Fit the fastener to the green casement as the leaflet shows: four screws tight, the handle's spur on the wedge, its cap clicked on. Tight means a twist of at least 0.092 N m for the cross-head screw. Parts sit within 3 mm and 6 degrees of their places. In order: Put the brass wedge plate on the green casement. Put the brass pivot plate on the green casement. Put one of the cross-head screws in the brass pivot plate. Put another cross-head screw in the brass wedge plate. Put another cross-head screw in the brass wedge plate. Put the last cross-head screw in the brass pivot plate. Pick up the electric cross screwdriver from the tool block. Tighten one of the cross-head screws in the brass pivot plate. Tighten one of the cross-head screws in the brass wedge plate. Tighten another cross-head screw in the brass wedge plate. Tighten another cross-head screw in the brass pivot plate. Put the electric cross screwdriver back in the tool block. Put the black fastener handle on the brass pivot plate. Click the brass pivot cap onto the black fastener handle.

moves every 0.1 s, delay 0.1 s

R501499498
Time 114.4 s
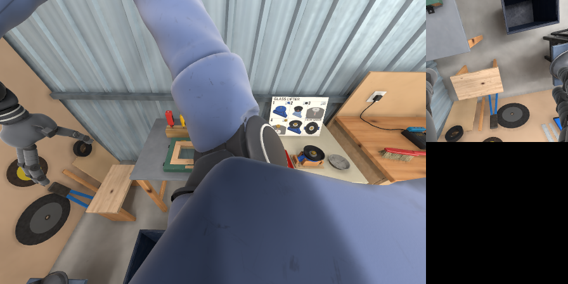C548 R365603326500600500471500404152t500408677i515590678m485590678e448468382 E427548

E508498
E529493
R501498499 E560486
E592478
E620471
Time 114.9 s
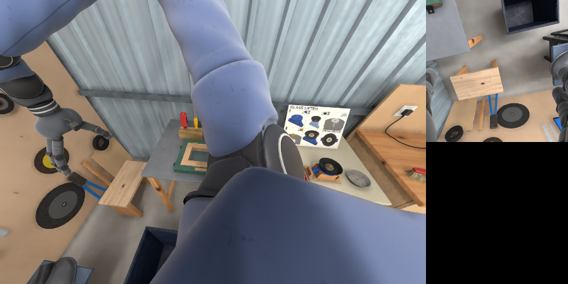C546 R381604345500600499457499410152t500408677i515590678m485590678e472469387 E436545

E640466
R500499498 E649464
E648465
E635468
E612473
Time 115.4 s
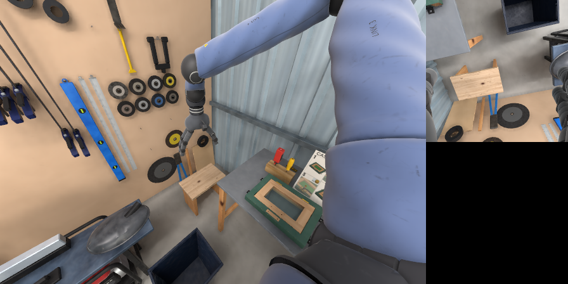C535 R492607392499600500406499465152t500408677i515590678m485590678e587473359 E479535

E581480
E547489
hold
hold
hold
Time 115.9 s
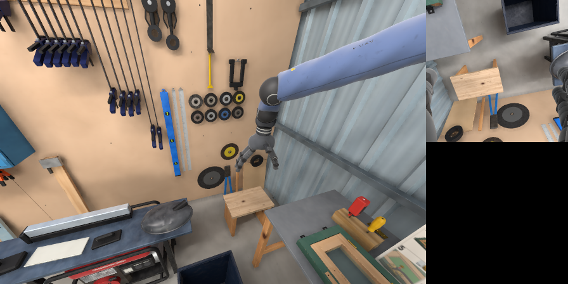C530 R549609383499600500400499500152t500408677i515590678m485590678e626475319 E500530

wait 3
E503500
E519500
E548500
E582500
E611500
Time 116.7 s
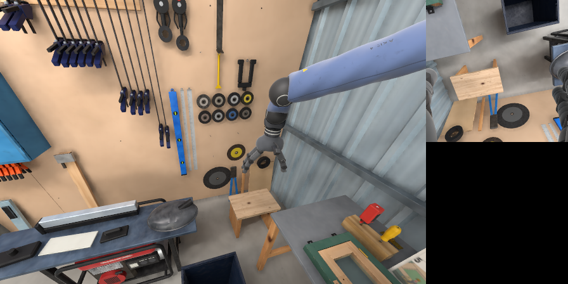C530 R561609378499600500400499508152t500408677i515590678m485590678e633475309 E504530

E630500
E634500
E624500
E599500
E565500
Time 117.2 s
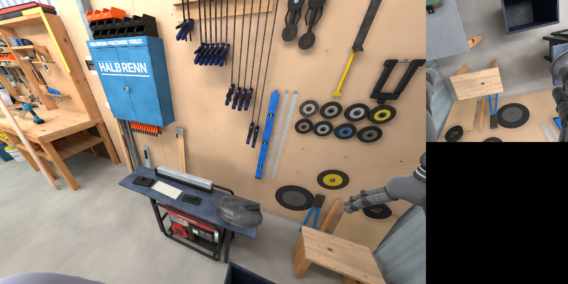C530 R639609307500600500426499567152t500408677i515590678m485590678e654475208 E542530

hold
hold
hold
hold
hold
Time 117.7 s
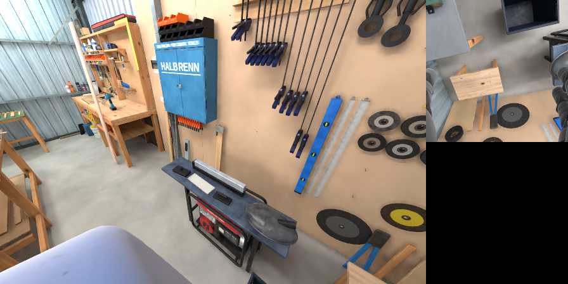C530 R653609274500600500443499582152t500408677i515590678m485590678e645475174 E555530

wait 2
E492500
E474500
E448500
E419500
E392500
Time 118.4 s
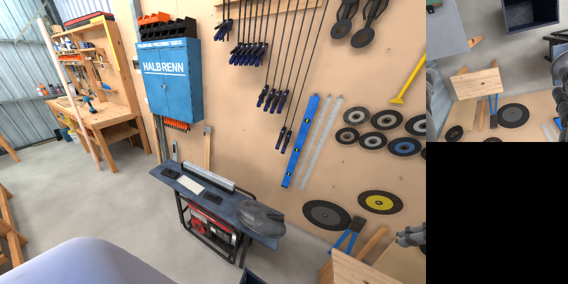C530 R646609294500600500432499574152t500408677i515590678m485590678e651475194 E547530

E369500
E351500
E339500
E333500
E333500
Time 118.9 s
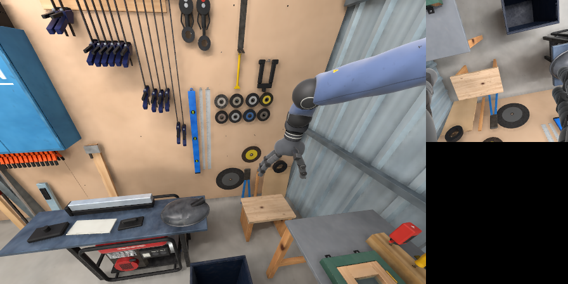C530 R559609379499600500400499507152t500408677i515590678m485590678e632475310 E504530

E340500
E354500
E373500
E397500
E425500
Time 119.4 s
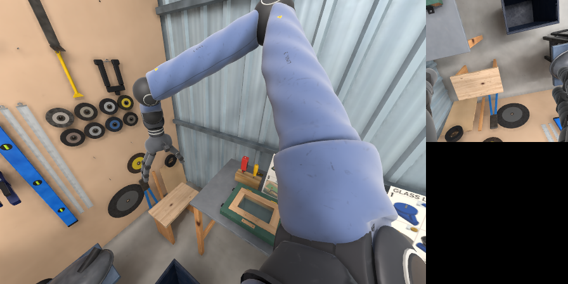C530 R430609377500600500427499432152t500408677i515590678m485590678e530475383 E457530

E456500
hold
hold
hold
hold
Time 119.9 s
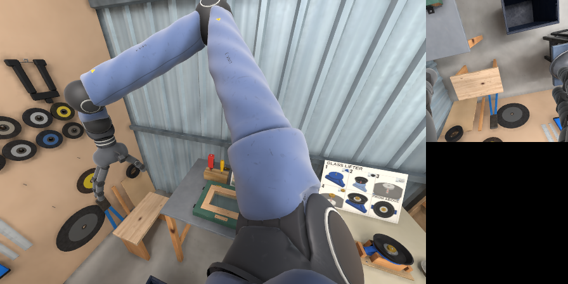C530 R401609360500600500442499418152t500408677i515590678m485590678e498475387 E445530

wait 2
E501500
E515509
E543526
E578548
E607565
E622574
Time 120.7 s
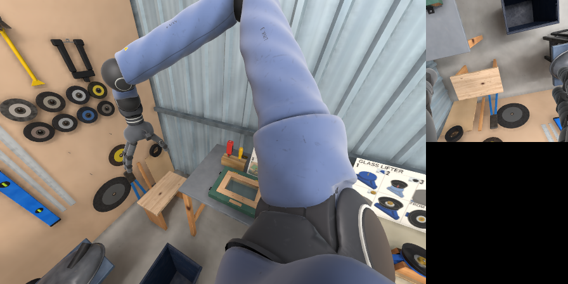C538 R431606378500600500427499432152t500408677i515590678m485590678e531472384 E457537

E620573
E602563
E570543
hold
hold
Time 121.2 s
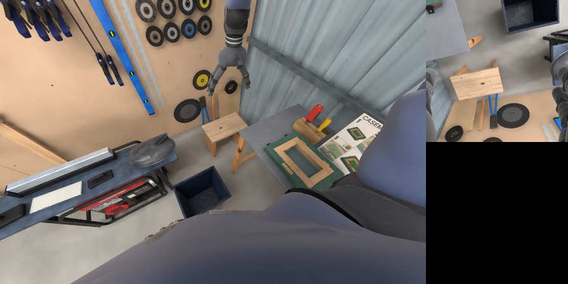C557 R518600395499600500402499480152t500408677i515590678m485590678e606466348 E489557

hold
hold
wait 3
R499496498
R499490498e501494501
R499483499e501486502
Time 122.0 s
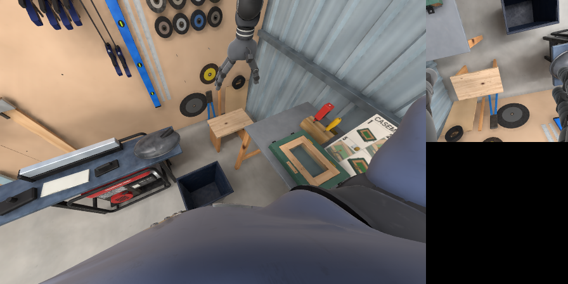C558 R523600395499600500401499483152t500408677i515590678m485590678e610465345 E491558

R499476499e501481501
R499474498e501480499
R499476498e501481500
R499478499e501482502
R499478499e501482502
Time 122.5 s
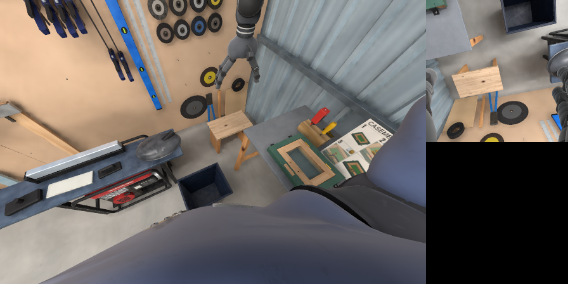C558 R523598395499600500401499483152t500408677i515590678m485590678e610464344 E491558

R499479499e501482502
R499479498e501482502
R498479498e501482502
R498484498e501485504
R499491499e501493504
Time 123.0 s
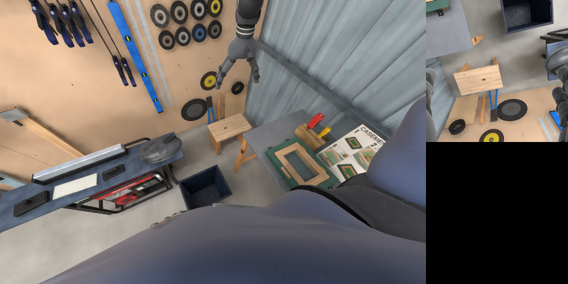C558 R523599395499600500401499483152t500408677i515590678m485590678e610465344 E491558

R499497499
hold
hold
hold
hold
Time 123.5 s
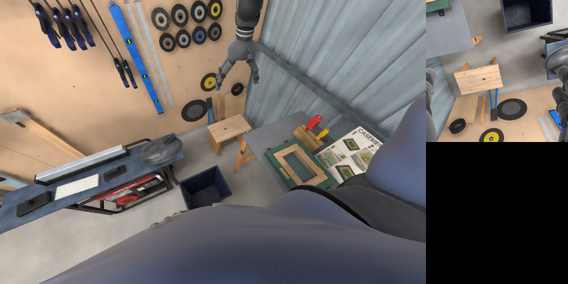C558 R523600395499600500401499483152t500408677i515590678m485590678e610465345 E491558

B500499495
B501495485
B502491473
B502488461
B502485450
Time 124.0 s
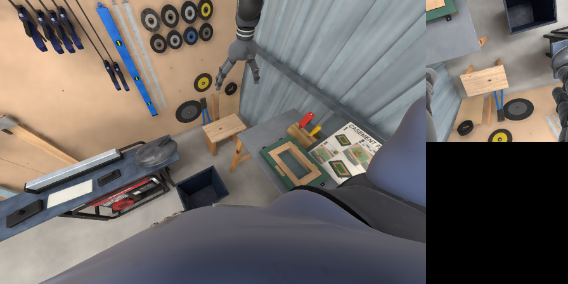C558 R524600395500600500401500483152t500408677i515590678m485590678e609465346 E491558

B503482442
B503480434
B503478428
B504477425
B504477424
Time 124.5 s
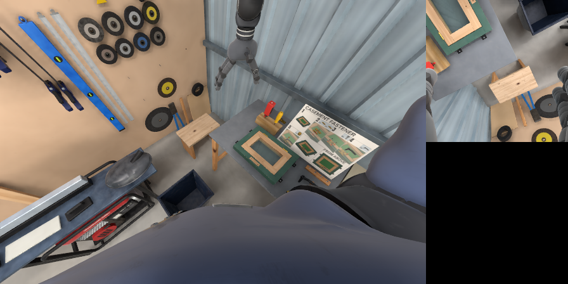C558 R523600394499600500401499483152t500408677i515590678m485590678e606465347 E491558

B503477426
B503478429
B503480434
B503482441
B502485451
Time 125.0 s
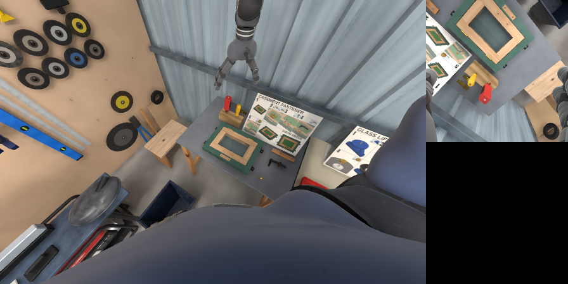C558 R522600394499600500401499483152t500408677i515590678m485590678e605465347 E491558

B502488462
B501492473
B501496485
hold
hold
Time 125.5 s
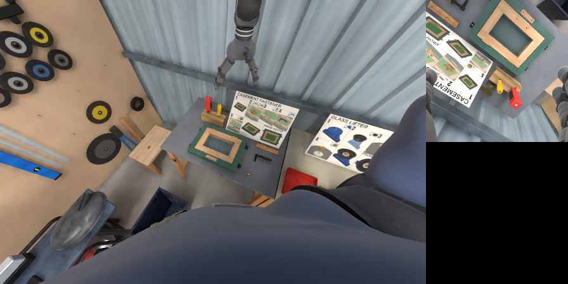C558 R522600395499600500401499483152t500408677i515590678m485590678e608465346 E491558

hold
hold
hold
hold
hold
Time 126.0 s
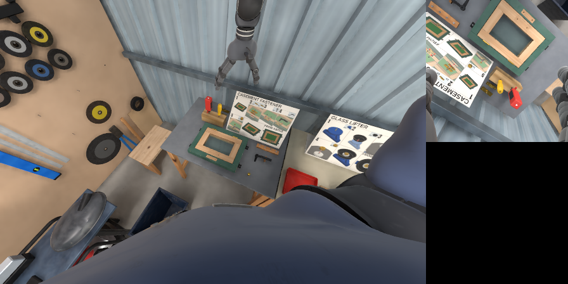C558 R523600395499600500401499483152t500408677i515590678m485590678e610465345 E491558

hold
hold
hold
hold
hold
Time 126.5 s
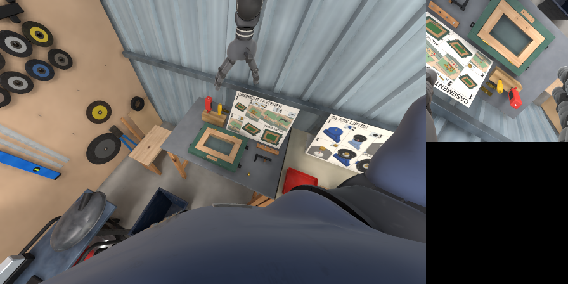C558 R523600395499600500401499483152t500408677i515590678m485590678e610465345 E491558

hold
hold
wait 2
R500499499
R501498499
R503498499500500501500
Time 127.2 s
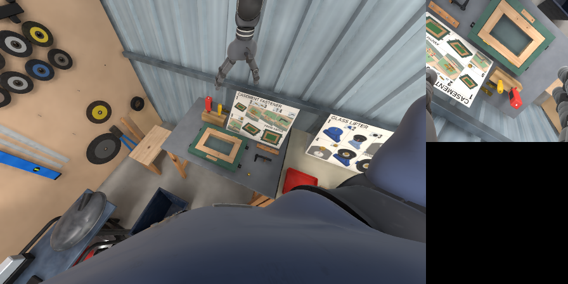C558 R523600395499600500401499483152t500408677i515590678m485590678e610465345 E491558

R504498500
R505498500501500501500
R505497500e506500496
R506497500500501501500e506499495
R506497501500501501500e508500495
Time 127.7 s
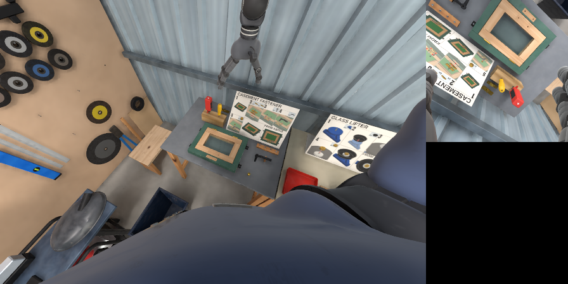C558 R526599396498600500401498483152t500408677i515590678m485590678e613466343 E491558

R508497501501500501500e511502495
R510497501501500501500e513502494
R511497501501501502500e513502493
R511497501501501502500e514502492
R512497501501500502500e514502491
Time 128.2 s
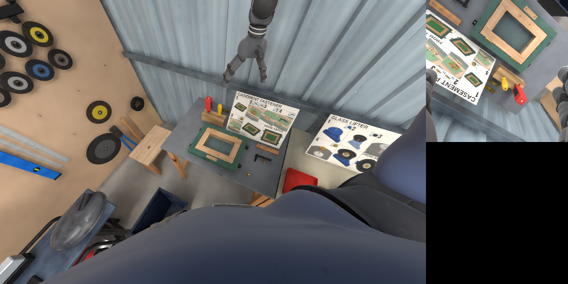C558 R532599397494600502401495485152t500408677i515590678m485590678e618465339 E491558

R513497501501500502500e515503491
R513497501501501502500e516504491
R514497501501501503500e517504489
R515498501501501503500e518504488
R515498500501501503500e518504488
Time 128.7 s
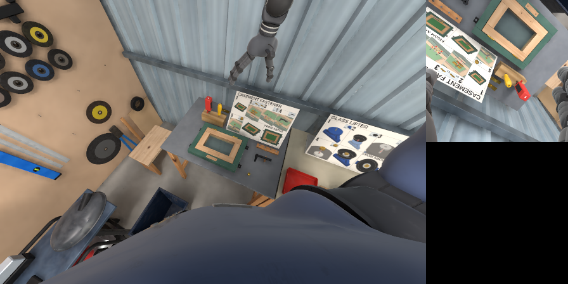C558 R540598399489599503402490485152t500408677i515590678m485590678e627466333 E491558

R515497500501500503500e519505487
R516498500502500503500e520506486
R516499500502501504500e521507486
R516499499501501504500e521507485
R516499498501500504500e521509485
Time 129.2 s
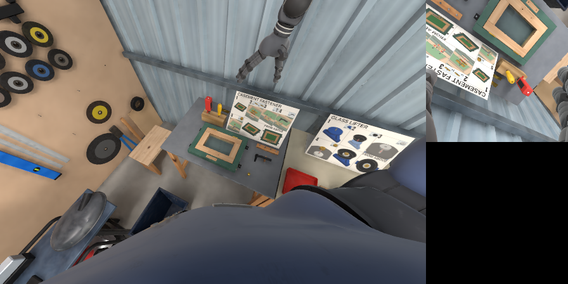C558 R549598400482598506402483486152t500408677i515590678m485590678e636468325 E491558

R516499498502500504500e522510484
R516500498502501505500e523510483
R516501498502501505500e523511482
R516502497502500505500e523513482
R515502496502500505500e523515482
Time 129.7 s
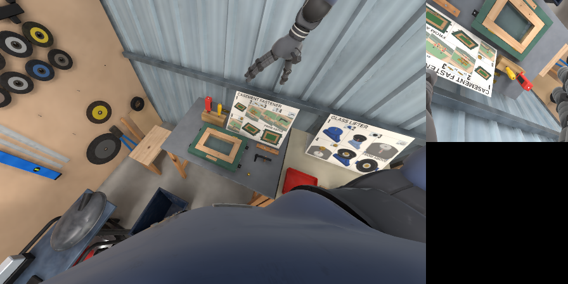C558 R558598400474596509404475486152t500408677i515590678m485590678e648472316 E491558

R514502496502500506500e523516482
R514503496502500506500e523517482
R513504496503500506500e523518481
R511505495503500507500e523520481
R510505495503500507500e523522481
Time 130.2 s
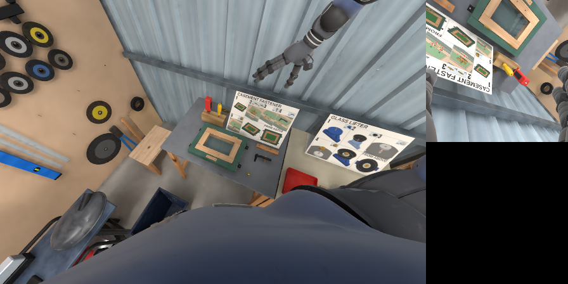C558 R566601398462592513408464485152t500408677i515590678m485590678e660479305 E491558

R509505495503500507500e522524481
R507506495503500507500e522526481
R506506495504499508500e521527481
R505506495504499508500e520528482
R503507495504500508500e520531482
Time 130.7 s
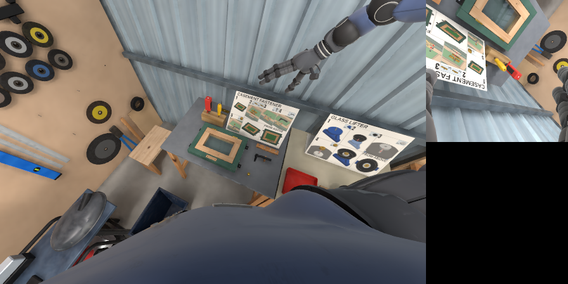C558 R571604397449584518414452481152t500408677i515590678m485590678e671491295 E491558

R501507496504500508500e519532483
R500507497504500508500e518534484
R498506498504500509500e516537486
R496506498504500509500e515537486
R494506498504500509500e514538487
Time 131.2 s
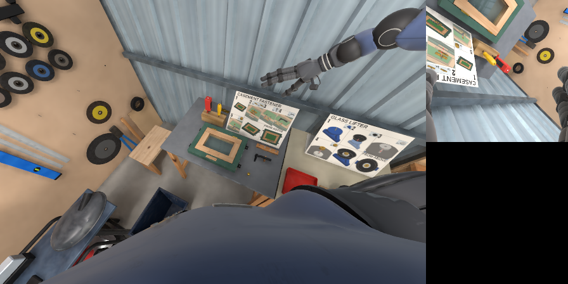C558 R571609396436574524423441477152t500408677i515590678m485590678e680508286 E491558

R492506499504499509500e513540489
R490506500504499509500e512541490
R488506500505499509500e509541492
R486505500505499509500e508541492
R483505501505499509500e505541496
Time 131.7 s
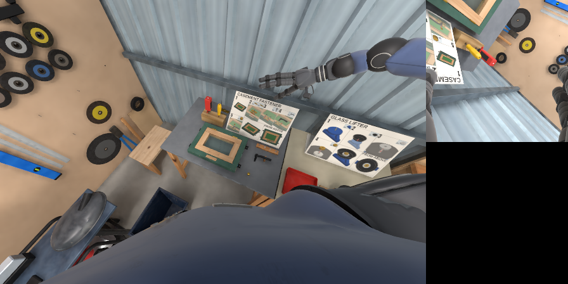C558 R566612396425559528434430471152t500408677i515590678m485590678e686528281 E491558

R480505501505499509500e504539498
R479504502505499509500e503540500
R477504502506498509500e499538503
R475503502506497509500e498539505
R477504502506497507500e497534505
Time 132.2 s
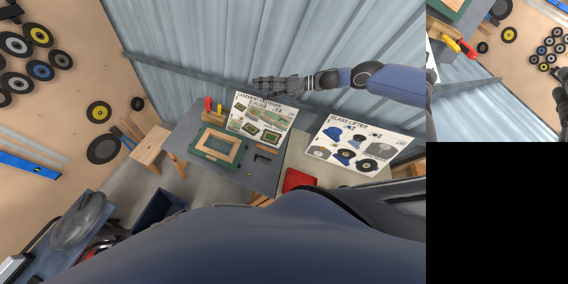C558 R555615398415543530448424462152t500408677i515590678m485590678e688552280 E491558

R479502503507497504500e496527507
R480502504507497503500e495522510
R481502504507496501500e495520510
R483501504507496500500e494519511
R485502503507496499500e494515511
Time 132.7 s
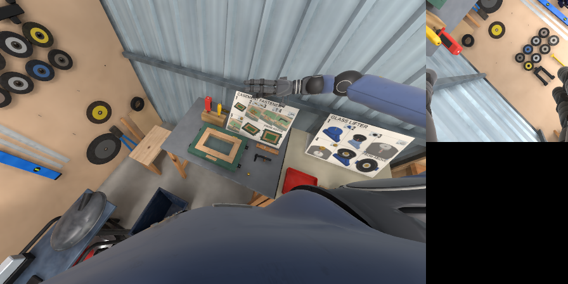C558 R545617400411534529455427449152t500408677i515590678m485590678e686568285 E491558

R487502503508495498500e495512510
R487501504508495497500e494512512
R487501505507495496500e494510513
R487501504507495496500e494508513
R487501504508495496500e494507513
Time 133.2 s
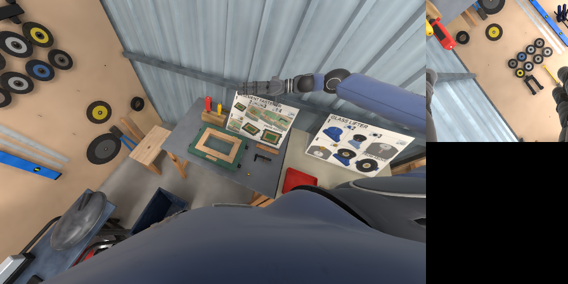C558 R538618403410535525458437435152t500408677i515590678m485590678e682576292 E491558

R486500504508495495500e493507514
R486499504508494495500e492506516
R486499504508494496500e492505516
R485500504508494496500e492504517
R485498504509493495500e491503519
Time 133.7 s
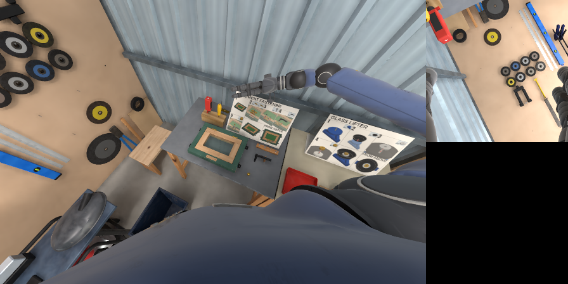C558 R531620406410538521461451422152t500408677i515590678m485590678e678580301 E491558

R484497504509493495500e491503518
R485498503508493495500e491500518
R485498503508493495500e491499518
R485497503509493495500e491499518
R485496502509493495500e491498518
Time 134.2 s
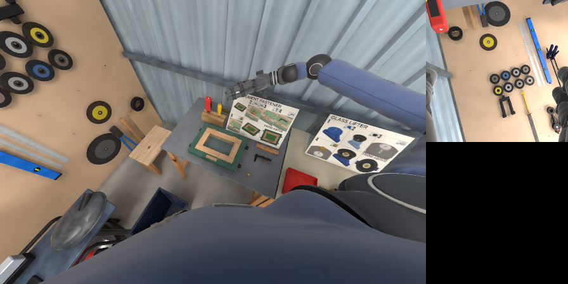C558 R523620409411543515469468410152t500408677i515590678m485590678e673581311 E491558

R484495503508493495500e490497519
R485496503508492494500e489496520
R485496503509492494500e489494520
R486495503509492494500e490492519
R487494502509492494500e490492518
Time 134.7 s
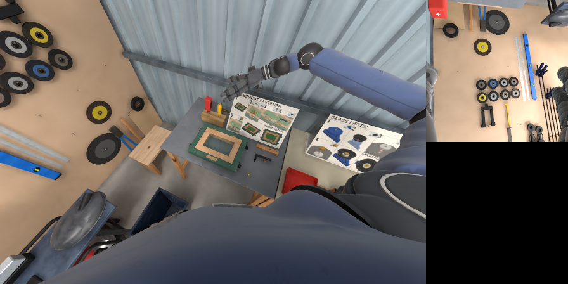C558 R516618411414550510481487403152t500408677i515590678m485590678e667579322 E491558

R487494502508492495500e490490518
R488494502508492494500e490490517
R488494502509492494500e489490518
R488494503509492494500e489487518
R489492503508492494500e489487517
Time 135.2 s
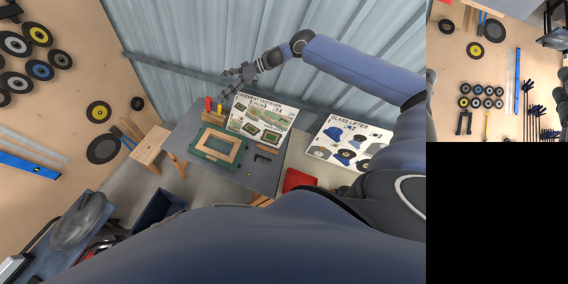C558 R509616413418557506496505400152t500408677i515590678m485590678e661574332 E491558

R490492502508492494500e489488516
R491493502508492493500e489485516
R492492502508492493500e488484517
R493491503508492494500e489484515
R493492503508492494500e490484513
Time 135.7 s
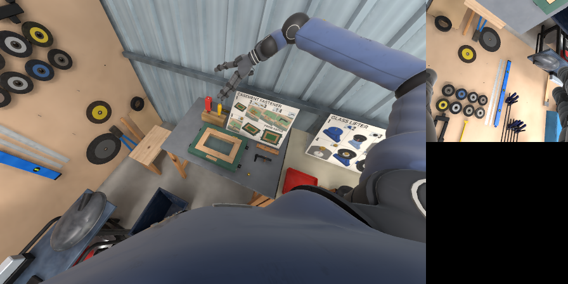C558 R505613415424565503513519403152t500408677i515590678m485590678e654566342 E491558

R494492503508492493500e488483515
R495491503508492493500e489482513
R495490503508492494500e490481512
R496491502508493493500e490481512
R497490503507493493500e489481512
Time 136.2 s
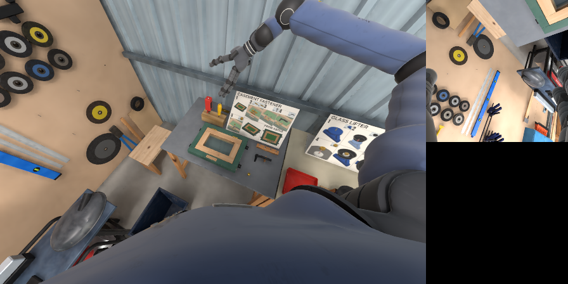C558 R503609417432573502530531410152t500408677i515590678m485590678e649556349 E491558

R497490503507492493500e489480511
R497491502507493493500e489481509
R498492501506493493500e490482509
R498491501506493494500e490478507
R498495500505493493500e490481508
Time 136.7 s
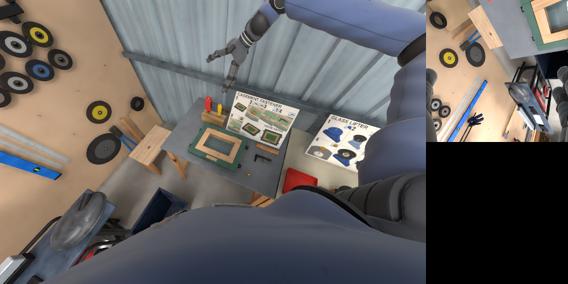C558 R502606419441581503547537420152t500408677i515590678m485590678e643545354 E491558

R499495500505493493500e487482508
R498496499504493493500e488483508
R499497498504493493500e488482507
R499499497504493493500e488479506
R499501496503493493500
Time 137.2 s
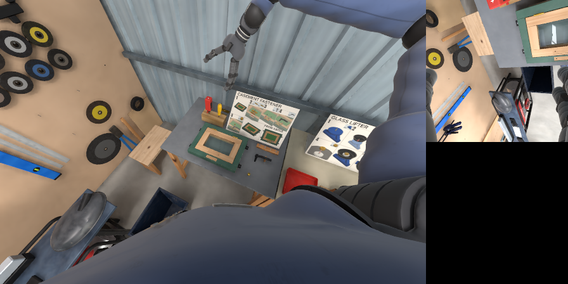C558 R503604419451587503562537431152t500408677i515590678m485590678e637534358 E491558

R500502495502494492500e486481507
R501503495502494492500e486479506
R501503495502494493500e487481505
R502504495501494493500e487483505
R503504495501494493500e486483505
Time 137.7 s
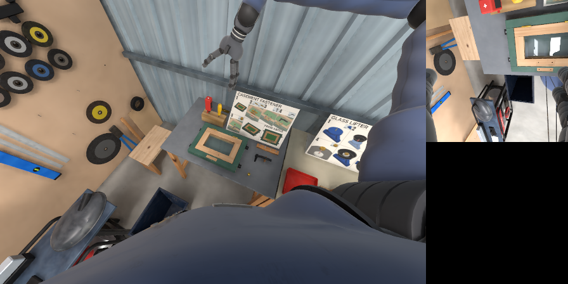C558 R504607417462593501574531440152t500408677i515590678m485590678e630523361 E491558

R504504496501495493500e489483503
R504504495501495493500e489484503
R505503495501495493500e488484503
R506502496501496493500e489484502
R506501497501496494500e489486502
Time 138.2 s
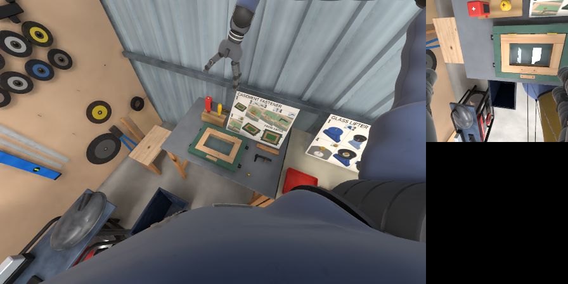C558 R507610416474597500583522449152t500408677i515590678m485590678e623513363 E491558

R506501498501496494500e491486501
R507501498500497494500e490486501
R507500498500497494500e490487501
R507499498501497495500e492488500
R508499498501497495500e492488500
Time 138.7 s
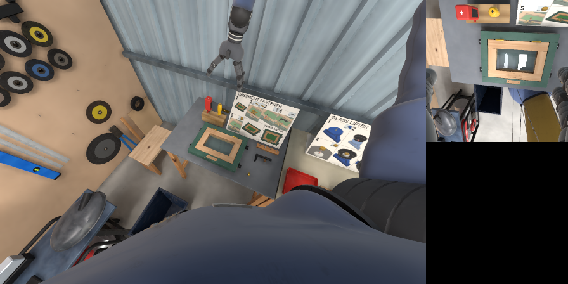C558 R512611415484599499588514455152t500408677i515590678m485590678e618505363 E491558

R508499498500498495500e492489500
R507499498500498496500e493491500
R506498499501498496500e494492500
R506498499501498496500e493491500
R506498499500498496500e492493501
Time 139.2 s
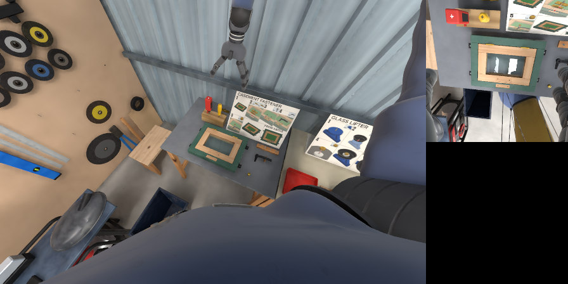C558 R516611415492600500591507459152t500408677i515590678m485590678e614498363 E491558

R505498498500499497500e495494500
R504498498500499497500
R504497499501499497500
R504498499501499497500
R504498499500499498500e497496500
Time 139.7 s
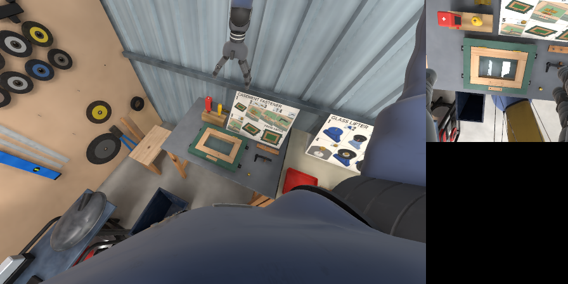C558 R520611416497600500592502461152t500408677i515590678m485590678e612494362 E491558

R503498499e498496499
R501498498500499499500
R500499498
R500498499500500499500
hold
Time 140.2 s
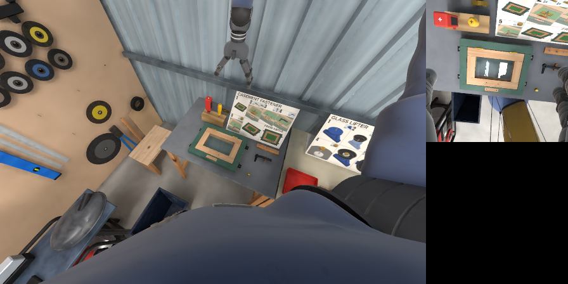C558 R521611416499600500593501462152t500408677i515590678m485590678e611492362 E491558

hold
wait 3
R499497497
hold
R499498497
hold
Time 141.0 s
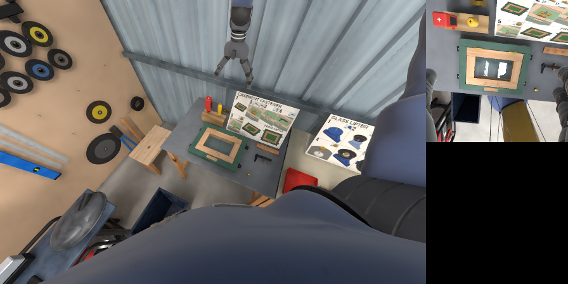C558 R522610415500600500593500462152t500408677i515590678m485590678e611491361 E491558

hold
hold
R499502499e500505501
R499510499e500513501
R499518498e500521501
R499523498e500525502
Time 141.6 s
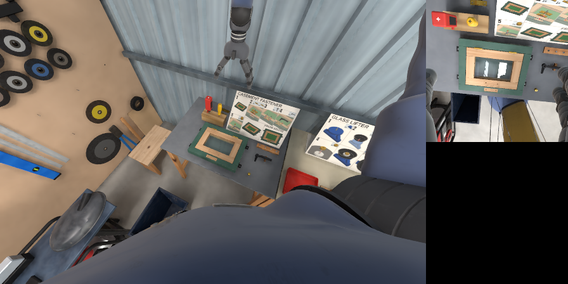C558 R522611415500600500593500462152t500408677i515590678m485590678e611491362 E491558

R499523499e500525502
R499521499e500524502
R499517498e501522501
R498511498e501518499
Re500511499
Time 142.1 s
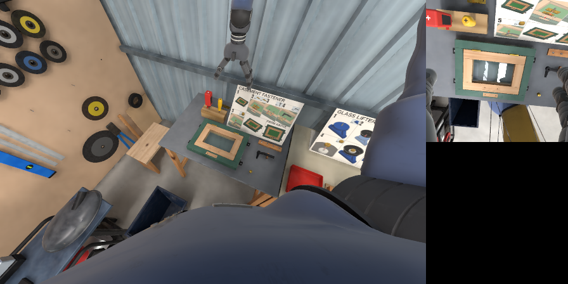C558 R522612415500600499593500462152t500408677i515590678m485590678e611492362 E491558

R499499498
hold
hold
hold
R495496509t500506500i500494500m500494500
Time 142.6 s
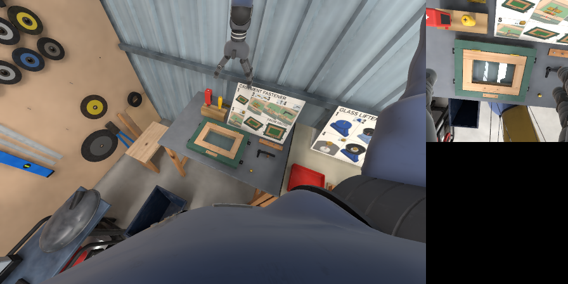C558 R522610415500600500593500462152t500408677i515590678m485590678e611491361 E491558

R490494521t500512500i500488500m500488500
R485500534t500511500i500489500m500489500
R482508543t500510499i500490499m500490499
R482515546t500507500i500489500m500489500e462513521
R483521546t500506500i500489500m500489500e462515520
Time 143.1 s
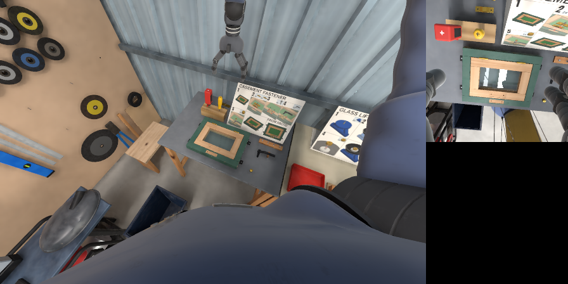C558 R516611430500600499593500462134t500421677i515577678m485577678e600493367 E491558

R485526543502500500500t500506500i500488500m500488500e464522520
R488531539t500507500i500489500m500489500
R490536535t500507500i500489500m500489500
R491540532502499500500t500508500i500490500m500490500
R494545528t500508500i500495500m500495500
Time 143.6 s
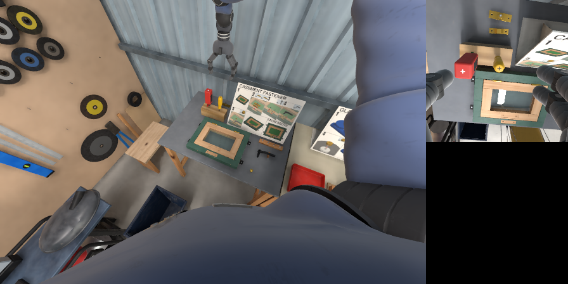C558 R509627453500600499593499462107t500431677i515560678m485560678e580504377 E491558

R497547523t500509500i500496500m500496500e481544515
R499550517t500509500e488549513
R503552512t500502500i500495500m500495500e492547510
R505553506i500499500m500499500
R506552503t500502500
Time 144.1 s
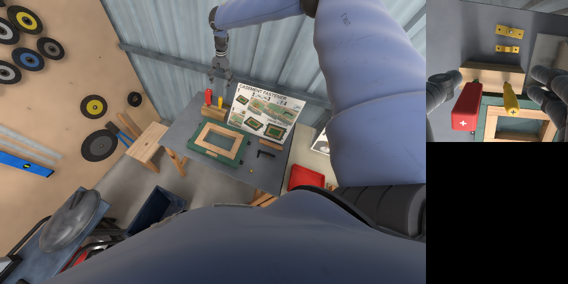C558 R509654465500600499593499463088t500443677i515553678m485553678e570526384 E491558

R508553499t500506500i500496500m500496500
R510553496t500514499i500491499m500491499
R511552493t500501500i500499500m500499500e505545502
R511548491t500498500i500504500m500504500e508544499
R510538491
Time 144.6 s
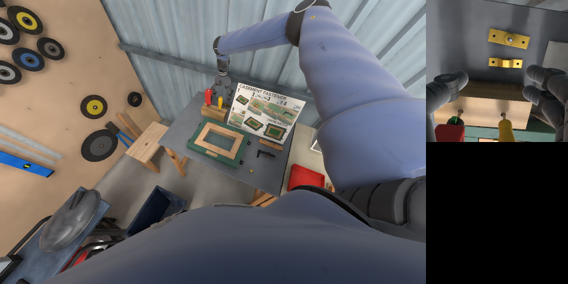C558 R513684466501600499593499463074t500451677i515547678m485547678e570547386 E491558

R506525492
R502510495
R500502497
hold
hold
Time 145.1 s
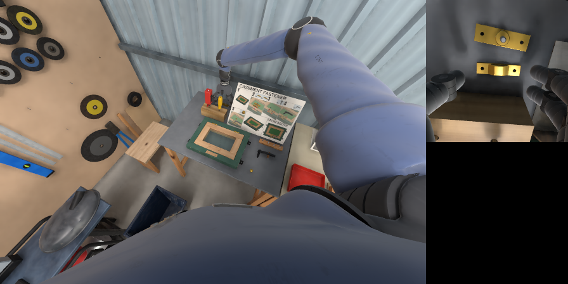C558 R516696463500600500593500463085t500446677i515553678m485553678e573555385 E491558

R500499499
hold
R500498499
R500498500
hold
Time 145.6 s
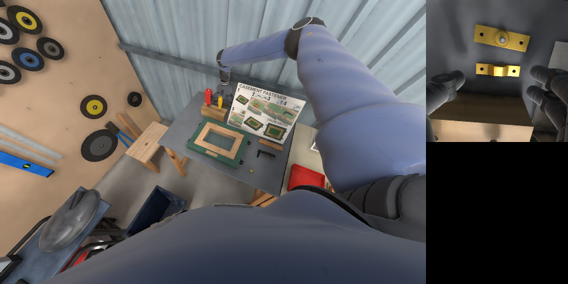C558 R517696463500600500593500463085t500446677i515553678m485553678e573555385 E491558

hold
hold
R500508497t500501500i500499500m500499500
R501517496t500508500i500494500m500494500
R500520497500501500500t500502500i500498500m500498500
R500516498t500509499i500493500m500493500
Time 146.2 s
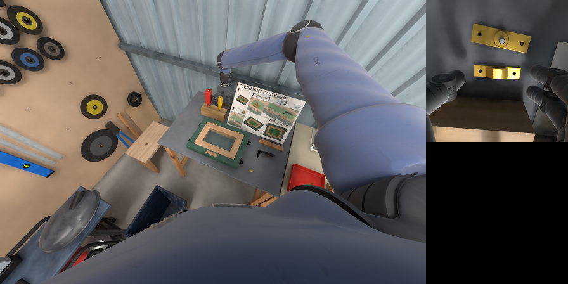C558 R517700463500600500593500463082t500447677i515552678m485552678e572558386 E491558

R499509498t500499500i500499500m500499500
R499501499i500501500m500501500
Ri500502500m500502500
hold
hold
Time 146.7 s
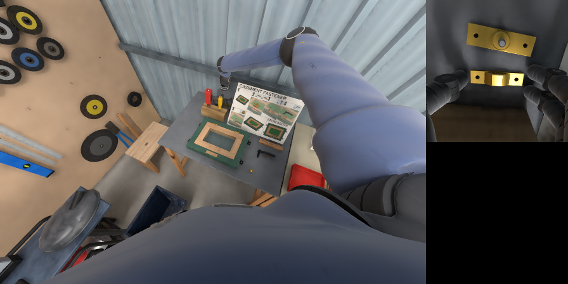C558 R517705463500600500592500462077t500450677i515549678m485549678e571561385 E491558

hold
R499500498
R499502498
R499503498
R500504499
R500498499
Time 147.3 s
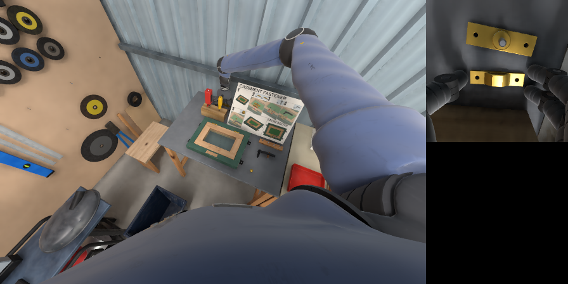C558 R517706463500600500592500462077t500449677i515549678m485549678e571562385 E491558

hold
R500499499
hold
hold
hold
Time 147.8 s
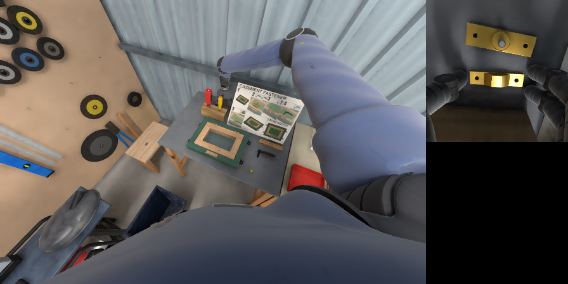C558 R517706463500600500592500462078t500449677i515550678m485550678e571562385 E491558

R500499498t500505496i500495497m500495497
hold
R500499499t500505496i500495496m500495496
R500499499t500505493i500495493m500495493
Rt500505492i500495492m500495492
Rt500505492i500496492m500496492
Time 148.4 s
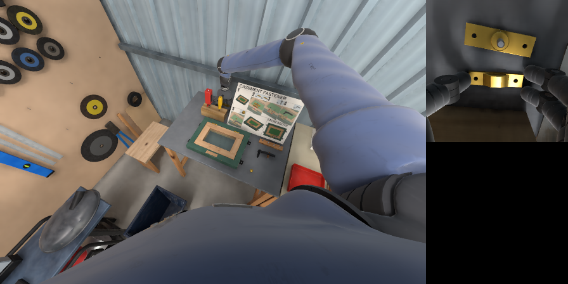C558 R517706463500600500592500462065t500456672i515543673m485543673e571562385 E491558

Rt500503495i500496493m500496493
Rt500502497i500495492m500495492
Rt500501498i500495494m500495494
Rt500501497i500495497m500495497
Rt500502496i500496499m500496499
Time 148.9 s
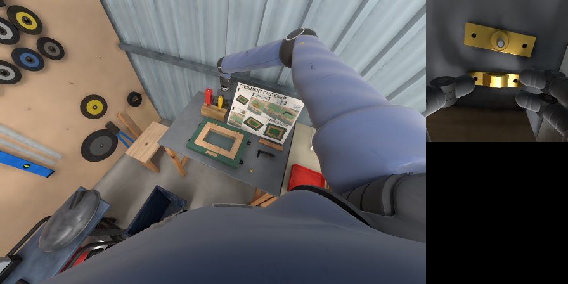C558 R517706463500600500592500462050t500461663i515534661m485534661e571562385 E491558

Rt500504497i500495500m500495500
Rt500504498i500495500m500495500
Rt500504499i500495500m500495500
R498498498t500503500i500495500m500495500
R497498498t500505500i500495500m500495500
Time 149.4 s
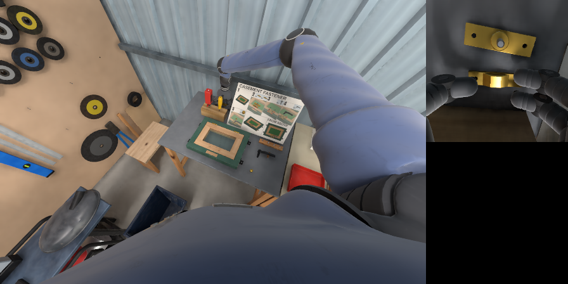C558 R517706463500600500592500462039t500466658i515528660m485528660e571562385 E491558

Rt500506500i500495500m500495500
Rt500505500i500495500m500495500
Rt500504500i500495500m500495500
Rt500504500i500495500m500495500
Rt500504500i500495500m500495500
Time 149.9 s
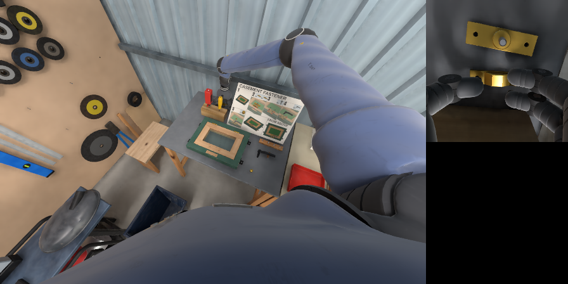C558 R517706462500600500592500462025t500473659i515521660m485521660e571562385 E491558

Rt500505500i500495500m500495500
Rt500505500i500495500m500495500
Rt500505500i500495500m500495500
R500497499t500493500i500513500m500513500
R500495499t500484502i500523503m500523503
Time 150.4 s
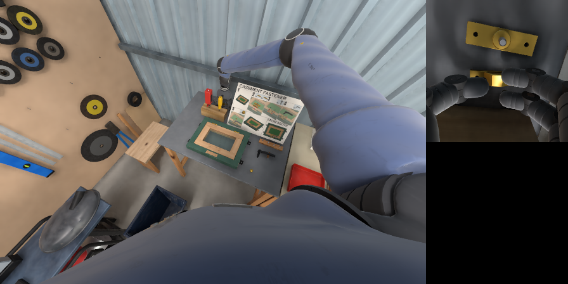C558 R517706462500600500592500462012t500479659i515514660m485514660e571562385 E491558

R499494499t500481508i500530515m500530515
R499495499t500482514
R499496499t500489512
Ri500503503m500503503
Rt500498503
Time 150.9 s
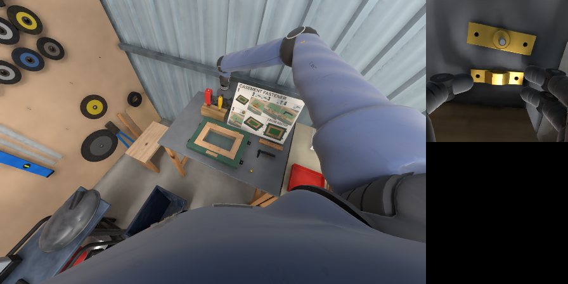C558 R517705463500600500592500462065t500457671i515544674m485544674e571561385 E491558

Rt500498501
Rt500501499
Rt500499499
hold
Rt500499500
hold
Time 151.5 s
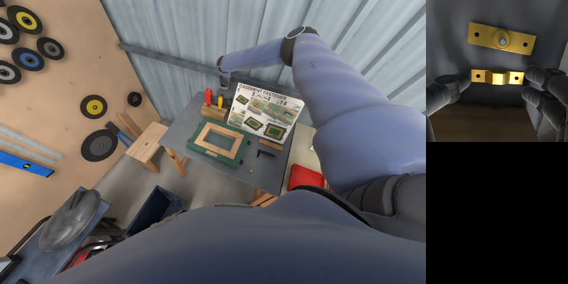C558 R517705463500600500592500462068t500454674i515545675m485545675e571561385 E491558

R500499498
R500501498
R499502499
R499503499
R499503498
R499503498
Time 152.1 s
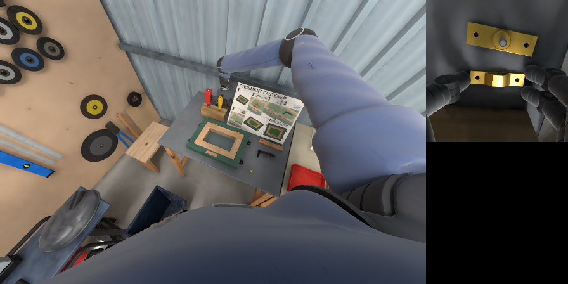C558 R517706463500600500592500462068t500454674i515545675m485545675e571562385 E491558

R499498499
R500498498
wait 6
R499499499
hold
R499500499
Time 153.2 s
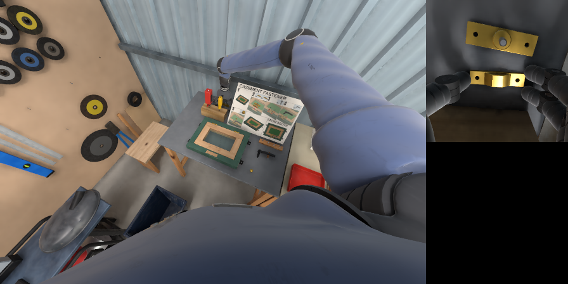C558 R517707463500600500592500462068t500454674i515545675m485545675e571562385 E491558

hold
R497499500500502500500
R494499501500504500500t500499500
R492500503500506500500t500499501
R489499505500507500500
R487499506501509500500t500498501
R487499507501510499500i500499501m500500501
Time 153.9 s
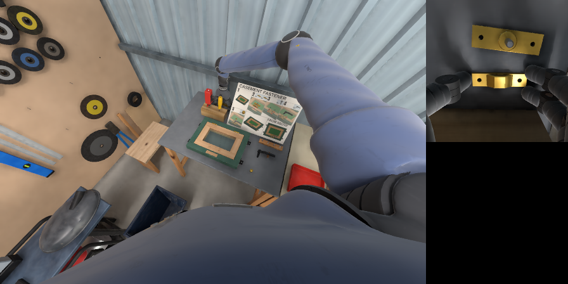C558 R514707464500600500589500454068t500455674i515545675m485545675e567564386 E491558

R486499508500510499500
R485499510500511500500t500498500
R486499511500511500500m500499500
R487499511500511500500
R488499511501511500500t500500499m500498500
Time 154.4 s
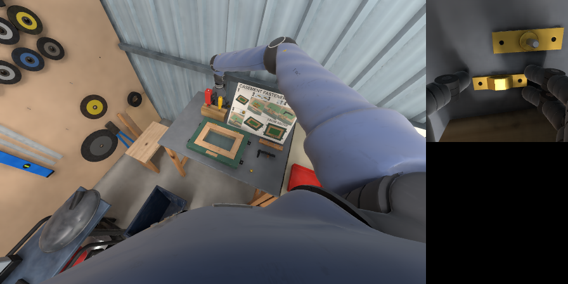C558 R507706470500600500578500438070t500453674i515545676m485546676e557569386 E491558

R489499511501510499500
R489499511501509500500t500501500
R490499510501508500500i500500499
R493499509501507500500m500498499
R494499506501505500500
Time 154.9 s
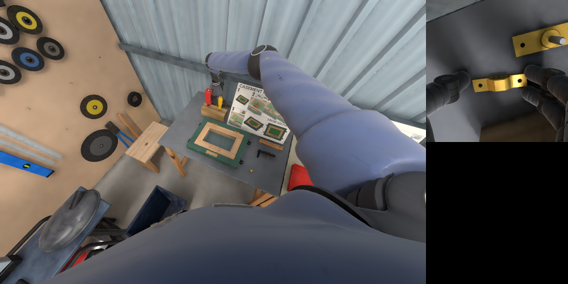C558 R502706477500600500566499425069t500453674i515545676m485545676e542575384 E491558

R497498503501503500500
R499499500501502500500m500501500
R500499499
hold
Rt500499500
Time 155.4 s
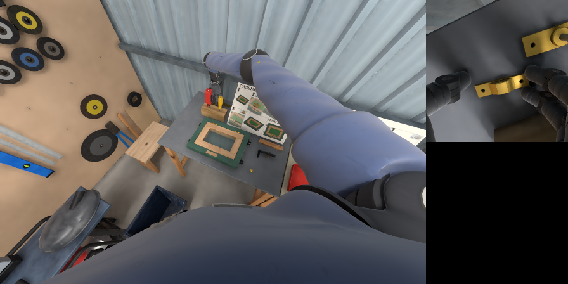C558 R500707479500600500561500421068t500454674i515545675m485544675e537577383 E491558

Ri500499501
R500498497500499499500
R499499498500497499500
R496499498500494500500m500501501
R494499499500490500500i500499500m500500501
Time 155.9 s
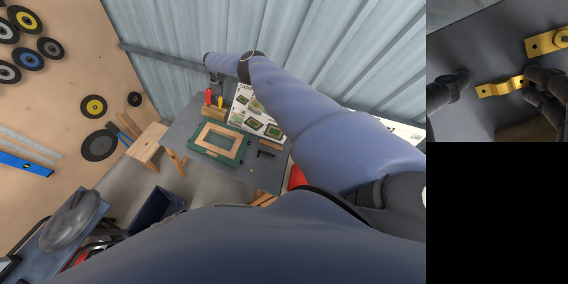C558 R500707480501600500564500423069t500454674i515545676m485545675e534578383 E491558

R494499500500487500500
R493499500500484500500
R493499499501482500500m500499500
R494499498501482500500
R496499499500482500500i500498499
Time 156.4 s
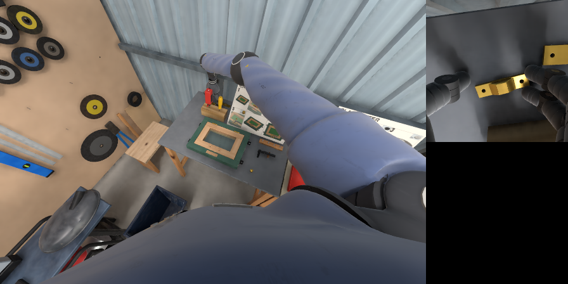C558 R496707481501600500583499444069t500454674i515545676m485545676e528578382 E491558

R496499499500482500500
R496499498500482501500
R498499497500482500500m500500499
R500499496501483500500
R500499496501485500500i500501500
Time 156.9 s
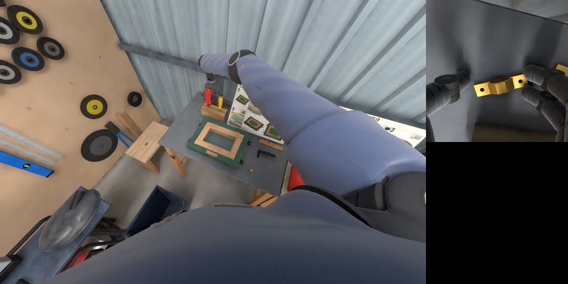C558 R494706482501600500597499475068t500454674i515543675m485545675e525576381 E491558

R502499497500487500500i500501501
R500499497500490500500
R501498497500493500500
R501499497500495500500t500501500m500500501
hold
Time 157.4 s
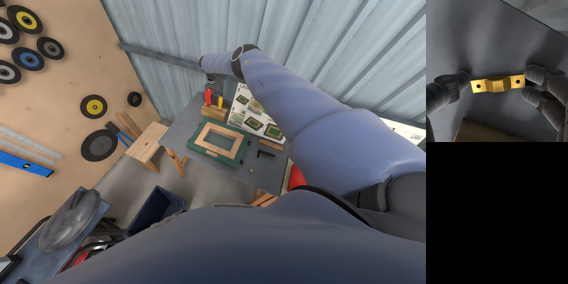C558 R495706481500600500600500495069t500453674i515544676m485545675e528572383 E491558

hold
R500491497500504500500t500504495i500495492m500495492e496506497
R500484496500510500500t500509490i500489485m500488485e499505498
R501486496500519500500t500512486i500489486m500489486e496514496
R503494494500527500500t500510489i500492491m500491491e492522495
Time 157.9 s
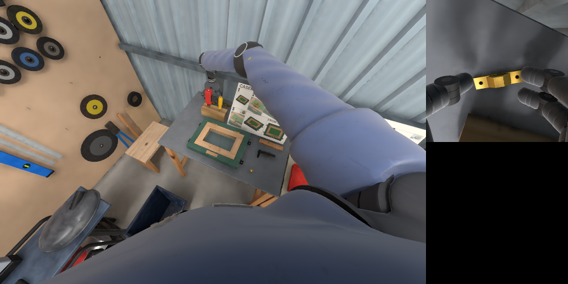C558 R494702481500600501599500485053t500460667i515536666m485536665e530571383 E491558

R503499494500530500500i500498497m500498497e490521494
R502499494500530500500t500502498i500499499m500499499e489517495
R501499493500530500500t500498506i500496499m500497499e489516496
R502499493500530500500t500492507i500499500m500499500e492512498
R503498494500527500500t500501499i500499500e492510498
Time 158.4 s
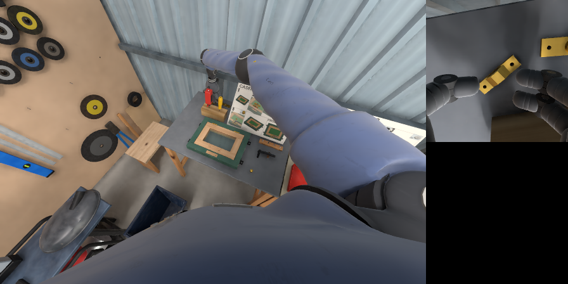C558 R495703480500600501575501434041t500467662i515530660m485530660e532576383 E491558

R502497495500522500500e491509497
R501498495500513500500e488509498
Re488508498
R500498496
hold
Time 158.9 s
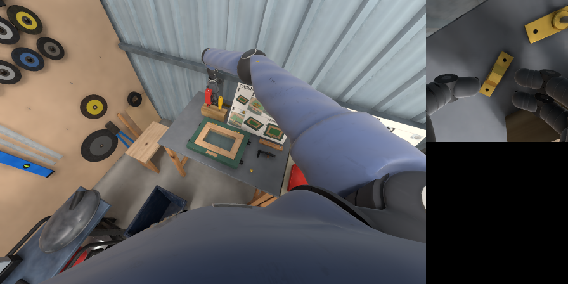C558 R496702479500600500554500416039t500469659i515530660m485530660e534577383 E491558

hold
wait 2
R500498495
R501498494
hold
hold
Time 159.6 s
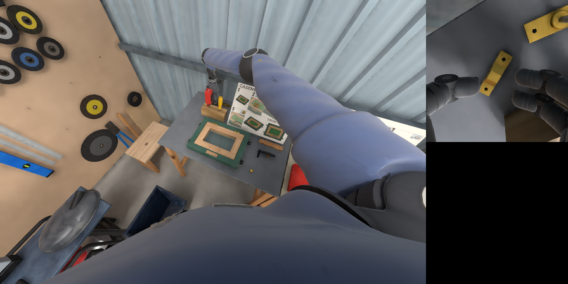C558 R496702479500600500554500416039t500469659i515530660m485530660e537576383 E491558

hold
R500511498499501500500
R501521499
R498519498e455531483
R499509497e475519489
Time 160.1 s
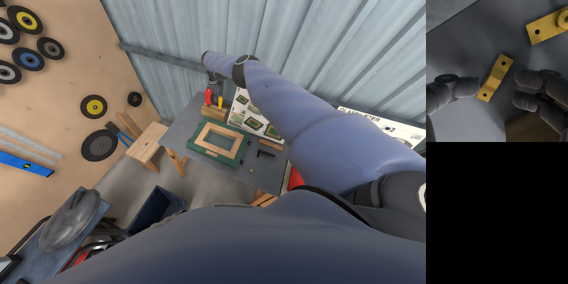C558 R496707479499600499554499416039t500469659i515530660m485530660e526583380 E491558

R501503495e488511494
Re494506497
R501498495
hold
hold
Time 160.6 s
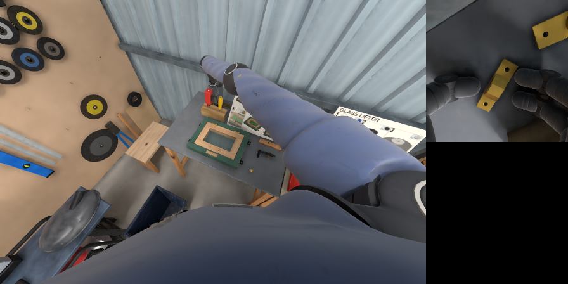C558 R496711480499600499554500416039t500469659i515530660m485530660e521587378 E491558

hold
hold
R502497494
R502496493
hold
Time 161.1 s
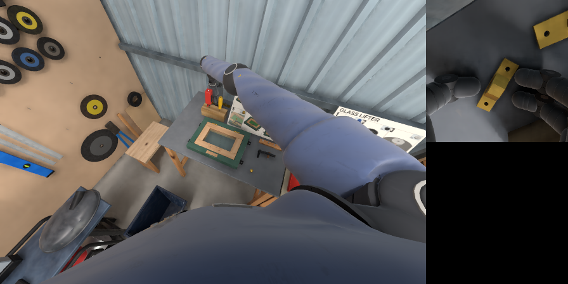C558 R497711480500600499554500416039t500469659i515530660m485530660e521587378 E491558

hold
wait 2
Rt500504500i500495500m500495500
hold
Rt500504500i500495500m500495500
Rt500503500i500495500m500495500
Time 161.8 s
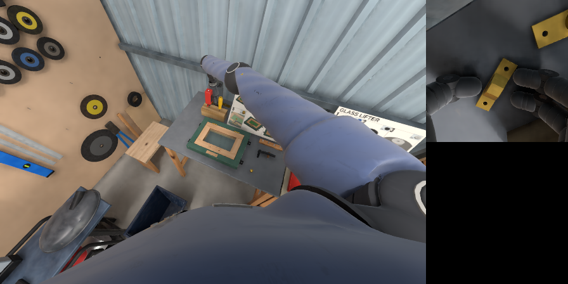C558 R497711480500600499554500416033t500471659i515527660m485527660e523586378 E491558

Rt500503500i500495500m500495500
Rt500503500i500495500m500495500
Rt500503500i500495500m500495500
Rt500500499i500499500m500495500
Rt500498500i500501500m500495500
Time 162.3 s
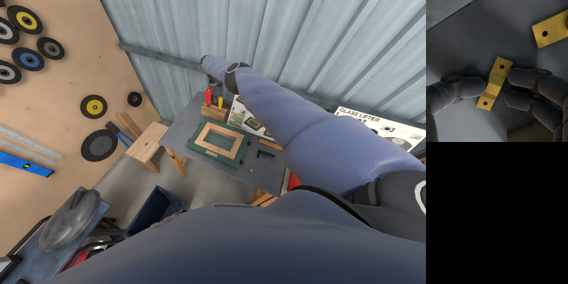C558 R497711480500600499554500416023t500475659i515521660m485520660e523586378 E491558

Rm500495500
Rm500495500
Rm500495500
Rm500495500
Rm500495500
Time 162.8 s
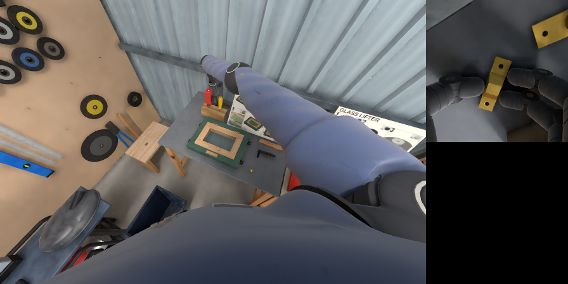C558 R496711480500600499554500416021t500473659i515521660m485513660e523586378 E491558

Rm500495500
Rt500505499i500498499m500500499
Rt500508497i500496498m500499498
Rt500510496i500494497m500497497
Rm500494496
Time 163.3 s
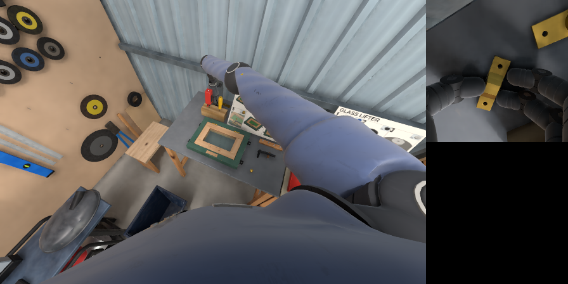C558 R497711480500600499554500416018t500475659i515520660m485511660e523586378 E491558

R501496494t500508497i500495499m500491496
R501494494
R501492495m500490495
R501491495
R501490494
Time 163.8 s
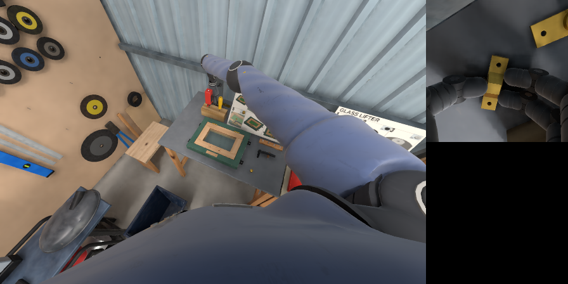C558 R496710480500600499554500416015t500477659i515517659m485512661e525585379 E491558

R502490494
R501493494t500508497i500496499m500489495
R501496495t500508497i500497499
Rt500508497
Rt500508496i500498499m500488494
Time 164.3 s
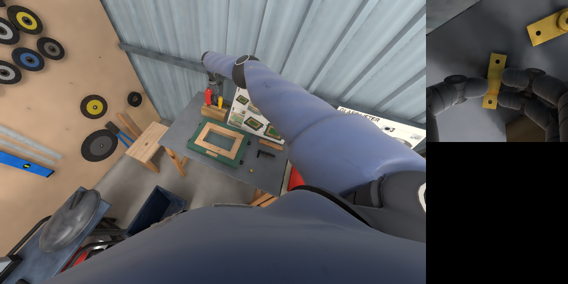C558 R496707479500600500554500416011t500479659i515513658m485511661e529581381 E491558

Rt500508496i500498500
hold
hold
R501498496
hold
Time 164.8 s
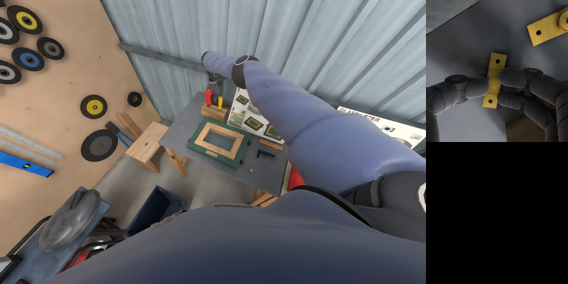C558 R497707479500600499554500416009t500479659i515511658m485511662e529581381 E491558

hold
hold
hold
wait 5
R501499495
R501501495
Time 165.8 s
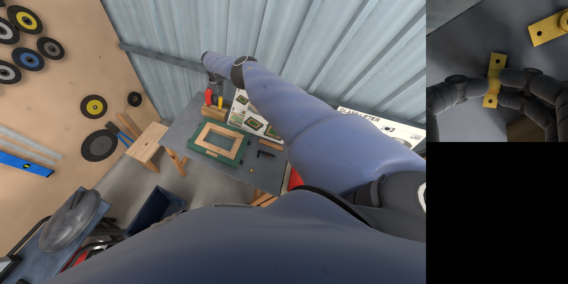C558 R497707480500600499554500416009t500479660i515511658m485511662e528582381 E491558

R500502494
R500501494t500508496m500487492
hold
hold
hold
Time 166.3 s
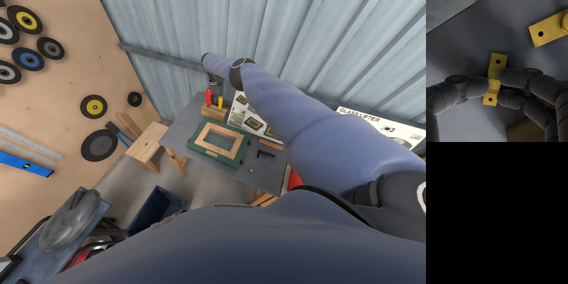C558 R497708480500600499554500416009t500479660i515511658m485511662e527583380 E491558

hold
hold
R500497495
hold
R500498494
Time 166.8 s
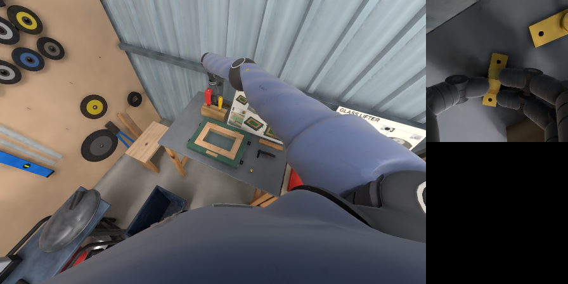C558 R496708480500600499554500416008t500480660i515511658m485510661e526583380 E491558

hold
hold
Rt500506498m500491495
Rt500502499m500497498
Rt500499500i500501500m500501500
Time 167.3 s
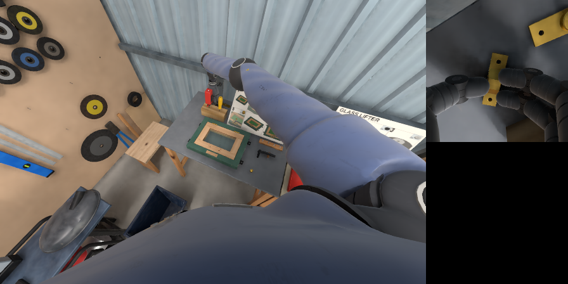C558 R496708479500600499554500416008t500479660i515511658m485510661e527583380 E491558

Rt500498499i500502500m500502500
Rt500496499i500504500m500504500
Rt500495500i500506501m500507500
Rt500490500i500514501m500516499
Rt500494500i500513502
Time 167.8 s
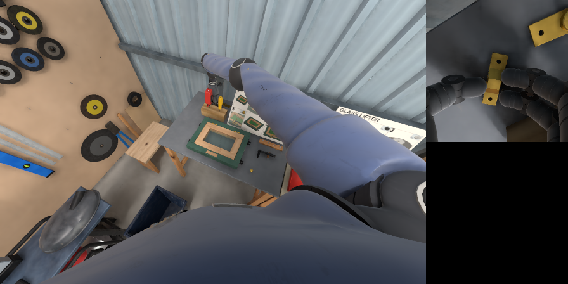C558 R496708480500600499554500416018t500475659i515515658m485515661e527583380 E491558

Rt500497500
Rt500500499
hold
hold
Rt500501500
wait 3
R502499497501491499500
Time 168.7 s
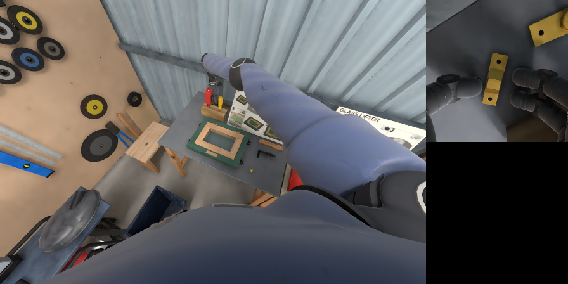C558 R496708480500600499554500416034t500471658i515527660m485528660e527583380 E491558

R502501498501483499500
R502503497500486500500
R501504496500493500500
R501502496501497500500
hold
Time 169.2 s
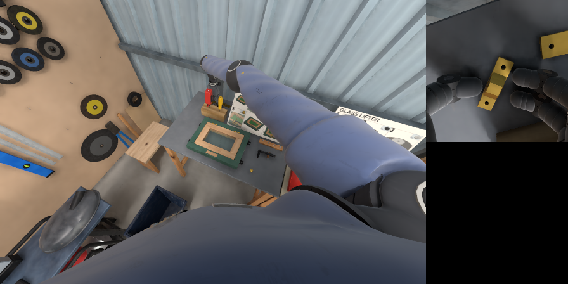C558 R497711480500600500569500427033t500471658i515527660m485528660e524585379 E491558

hold
hold
Rt500505500i500495500m500495500
hold
Rm500495500
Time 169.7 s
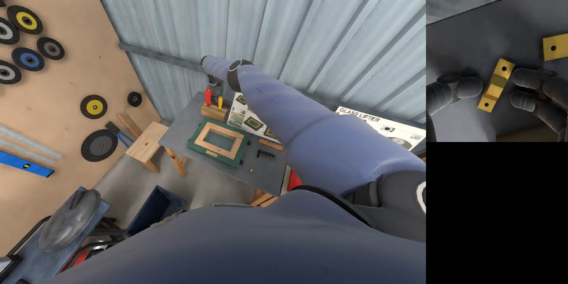C558 R497711481500600500569500428032t500472658i515526660m485527660e525584379 E491558

Rt500503500i500495500m500495500
Ri500495500m500495500
Rt500503500m500495500
Rt500498500i500501500m500495500
Rm500495500
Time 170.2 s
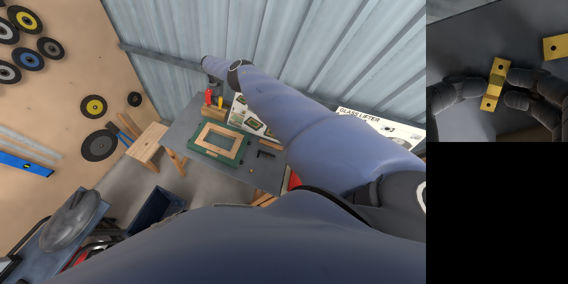C558 R497711481500600500569500428020t500477659i515519660m485519660e525584379 E491558

Ri500503500m500495500
Rm500495500
Rm500495500
Rm500495500
Rm500494500
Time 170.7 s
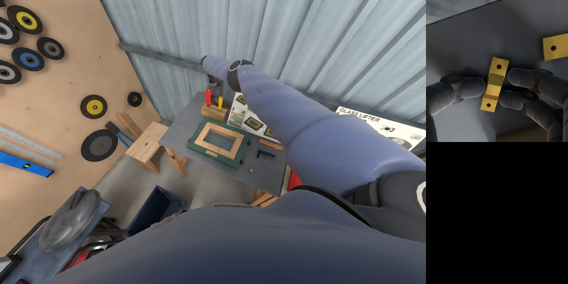C558 R497711481500600500569500428020t500475659i515522660m485512660e525584379 E491558

Rt500505499i500498500m500498499
Rt500508497i500496498m500498497
Rt500510496i500494497m500496496
hold
Rt500508497i500496499m500491496
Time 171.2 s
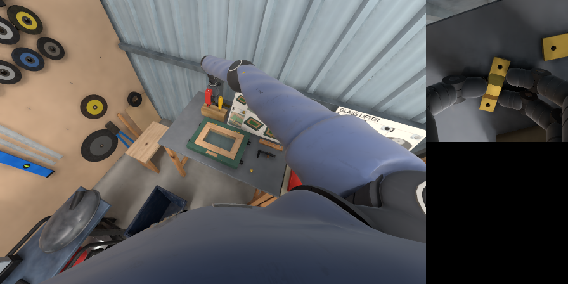C558 R497711481500600500569500428016t500477658i515519659m485512661e525584379 E491558

Ri500496499
hold
Rm500491495
hold
hold
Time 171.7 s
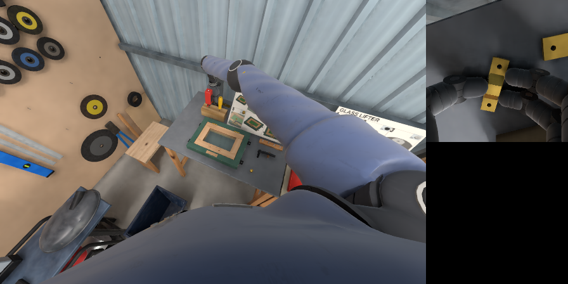C558 R497711481500600500569500428015t500478659i515518659m485512661e525584379 E491558

R501495495
R501492495
R501488495
R500485495
R500488496
hold
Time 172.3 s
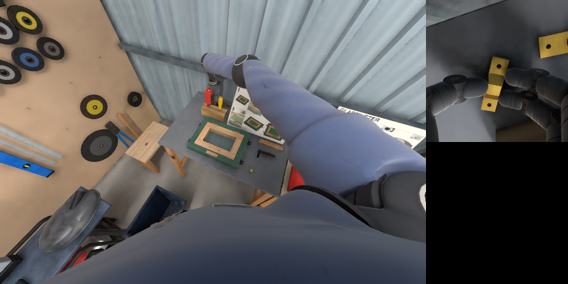C558 R497707480500600501569500428015t500478659i515518659m485512661e530580381 E491558

hold
R500498495
hold
hold
hold
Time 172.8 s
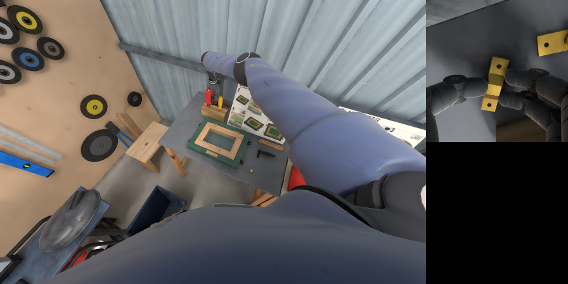C558 R497706480500600500569500428015t500478659i515518659m485512661e531579382 E491558

hold
R501498497
hold
hold
hold
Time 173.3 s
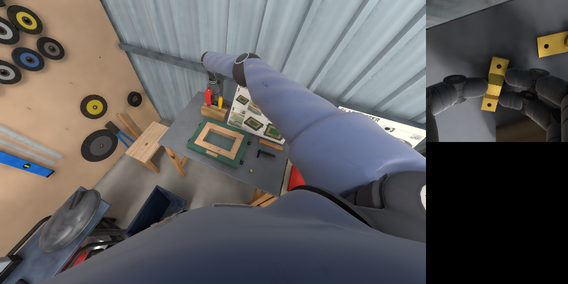C558 R497706481500600500569500428015t500478659i515518659m485512661e530579382 E491558

R501485496
R501470496
R502454496
R501444495
R500437497
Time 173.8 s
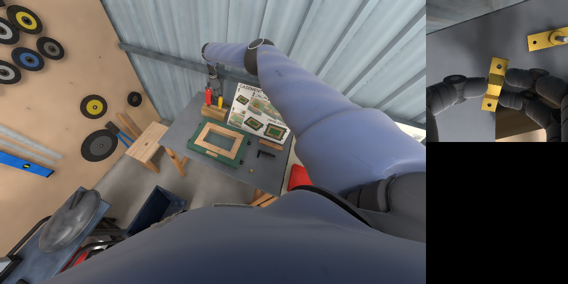C558 R497692480500600501569501428015t500478659i515518659m485512661e540569385 E491558

R500437495499501500500
R500437488499502500500
R500440480499504500500e521461501
R500448467498508500500e528462498
R499458455498511500500e532462496
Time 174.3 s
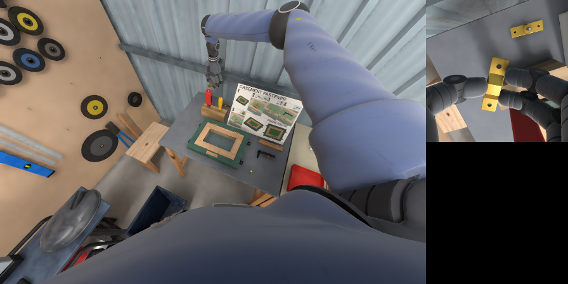C558 R497661474500600502566501425015t500478659i515518659m485512661e556547387 E491558

R500472444498512500500e534468494
R499479440499514500500i500498499m500490494e532471493
R498492437498515500500e529487494
R498499437498515500500e526497495
R499506437498515500500e521495495
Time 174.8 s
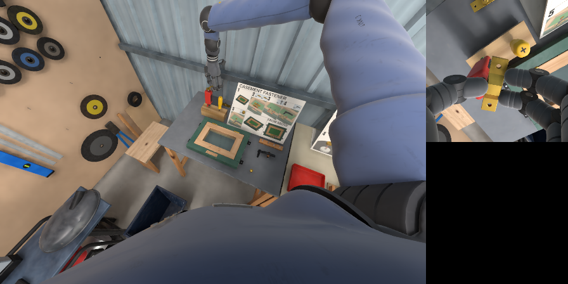C558 R496648444500600501545501411015t500478659i515518659m485512661e578527383 E491558

R499511437498515500500e520498495
R498514437498514500500e517508497
R498517438498514500500e517516498
R498519440498514500500e514519499
R498522441498514500500e511521500
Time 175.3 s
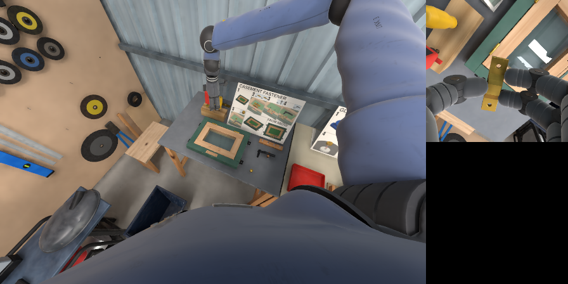C558 R496655410500600500519500402015t500478659i515518659m485512661e590527381 E491558

R498524442498514500500e507522501
R498526443499513500500e506524501
R499529444499513500500e504527501
R499531445499513500500e501531501
R498532448499512501500e499531502
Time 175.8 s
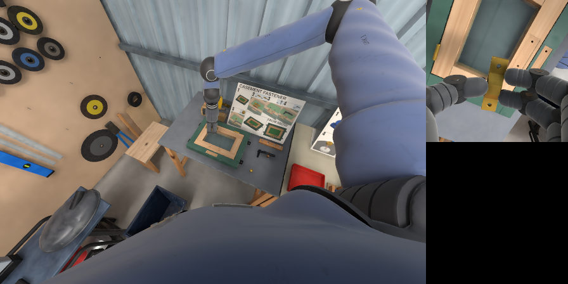C558 R495670379500600499492499400015t500478659i515518659m485512661e593539381 E491558

R499536450499511501500e497534501
R498537456499510500500e494533502
R499541462499508500500e496539500
R499531477500505500500e501537497
R499522488e504530496
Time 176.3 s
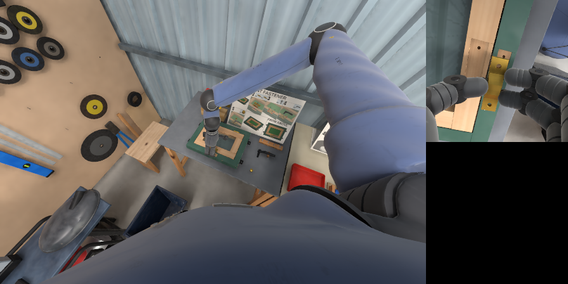C558 R495691356500600498474498403015t500478659i515518659m485512661e589558383 E491558

R500511495500501501500e504515496
R500502498e506503498
R499498499500500500500e504501499
Re501502499
hold
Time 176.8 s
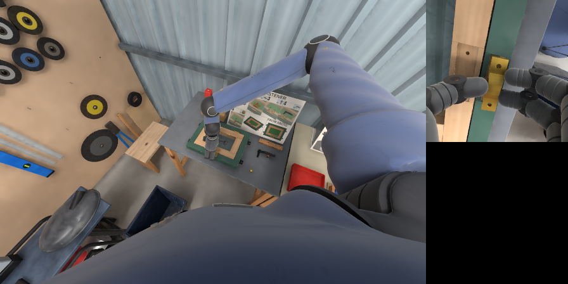C558 R495696355499600498472498404015t500478659i515518659m485512661e590566382 E491558

Ri500499500
R500499499
R500499500
R499499502
hold
hold
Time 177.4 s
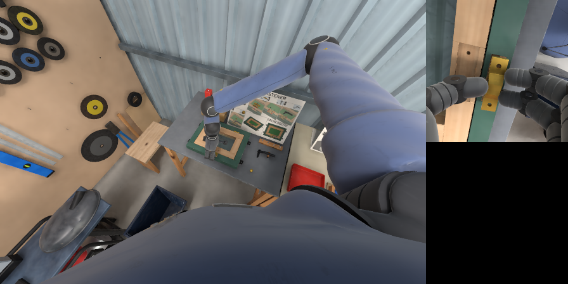C558 R495696355499600498473498404015t500478659i515518659m485512661e590566382 E491558

R499499499
hold
hold
R499501499501500499500
R499503499502501498500
R499504499502501498500
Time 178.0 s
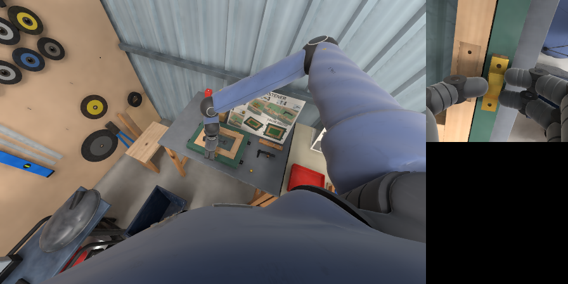C558 R495697355500600499472499404015t500478659i515518659m485512661e589566382 E491558

R499504499502501498500
R499504499503501498500
R499503498
R499503498
R499503499
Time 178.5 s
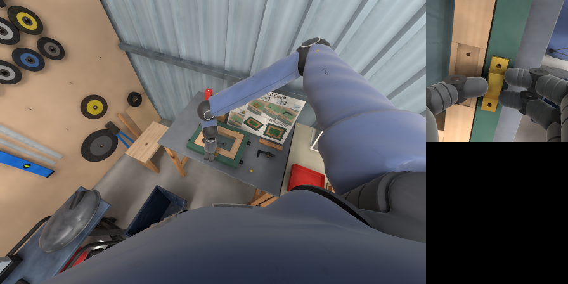C558 R495700355503600502471503404015t500478659i515518659m485512661e585568383 E491558

R499503499
R499498499
R499498499
hold
hold
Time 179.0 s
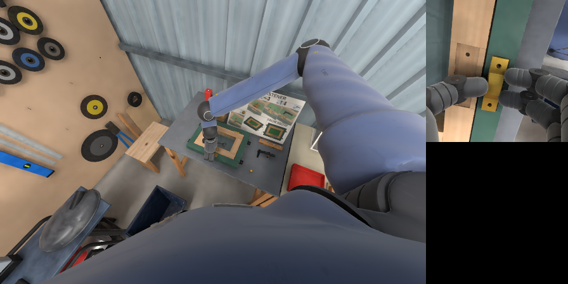C558 R495701356503600502471503404015t500478659i515518659m485513661e584569383 E491558

hold
hold
R499499498
R498499498
R497499498
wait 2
R498500499t500506497i500499500m500492495
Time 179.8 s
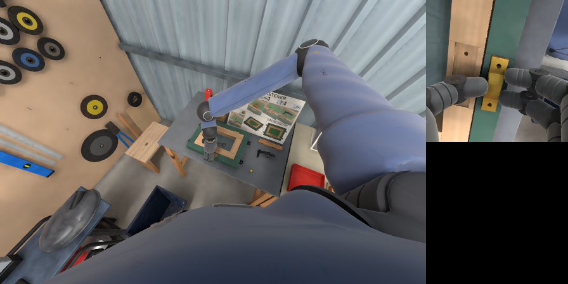C558 R494701355503600502471503404015t500478659i515518659m485513661e584569383 E491558

Rt500502499m500497499
Rt500499500i500501500m500501500
Rt500498500i500503500m500502500
Rt500496500i500504500m500504500
R499499499t500495500i500505500m500505501
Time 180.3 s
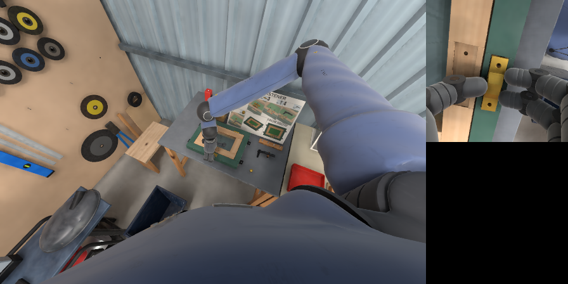C558 R494701355503600502471503404017t500476659i515518659m485513660e584569383 E491558

Rt500491500i500508500m500517500
Rt500496500
Rm500517499
Rt500502500i500502501m500505500
Rm500499500
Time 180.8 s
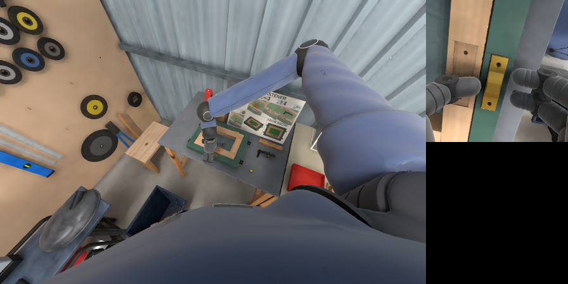C558 R494701355503600502471503404036t500469659i515527659m485529660e584569383 E491558

hold
Rm500497500
Rm500498500
hold
hold
R500489500t500501499i500499499
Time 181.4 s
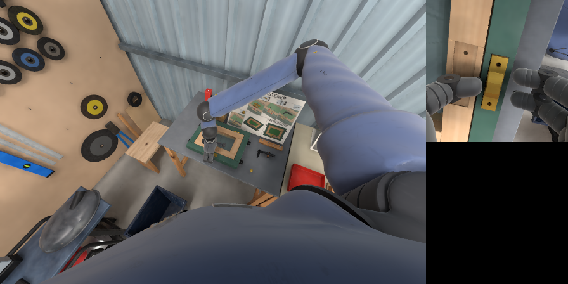C558 R494701355503600502471503404034t500471659i515528660m485528660e584569383 E491558

R500479503t500503498i500497499m500498499
R502472515500501500500t500501500i500499500m500499500
R505468528t500503499i500497499m500497499
R507465538499502500500t500500501i500500501m500499501e521470497
R507464545499503500500t500501500i500498500m500499500e521470496
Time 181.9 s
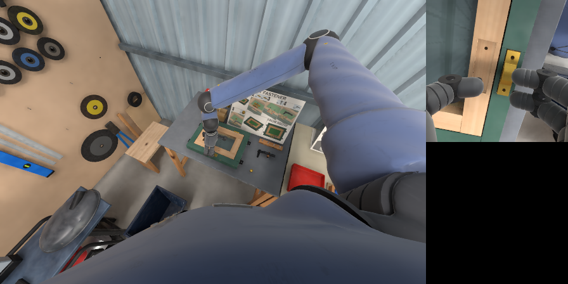C558 R496690362503600502470503405031t500473658i515526660m485526659e588561383 E491558

R508465549500503500500t500498501i500501501m500501501
R508468549500503500500t500499500m500500501
R508470550500503500500i500501500m500500501e512478496
R509470552500503500500m500499500e510478496
R509472553500503500500e507482497
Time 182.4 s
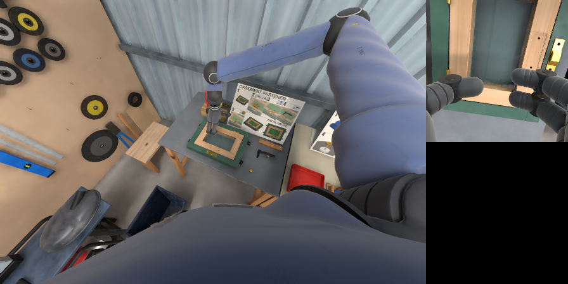C558 R500672389502600501465501406031t500472658i515526660m485526661e597546380 E491558

R509474553501503500500m500500499e504484498
R509476554501503500500e495473500
R510481554500503500500e490474501
R509480557501503500500
R510485557501503500500
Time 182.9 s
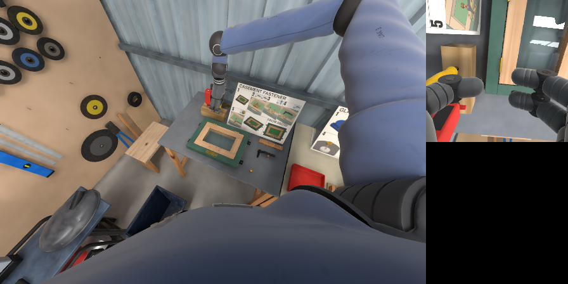C558 R506659420501600500460500408031t500473658i515526660m485526660e597532379 E491558

R510491557501503500500
R510496557501503500500e478504507
R510504557501503500500e471509509
R509512555501503500500e466515510
R509525550501503500500
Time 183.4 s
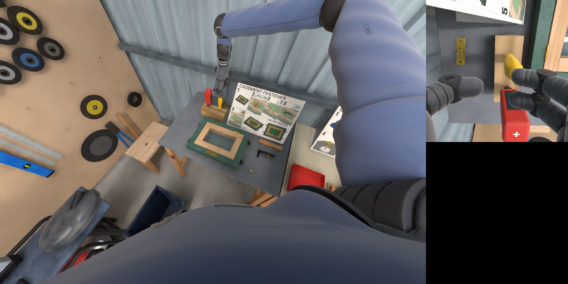C558 R512655452500600499455499411031t500473658i515526660m485526660e586532382 E491558

R507534545502503500500
R506545535e465545508
R504552525502501499500
R503555515502501499500
R504551510
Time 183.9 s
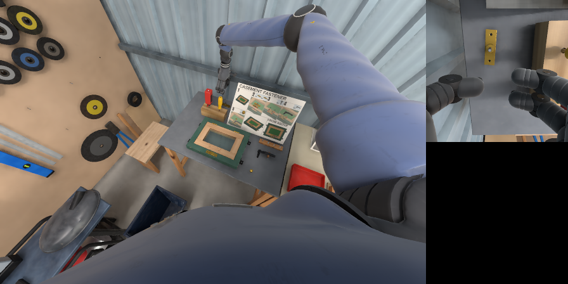C558 R516676474500600499451499413028t500475658i515526660m485526660e567550386 E491558

R505542507t500496501
R500530500
R499513497
hold
hold
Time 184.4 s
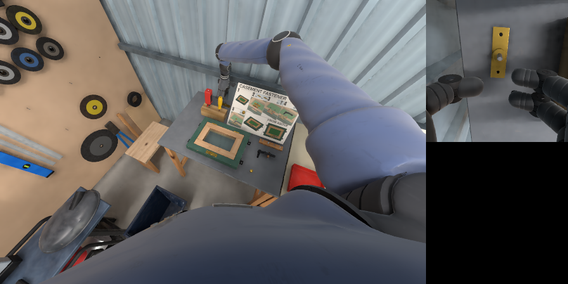C558 R517695477500600500451500413031t500473659i515526660m485526660e560564385 E491558

hold
hold
hold
R499499498
R499499497
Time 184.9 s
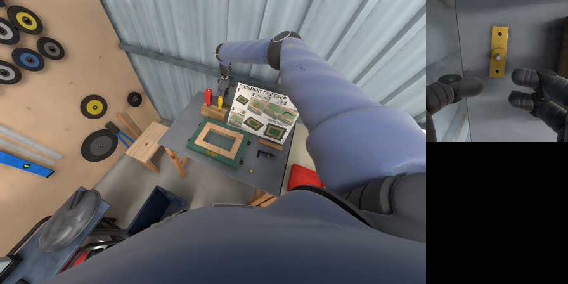C558 R517695478500600500451500413031t500473659i515526660m485526660e560564386 E491558

hold
R499498498
hold
hold
R508508494
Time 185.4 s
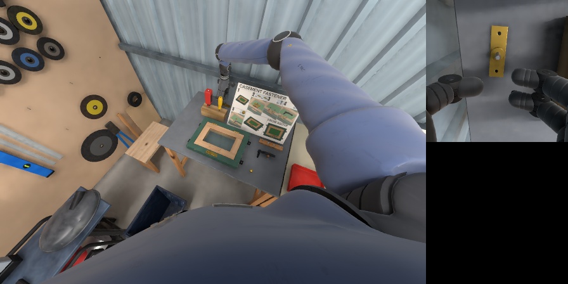C558 R517695478500600500451500413031t500473659i515526660m485526660e560564386 E491558

R515518491
R514525491
R509525494
R504518496
R500510497
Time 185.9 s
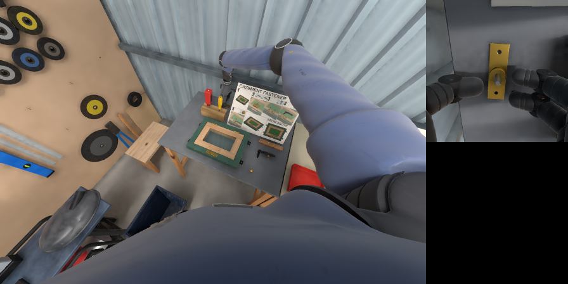C558 R522706475500600500451500413031t500473659i515526660m485526660e563570385 E491558

hold
R500499498
hold
hold
hold
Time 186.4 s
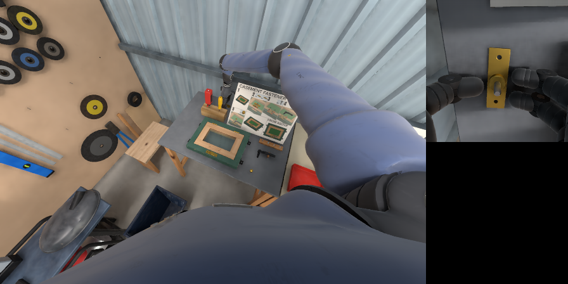C558 R523709475500600500451500413031t500473659i515526660m485526660e563572385 E491558

hold
hold
R499497499
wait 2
R500498498
hold
Rt500506500i500495500m500495500
hold
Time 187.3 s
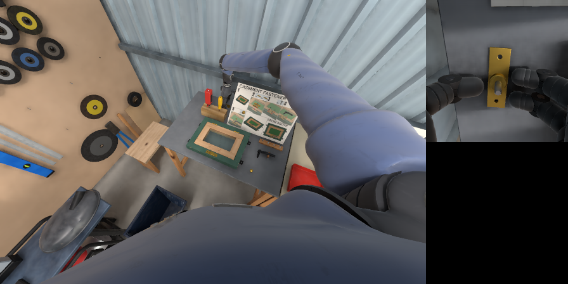C558 R522708475500600500451500413031t500473659i515526660m485526660e563572385 E491558

Ri500495500
Rt500503500i500495500m500495500
Rt500502500i500495500m500495500
Rt500502500i500495500
Rt500503500i500495500m500495500
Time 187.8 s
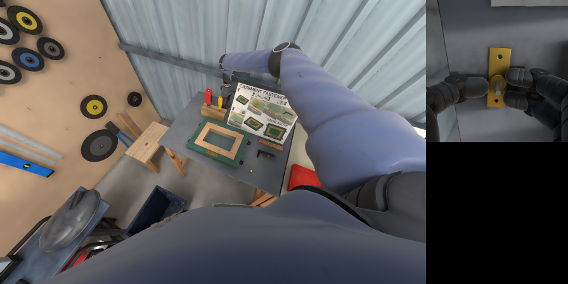C558 R522708475500600500451500413016t500479659i515518660m485518660e563572385 E491558

Rt500504500i500495500m500495500
Rt500504500i500495500
Rt500504500i500499500m500495500
Rt500499499i500501499m500495500
Rt500501499i500499499m500501500
Rt500503498i500496499m500499499
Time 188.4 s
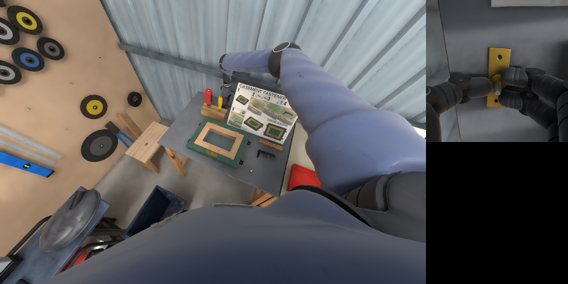C558 R522708475500600500451500413008t500482659i515514660m485512661e563572385 E491558

Rt500505497i500495498m500499498
Rt500504498i500496499
Ri500495498m500498499
Rt500505497m500498499
Ri500494497
Rt500506497
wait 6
R500496498
R499492498
R498486499
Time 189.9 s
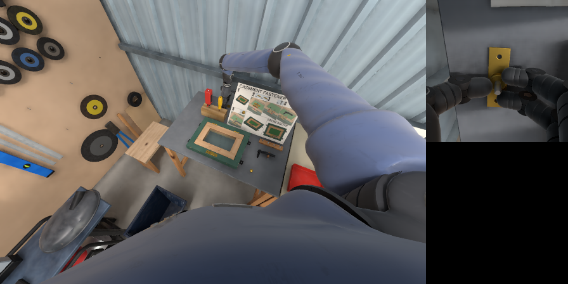C558 R523708475500600500451500413007t500483659i515514661m485511659e563572385 E491558

R497482499i500492496m500499501
R498487499
Rt500506496m500499500
R499498498t500507496i500491495m500498499
Rt500508496
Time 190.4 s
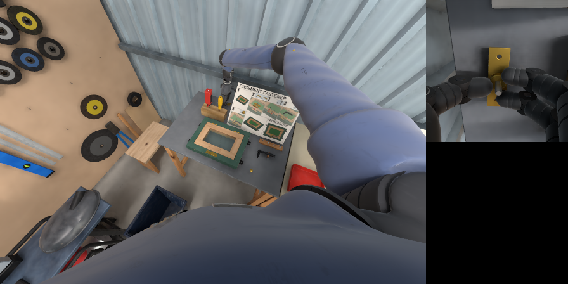C558 R522703475500600500451500413007t500483659i515514661m485510660e565568385 E491558

R499496499
R497487499i500490494
R494475500e493488502
R491462502e492480503
R490454503e491478503
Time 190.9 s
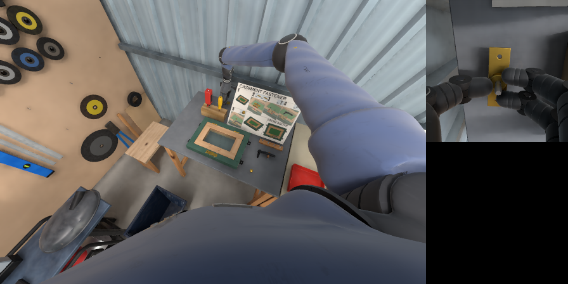C558 R521698475500600500450500413007t500483659i515515661m485510660e566565385 E491558

R493457501e494482502
R497462497e499482502
R498458489e509476499
R498446483500500501500
R496447469
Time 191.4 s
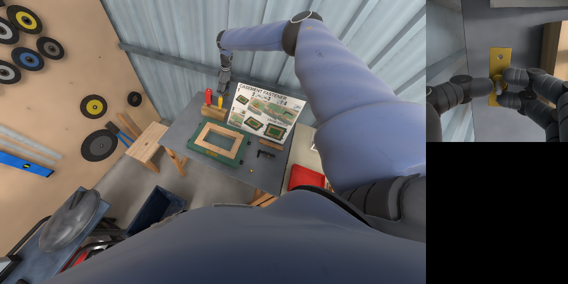C558 R518676475500600501451501413006t500484660i515515661m485511660e571549386 E491558

R493455457499499500500
R490467448
R489479442498499501500e531487491
R489490439498499501500e529492491
R488496438i500489493m500499500e521486492
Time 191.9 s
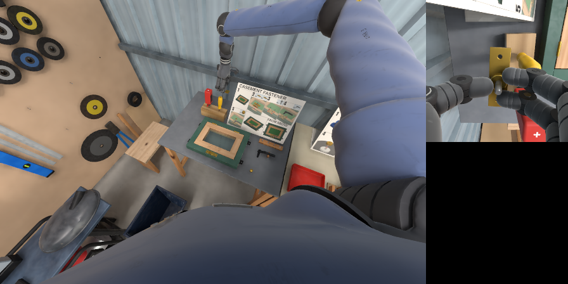C558 R513655452499600501452501413006t500484660i515515661m485510660e591534381 E491558

R488503437498499501500e514489494
R488508437e514498495
R489513438498499501500
R489516439499499501500
R489520441499499501500
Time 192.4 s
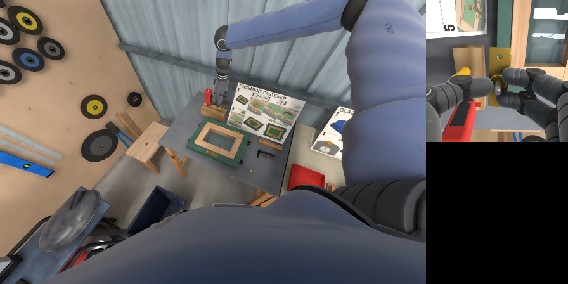C558 R507658419498600501453500412006t500484660i515515661m485510660e601531378 E491558

R489523442e505517500
R489525443499499501500e501518501
R490527444e499523502
R490531446499499501500e497527503
R491535450e493529504
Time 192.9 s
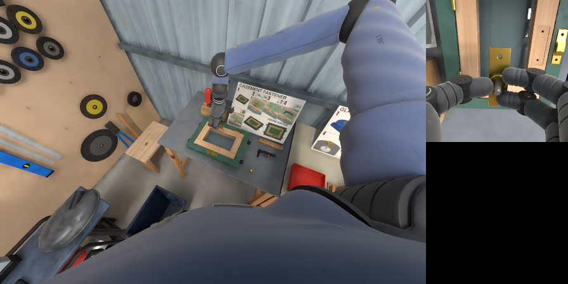C558 R502670387497600501454499411006t500484660i515515661m485510660e602539378 E491558

R493538457499499501500
R493539464t500507494m500500501
R495532476e497535499
R498522488e502525498
R500511495e503512498
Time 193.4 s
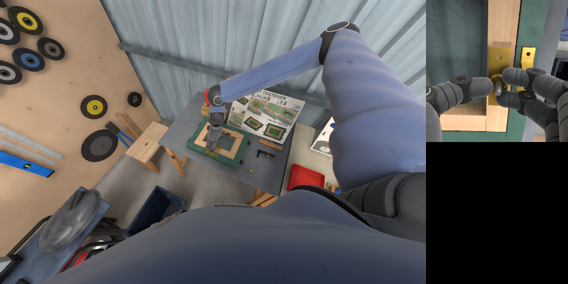C558 R498692367496600500455498411006t500484659i515515660m485510660e597558380 E491558

Re503505498
R499498499
hold
hold
hold
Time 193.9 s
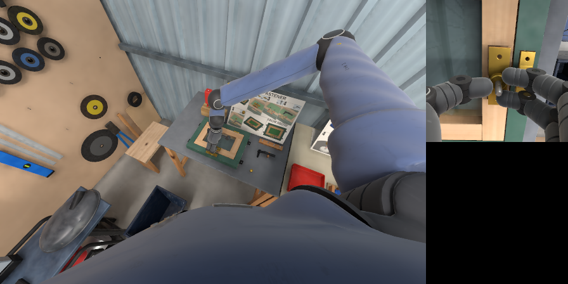C558 R498695366495600499455497411006t500484659i515515660m485510660e597561380 E491558

R499498500
hold
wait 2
R499500499502500499500
R500502499504500499500
R500504499505500499500
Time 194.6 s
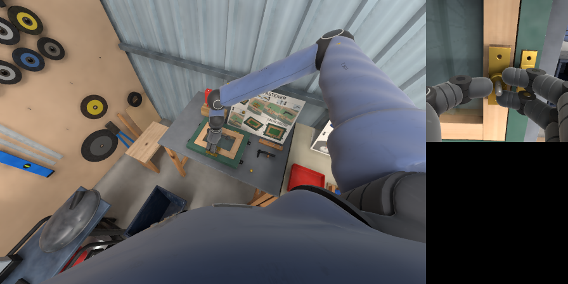C558 R498695366496600501455499411006t500484659i515515660m485510660e597561380 E491558

R499504499
R499503499
R500502499
R500503499
R499503499
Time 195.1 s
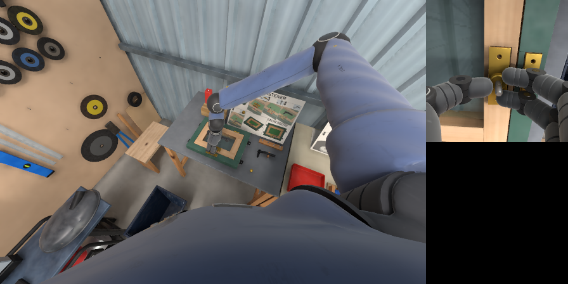C558 R498698366497600505455503411006t500484659i515515660m485510661e595563380 E491558

R499498499
hold
hold
hold
hold
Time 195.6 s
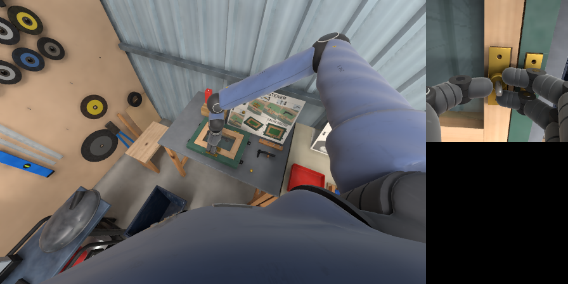C558 R498698366497600505455503411006t500483658i515515660m485510661e595563380 E491558

hold
R499499498
R498499498
R497499498
hold
R498499499
hold
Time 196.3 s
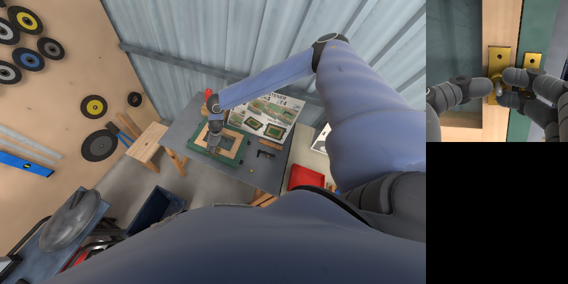C558 R498698366497600505455503411006t500483658i515515660m485510660e595563380 E491558

hold
R498499499t500506497i500491495
Rt500502499i500497498
Rt500499500i500501500m500501500
Rt500498500i500502500m500503500
Rt500496500i500504500m500504500
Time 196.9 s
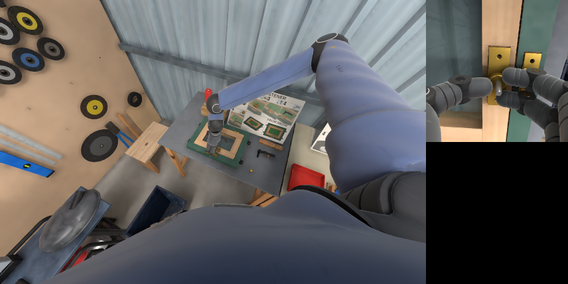C558 R498698366497600505455503411007t500483659i515515660m485510661e594564380 E491558

Rt500495500i500505500m500505500
Rt500490501i500510500m500514500
Rt500493500i500507500
Ri500505500
hold
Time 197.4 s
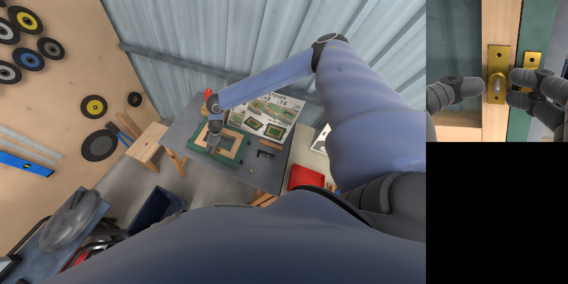C558 R498698366497600505455503411028t500473659i515524660m485523660e594564380 E491558

hold
hold
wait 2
R500486499t500502500i500499500m500499500
R503473499501499500500t500505499i500497499m500497499
R514464499500493499500t500502499i500499499m500499499
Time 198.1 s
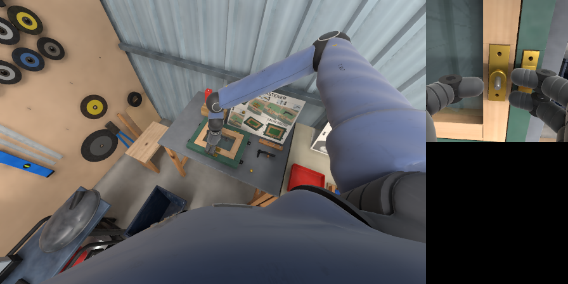C558 R498694366497600505455503411029t500473659i515525660m485526661e595562380 E491558

R527463499499485499500t500503499i500497499m500497499e535469490
R542469500499478499500t500505498i500496498m500496498e550472482
R553479500499472499500t500506497i500495498m500495498e559479474
R558489501499470499500t500500501i500499501m500498501
R559496501499469499500t500498501i500500501m500500501
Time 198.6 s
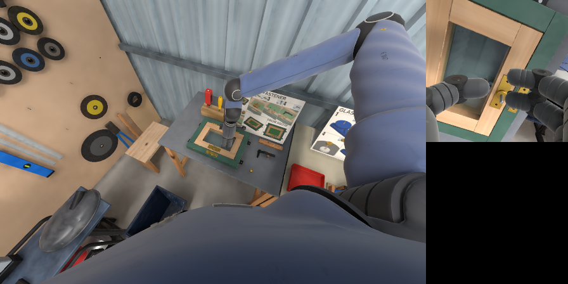C558 R519680367496600503492503400017t500480656i515520658m485521658e616549373 E491558

R558500501499469499500t500496503i500502502m500502502e556493463
R558503501500469499500t500499502i500500501m500500501
R558506500500469499500t500500501
R558508500500469498500e544500460
R558510500500469498500e539500461
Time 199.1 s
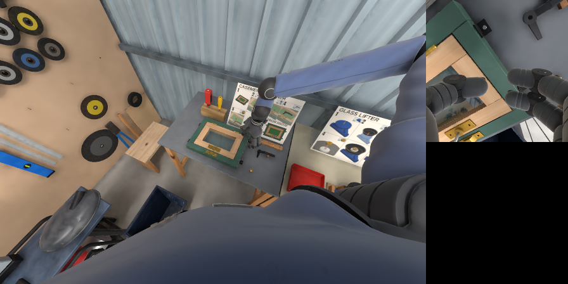C558 R552682368496600500550502413021t500477659i515521660m485521660e646545352 E491558

R557512501500469499500e538503459
R557514501500469499500e535503459
R557516500501470499500e531506461
R556517500501470499500e528506462
R555519500501471499500e525508464
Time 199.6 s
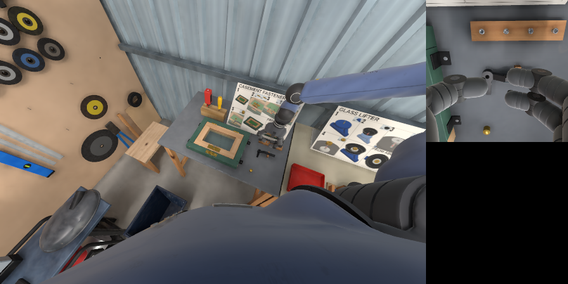C558 R584690369498600499589502455021t500478659i515521660m485521660e666546330 E491558

R551521500501473499500
R545522500501476499500e517516469
R531520500501483499500e512518478
R517516499501490499500e506515488
R506507499
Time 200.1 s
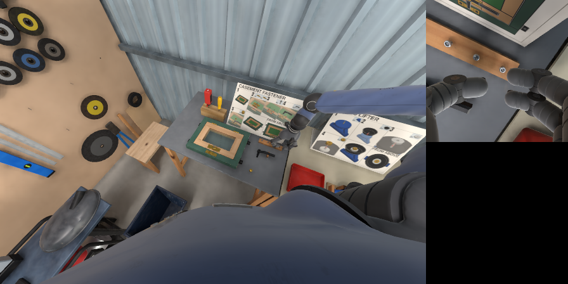C558 R607702369499600499600501496021t500478659i515521660m485521660e675553314 E491558

R501501499
hold
hold
Rt500503500i500497500m500497500
R499500500t500502499i500498499m500498499
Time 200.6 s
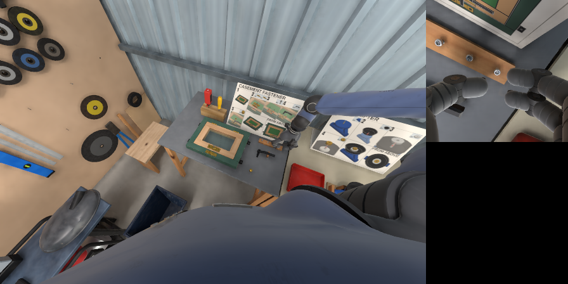C558 R608703369499600500600501498021t500478659i515521660m485521660e676554312 E491558

R499502502t500503500i500497500m500497500e500505500
R499503501t500502499i500498499m500498499e500508499
R500504499t500501500i500499500m500499500e501507498
R500504499t500501499i500498499m500498499
R499503499t500499500i500501500m500500501
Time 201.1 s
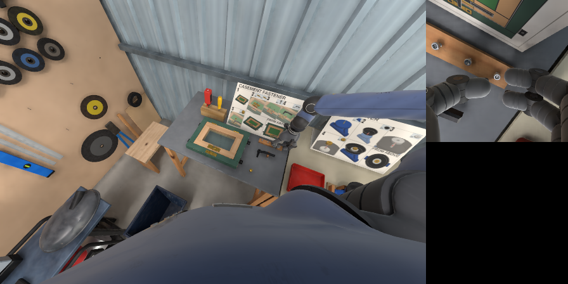C558 R609706370499600499600501498014t500481658i515518660m485518660e676557312 E491558

R499503499t500500501i500500501m500500501
R499503499t500500501
R499503498
R499503498m500500499
R499498499
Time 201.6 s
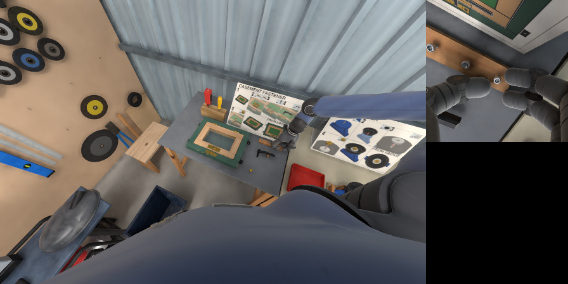C558 R608708370500600500600500498014t500481659i515518660m485518660e675558313 E491558

hold
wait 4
Rt500502500i500498500m500499501
Rt500505500i500495500m500495501
Ri500495500m500495500
Rt500504500i500495500m500494500
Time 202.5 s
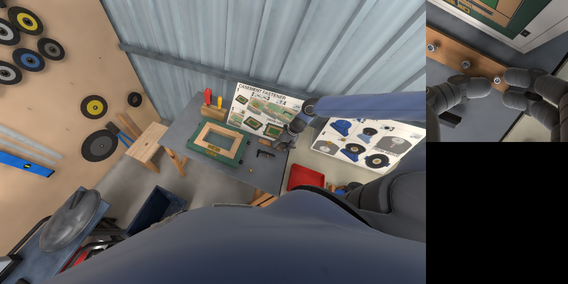C558 R608708370499600500600501498011t500483659i515516660m485517661e675558313 E491558

Rt500504500i500495500m500494500
Ri500495500m500495500
Rt500499499i500499499m500499499
Rt500500498i500498498m500500498
Rt500501498m500500499
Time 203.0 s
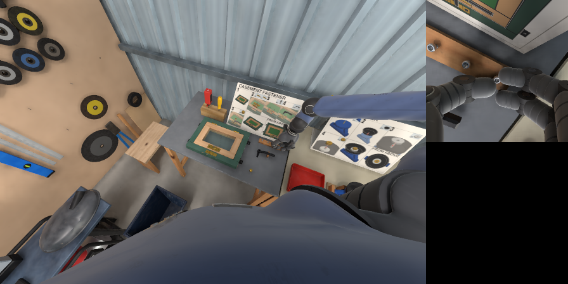C558 R608708370499600500600501498000t500487659i515511661m485509660e675558313 E491558

Rt500503499i500498499m500499500
Rm500499500
Rt500502500
Ri500497499
Rm500499500
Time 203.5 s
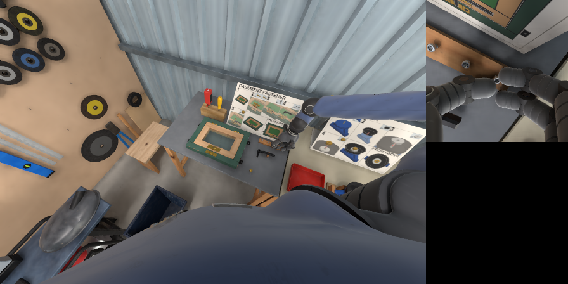C558 R608708370499600500600501498000t500488658i515511660m485509659e675558313 E491558

hold
hold
hold
R500497499
R500495499
R499492499
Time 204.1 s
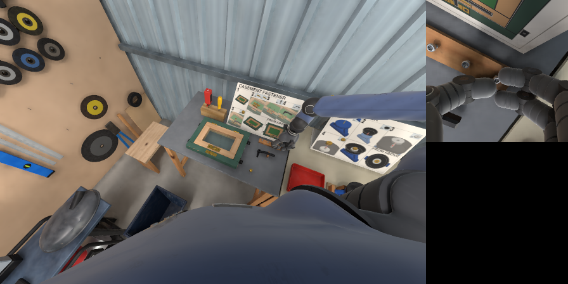C558 R609707370499600500600501498000t500487658i515511660m485508659e676558313 E491558

R498488498
R494484498500499500500
R487481498500497500500
R471480497500495500500
R456481496500493500500
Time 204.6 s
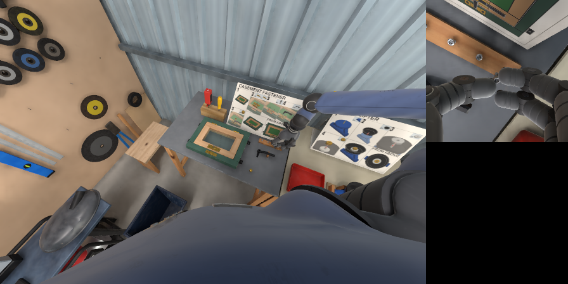C558 R604700370499600500600501501000t500487658i515511660m485508659e676556312 E491558

R447483495500491499500e482498533
R443486495500490499500e476498540
R442488494500490500500e471501541
R442489494499490500500e470500542
R442490494500490500500e467501542
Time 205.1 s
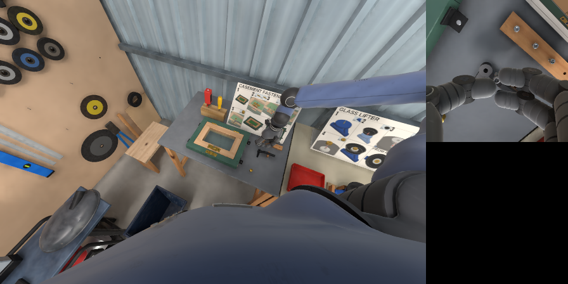C558 R575692367500600500598500519000t500487658i515511660m485508659e665555330 E491558

R441492494500490500500e462503543
R441494494500490500500e459505542
R441494494500490500500e455504541
R442495494499490501500e453503538
R442497494499490501500
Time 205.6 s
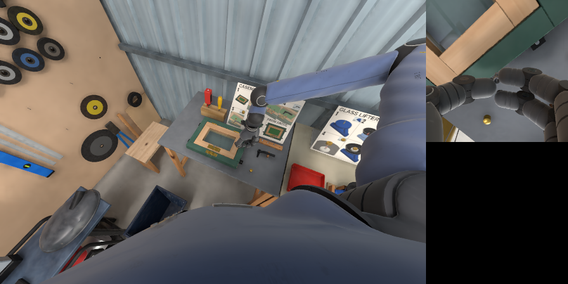C558 R543689364500600500593500537000t500487658i515511660m485508659e642557355 E491558

R441498494500490500500
R442500494501490500500
R446504494500491501500e449508525
R454508494500492501500
R471511496500495500500
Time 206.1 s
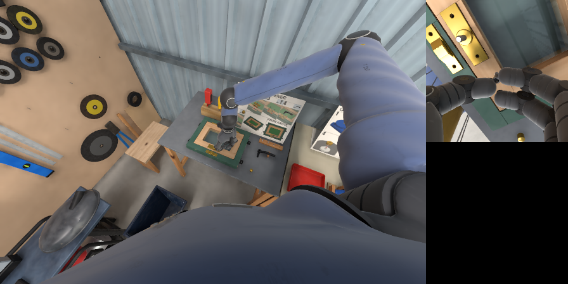C558 R513690361500600500584500554000t500487658i515511660m485508659e612560374 E491558

R486512497500497500500
R495507499501499501500
hold
hold
hold
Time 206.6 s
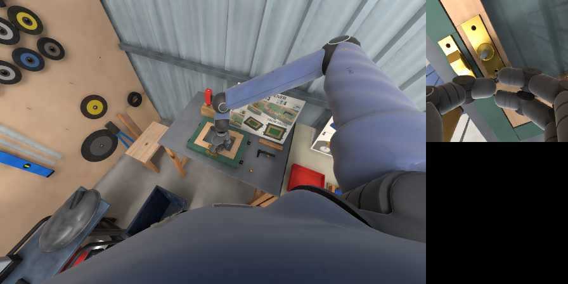C558 R507695361499600500582500557000t500487658i515511660m485508659e603564377 E491558

R499501499
R499504499
hold
hold
hold
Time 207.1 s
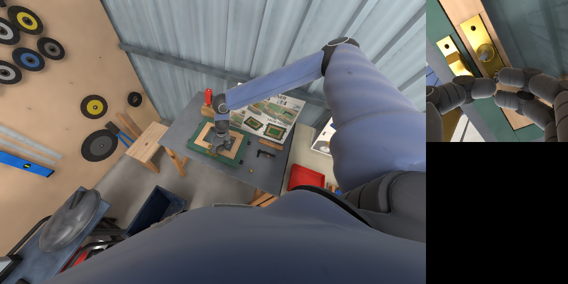C558 R507696361499600500582500557000t500487658i515511660m485508659e603565377 E491558

hold
R500499499
R500500499
R499501499
R499501499
R499501499
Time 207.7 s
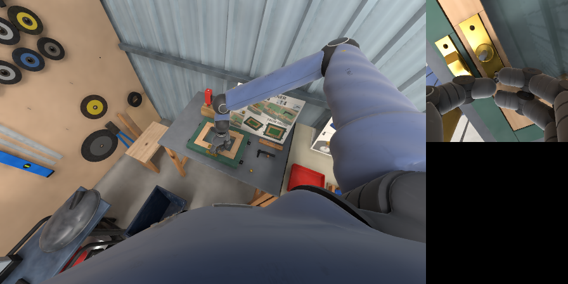C558 R507697361499600500582500557000t500487658i515511660m485508659e603565377 E491558

R499501499
R499501498
hold
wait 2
R500500499
R500501499
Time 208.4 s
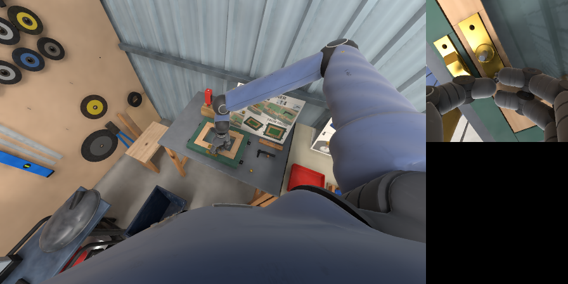C558 R507698361499600500582500557000t500487658i515511660m485508659e603566377 E491558

R500501499
R499502499
hold
hold
hold
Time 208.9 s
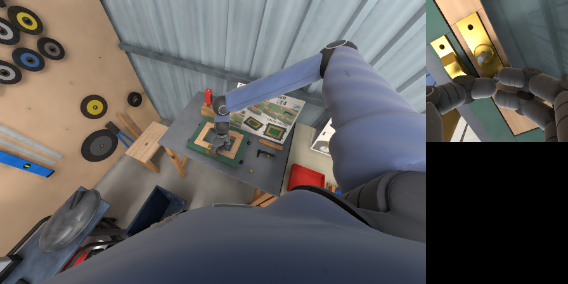C558 R507699361499600500582500557000t500487658i515511660m485508659e603567377 E491558

Rt500501500i500498499
Rt500501500i500499500
Rt500498500i500502500m500502500
Rt500497500i500503500m500503500
Rt500495500i500504500m500505500
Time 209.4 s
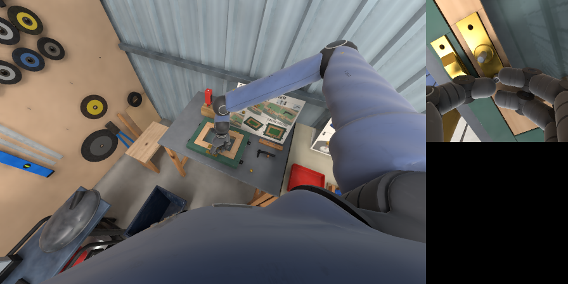C558 R507699361499600500582500557000t500487659i515511661m485508659e603567377 E491558

Rt500494500i500506500m500508501
Rt500497500
Ri500503500
hold
Rm500501500
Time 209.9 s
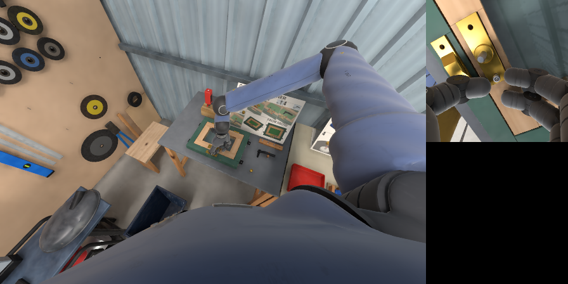C558 R507699361499600500582500557013t500481659i515518661m485517660e603567377 E491558

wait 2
R501489499
R504480500500501500500
R518479502500503499500
R535483504500506499500
R549489506500508500500e554487475
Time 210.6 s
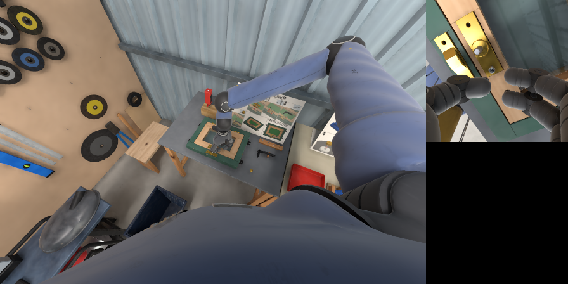C558 R511693361500600500584500555014t500481659i515518661m485517660e608563376 E491558

R558493507500509500500e560488468
R562496508500510500500e561491462
R561499507499510500500
R560501507499510499500
R560502508500510499500
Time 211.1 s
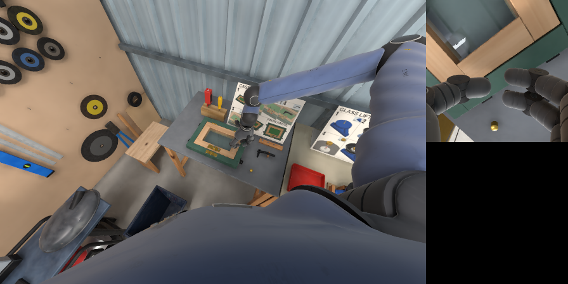C558 R542690366499600500592501540014t500481659i515518661m485517660e638557358 E491558

R560504508500510499500e547497455
R561506508500510499500e541497456
R561508508500510499500e537497457
R560509508501510499500e534499457
R556511507501509499500e527502462
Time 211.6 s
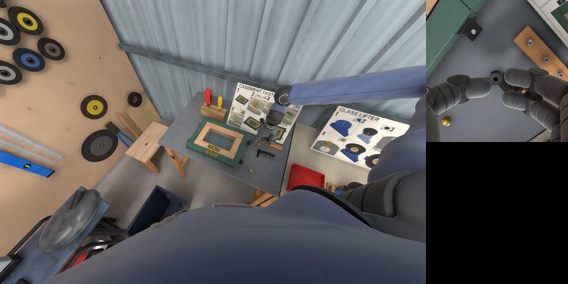C558 R576694371500600499598500521014t500481659i515518661m485517660e662556334 E491558

R550515506500508500500e521504468
R536516504500506500500e512502481
R520514502501504499500e506503491
R508507501
R501501499
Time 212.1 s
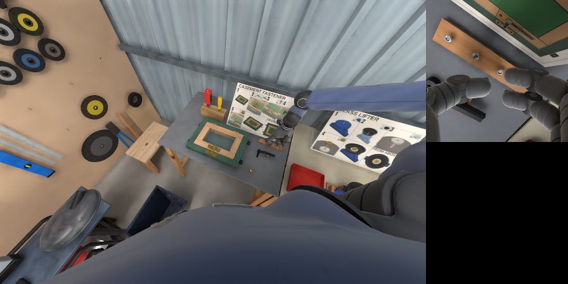C558 R599702375500600499600500508014t500481659i515518661m485517660e671557321 E491558

hold
hold
hold
hold
R499500499
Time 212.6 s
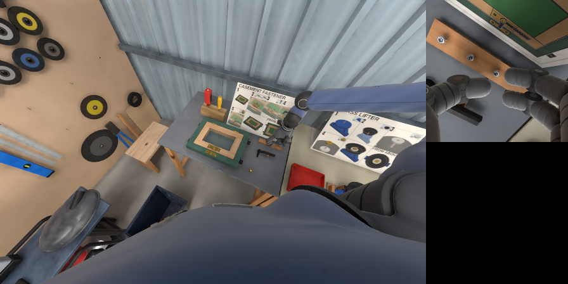C558 R600702374500600500600500508014t500481659i515518661m485517660e672557320 E491558

R499502499
R498503499
R499503499
R499503499
R499504499
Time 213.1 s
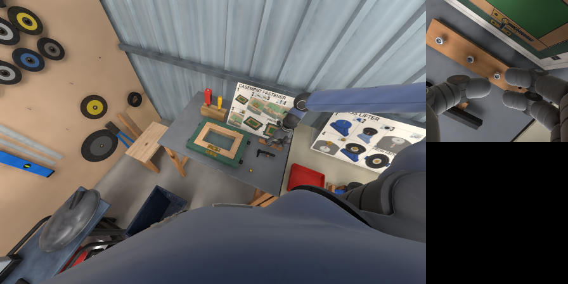C558 R600704374500600500600500508014t500481659i515518661m485517660e671557321 E491558

R500504499
R500503499
R499503499
R499504499
R499504499
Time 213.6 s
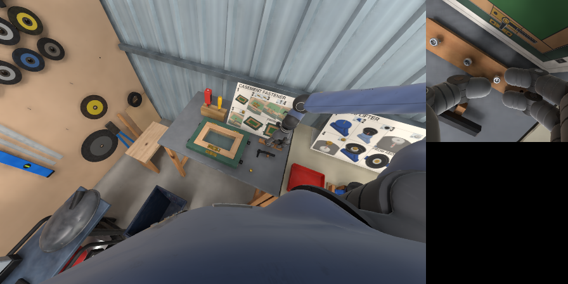C558 R600707374500600500600500508014t500481659i515518661m485517660e670558322 E491558

R499503499
R499498499t500499500
hold
hold
hold
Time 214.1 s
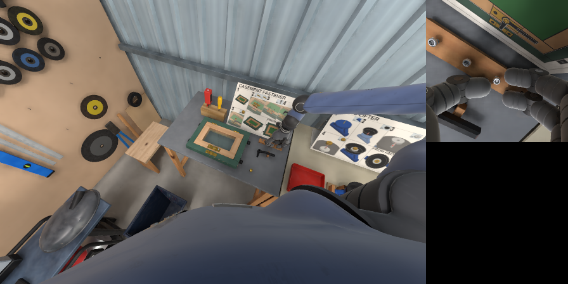C558 R600708375500600500600500508014t500481658i515518660m485517660e670559322 E491558

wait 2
Rt500505500i500495500m500495500
hold
Ri500495500m500495500
Rt500504500i500495500m500495500
Ri500495500m500495500
Rt500503500i500495500m500495500
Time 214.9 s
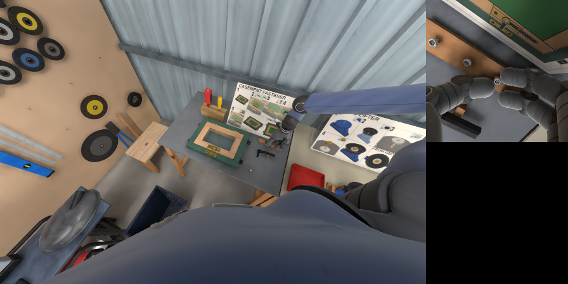C558 R600708374500600500600500508004t500486658i515512660m485512660e670559322 E491558

Rt500499499i500499499m500500499
Rt500501499m500500499
Rt500501498i500499498
Rt500503499i500497499m500498500
hold
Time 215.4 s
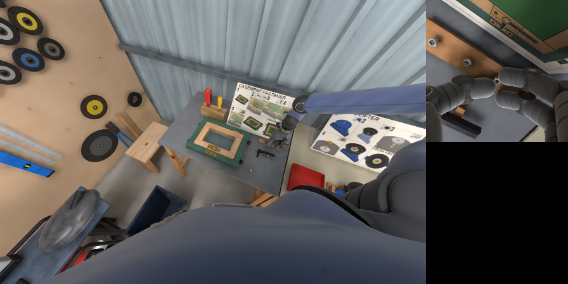C558 R600708375500600500600500508001t500487658i515511660m485509659e670559322 E491558

hold
hold
hold
hold
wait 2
R499497499
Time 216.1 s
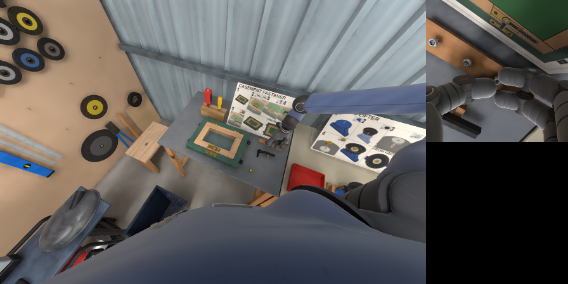C558 R600708375500600500600500508000t500488658i515511660m485507659e670559322 E491558

R499495498
R499492498
R498488499
R492483498
R484479496500499500500
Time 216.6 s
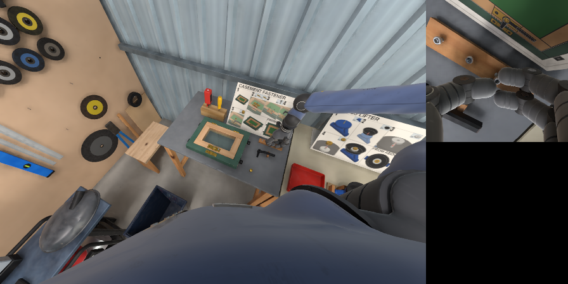C558 R599705374500600500600500508000t500488658i515511660m485507659e671558321 E491558

R467478492499497500500
R451480488499496500500e482497527
R440483487500496500500e476498535
R438485486500495500500e471501538
R437488485499495500500e465503542
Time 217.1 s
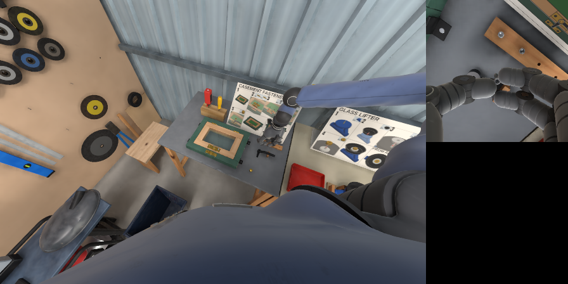C558 R579695370500600500599500513000t500488658i515511660m485507659e664556331 E491558

R438489485500495500500e461505542
R437491485500496500500e457505543
R437492484499496500500e452505543
R436494485499495500500e449506542
R437496485500495500500e447507539
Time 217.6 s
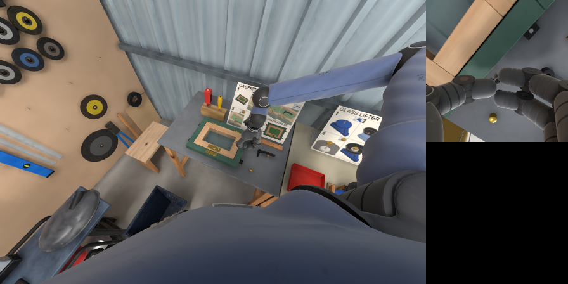C558 R545689362500600500598500521000t500488658i515511660m485507659e641558356 E491558

R437497485500495501500e442508535
R437499485500495501500e441509532
R441503486500496500500e442511528
R448507487500496500500i500496498
R464511491500497501500
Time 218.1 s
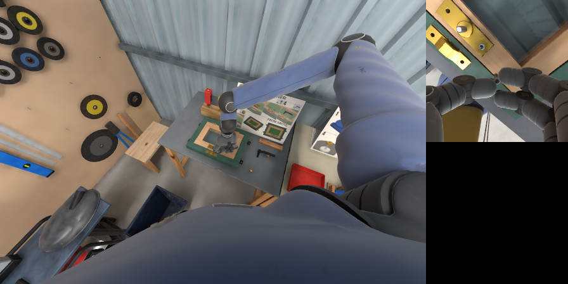C558 R511690354500600500595500530000t500488658i515511660m485507659e607562376 E491558

R481513495
R494507497
hold
hold
R499499499
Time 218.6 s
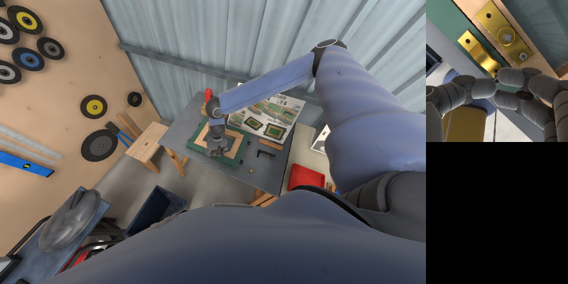C558 R501695352500600500594500533000t500488658i515510660m485507659e596568379 E491558

hold
hold
R499503499501500499500
R499506499
hold
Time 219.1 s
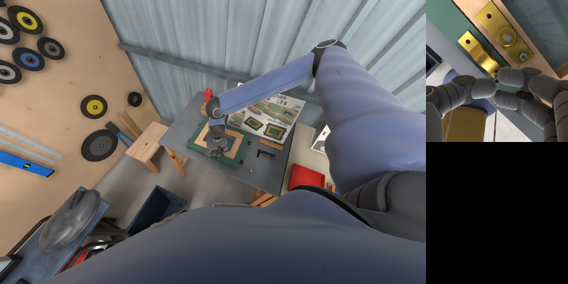C558 R501695352500600500594500533000t500488658i515510660m485507659e595568380 E491558

hold
hold
R500499499
hold
R499500499500500499500
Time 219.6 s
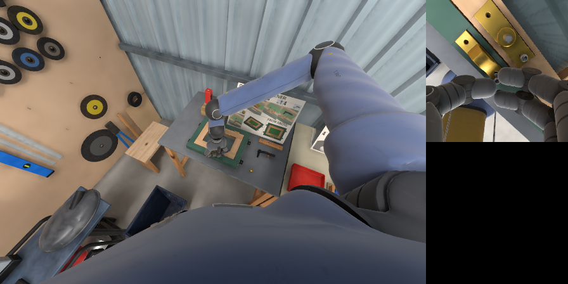C558 R501697352500600500594500533000t500488658i515510660m485507659e595569380 E491558

R499501499
R499501499
R499501499
hold
R500500499
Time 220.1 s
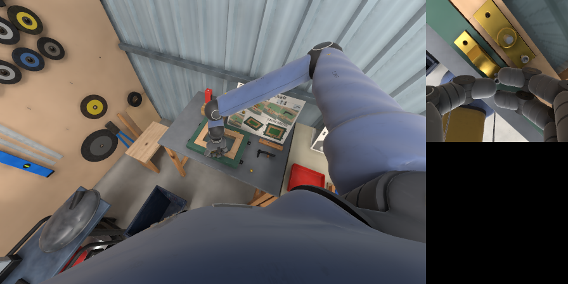C558 R501698352501600500594499533000t500488658i515510660m485507659e594570380 E491558

hold
hold
R499499499
R500500499
R500502499
R499502499
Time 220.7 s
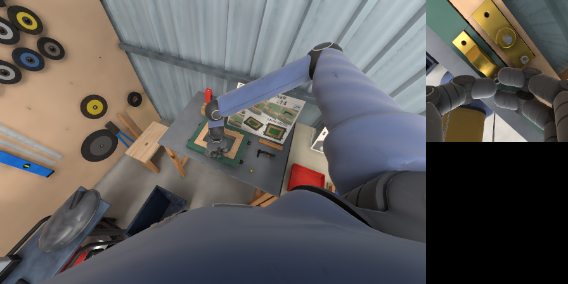C558 R501698352501600500594499533000t500488658i515510660m485507659e595570380 E491558

R499501499
hold
hold
hold
Rt500501500i500498499
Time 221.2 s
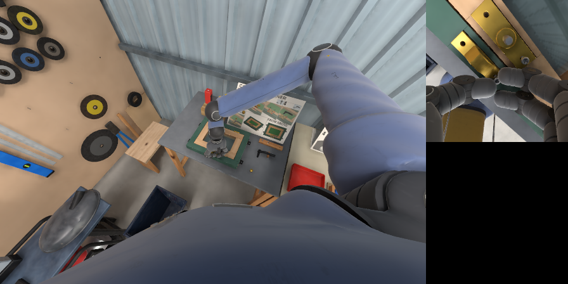C558 R501699352501600500594499533000t500488658i515510660m485507659e594571379 E491558

Rt500500499i500499500
Rt500498500i500502500m500502500
Rt500497500i500504500m500503500
Rt500496500i500505500m500505500
Rt500494500i500506500m500508500
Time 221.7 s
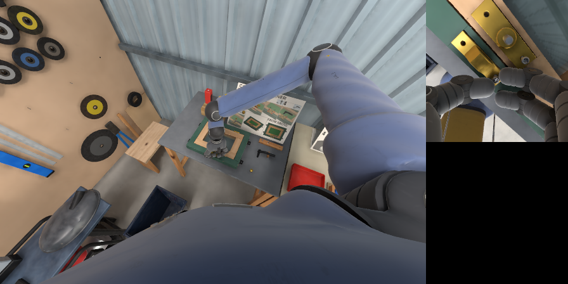C558 R501699352501600500594499533003t500485658i515512660m485509659e595571380 E491558

Rt500494500m500508500
Rt500498501m500506501
hold
Rt500501500
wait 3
R500489499
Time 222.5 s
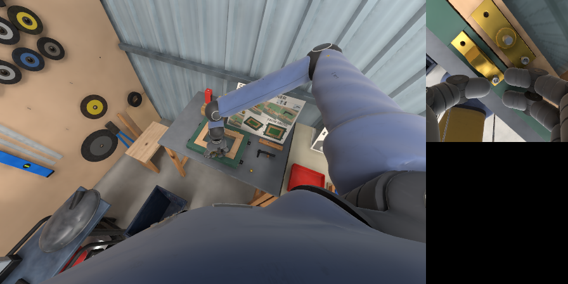C558 R501699352501600500594499533014t500481658i515517660m485517660e594571379 E491558

R504480500
R517479504500502500500
R532484509500504500500e542484487
R547489513500505500500e557484479
R556493515500506500500e564488471
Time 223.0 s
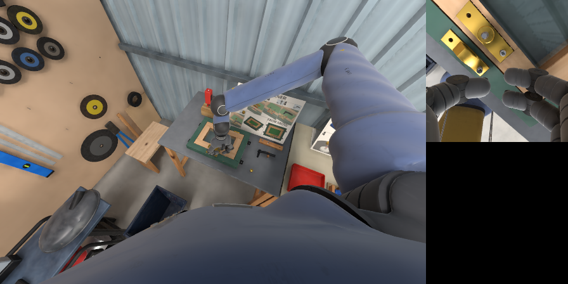C558 R510691354501600500595499530014t500481658i515517660m485517660e605564377 E491558

R560496516500507500500e567490465
R559499516500507500500e562490463
R558501516500507500500
R558502517500507500500
R559504517500506500500
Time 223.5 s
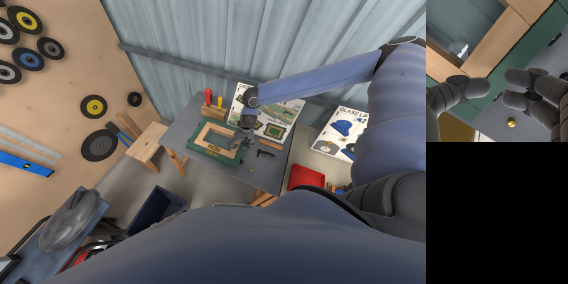C558 R541690364500600500598500518014t500481658i515517660m485517660e637558358 E491558

R558505516500506499500e544497459
R558507516500507499500e537495462
R557509516501507500500e533496462
R554513515501506500500
R549515513501505499500
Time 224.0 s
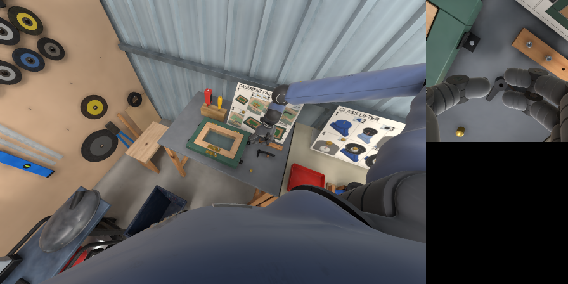C558 R574695374500600500600500505014t500481658i515517660m485517660e660556336 E491558

R535515509500504499500
R519513505500503500500
R507507503
hold
hold
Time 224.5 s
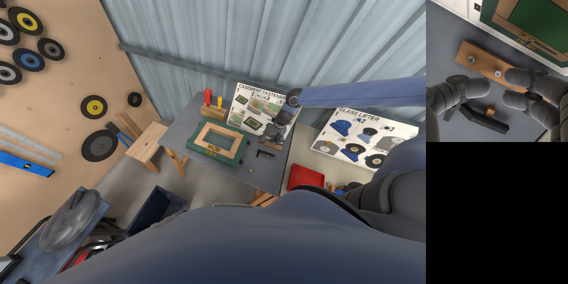C558 R590702379499600499600501499014t500481658i515517660m485518660e666558328 E491558

hold
R499499498
R499501498
R499503499
R499504499
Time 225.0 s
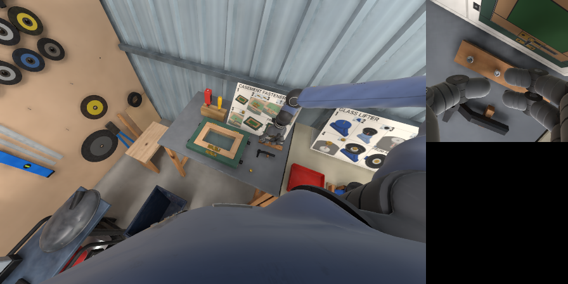C558 R590703378500600500600500499014t500481658i515517660m485518660e666559328 E491558

R499504499
R499503499
R499503499
R499503499
R499504499
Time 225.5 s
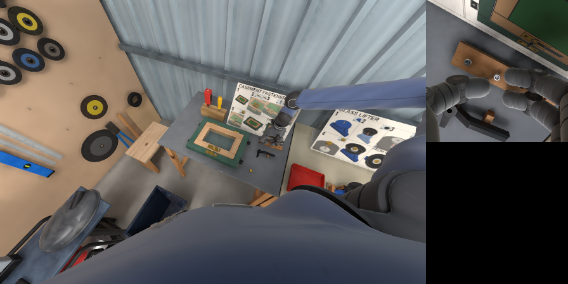C558 R590706379500600500600500499014t500481658i515517660m485518660e666560329 E491558

R499504498
R499504498
R499503499
R499498499
hold
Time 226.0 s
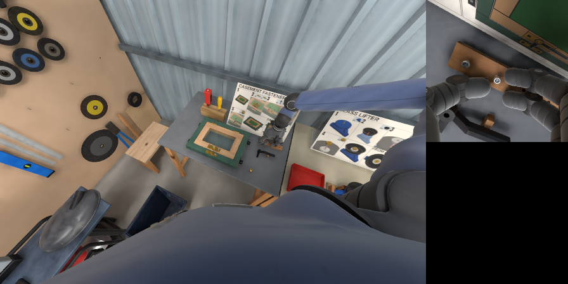C558 R590708378500600500600500499014t500481658i515517660m485518660e665561330 E491558

hold
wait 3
Rt500503500i500497500m500496500
Rt500505500i500495500m500495500
Ri500495500m500495500
Rt500504500i500495500m500495500
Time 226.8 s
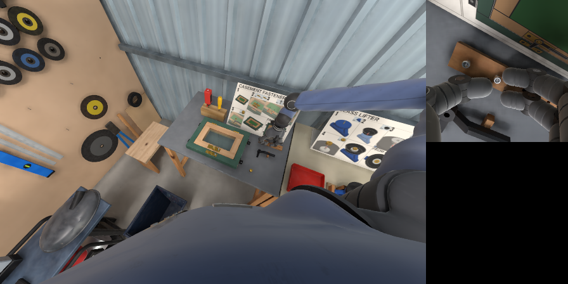C558 R590708378500600500600500499008t500484658i515514660m485514660e665561329 E491558

Rt500503500i500495500m500495500
Rt500503500i500495500m500495500
Rt500499500i500499500m500500499
Rt500501499i500499499m500500499
Rt500501498
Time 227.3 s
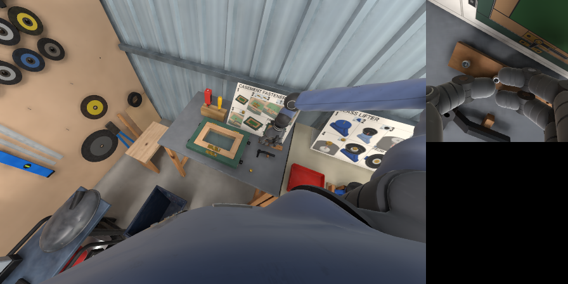C558 R590708378500600500600500499001t500486659i515511661m485509660e665561329 E491558

Rt500503499i500498499m500498500
hold
hold
Ri500497499
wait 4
R499497500
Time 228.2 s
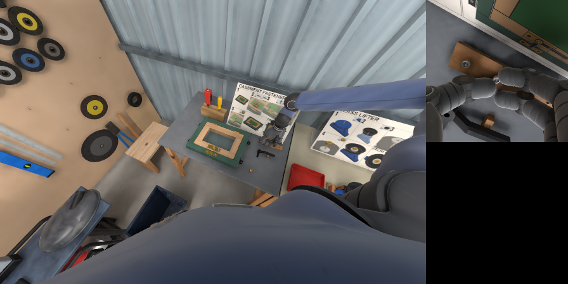C558 R590708378500600500600500499000t500487658i515511660m485508659e665561329 E491558

R499495500
R500492499
R499488499
R493483498500504500500
R485478496500509500500
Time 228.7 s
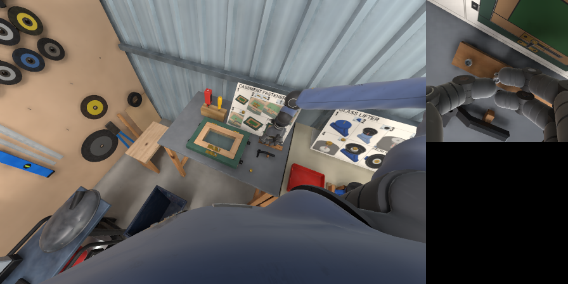C558 R590704379500600500600500498000t500487658i515511660m485508659e666560328 E491558

R470476494500518499500
R454476492500527499500e484498523
R448479491500531499500e478503528
R448482491500532499500e476508528
R448484491500532500500e473507529
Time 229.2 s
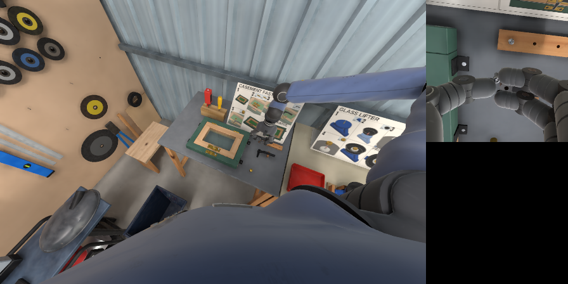C558 R570692375500600501589500455000t500487658i515511660m485508659e660559337 E491558

R448485491500532500500e470505531
R448487490500532500500e467504532
R447489490500532500500
R447489491500533500500
R447490491499533500500
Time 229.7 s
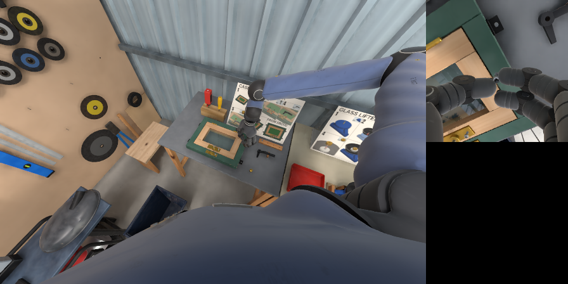C558 R541686370500600501547500412000t500487658i515510660m485508659e642562355 E491558

R447492490499533500500e458506529
R445494490500533500500e455508528
R445496490500534500500e451510526
R444499489500535500500e447509525
R442502490500535500500e444505524
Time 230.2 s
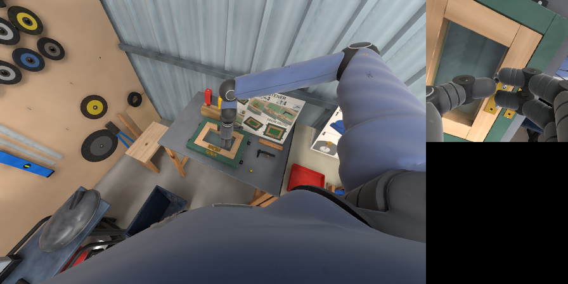C558 R512683365500600499484499401000t500487658i515510660m485508659e616566371 E491558

R444509490500533500500e443500522
R450517491501531500500e442488521
R464522493501523500500e455492514
R482521496500512501500e479504504
R495516498
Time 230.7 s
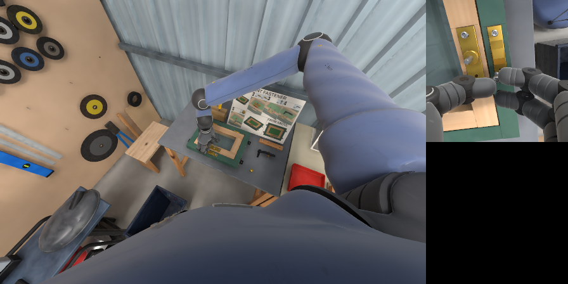C558 R487691361501600499436500423000t500487658i515510660m485508659e584564383 E491558

R500507498
hold
hold
hold
hold
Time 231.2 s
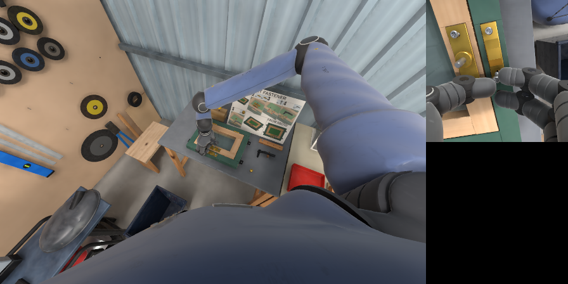C558 R486695361500600499435499424000t500487658i515510660m485508659e582567383 E491558

R497502499
R496505500
hold
R498500499
R499499498501501500500
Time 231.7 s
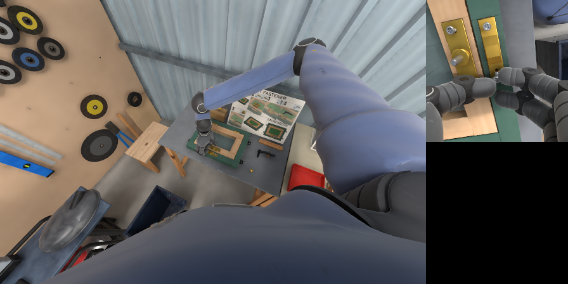C558 R485697361500600499435499424000t500487658i515510660m485508659e581568383 E491558

hold
hold
hold
R499500499
R499501499
R499501499
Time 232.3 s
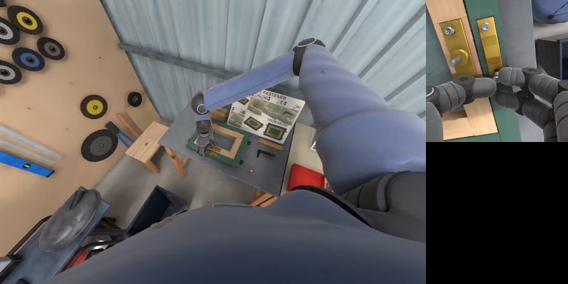C558 R485697361500600500435500424000t500487658i515510660m485508659e581568383 E491558

R499501499i500496498
R499501499
R500501499
hold
hold
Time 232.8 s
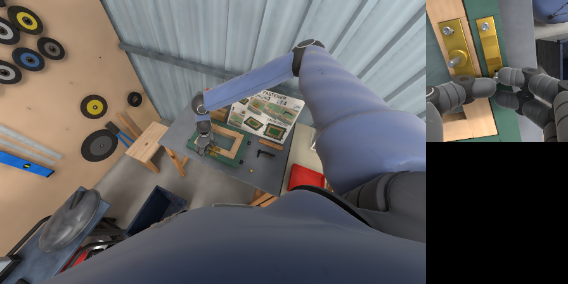C558 R485698361500600500435500424000t500487658i515510660m485508659e581569383 E491558

hold
R499498499
R499497499
R499496499
R499496499
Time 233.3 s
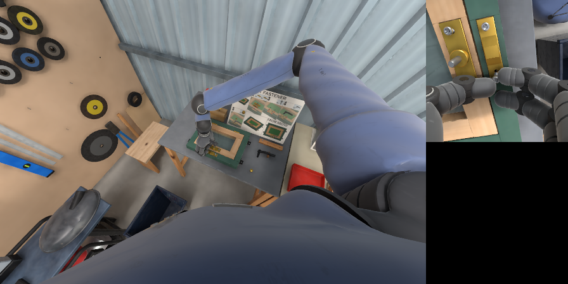C558 R485697361500600500435500424000t500487658i515510660m485508659e581569383 E491558

R499497499
hold
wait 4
R499499498
hold
hold
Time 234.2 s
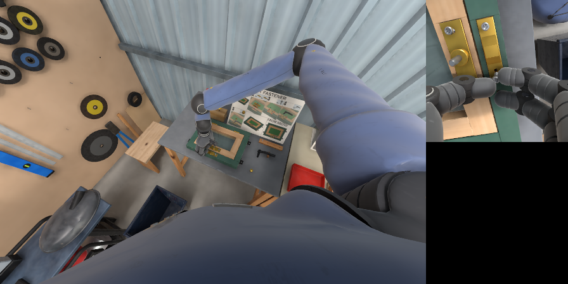C558 R485697361500600500435500424000t500487658i515510660m485508659e581568383 E491558

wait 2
R500500499
R500501499
R499501499
R499501499
R499501499
R499501499
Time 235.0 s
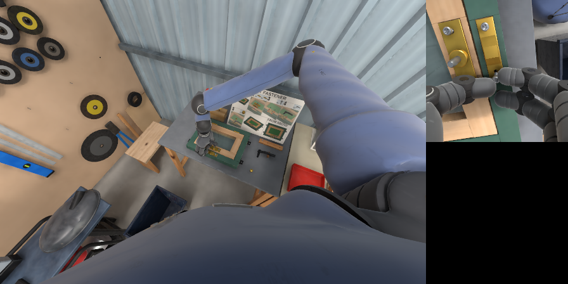C558 R485698361500600500435500424000t500487658i515510660m485508659e581569383 E491558

Ri500497499
hold
hold
R499497499
R499496499
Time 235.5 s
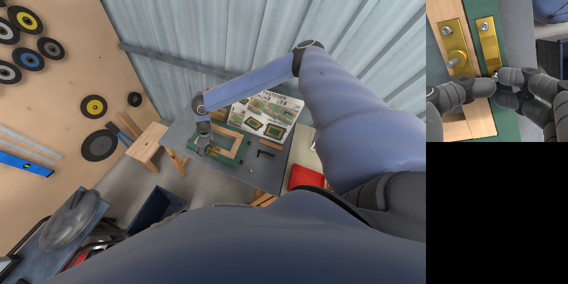C558 R485698361500600500435500424000t500487658i515509660m485508659e581570383 E491558

R500496499i500498499
R500496499
hold
hold
R499499498
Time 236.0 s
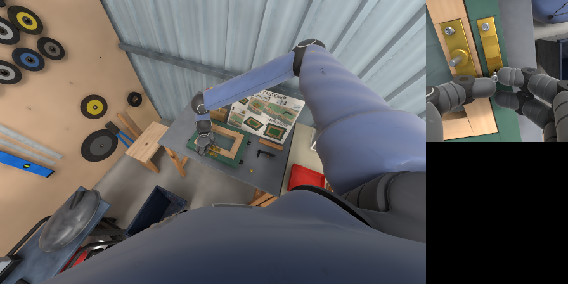C558 R485697361500600500435500424000t500487658i515509660m485508659e581569383 E491558

hold
hold
R499499499
R498499499
hold
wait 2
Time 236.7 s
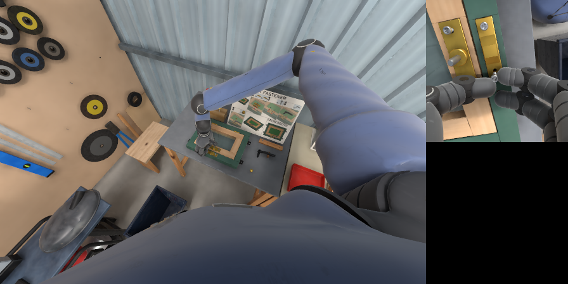C558 R485697361500600500435500424000t500487658i515509660m485508659e581569383 E491558

R499499499
R498499498
hold
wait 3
R499500499
R499501499
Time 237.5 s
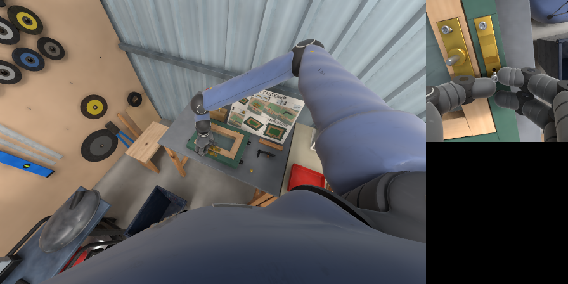C558 R484697361500600500435500424000t500487658i515509660m485508659e580569383 E491558

R499501499
R500501499
R500501499
hold
Ri500499500
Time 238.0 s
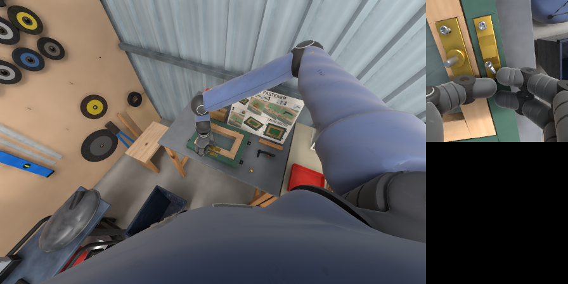C558 R485698361500600500435500424000t500488658i515508659m485508659e580570383 E491558

R499499499t500501500m500499500
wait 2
Ri500499500
hold
Rt500501500
hold
Rt500498500i500503500m500503500
Rt500493501i500508501m500508501
Rt500491501i500510501m500510501
hold
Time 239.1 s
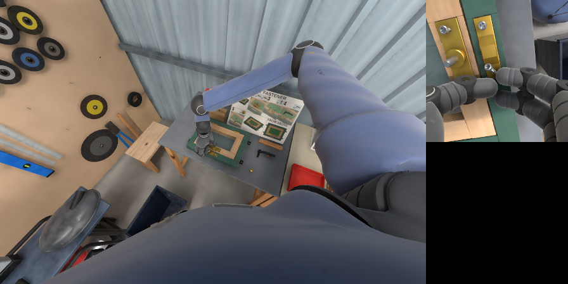C558 R484698361500600500435500424000t500488658i515509660m485509660e580570383 E491558

hold
Ri500502500
hold
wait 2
R502500499
R505501499
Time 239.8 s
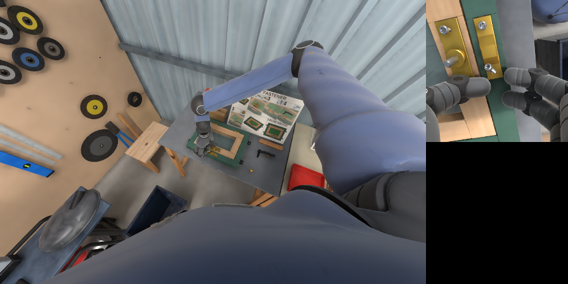C558 R485698361500600500435500424014t500481659i515517660m485517661e580570383 E491558

R507501498
R507501498
R506501499
R505501499
hold
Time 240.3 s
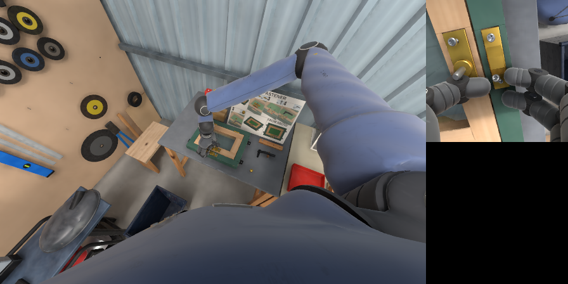C558 R488699361500600500435500424014t500481659i515518660m485517661e584571382 E491558

hold
hold
hold
Rt500506500m500494500
hold
hold
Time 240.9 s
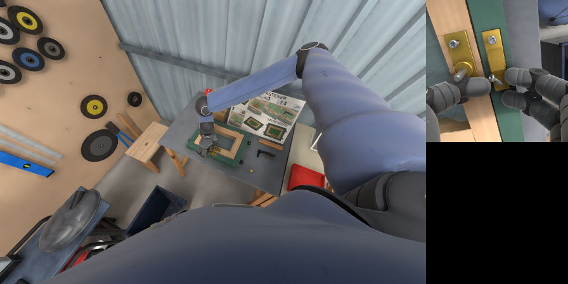C558 R489700361500600500435500424013t500482659i515518661m485516661e585571382 E491558

Rt500504500m500494500
Rt500504500m500495500
hold
Rt500504500
Rt500500499i500498499m500499499
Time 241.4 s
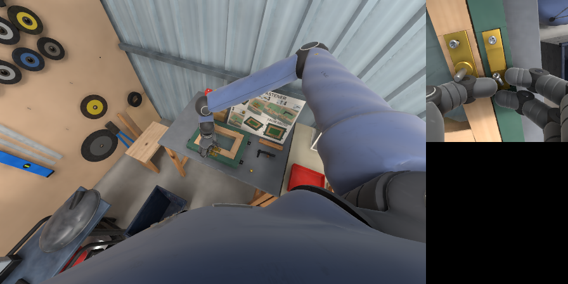C558 R489700361500600500435500424001t500489659i515518661m485508661e585571382 E491558

Ri500497499m500498499
hold
Rt500501499i500496499m500498499
R500500499m500498499
hold
R498499499
R496497500
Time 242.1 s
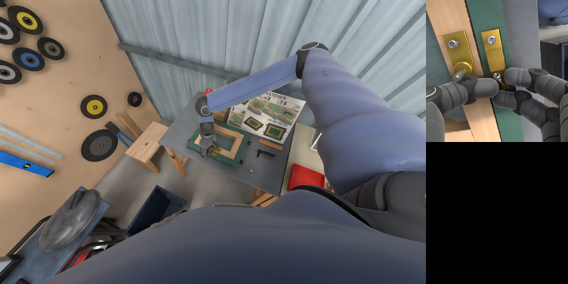C558 R489700361500600500435500424000t500490658i515517660m485505659e585571382 E491558

R493496501
R492496501
R492498500
R493500499t500501500
R495500499
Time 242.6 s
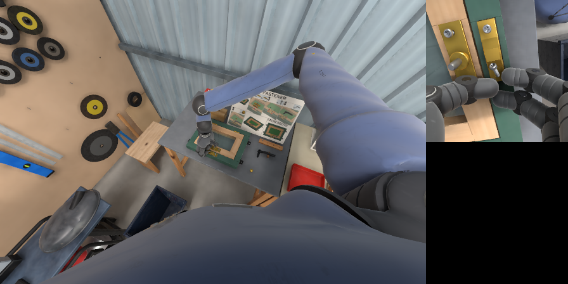C558 R485699361500600500435500424000t500490658i515514660m485505659e582571383 E491558

R498500499
R500500499i500499500
hold
hold
hold
Rm500501500
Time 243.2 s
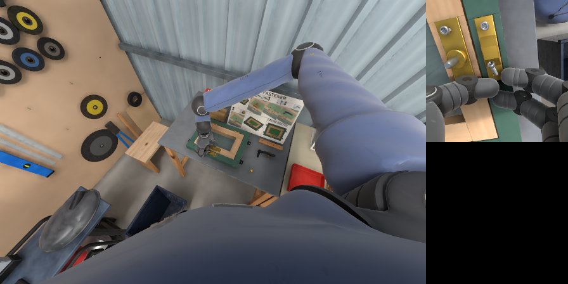C558 R485700361500600500435500424000t500491658i515514660m485505659e581571383 E491558

Rt500496500i500502500m500506500
Rt500492501i500503501m500511501
Rt500491501i500504501m500511501
hold
Ri500502500
hold
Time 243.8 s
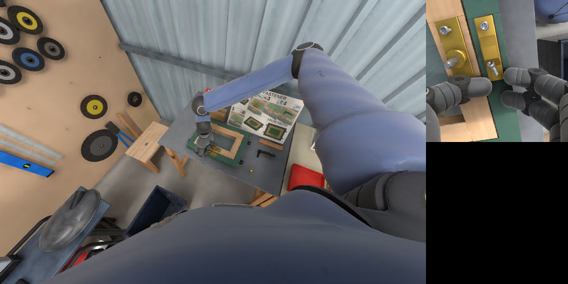C558 R485700361500600500435500424012t500482659i515517660m485516660e581571383 E491558

Rt500499500
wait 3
R500489499
R500478499
R499470499e503480502
R499468499e502474503
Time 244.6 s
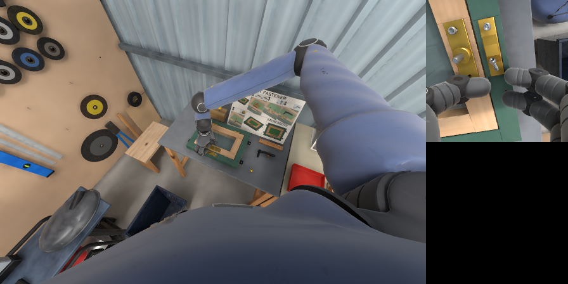C558 R485693361500600500435500424014t500481659i515518660m485517660e582568383 E491558

R499472499e499471503
R499480499500500499500e494471503
R499490499e494481502
Re500492501
hold
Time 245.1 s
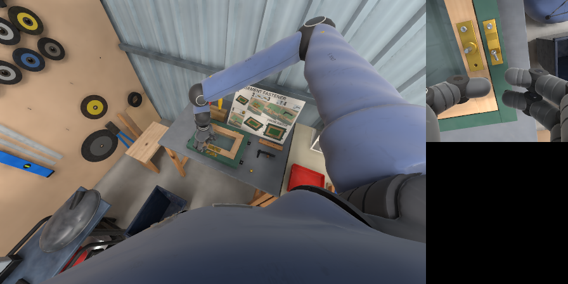C558 R485683361500600500435500424014t500481659i515518660m485517660e580554385 E491558

hold
Rm500501500
Rt500492508i500508507m500509507
Rt500472518i500531518m500531518
Rt500444520i500550519m500550519
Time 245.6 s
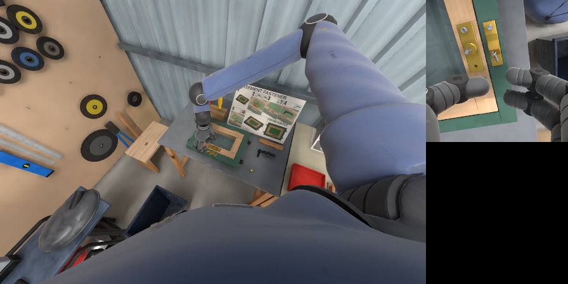C558 R485682361500600500435500424022t500477663i515521664m485522664e580553385 E491558

Rt500442511i500558511m500558511
Rt500454501i500541502
hold
Rt500489498i500512498m500512498
hold
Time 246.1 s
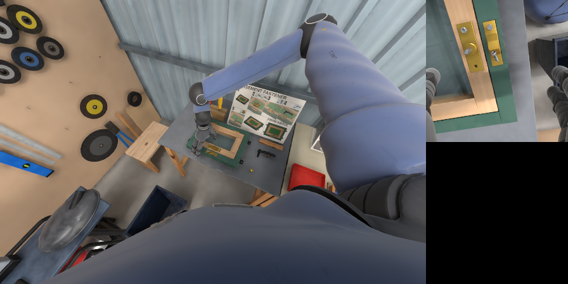C558 R485682361500600500435500424151t500410678i515584679m485584680e580553385 E491558

Rt500503499i500498499m500498499
Rt500512499i500489499m500489499
Rt500511499
Rt500511499i500490499m500490499
Rt500508500i500488500m500489500
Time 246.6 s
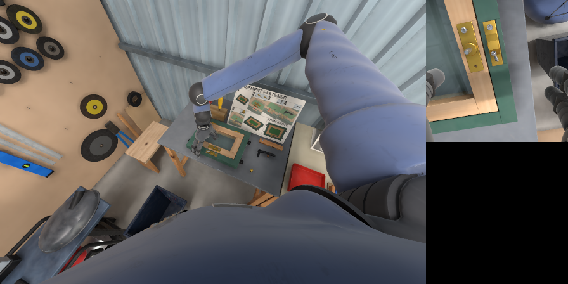C558 R485682361500600500435500424136t500419677i515578678m485578678e580553385 E491558

Rt500507500i500487500m500488500
Rt500506500i500487500m500488500
Rt500506500i500488500m500488500
Rt500507500i500487500m500488500
Rt500508500i500487500m500488500
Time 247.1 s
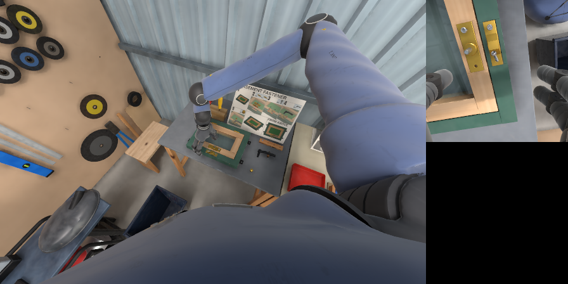C558 R485682361500600500435500424108t500430677i515560678m485561678e580553385 E491558

Rt500509500i500488500m500488500
Rt500510500i500488500m500488500
Rt500510500i500488500m500488500
Rt500510500i500488500m500488500
Rt500509500i500488500m500488500
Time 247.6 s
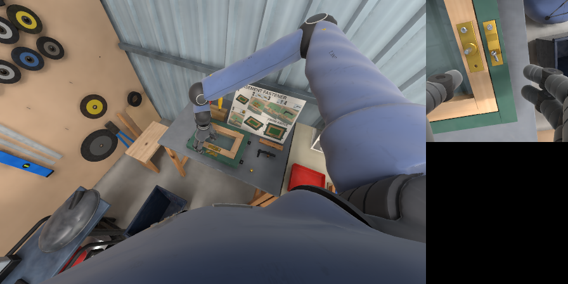C558 R485682361500600500435500424077t500444677i515542678m485544678e580553385 E491558

Rt500511500i500488500m500488500
Rt500512500i500488500m500488500
Rt500512500i500488500m500488500
Rt500512500i500488500m500488500
Rt500512500i500495500m500489500
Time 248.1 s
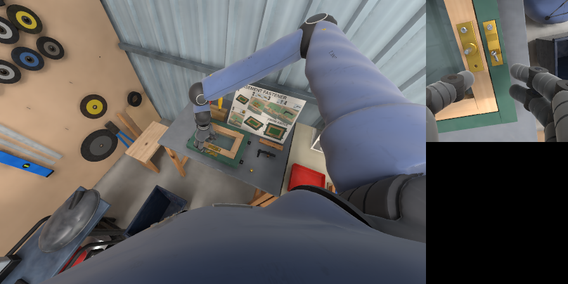C558 R485682361500600500435500424043t500460677i515525678m485526678e580553385 E491558

Rt500513500i500495500m500495500
Rt500513500i500497500m500496500
Rt500512500
Rt500503499i500496499m500495499
Rt500503500i500499500m500499500
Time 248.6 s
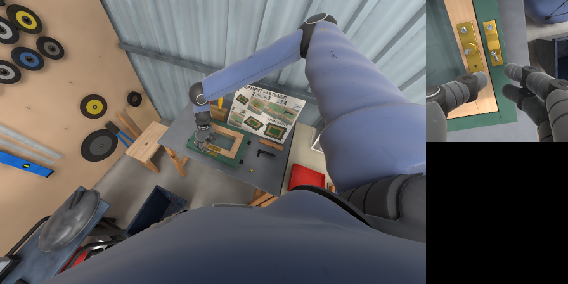C558 R485682361500600500435500424017t500478677i515518678m485518678e580553385 E491558

Rt500504499i500497499m500497499
Rt500509497i500495498m500495498
Rt500501500i500499500m500501500
Rt500499501i500502501
hold
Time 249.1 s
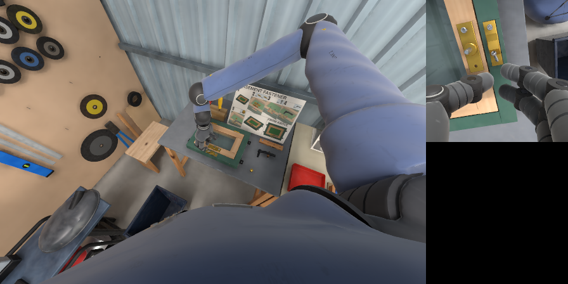C558 R485682361500600500435500424008t500483675i515514677m485514677e580553385 E491558

hold
R501500499497492500500
R504501499494484499500
R505502499493482499500
R505503499493481499500
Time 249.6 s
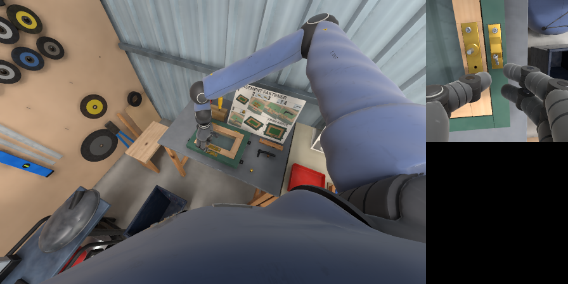C558 R486683361501600494447496415013t500481677i515517678m485516678e581553385 E491558

R505503499493480498500
R504503499493480498500
R504503499493481499500e494498501
R505503499493481499500e490496503
R505503499493480499500
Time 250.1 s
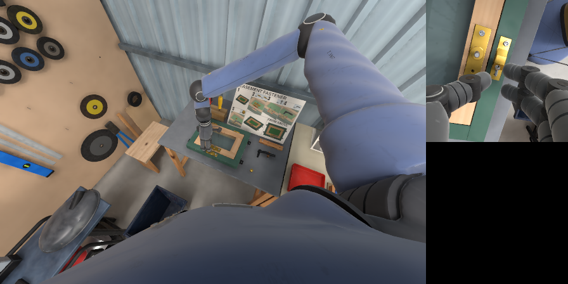C558 R490686361508598483482484403013t500481677i515517678m485517678e579553385 E491558

R505505498493481498500
R504509497495487498500
R502513496497493499500
R501508497
R501502498
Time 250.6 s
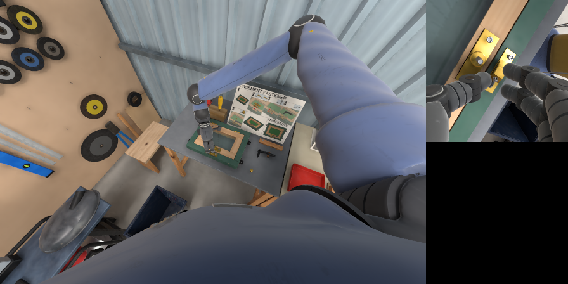C558 R492691360515596476506475403013t500481677i515517678m485517678e573554386 E491558

hold
hold
hold
R499500499
R499502498
R500503497
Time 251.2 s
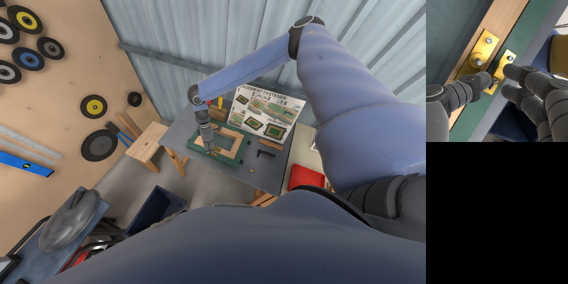C558 R493692360515596476506475403013t500481677i515517678m485517678e572554386 E491558

R500503498
R500503498
R500503498
R500502498
R499501498
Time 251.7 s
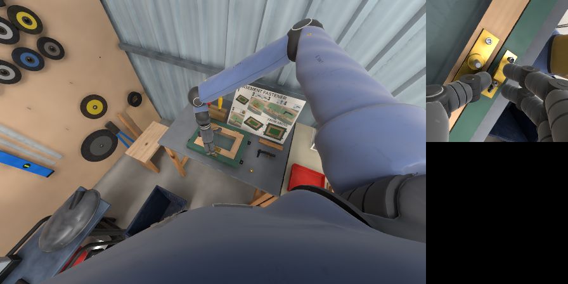C558 R493694359515596476506475403013t500481677i515517678m485517678e572556386 E491558

hold
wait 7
Rt500505500i500495500m500496500
hold
Rt500505500i500495500m500496500
Rt500505500i500495500m500495500
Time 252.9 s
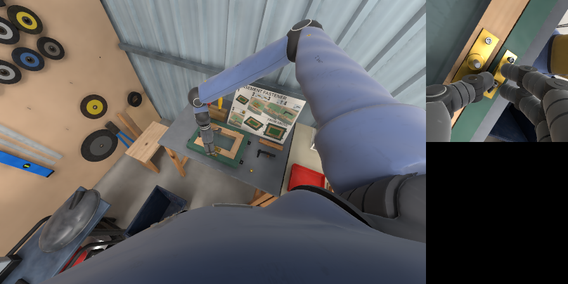C558 R493694359515596476506475403006t500485677i515513678m485514678e572556386 E491558

Rt500501500i500495500
Rt500499500i500495500m500495500
Rt500503499i500498499m500499499
Rt500505498i500498498m500498498
hold
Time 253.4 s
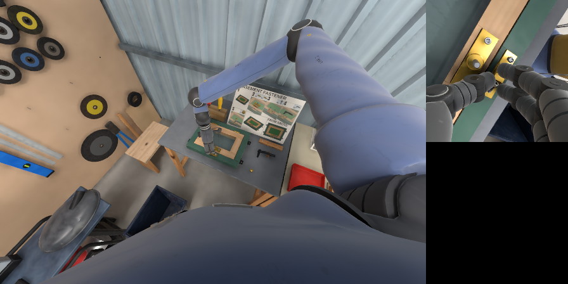C558 R493694359515596476506475403001t500487677i515510679m485511678e572556386 E491558

Rt500504499i500497499m500496499
Rm500497499
Ri500498500
R500499499
Ri500497499
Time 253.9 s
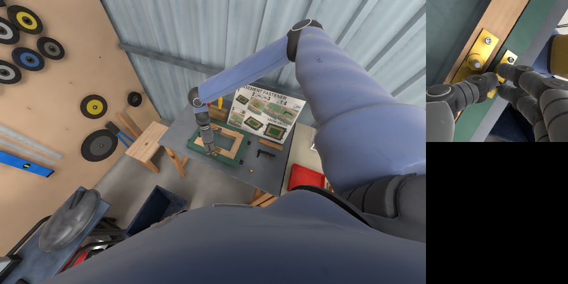C558 R493694359515596476506475403000t500490676i515510678m485511678e572556386 E491558

Rt500503499m500496499
hold
hold
hold
hold
Rt500501499i500501500m500497499
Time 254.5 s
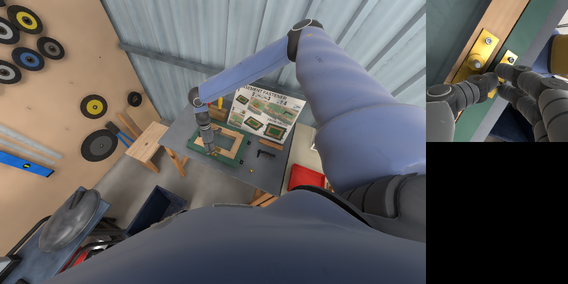C558 R493694359515596476506475403000t500491676i515507677m485512679e572556386 E491558

Rt500497500i500504500m500500499
Rt500493501i500508501m500504500
Rt500491501i500509501m500505500
R499499499t500492501m500505500
Rt500496500
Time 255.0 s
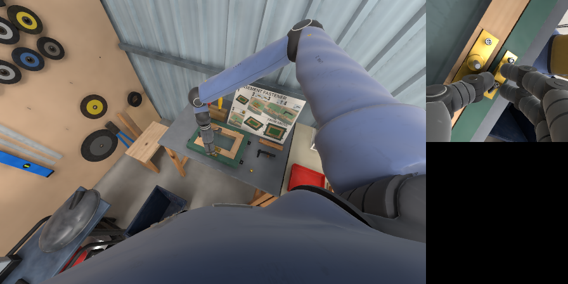C558 R493694359515596476506475403009t500484677i515515678m485515678e572556386 E491558

hold
hold
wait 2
R498498499502500497500
R497497498504499493500
R496498497505499491500e463493504
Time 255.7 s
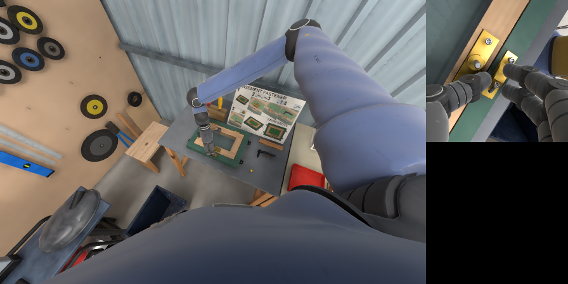C558 R493694359518596478505477403013t500481677i515517678m485517678e570556386 E491558

R496498497505500491500e462488503
R497498498504500494500e470487502
R499499499502499496500e479490502
hold
R500499499
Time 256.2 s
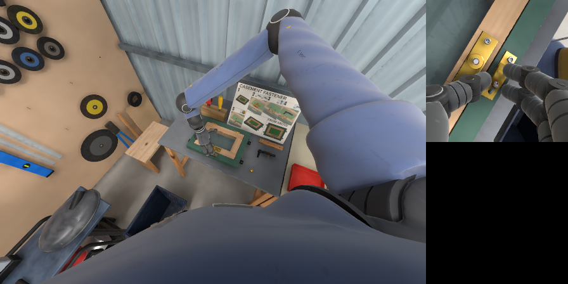C558 R492694358529594484504482402013t500481677i515517678m485517678e554550388 E491558

hold
hold
R498499499
hold
hold
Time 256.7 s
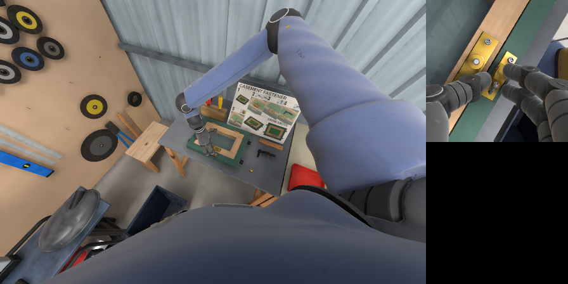C558 R492694358529594484504482402013t500481677i515517678m485517678e553550388 E491558

R499499499
hold
R499500499
hold
R499499499
hold
Rt500504500i500496500m500496500
Rt500505500i500495500m500495500
Rt500505500i500495500m500495500
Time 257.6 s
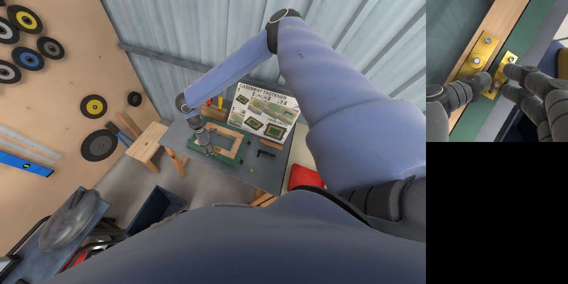C558 R492694358529594484504482402012t500482677i515516678m485517678e553550388 E491558

Rt500505500i500495500m500495500
Rt500505500i500495500m500495500
Rt500505500i500495500m500498500
Rt500501499i500499499m500498499
Rt500502499i500499499m500497498
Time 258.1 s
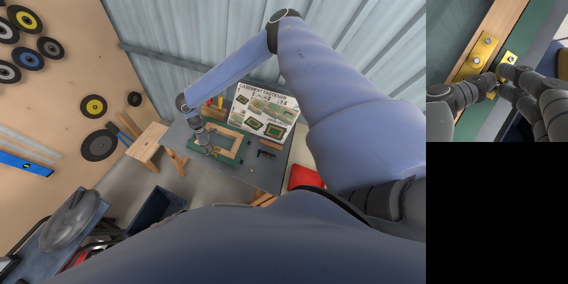C558 R492694359529594484504482402000t500489677i515509678m485511679e553550388 E491558

Rm500496498
Rt500504499i500498499m500494498
hold
Rt500503499
hold
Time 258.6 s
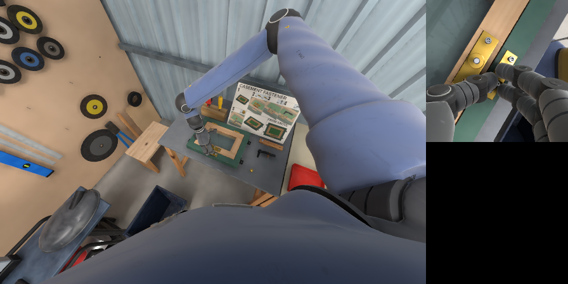C558 R492694358529594484504482402000t500490676i515507677m485511678e553550388 E491558

Ri500499500
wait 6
R499498500500500498500
R498498500499500495500
R497498500497500493500e474497500
R497498500497500493500m500494498e469493500
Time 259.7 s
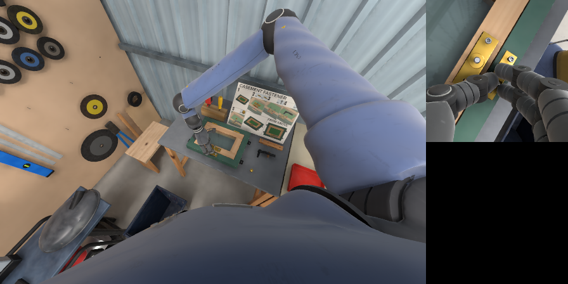C558 R492694359533593482503480402000t500491676i515506677m485511679e550550388 E491558

R497498500497500492500t500503499m500495498e467493498
R497498501496500492500e466494498
R497499501496500492500e466496496
R498498501497500492500i500499500e468498495
R498498500498500495500
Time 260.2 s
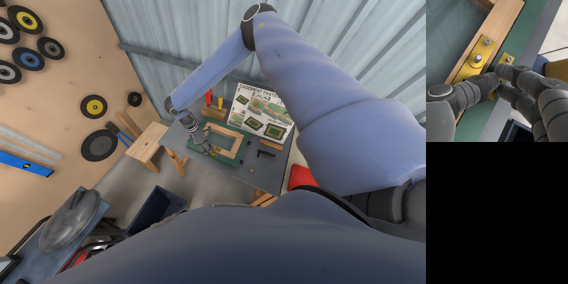C558 R491694359546585476500473404000t500492676i515506677m485510678e533547386 E491558

hold
hold
Rm500498500
R499497499t500501500m500499500
R498487499500497501500
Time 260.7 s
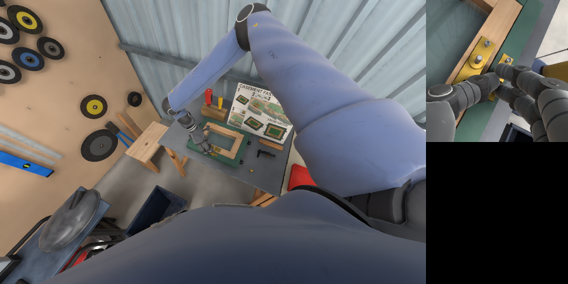C558 R491693359548584475499472404000t500492676i515506677m485507677e528547385 E491558

R496477499500494503500
R493478499500486508500m500499500e507474500
R491484499500480512500e510472500
R492488499499480512500
R493491500499483510500t500502499i500498500m500498499
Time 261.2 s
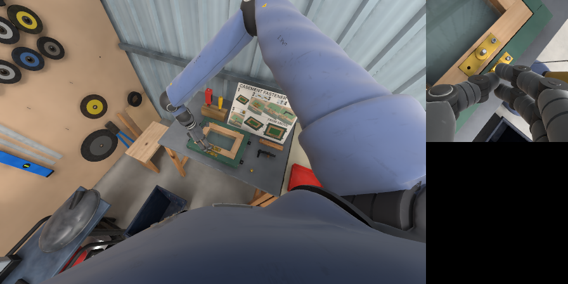C558 R488684360541590485525473407000t500492676i515506677m485507678e531536385 E491558

R495495500500491506500
hold
R499499499500500500500t500503499i500498499
hold
R499499499500499500500t500502500i500499500m500499500
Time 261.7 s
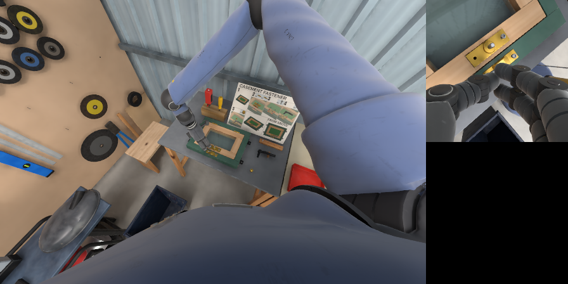C558 R486683360536593490538475411000t500492676i515506678m485506677e534531385 E491558

R496499499500492504500t500483505i500517505m500517505
R492499499499486509500t500453508i500548506m500540507
R490499500499483510500t500431502i500574500m500562503
R490499500500482511500t500440496i500560497m500564496
R489499500500482511500t500462493i500539494
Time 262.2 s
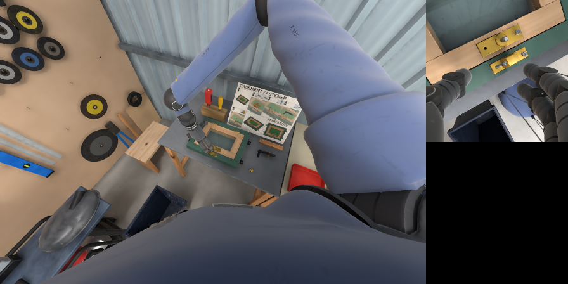C558 R482683361526596496559480422092t500441683i515559684m485551684e538529385 E491558

R489499500499482511500t500482495i500516496e533512504
R489501500499482511500e535518504
R491504502500483511500
R489505501500484510500
R489506500499485509500t500500499
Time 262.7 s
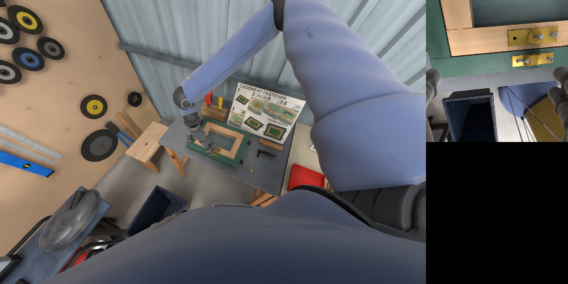C558 R476685362507600501584494447148t500414677i515584679m485584678e551533387 E491558

R493504500500491506500t500501500
hold
hold
R499503499
R498508499499500500500
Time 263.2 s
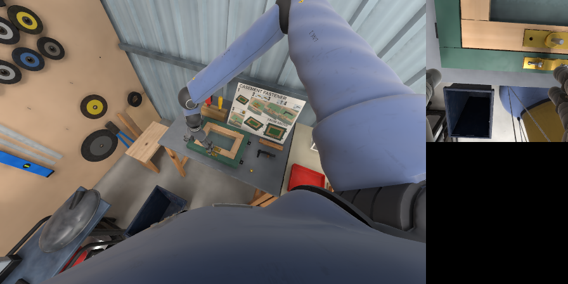C558 R474686362500600501590500456147t500414677i515584678m485584678e556535387 E491558

R498510500
R499510500
R499508499
R499505499e508513501
Re508512500
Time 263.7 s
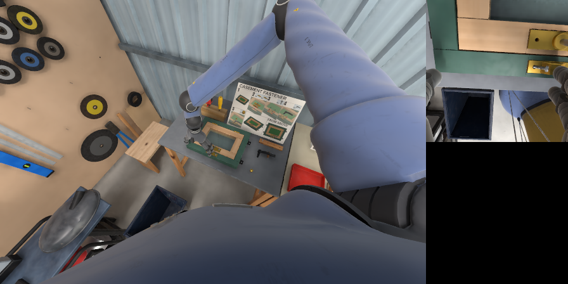C558 R473692362500600500590500457147t500414677i515584678m485584678e555540387 E491558

hold
hold
hold
hold
R499501499
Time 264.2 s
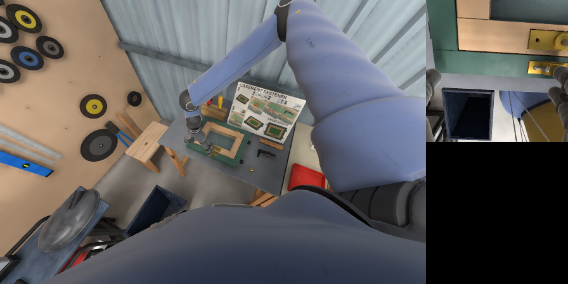C558 R473691362500600500590500457147t500414677i515584678m485584678e557541387 E491558

R499502499
R499502499
R499502499
R500501498
R500501498
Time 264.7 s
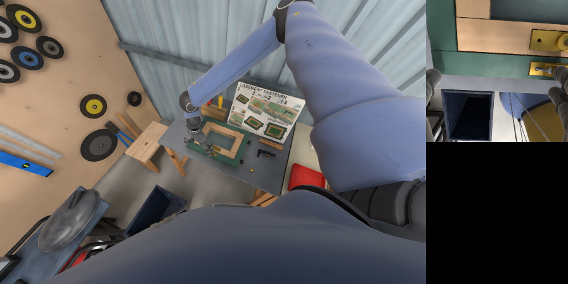C558 R473692363500600500590500457147t500414677i515584678m485584678e556542387 E491558

hold
R499499499
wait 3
Ri500500499
hold
hold
R499498499
R499497500501500501500i500500501
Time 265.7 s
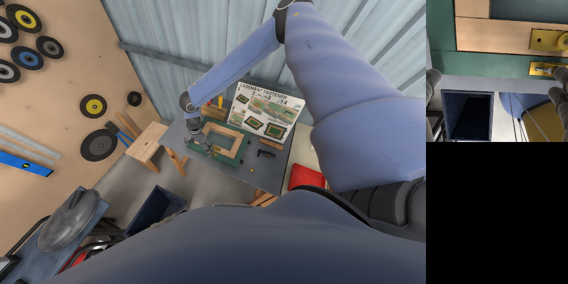C558 R473692362500600500590500457148t500414677i515585677m485584678e556542387 E491558

R498498500
R498499500
hold
Ri500499500
hold
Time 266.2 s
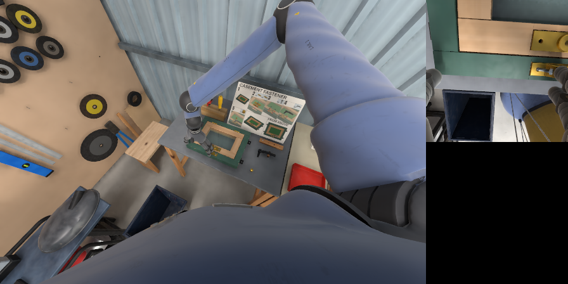C558 R473692363499600500590501456148t500414677i515585678m485584678e557542387 E491558

R499499499
hold
R498499499
R497499499500499499500
hold
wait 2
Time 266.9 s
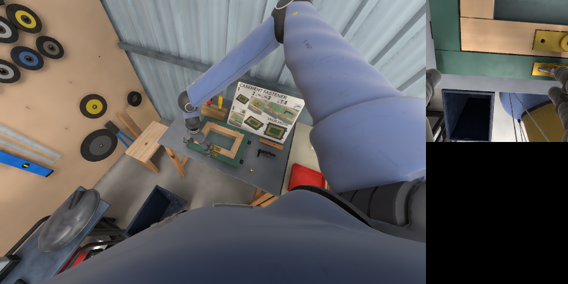C558 R472692363500600500590500457148t500414677i515585678m485584678e555542387 E491558

R499498499500501500500
R498497500
R497497500
hold
R498498499
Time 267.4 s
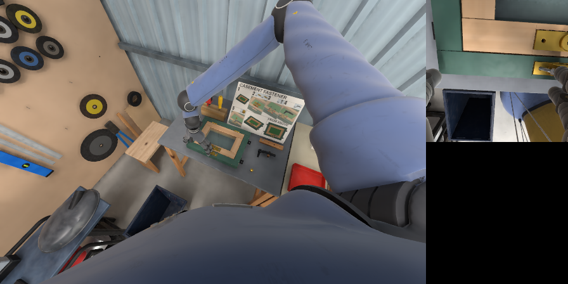C558 R472691363500600500590500456148t500414677i515585678m485584678e555541387 E491558

hold
hold
hold
R499499500
R498498500i500499501
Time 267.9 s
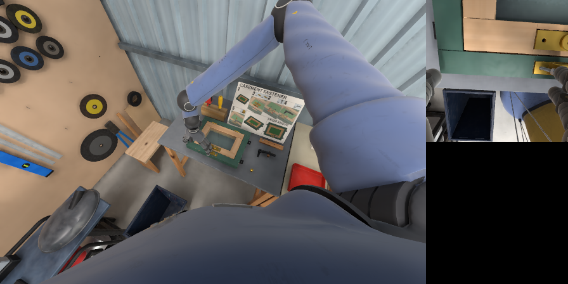C558 R472691363500600500590500457148t500414677i515585678m485584678e555541387 E491558

R497497500i500498501
R496497500
R496498500
R496498500
R497499500
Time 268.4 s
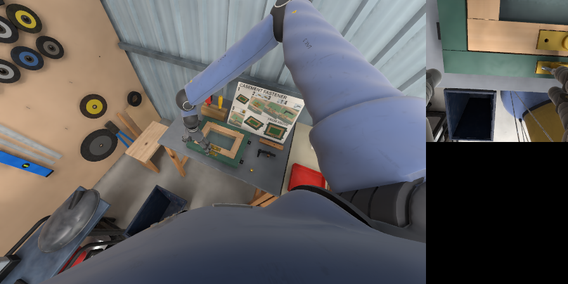C558 R470690364500600500590500456148t500414677i515586678m485584678e554541387 E491558

Ri500497501
Ri500496501
hold
Ri500495501
R498499499500499501500
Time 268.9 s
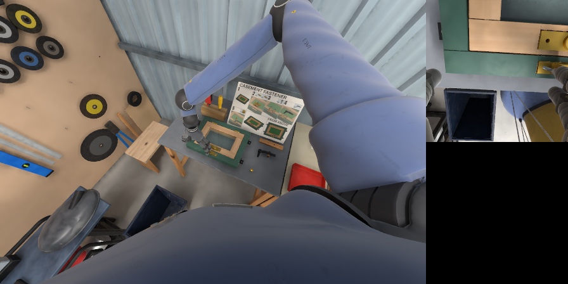C558 R470690364501600500590500456148t500414677i515586678m485584678e553541387 E491558

hold
R498499500i500495501
R497499500
hold
Ri500494502
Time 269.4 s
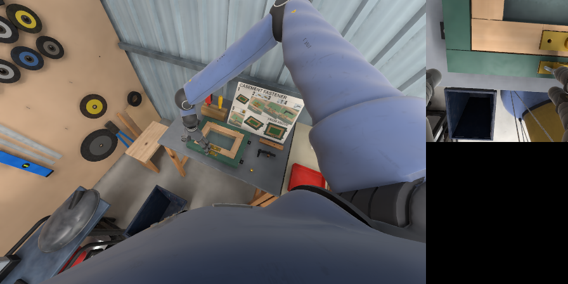C558 R469690364500600500590500457148t500414677i515586677m485584678e553541387 E491558

hold
R499500499500500501500
hold
Ri500494503
R498500499
R497500500
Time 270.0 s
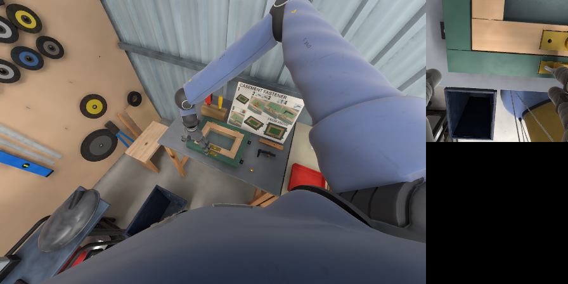C558 R469690365500600499590500457148t500414677i515585677m485584678e553541387 E491558

R497500500i500493503
Ri500492503
hold
Ri500491502
hold
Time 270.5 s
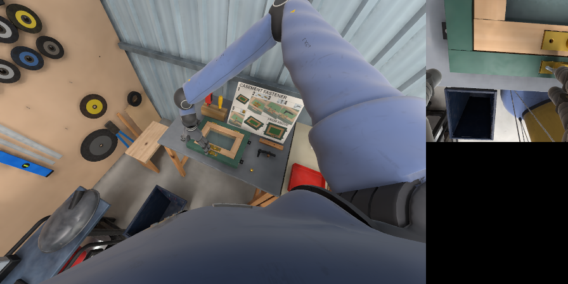C558 R469690365501600499590499457148t500414677i515586678m485584678e553541388 E491558

Ri500491502
R499499498501501502500
R501498498
R503499497
R504501495
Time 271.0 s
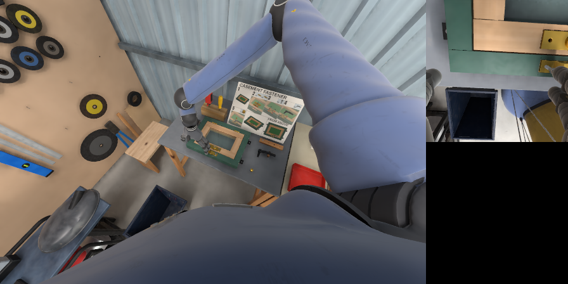C558 R469689365500600500590500456147t500414677i515583678m485584678e553540387 E491558

R505504495
R505505496i500496501
R503504497i500497501
R501503498
Ri500497501
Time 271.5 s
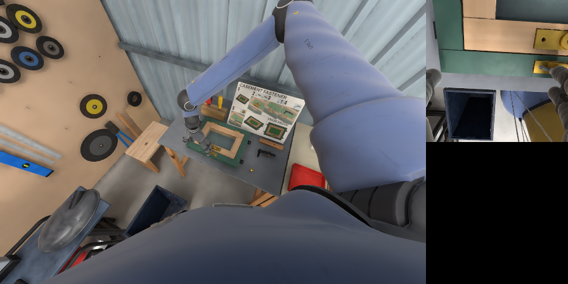C558 R472691363500600500590500456146t500414677i515583678m485584678e556542387 E491558

hold
hold
R498499499i500496502
R497498500
R496498500i500496502
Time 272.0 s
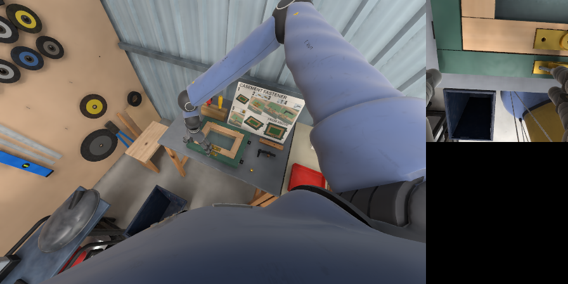C558 R472691363500600500590500456147t500415677i515584678m485584678e556542387 E491558

R496498500
R496498501i500495501
R496498501
R497498501
R497498501
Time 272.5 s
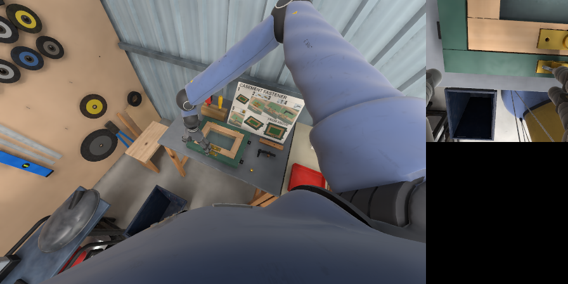C558 R470690364500600500590500456148t500415677i515586678m485584678e555541387 E491558

R497498501i500494502
R497499501
hold
hold
hold
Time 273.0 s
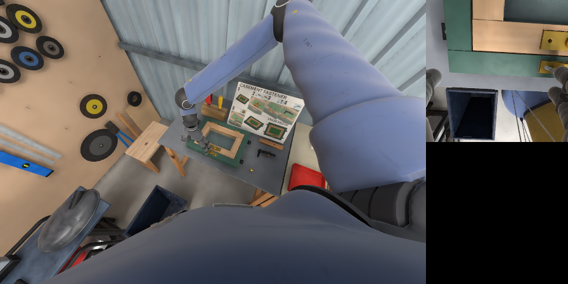C558 R469690365500600500590500456148t500414677i515585678m485584678e554541387 E491558

hold
R499500500i500494502
R498500501500499501500
R498500501
R499500502
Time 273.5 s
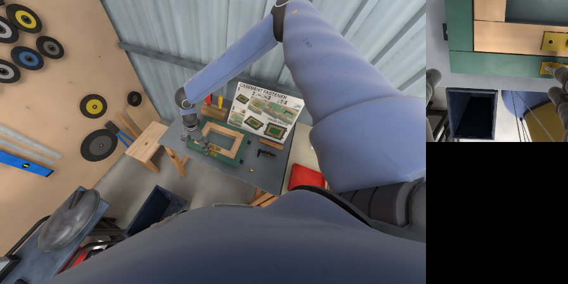C558 R469689365500600500590500457147t500414677i515585678m485584678e554541388 E491558

R499500502
R499501501i500494502
Ri500499500
R500499499501500500500i500504499
hold
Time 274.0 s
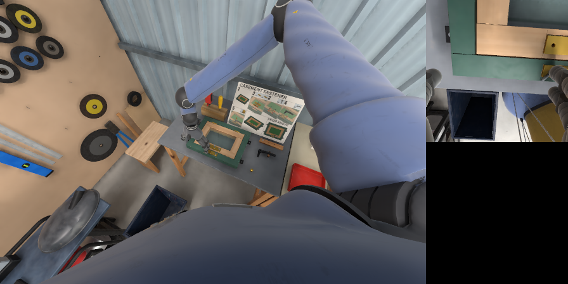C558 R469690366499600500590501457145t500414677i515580679m485584678e555541387 E491558

Ri500504499
Rt500499500
Ri500502499m500501500
Rt500497500i500503500m500503500
Rt500495500i500505500m500505500
Rt500495500i500505500m500505500
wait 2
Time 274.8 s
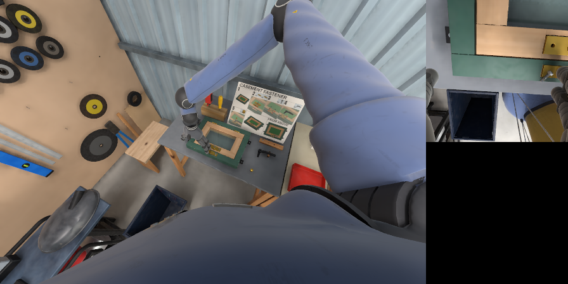C558 R469690366499600500590501457152t500409677i515589678m485589678e554541387 E491558

hold
hold
R500487499t500504500i500496500m500495500
R500477499500501500500t500512500i500488500m500487500e506482499
R501479498500504500500t500512500i500488500
R503488497500510500500t500510500i500489500m500489500
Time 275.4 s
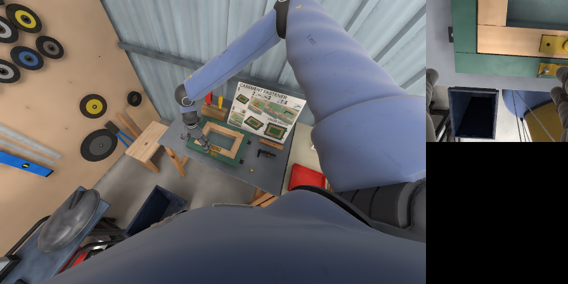C558 R469685366499600500590501457150t500413677i515585679m485585678e555537387 E491558

R507497494500520500500t500508500i500489500m500488500
R510504493500529500500t500506500i500489500m500488500
R513508492500535499500t500506500i500489500m500488500e515518500
R515510491500538499500t500506500i500489500m500488500e516517500
R515511490500539500500t500507500i500489500m500488500
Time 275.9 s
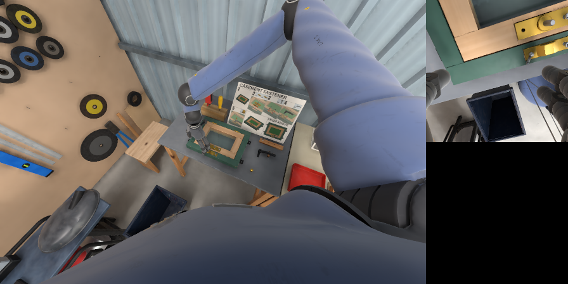C558 R474683364499600500563501423118t500427677i515567678m485566678e562539387 E491558

R514511491500538500500t500508499i500489500m500488500
R514514490500537500500t500509499i500489500m500488500e517522498
R513512491500534500500t500509499i500489499m500488495
R509512493500525500500t500509500i500488495m500488491
R506510495500516499500t500509500i500488489m500487484
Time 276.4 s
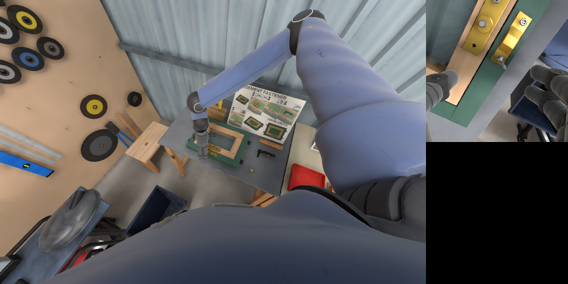C558 R482692359499600500497500400089t500438676i515551678m485548677e571552386 E491558

R503504497500508499500t500510500i500487483m500488486
Rt500510497i500489487m500489491
R499499499t500512490i500490492m500490496
Rt500512485i500490497m500489499
Rt500513485i500489499m500488500
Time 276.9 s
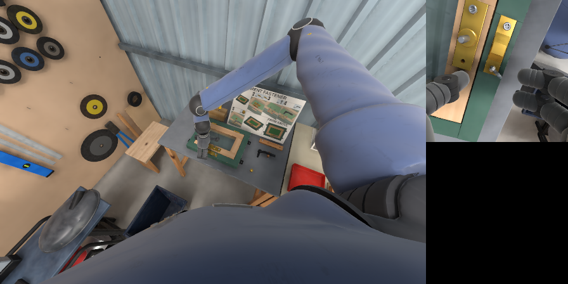C558 R484695358500600500482500402054t500454673i515532661m485529660e573555386 E491558

Rt500510491i500488500m500494500
Rt500508496i500494500m500495500
Rt500506499i500495500m500497500
Rt500505500i500497500m500497500
Rt500506500i500497500
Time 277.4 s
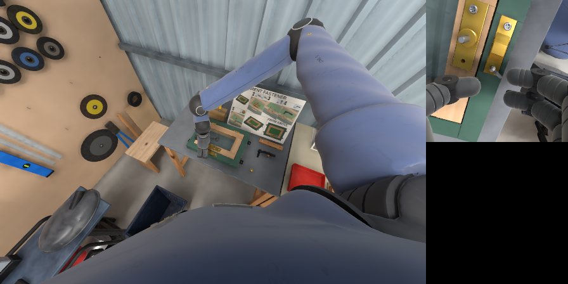C558 R484695358500600500482500402027t500470658i515520660m485519660e572555386 E491558

Rt500507500
Rt500506500
Rt500505500
Rt500505500
R499502499t500502499i500498499m500498499
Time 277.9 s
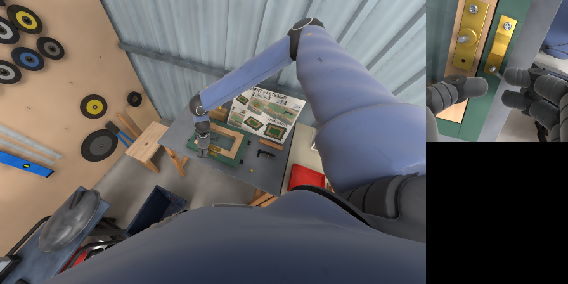C558 R484695358500600500482500402016t500478659i515517660m485517660e572555386 E491558

R499508499i500499500m500499500
R500509499t500502499i500498499m500497499
R500505499t500501500i500501500m500501500
Rt500501501
hold
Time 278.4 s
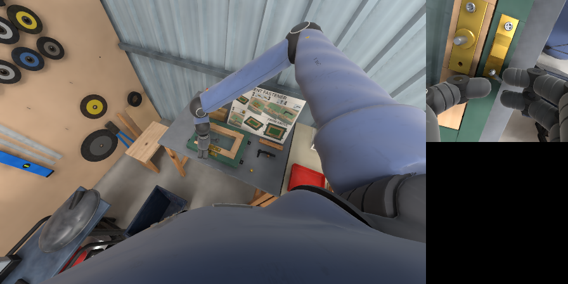C558 R484699358500600500482500402011t500482658i515515659m485515660e572558386 E491558

hold
R499500500
R499502500
R499503499
R499503499
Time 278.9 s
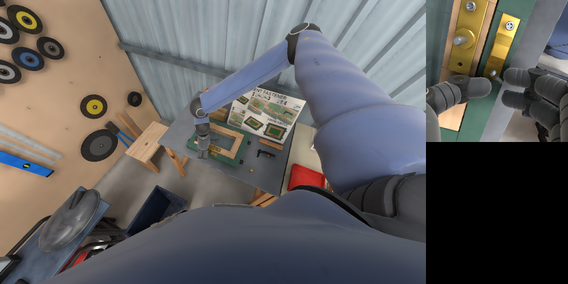C558 R484700359500600500482500402013t500482659i515517660m485517660e572559386 E491558

R499499499
R499498498
hold
hold
hold
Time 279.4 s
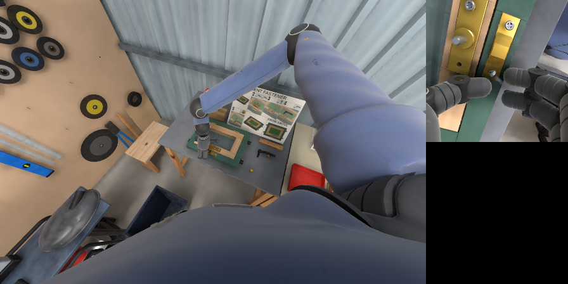C558 R484700358500600500482500402012t500482658i515517660m485517660e572559386 E491558

hold
R500498499
hold
R499498499
hold
hold
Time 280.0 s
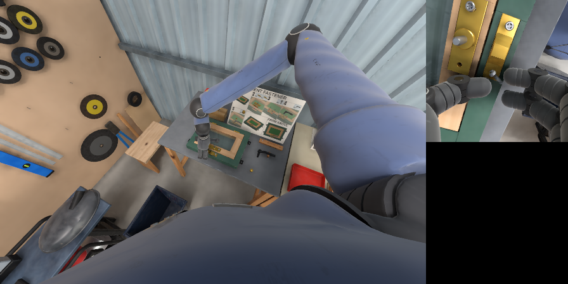C558 R484699358500600500482500402012t500482659i515517660m485517660e572559386 E491558

hold
Rt500505500i500495500m500495500
hold
Rt500505500
Rt500504500i500495500m500495500
Rt500504500i500495500m500495500
Rm500495500
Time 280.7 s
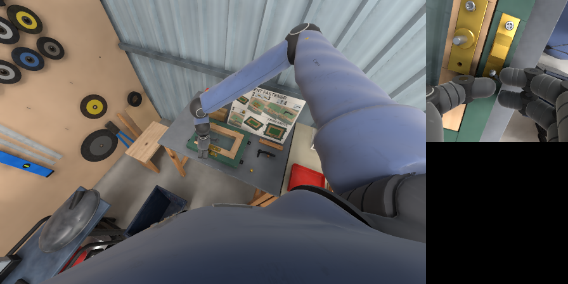C558 R484699358500600500482500402002t500487659i515512660m485512660e572559386 E491558

Rt500500499i500499500m500499500
Rt500502498i500498499m500499499
Rm500499499
hold
Rt500501500
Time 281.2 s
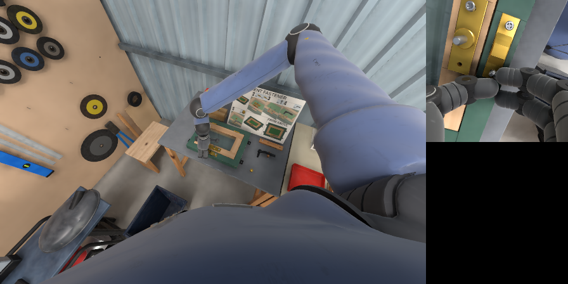C558 R484699358500600500482500402000t500491657i515507659m485508659e572559386 E491558

hold
hold
R499498499
R499496499m500499500
R500495499
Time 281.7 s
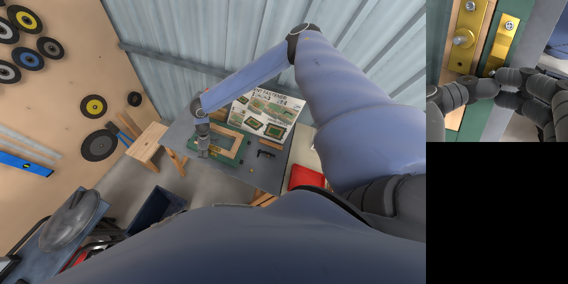C558 R484699358500600500482500402000t500491657i515507659m485507659e572559386 E491558

R500495499
R499495499
R499495499
hold
hold
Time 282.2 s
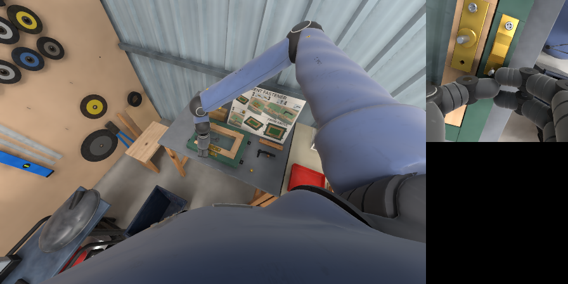C558 R484697359500600500482500402000t500491657i515507659m485507659e573557386 E491558

hold
R499491500504497495500
R499482503508493491500
R499479507509488490500
R504482510508484490500
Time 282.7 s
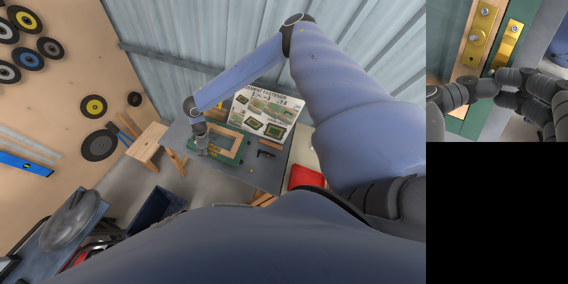C558 R484692360508599508490508401000t500491657i515507659m485507659e565553387 E491558

R510489514506481493500
R515496517503479497500e513486499
R517499519500478499500
R517499519500478500500
R516500518500478500500
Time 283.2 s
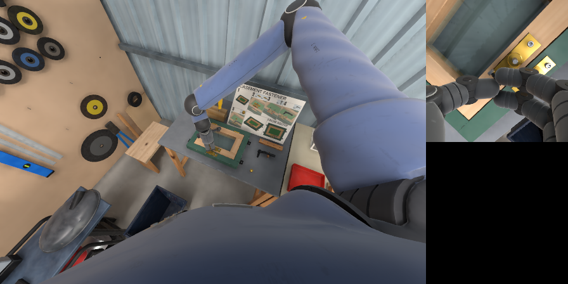C558 R491690370510598518528514405000t500491657i515507659m485507659e563544387 E491558

R515499518500478500500
R515500518500478500500
R515503518499479501500e547513492
R513510516496481501500e546521491
R511518513492485501500
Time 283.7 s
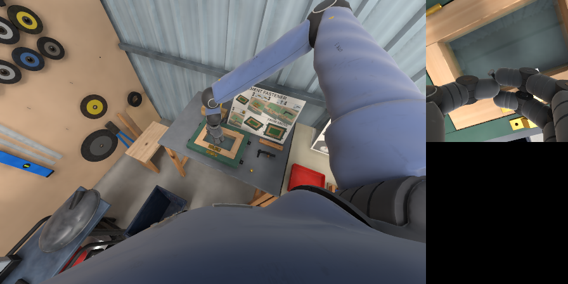C558 R500691380502598519564513424000t500491657i515507659m485507659e583544384 E491558

R505522508490489500500
R501523504490493500500
R499519502492496500500
R500513501494498500500
R500505499
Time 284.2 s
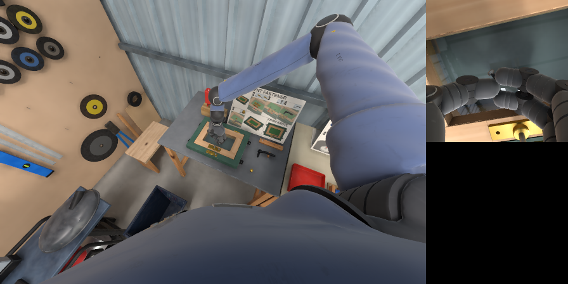C558 R502702384500600502575501434000t500491657i515507659m485507659e590552382 E491558

R500501499499500501500
hold
R500499499500500500500
hold
R499500499
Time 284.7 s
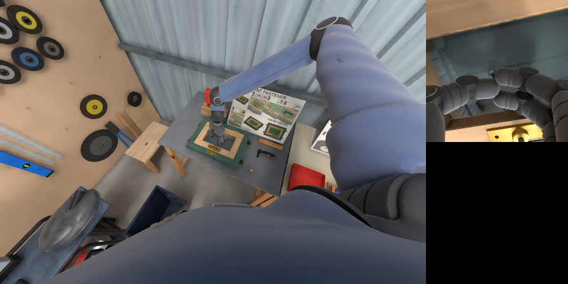C558 R502704384499600500576500435000t500491657i515507659m485507659e590554382 E491558

R499503499
R499504499
R499504499
R499503499
R499498499
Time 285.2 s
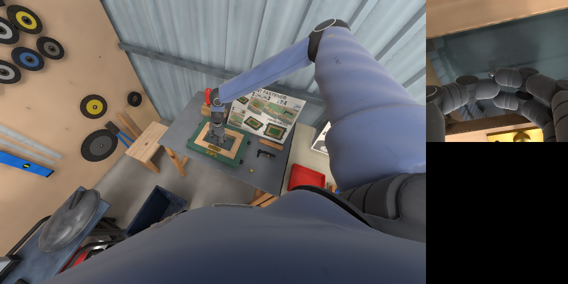C558 R502706384499600500576500435000t500491657i515507659m485506659e590555382 E491558

hold
hold
hold
hold
hold
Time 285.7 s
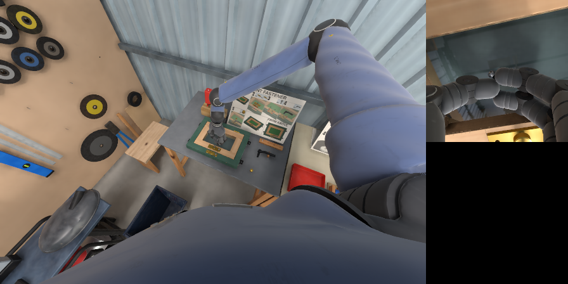C558 R502705384499600500576500435000t500491657i515507659m485507659e590555382 E491558

hold
Rt500498500i500502500m500503500
Rt500493501i500507501m500508501
Rt500490501i500511501m500511501
Rt500491501
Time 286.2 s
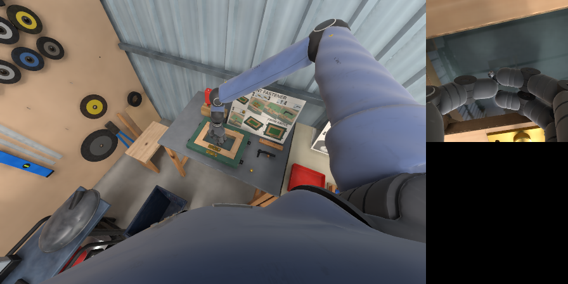C558 R502705384499600500576501435000t500488658i515510659m485510659e590555382 E491558

Rt500494501i500507501m500507501
Rt500496501m500505501
hold
Rm500503500
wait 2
Rm500500501
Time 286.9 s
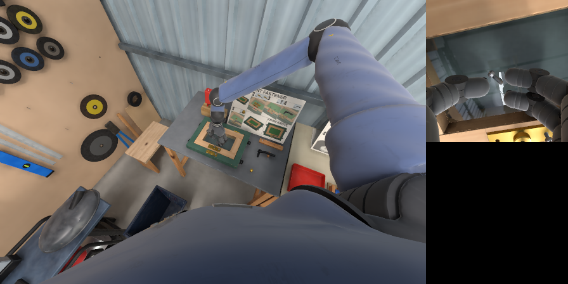C558 R502705384499600500576500435017t500479659i515518660m485520660e590555382 E491558

Rm500498500
hold
R499497499t500502499i500499499m500499499
R499493499t500503499i500498499m500499499
R499490499t500501500i500499500m500499500
R500489498i500500501
R500490498
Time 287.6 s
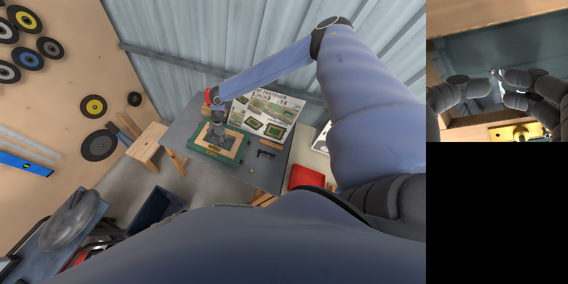C558 R502702384499600500576501435014t500481658i515517660m485518659e590553382 E491558

R499491499
hold
hold
hold
R500490500500505500500
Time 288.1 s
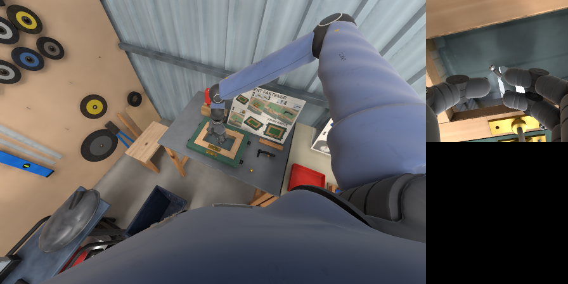C558 R502700384499600500576501435015t500481659i515518660m485518660e591552382 E491558

R500482500500513500500
R500484500500524499500
R500490500500533499500
R500495502500537500500e505506498
R500498502500538500500
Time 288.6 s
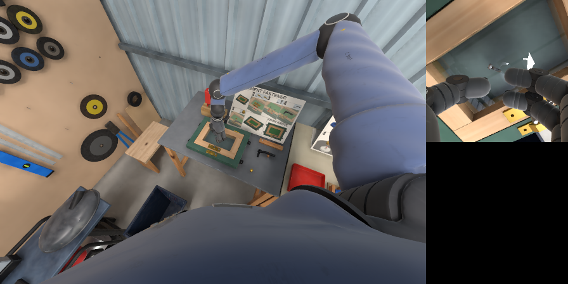C558 R503694385500600500543500410015t500480659i515518660m485518660e594551381 E491558

R499499502500539499500
R499499502500539499500
R500501501500539500500
R500502501501540500500e507511497
R500503501501539500500
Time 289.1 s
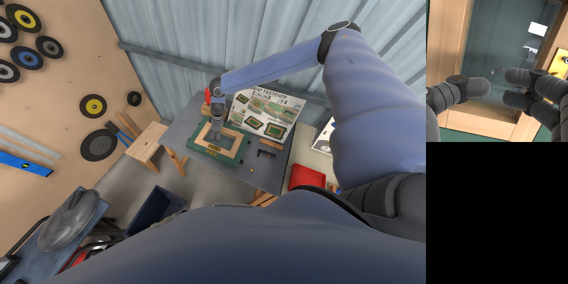C558 R503693386500600500469500405015t500480659i515518660m485518660e597556380 E491558

R499503502500539500500
R501504502500539500500
R500503502500539499500e505514497
R500504501500539500500
R499505501501539500500e504513497
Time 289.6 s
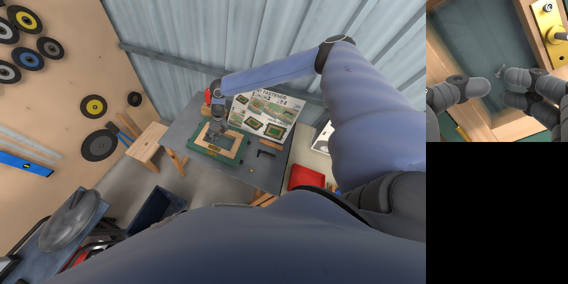C558 R503697388500600499412500452015t500480659i515518660m485518660e599564378 E491558

R500505501501539500500e503512497
R500505501500539500500e505514496
R500506502500537500500e504515496
R500507502500534500500e504515496
R500506501500526500500e502512497
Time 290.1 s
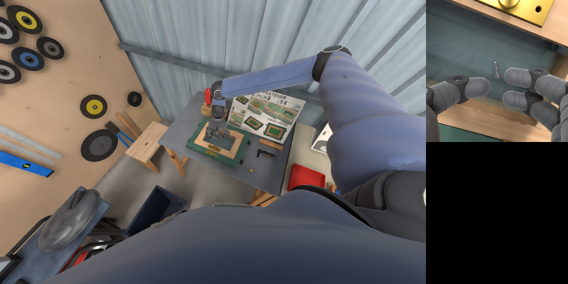C558 R503701389500600499403500523015t500480659i515518660m485518660e601571377 E491558

R500504500500517500500
R499502499501508500500
hold
R499498498500500500500
hold
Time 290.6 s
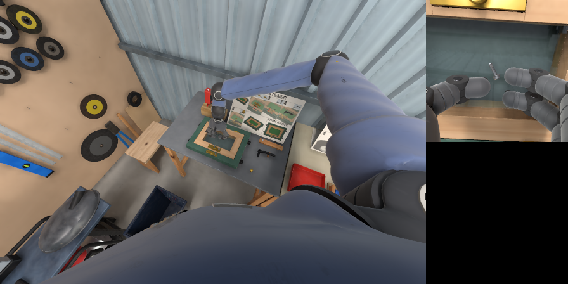C558 R504703389499600500410500544015t500480659i515518660m485518660e602575376 E491558

R500499499
R500501499
R500502499
R499503499
R499503499
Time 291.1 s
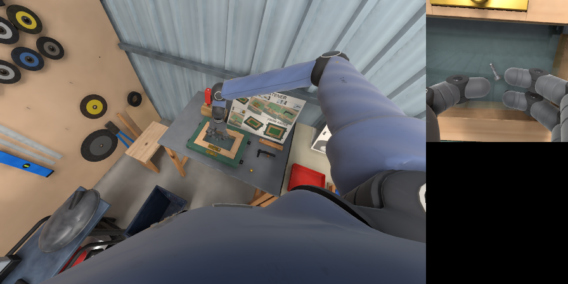C558 R504704389499600500410500544015t500480659i515518660m485518660e602575376 E491558

R499503499
R500503500
R500503499
R500498499
Ri500501500
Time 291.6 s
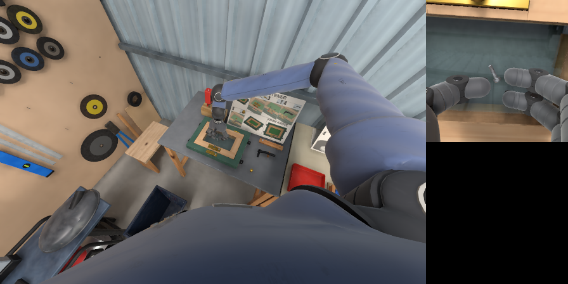C558 R504705390499600500410500544015t500481658i515518660m485518660e602576376 E491558

R499499499
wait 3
R499500500
hold
hold
R500500499t500504500i500496500m500496500
Rt500505500i500495500
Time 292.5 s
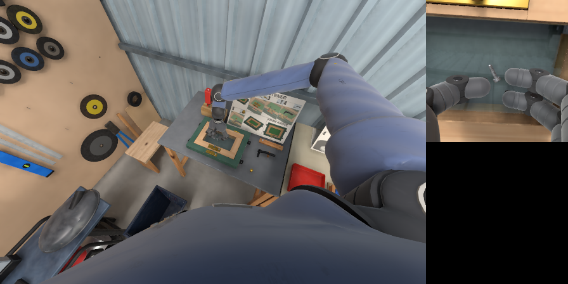C558 R504705390499600500410500544015t500481658i515518660m485518660e602576376 E491558

Rm500496500
Rt500504500i500495500m500496500
Ri500496501m500496501
Rt500503501i500496501m500496501
Rt500503500i500495500m500496500
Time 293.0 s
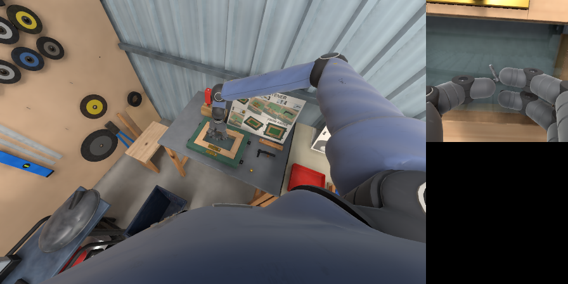C558 R504705390499600500410500544002t500487658i515511660m485511660e602576376 E491558

Rt500504500m500496500
Rt500500499i500499500m500500499
Rt500500499i500499499m500500499
Rt500500499
Rt500502499i500498499m500499500
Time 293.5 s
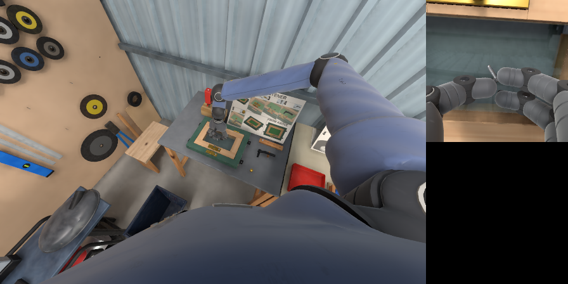C558 R504705390499600500410500544000t500488658i515509660m485509659e602576376 E491558

Ri500498500
hold
hold
R499498499
R499497499
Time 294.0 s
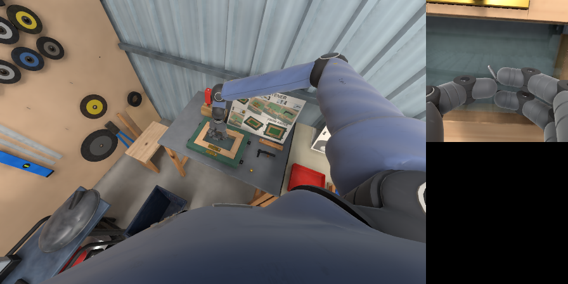C558 R504705390499600500410500544000t500488658i515509660m485508659e602576376 E491558

R499495499
R499494499
hold
hold
hold
R500485499
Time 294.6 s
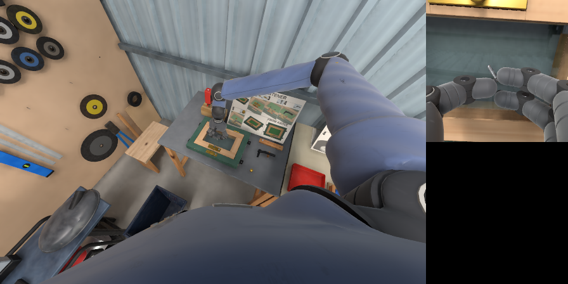C558 R504704390499600500410500544000t500488658i515509660m485508659e602576376 E491558

R500472499
R501468498501499500500
R505471496503498500500e507475501
R519475492509493501500e526473493
R534481486514488502500e549483480
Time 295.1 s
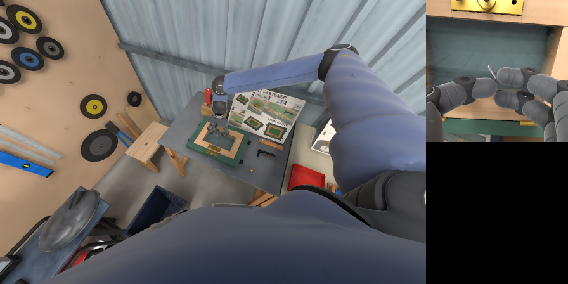C558 R505691389499600502409498542000t500488658i515509660m485508659e605567376 E491558

R539489483516486504500e560496469
R537494484516487505500e563504462
R533498485515488505500e564508457
R529499487513489505500e565509452
R526499488512490506500e564510444
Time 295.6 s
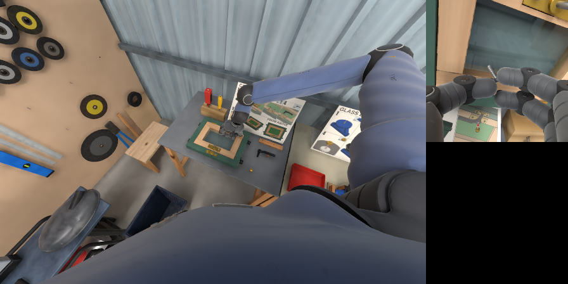C558 R524686383488595529403483517000t500488658i515509660m485508659e634564360 E491558

R526500489511490506500e564509438
R526501488511490506500e561508433
R526502489511490507500
R527502490511490508500
R528502490511490509500
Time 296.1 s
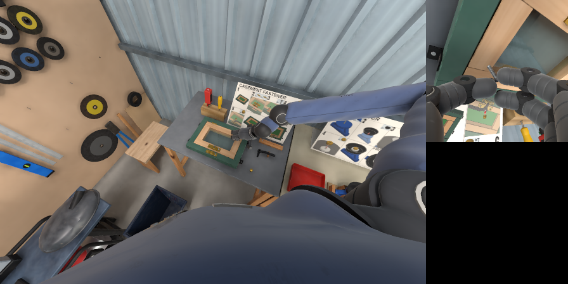C558 R538686378473586544404473494000t500488658i515509660m485508659e664568330 E491558

R530503489512489510500
R537506487513486513500
R542509486515485515500
R545512486515485516500
R543515487514485516500
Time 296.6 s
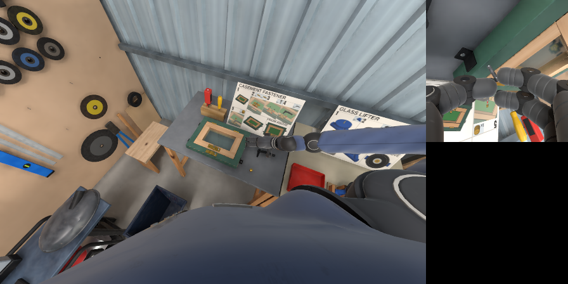C558 R556689372448568552415460466000t500488658i515509660m485508659e683565294 E491558

R532517489511488512500
R520516493507492508500
R508511496
R502504498
hold
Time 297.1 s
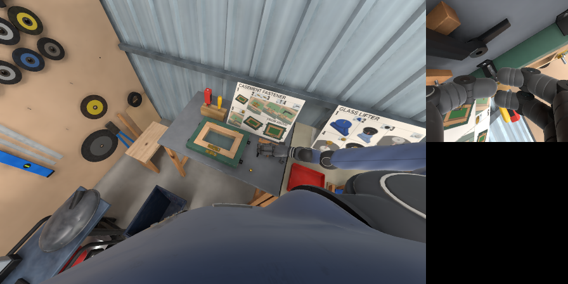C558 R570697367428548549431453445000t500488658i515509660m485508659e685565287 E491558

hold
R500502501
R500505503
R499506503
R499505501e497503508
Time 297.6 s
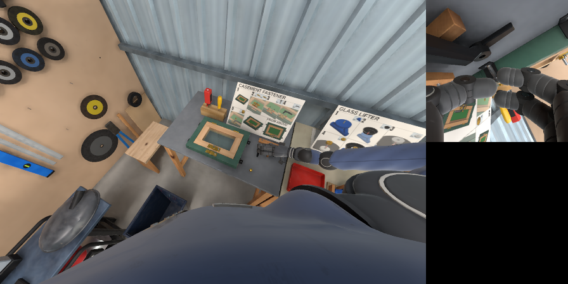C558 R571698368428548550431453445000t500488658i515509660m485508659e685567289 E491558

R499502499
hold
hold
R500499499501500501500
R500500499502500503500
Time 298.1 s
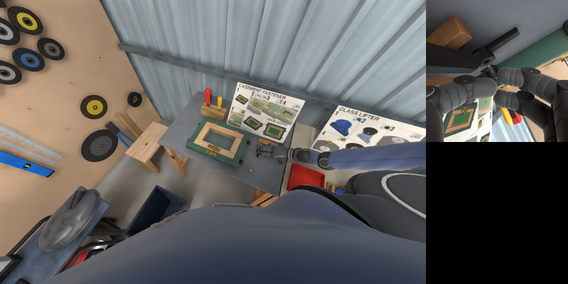C558 R571700368428548550431453445000t500488658i515509660m485508659e684567291 E491558

R500501498502500503500
R499500498502500502500
R499499499502500502500
hold
hold
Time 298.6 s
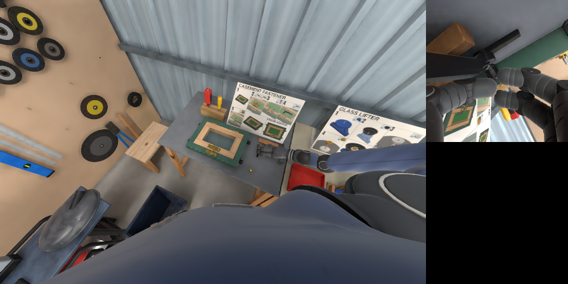C558 R571701368426543551433452443000t500488658i515509660m485508659e683570292 E491558

hold
R499500499
hold
R500500498
R500500498t500501500i500497498
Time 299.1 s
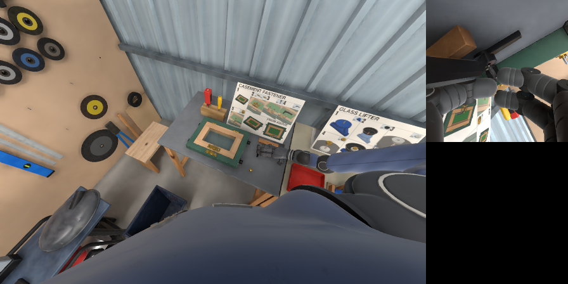C558 R571701368425543551433452443000t500488658i515509660m485508659e683570292 E491558

hold
R499499499
hold
hold
R500500499
hold
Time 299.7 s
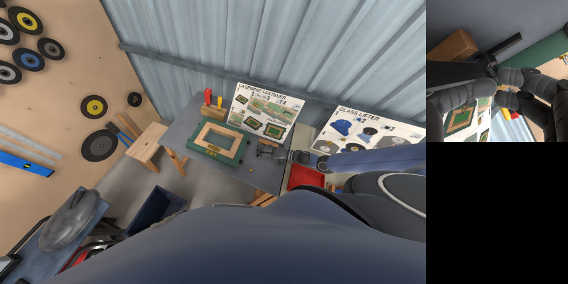C558 R571701368425543551433452443000t500488659i515509660m485508659e683570292 E491558

R500500499
R500500498
hold
hold
hold
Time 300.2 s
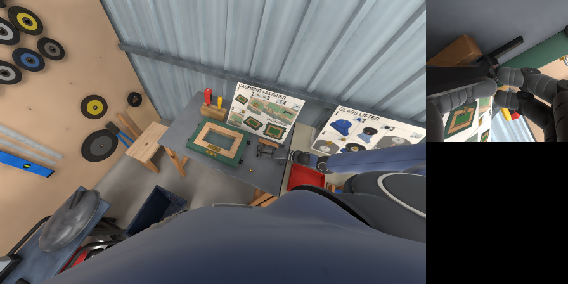C558 R572702368425543551433452443000t500488659i515509660m485508659e683571292 E491558

Ri500499499
Rt500501500i500499500
Rt500498500i500502500m500502500
Rt500497500i500503500m500503500
Rt500495500i500505500m500505500
Ri500505500m500505500
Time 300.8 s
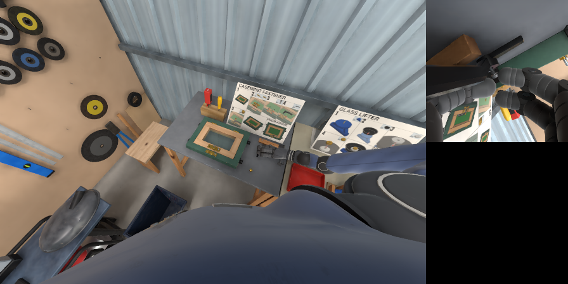C558 R572702368425543551433452443001t500486659i515511660m485510659e683571292 E491558

Rm500505501
hold
hold
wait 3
R499497499t500498500i500502500m500503500
R499494499
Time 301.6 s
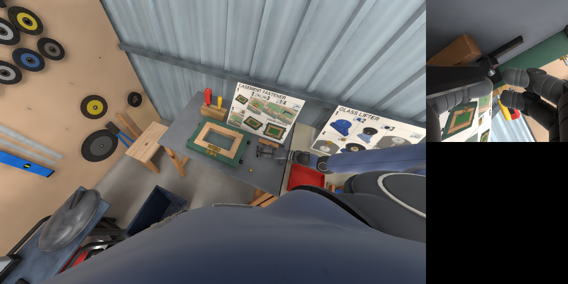C558 R572702368425543551433452443009t500483659i515515660m485515660e683571292 E491558

R500491499t500498500i500502500
R500488499499500499500
R499485500498500497500
R499484500496499493500
R498489500492497487500
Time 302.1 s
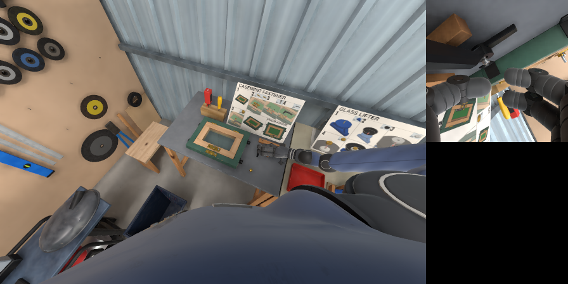C558 R572698368426545551432452444014t500481659i515517660m485518660e685567289 E491558

R498494499488495481500
R498497500486495478500
R499499500485495477500
R499500500485495476500
R499501500486495475500
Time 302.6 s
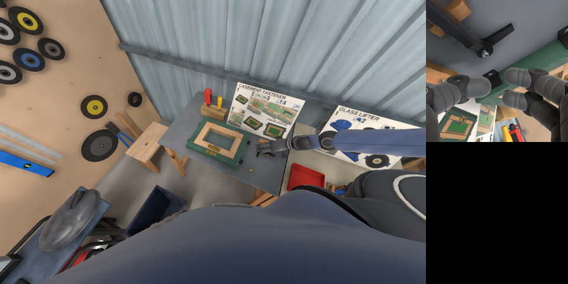C558 R572696368443575534422465448014t500481659i515517660m485518660e686560288 E491558

R498501500486494474500e478505557
R498502501486495474500
R498503502488495474500
R498504501489496476500
R498504501491497481500e464514554
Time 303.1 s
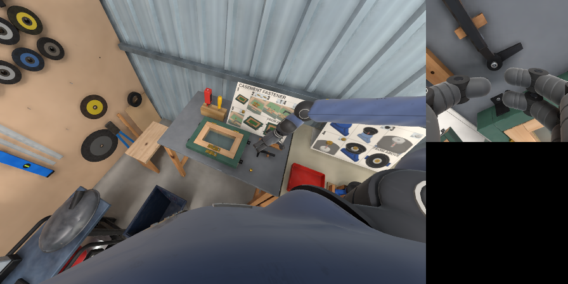C558 R572698367481598509417489446014t500481659i515517660m485518660e674563316 E491558

R498505500494498487500
R498504498497499493500
hold
hold
hold
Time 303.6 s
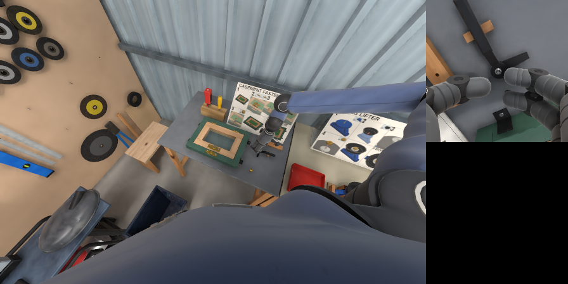C558 R573701367499600500417500444014t500481659i515517660m485518660e663567331 E491558

hold
R499502498
R500505497
R500507497
R499506498
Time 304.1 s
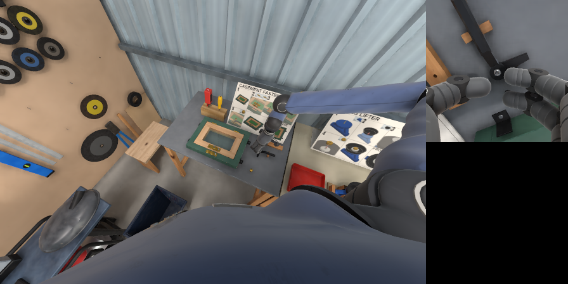C558 R573702367500600500417500444014t500481659i515517660m485518660e662568332 E491558

R499505498
R499503499
R499501499
hold
hold
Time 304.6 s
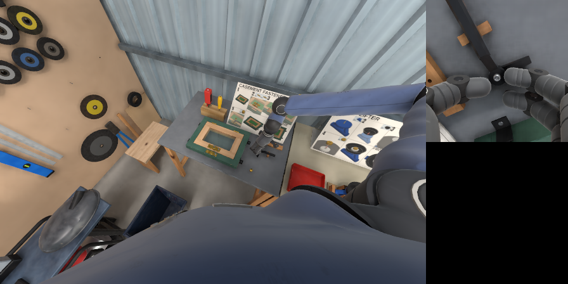C558 R573705366500600500417500444014t500481659i515517660m485518660e662569332 E491558

hold
R500501499
R500503499
R499503499
R499503499
R500498499
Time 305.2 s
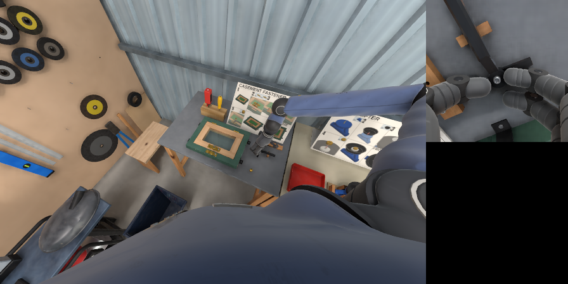C558 R573707366500600500417500444014t500481659i515517659m485518660e662570333 E491558

R500497499
hold
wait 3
Rt500506500i500495500m500495500
hold
Rt500501500i500495500
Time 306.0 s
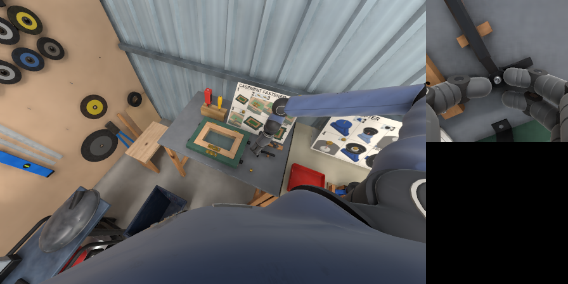C558 R573707366500600500417500444010t500483659i515515660m485516660e662570332 E491558

Ri500495500m500495500
Ri500495500m500495500
Ri500495500m500495500
Rt500501500i500501500m500500499
Rt500503499i500500499m500500499
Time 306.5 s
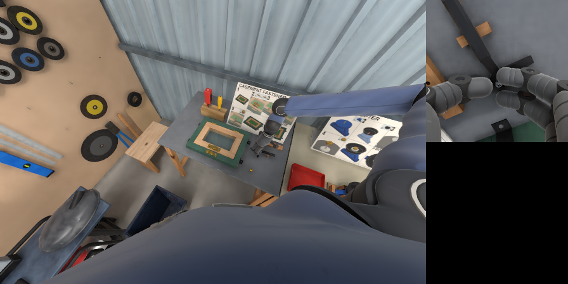C558 R573707366500600500417500444003t500483659i515509660m485509660e662570332 E491558

hold
Rt500503499i500498500m500498500
Rt500502499i500498500
hold
Rt500502500
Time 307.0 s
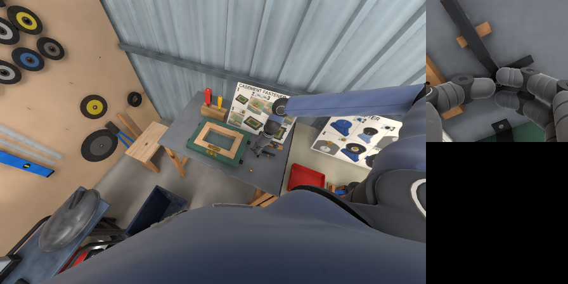C558 R573707366500600500417500444000t500487658i515508659m485508659e662570332 E491558

Ri500499500m500499500
Rt500501500
Rt500501500i500498500m500499500
Rm500499500
hold
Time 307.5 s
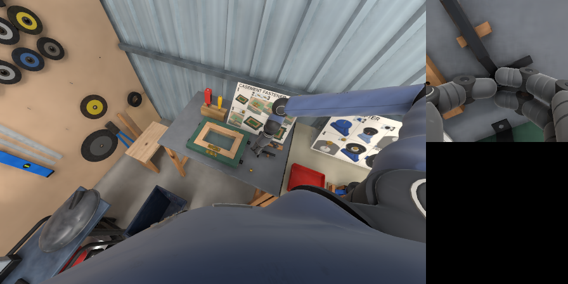C558 R573707366500600500417500444000t500488658i515507659m485507659e662570332 E491558

Rt500501500m500499500
hold
hold
Ri500499500
hold
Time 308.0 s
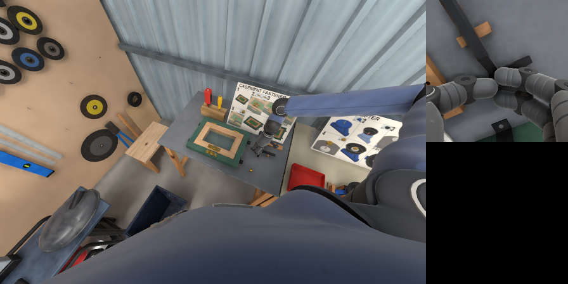C558 R573707366500600500417500444000t500489658i515506659m485506659e662570332 E491558

hold
hold
Ri500500499
Rt500498500i500502500m500502500
Rt500497500i500503500m500503500
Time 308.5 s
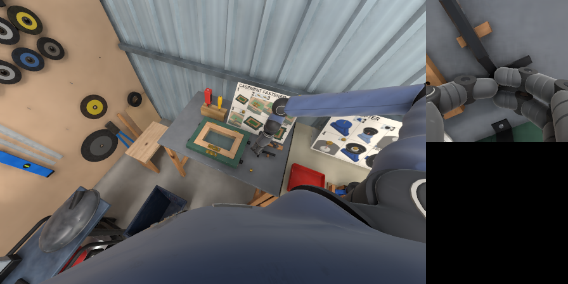C558 R573707366500600500417500444000t500489658i515506659m485506659e662570332 E491558

Rt500495500i500505500m500505500
Rt500494500i500509500m500508500
Rt500496501m500507501
Ri500505501m500506501
Ri500502501
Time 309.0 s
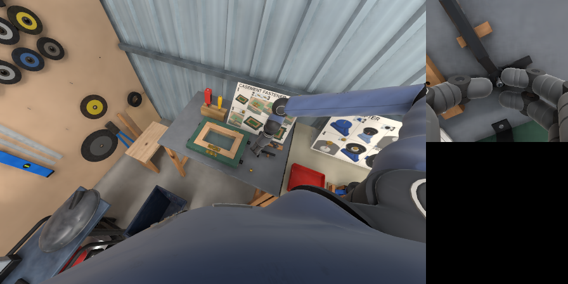C558 R573707366500600500417500444009t500483658i515515659m485514659e662570332 E491558

hold
hold
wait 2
R499496499
R499495499
R499496499
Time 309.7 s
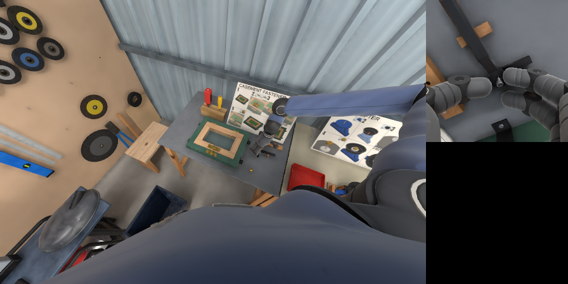C558 R573706366500600500417500444011t500482659i515516660m485516660e662570332 E491558

hold
hold
R497499500
R494499501
R495500501
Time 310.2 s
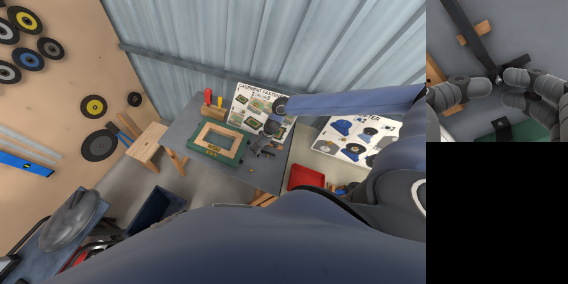C558 R572706367500600500417500444011t500482659i515516660m485516660e662570333 E491558

R498501500
hold
hold
hold
Rt500506500i500495500m500495500
hold
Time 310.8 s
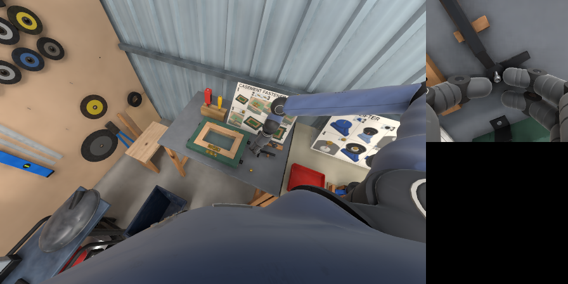C558 R571706367500600500417500444011t500482659i515516660m485516660e661570333 E491558

Ri500495500m500495500
Rt500504500i500495500m500495500
Rt500504500i500495500m500495500
Rt500499500i500499500m500500499
Rt500500498i500499498m500501499
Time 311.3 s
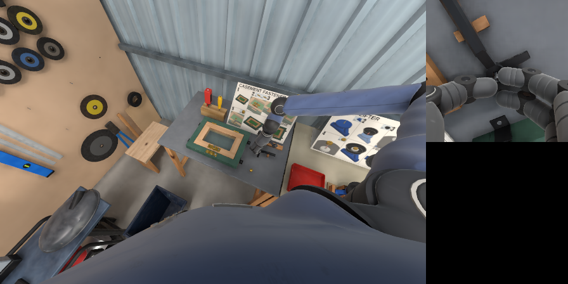C558 R572706367500600500417500444000t500489659i515510661m485509660e661570334 E491558

Ri500499498
Rt500503499i500497499m500498500
hold
Rt500502500i500498500
hold
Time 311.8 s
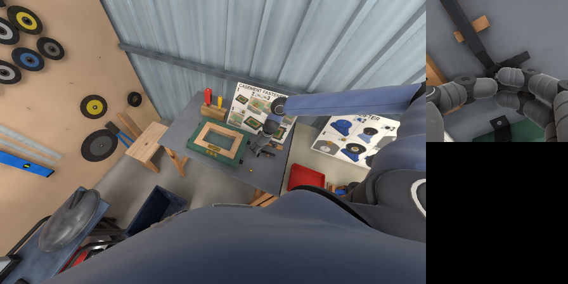C558 R572706367500600500417500444000t500489658i515510660m485508659e661570334 E491558

hold
R500499498
R501499498
R502499498
R502499498
R501499498
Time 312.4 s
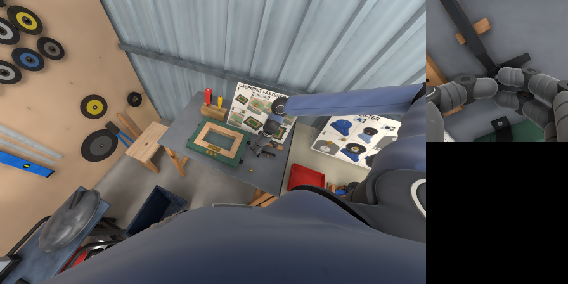C558 R572706367500600500417500444000t500489658i515510660m485508659e661570333 E491558

hold
hold
R500498499
R500497499
R499496498
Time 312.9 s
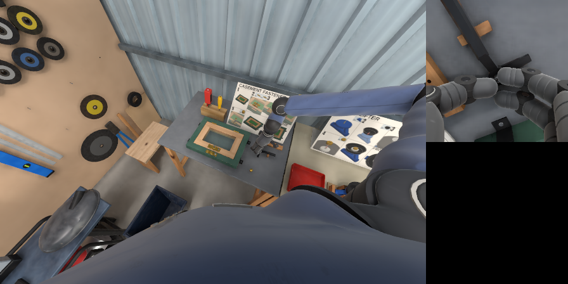C558 R573706367500600500417500444000t500489658i515510660m485508659e662570332 E491558

R498494498
R499493499
R499494500
hold
R499498499
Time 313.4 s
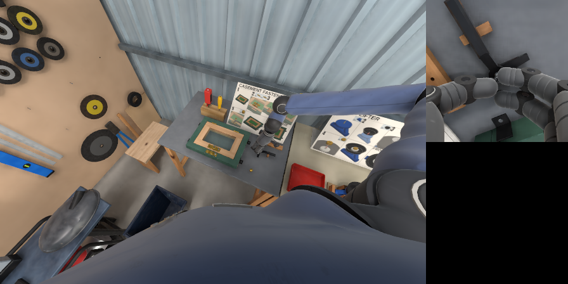C558 R573704367500600500417500444000t500489658i515510660m485508659e662569332 E491558

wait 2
R499496499
R499494499
R499493499
R499494499
R499496499
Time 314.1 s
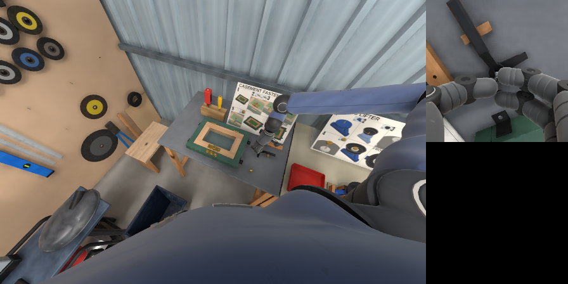C558 R573702367500600500417500444000t500489658i515510660m485508659e663568332 E491558

hold
hold
R498488499
R493478498500499500500
R476476497500497501500e491493512
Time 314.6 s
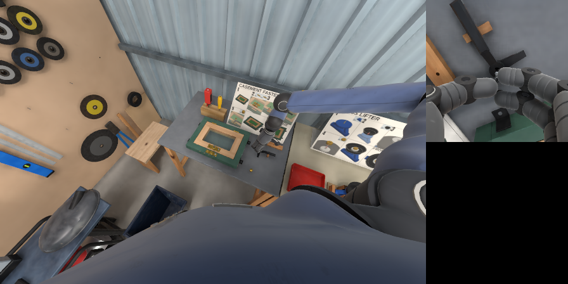C558 R572698366500600500417500444000t500489658i515510660m485508659e663567331 E491558

R460478497500495501500e480496525
R449481497500493501500e471500533
R445485496499493501500
R443489495499493501500
R443491495499493501500
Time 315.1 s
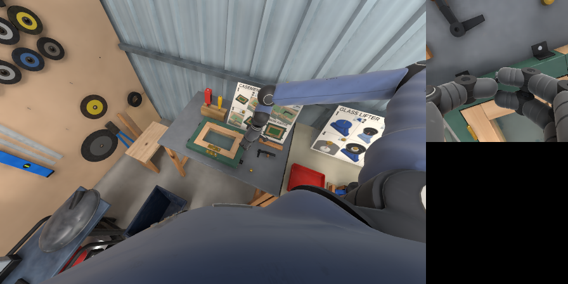C558 R548689365498600500424498435000t500489658i515510660m485508659e651566345 E491558

R442492495500492502500e459505534
R442493495500492502500e456503533
R442495495499493502500e454504531
R442496495499493502500e449493532
R442499495499492502500e446489531
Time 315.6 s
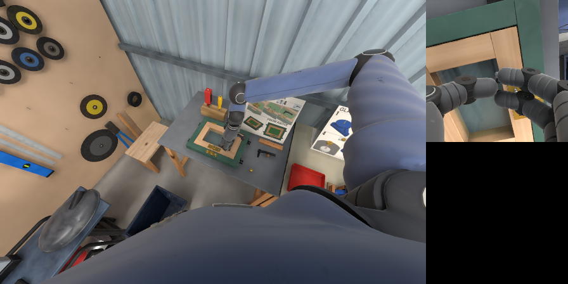C558 R516686363495600498434495425000t500489658i515510660m485508659e625568365 E491558

R443500495500492502500
R446505495500493502500
R452509495499494502500
R468513497500496502500i500497499
R485514498500498501500
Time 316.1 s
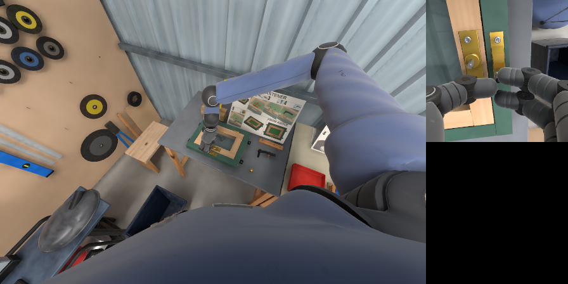C558 R488689361493600496445492417000t500489658i515510660m485508659e597569379 E491558

R495509498
hold
hold
R500501499
R500503500
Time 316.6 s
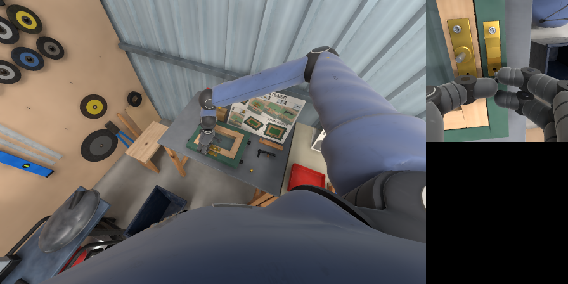C558 R486692360492600496446492417000t500489658i515509660m485508659e593573379 E491558

R500503500
R500502499e502498500
R500501499501500500500e501498500
R499500499
hold
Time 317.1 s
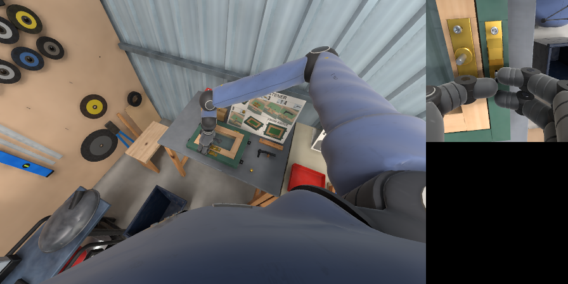C558 R486694361492600496446493416000t500489658i515509660m485508659e593573379 E491558

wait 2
R500499498
R500500498
hold
R499500499
hold
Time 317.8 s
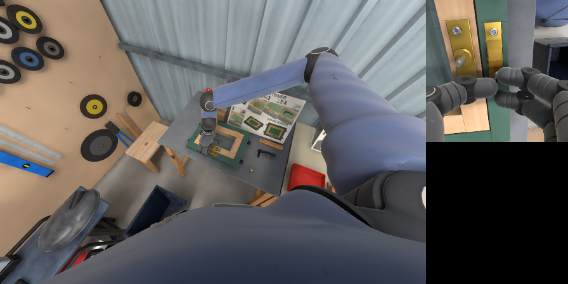C558 R487695360492600496446493416000t500489658i515509660m485508659e593573379 E491558

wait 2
R499499499
R499500499
hold
R499500499
R499500499
R499500499
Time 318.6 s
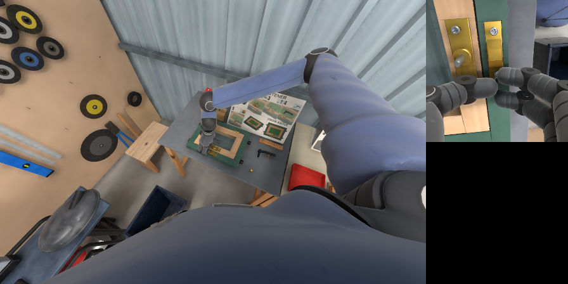C558 R486695361492600496446493416000t500489658i515509660m485508659e593574379 E491558

R499500499
hold
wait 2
R500500498
hold
R499500499
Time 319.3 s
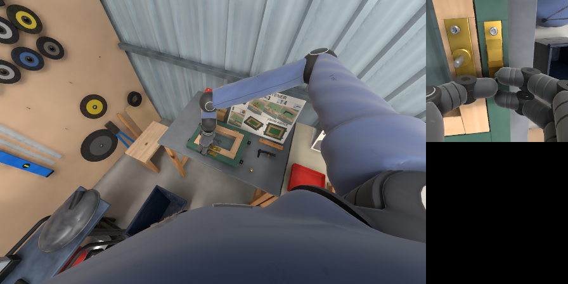C558 R486696360492600496446493416000t500489658i515509660m485508659e593574379 E491558

R499501499
R499501499
R499501499
hold
hold
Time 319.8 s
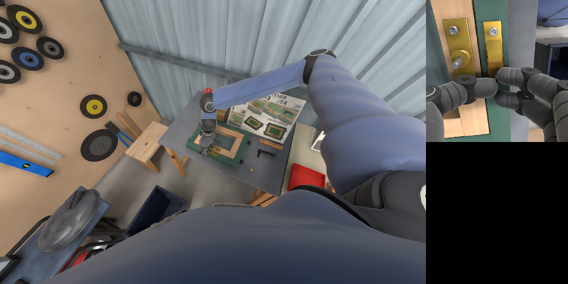C558 R486697360492600496446493416000t500489658i515509660m485508659e593575379 E491558

hold
Rt500501500i500499499
Rt500501500i500499500
Rt500498500i500502500m500502500
Rt500497500i500503500m500503500
Rt500495500i500505500m500505500
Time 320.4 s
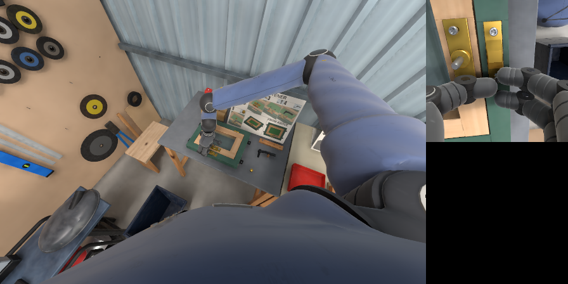C558 R486697360492600496446493416000t500489659i515509661m485508659e593575379 E491558

Rt500493500i500508500m500508500
Rt500495500i500506500
Rm500505501
hold
hold
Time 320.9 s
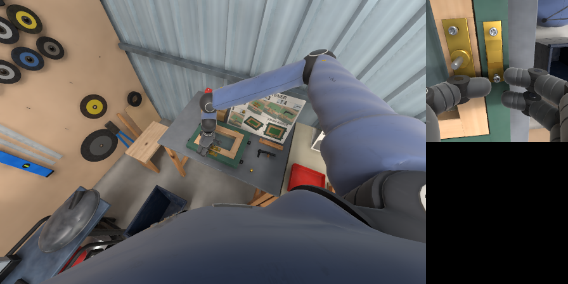C558 R486697360492600496446493416013t500481659i515517661m485516659e593575379 E491558

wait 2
R500487499
R503475500500501500500
R515469503500505499500
R530471507500509499500
R543478511500513499500e546480485
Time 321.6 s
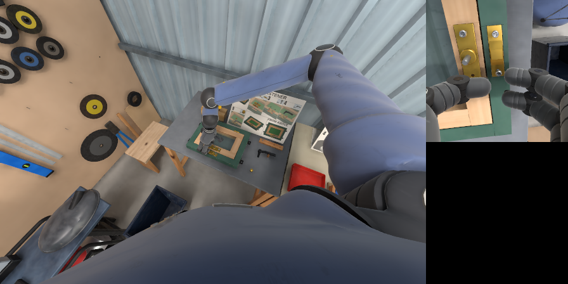C558 R490688361492600497443493418014t500481659i515518661m485517660e597570379 E491558

R553487513500516498500
R556493514500517498500
R556498514500517498500
R555502514500517498500e551496470
R555505514500517498500e545495470
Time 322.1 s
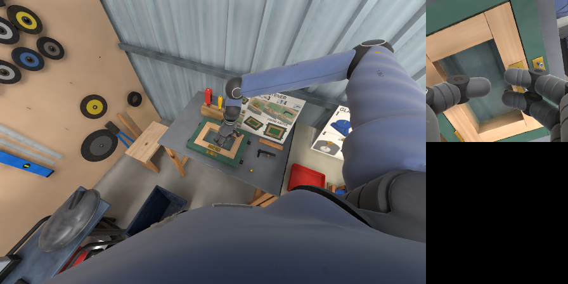C558 R518682369494600499421495438014t500481659i515518661m485517660e624563367 E491558

R555507515500517498500e544498468
R555508515500517498500e542499467
R555510514500517498500e537499468
R554512513500517498500
R554514514500517498500
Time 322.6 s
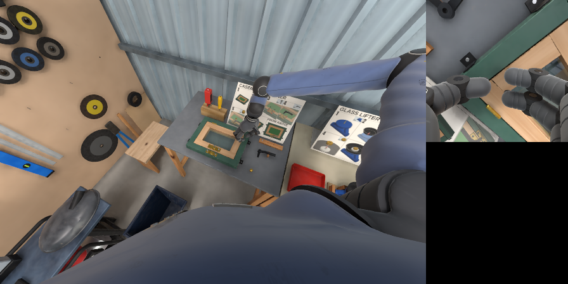C558 R548687378496600500406497467014t500481659i515518661m485517660e647561350 E491558

R553516514500516498500
R549518513500515498500e522501476
R543520511500513498500
R530518507500509499500
R516514503501506499500
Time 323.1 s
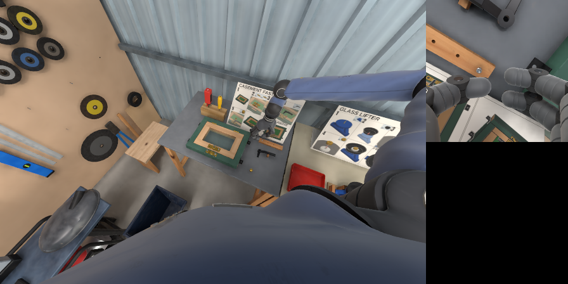C558 R577697386499600499400499496014t500481659i515518661m485517660e659563337 E491558

R506507501
hold
hold
R499498499
hold
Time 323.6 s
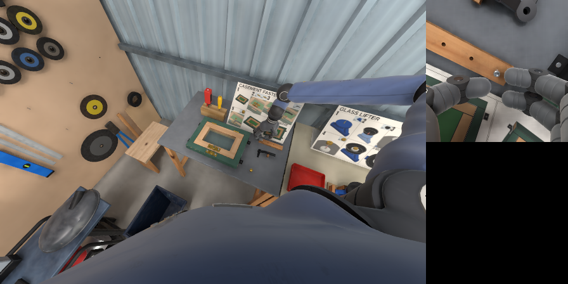C558 R581702387500600500400500502014t500481659i515518661m485517660e661565335 E491558

hold
R500500499
R500502499
R500503499
R499503499
R499503499
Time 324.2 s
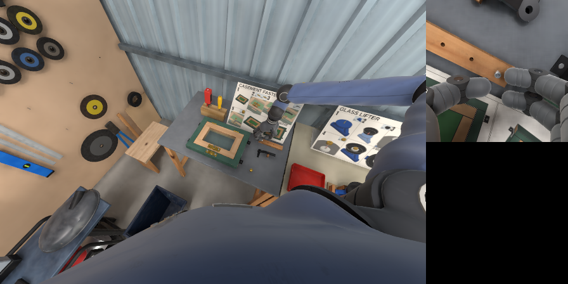C558 R582703387500600500400500501014t500481659i515518661m485517660e661565335 E491558

R499504499
R499504499
R499503499
R499503499
R499504499
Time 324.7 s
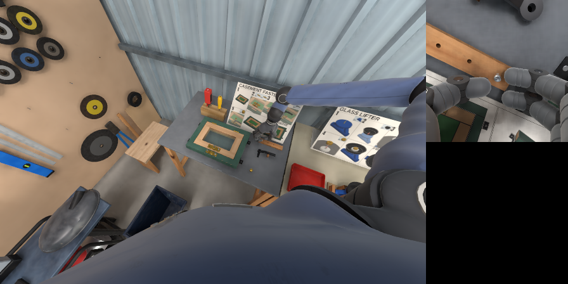C558 R582706387500600500400500501014t500481659i515518661m485517660e660566335 E491558

R499504498
R499504498
R500498499
hold
hold
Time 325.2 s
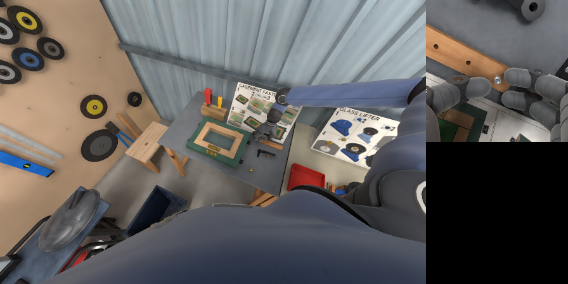C558 R582707387500600500400500502014t500481659i515518660m485517660e660567335 E491558

hold
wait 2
Rt500506500i500495500m500495500
hold
Rt500506500i500495500m500495500
Rt500504500i500495500m500495500
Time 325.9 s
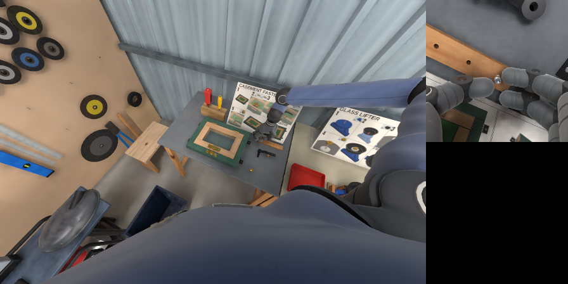C558 R582707387500600500400500501005t500486659i515514660m485513660e660567335 E491558

Rt500503500i500495500m500495500
Rt500498500i500499500m500495500
R499499498t500500499i500499499m500500499
R499498498t500501498i500498498m500501499
R498497498i500499499
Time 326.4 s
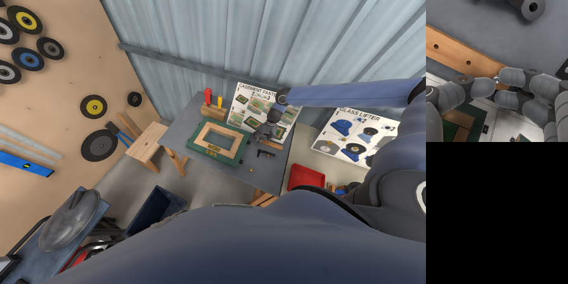C558 R582707387500600500400500501001t500487659i515511660m485508660e660567335 E491558

R498494499t500503499i500498499m500499500
R499491499
R497486499
R492481498i500497499
R481476496500499500500
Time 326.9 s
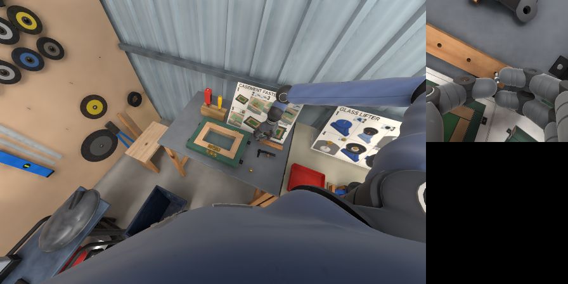C558 R580703387500600500400500501000t500488658i515511660m485508659e660566335 E491558

R464474493500498500500
R451474491499497499500e478495527
R443477490499497499500e471496533
R440479490500497500500e466498534
R440482489500496500500e463501534
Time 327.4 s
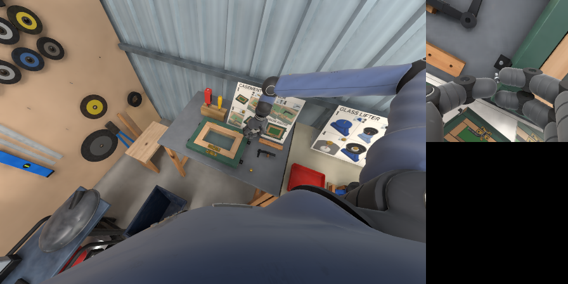C558 R557690383500600500400500497000t500488658i515511660m485508659e652563345 E491558

R441485489499496500500e460502534
R440487489499497500500e457501534
R439489489500497500500e452495535
R440492489500497500500e446489535
R441494489500497500500e446493531
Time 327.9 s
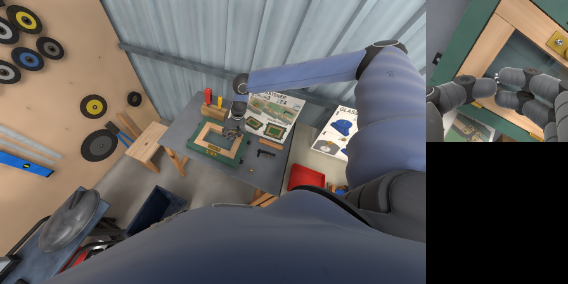C558 R524683377500600500400500491000t500488658i515511660m485508659e627562365 E491558

R440499489500496500500e444503527
R442506489500496500500e444504524
R448515490500497501500e445499520
R459522492500498501500e456503514
R477523495
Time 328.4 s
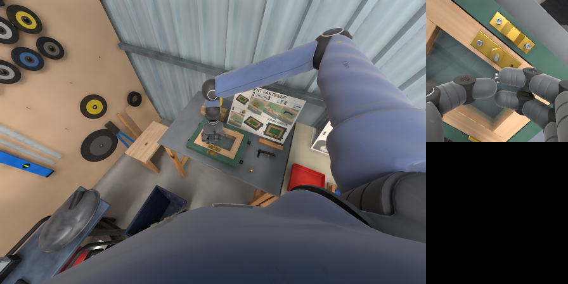C558 R494688372500600500401500484000t500488658i515511660m485508659e595561381 E491558

R492519497
R499509500
hold
hold
hold
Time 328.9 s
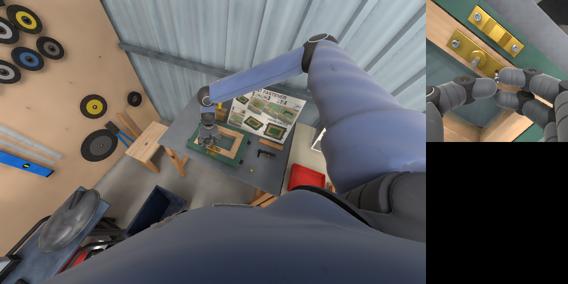C558 R490694371500600500401500484000t500488658i515511660m485508659e587565382 E491558

R499500498499500502500
R500501498498500503500
R501502499498500502500
R500502499498500501500
R499501499499500501500
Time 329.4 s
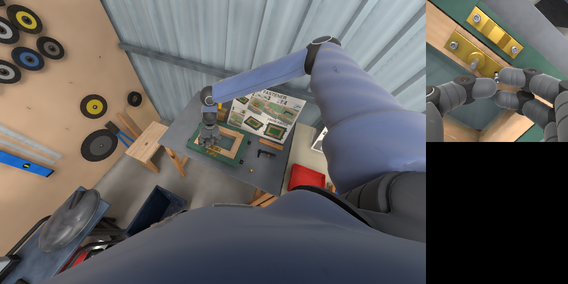C558 R491695371497600497401496484000t500488658i515511660m485508659e591566381 E491558

hold
hold
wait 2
R499500499
R499501499
R499501499
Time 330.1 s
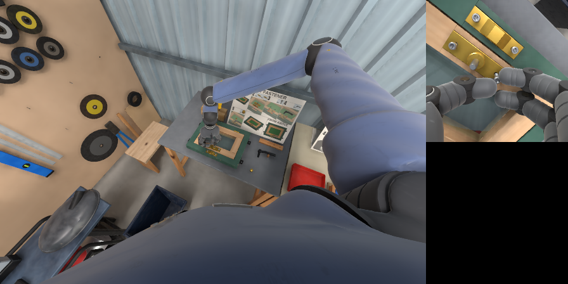C558 R491696371496600496401496484000t500488658i515511660m485508659e592567381 E491558

R500501499
hold
R499500499
R499499499
hold
Rt500501500i500496498
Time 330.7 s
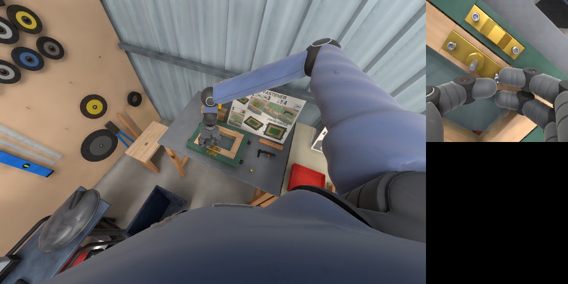C558 R491697371496600496401496484000t500488658i515511660m485508659e592567381 E491558

R499500499
R499501499
R499502499
R499502499
hold
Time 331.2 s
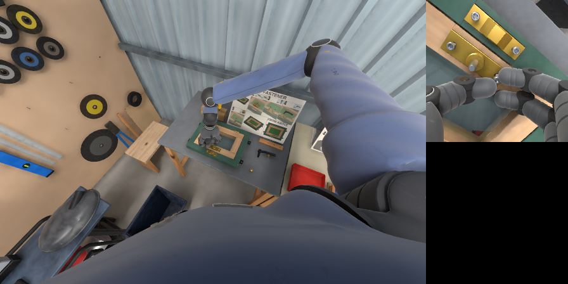C558 R491698371496600496401496484000t500488659i515511660m485508659e592568381 E491558

R500500499
hold
hold
R499499499
R499498499
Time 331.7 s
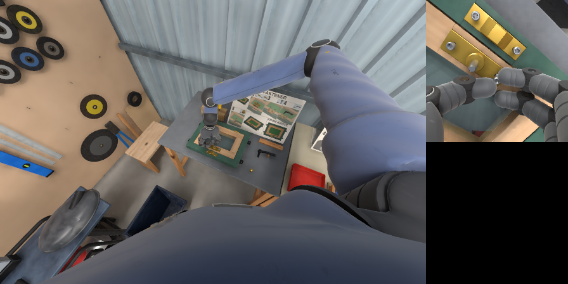C558 R491698371496600496401496484000t500488659i515510660m485508659e592568381 E491558

R499497499
hold
hold
hold
R500498499
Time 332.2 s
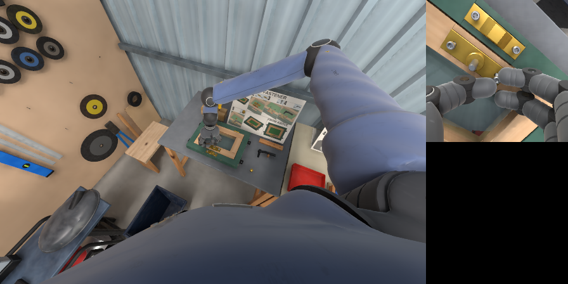C558 R491698371496600497401496484000t500488659i515511660m485508659e592568381 E491558

hold
hold
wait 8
R499500499
hold
R499500499
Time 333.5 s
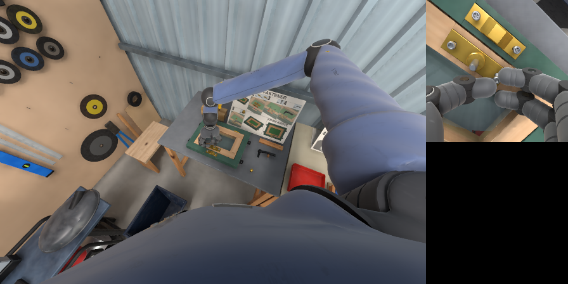C558 R491698371496600496401496484000t500488659i515511660m485508659e592568381 E491558

R500500499
R500500499
hold
R499499499
hold
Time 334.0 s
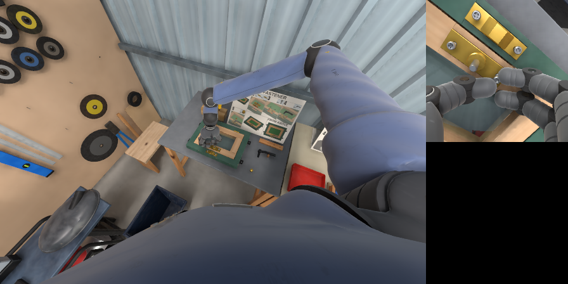C558 R491698371496600497401496484000t500488659i515511660m485508659e592568381 E491558

hold
R499499499
R499500499
hold
hold
Rt500503498i500498499
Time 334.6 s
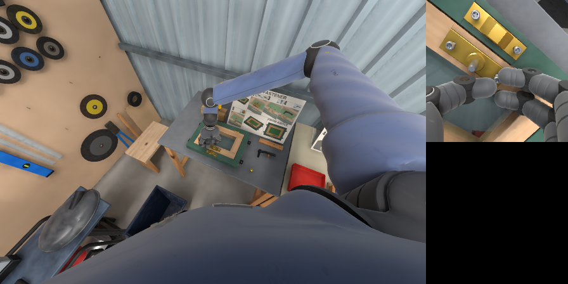C558 R491699371496600496401496484000t500488659i515511660m485508659e592569381 E491558

hold
Rt500502499
Rt500500501i500499500
Rt500498501i500501500m500501500
Rt500497500i500502500m500503500
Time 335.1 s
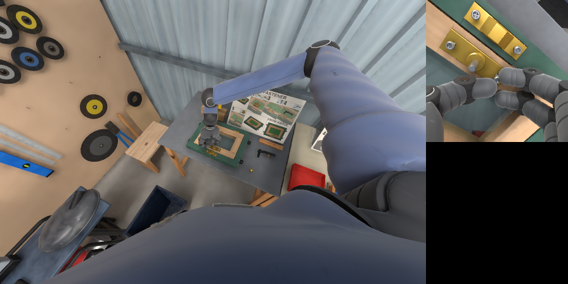C558 R491699371496600497401496484000t500488659i515511660m485508659e592569381 E491558

Rt500496499i500503499m500504500
Rt500495499i500504499m500505500
Rt500495500i500505500m500507501
hold
Ri500502500
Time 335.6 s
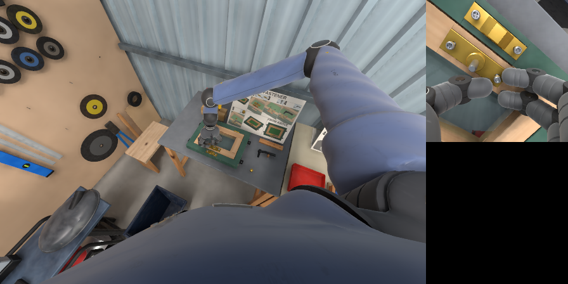C558 R491699371496600497401496484009t500482658i515516660m485513660e592569381 E491558

Rm500502500
hold
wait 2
R499486500t500492500i500508500m500508500
R499473504500498500500t500484500i500517500m500517500
R499463516500494499500t500481506i500521507m500521507e501472503
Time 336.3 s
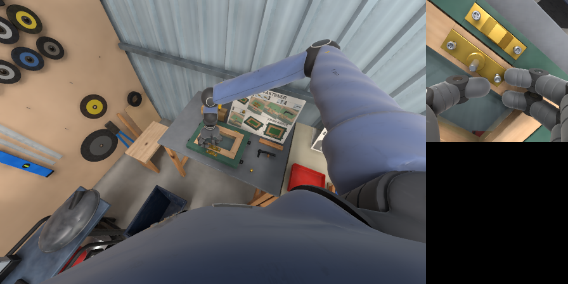C558 R491696371496600497401496484017t500479659i515519660m485518660e592567380 E491558

R499458528500490499500t500485507e501466503
R498457539501486499500t500492506i500509506e498465503
R498460544501484499500m500503502e496468503
R498463547500483499500i500501501e494470502
R498464549501483499500
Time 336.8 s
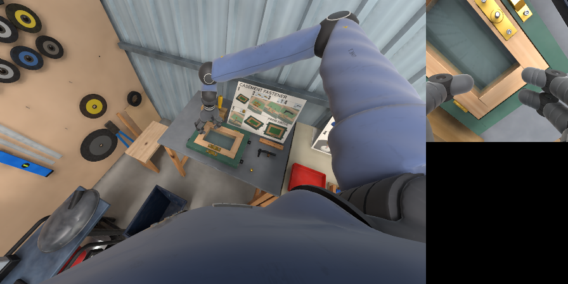C558 R490675388497600497407497464057t500459666i515539667m485539667e592549382 E491558

R498468549501482499500
R497468551501482499500
R497470551501482499500e484475502
R498471551502482499500
R497472553502481499500e474469502
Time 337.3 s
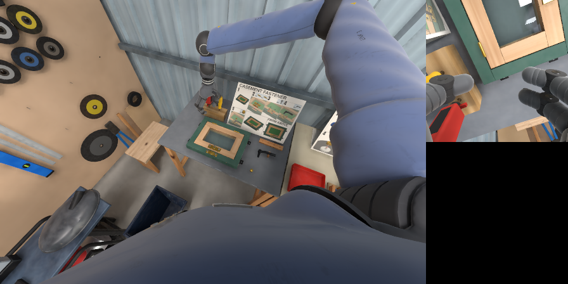C558 R490658417499600497425497434058t500459666i515540667m485539667e585535383 E491558

R498475553502481500500e468467502
R498480551502482500500e470479502
R498486545502483500500e472493503
R499495533502488500500e478500503
R499503519502493500500
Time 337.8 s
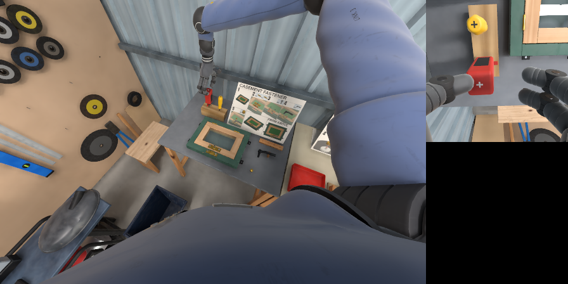C558 R489646445500600499453499412058t500459666i515540667m485539667e571522384 E491558

R499504507
hold
hold
hold
hold
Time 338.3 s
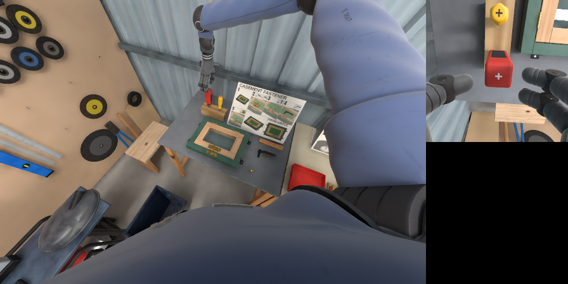C558 R489648451500600500458500409058t500459666i515540667m485539667e568522384 E491558

R498512497
R497525495500499500500
R498537496
R498541498
R499543498
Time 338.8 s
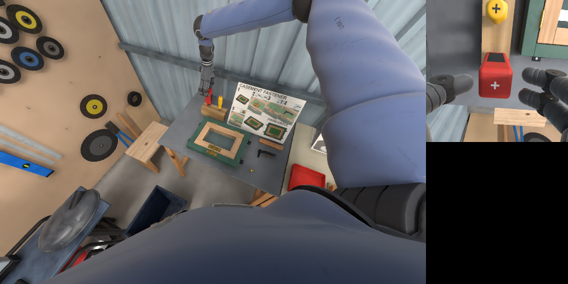C558 R489658450500600500459500409058t500459666i515540667m485539667e566529385 E491558

R499538499
R499528498e492519502
R500517498
R499507498
R500501498
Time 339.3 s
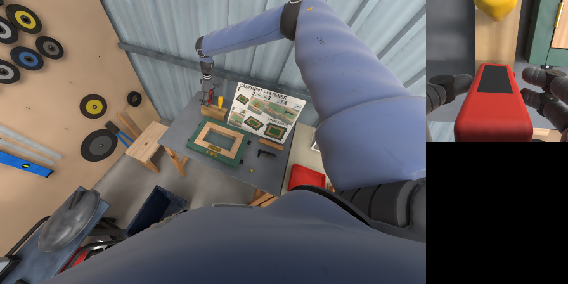C558 R488676450500600500459500409058t500459666i515540667m485539667e563540386 E491558

hold
hold
Rt500502498i500495494m500496494
Rt500506493i500495493m500495493
Rt500505493i500495494m500495494
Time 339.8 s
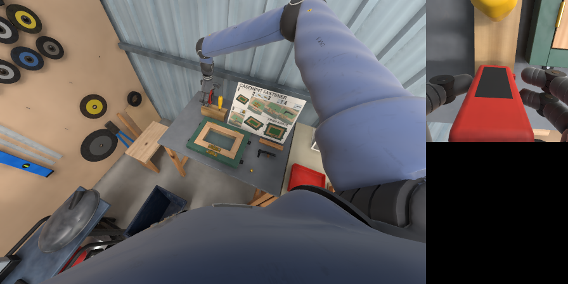C558 R488677450500600500459500409054t500460665i515537665m485537665e564540387 E491558

Ri500496497m500496497
Rt500499501i500496499m500496499
Rt500496505m500495499
Ri500495500m500495500
Ri500495500m500495500
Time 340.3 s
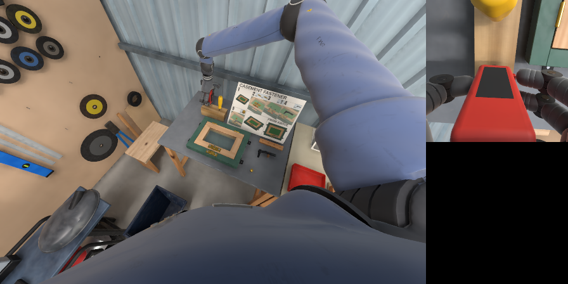C558 R488677450500600500459500409047t500462662i515531660m485530660e564540386 E491558

Ri500495500m500495500
Ri500495500m500495500
Ri500495500m500495500
Ri500495500m500495500
Rt500504497i500499499m500499499
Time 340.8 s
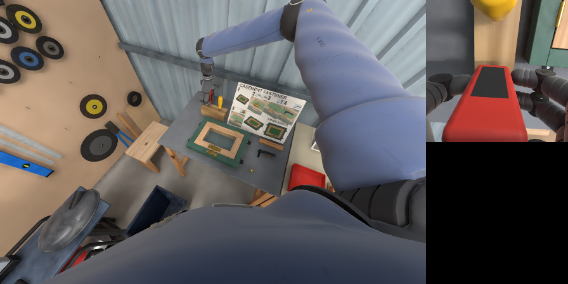C558 R488677450500600500459500409041t500460664i515524660m485524660e564540387 E491558

Rt500510493i500497498m500497498
Rt500515491i500493496m500493496
Rt500517491i500489495m500489495
Rt500514493
hold
hold
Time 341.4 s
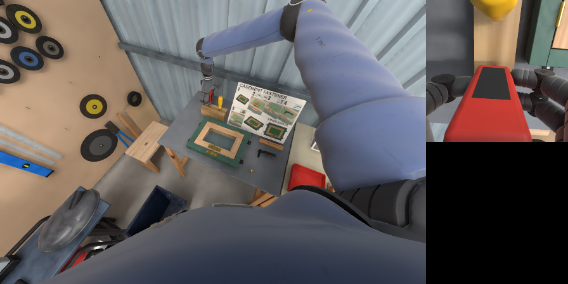C558 R488677449500600500459500409036t500465660i515523659m485523659e564541386 E491558

hold
hold
R499496500
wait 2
R500497498
hold
R500495499
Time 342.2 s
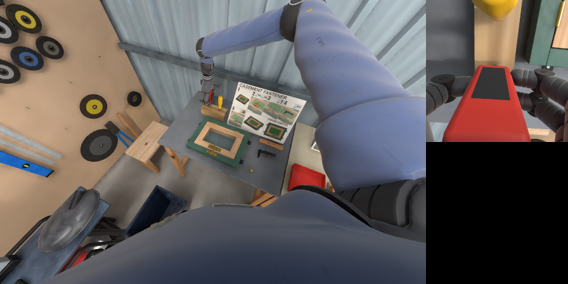C558 R488677450500600500459500409036t500465660i515523659m485523659e564540386 E491558

R499485499
R499472499
R499459499
R499455498
R499462492
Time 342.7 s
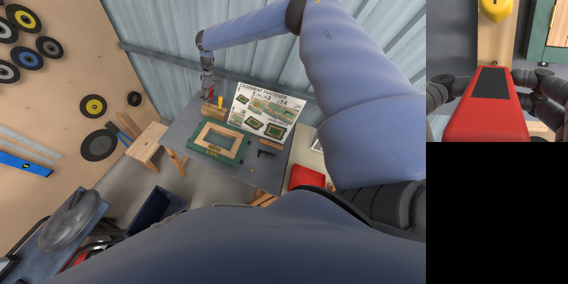C558 R489666450499600500459500409036t500465660i515523659m485523659e566534385 E491558

R499472484t500513495i500488495m500488495
R500480468e514485496
R500485453
R501490443
R501493439
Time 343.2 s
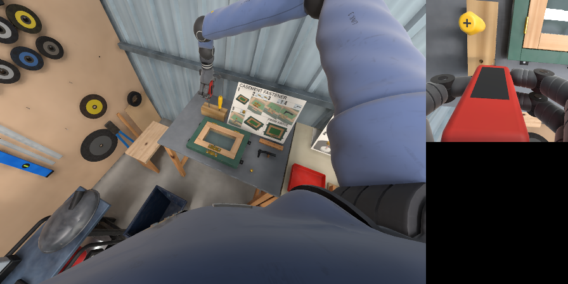C558 R489653437500600501459501409036t500464660i515523659m485523659e575524383 E491558

R501496437e518499496
R501499438e516497496
R500501438e512500497
R500503438e511504498
R501505438e508507499
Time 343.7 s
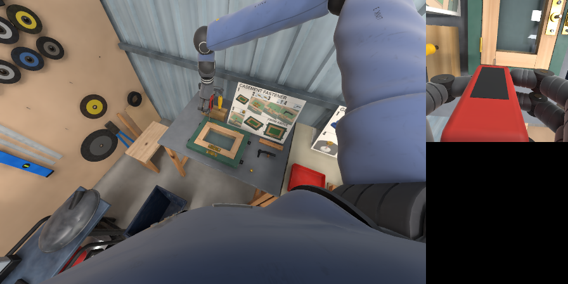C558 R489652404500600501459501409036t500464660i515523659m485523659e586522381 E491558

R501508439e504508500
R500511442
R500514449
R500516465
R499515481
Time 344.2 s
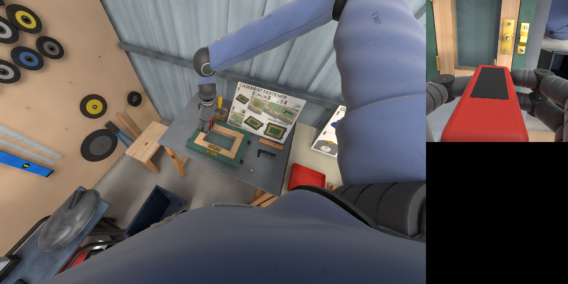C558 R490657373500600501459501409036t500464660i515523659m485523659e587526382 E491558

R499508493500500500500
R499502497t500513496i500489494m500488494
hold
hold
hold
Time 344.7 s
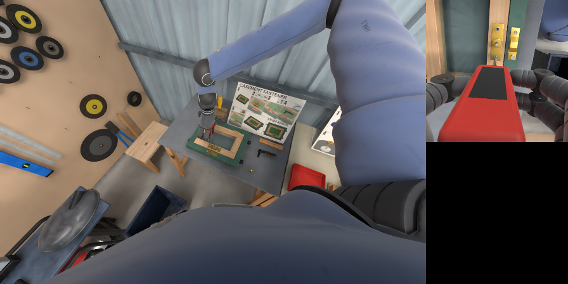C558 R490662368500600501459500409036t500464661i515522659m485522659e586530382 E491558

hold
hold
R499499499
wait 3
R500501499
R501504499
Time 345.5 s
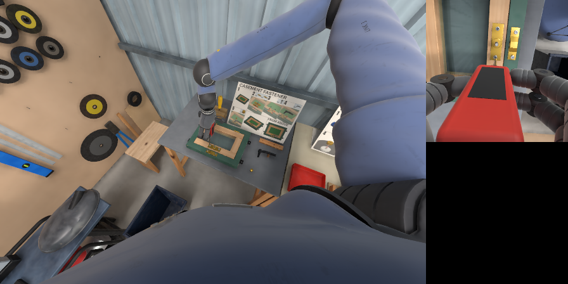C558 R490663368500600501459500409036t500464661i515522659m485522659e586530382 E491558

R500504499
R499502499
hold
R499499498
hold
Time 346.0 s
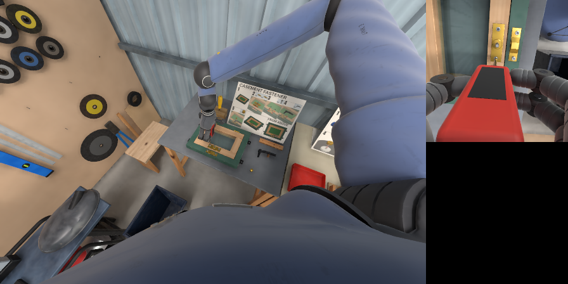C558 R491665368500600501459500409036t500464661i515522659m485522659e586532383 E491558

hold
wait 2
R499499499
R499501499
R499503499
R500504499
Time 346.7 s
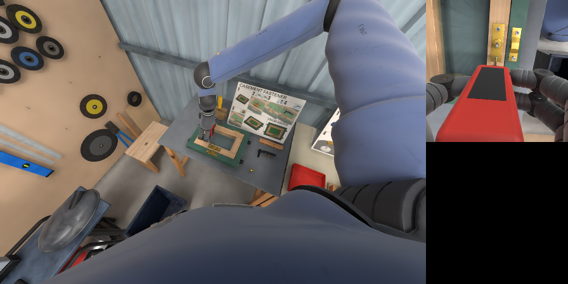C558 R491665368500600501459501409036t500464661i515522658m485522658e586532383 E491558

hold
hold
R499503499500501500500
hold
hold
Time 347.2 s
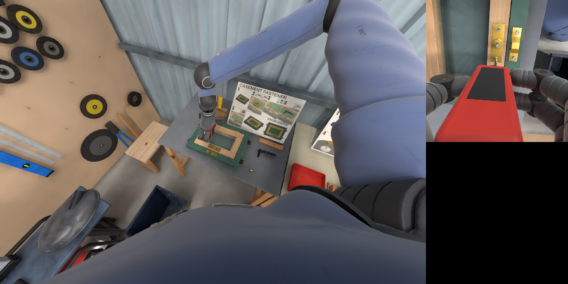C558 R490666369500600501458501409036t500464661i515522658m485522658e586533383 E491558

hold
Rt500513497i500489495m500488494
R500502498500501500500
hold
R499502498
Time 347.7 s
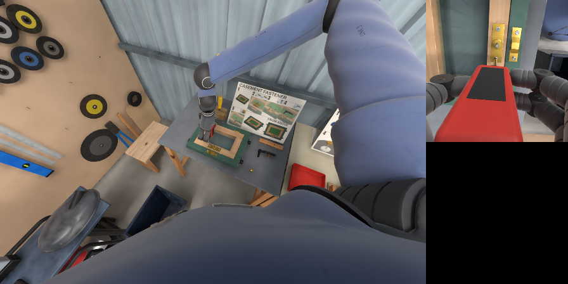C558 R491666368500600501457501410036t500464661i515522658m485522658e585533383 E491558

R499503498
hold
hold
R499502498499501500500
hold
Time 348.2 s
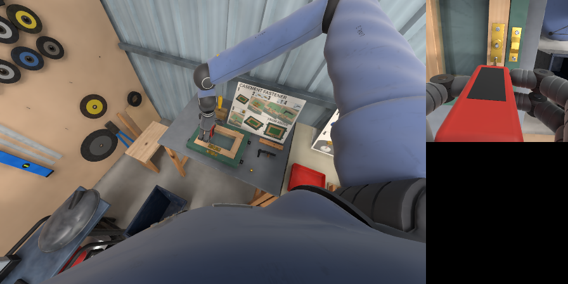C558 R490667368500600501457501410036t500463661i515522658m485522658e585533383 E491558

hold
R499502498
R499503498
hold
R500502498500501500500
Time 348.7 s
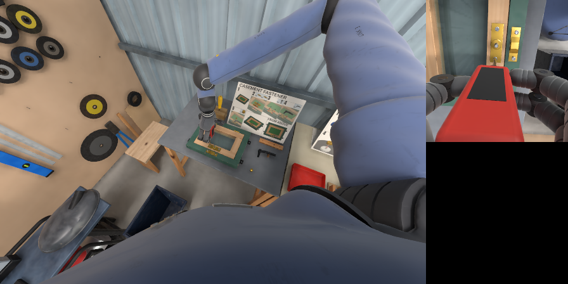C558 R490667368500600501457501410036t500463661i515522658m485522658e585533383 E491558

hold
R499502498
hold
R499503498
R499503498499501500500
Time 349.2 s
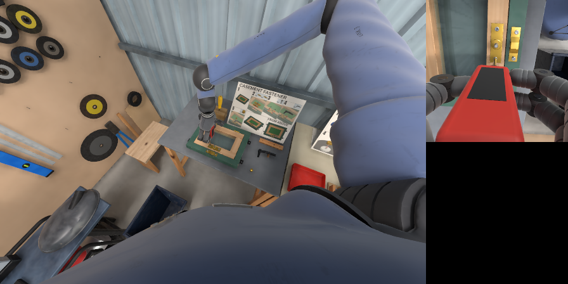C558 R490667368500600502456502410036t500463661i515522658m485522658e584534383 E491558

hold
hold
hold
hold
hold
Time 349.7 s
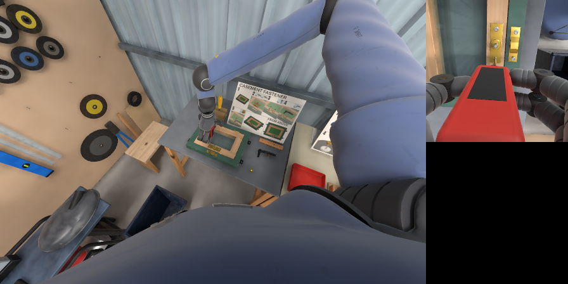C558 R490667368500600501455501411036t500463661i515522658m485522658e584534383 E491558

R500502499
R500503499499501501500
hold
hold
R499502498
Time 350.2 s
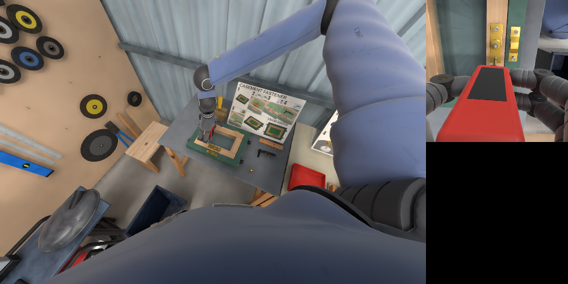C558 R490668368500600501455501411036t500463661i515522658m485522658e585534383 E491558

R499502498499501500500m500488493
R499503498
hold
R499498499500500500500
hold
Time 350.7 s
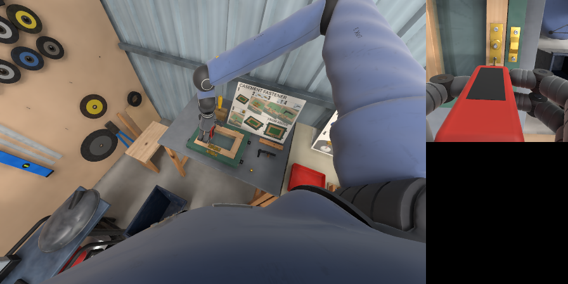C558 R490668368500600501455501411036t500463661i515521658m485522658e585534383 E491558

hold
hold
hold
R499498499500498500500
R499497499500494500500
R499496499
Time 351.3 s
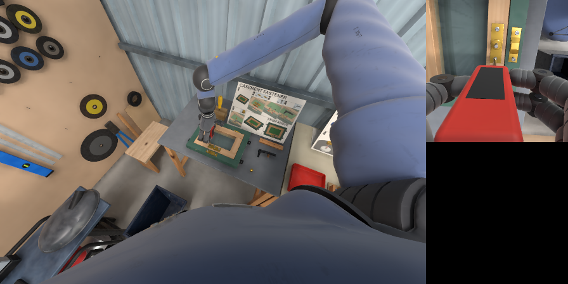C558 R490668368500600502459502409036t500463661i515521658m485522658e584534383 E491558

R499493498
R498487495
R496483490500502500500
R493485482500503500500i500489494
R490490475500503500500
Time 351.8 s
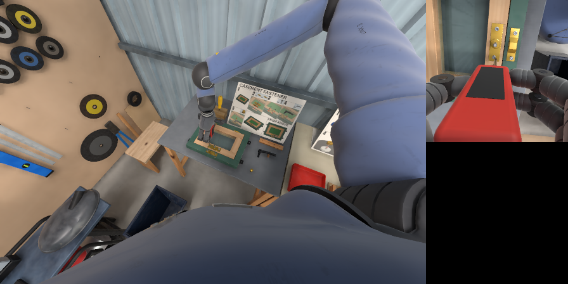C558 R490663366500600502461502408036t500463661i515522658m485522658e584531383 E491558

R491498479500503499500e487500503
R494504488e489503502
R497503495e498504501
Re503503500
hold
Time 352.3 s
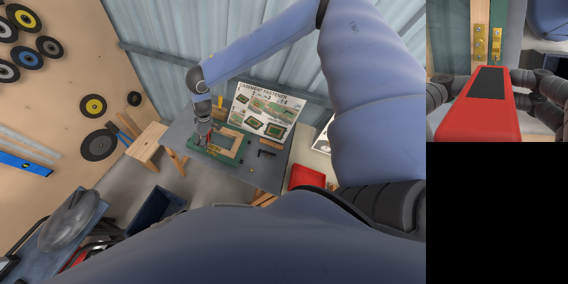C558 R487663358501600502457502410036t500463661i515522658m485522658e579531384 E491558

hold
R499501499
R500504499
R500504499
R499502499
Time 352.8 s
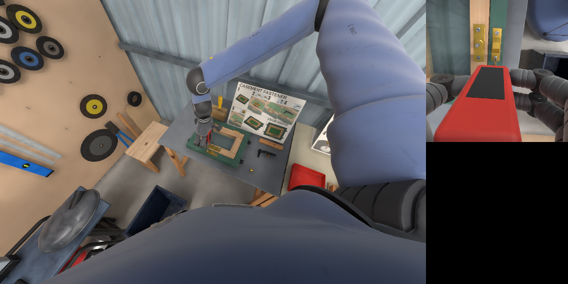C558 R487664358501600501457502410036t500463661i515522658m485522658e579533384 E491558

R499500499
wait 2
R499500499
R499501499
R499502499
R499503499
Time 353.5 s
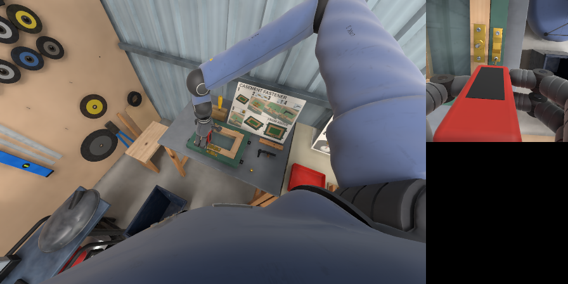C558 R487665358501600502457502410036t500463661i515522658m485522657e578533385 E491558

hold
R500502498500501500500
hold
R499503499
hold
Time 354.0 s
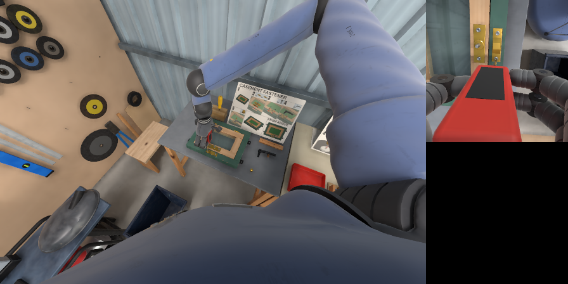C558 R487666358501600502457502410036t500463661i515522657m485522657e578534385 E491558

hold
hold
R500502498500501500500
hold
R499502498
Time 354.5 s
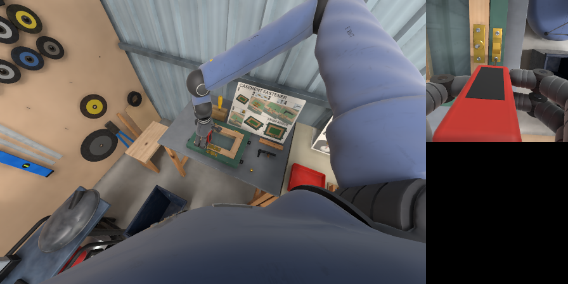C558 R487666358501600502456502410036t500463661i515522657m485522657e578534385 E491558

R499503498
hold
hold
hold
R499502499500501500500
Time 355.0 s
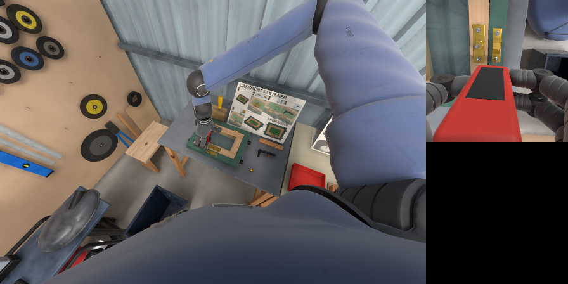C558 R487666358501600502456502410036t500463661i515522657m485522657e578534385 E491558

hold
R499503498
hold
hold
R500502498499501500500
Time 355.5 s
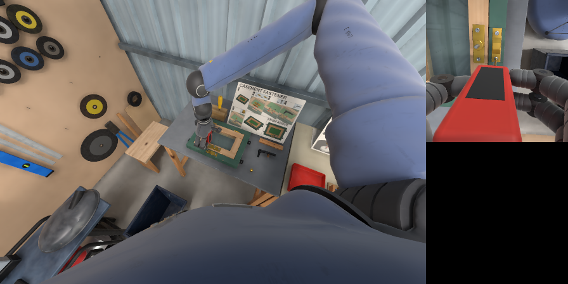C558 R487667358501600503455503411036t500463661i515522657m485522657e578535385 E491558

hold
R499503498
hold
hold
hold
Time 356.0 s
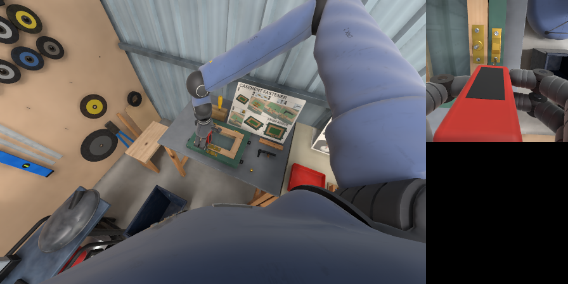C558 R487667358501600502454503411036t500463661i515522657m485522657e578535385 E491558

R500503498
R500503498500501500500
hold
hold
hold
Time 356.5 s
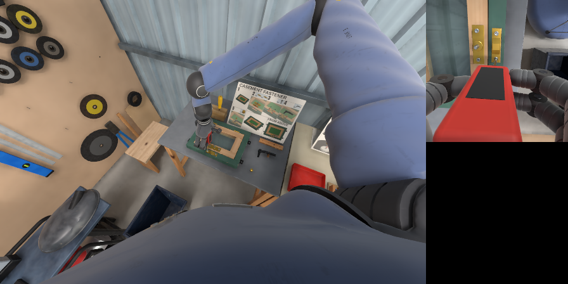C558 R487667358501600503454503411036t500463661i515522657m485522657e578535385 E491558

R499503498499501500500t500514496i500489493
hold
hold
hold
hold
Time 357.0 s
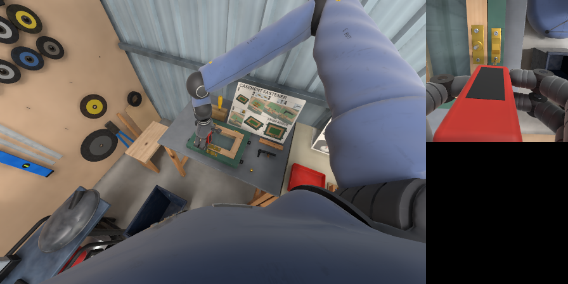C558 R487668358501600503453503412036t500463661i515522657m485522657e578535385 E491558

R500503498
hold
R499503498499501500500
hold
hold
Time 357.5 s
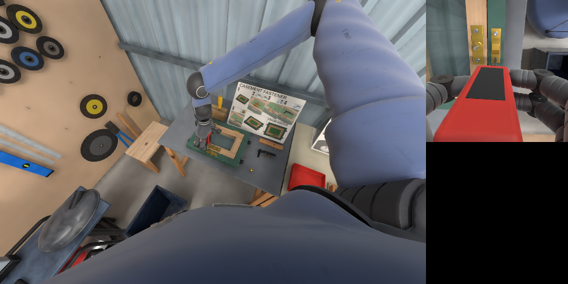C558 R487668358501600503452503412036t500463661i515522657m485522657e578536385 E491558

hold
hold
R500503498
R499498499500500500500
hold
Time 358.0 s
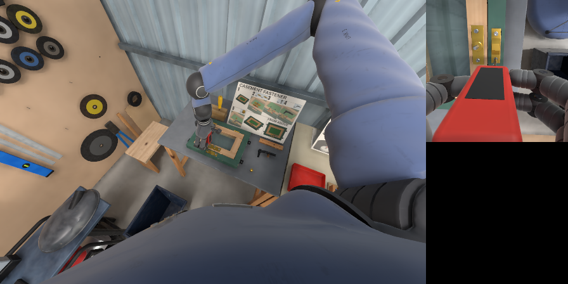C558 R487668358501600503453503412036t500463661i515521657m485522657e577536385 E491558

hold
hold
hold
R499498499500498500500
R499498499500494500500
R499496499
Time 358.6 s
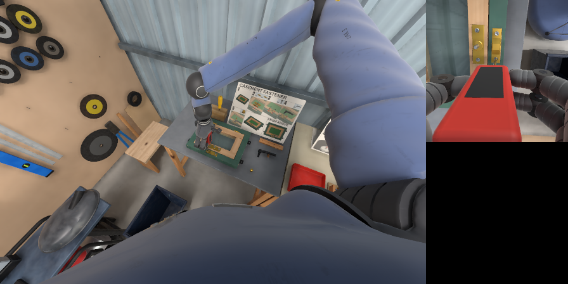C558 R487668358501600503457503410036t500463661i515521657m485522657e577535385 E491558

R500493498
R503488496
R509484494500501500500
R521485488500503500500
R529490485501504500500e528493492
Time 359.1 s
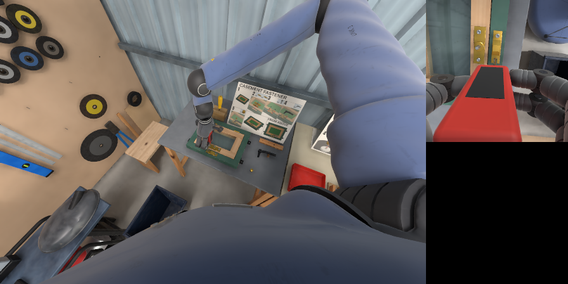C558 R489664357501600502459503409036t500463661i515522657m485522657e580533384 E491558

R524498487
R514504492500501499500
R504503496499501499500
hold
R499498499i500489495m500487492
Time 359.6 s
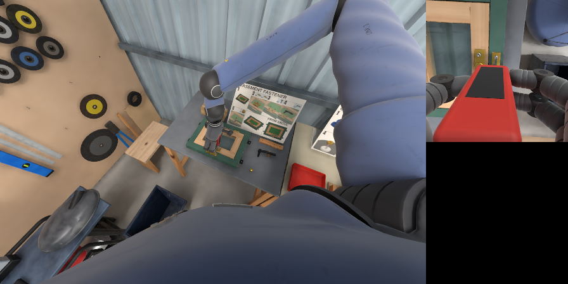C558 R499663352501600503455503411036t500463661i515522657m485522657e589532382 E491558

hold
R500498498
hold
hold
R499499498
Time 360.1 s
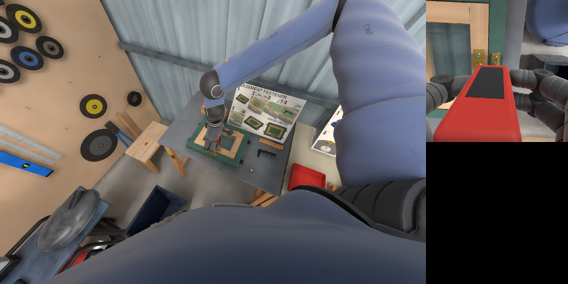C558 R499663352501600503455503411036t500463661i515522657m485522657e589532382 E491558

hold
hold
hold
R500501500
R500505500
hold
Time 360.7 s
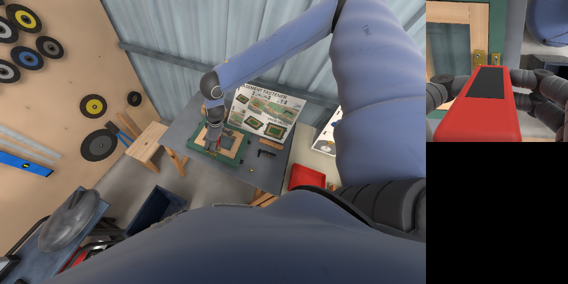C558 R499664352501600503455503411036t500463661i515522657m485522657e589532382 E491558

hold
R499498499
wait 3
R499499499
R499501499
R499503499
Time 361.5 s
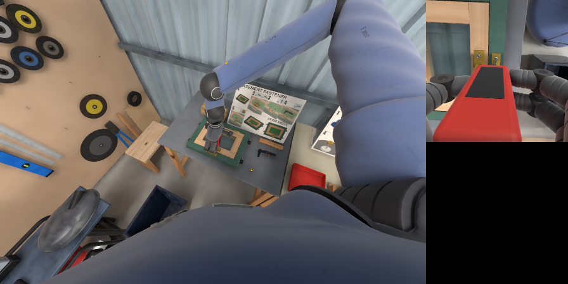C558 R499665352501600503455503411036t500463661i515522657m485522657e589534382 E491558

R500504499
R500503499
hold
hold
hold
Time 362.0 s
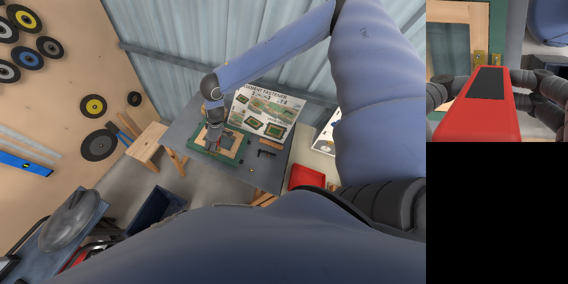C558 R499666353501600503455503411036t500463661i515522656m485522657e589534382 E491558

R499502499501501500500
hold
R500502499
R500502499
hold
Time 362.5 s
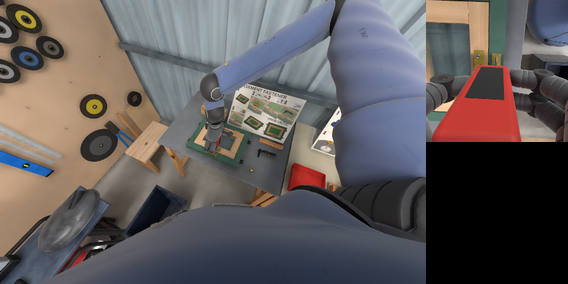C558 R499666352501600503455503411036t500463661i515522656m485522657e589534382 E491558

R499503499500501500500
hold
Ri500490496m500487493
hold
hold
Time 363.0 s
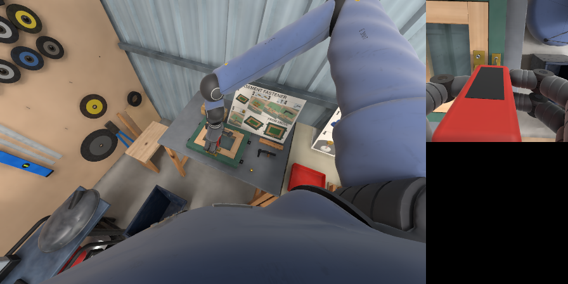C558 R499666352501600503454503411036t500463661i515522656m485522657e589535382 E491558

hold
R500502498
hold
R499503499500501500500
hold
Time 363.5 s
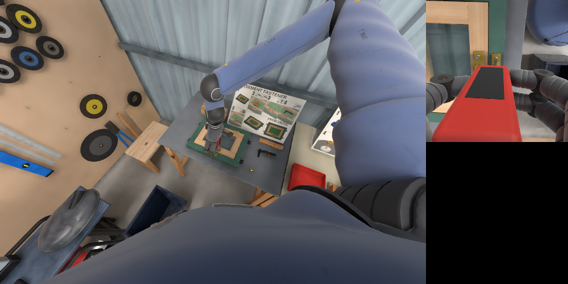C558 R499666352501600503454503411036t500463661i515522657m485522657e589535382 E491558

hold
hold
R500502498
R500502498
R499503498501501500500
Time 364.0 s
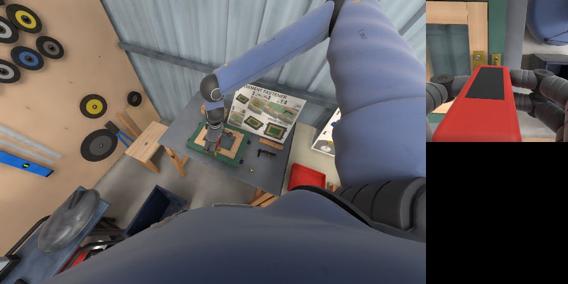C558 R499667352501600503453503412036t500463661i515522657m485522657e589535382 E491558

hold
hold
hold
R500503499
R500503499500501500500
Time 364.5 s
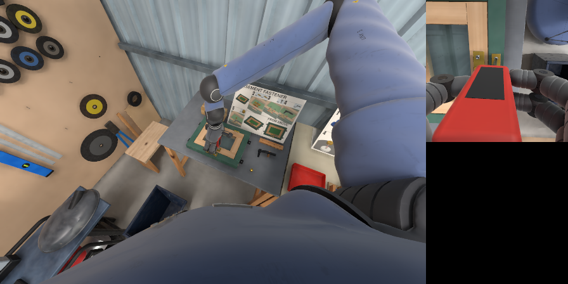C558 R499667352501600503452503412036t500463661i515522656m485522657e588536383 E491558

hold
hold
hold
hold
R499503499
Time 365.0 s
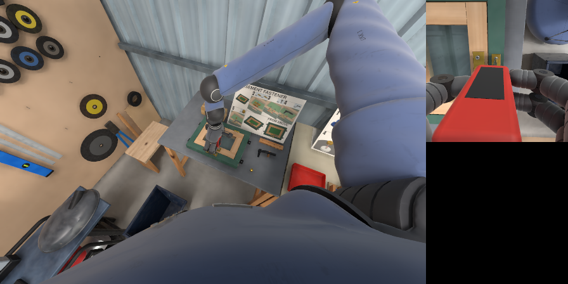C558 R499667352501600503452503412036t500463661i515522657m485522657e589536383 E491558

R499503499500501500500
hold
hold
R499498499500500500500
hold
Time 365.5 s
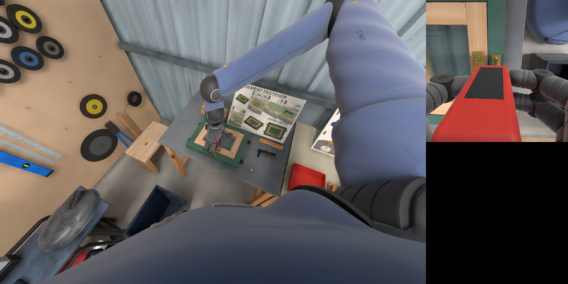C558 R499668352501600503452503412036t500463661i515521656m485523657e589536383 E491558

hold
hold
hold
R499498499501498500500
R499498499500494500500
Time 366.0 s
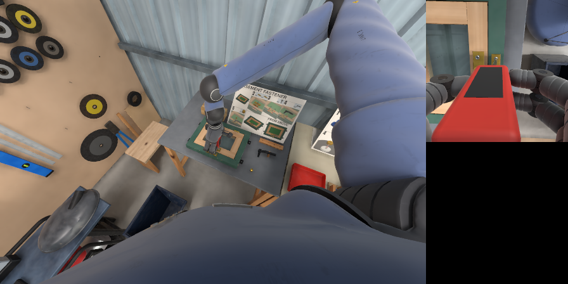C558 R499667352501600503454503411036t500463661i515521657m485523657e589536382 E491558

R499496499500496500500
R500493499
R501488501
R503485505501502500500
R508486514501503500500
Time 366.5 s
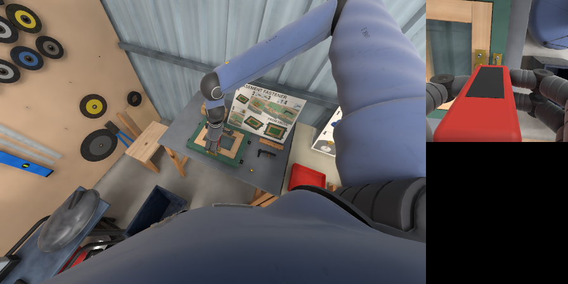C558 R500664353501600503458503409036t500463661i515521657m485522657e590534382 E491558

R511490521500504500500
R509498517
R504504509e509503497
R501503502e503501499
R499499500
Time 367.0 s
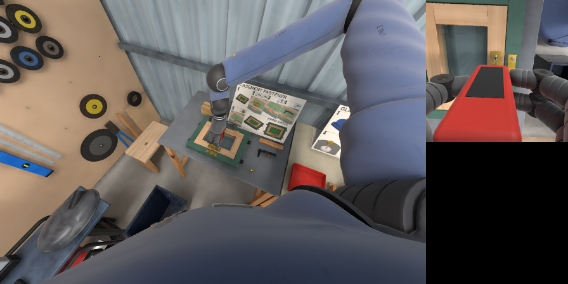C558 R504663361501600503455503411036t500463661i515521657m485522657e597532379 E491558

R499497499501501500500
hold
hold
R500501498
R500504497
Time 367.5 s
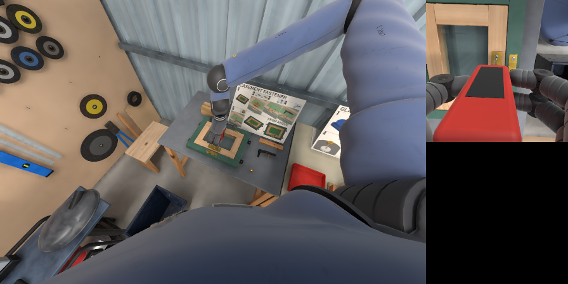C558 R504663361501600503454503411036t500463661i515521657m485522657e598532379 E491558

R500504498
R499502499
hold
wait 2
R499501499
R499502499
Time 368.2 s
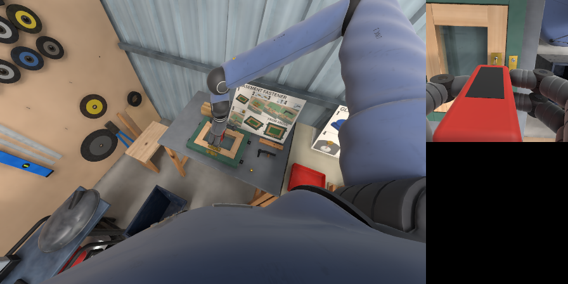C558 R504665361501600503454504411036t500463661i515521657m485522657e597534380 E491558

hold
hold
R500502499
R500503499
R499502498500501500500
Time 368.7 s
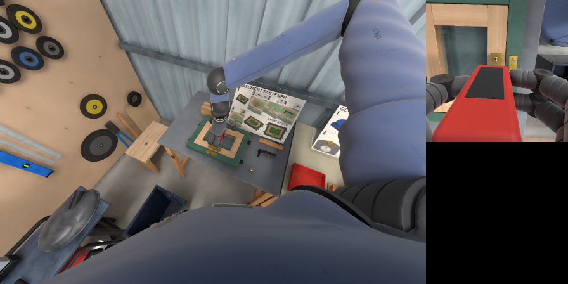C558 R505666361501600503454504411036t500463661i515521657m485522657e597534380 E491558

R499502498t500514495i500491497m500487494
R499502499
R500502499
hold
hold
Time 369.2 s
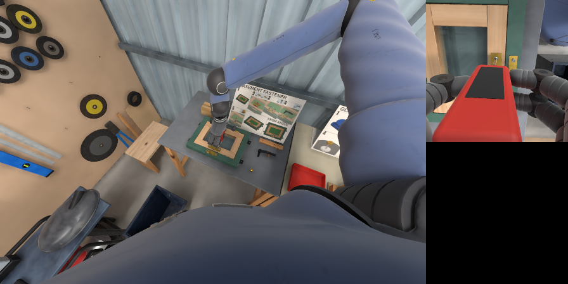C558 R505666361501600503453504412036t500463661i515522657m485522657e597534380 E491558

R499502499500501500500
R499503499
hold
hold
hold
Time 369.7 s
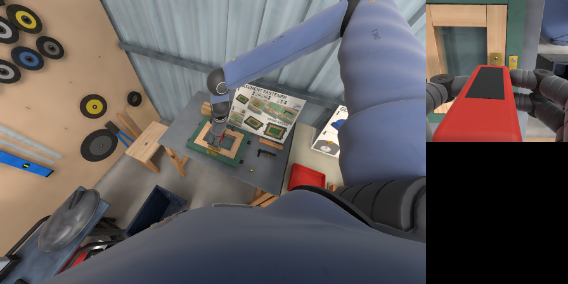C558 R504666361501600503453504412036t500463661i515522657m485522657e597535380 E491558

hold
hold
R500502499500501500500
hold
R499502499
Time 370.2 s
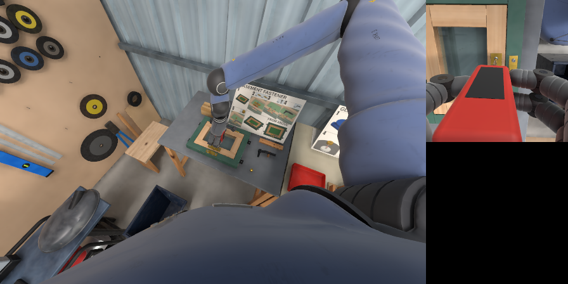C558 R505666361501600503452503412036t500463661i515522657m485522657e597535380 E491558

hold
hold
R500502499
R500502499500501500500
hold
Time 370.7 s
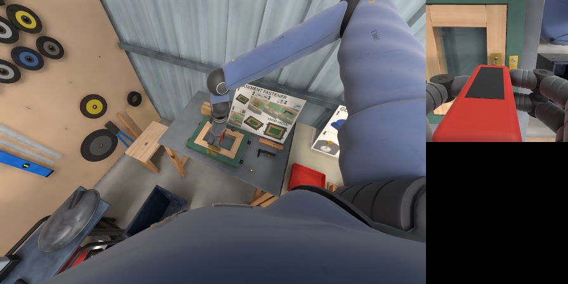C558 R505667361501600503452503413036t500463661i515522657m485522657e597535380 E491558

R499502498
hold
R499502499
hold
R500502499
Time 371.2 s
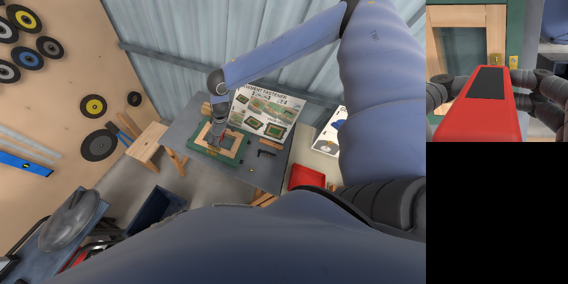C558 R504667361501600503451503413036t500463661i515522657m485522657e597535380 E491558

R500503498500501500500
hold
hold
R499502499
hold
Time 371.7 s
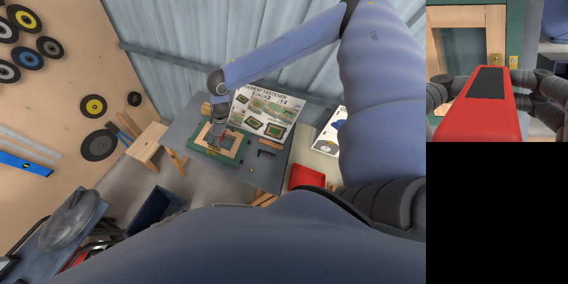C558 R504667361501600503450503413036t500463661i515522657m485522657e597536380 E491558

hold
R500502498500501500500
hold
hold
hold
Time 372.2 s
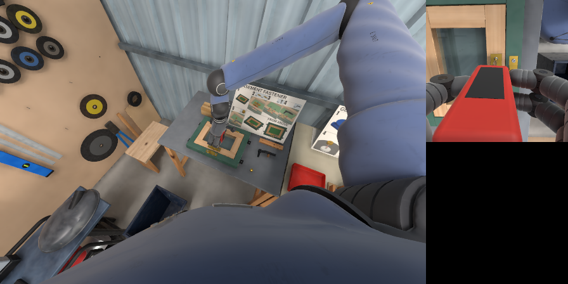C558 R505668361501600503450503413036t500463661i515521657m485522657e597536380 E491558

R499503499
R499498499500500500500
hold
hold
hold
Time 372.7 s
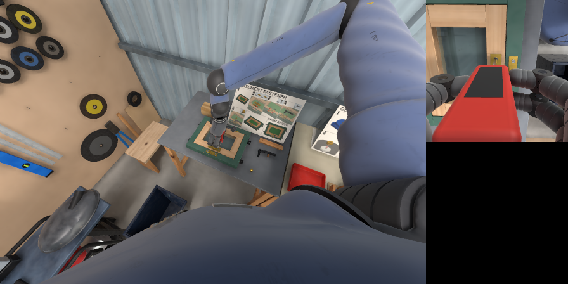C558 R504667361501600502452503412036t500463661i515521657m485523657e597536380 E491558

hold
R499498499501498500500
R499498499501494500500
R499496499
R499493500500500500500
R498485504
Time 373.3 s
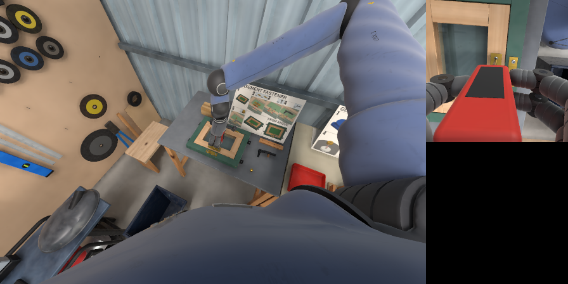C558 R504667361501600503457503410036t500463661i515521657m485522657e598536380 E491558

R497478510
R494478525e502484497
R491479541e501485497
R489481551500501499500e498488499
R489485555e493493501
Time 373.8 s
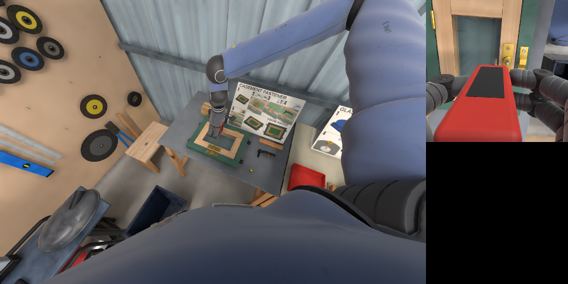C558 R502658373501600503457503410036t500463662i515521657m485522657e598529379 E491558

R488487556501501500500e491493502
R488488556e487496503
R488489556e485497504
R488491556501501500500e482498505
R488493557e478499506
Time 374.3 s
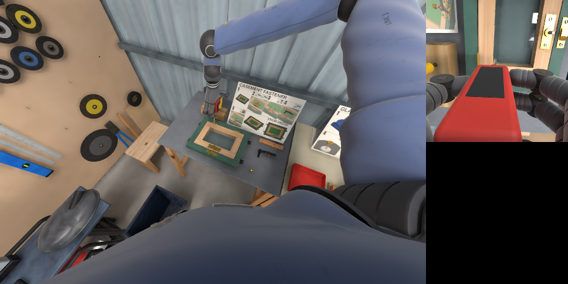C558 R496652404501600502456503410036t500463662i515521657m485522657e592525380 E491558

R487494557e474502507
R488497557e469505508
R488500556502501500500e467508508
R489503551502501500500e468510507
R491507543e468514507
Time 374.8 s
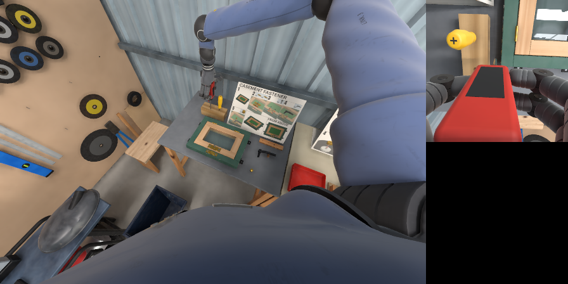C558 R491651436501600501455502411036t500463662i515521657m485522657e577526383 E491558

R494510527e478514505
R497512511e488512503
R499507502
hold
hold
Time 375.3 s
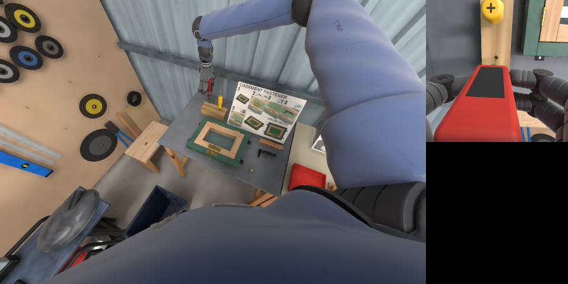C558 R488656449502600502454503411036t500463662i515521657m485522657e568530385 E491558

hold
hold
hold
R499505498
R500513498499499500500
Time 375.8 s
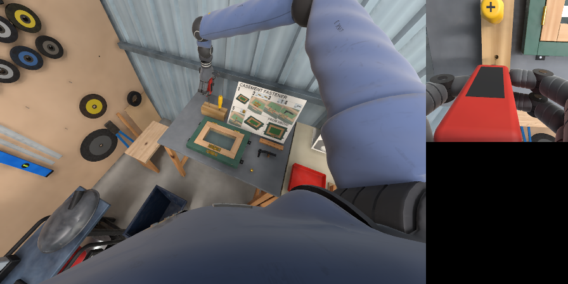C558 R488657449501600503454503411036t500463662i515521657m485522657e568530385 E491558

R500518498
R499521498
R499526498
R499530498
R499523498
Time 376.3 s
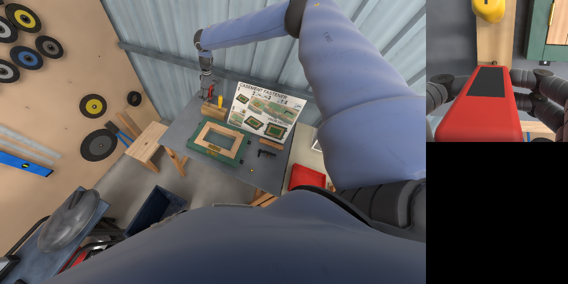C558 R488670449502600502455502411036t500463661i515521657m485522657e566538386 E491558

R499513498
R499503499
hold
hold
hold
hold
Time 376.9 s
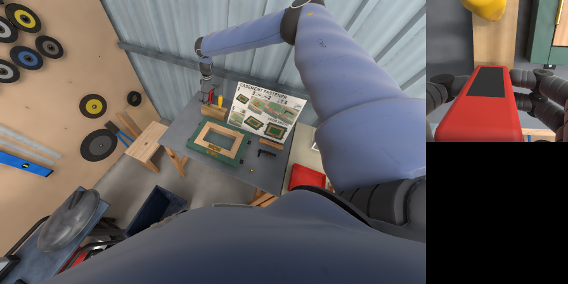C558 R488676449501600502455502411036t500463661i515521657m485522657e565543386 E491558

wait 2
R499498499t500508497i500495498m500493497
Rt500501500i500499500m500499500
Rt500499502i500501500m500501500
Rt500497505i500503500m500503500
Rt500496506i500504499m500504499
Rt500494510i500513506m500513507
Rt500488511i500520520m500519520
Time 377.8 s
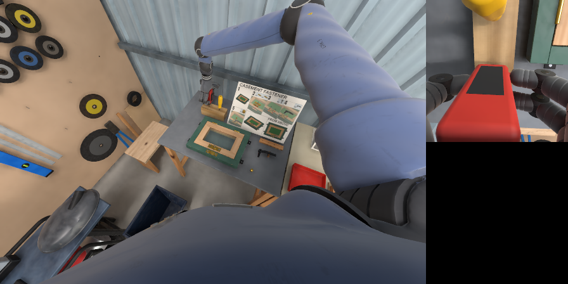C558 R488676449501600502455503411043t500459666i515524658m485525658e565543387 E491558

Rt500492508
Rt500495504m500507510
Rt500501501i500504503m500504503
Rt500502500i500502501
Rt500503499m500503502
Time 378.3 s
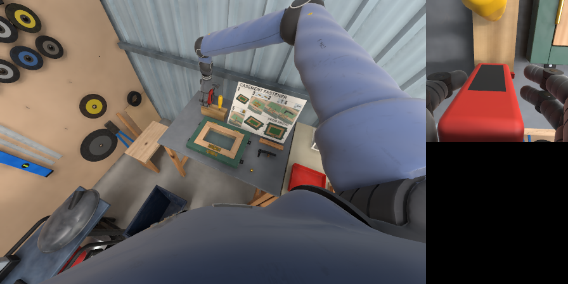C558 R488676449501600502455502411072t500449678i515545678m485543676e565543387 E491558

hold
hold
hold
hold
R499486498e497492500
R499471498
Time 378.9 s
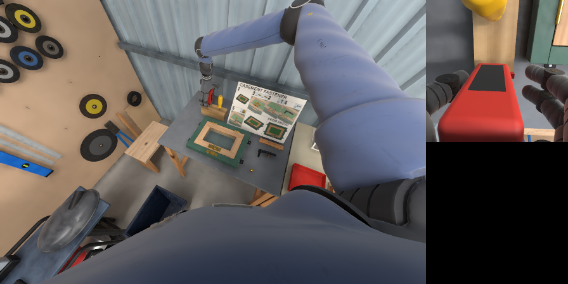C558 R488676449501600502455502411072t500452677i515546678m485546678e565543387 E491558

R500455499
R500449498
R499449499
R501458497e499477497
R508471491
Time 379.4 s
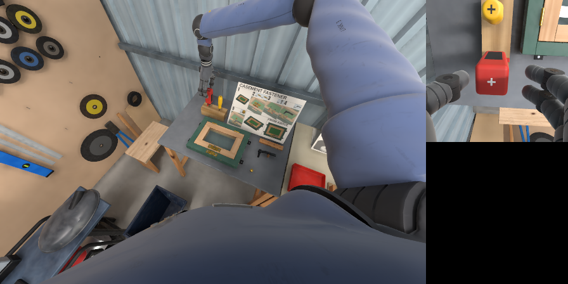C558 R488652449501600503455503411072t500452677i515546678m485546678e568530385 E491558

R517482483499500499500
R529493472499500498500
R538501463
R542507459498500499500
R542510459498500498500e542503489
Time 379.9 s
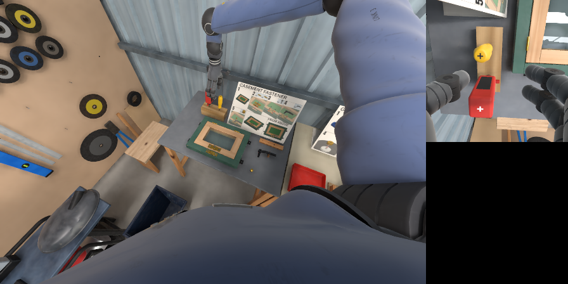C558 R503647436503600502455503411072t500452677i515546678m485546678e584522381 E491558

R541513459498500498500e540504488
R540515459498499498500e540507487
R540516459498500498500e540510486
R541516460498500498500e539511485
R541517460e539510483
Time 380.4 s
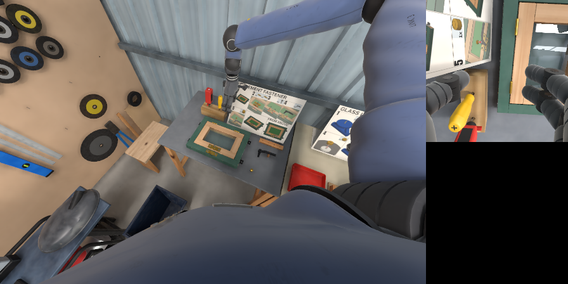C558 R526655414506600500455503411072t500452677i515546678m485546678e608524374 E491558

R540518460498500499500e538512482
R540519460498500498500e535512482
R540520460498500498500e534512481
R539520461498500499500e534514479
R539521461498500498500e535515478
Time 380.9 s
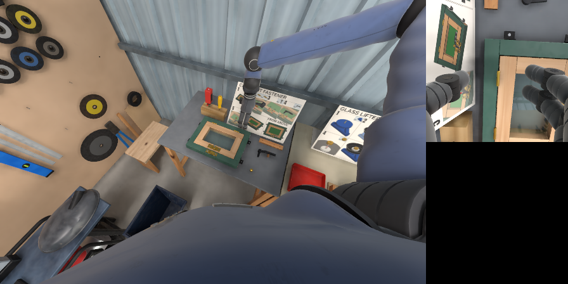C558 R548667393508600498456502410072t500452677i515546678m485546678e628530364 E491558

R539522461e535516476
R539522461498500498500e534515475
R538523462e532516474
R537525462e530517473
R535526465499500498500e527518475
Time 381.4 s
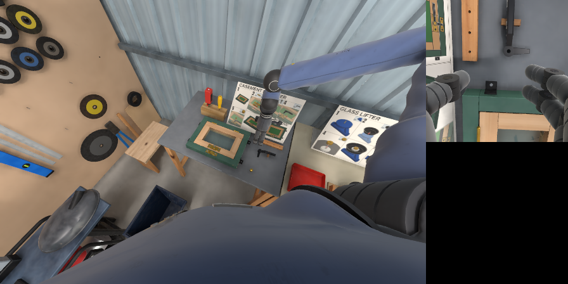C558 R570680372511599495456501410072t500452677i515546678m485546678e647538350 E491558

R531525469
R521521478499499499500
R511516487e514521486
R504508494e511518489
R501502497
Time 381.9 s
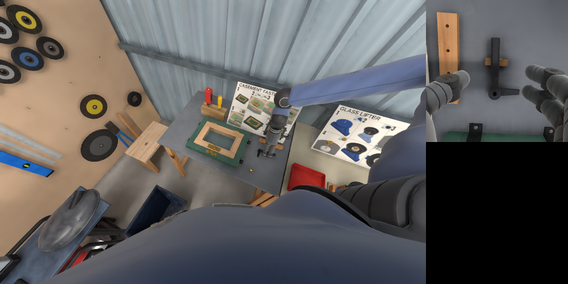C558 R583692360512599494457500410072t500452677i515546678m485546678e658547340 E491558

hold
hold
R500510500500499500500t500504494i500496494m500496494e503512497
R500522500500497500500t500509489i500488482m500488482e502523497
R500526500500497500500t500511483
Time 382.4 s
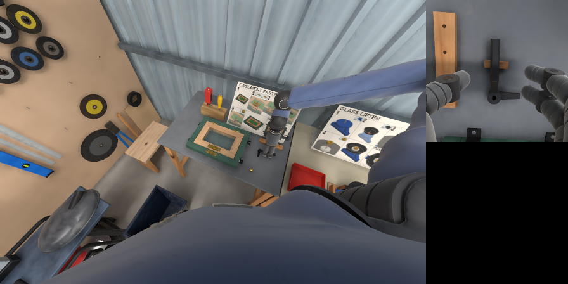C558 R583695360513599494458500409066t500454674i515543675m485543676e659550339 E491558

R499524500t500511487i500490488m500490488
R499518499501499500500t500508492i500491496m500491496
R499509499i500497499m500497499
R499503498t500503499i500495500m500494499
Rt500504500i500497500
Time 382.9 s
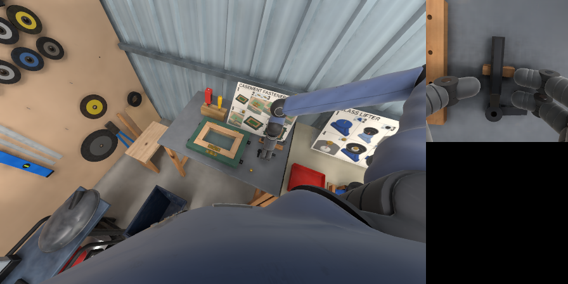C558 R583707360513599494460500408038t500469658i515529660m485529660e657559340 E491558

Rt500495504i500498500m500498500
Rt500503498i500493498m500494498
Rt500501499i500499500m500499500
Rt500507497i500497499m500498499
Rt500508498i500496499m500496499
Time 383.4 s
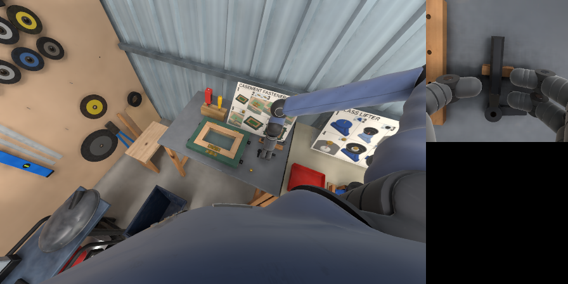C558 R583707360513599495460500408031t500471658i515524659m485524659e657559340 E491558

Rt500509497i500494498m500494498
Rt500503501i500496501m500496501
Rt500501502i500497501m500497501
Rt500501503i500497502m500497502
Rt500503501i500496501m500496501
Rt500504500i500495500m500496500
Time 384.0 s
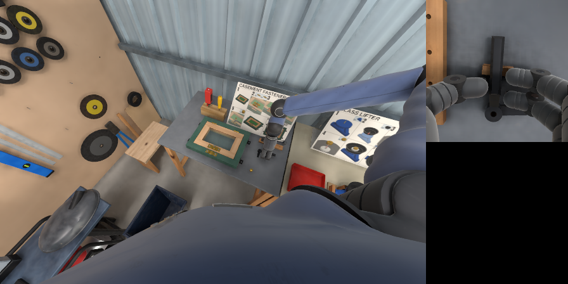C558 R583707360513599495460500408018t500478658i515519660m485519660e657559340 E491558

Rt500505500i500495500m500495500
Ri500495500m500495500
Rt500499500i500500499m500499500
Rt500502498i500497498m500498498
Rt500506496i500495497m500496497
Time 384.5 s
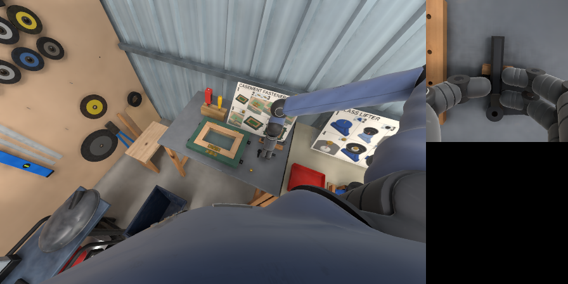C558 R583707360513599495460500408011t500481659i515515661m485514661e657559340 E491558

Rt500509494i500493496m500494496
Rt500508496
Rt500508496i500493497m500493497
hold
hold
R497488499i500493497
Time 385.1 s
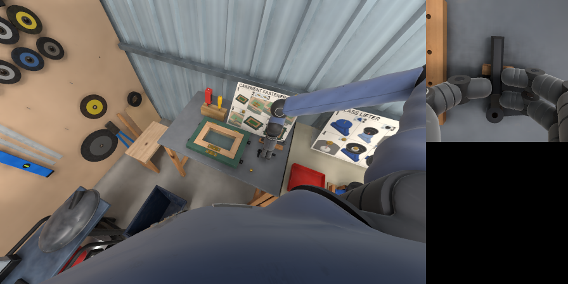C558 R583707360513599495460500408008t500483658i515514660m485513659e657559340 E491558

R493478499
R480474499
R465473499499501500500e480490522
R453474501e468489533
R445477500499501499500
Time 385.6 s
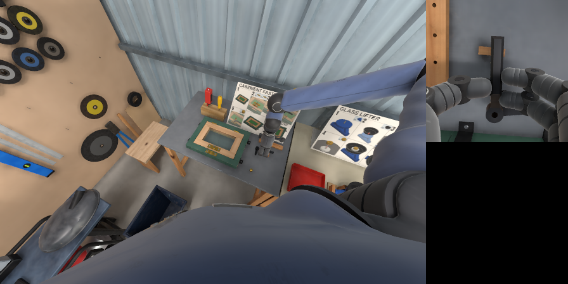C558 R575696361512599495460500408008t500483658i515514660m485513659e653555345 E491558

R442480500499502499500
R442482499498502500500
R442484499e451497534
R442486499499501500500e448496533
R440488500499502500500e447499530
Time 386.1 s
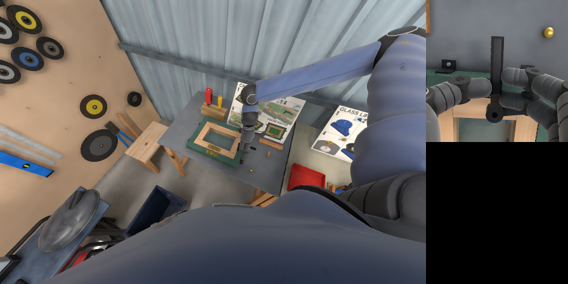C558 R544686360513599493457499410008t500483658i515514660m485513659e628552365 E491558

R440490500499502500500e446499527
R443496499499501500500e441489526
R449500499499501500500e446490521
R463505500
R480509499500501501500
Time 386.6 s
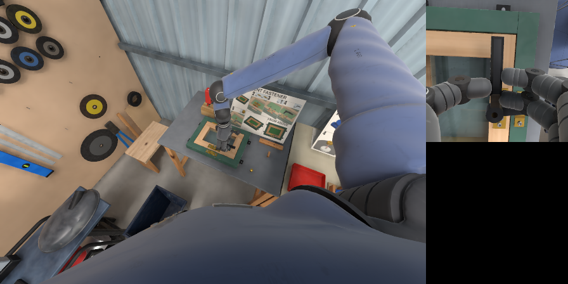C558 R513683361513599490455497411008t500483658i515514660m485513659e596548381 E491558

R492506499
hold
hold
hold
hold
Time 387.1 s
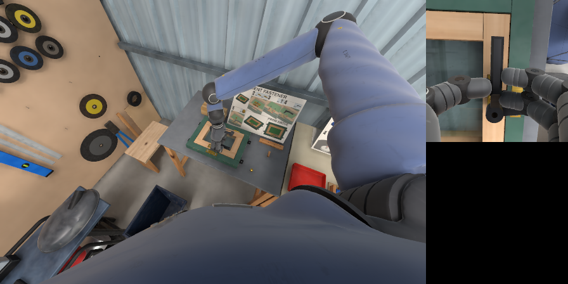C558 R508685361512599490454497411008t500483658i515514660m485513659e591551382 E491558

hold
R499500499499500500500
R499502499498500499500
R499503499498500499500
R499504499
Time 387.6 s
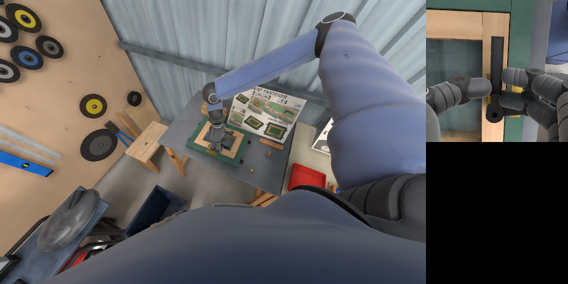C558 R508686361513599489454496411008t500483658i515514660m485513659e590551382 E491558

R499504499e500500500
R499504499e499501500
R499504499
R499498499
hold
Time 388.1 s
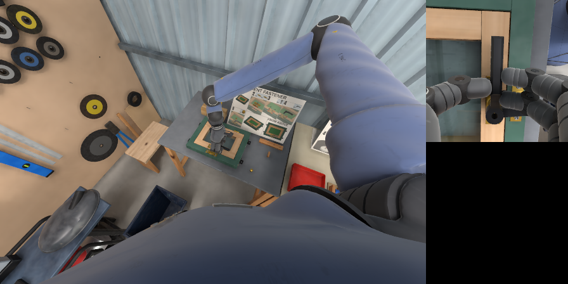C558 R508690361513598488454495411008t500483657i515514660m485513659e589553383 E491558

hold
hold
hold
hold
R500495499
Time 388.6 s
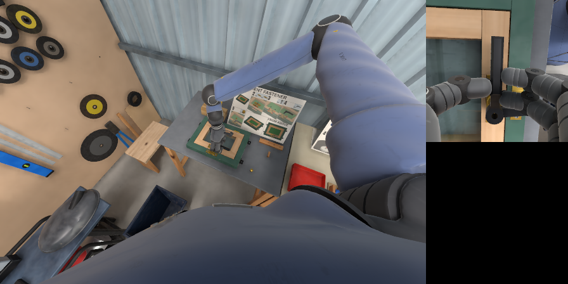C558 R508689361513598488454495411008t500483657i515514660m485513659e590553383 E491558

R500491499
hold
R499497499
hold
hold
R499499499499500498500
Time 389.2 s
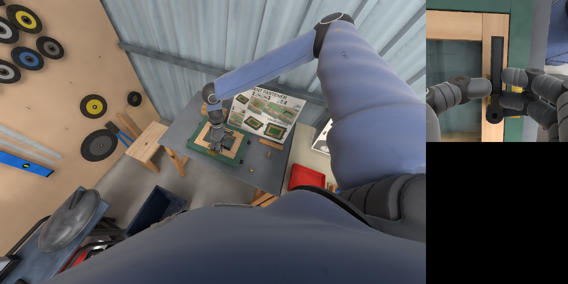C558 R508687361513598488454495411008t500483657i515514660m485513659e590551383 E491558

R498500499497500497500
R498501499497500497500t500507498i500492496
R499503499
R500504498
R500504498
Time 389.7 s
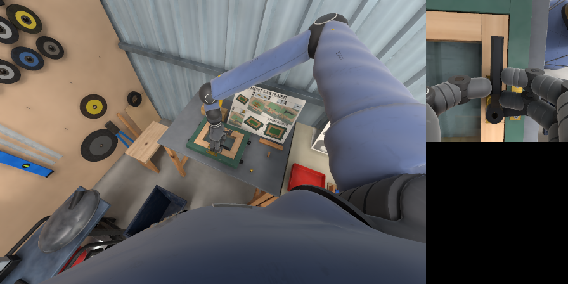C558 R508688361517597484454494411008t500483658i515513660m485513659e587552383 E491558

R499504499
R499504499
R499504499
R499504499
R499504499
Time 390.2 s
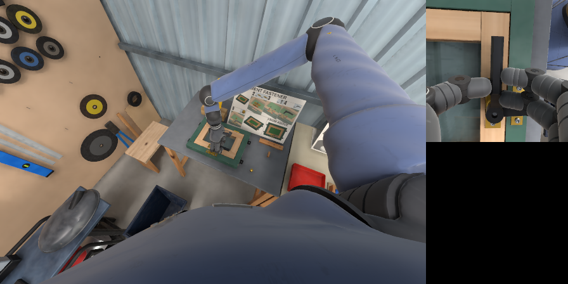C558 R508691361517597484454494412008t500482658i515513660m485513660e586555383 E491558

R499504499
R499504499
R499504499
R499502499
R499500499
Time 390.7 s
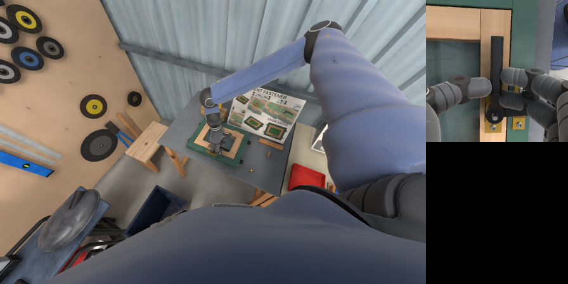C558 R508694361517597484454494411008t500483658i515513660m485513659e586557383 E491558

hold
hold
Rt500504498i500496498m500496498
Rt500501500i500499500m500499500
Rt500498500i500501500m500501500
Rt500497500i500503500m500503500
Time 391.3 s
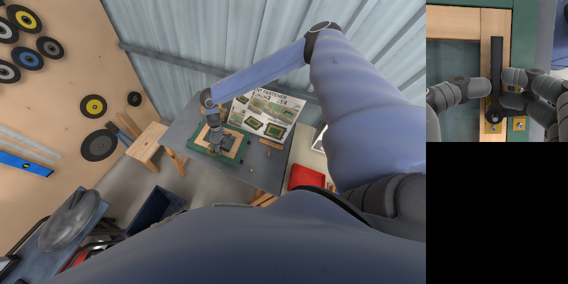C558 R508694361517597485454494411009t500482659i515514660m485514660e586557383 E491558

Rt500496500i500504500m500504500
Rt500492500i500510500m500509500
Ri500510500m500510500
hold
Rt500499500m500504500
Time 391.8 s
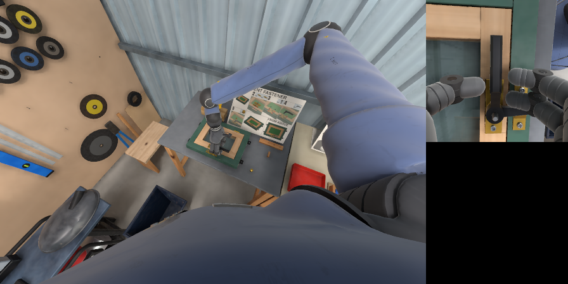C558 R508694361517597484454494411027t500473659i515523660m485523660e586557383 E491558

hold
hold
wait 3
R499488499e502491500
R501476498e504482500
R507474494
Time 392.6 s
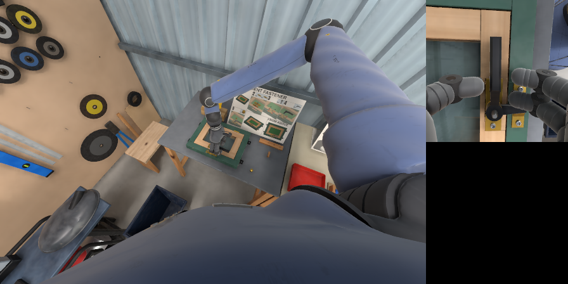C558 R508691360517597484454494411030t500473659i515526660m485526660e586555383 E491558

R516478488501500501500
R531484480503500503500
R544491473504499504500
R550499468504499505500
R550503467504500505500e568505469
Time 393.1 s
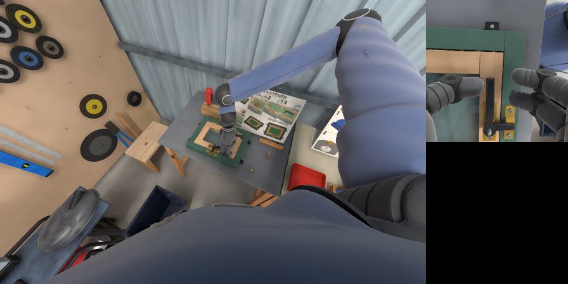C558 R524682351512599490455496411030t500473659i515526660m485526660e604548378 E491558

R548507468504500505500e567507464
R546511469504499505500e566511458
R544516470504499504500
R539518474504500504500
R527519482e547523458
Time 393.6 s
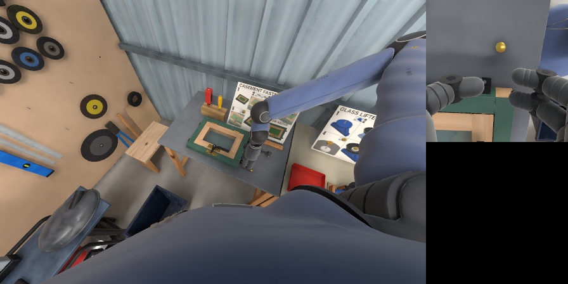C558 R549689335502600498456499410030t500473659i515526660m485526660e638554358 E491558

R515517489501500501500e532524469
R505510495e517516482
R500503498e509507491
Re506501495
hold
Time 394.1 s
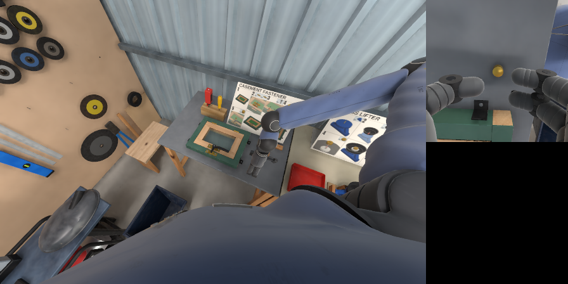C558 R555696332501600499456500410030t500473659i515526660m485526660e651563346 E491558

R500499498
R500509499
R499520500
R499525500e501514497
R499524499501500501500e502512495
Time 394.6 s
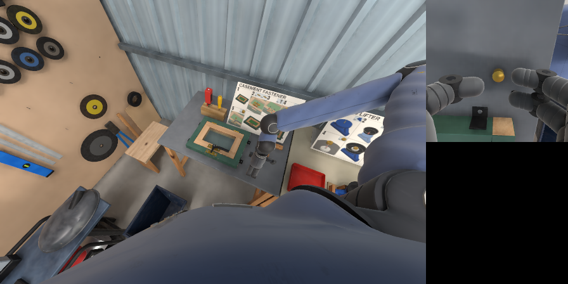C558 R555702332501600499456500410030t500473659i515526660m485526660e650566346 E491558

R499518499
R499510498
R499503499
hold
hold
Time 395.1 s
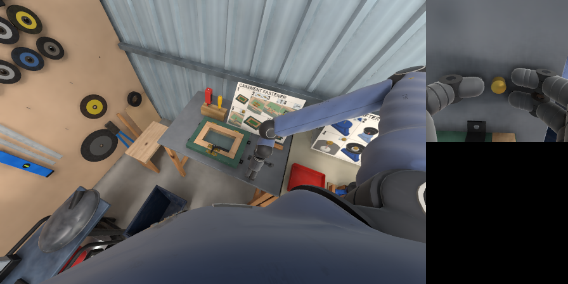C558 R555709332500600500456500410030t500473659i515526660m485526660e650571346 E491558

Rt500505500i500496500m500497500
Rt500507500i500495500m500495500
Ri500495500
Ri500495500m500495500
Rt500502500i500495500m500495500
Rt500502500i500495500m500495500
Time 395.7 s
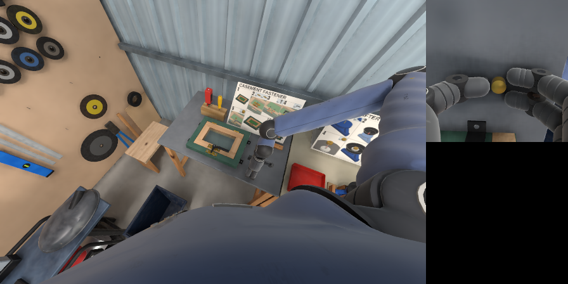C558 R555709332500600500456500410018t500480659i515520660m485520660e650571346 E491558

Rt500503500i500495500m500495500
Rt500503500i500495500m500495500
Rt500504500i500495500m500495500
Rt500504500i500495500m500495500
Rt500499499i500495500m500501500
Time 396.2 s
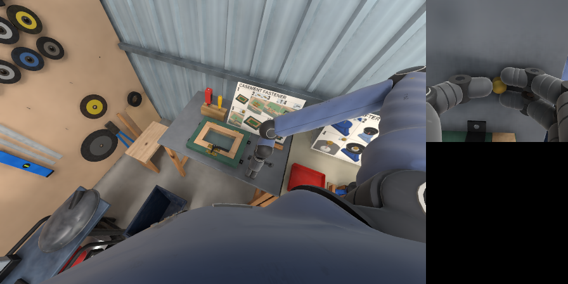C558 R555709332500600500456500410007t500483659i515513660m485514660e650571346 E491558

Rt500502497i500498498m500498498
Rt500506496i500496497m500495497
Rt500507496
hold
Ri500496498m500495498
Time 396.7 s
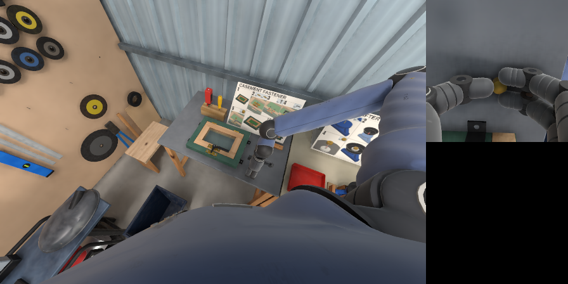C558 R555709332500600500456500410004t500485658i515511660m485513660e650571346 E491558

R499499499t500505498
hold
Rm500494498
hold
hold
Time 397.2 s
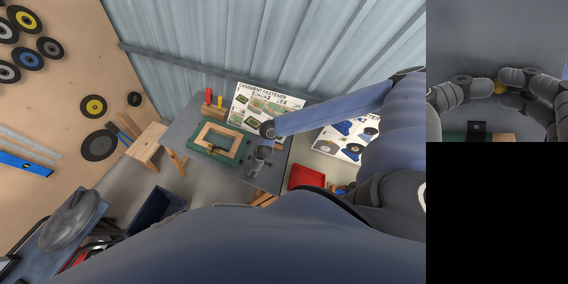C558 R555709332500600500456500410004t500485658i515511659m485512660e650571346 E491558

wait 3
Rt500506497i500495498m500494497
hold
Rt500507497m500493497
hold
hold
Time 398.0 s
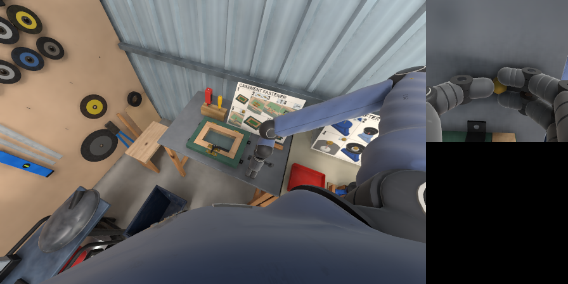C558 R555709332500600500456500410003t500485658i515510659m485512660e650571346 E491558

R498486500
R493473503500502500500
R479466512500506500500m500493496
R465465519500509499500t500508496i500495497m500492495e470480532
R456469526500512499500i500494497
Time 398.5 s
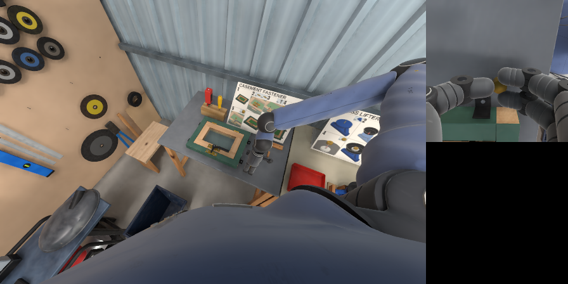C558 R549698336499600500450500413003t500485658i515510660m485512660e647567349 E491558

R450474529499513499500m500491495
R449480529499514499500t500508496
R448484530500514499500e452491532
R447487531501514500500e452492528
R447491530501514500500e453494525
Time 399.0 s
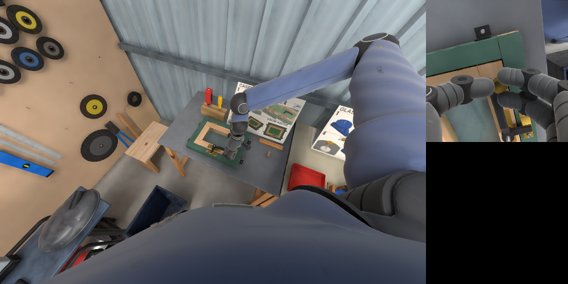C558 R523687352500600500430500429002t500485658i515509659m485511660e622559369 E491558

R449497529500514500500
R453502526500513500500
R467508518501509501500
R482511510501505501500
R493507503
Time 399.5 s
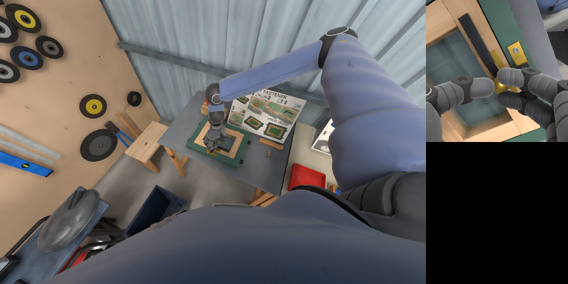C558 R500687365501600499416500446002t500485658i515509659m485511660e598559380 E491558

hold
R499499499
hold
hold
hold
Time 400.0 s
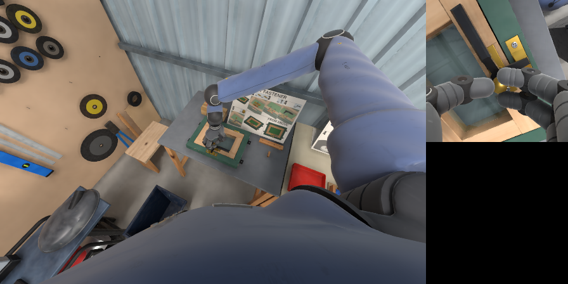C558 R499689366500600500415500447002t500485658i515509659m485511660e596561380 E491558

R500500498
R500501498
R499502499
R499503500
R499504499
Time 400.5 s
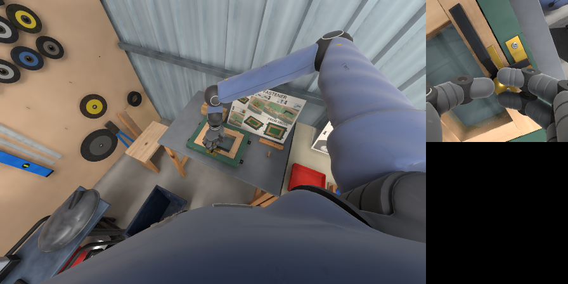C558 R499690366500600500416500447002t500485658i515509659m485511660e596562380 E491558

R499504499
R499504499
R499504499
R499504499t500506497i500497499m500494497
R499504499m500493497
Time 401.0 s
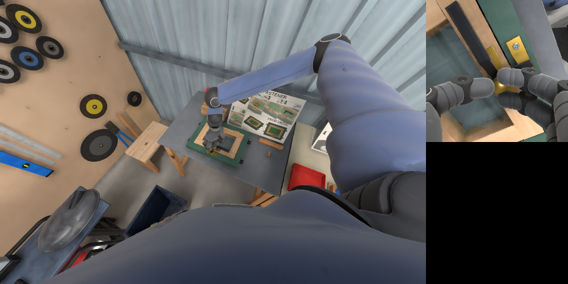C558 R499692366500600500415500447002t500485658i515509659m485511659e596564380 E491558

R499505499t500507497i500496499
R499506499t500509496i500495498m500492496
R499499499m500493497
hold
hold
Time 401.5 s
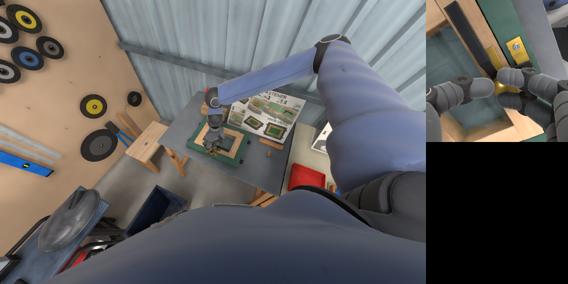C558 R499692366500600500415500447002t500485658i515509659m485511659e596564380 E491558

R499499499
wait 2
R499499499
R499498499
hold
R499498499t500507496i500496498
Rt500508496i500495498
Rt500506497i500497499m500494497
R499498499t500507497m500493497
Rt500506497m500494497
Rt500505498i500497499m500495498
Rt500502499i500499499m500498499
Rt500499500i500501500m500501500
Rt500498500i500502500m500502500
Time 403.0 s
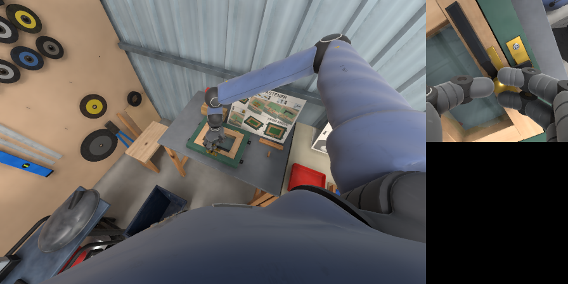C558 R499692366500600500416500447005t500484659i515510660m485512660e596564380 E491558

Rt500497499i500504499m500503499
Rt500496499i500505499m500504499
Rt500490500i500513500m500511500
Rt500493500i500514500m500512500
Ri500509501m500507501
Ri500503500
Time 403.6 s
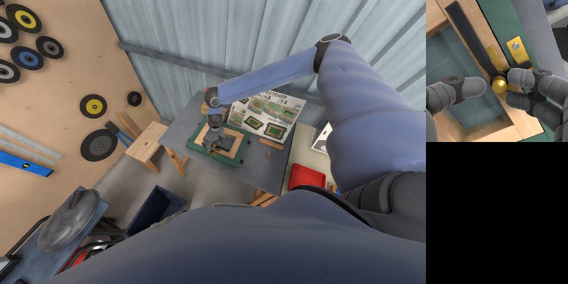C558 R499692366500600500415500447026t500475659i515523660m485523660e596564380 E491558

Ri500499500
hold
Ri500499500
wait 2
R499487499
R499473498
R499461493
R499455487e503472500
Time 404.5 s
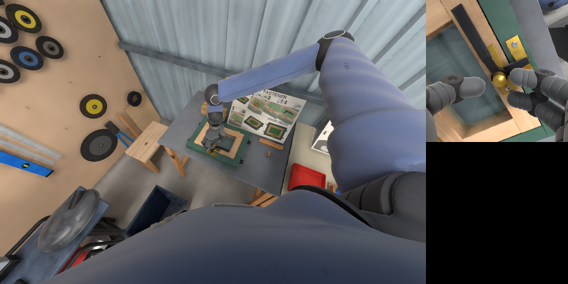C558 R499686366500600500415500447027t500475659i515524660m485524660e597560380 E491558

R499454482e501469501
R499457479
R500468481e497470500
R499476488e493466500
R499489493499500499500e495481500
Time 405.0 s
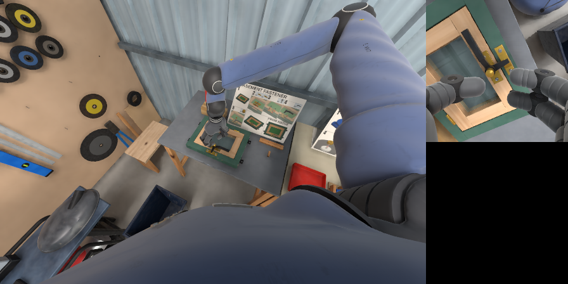C558 R499664357499600501415500447027t500475659i515524660m485524660e597543380 E491558

R499496497e500496499
Re502500499
hold
hold
hold
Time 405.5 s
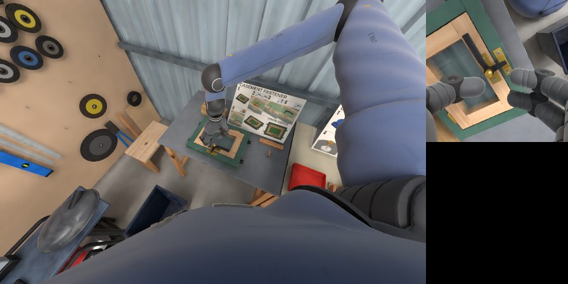C558 R499661356500600500415500447027t500475659i515524660m485524660e595538380 E491558

hold
hold
hold
hold
hold
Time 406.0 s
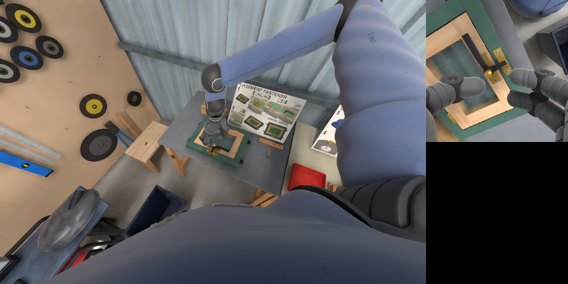C558 R499661356500600500416500447027t500475659i515524660m485524660e595538381 E491558

hold
hold
hold
hold
hold
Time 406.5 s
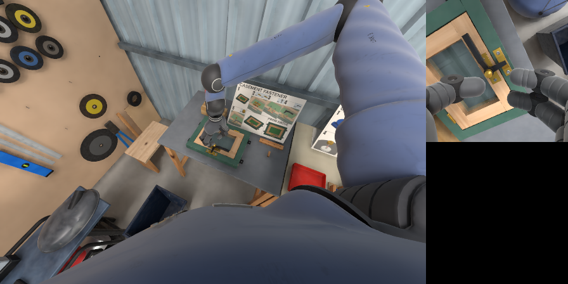C558 R499661356500600500415500447027t500475659i515524660m485524660e595538381 E491558

done
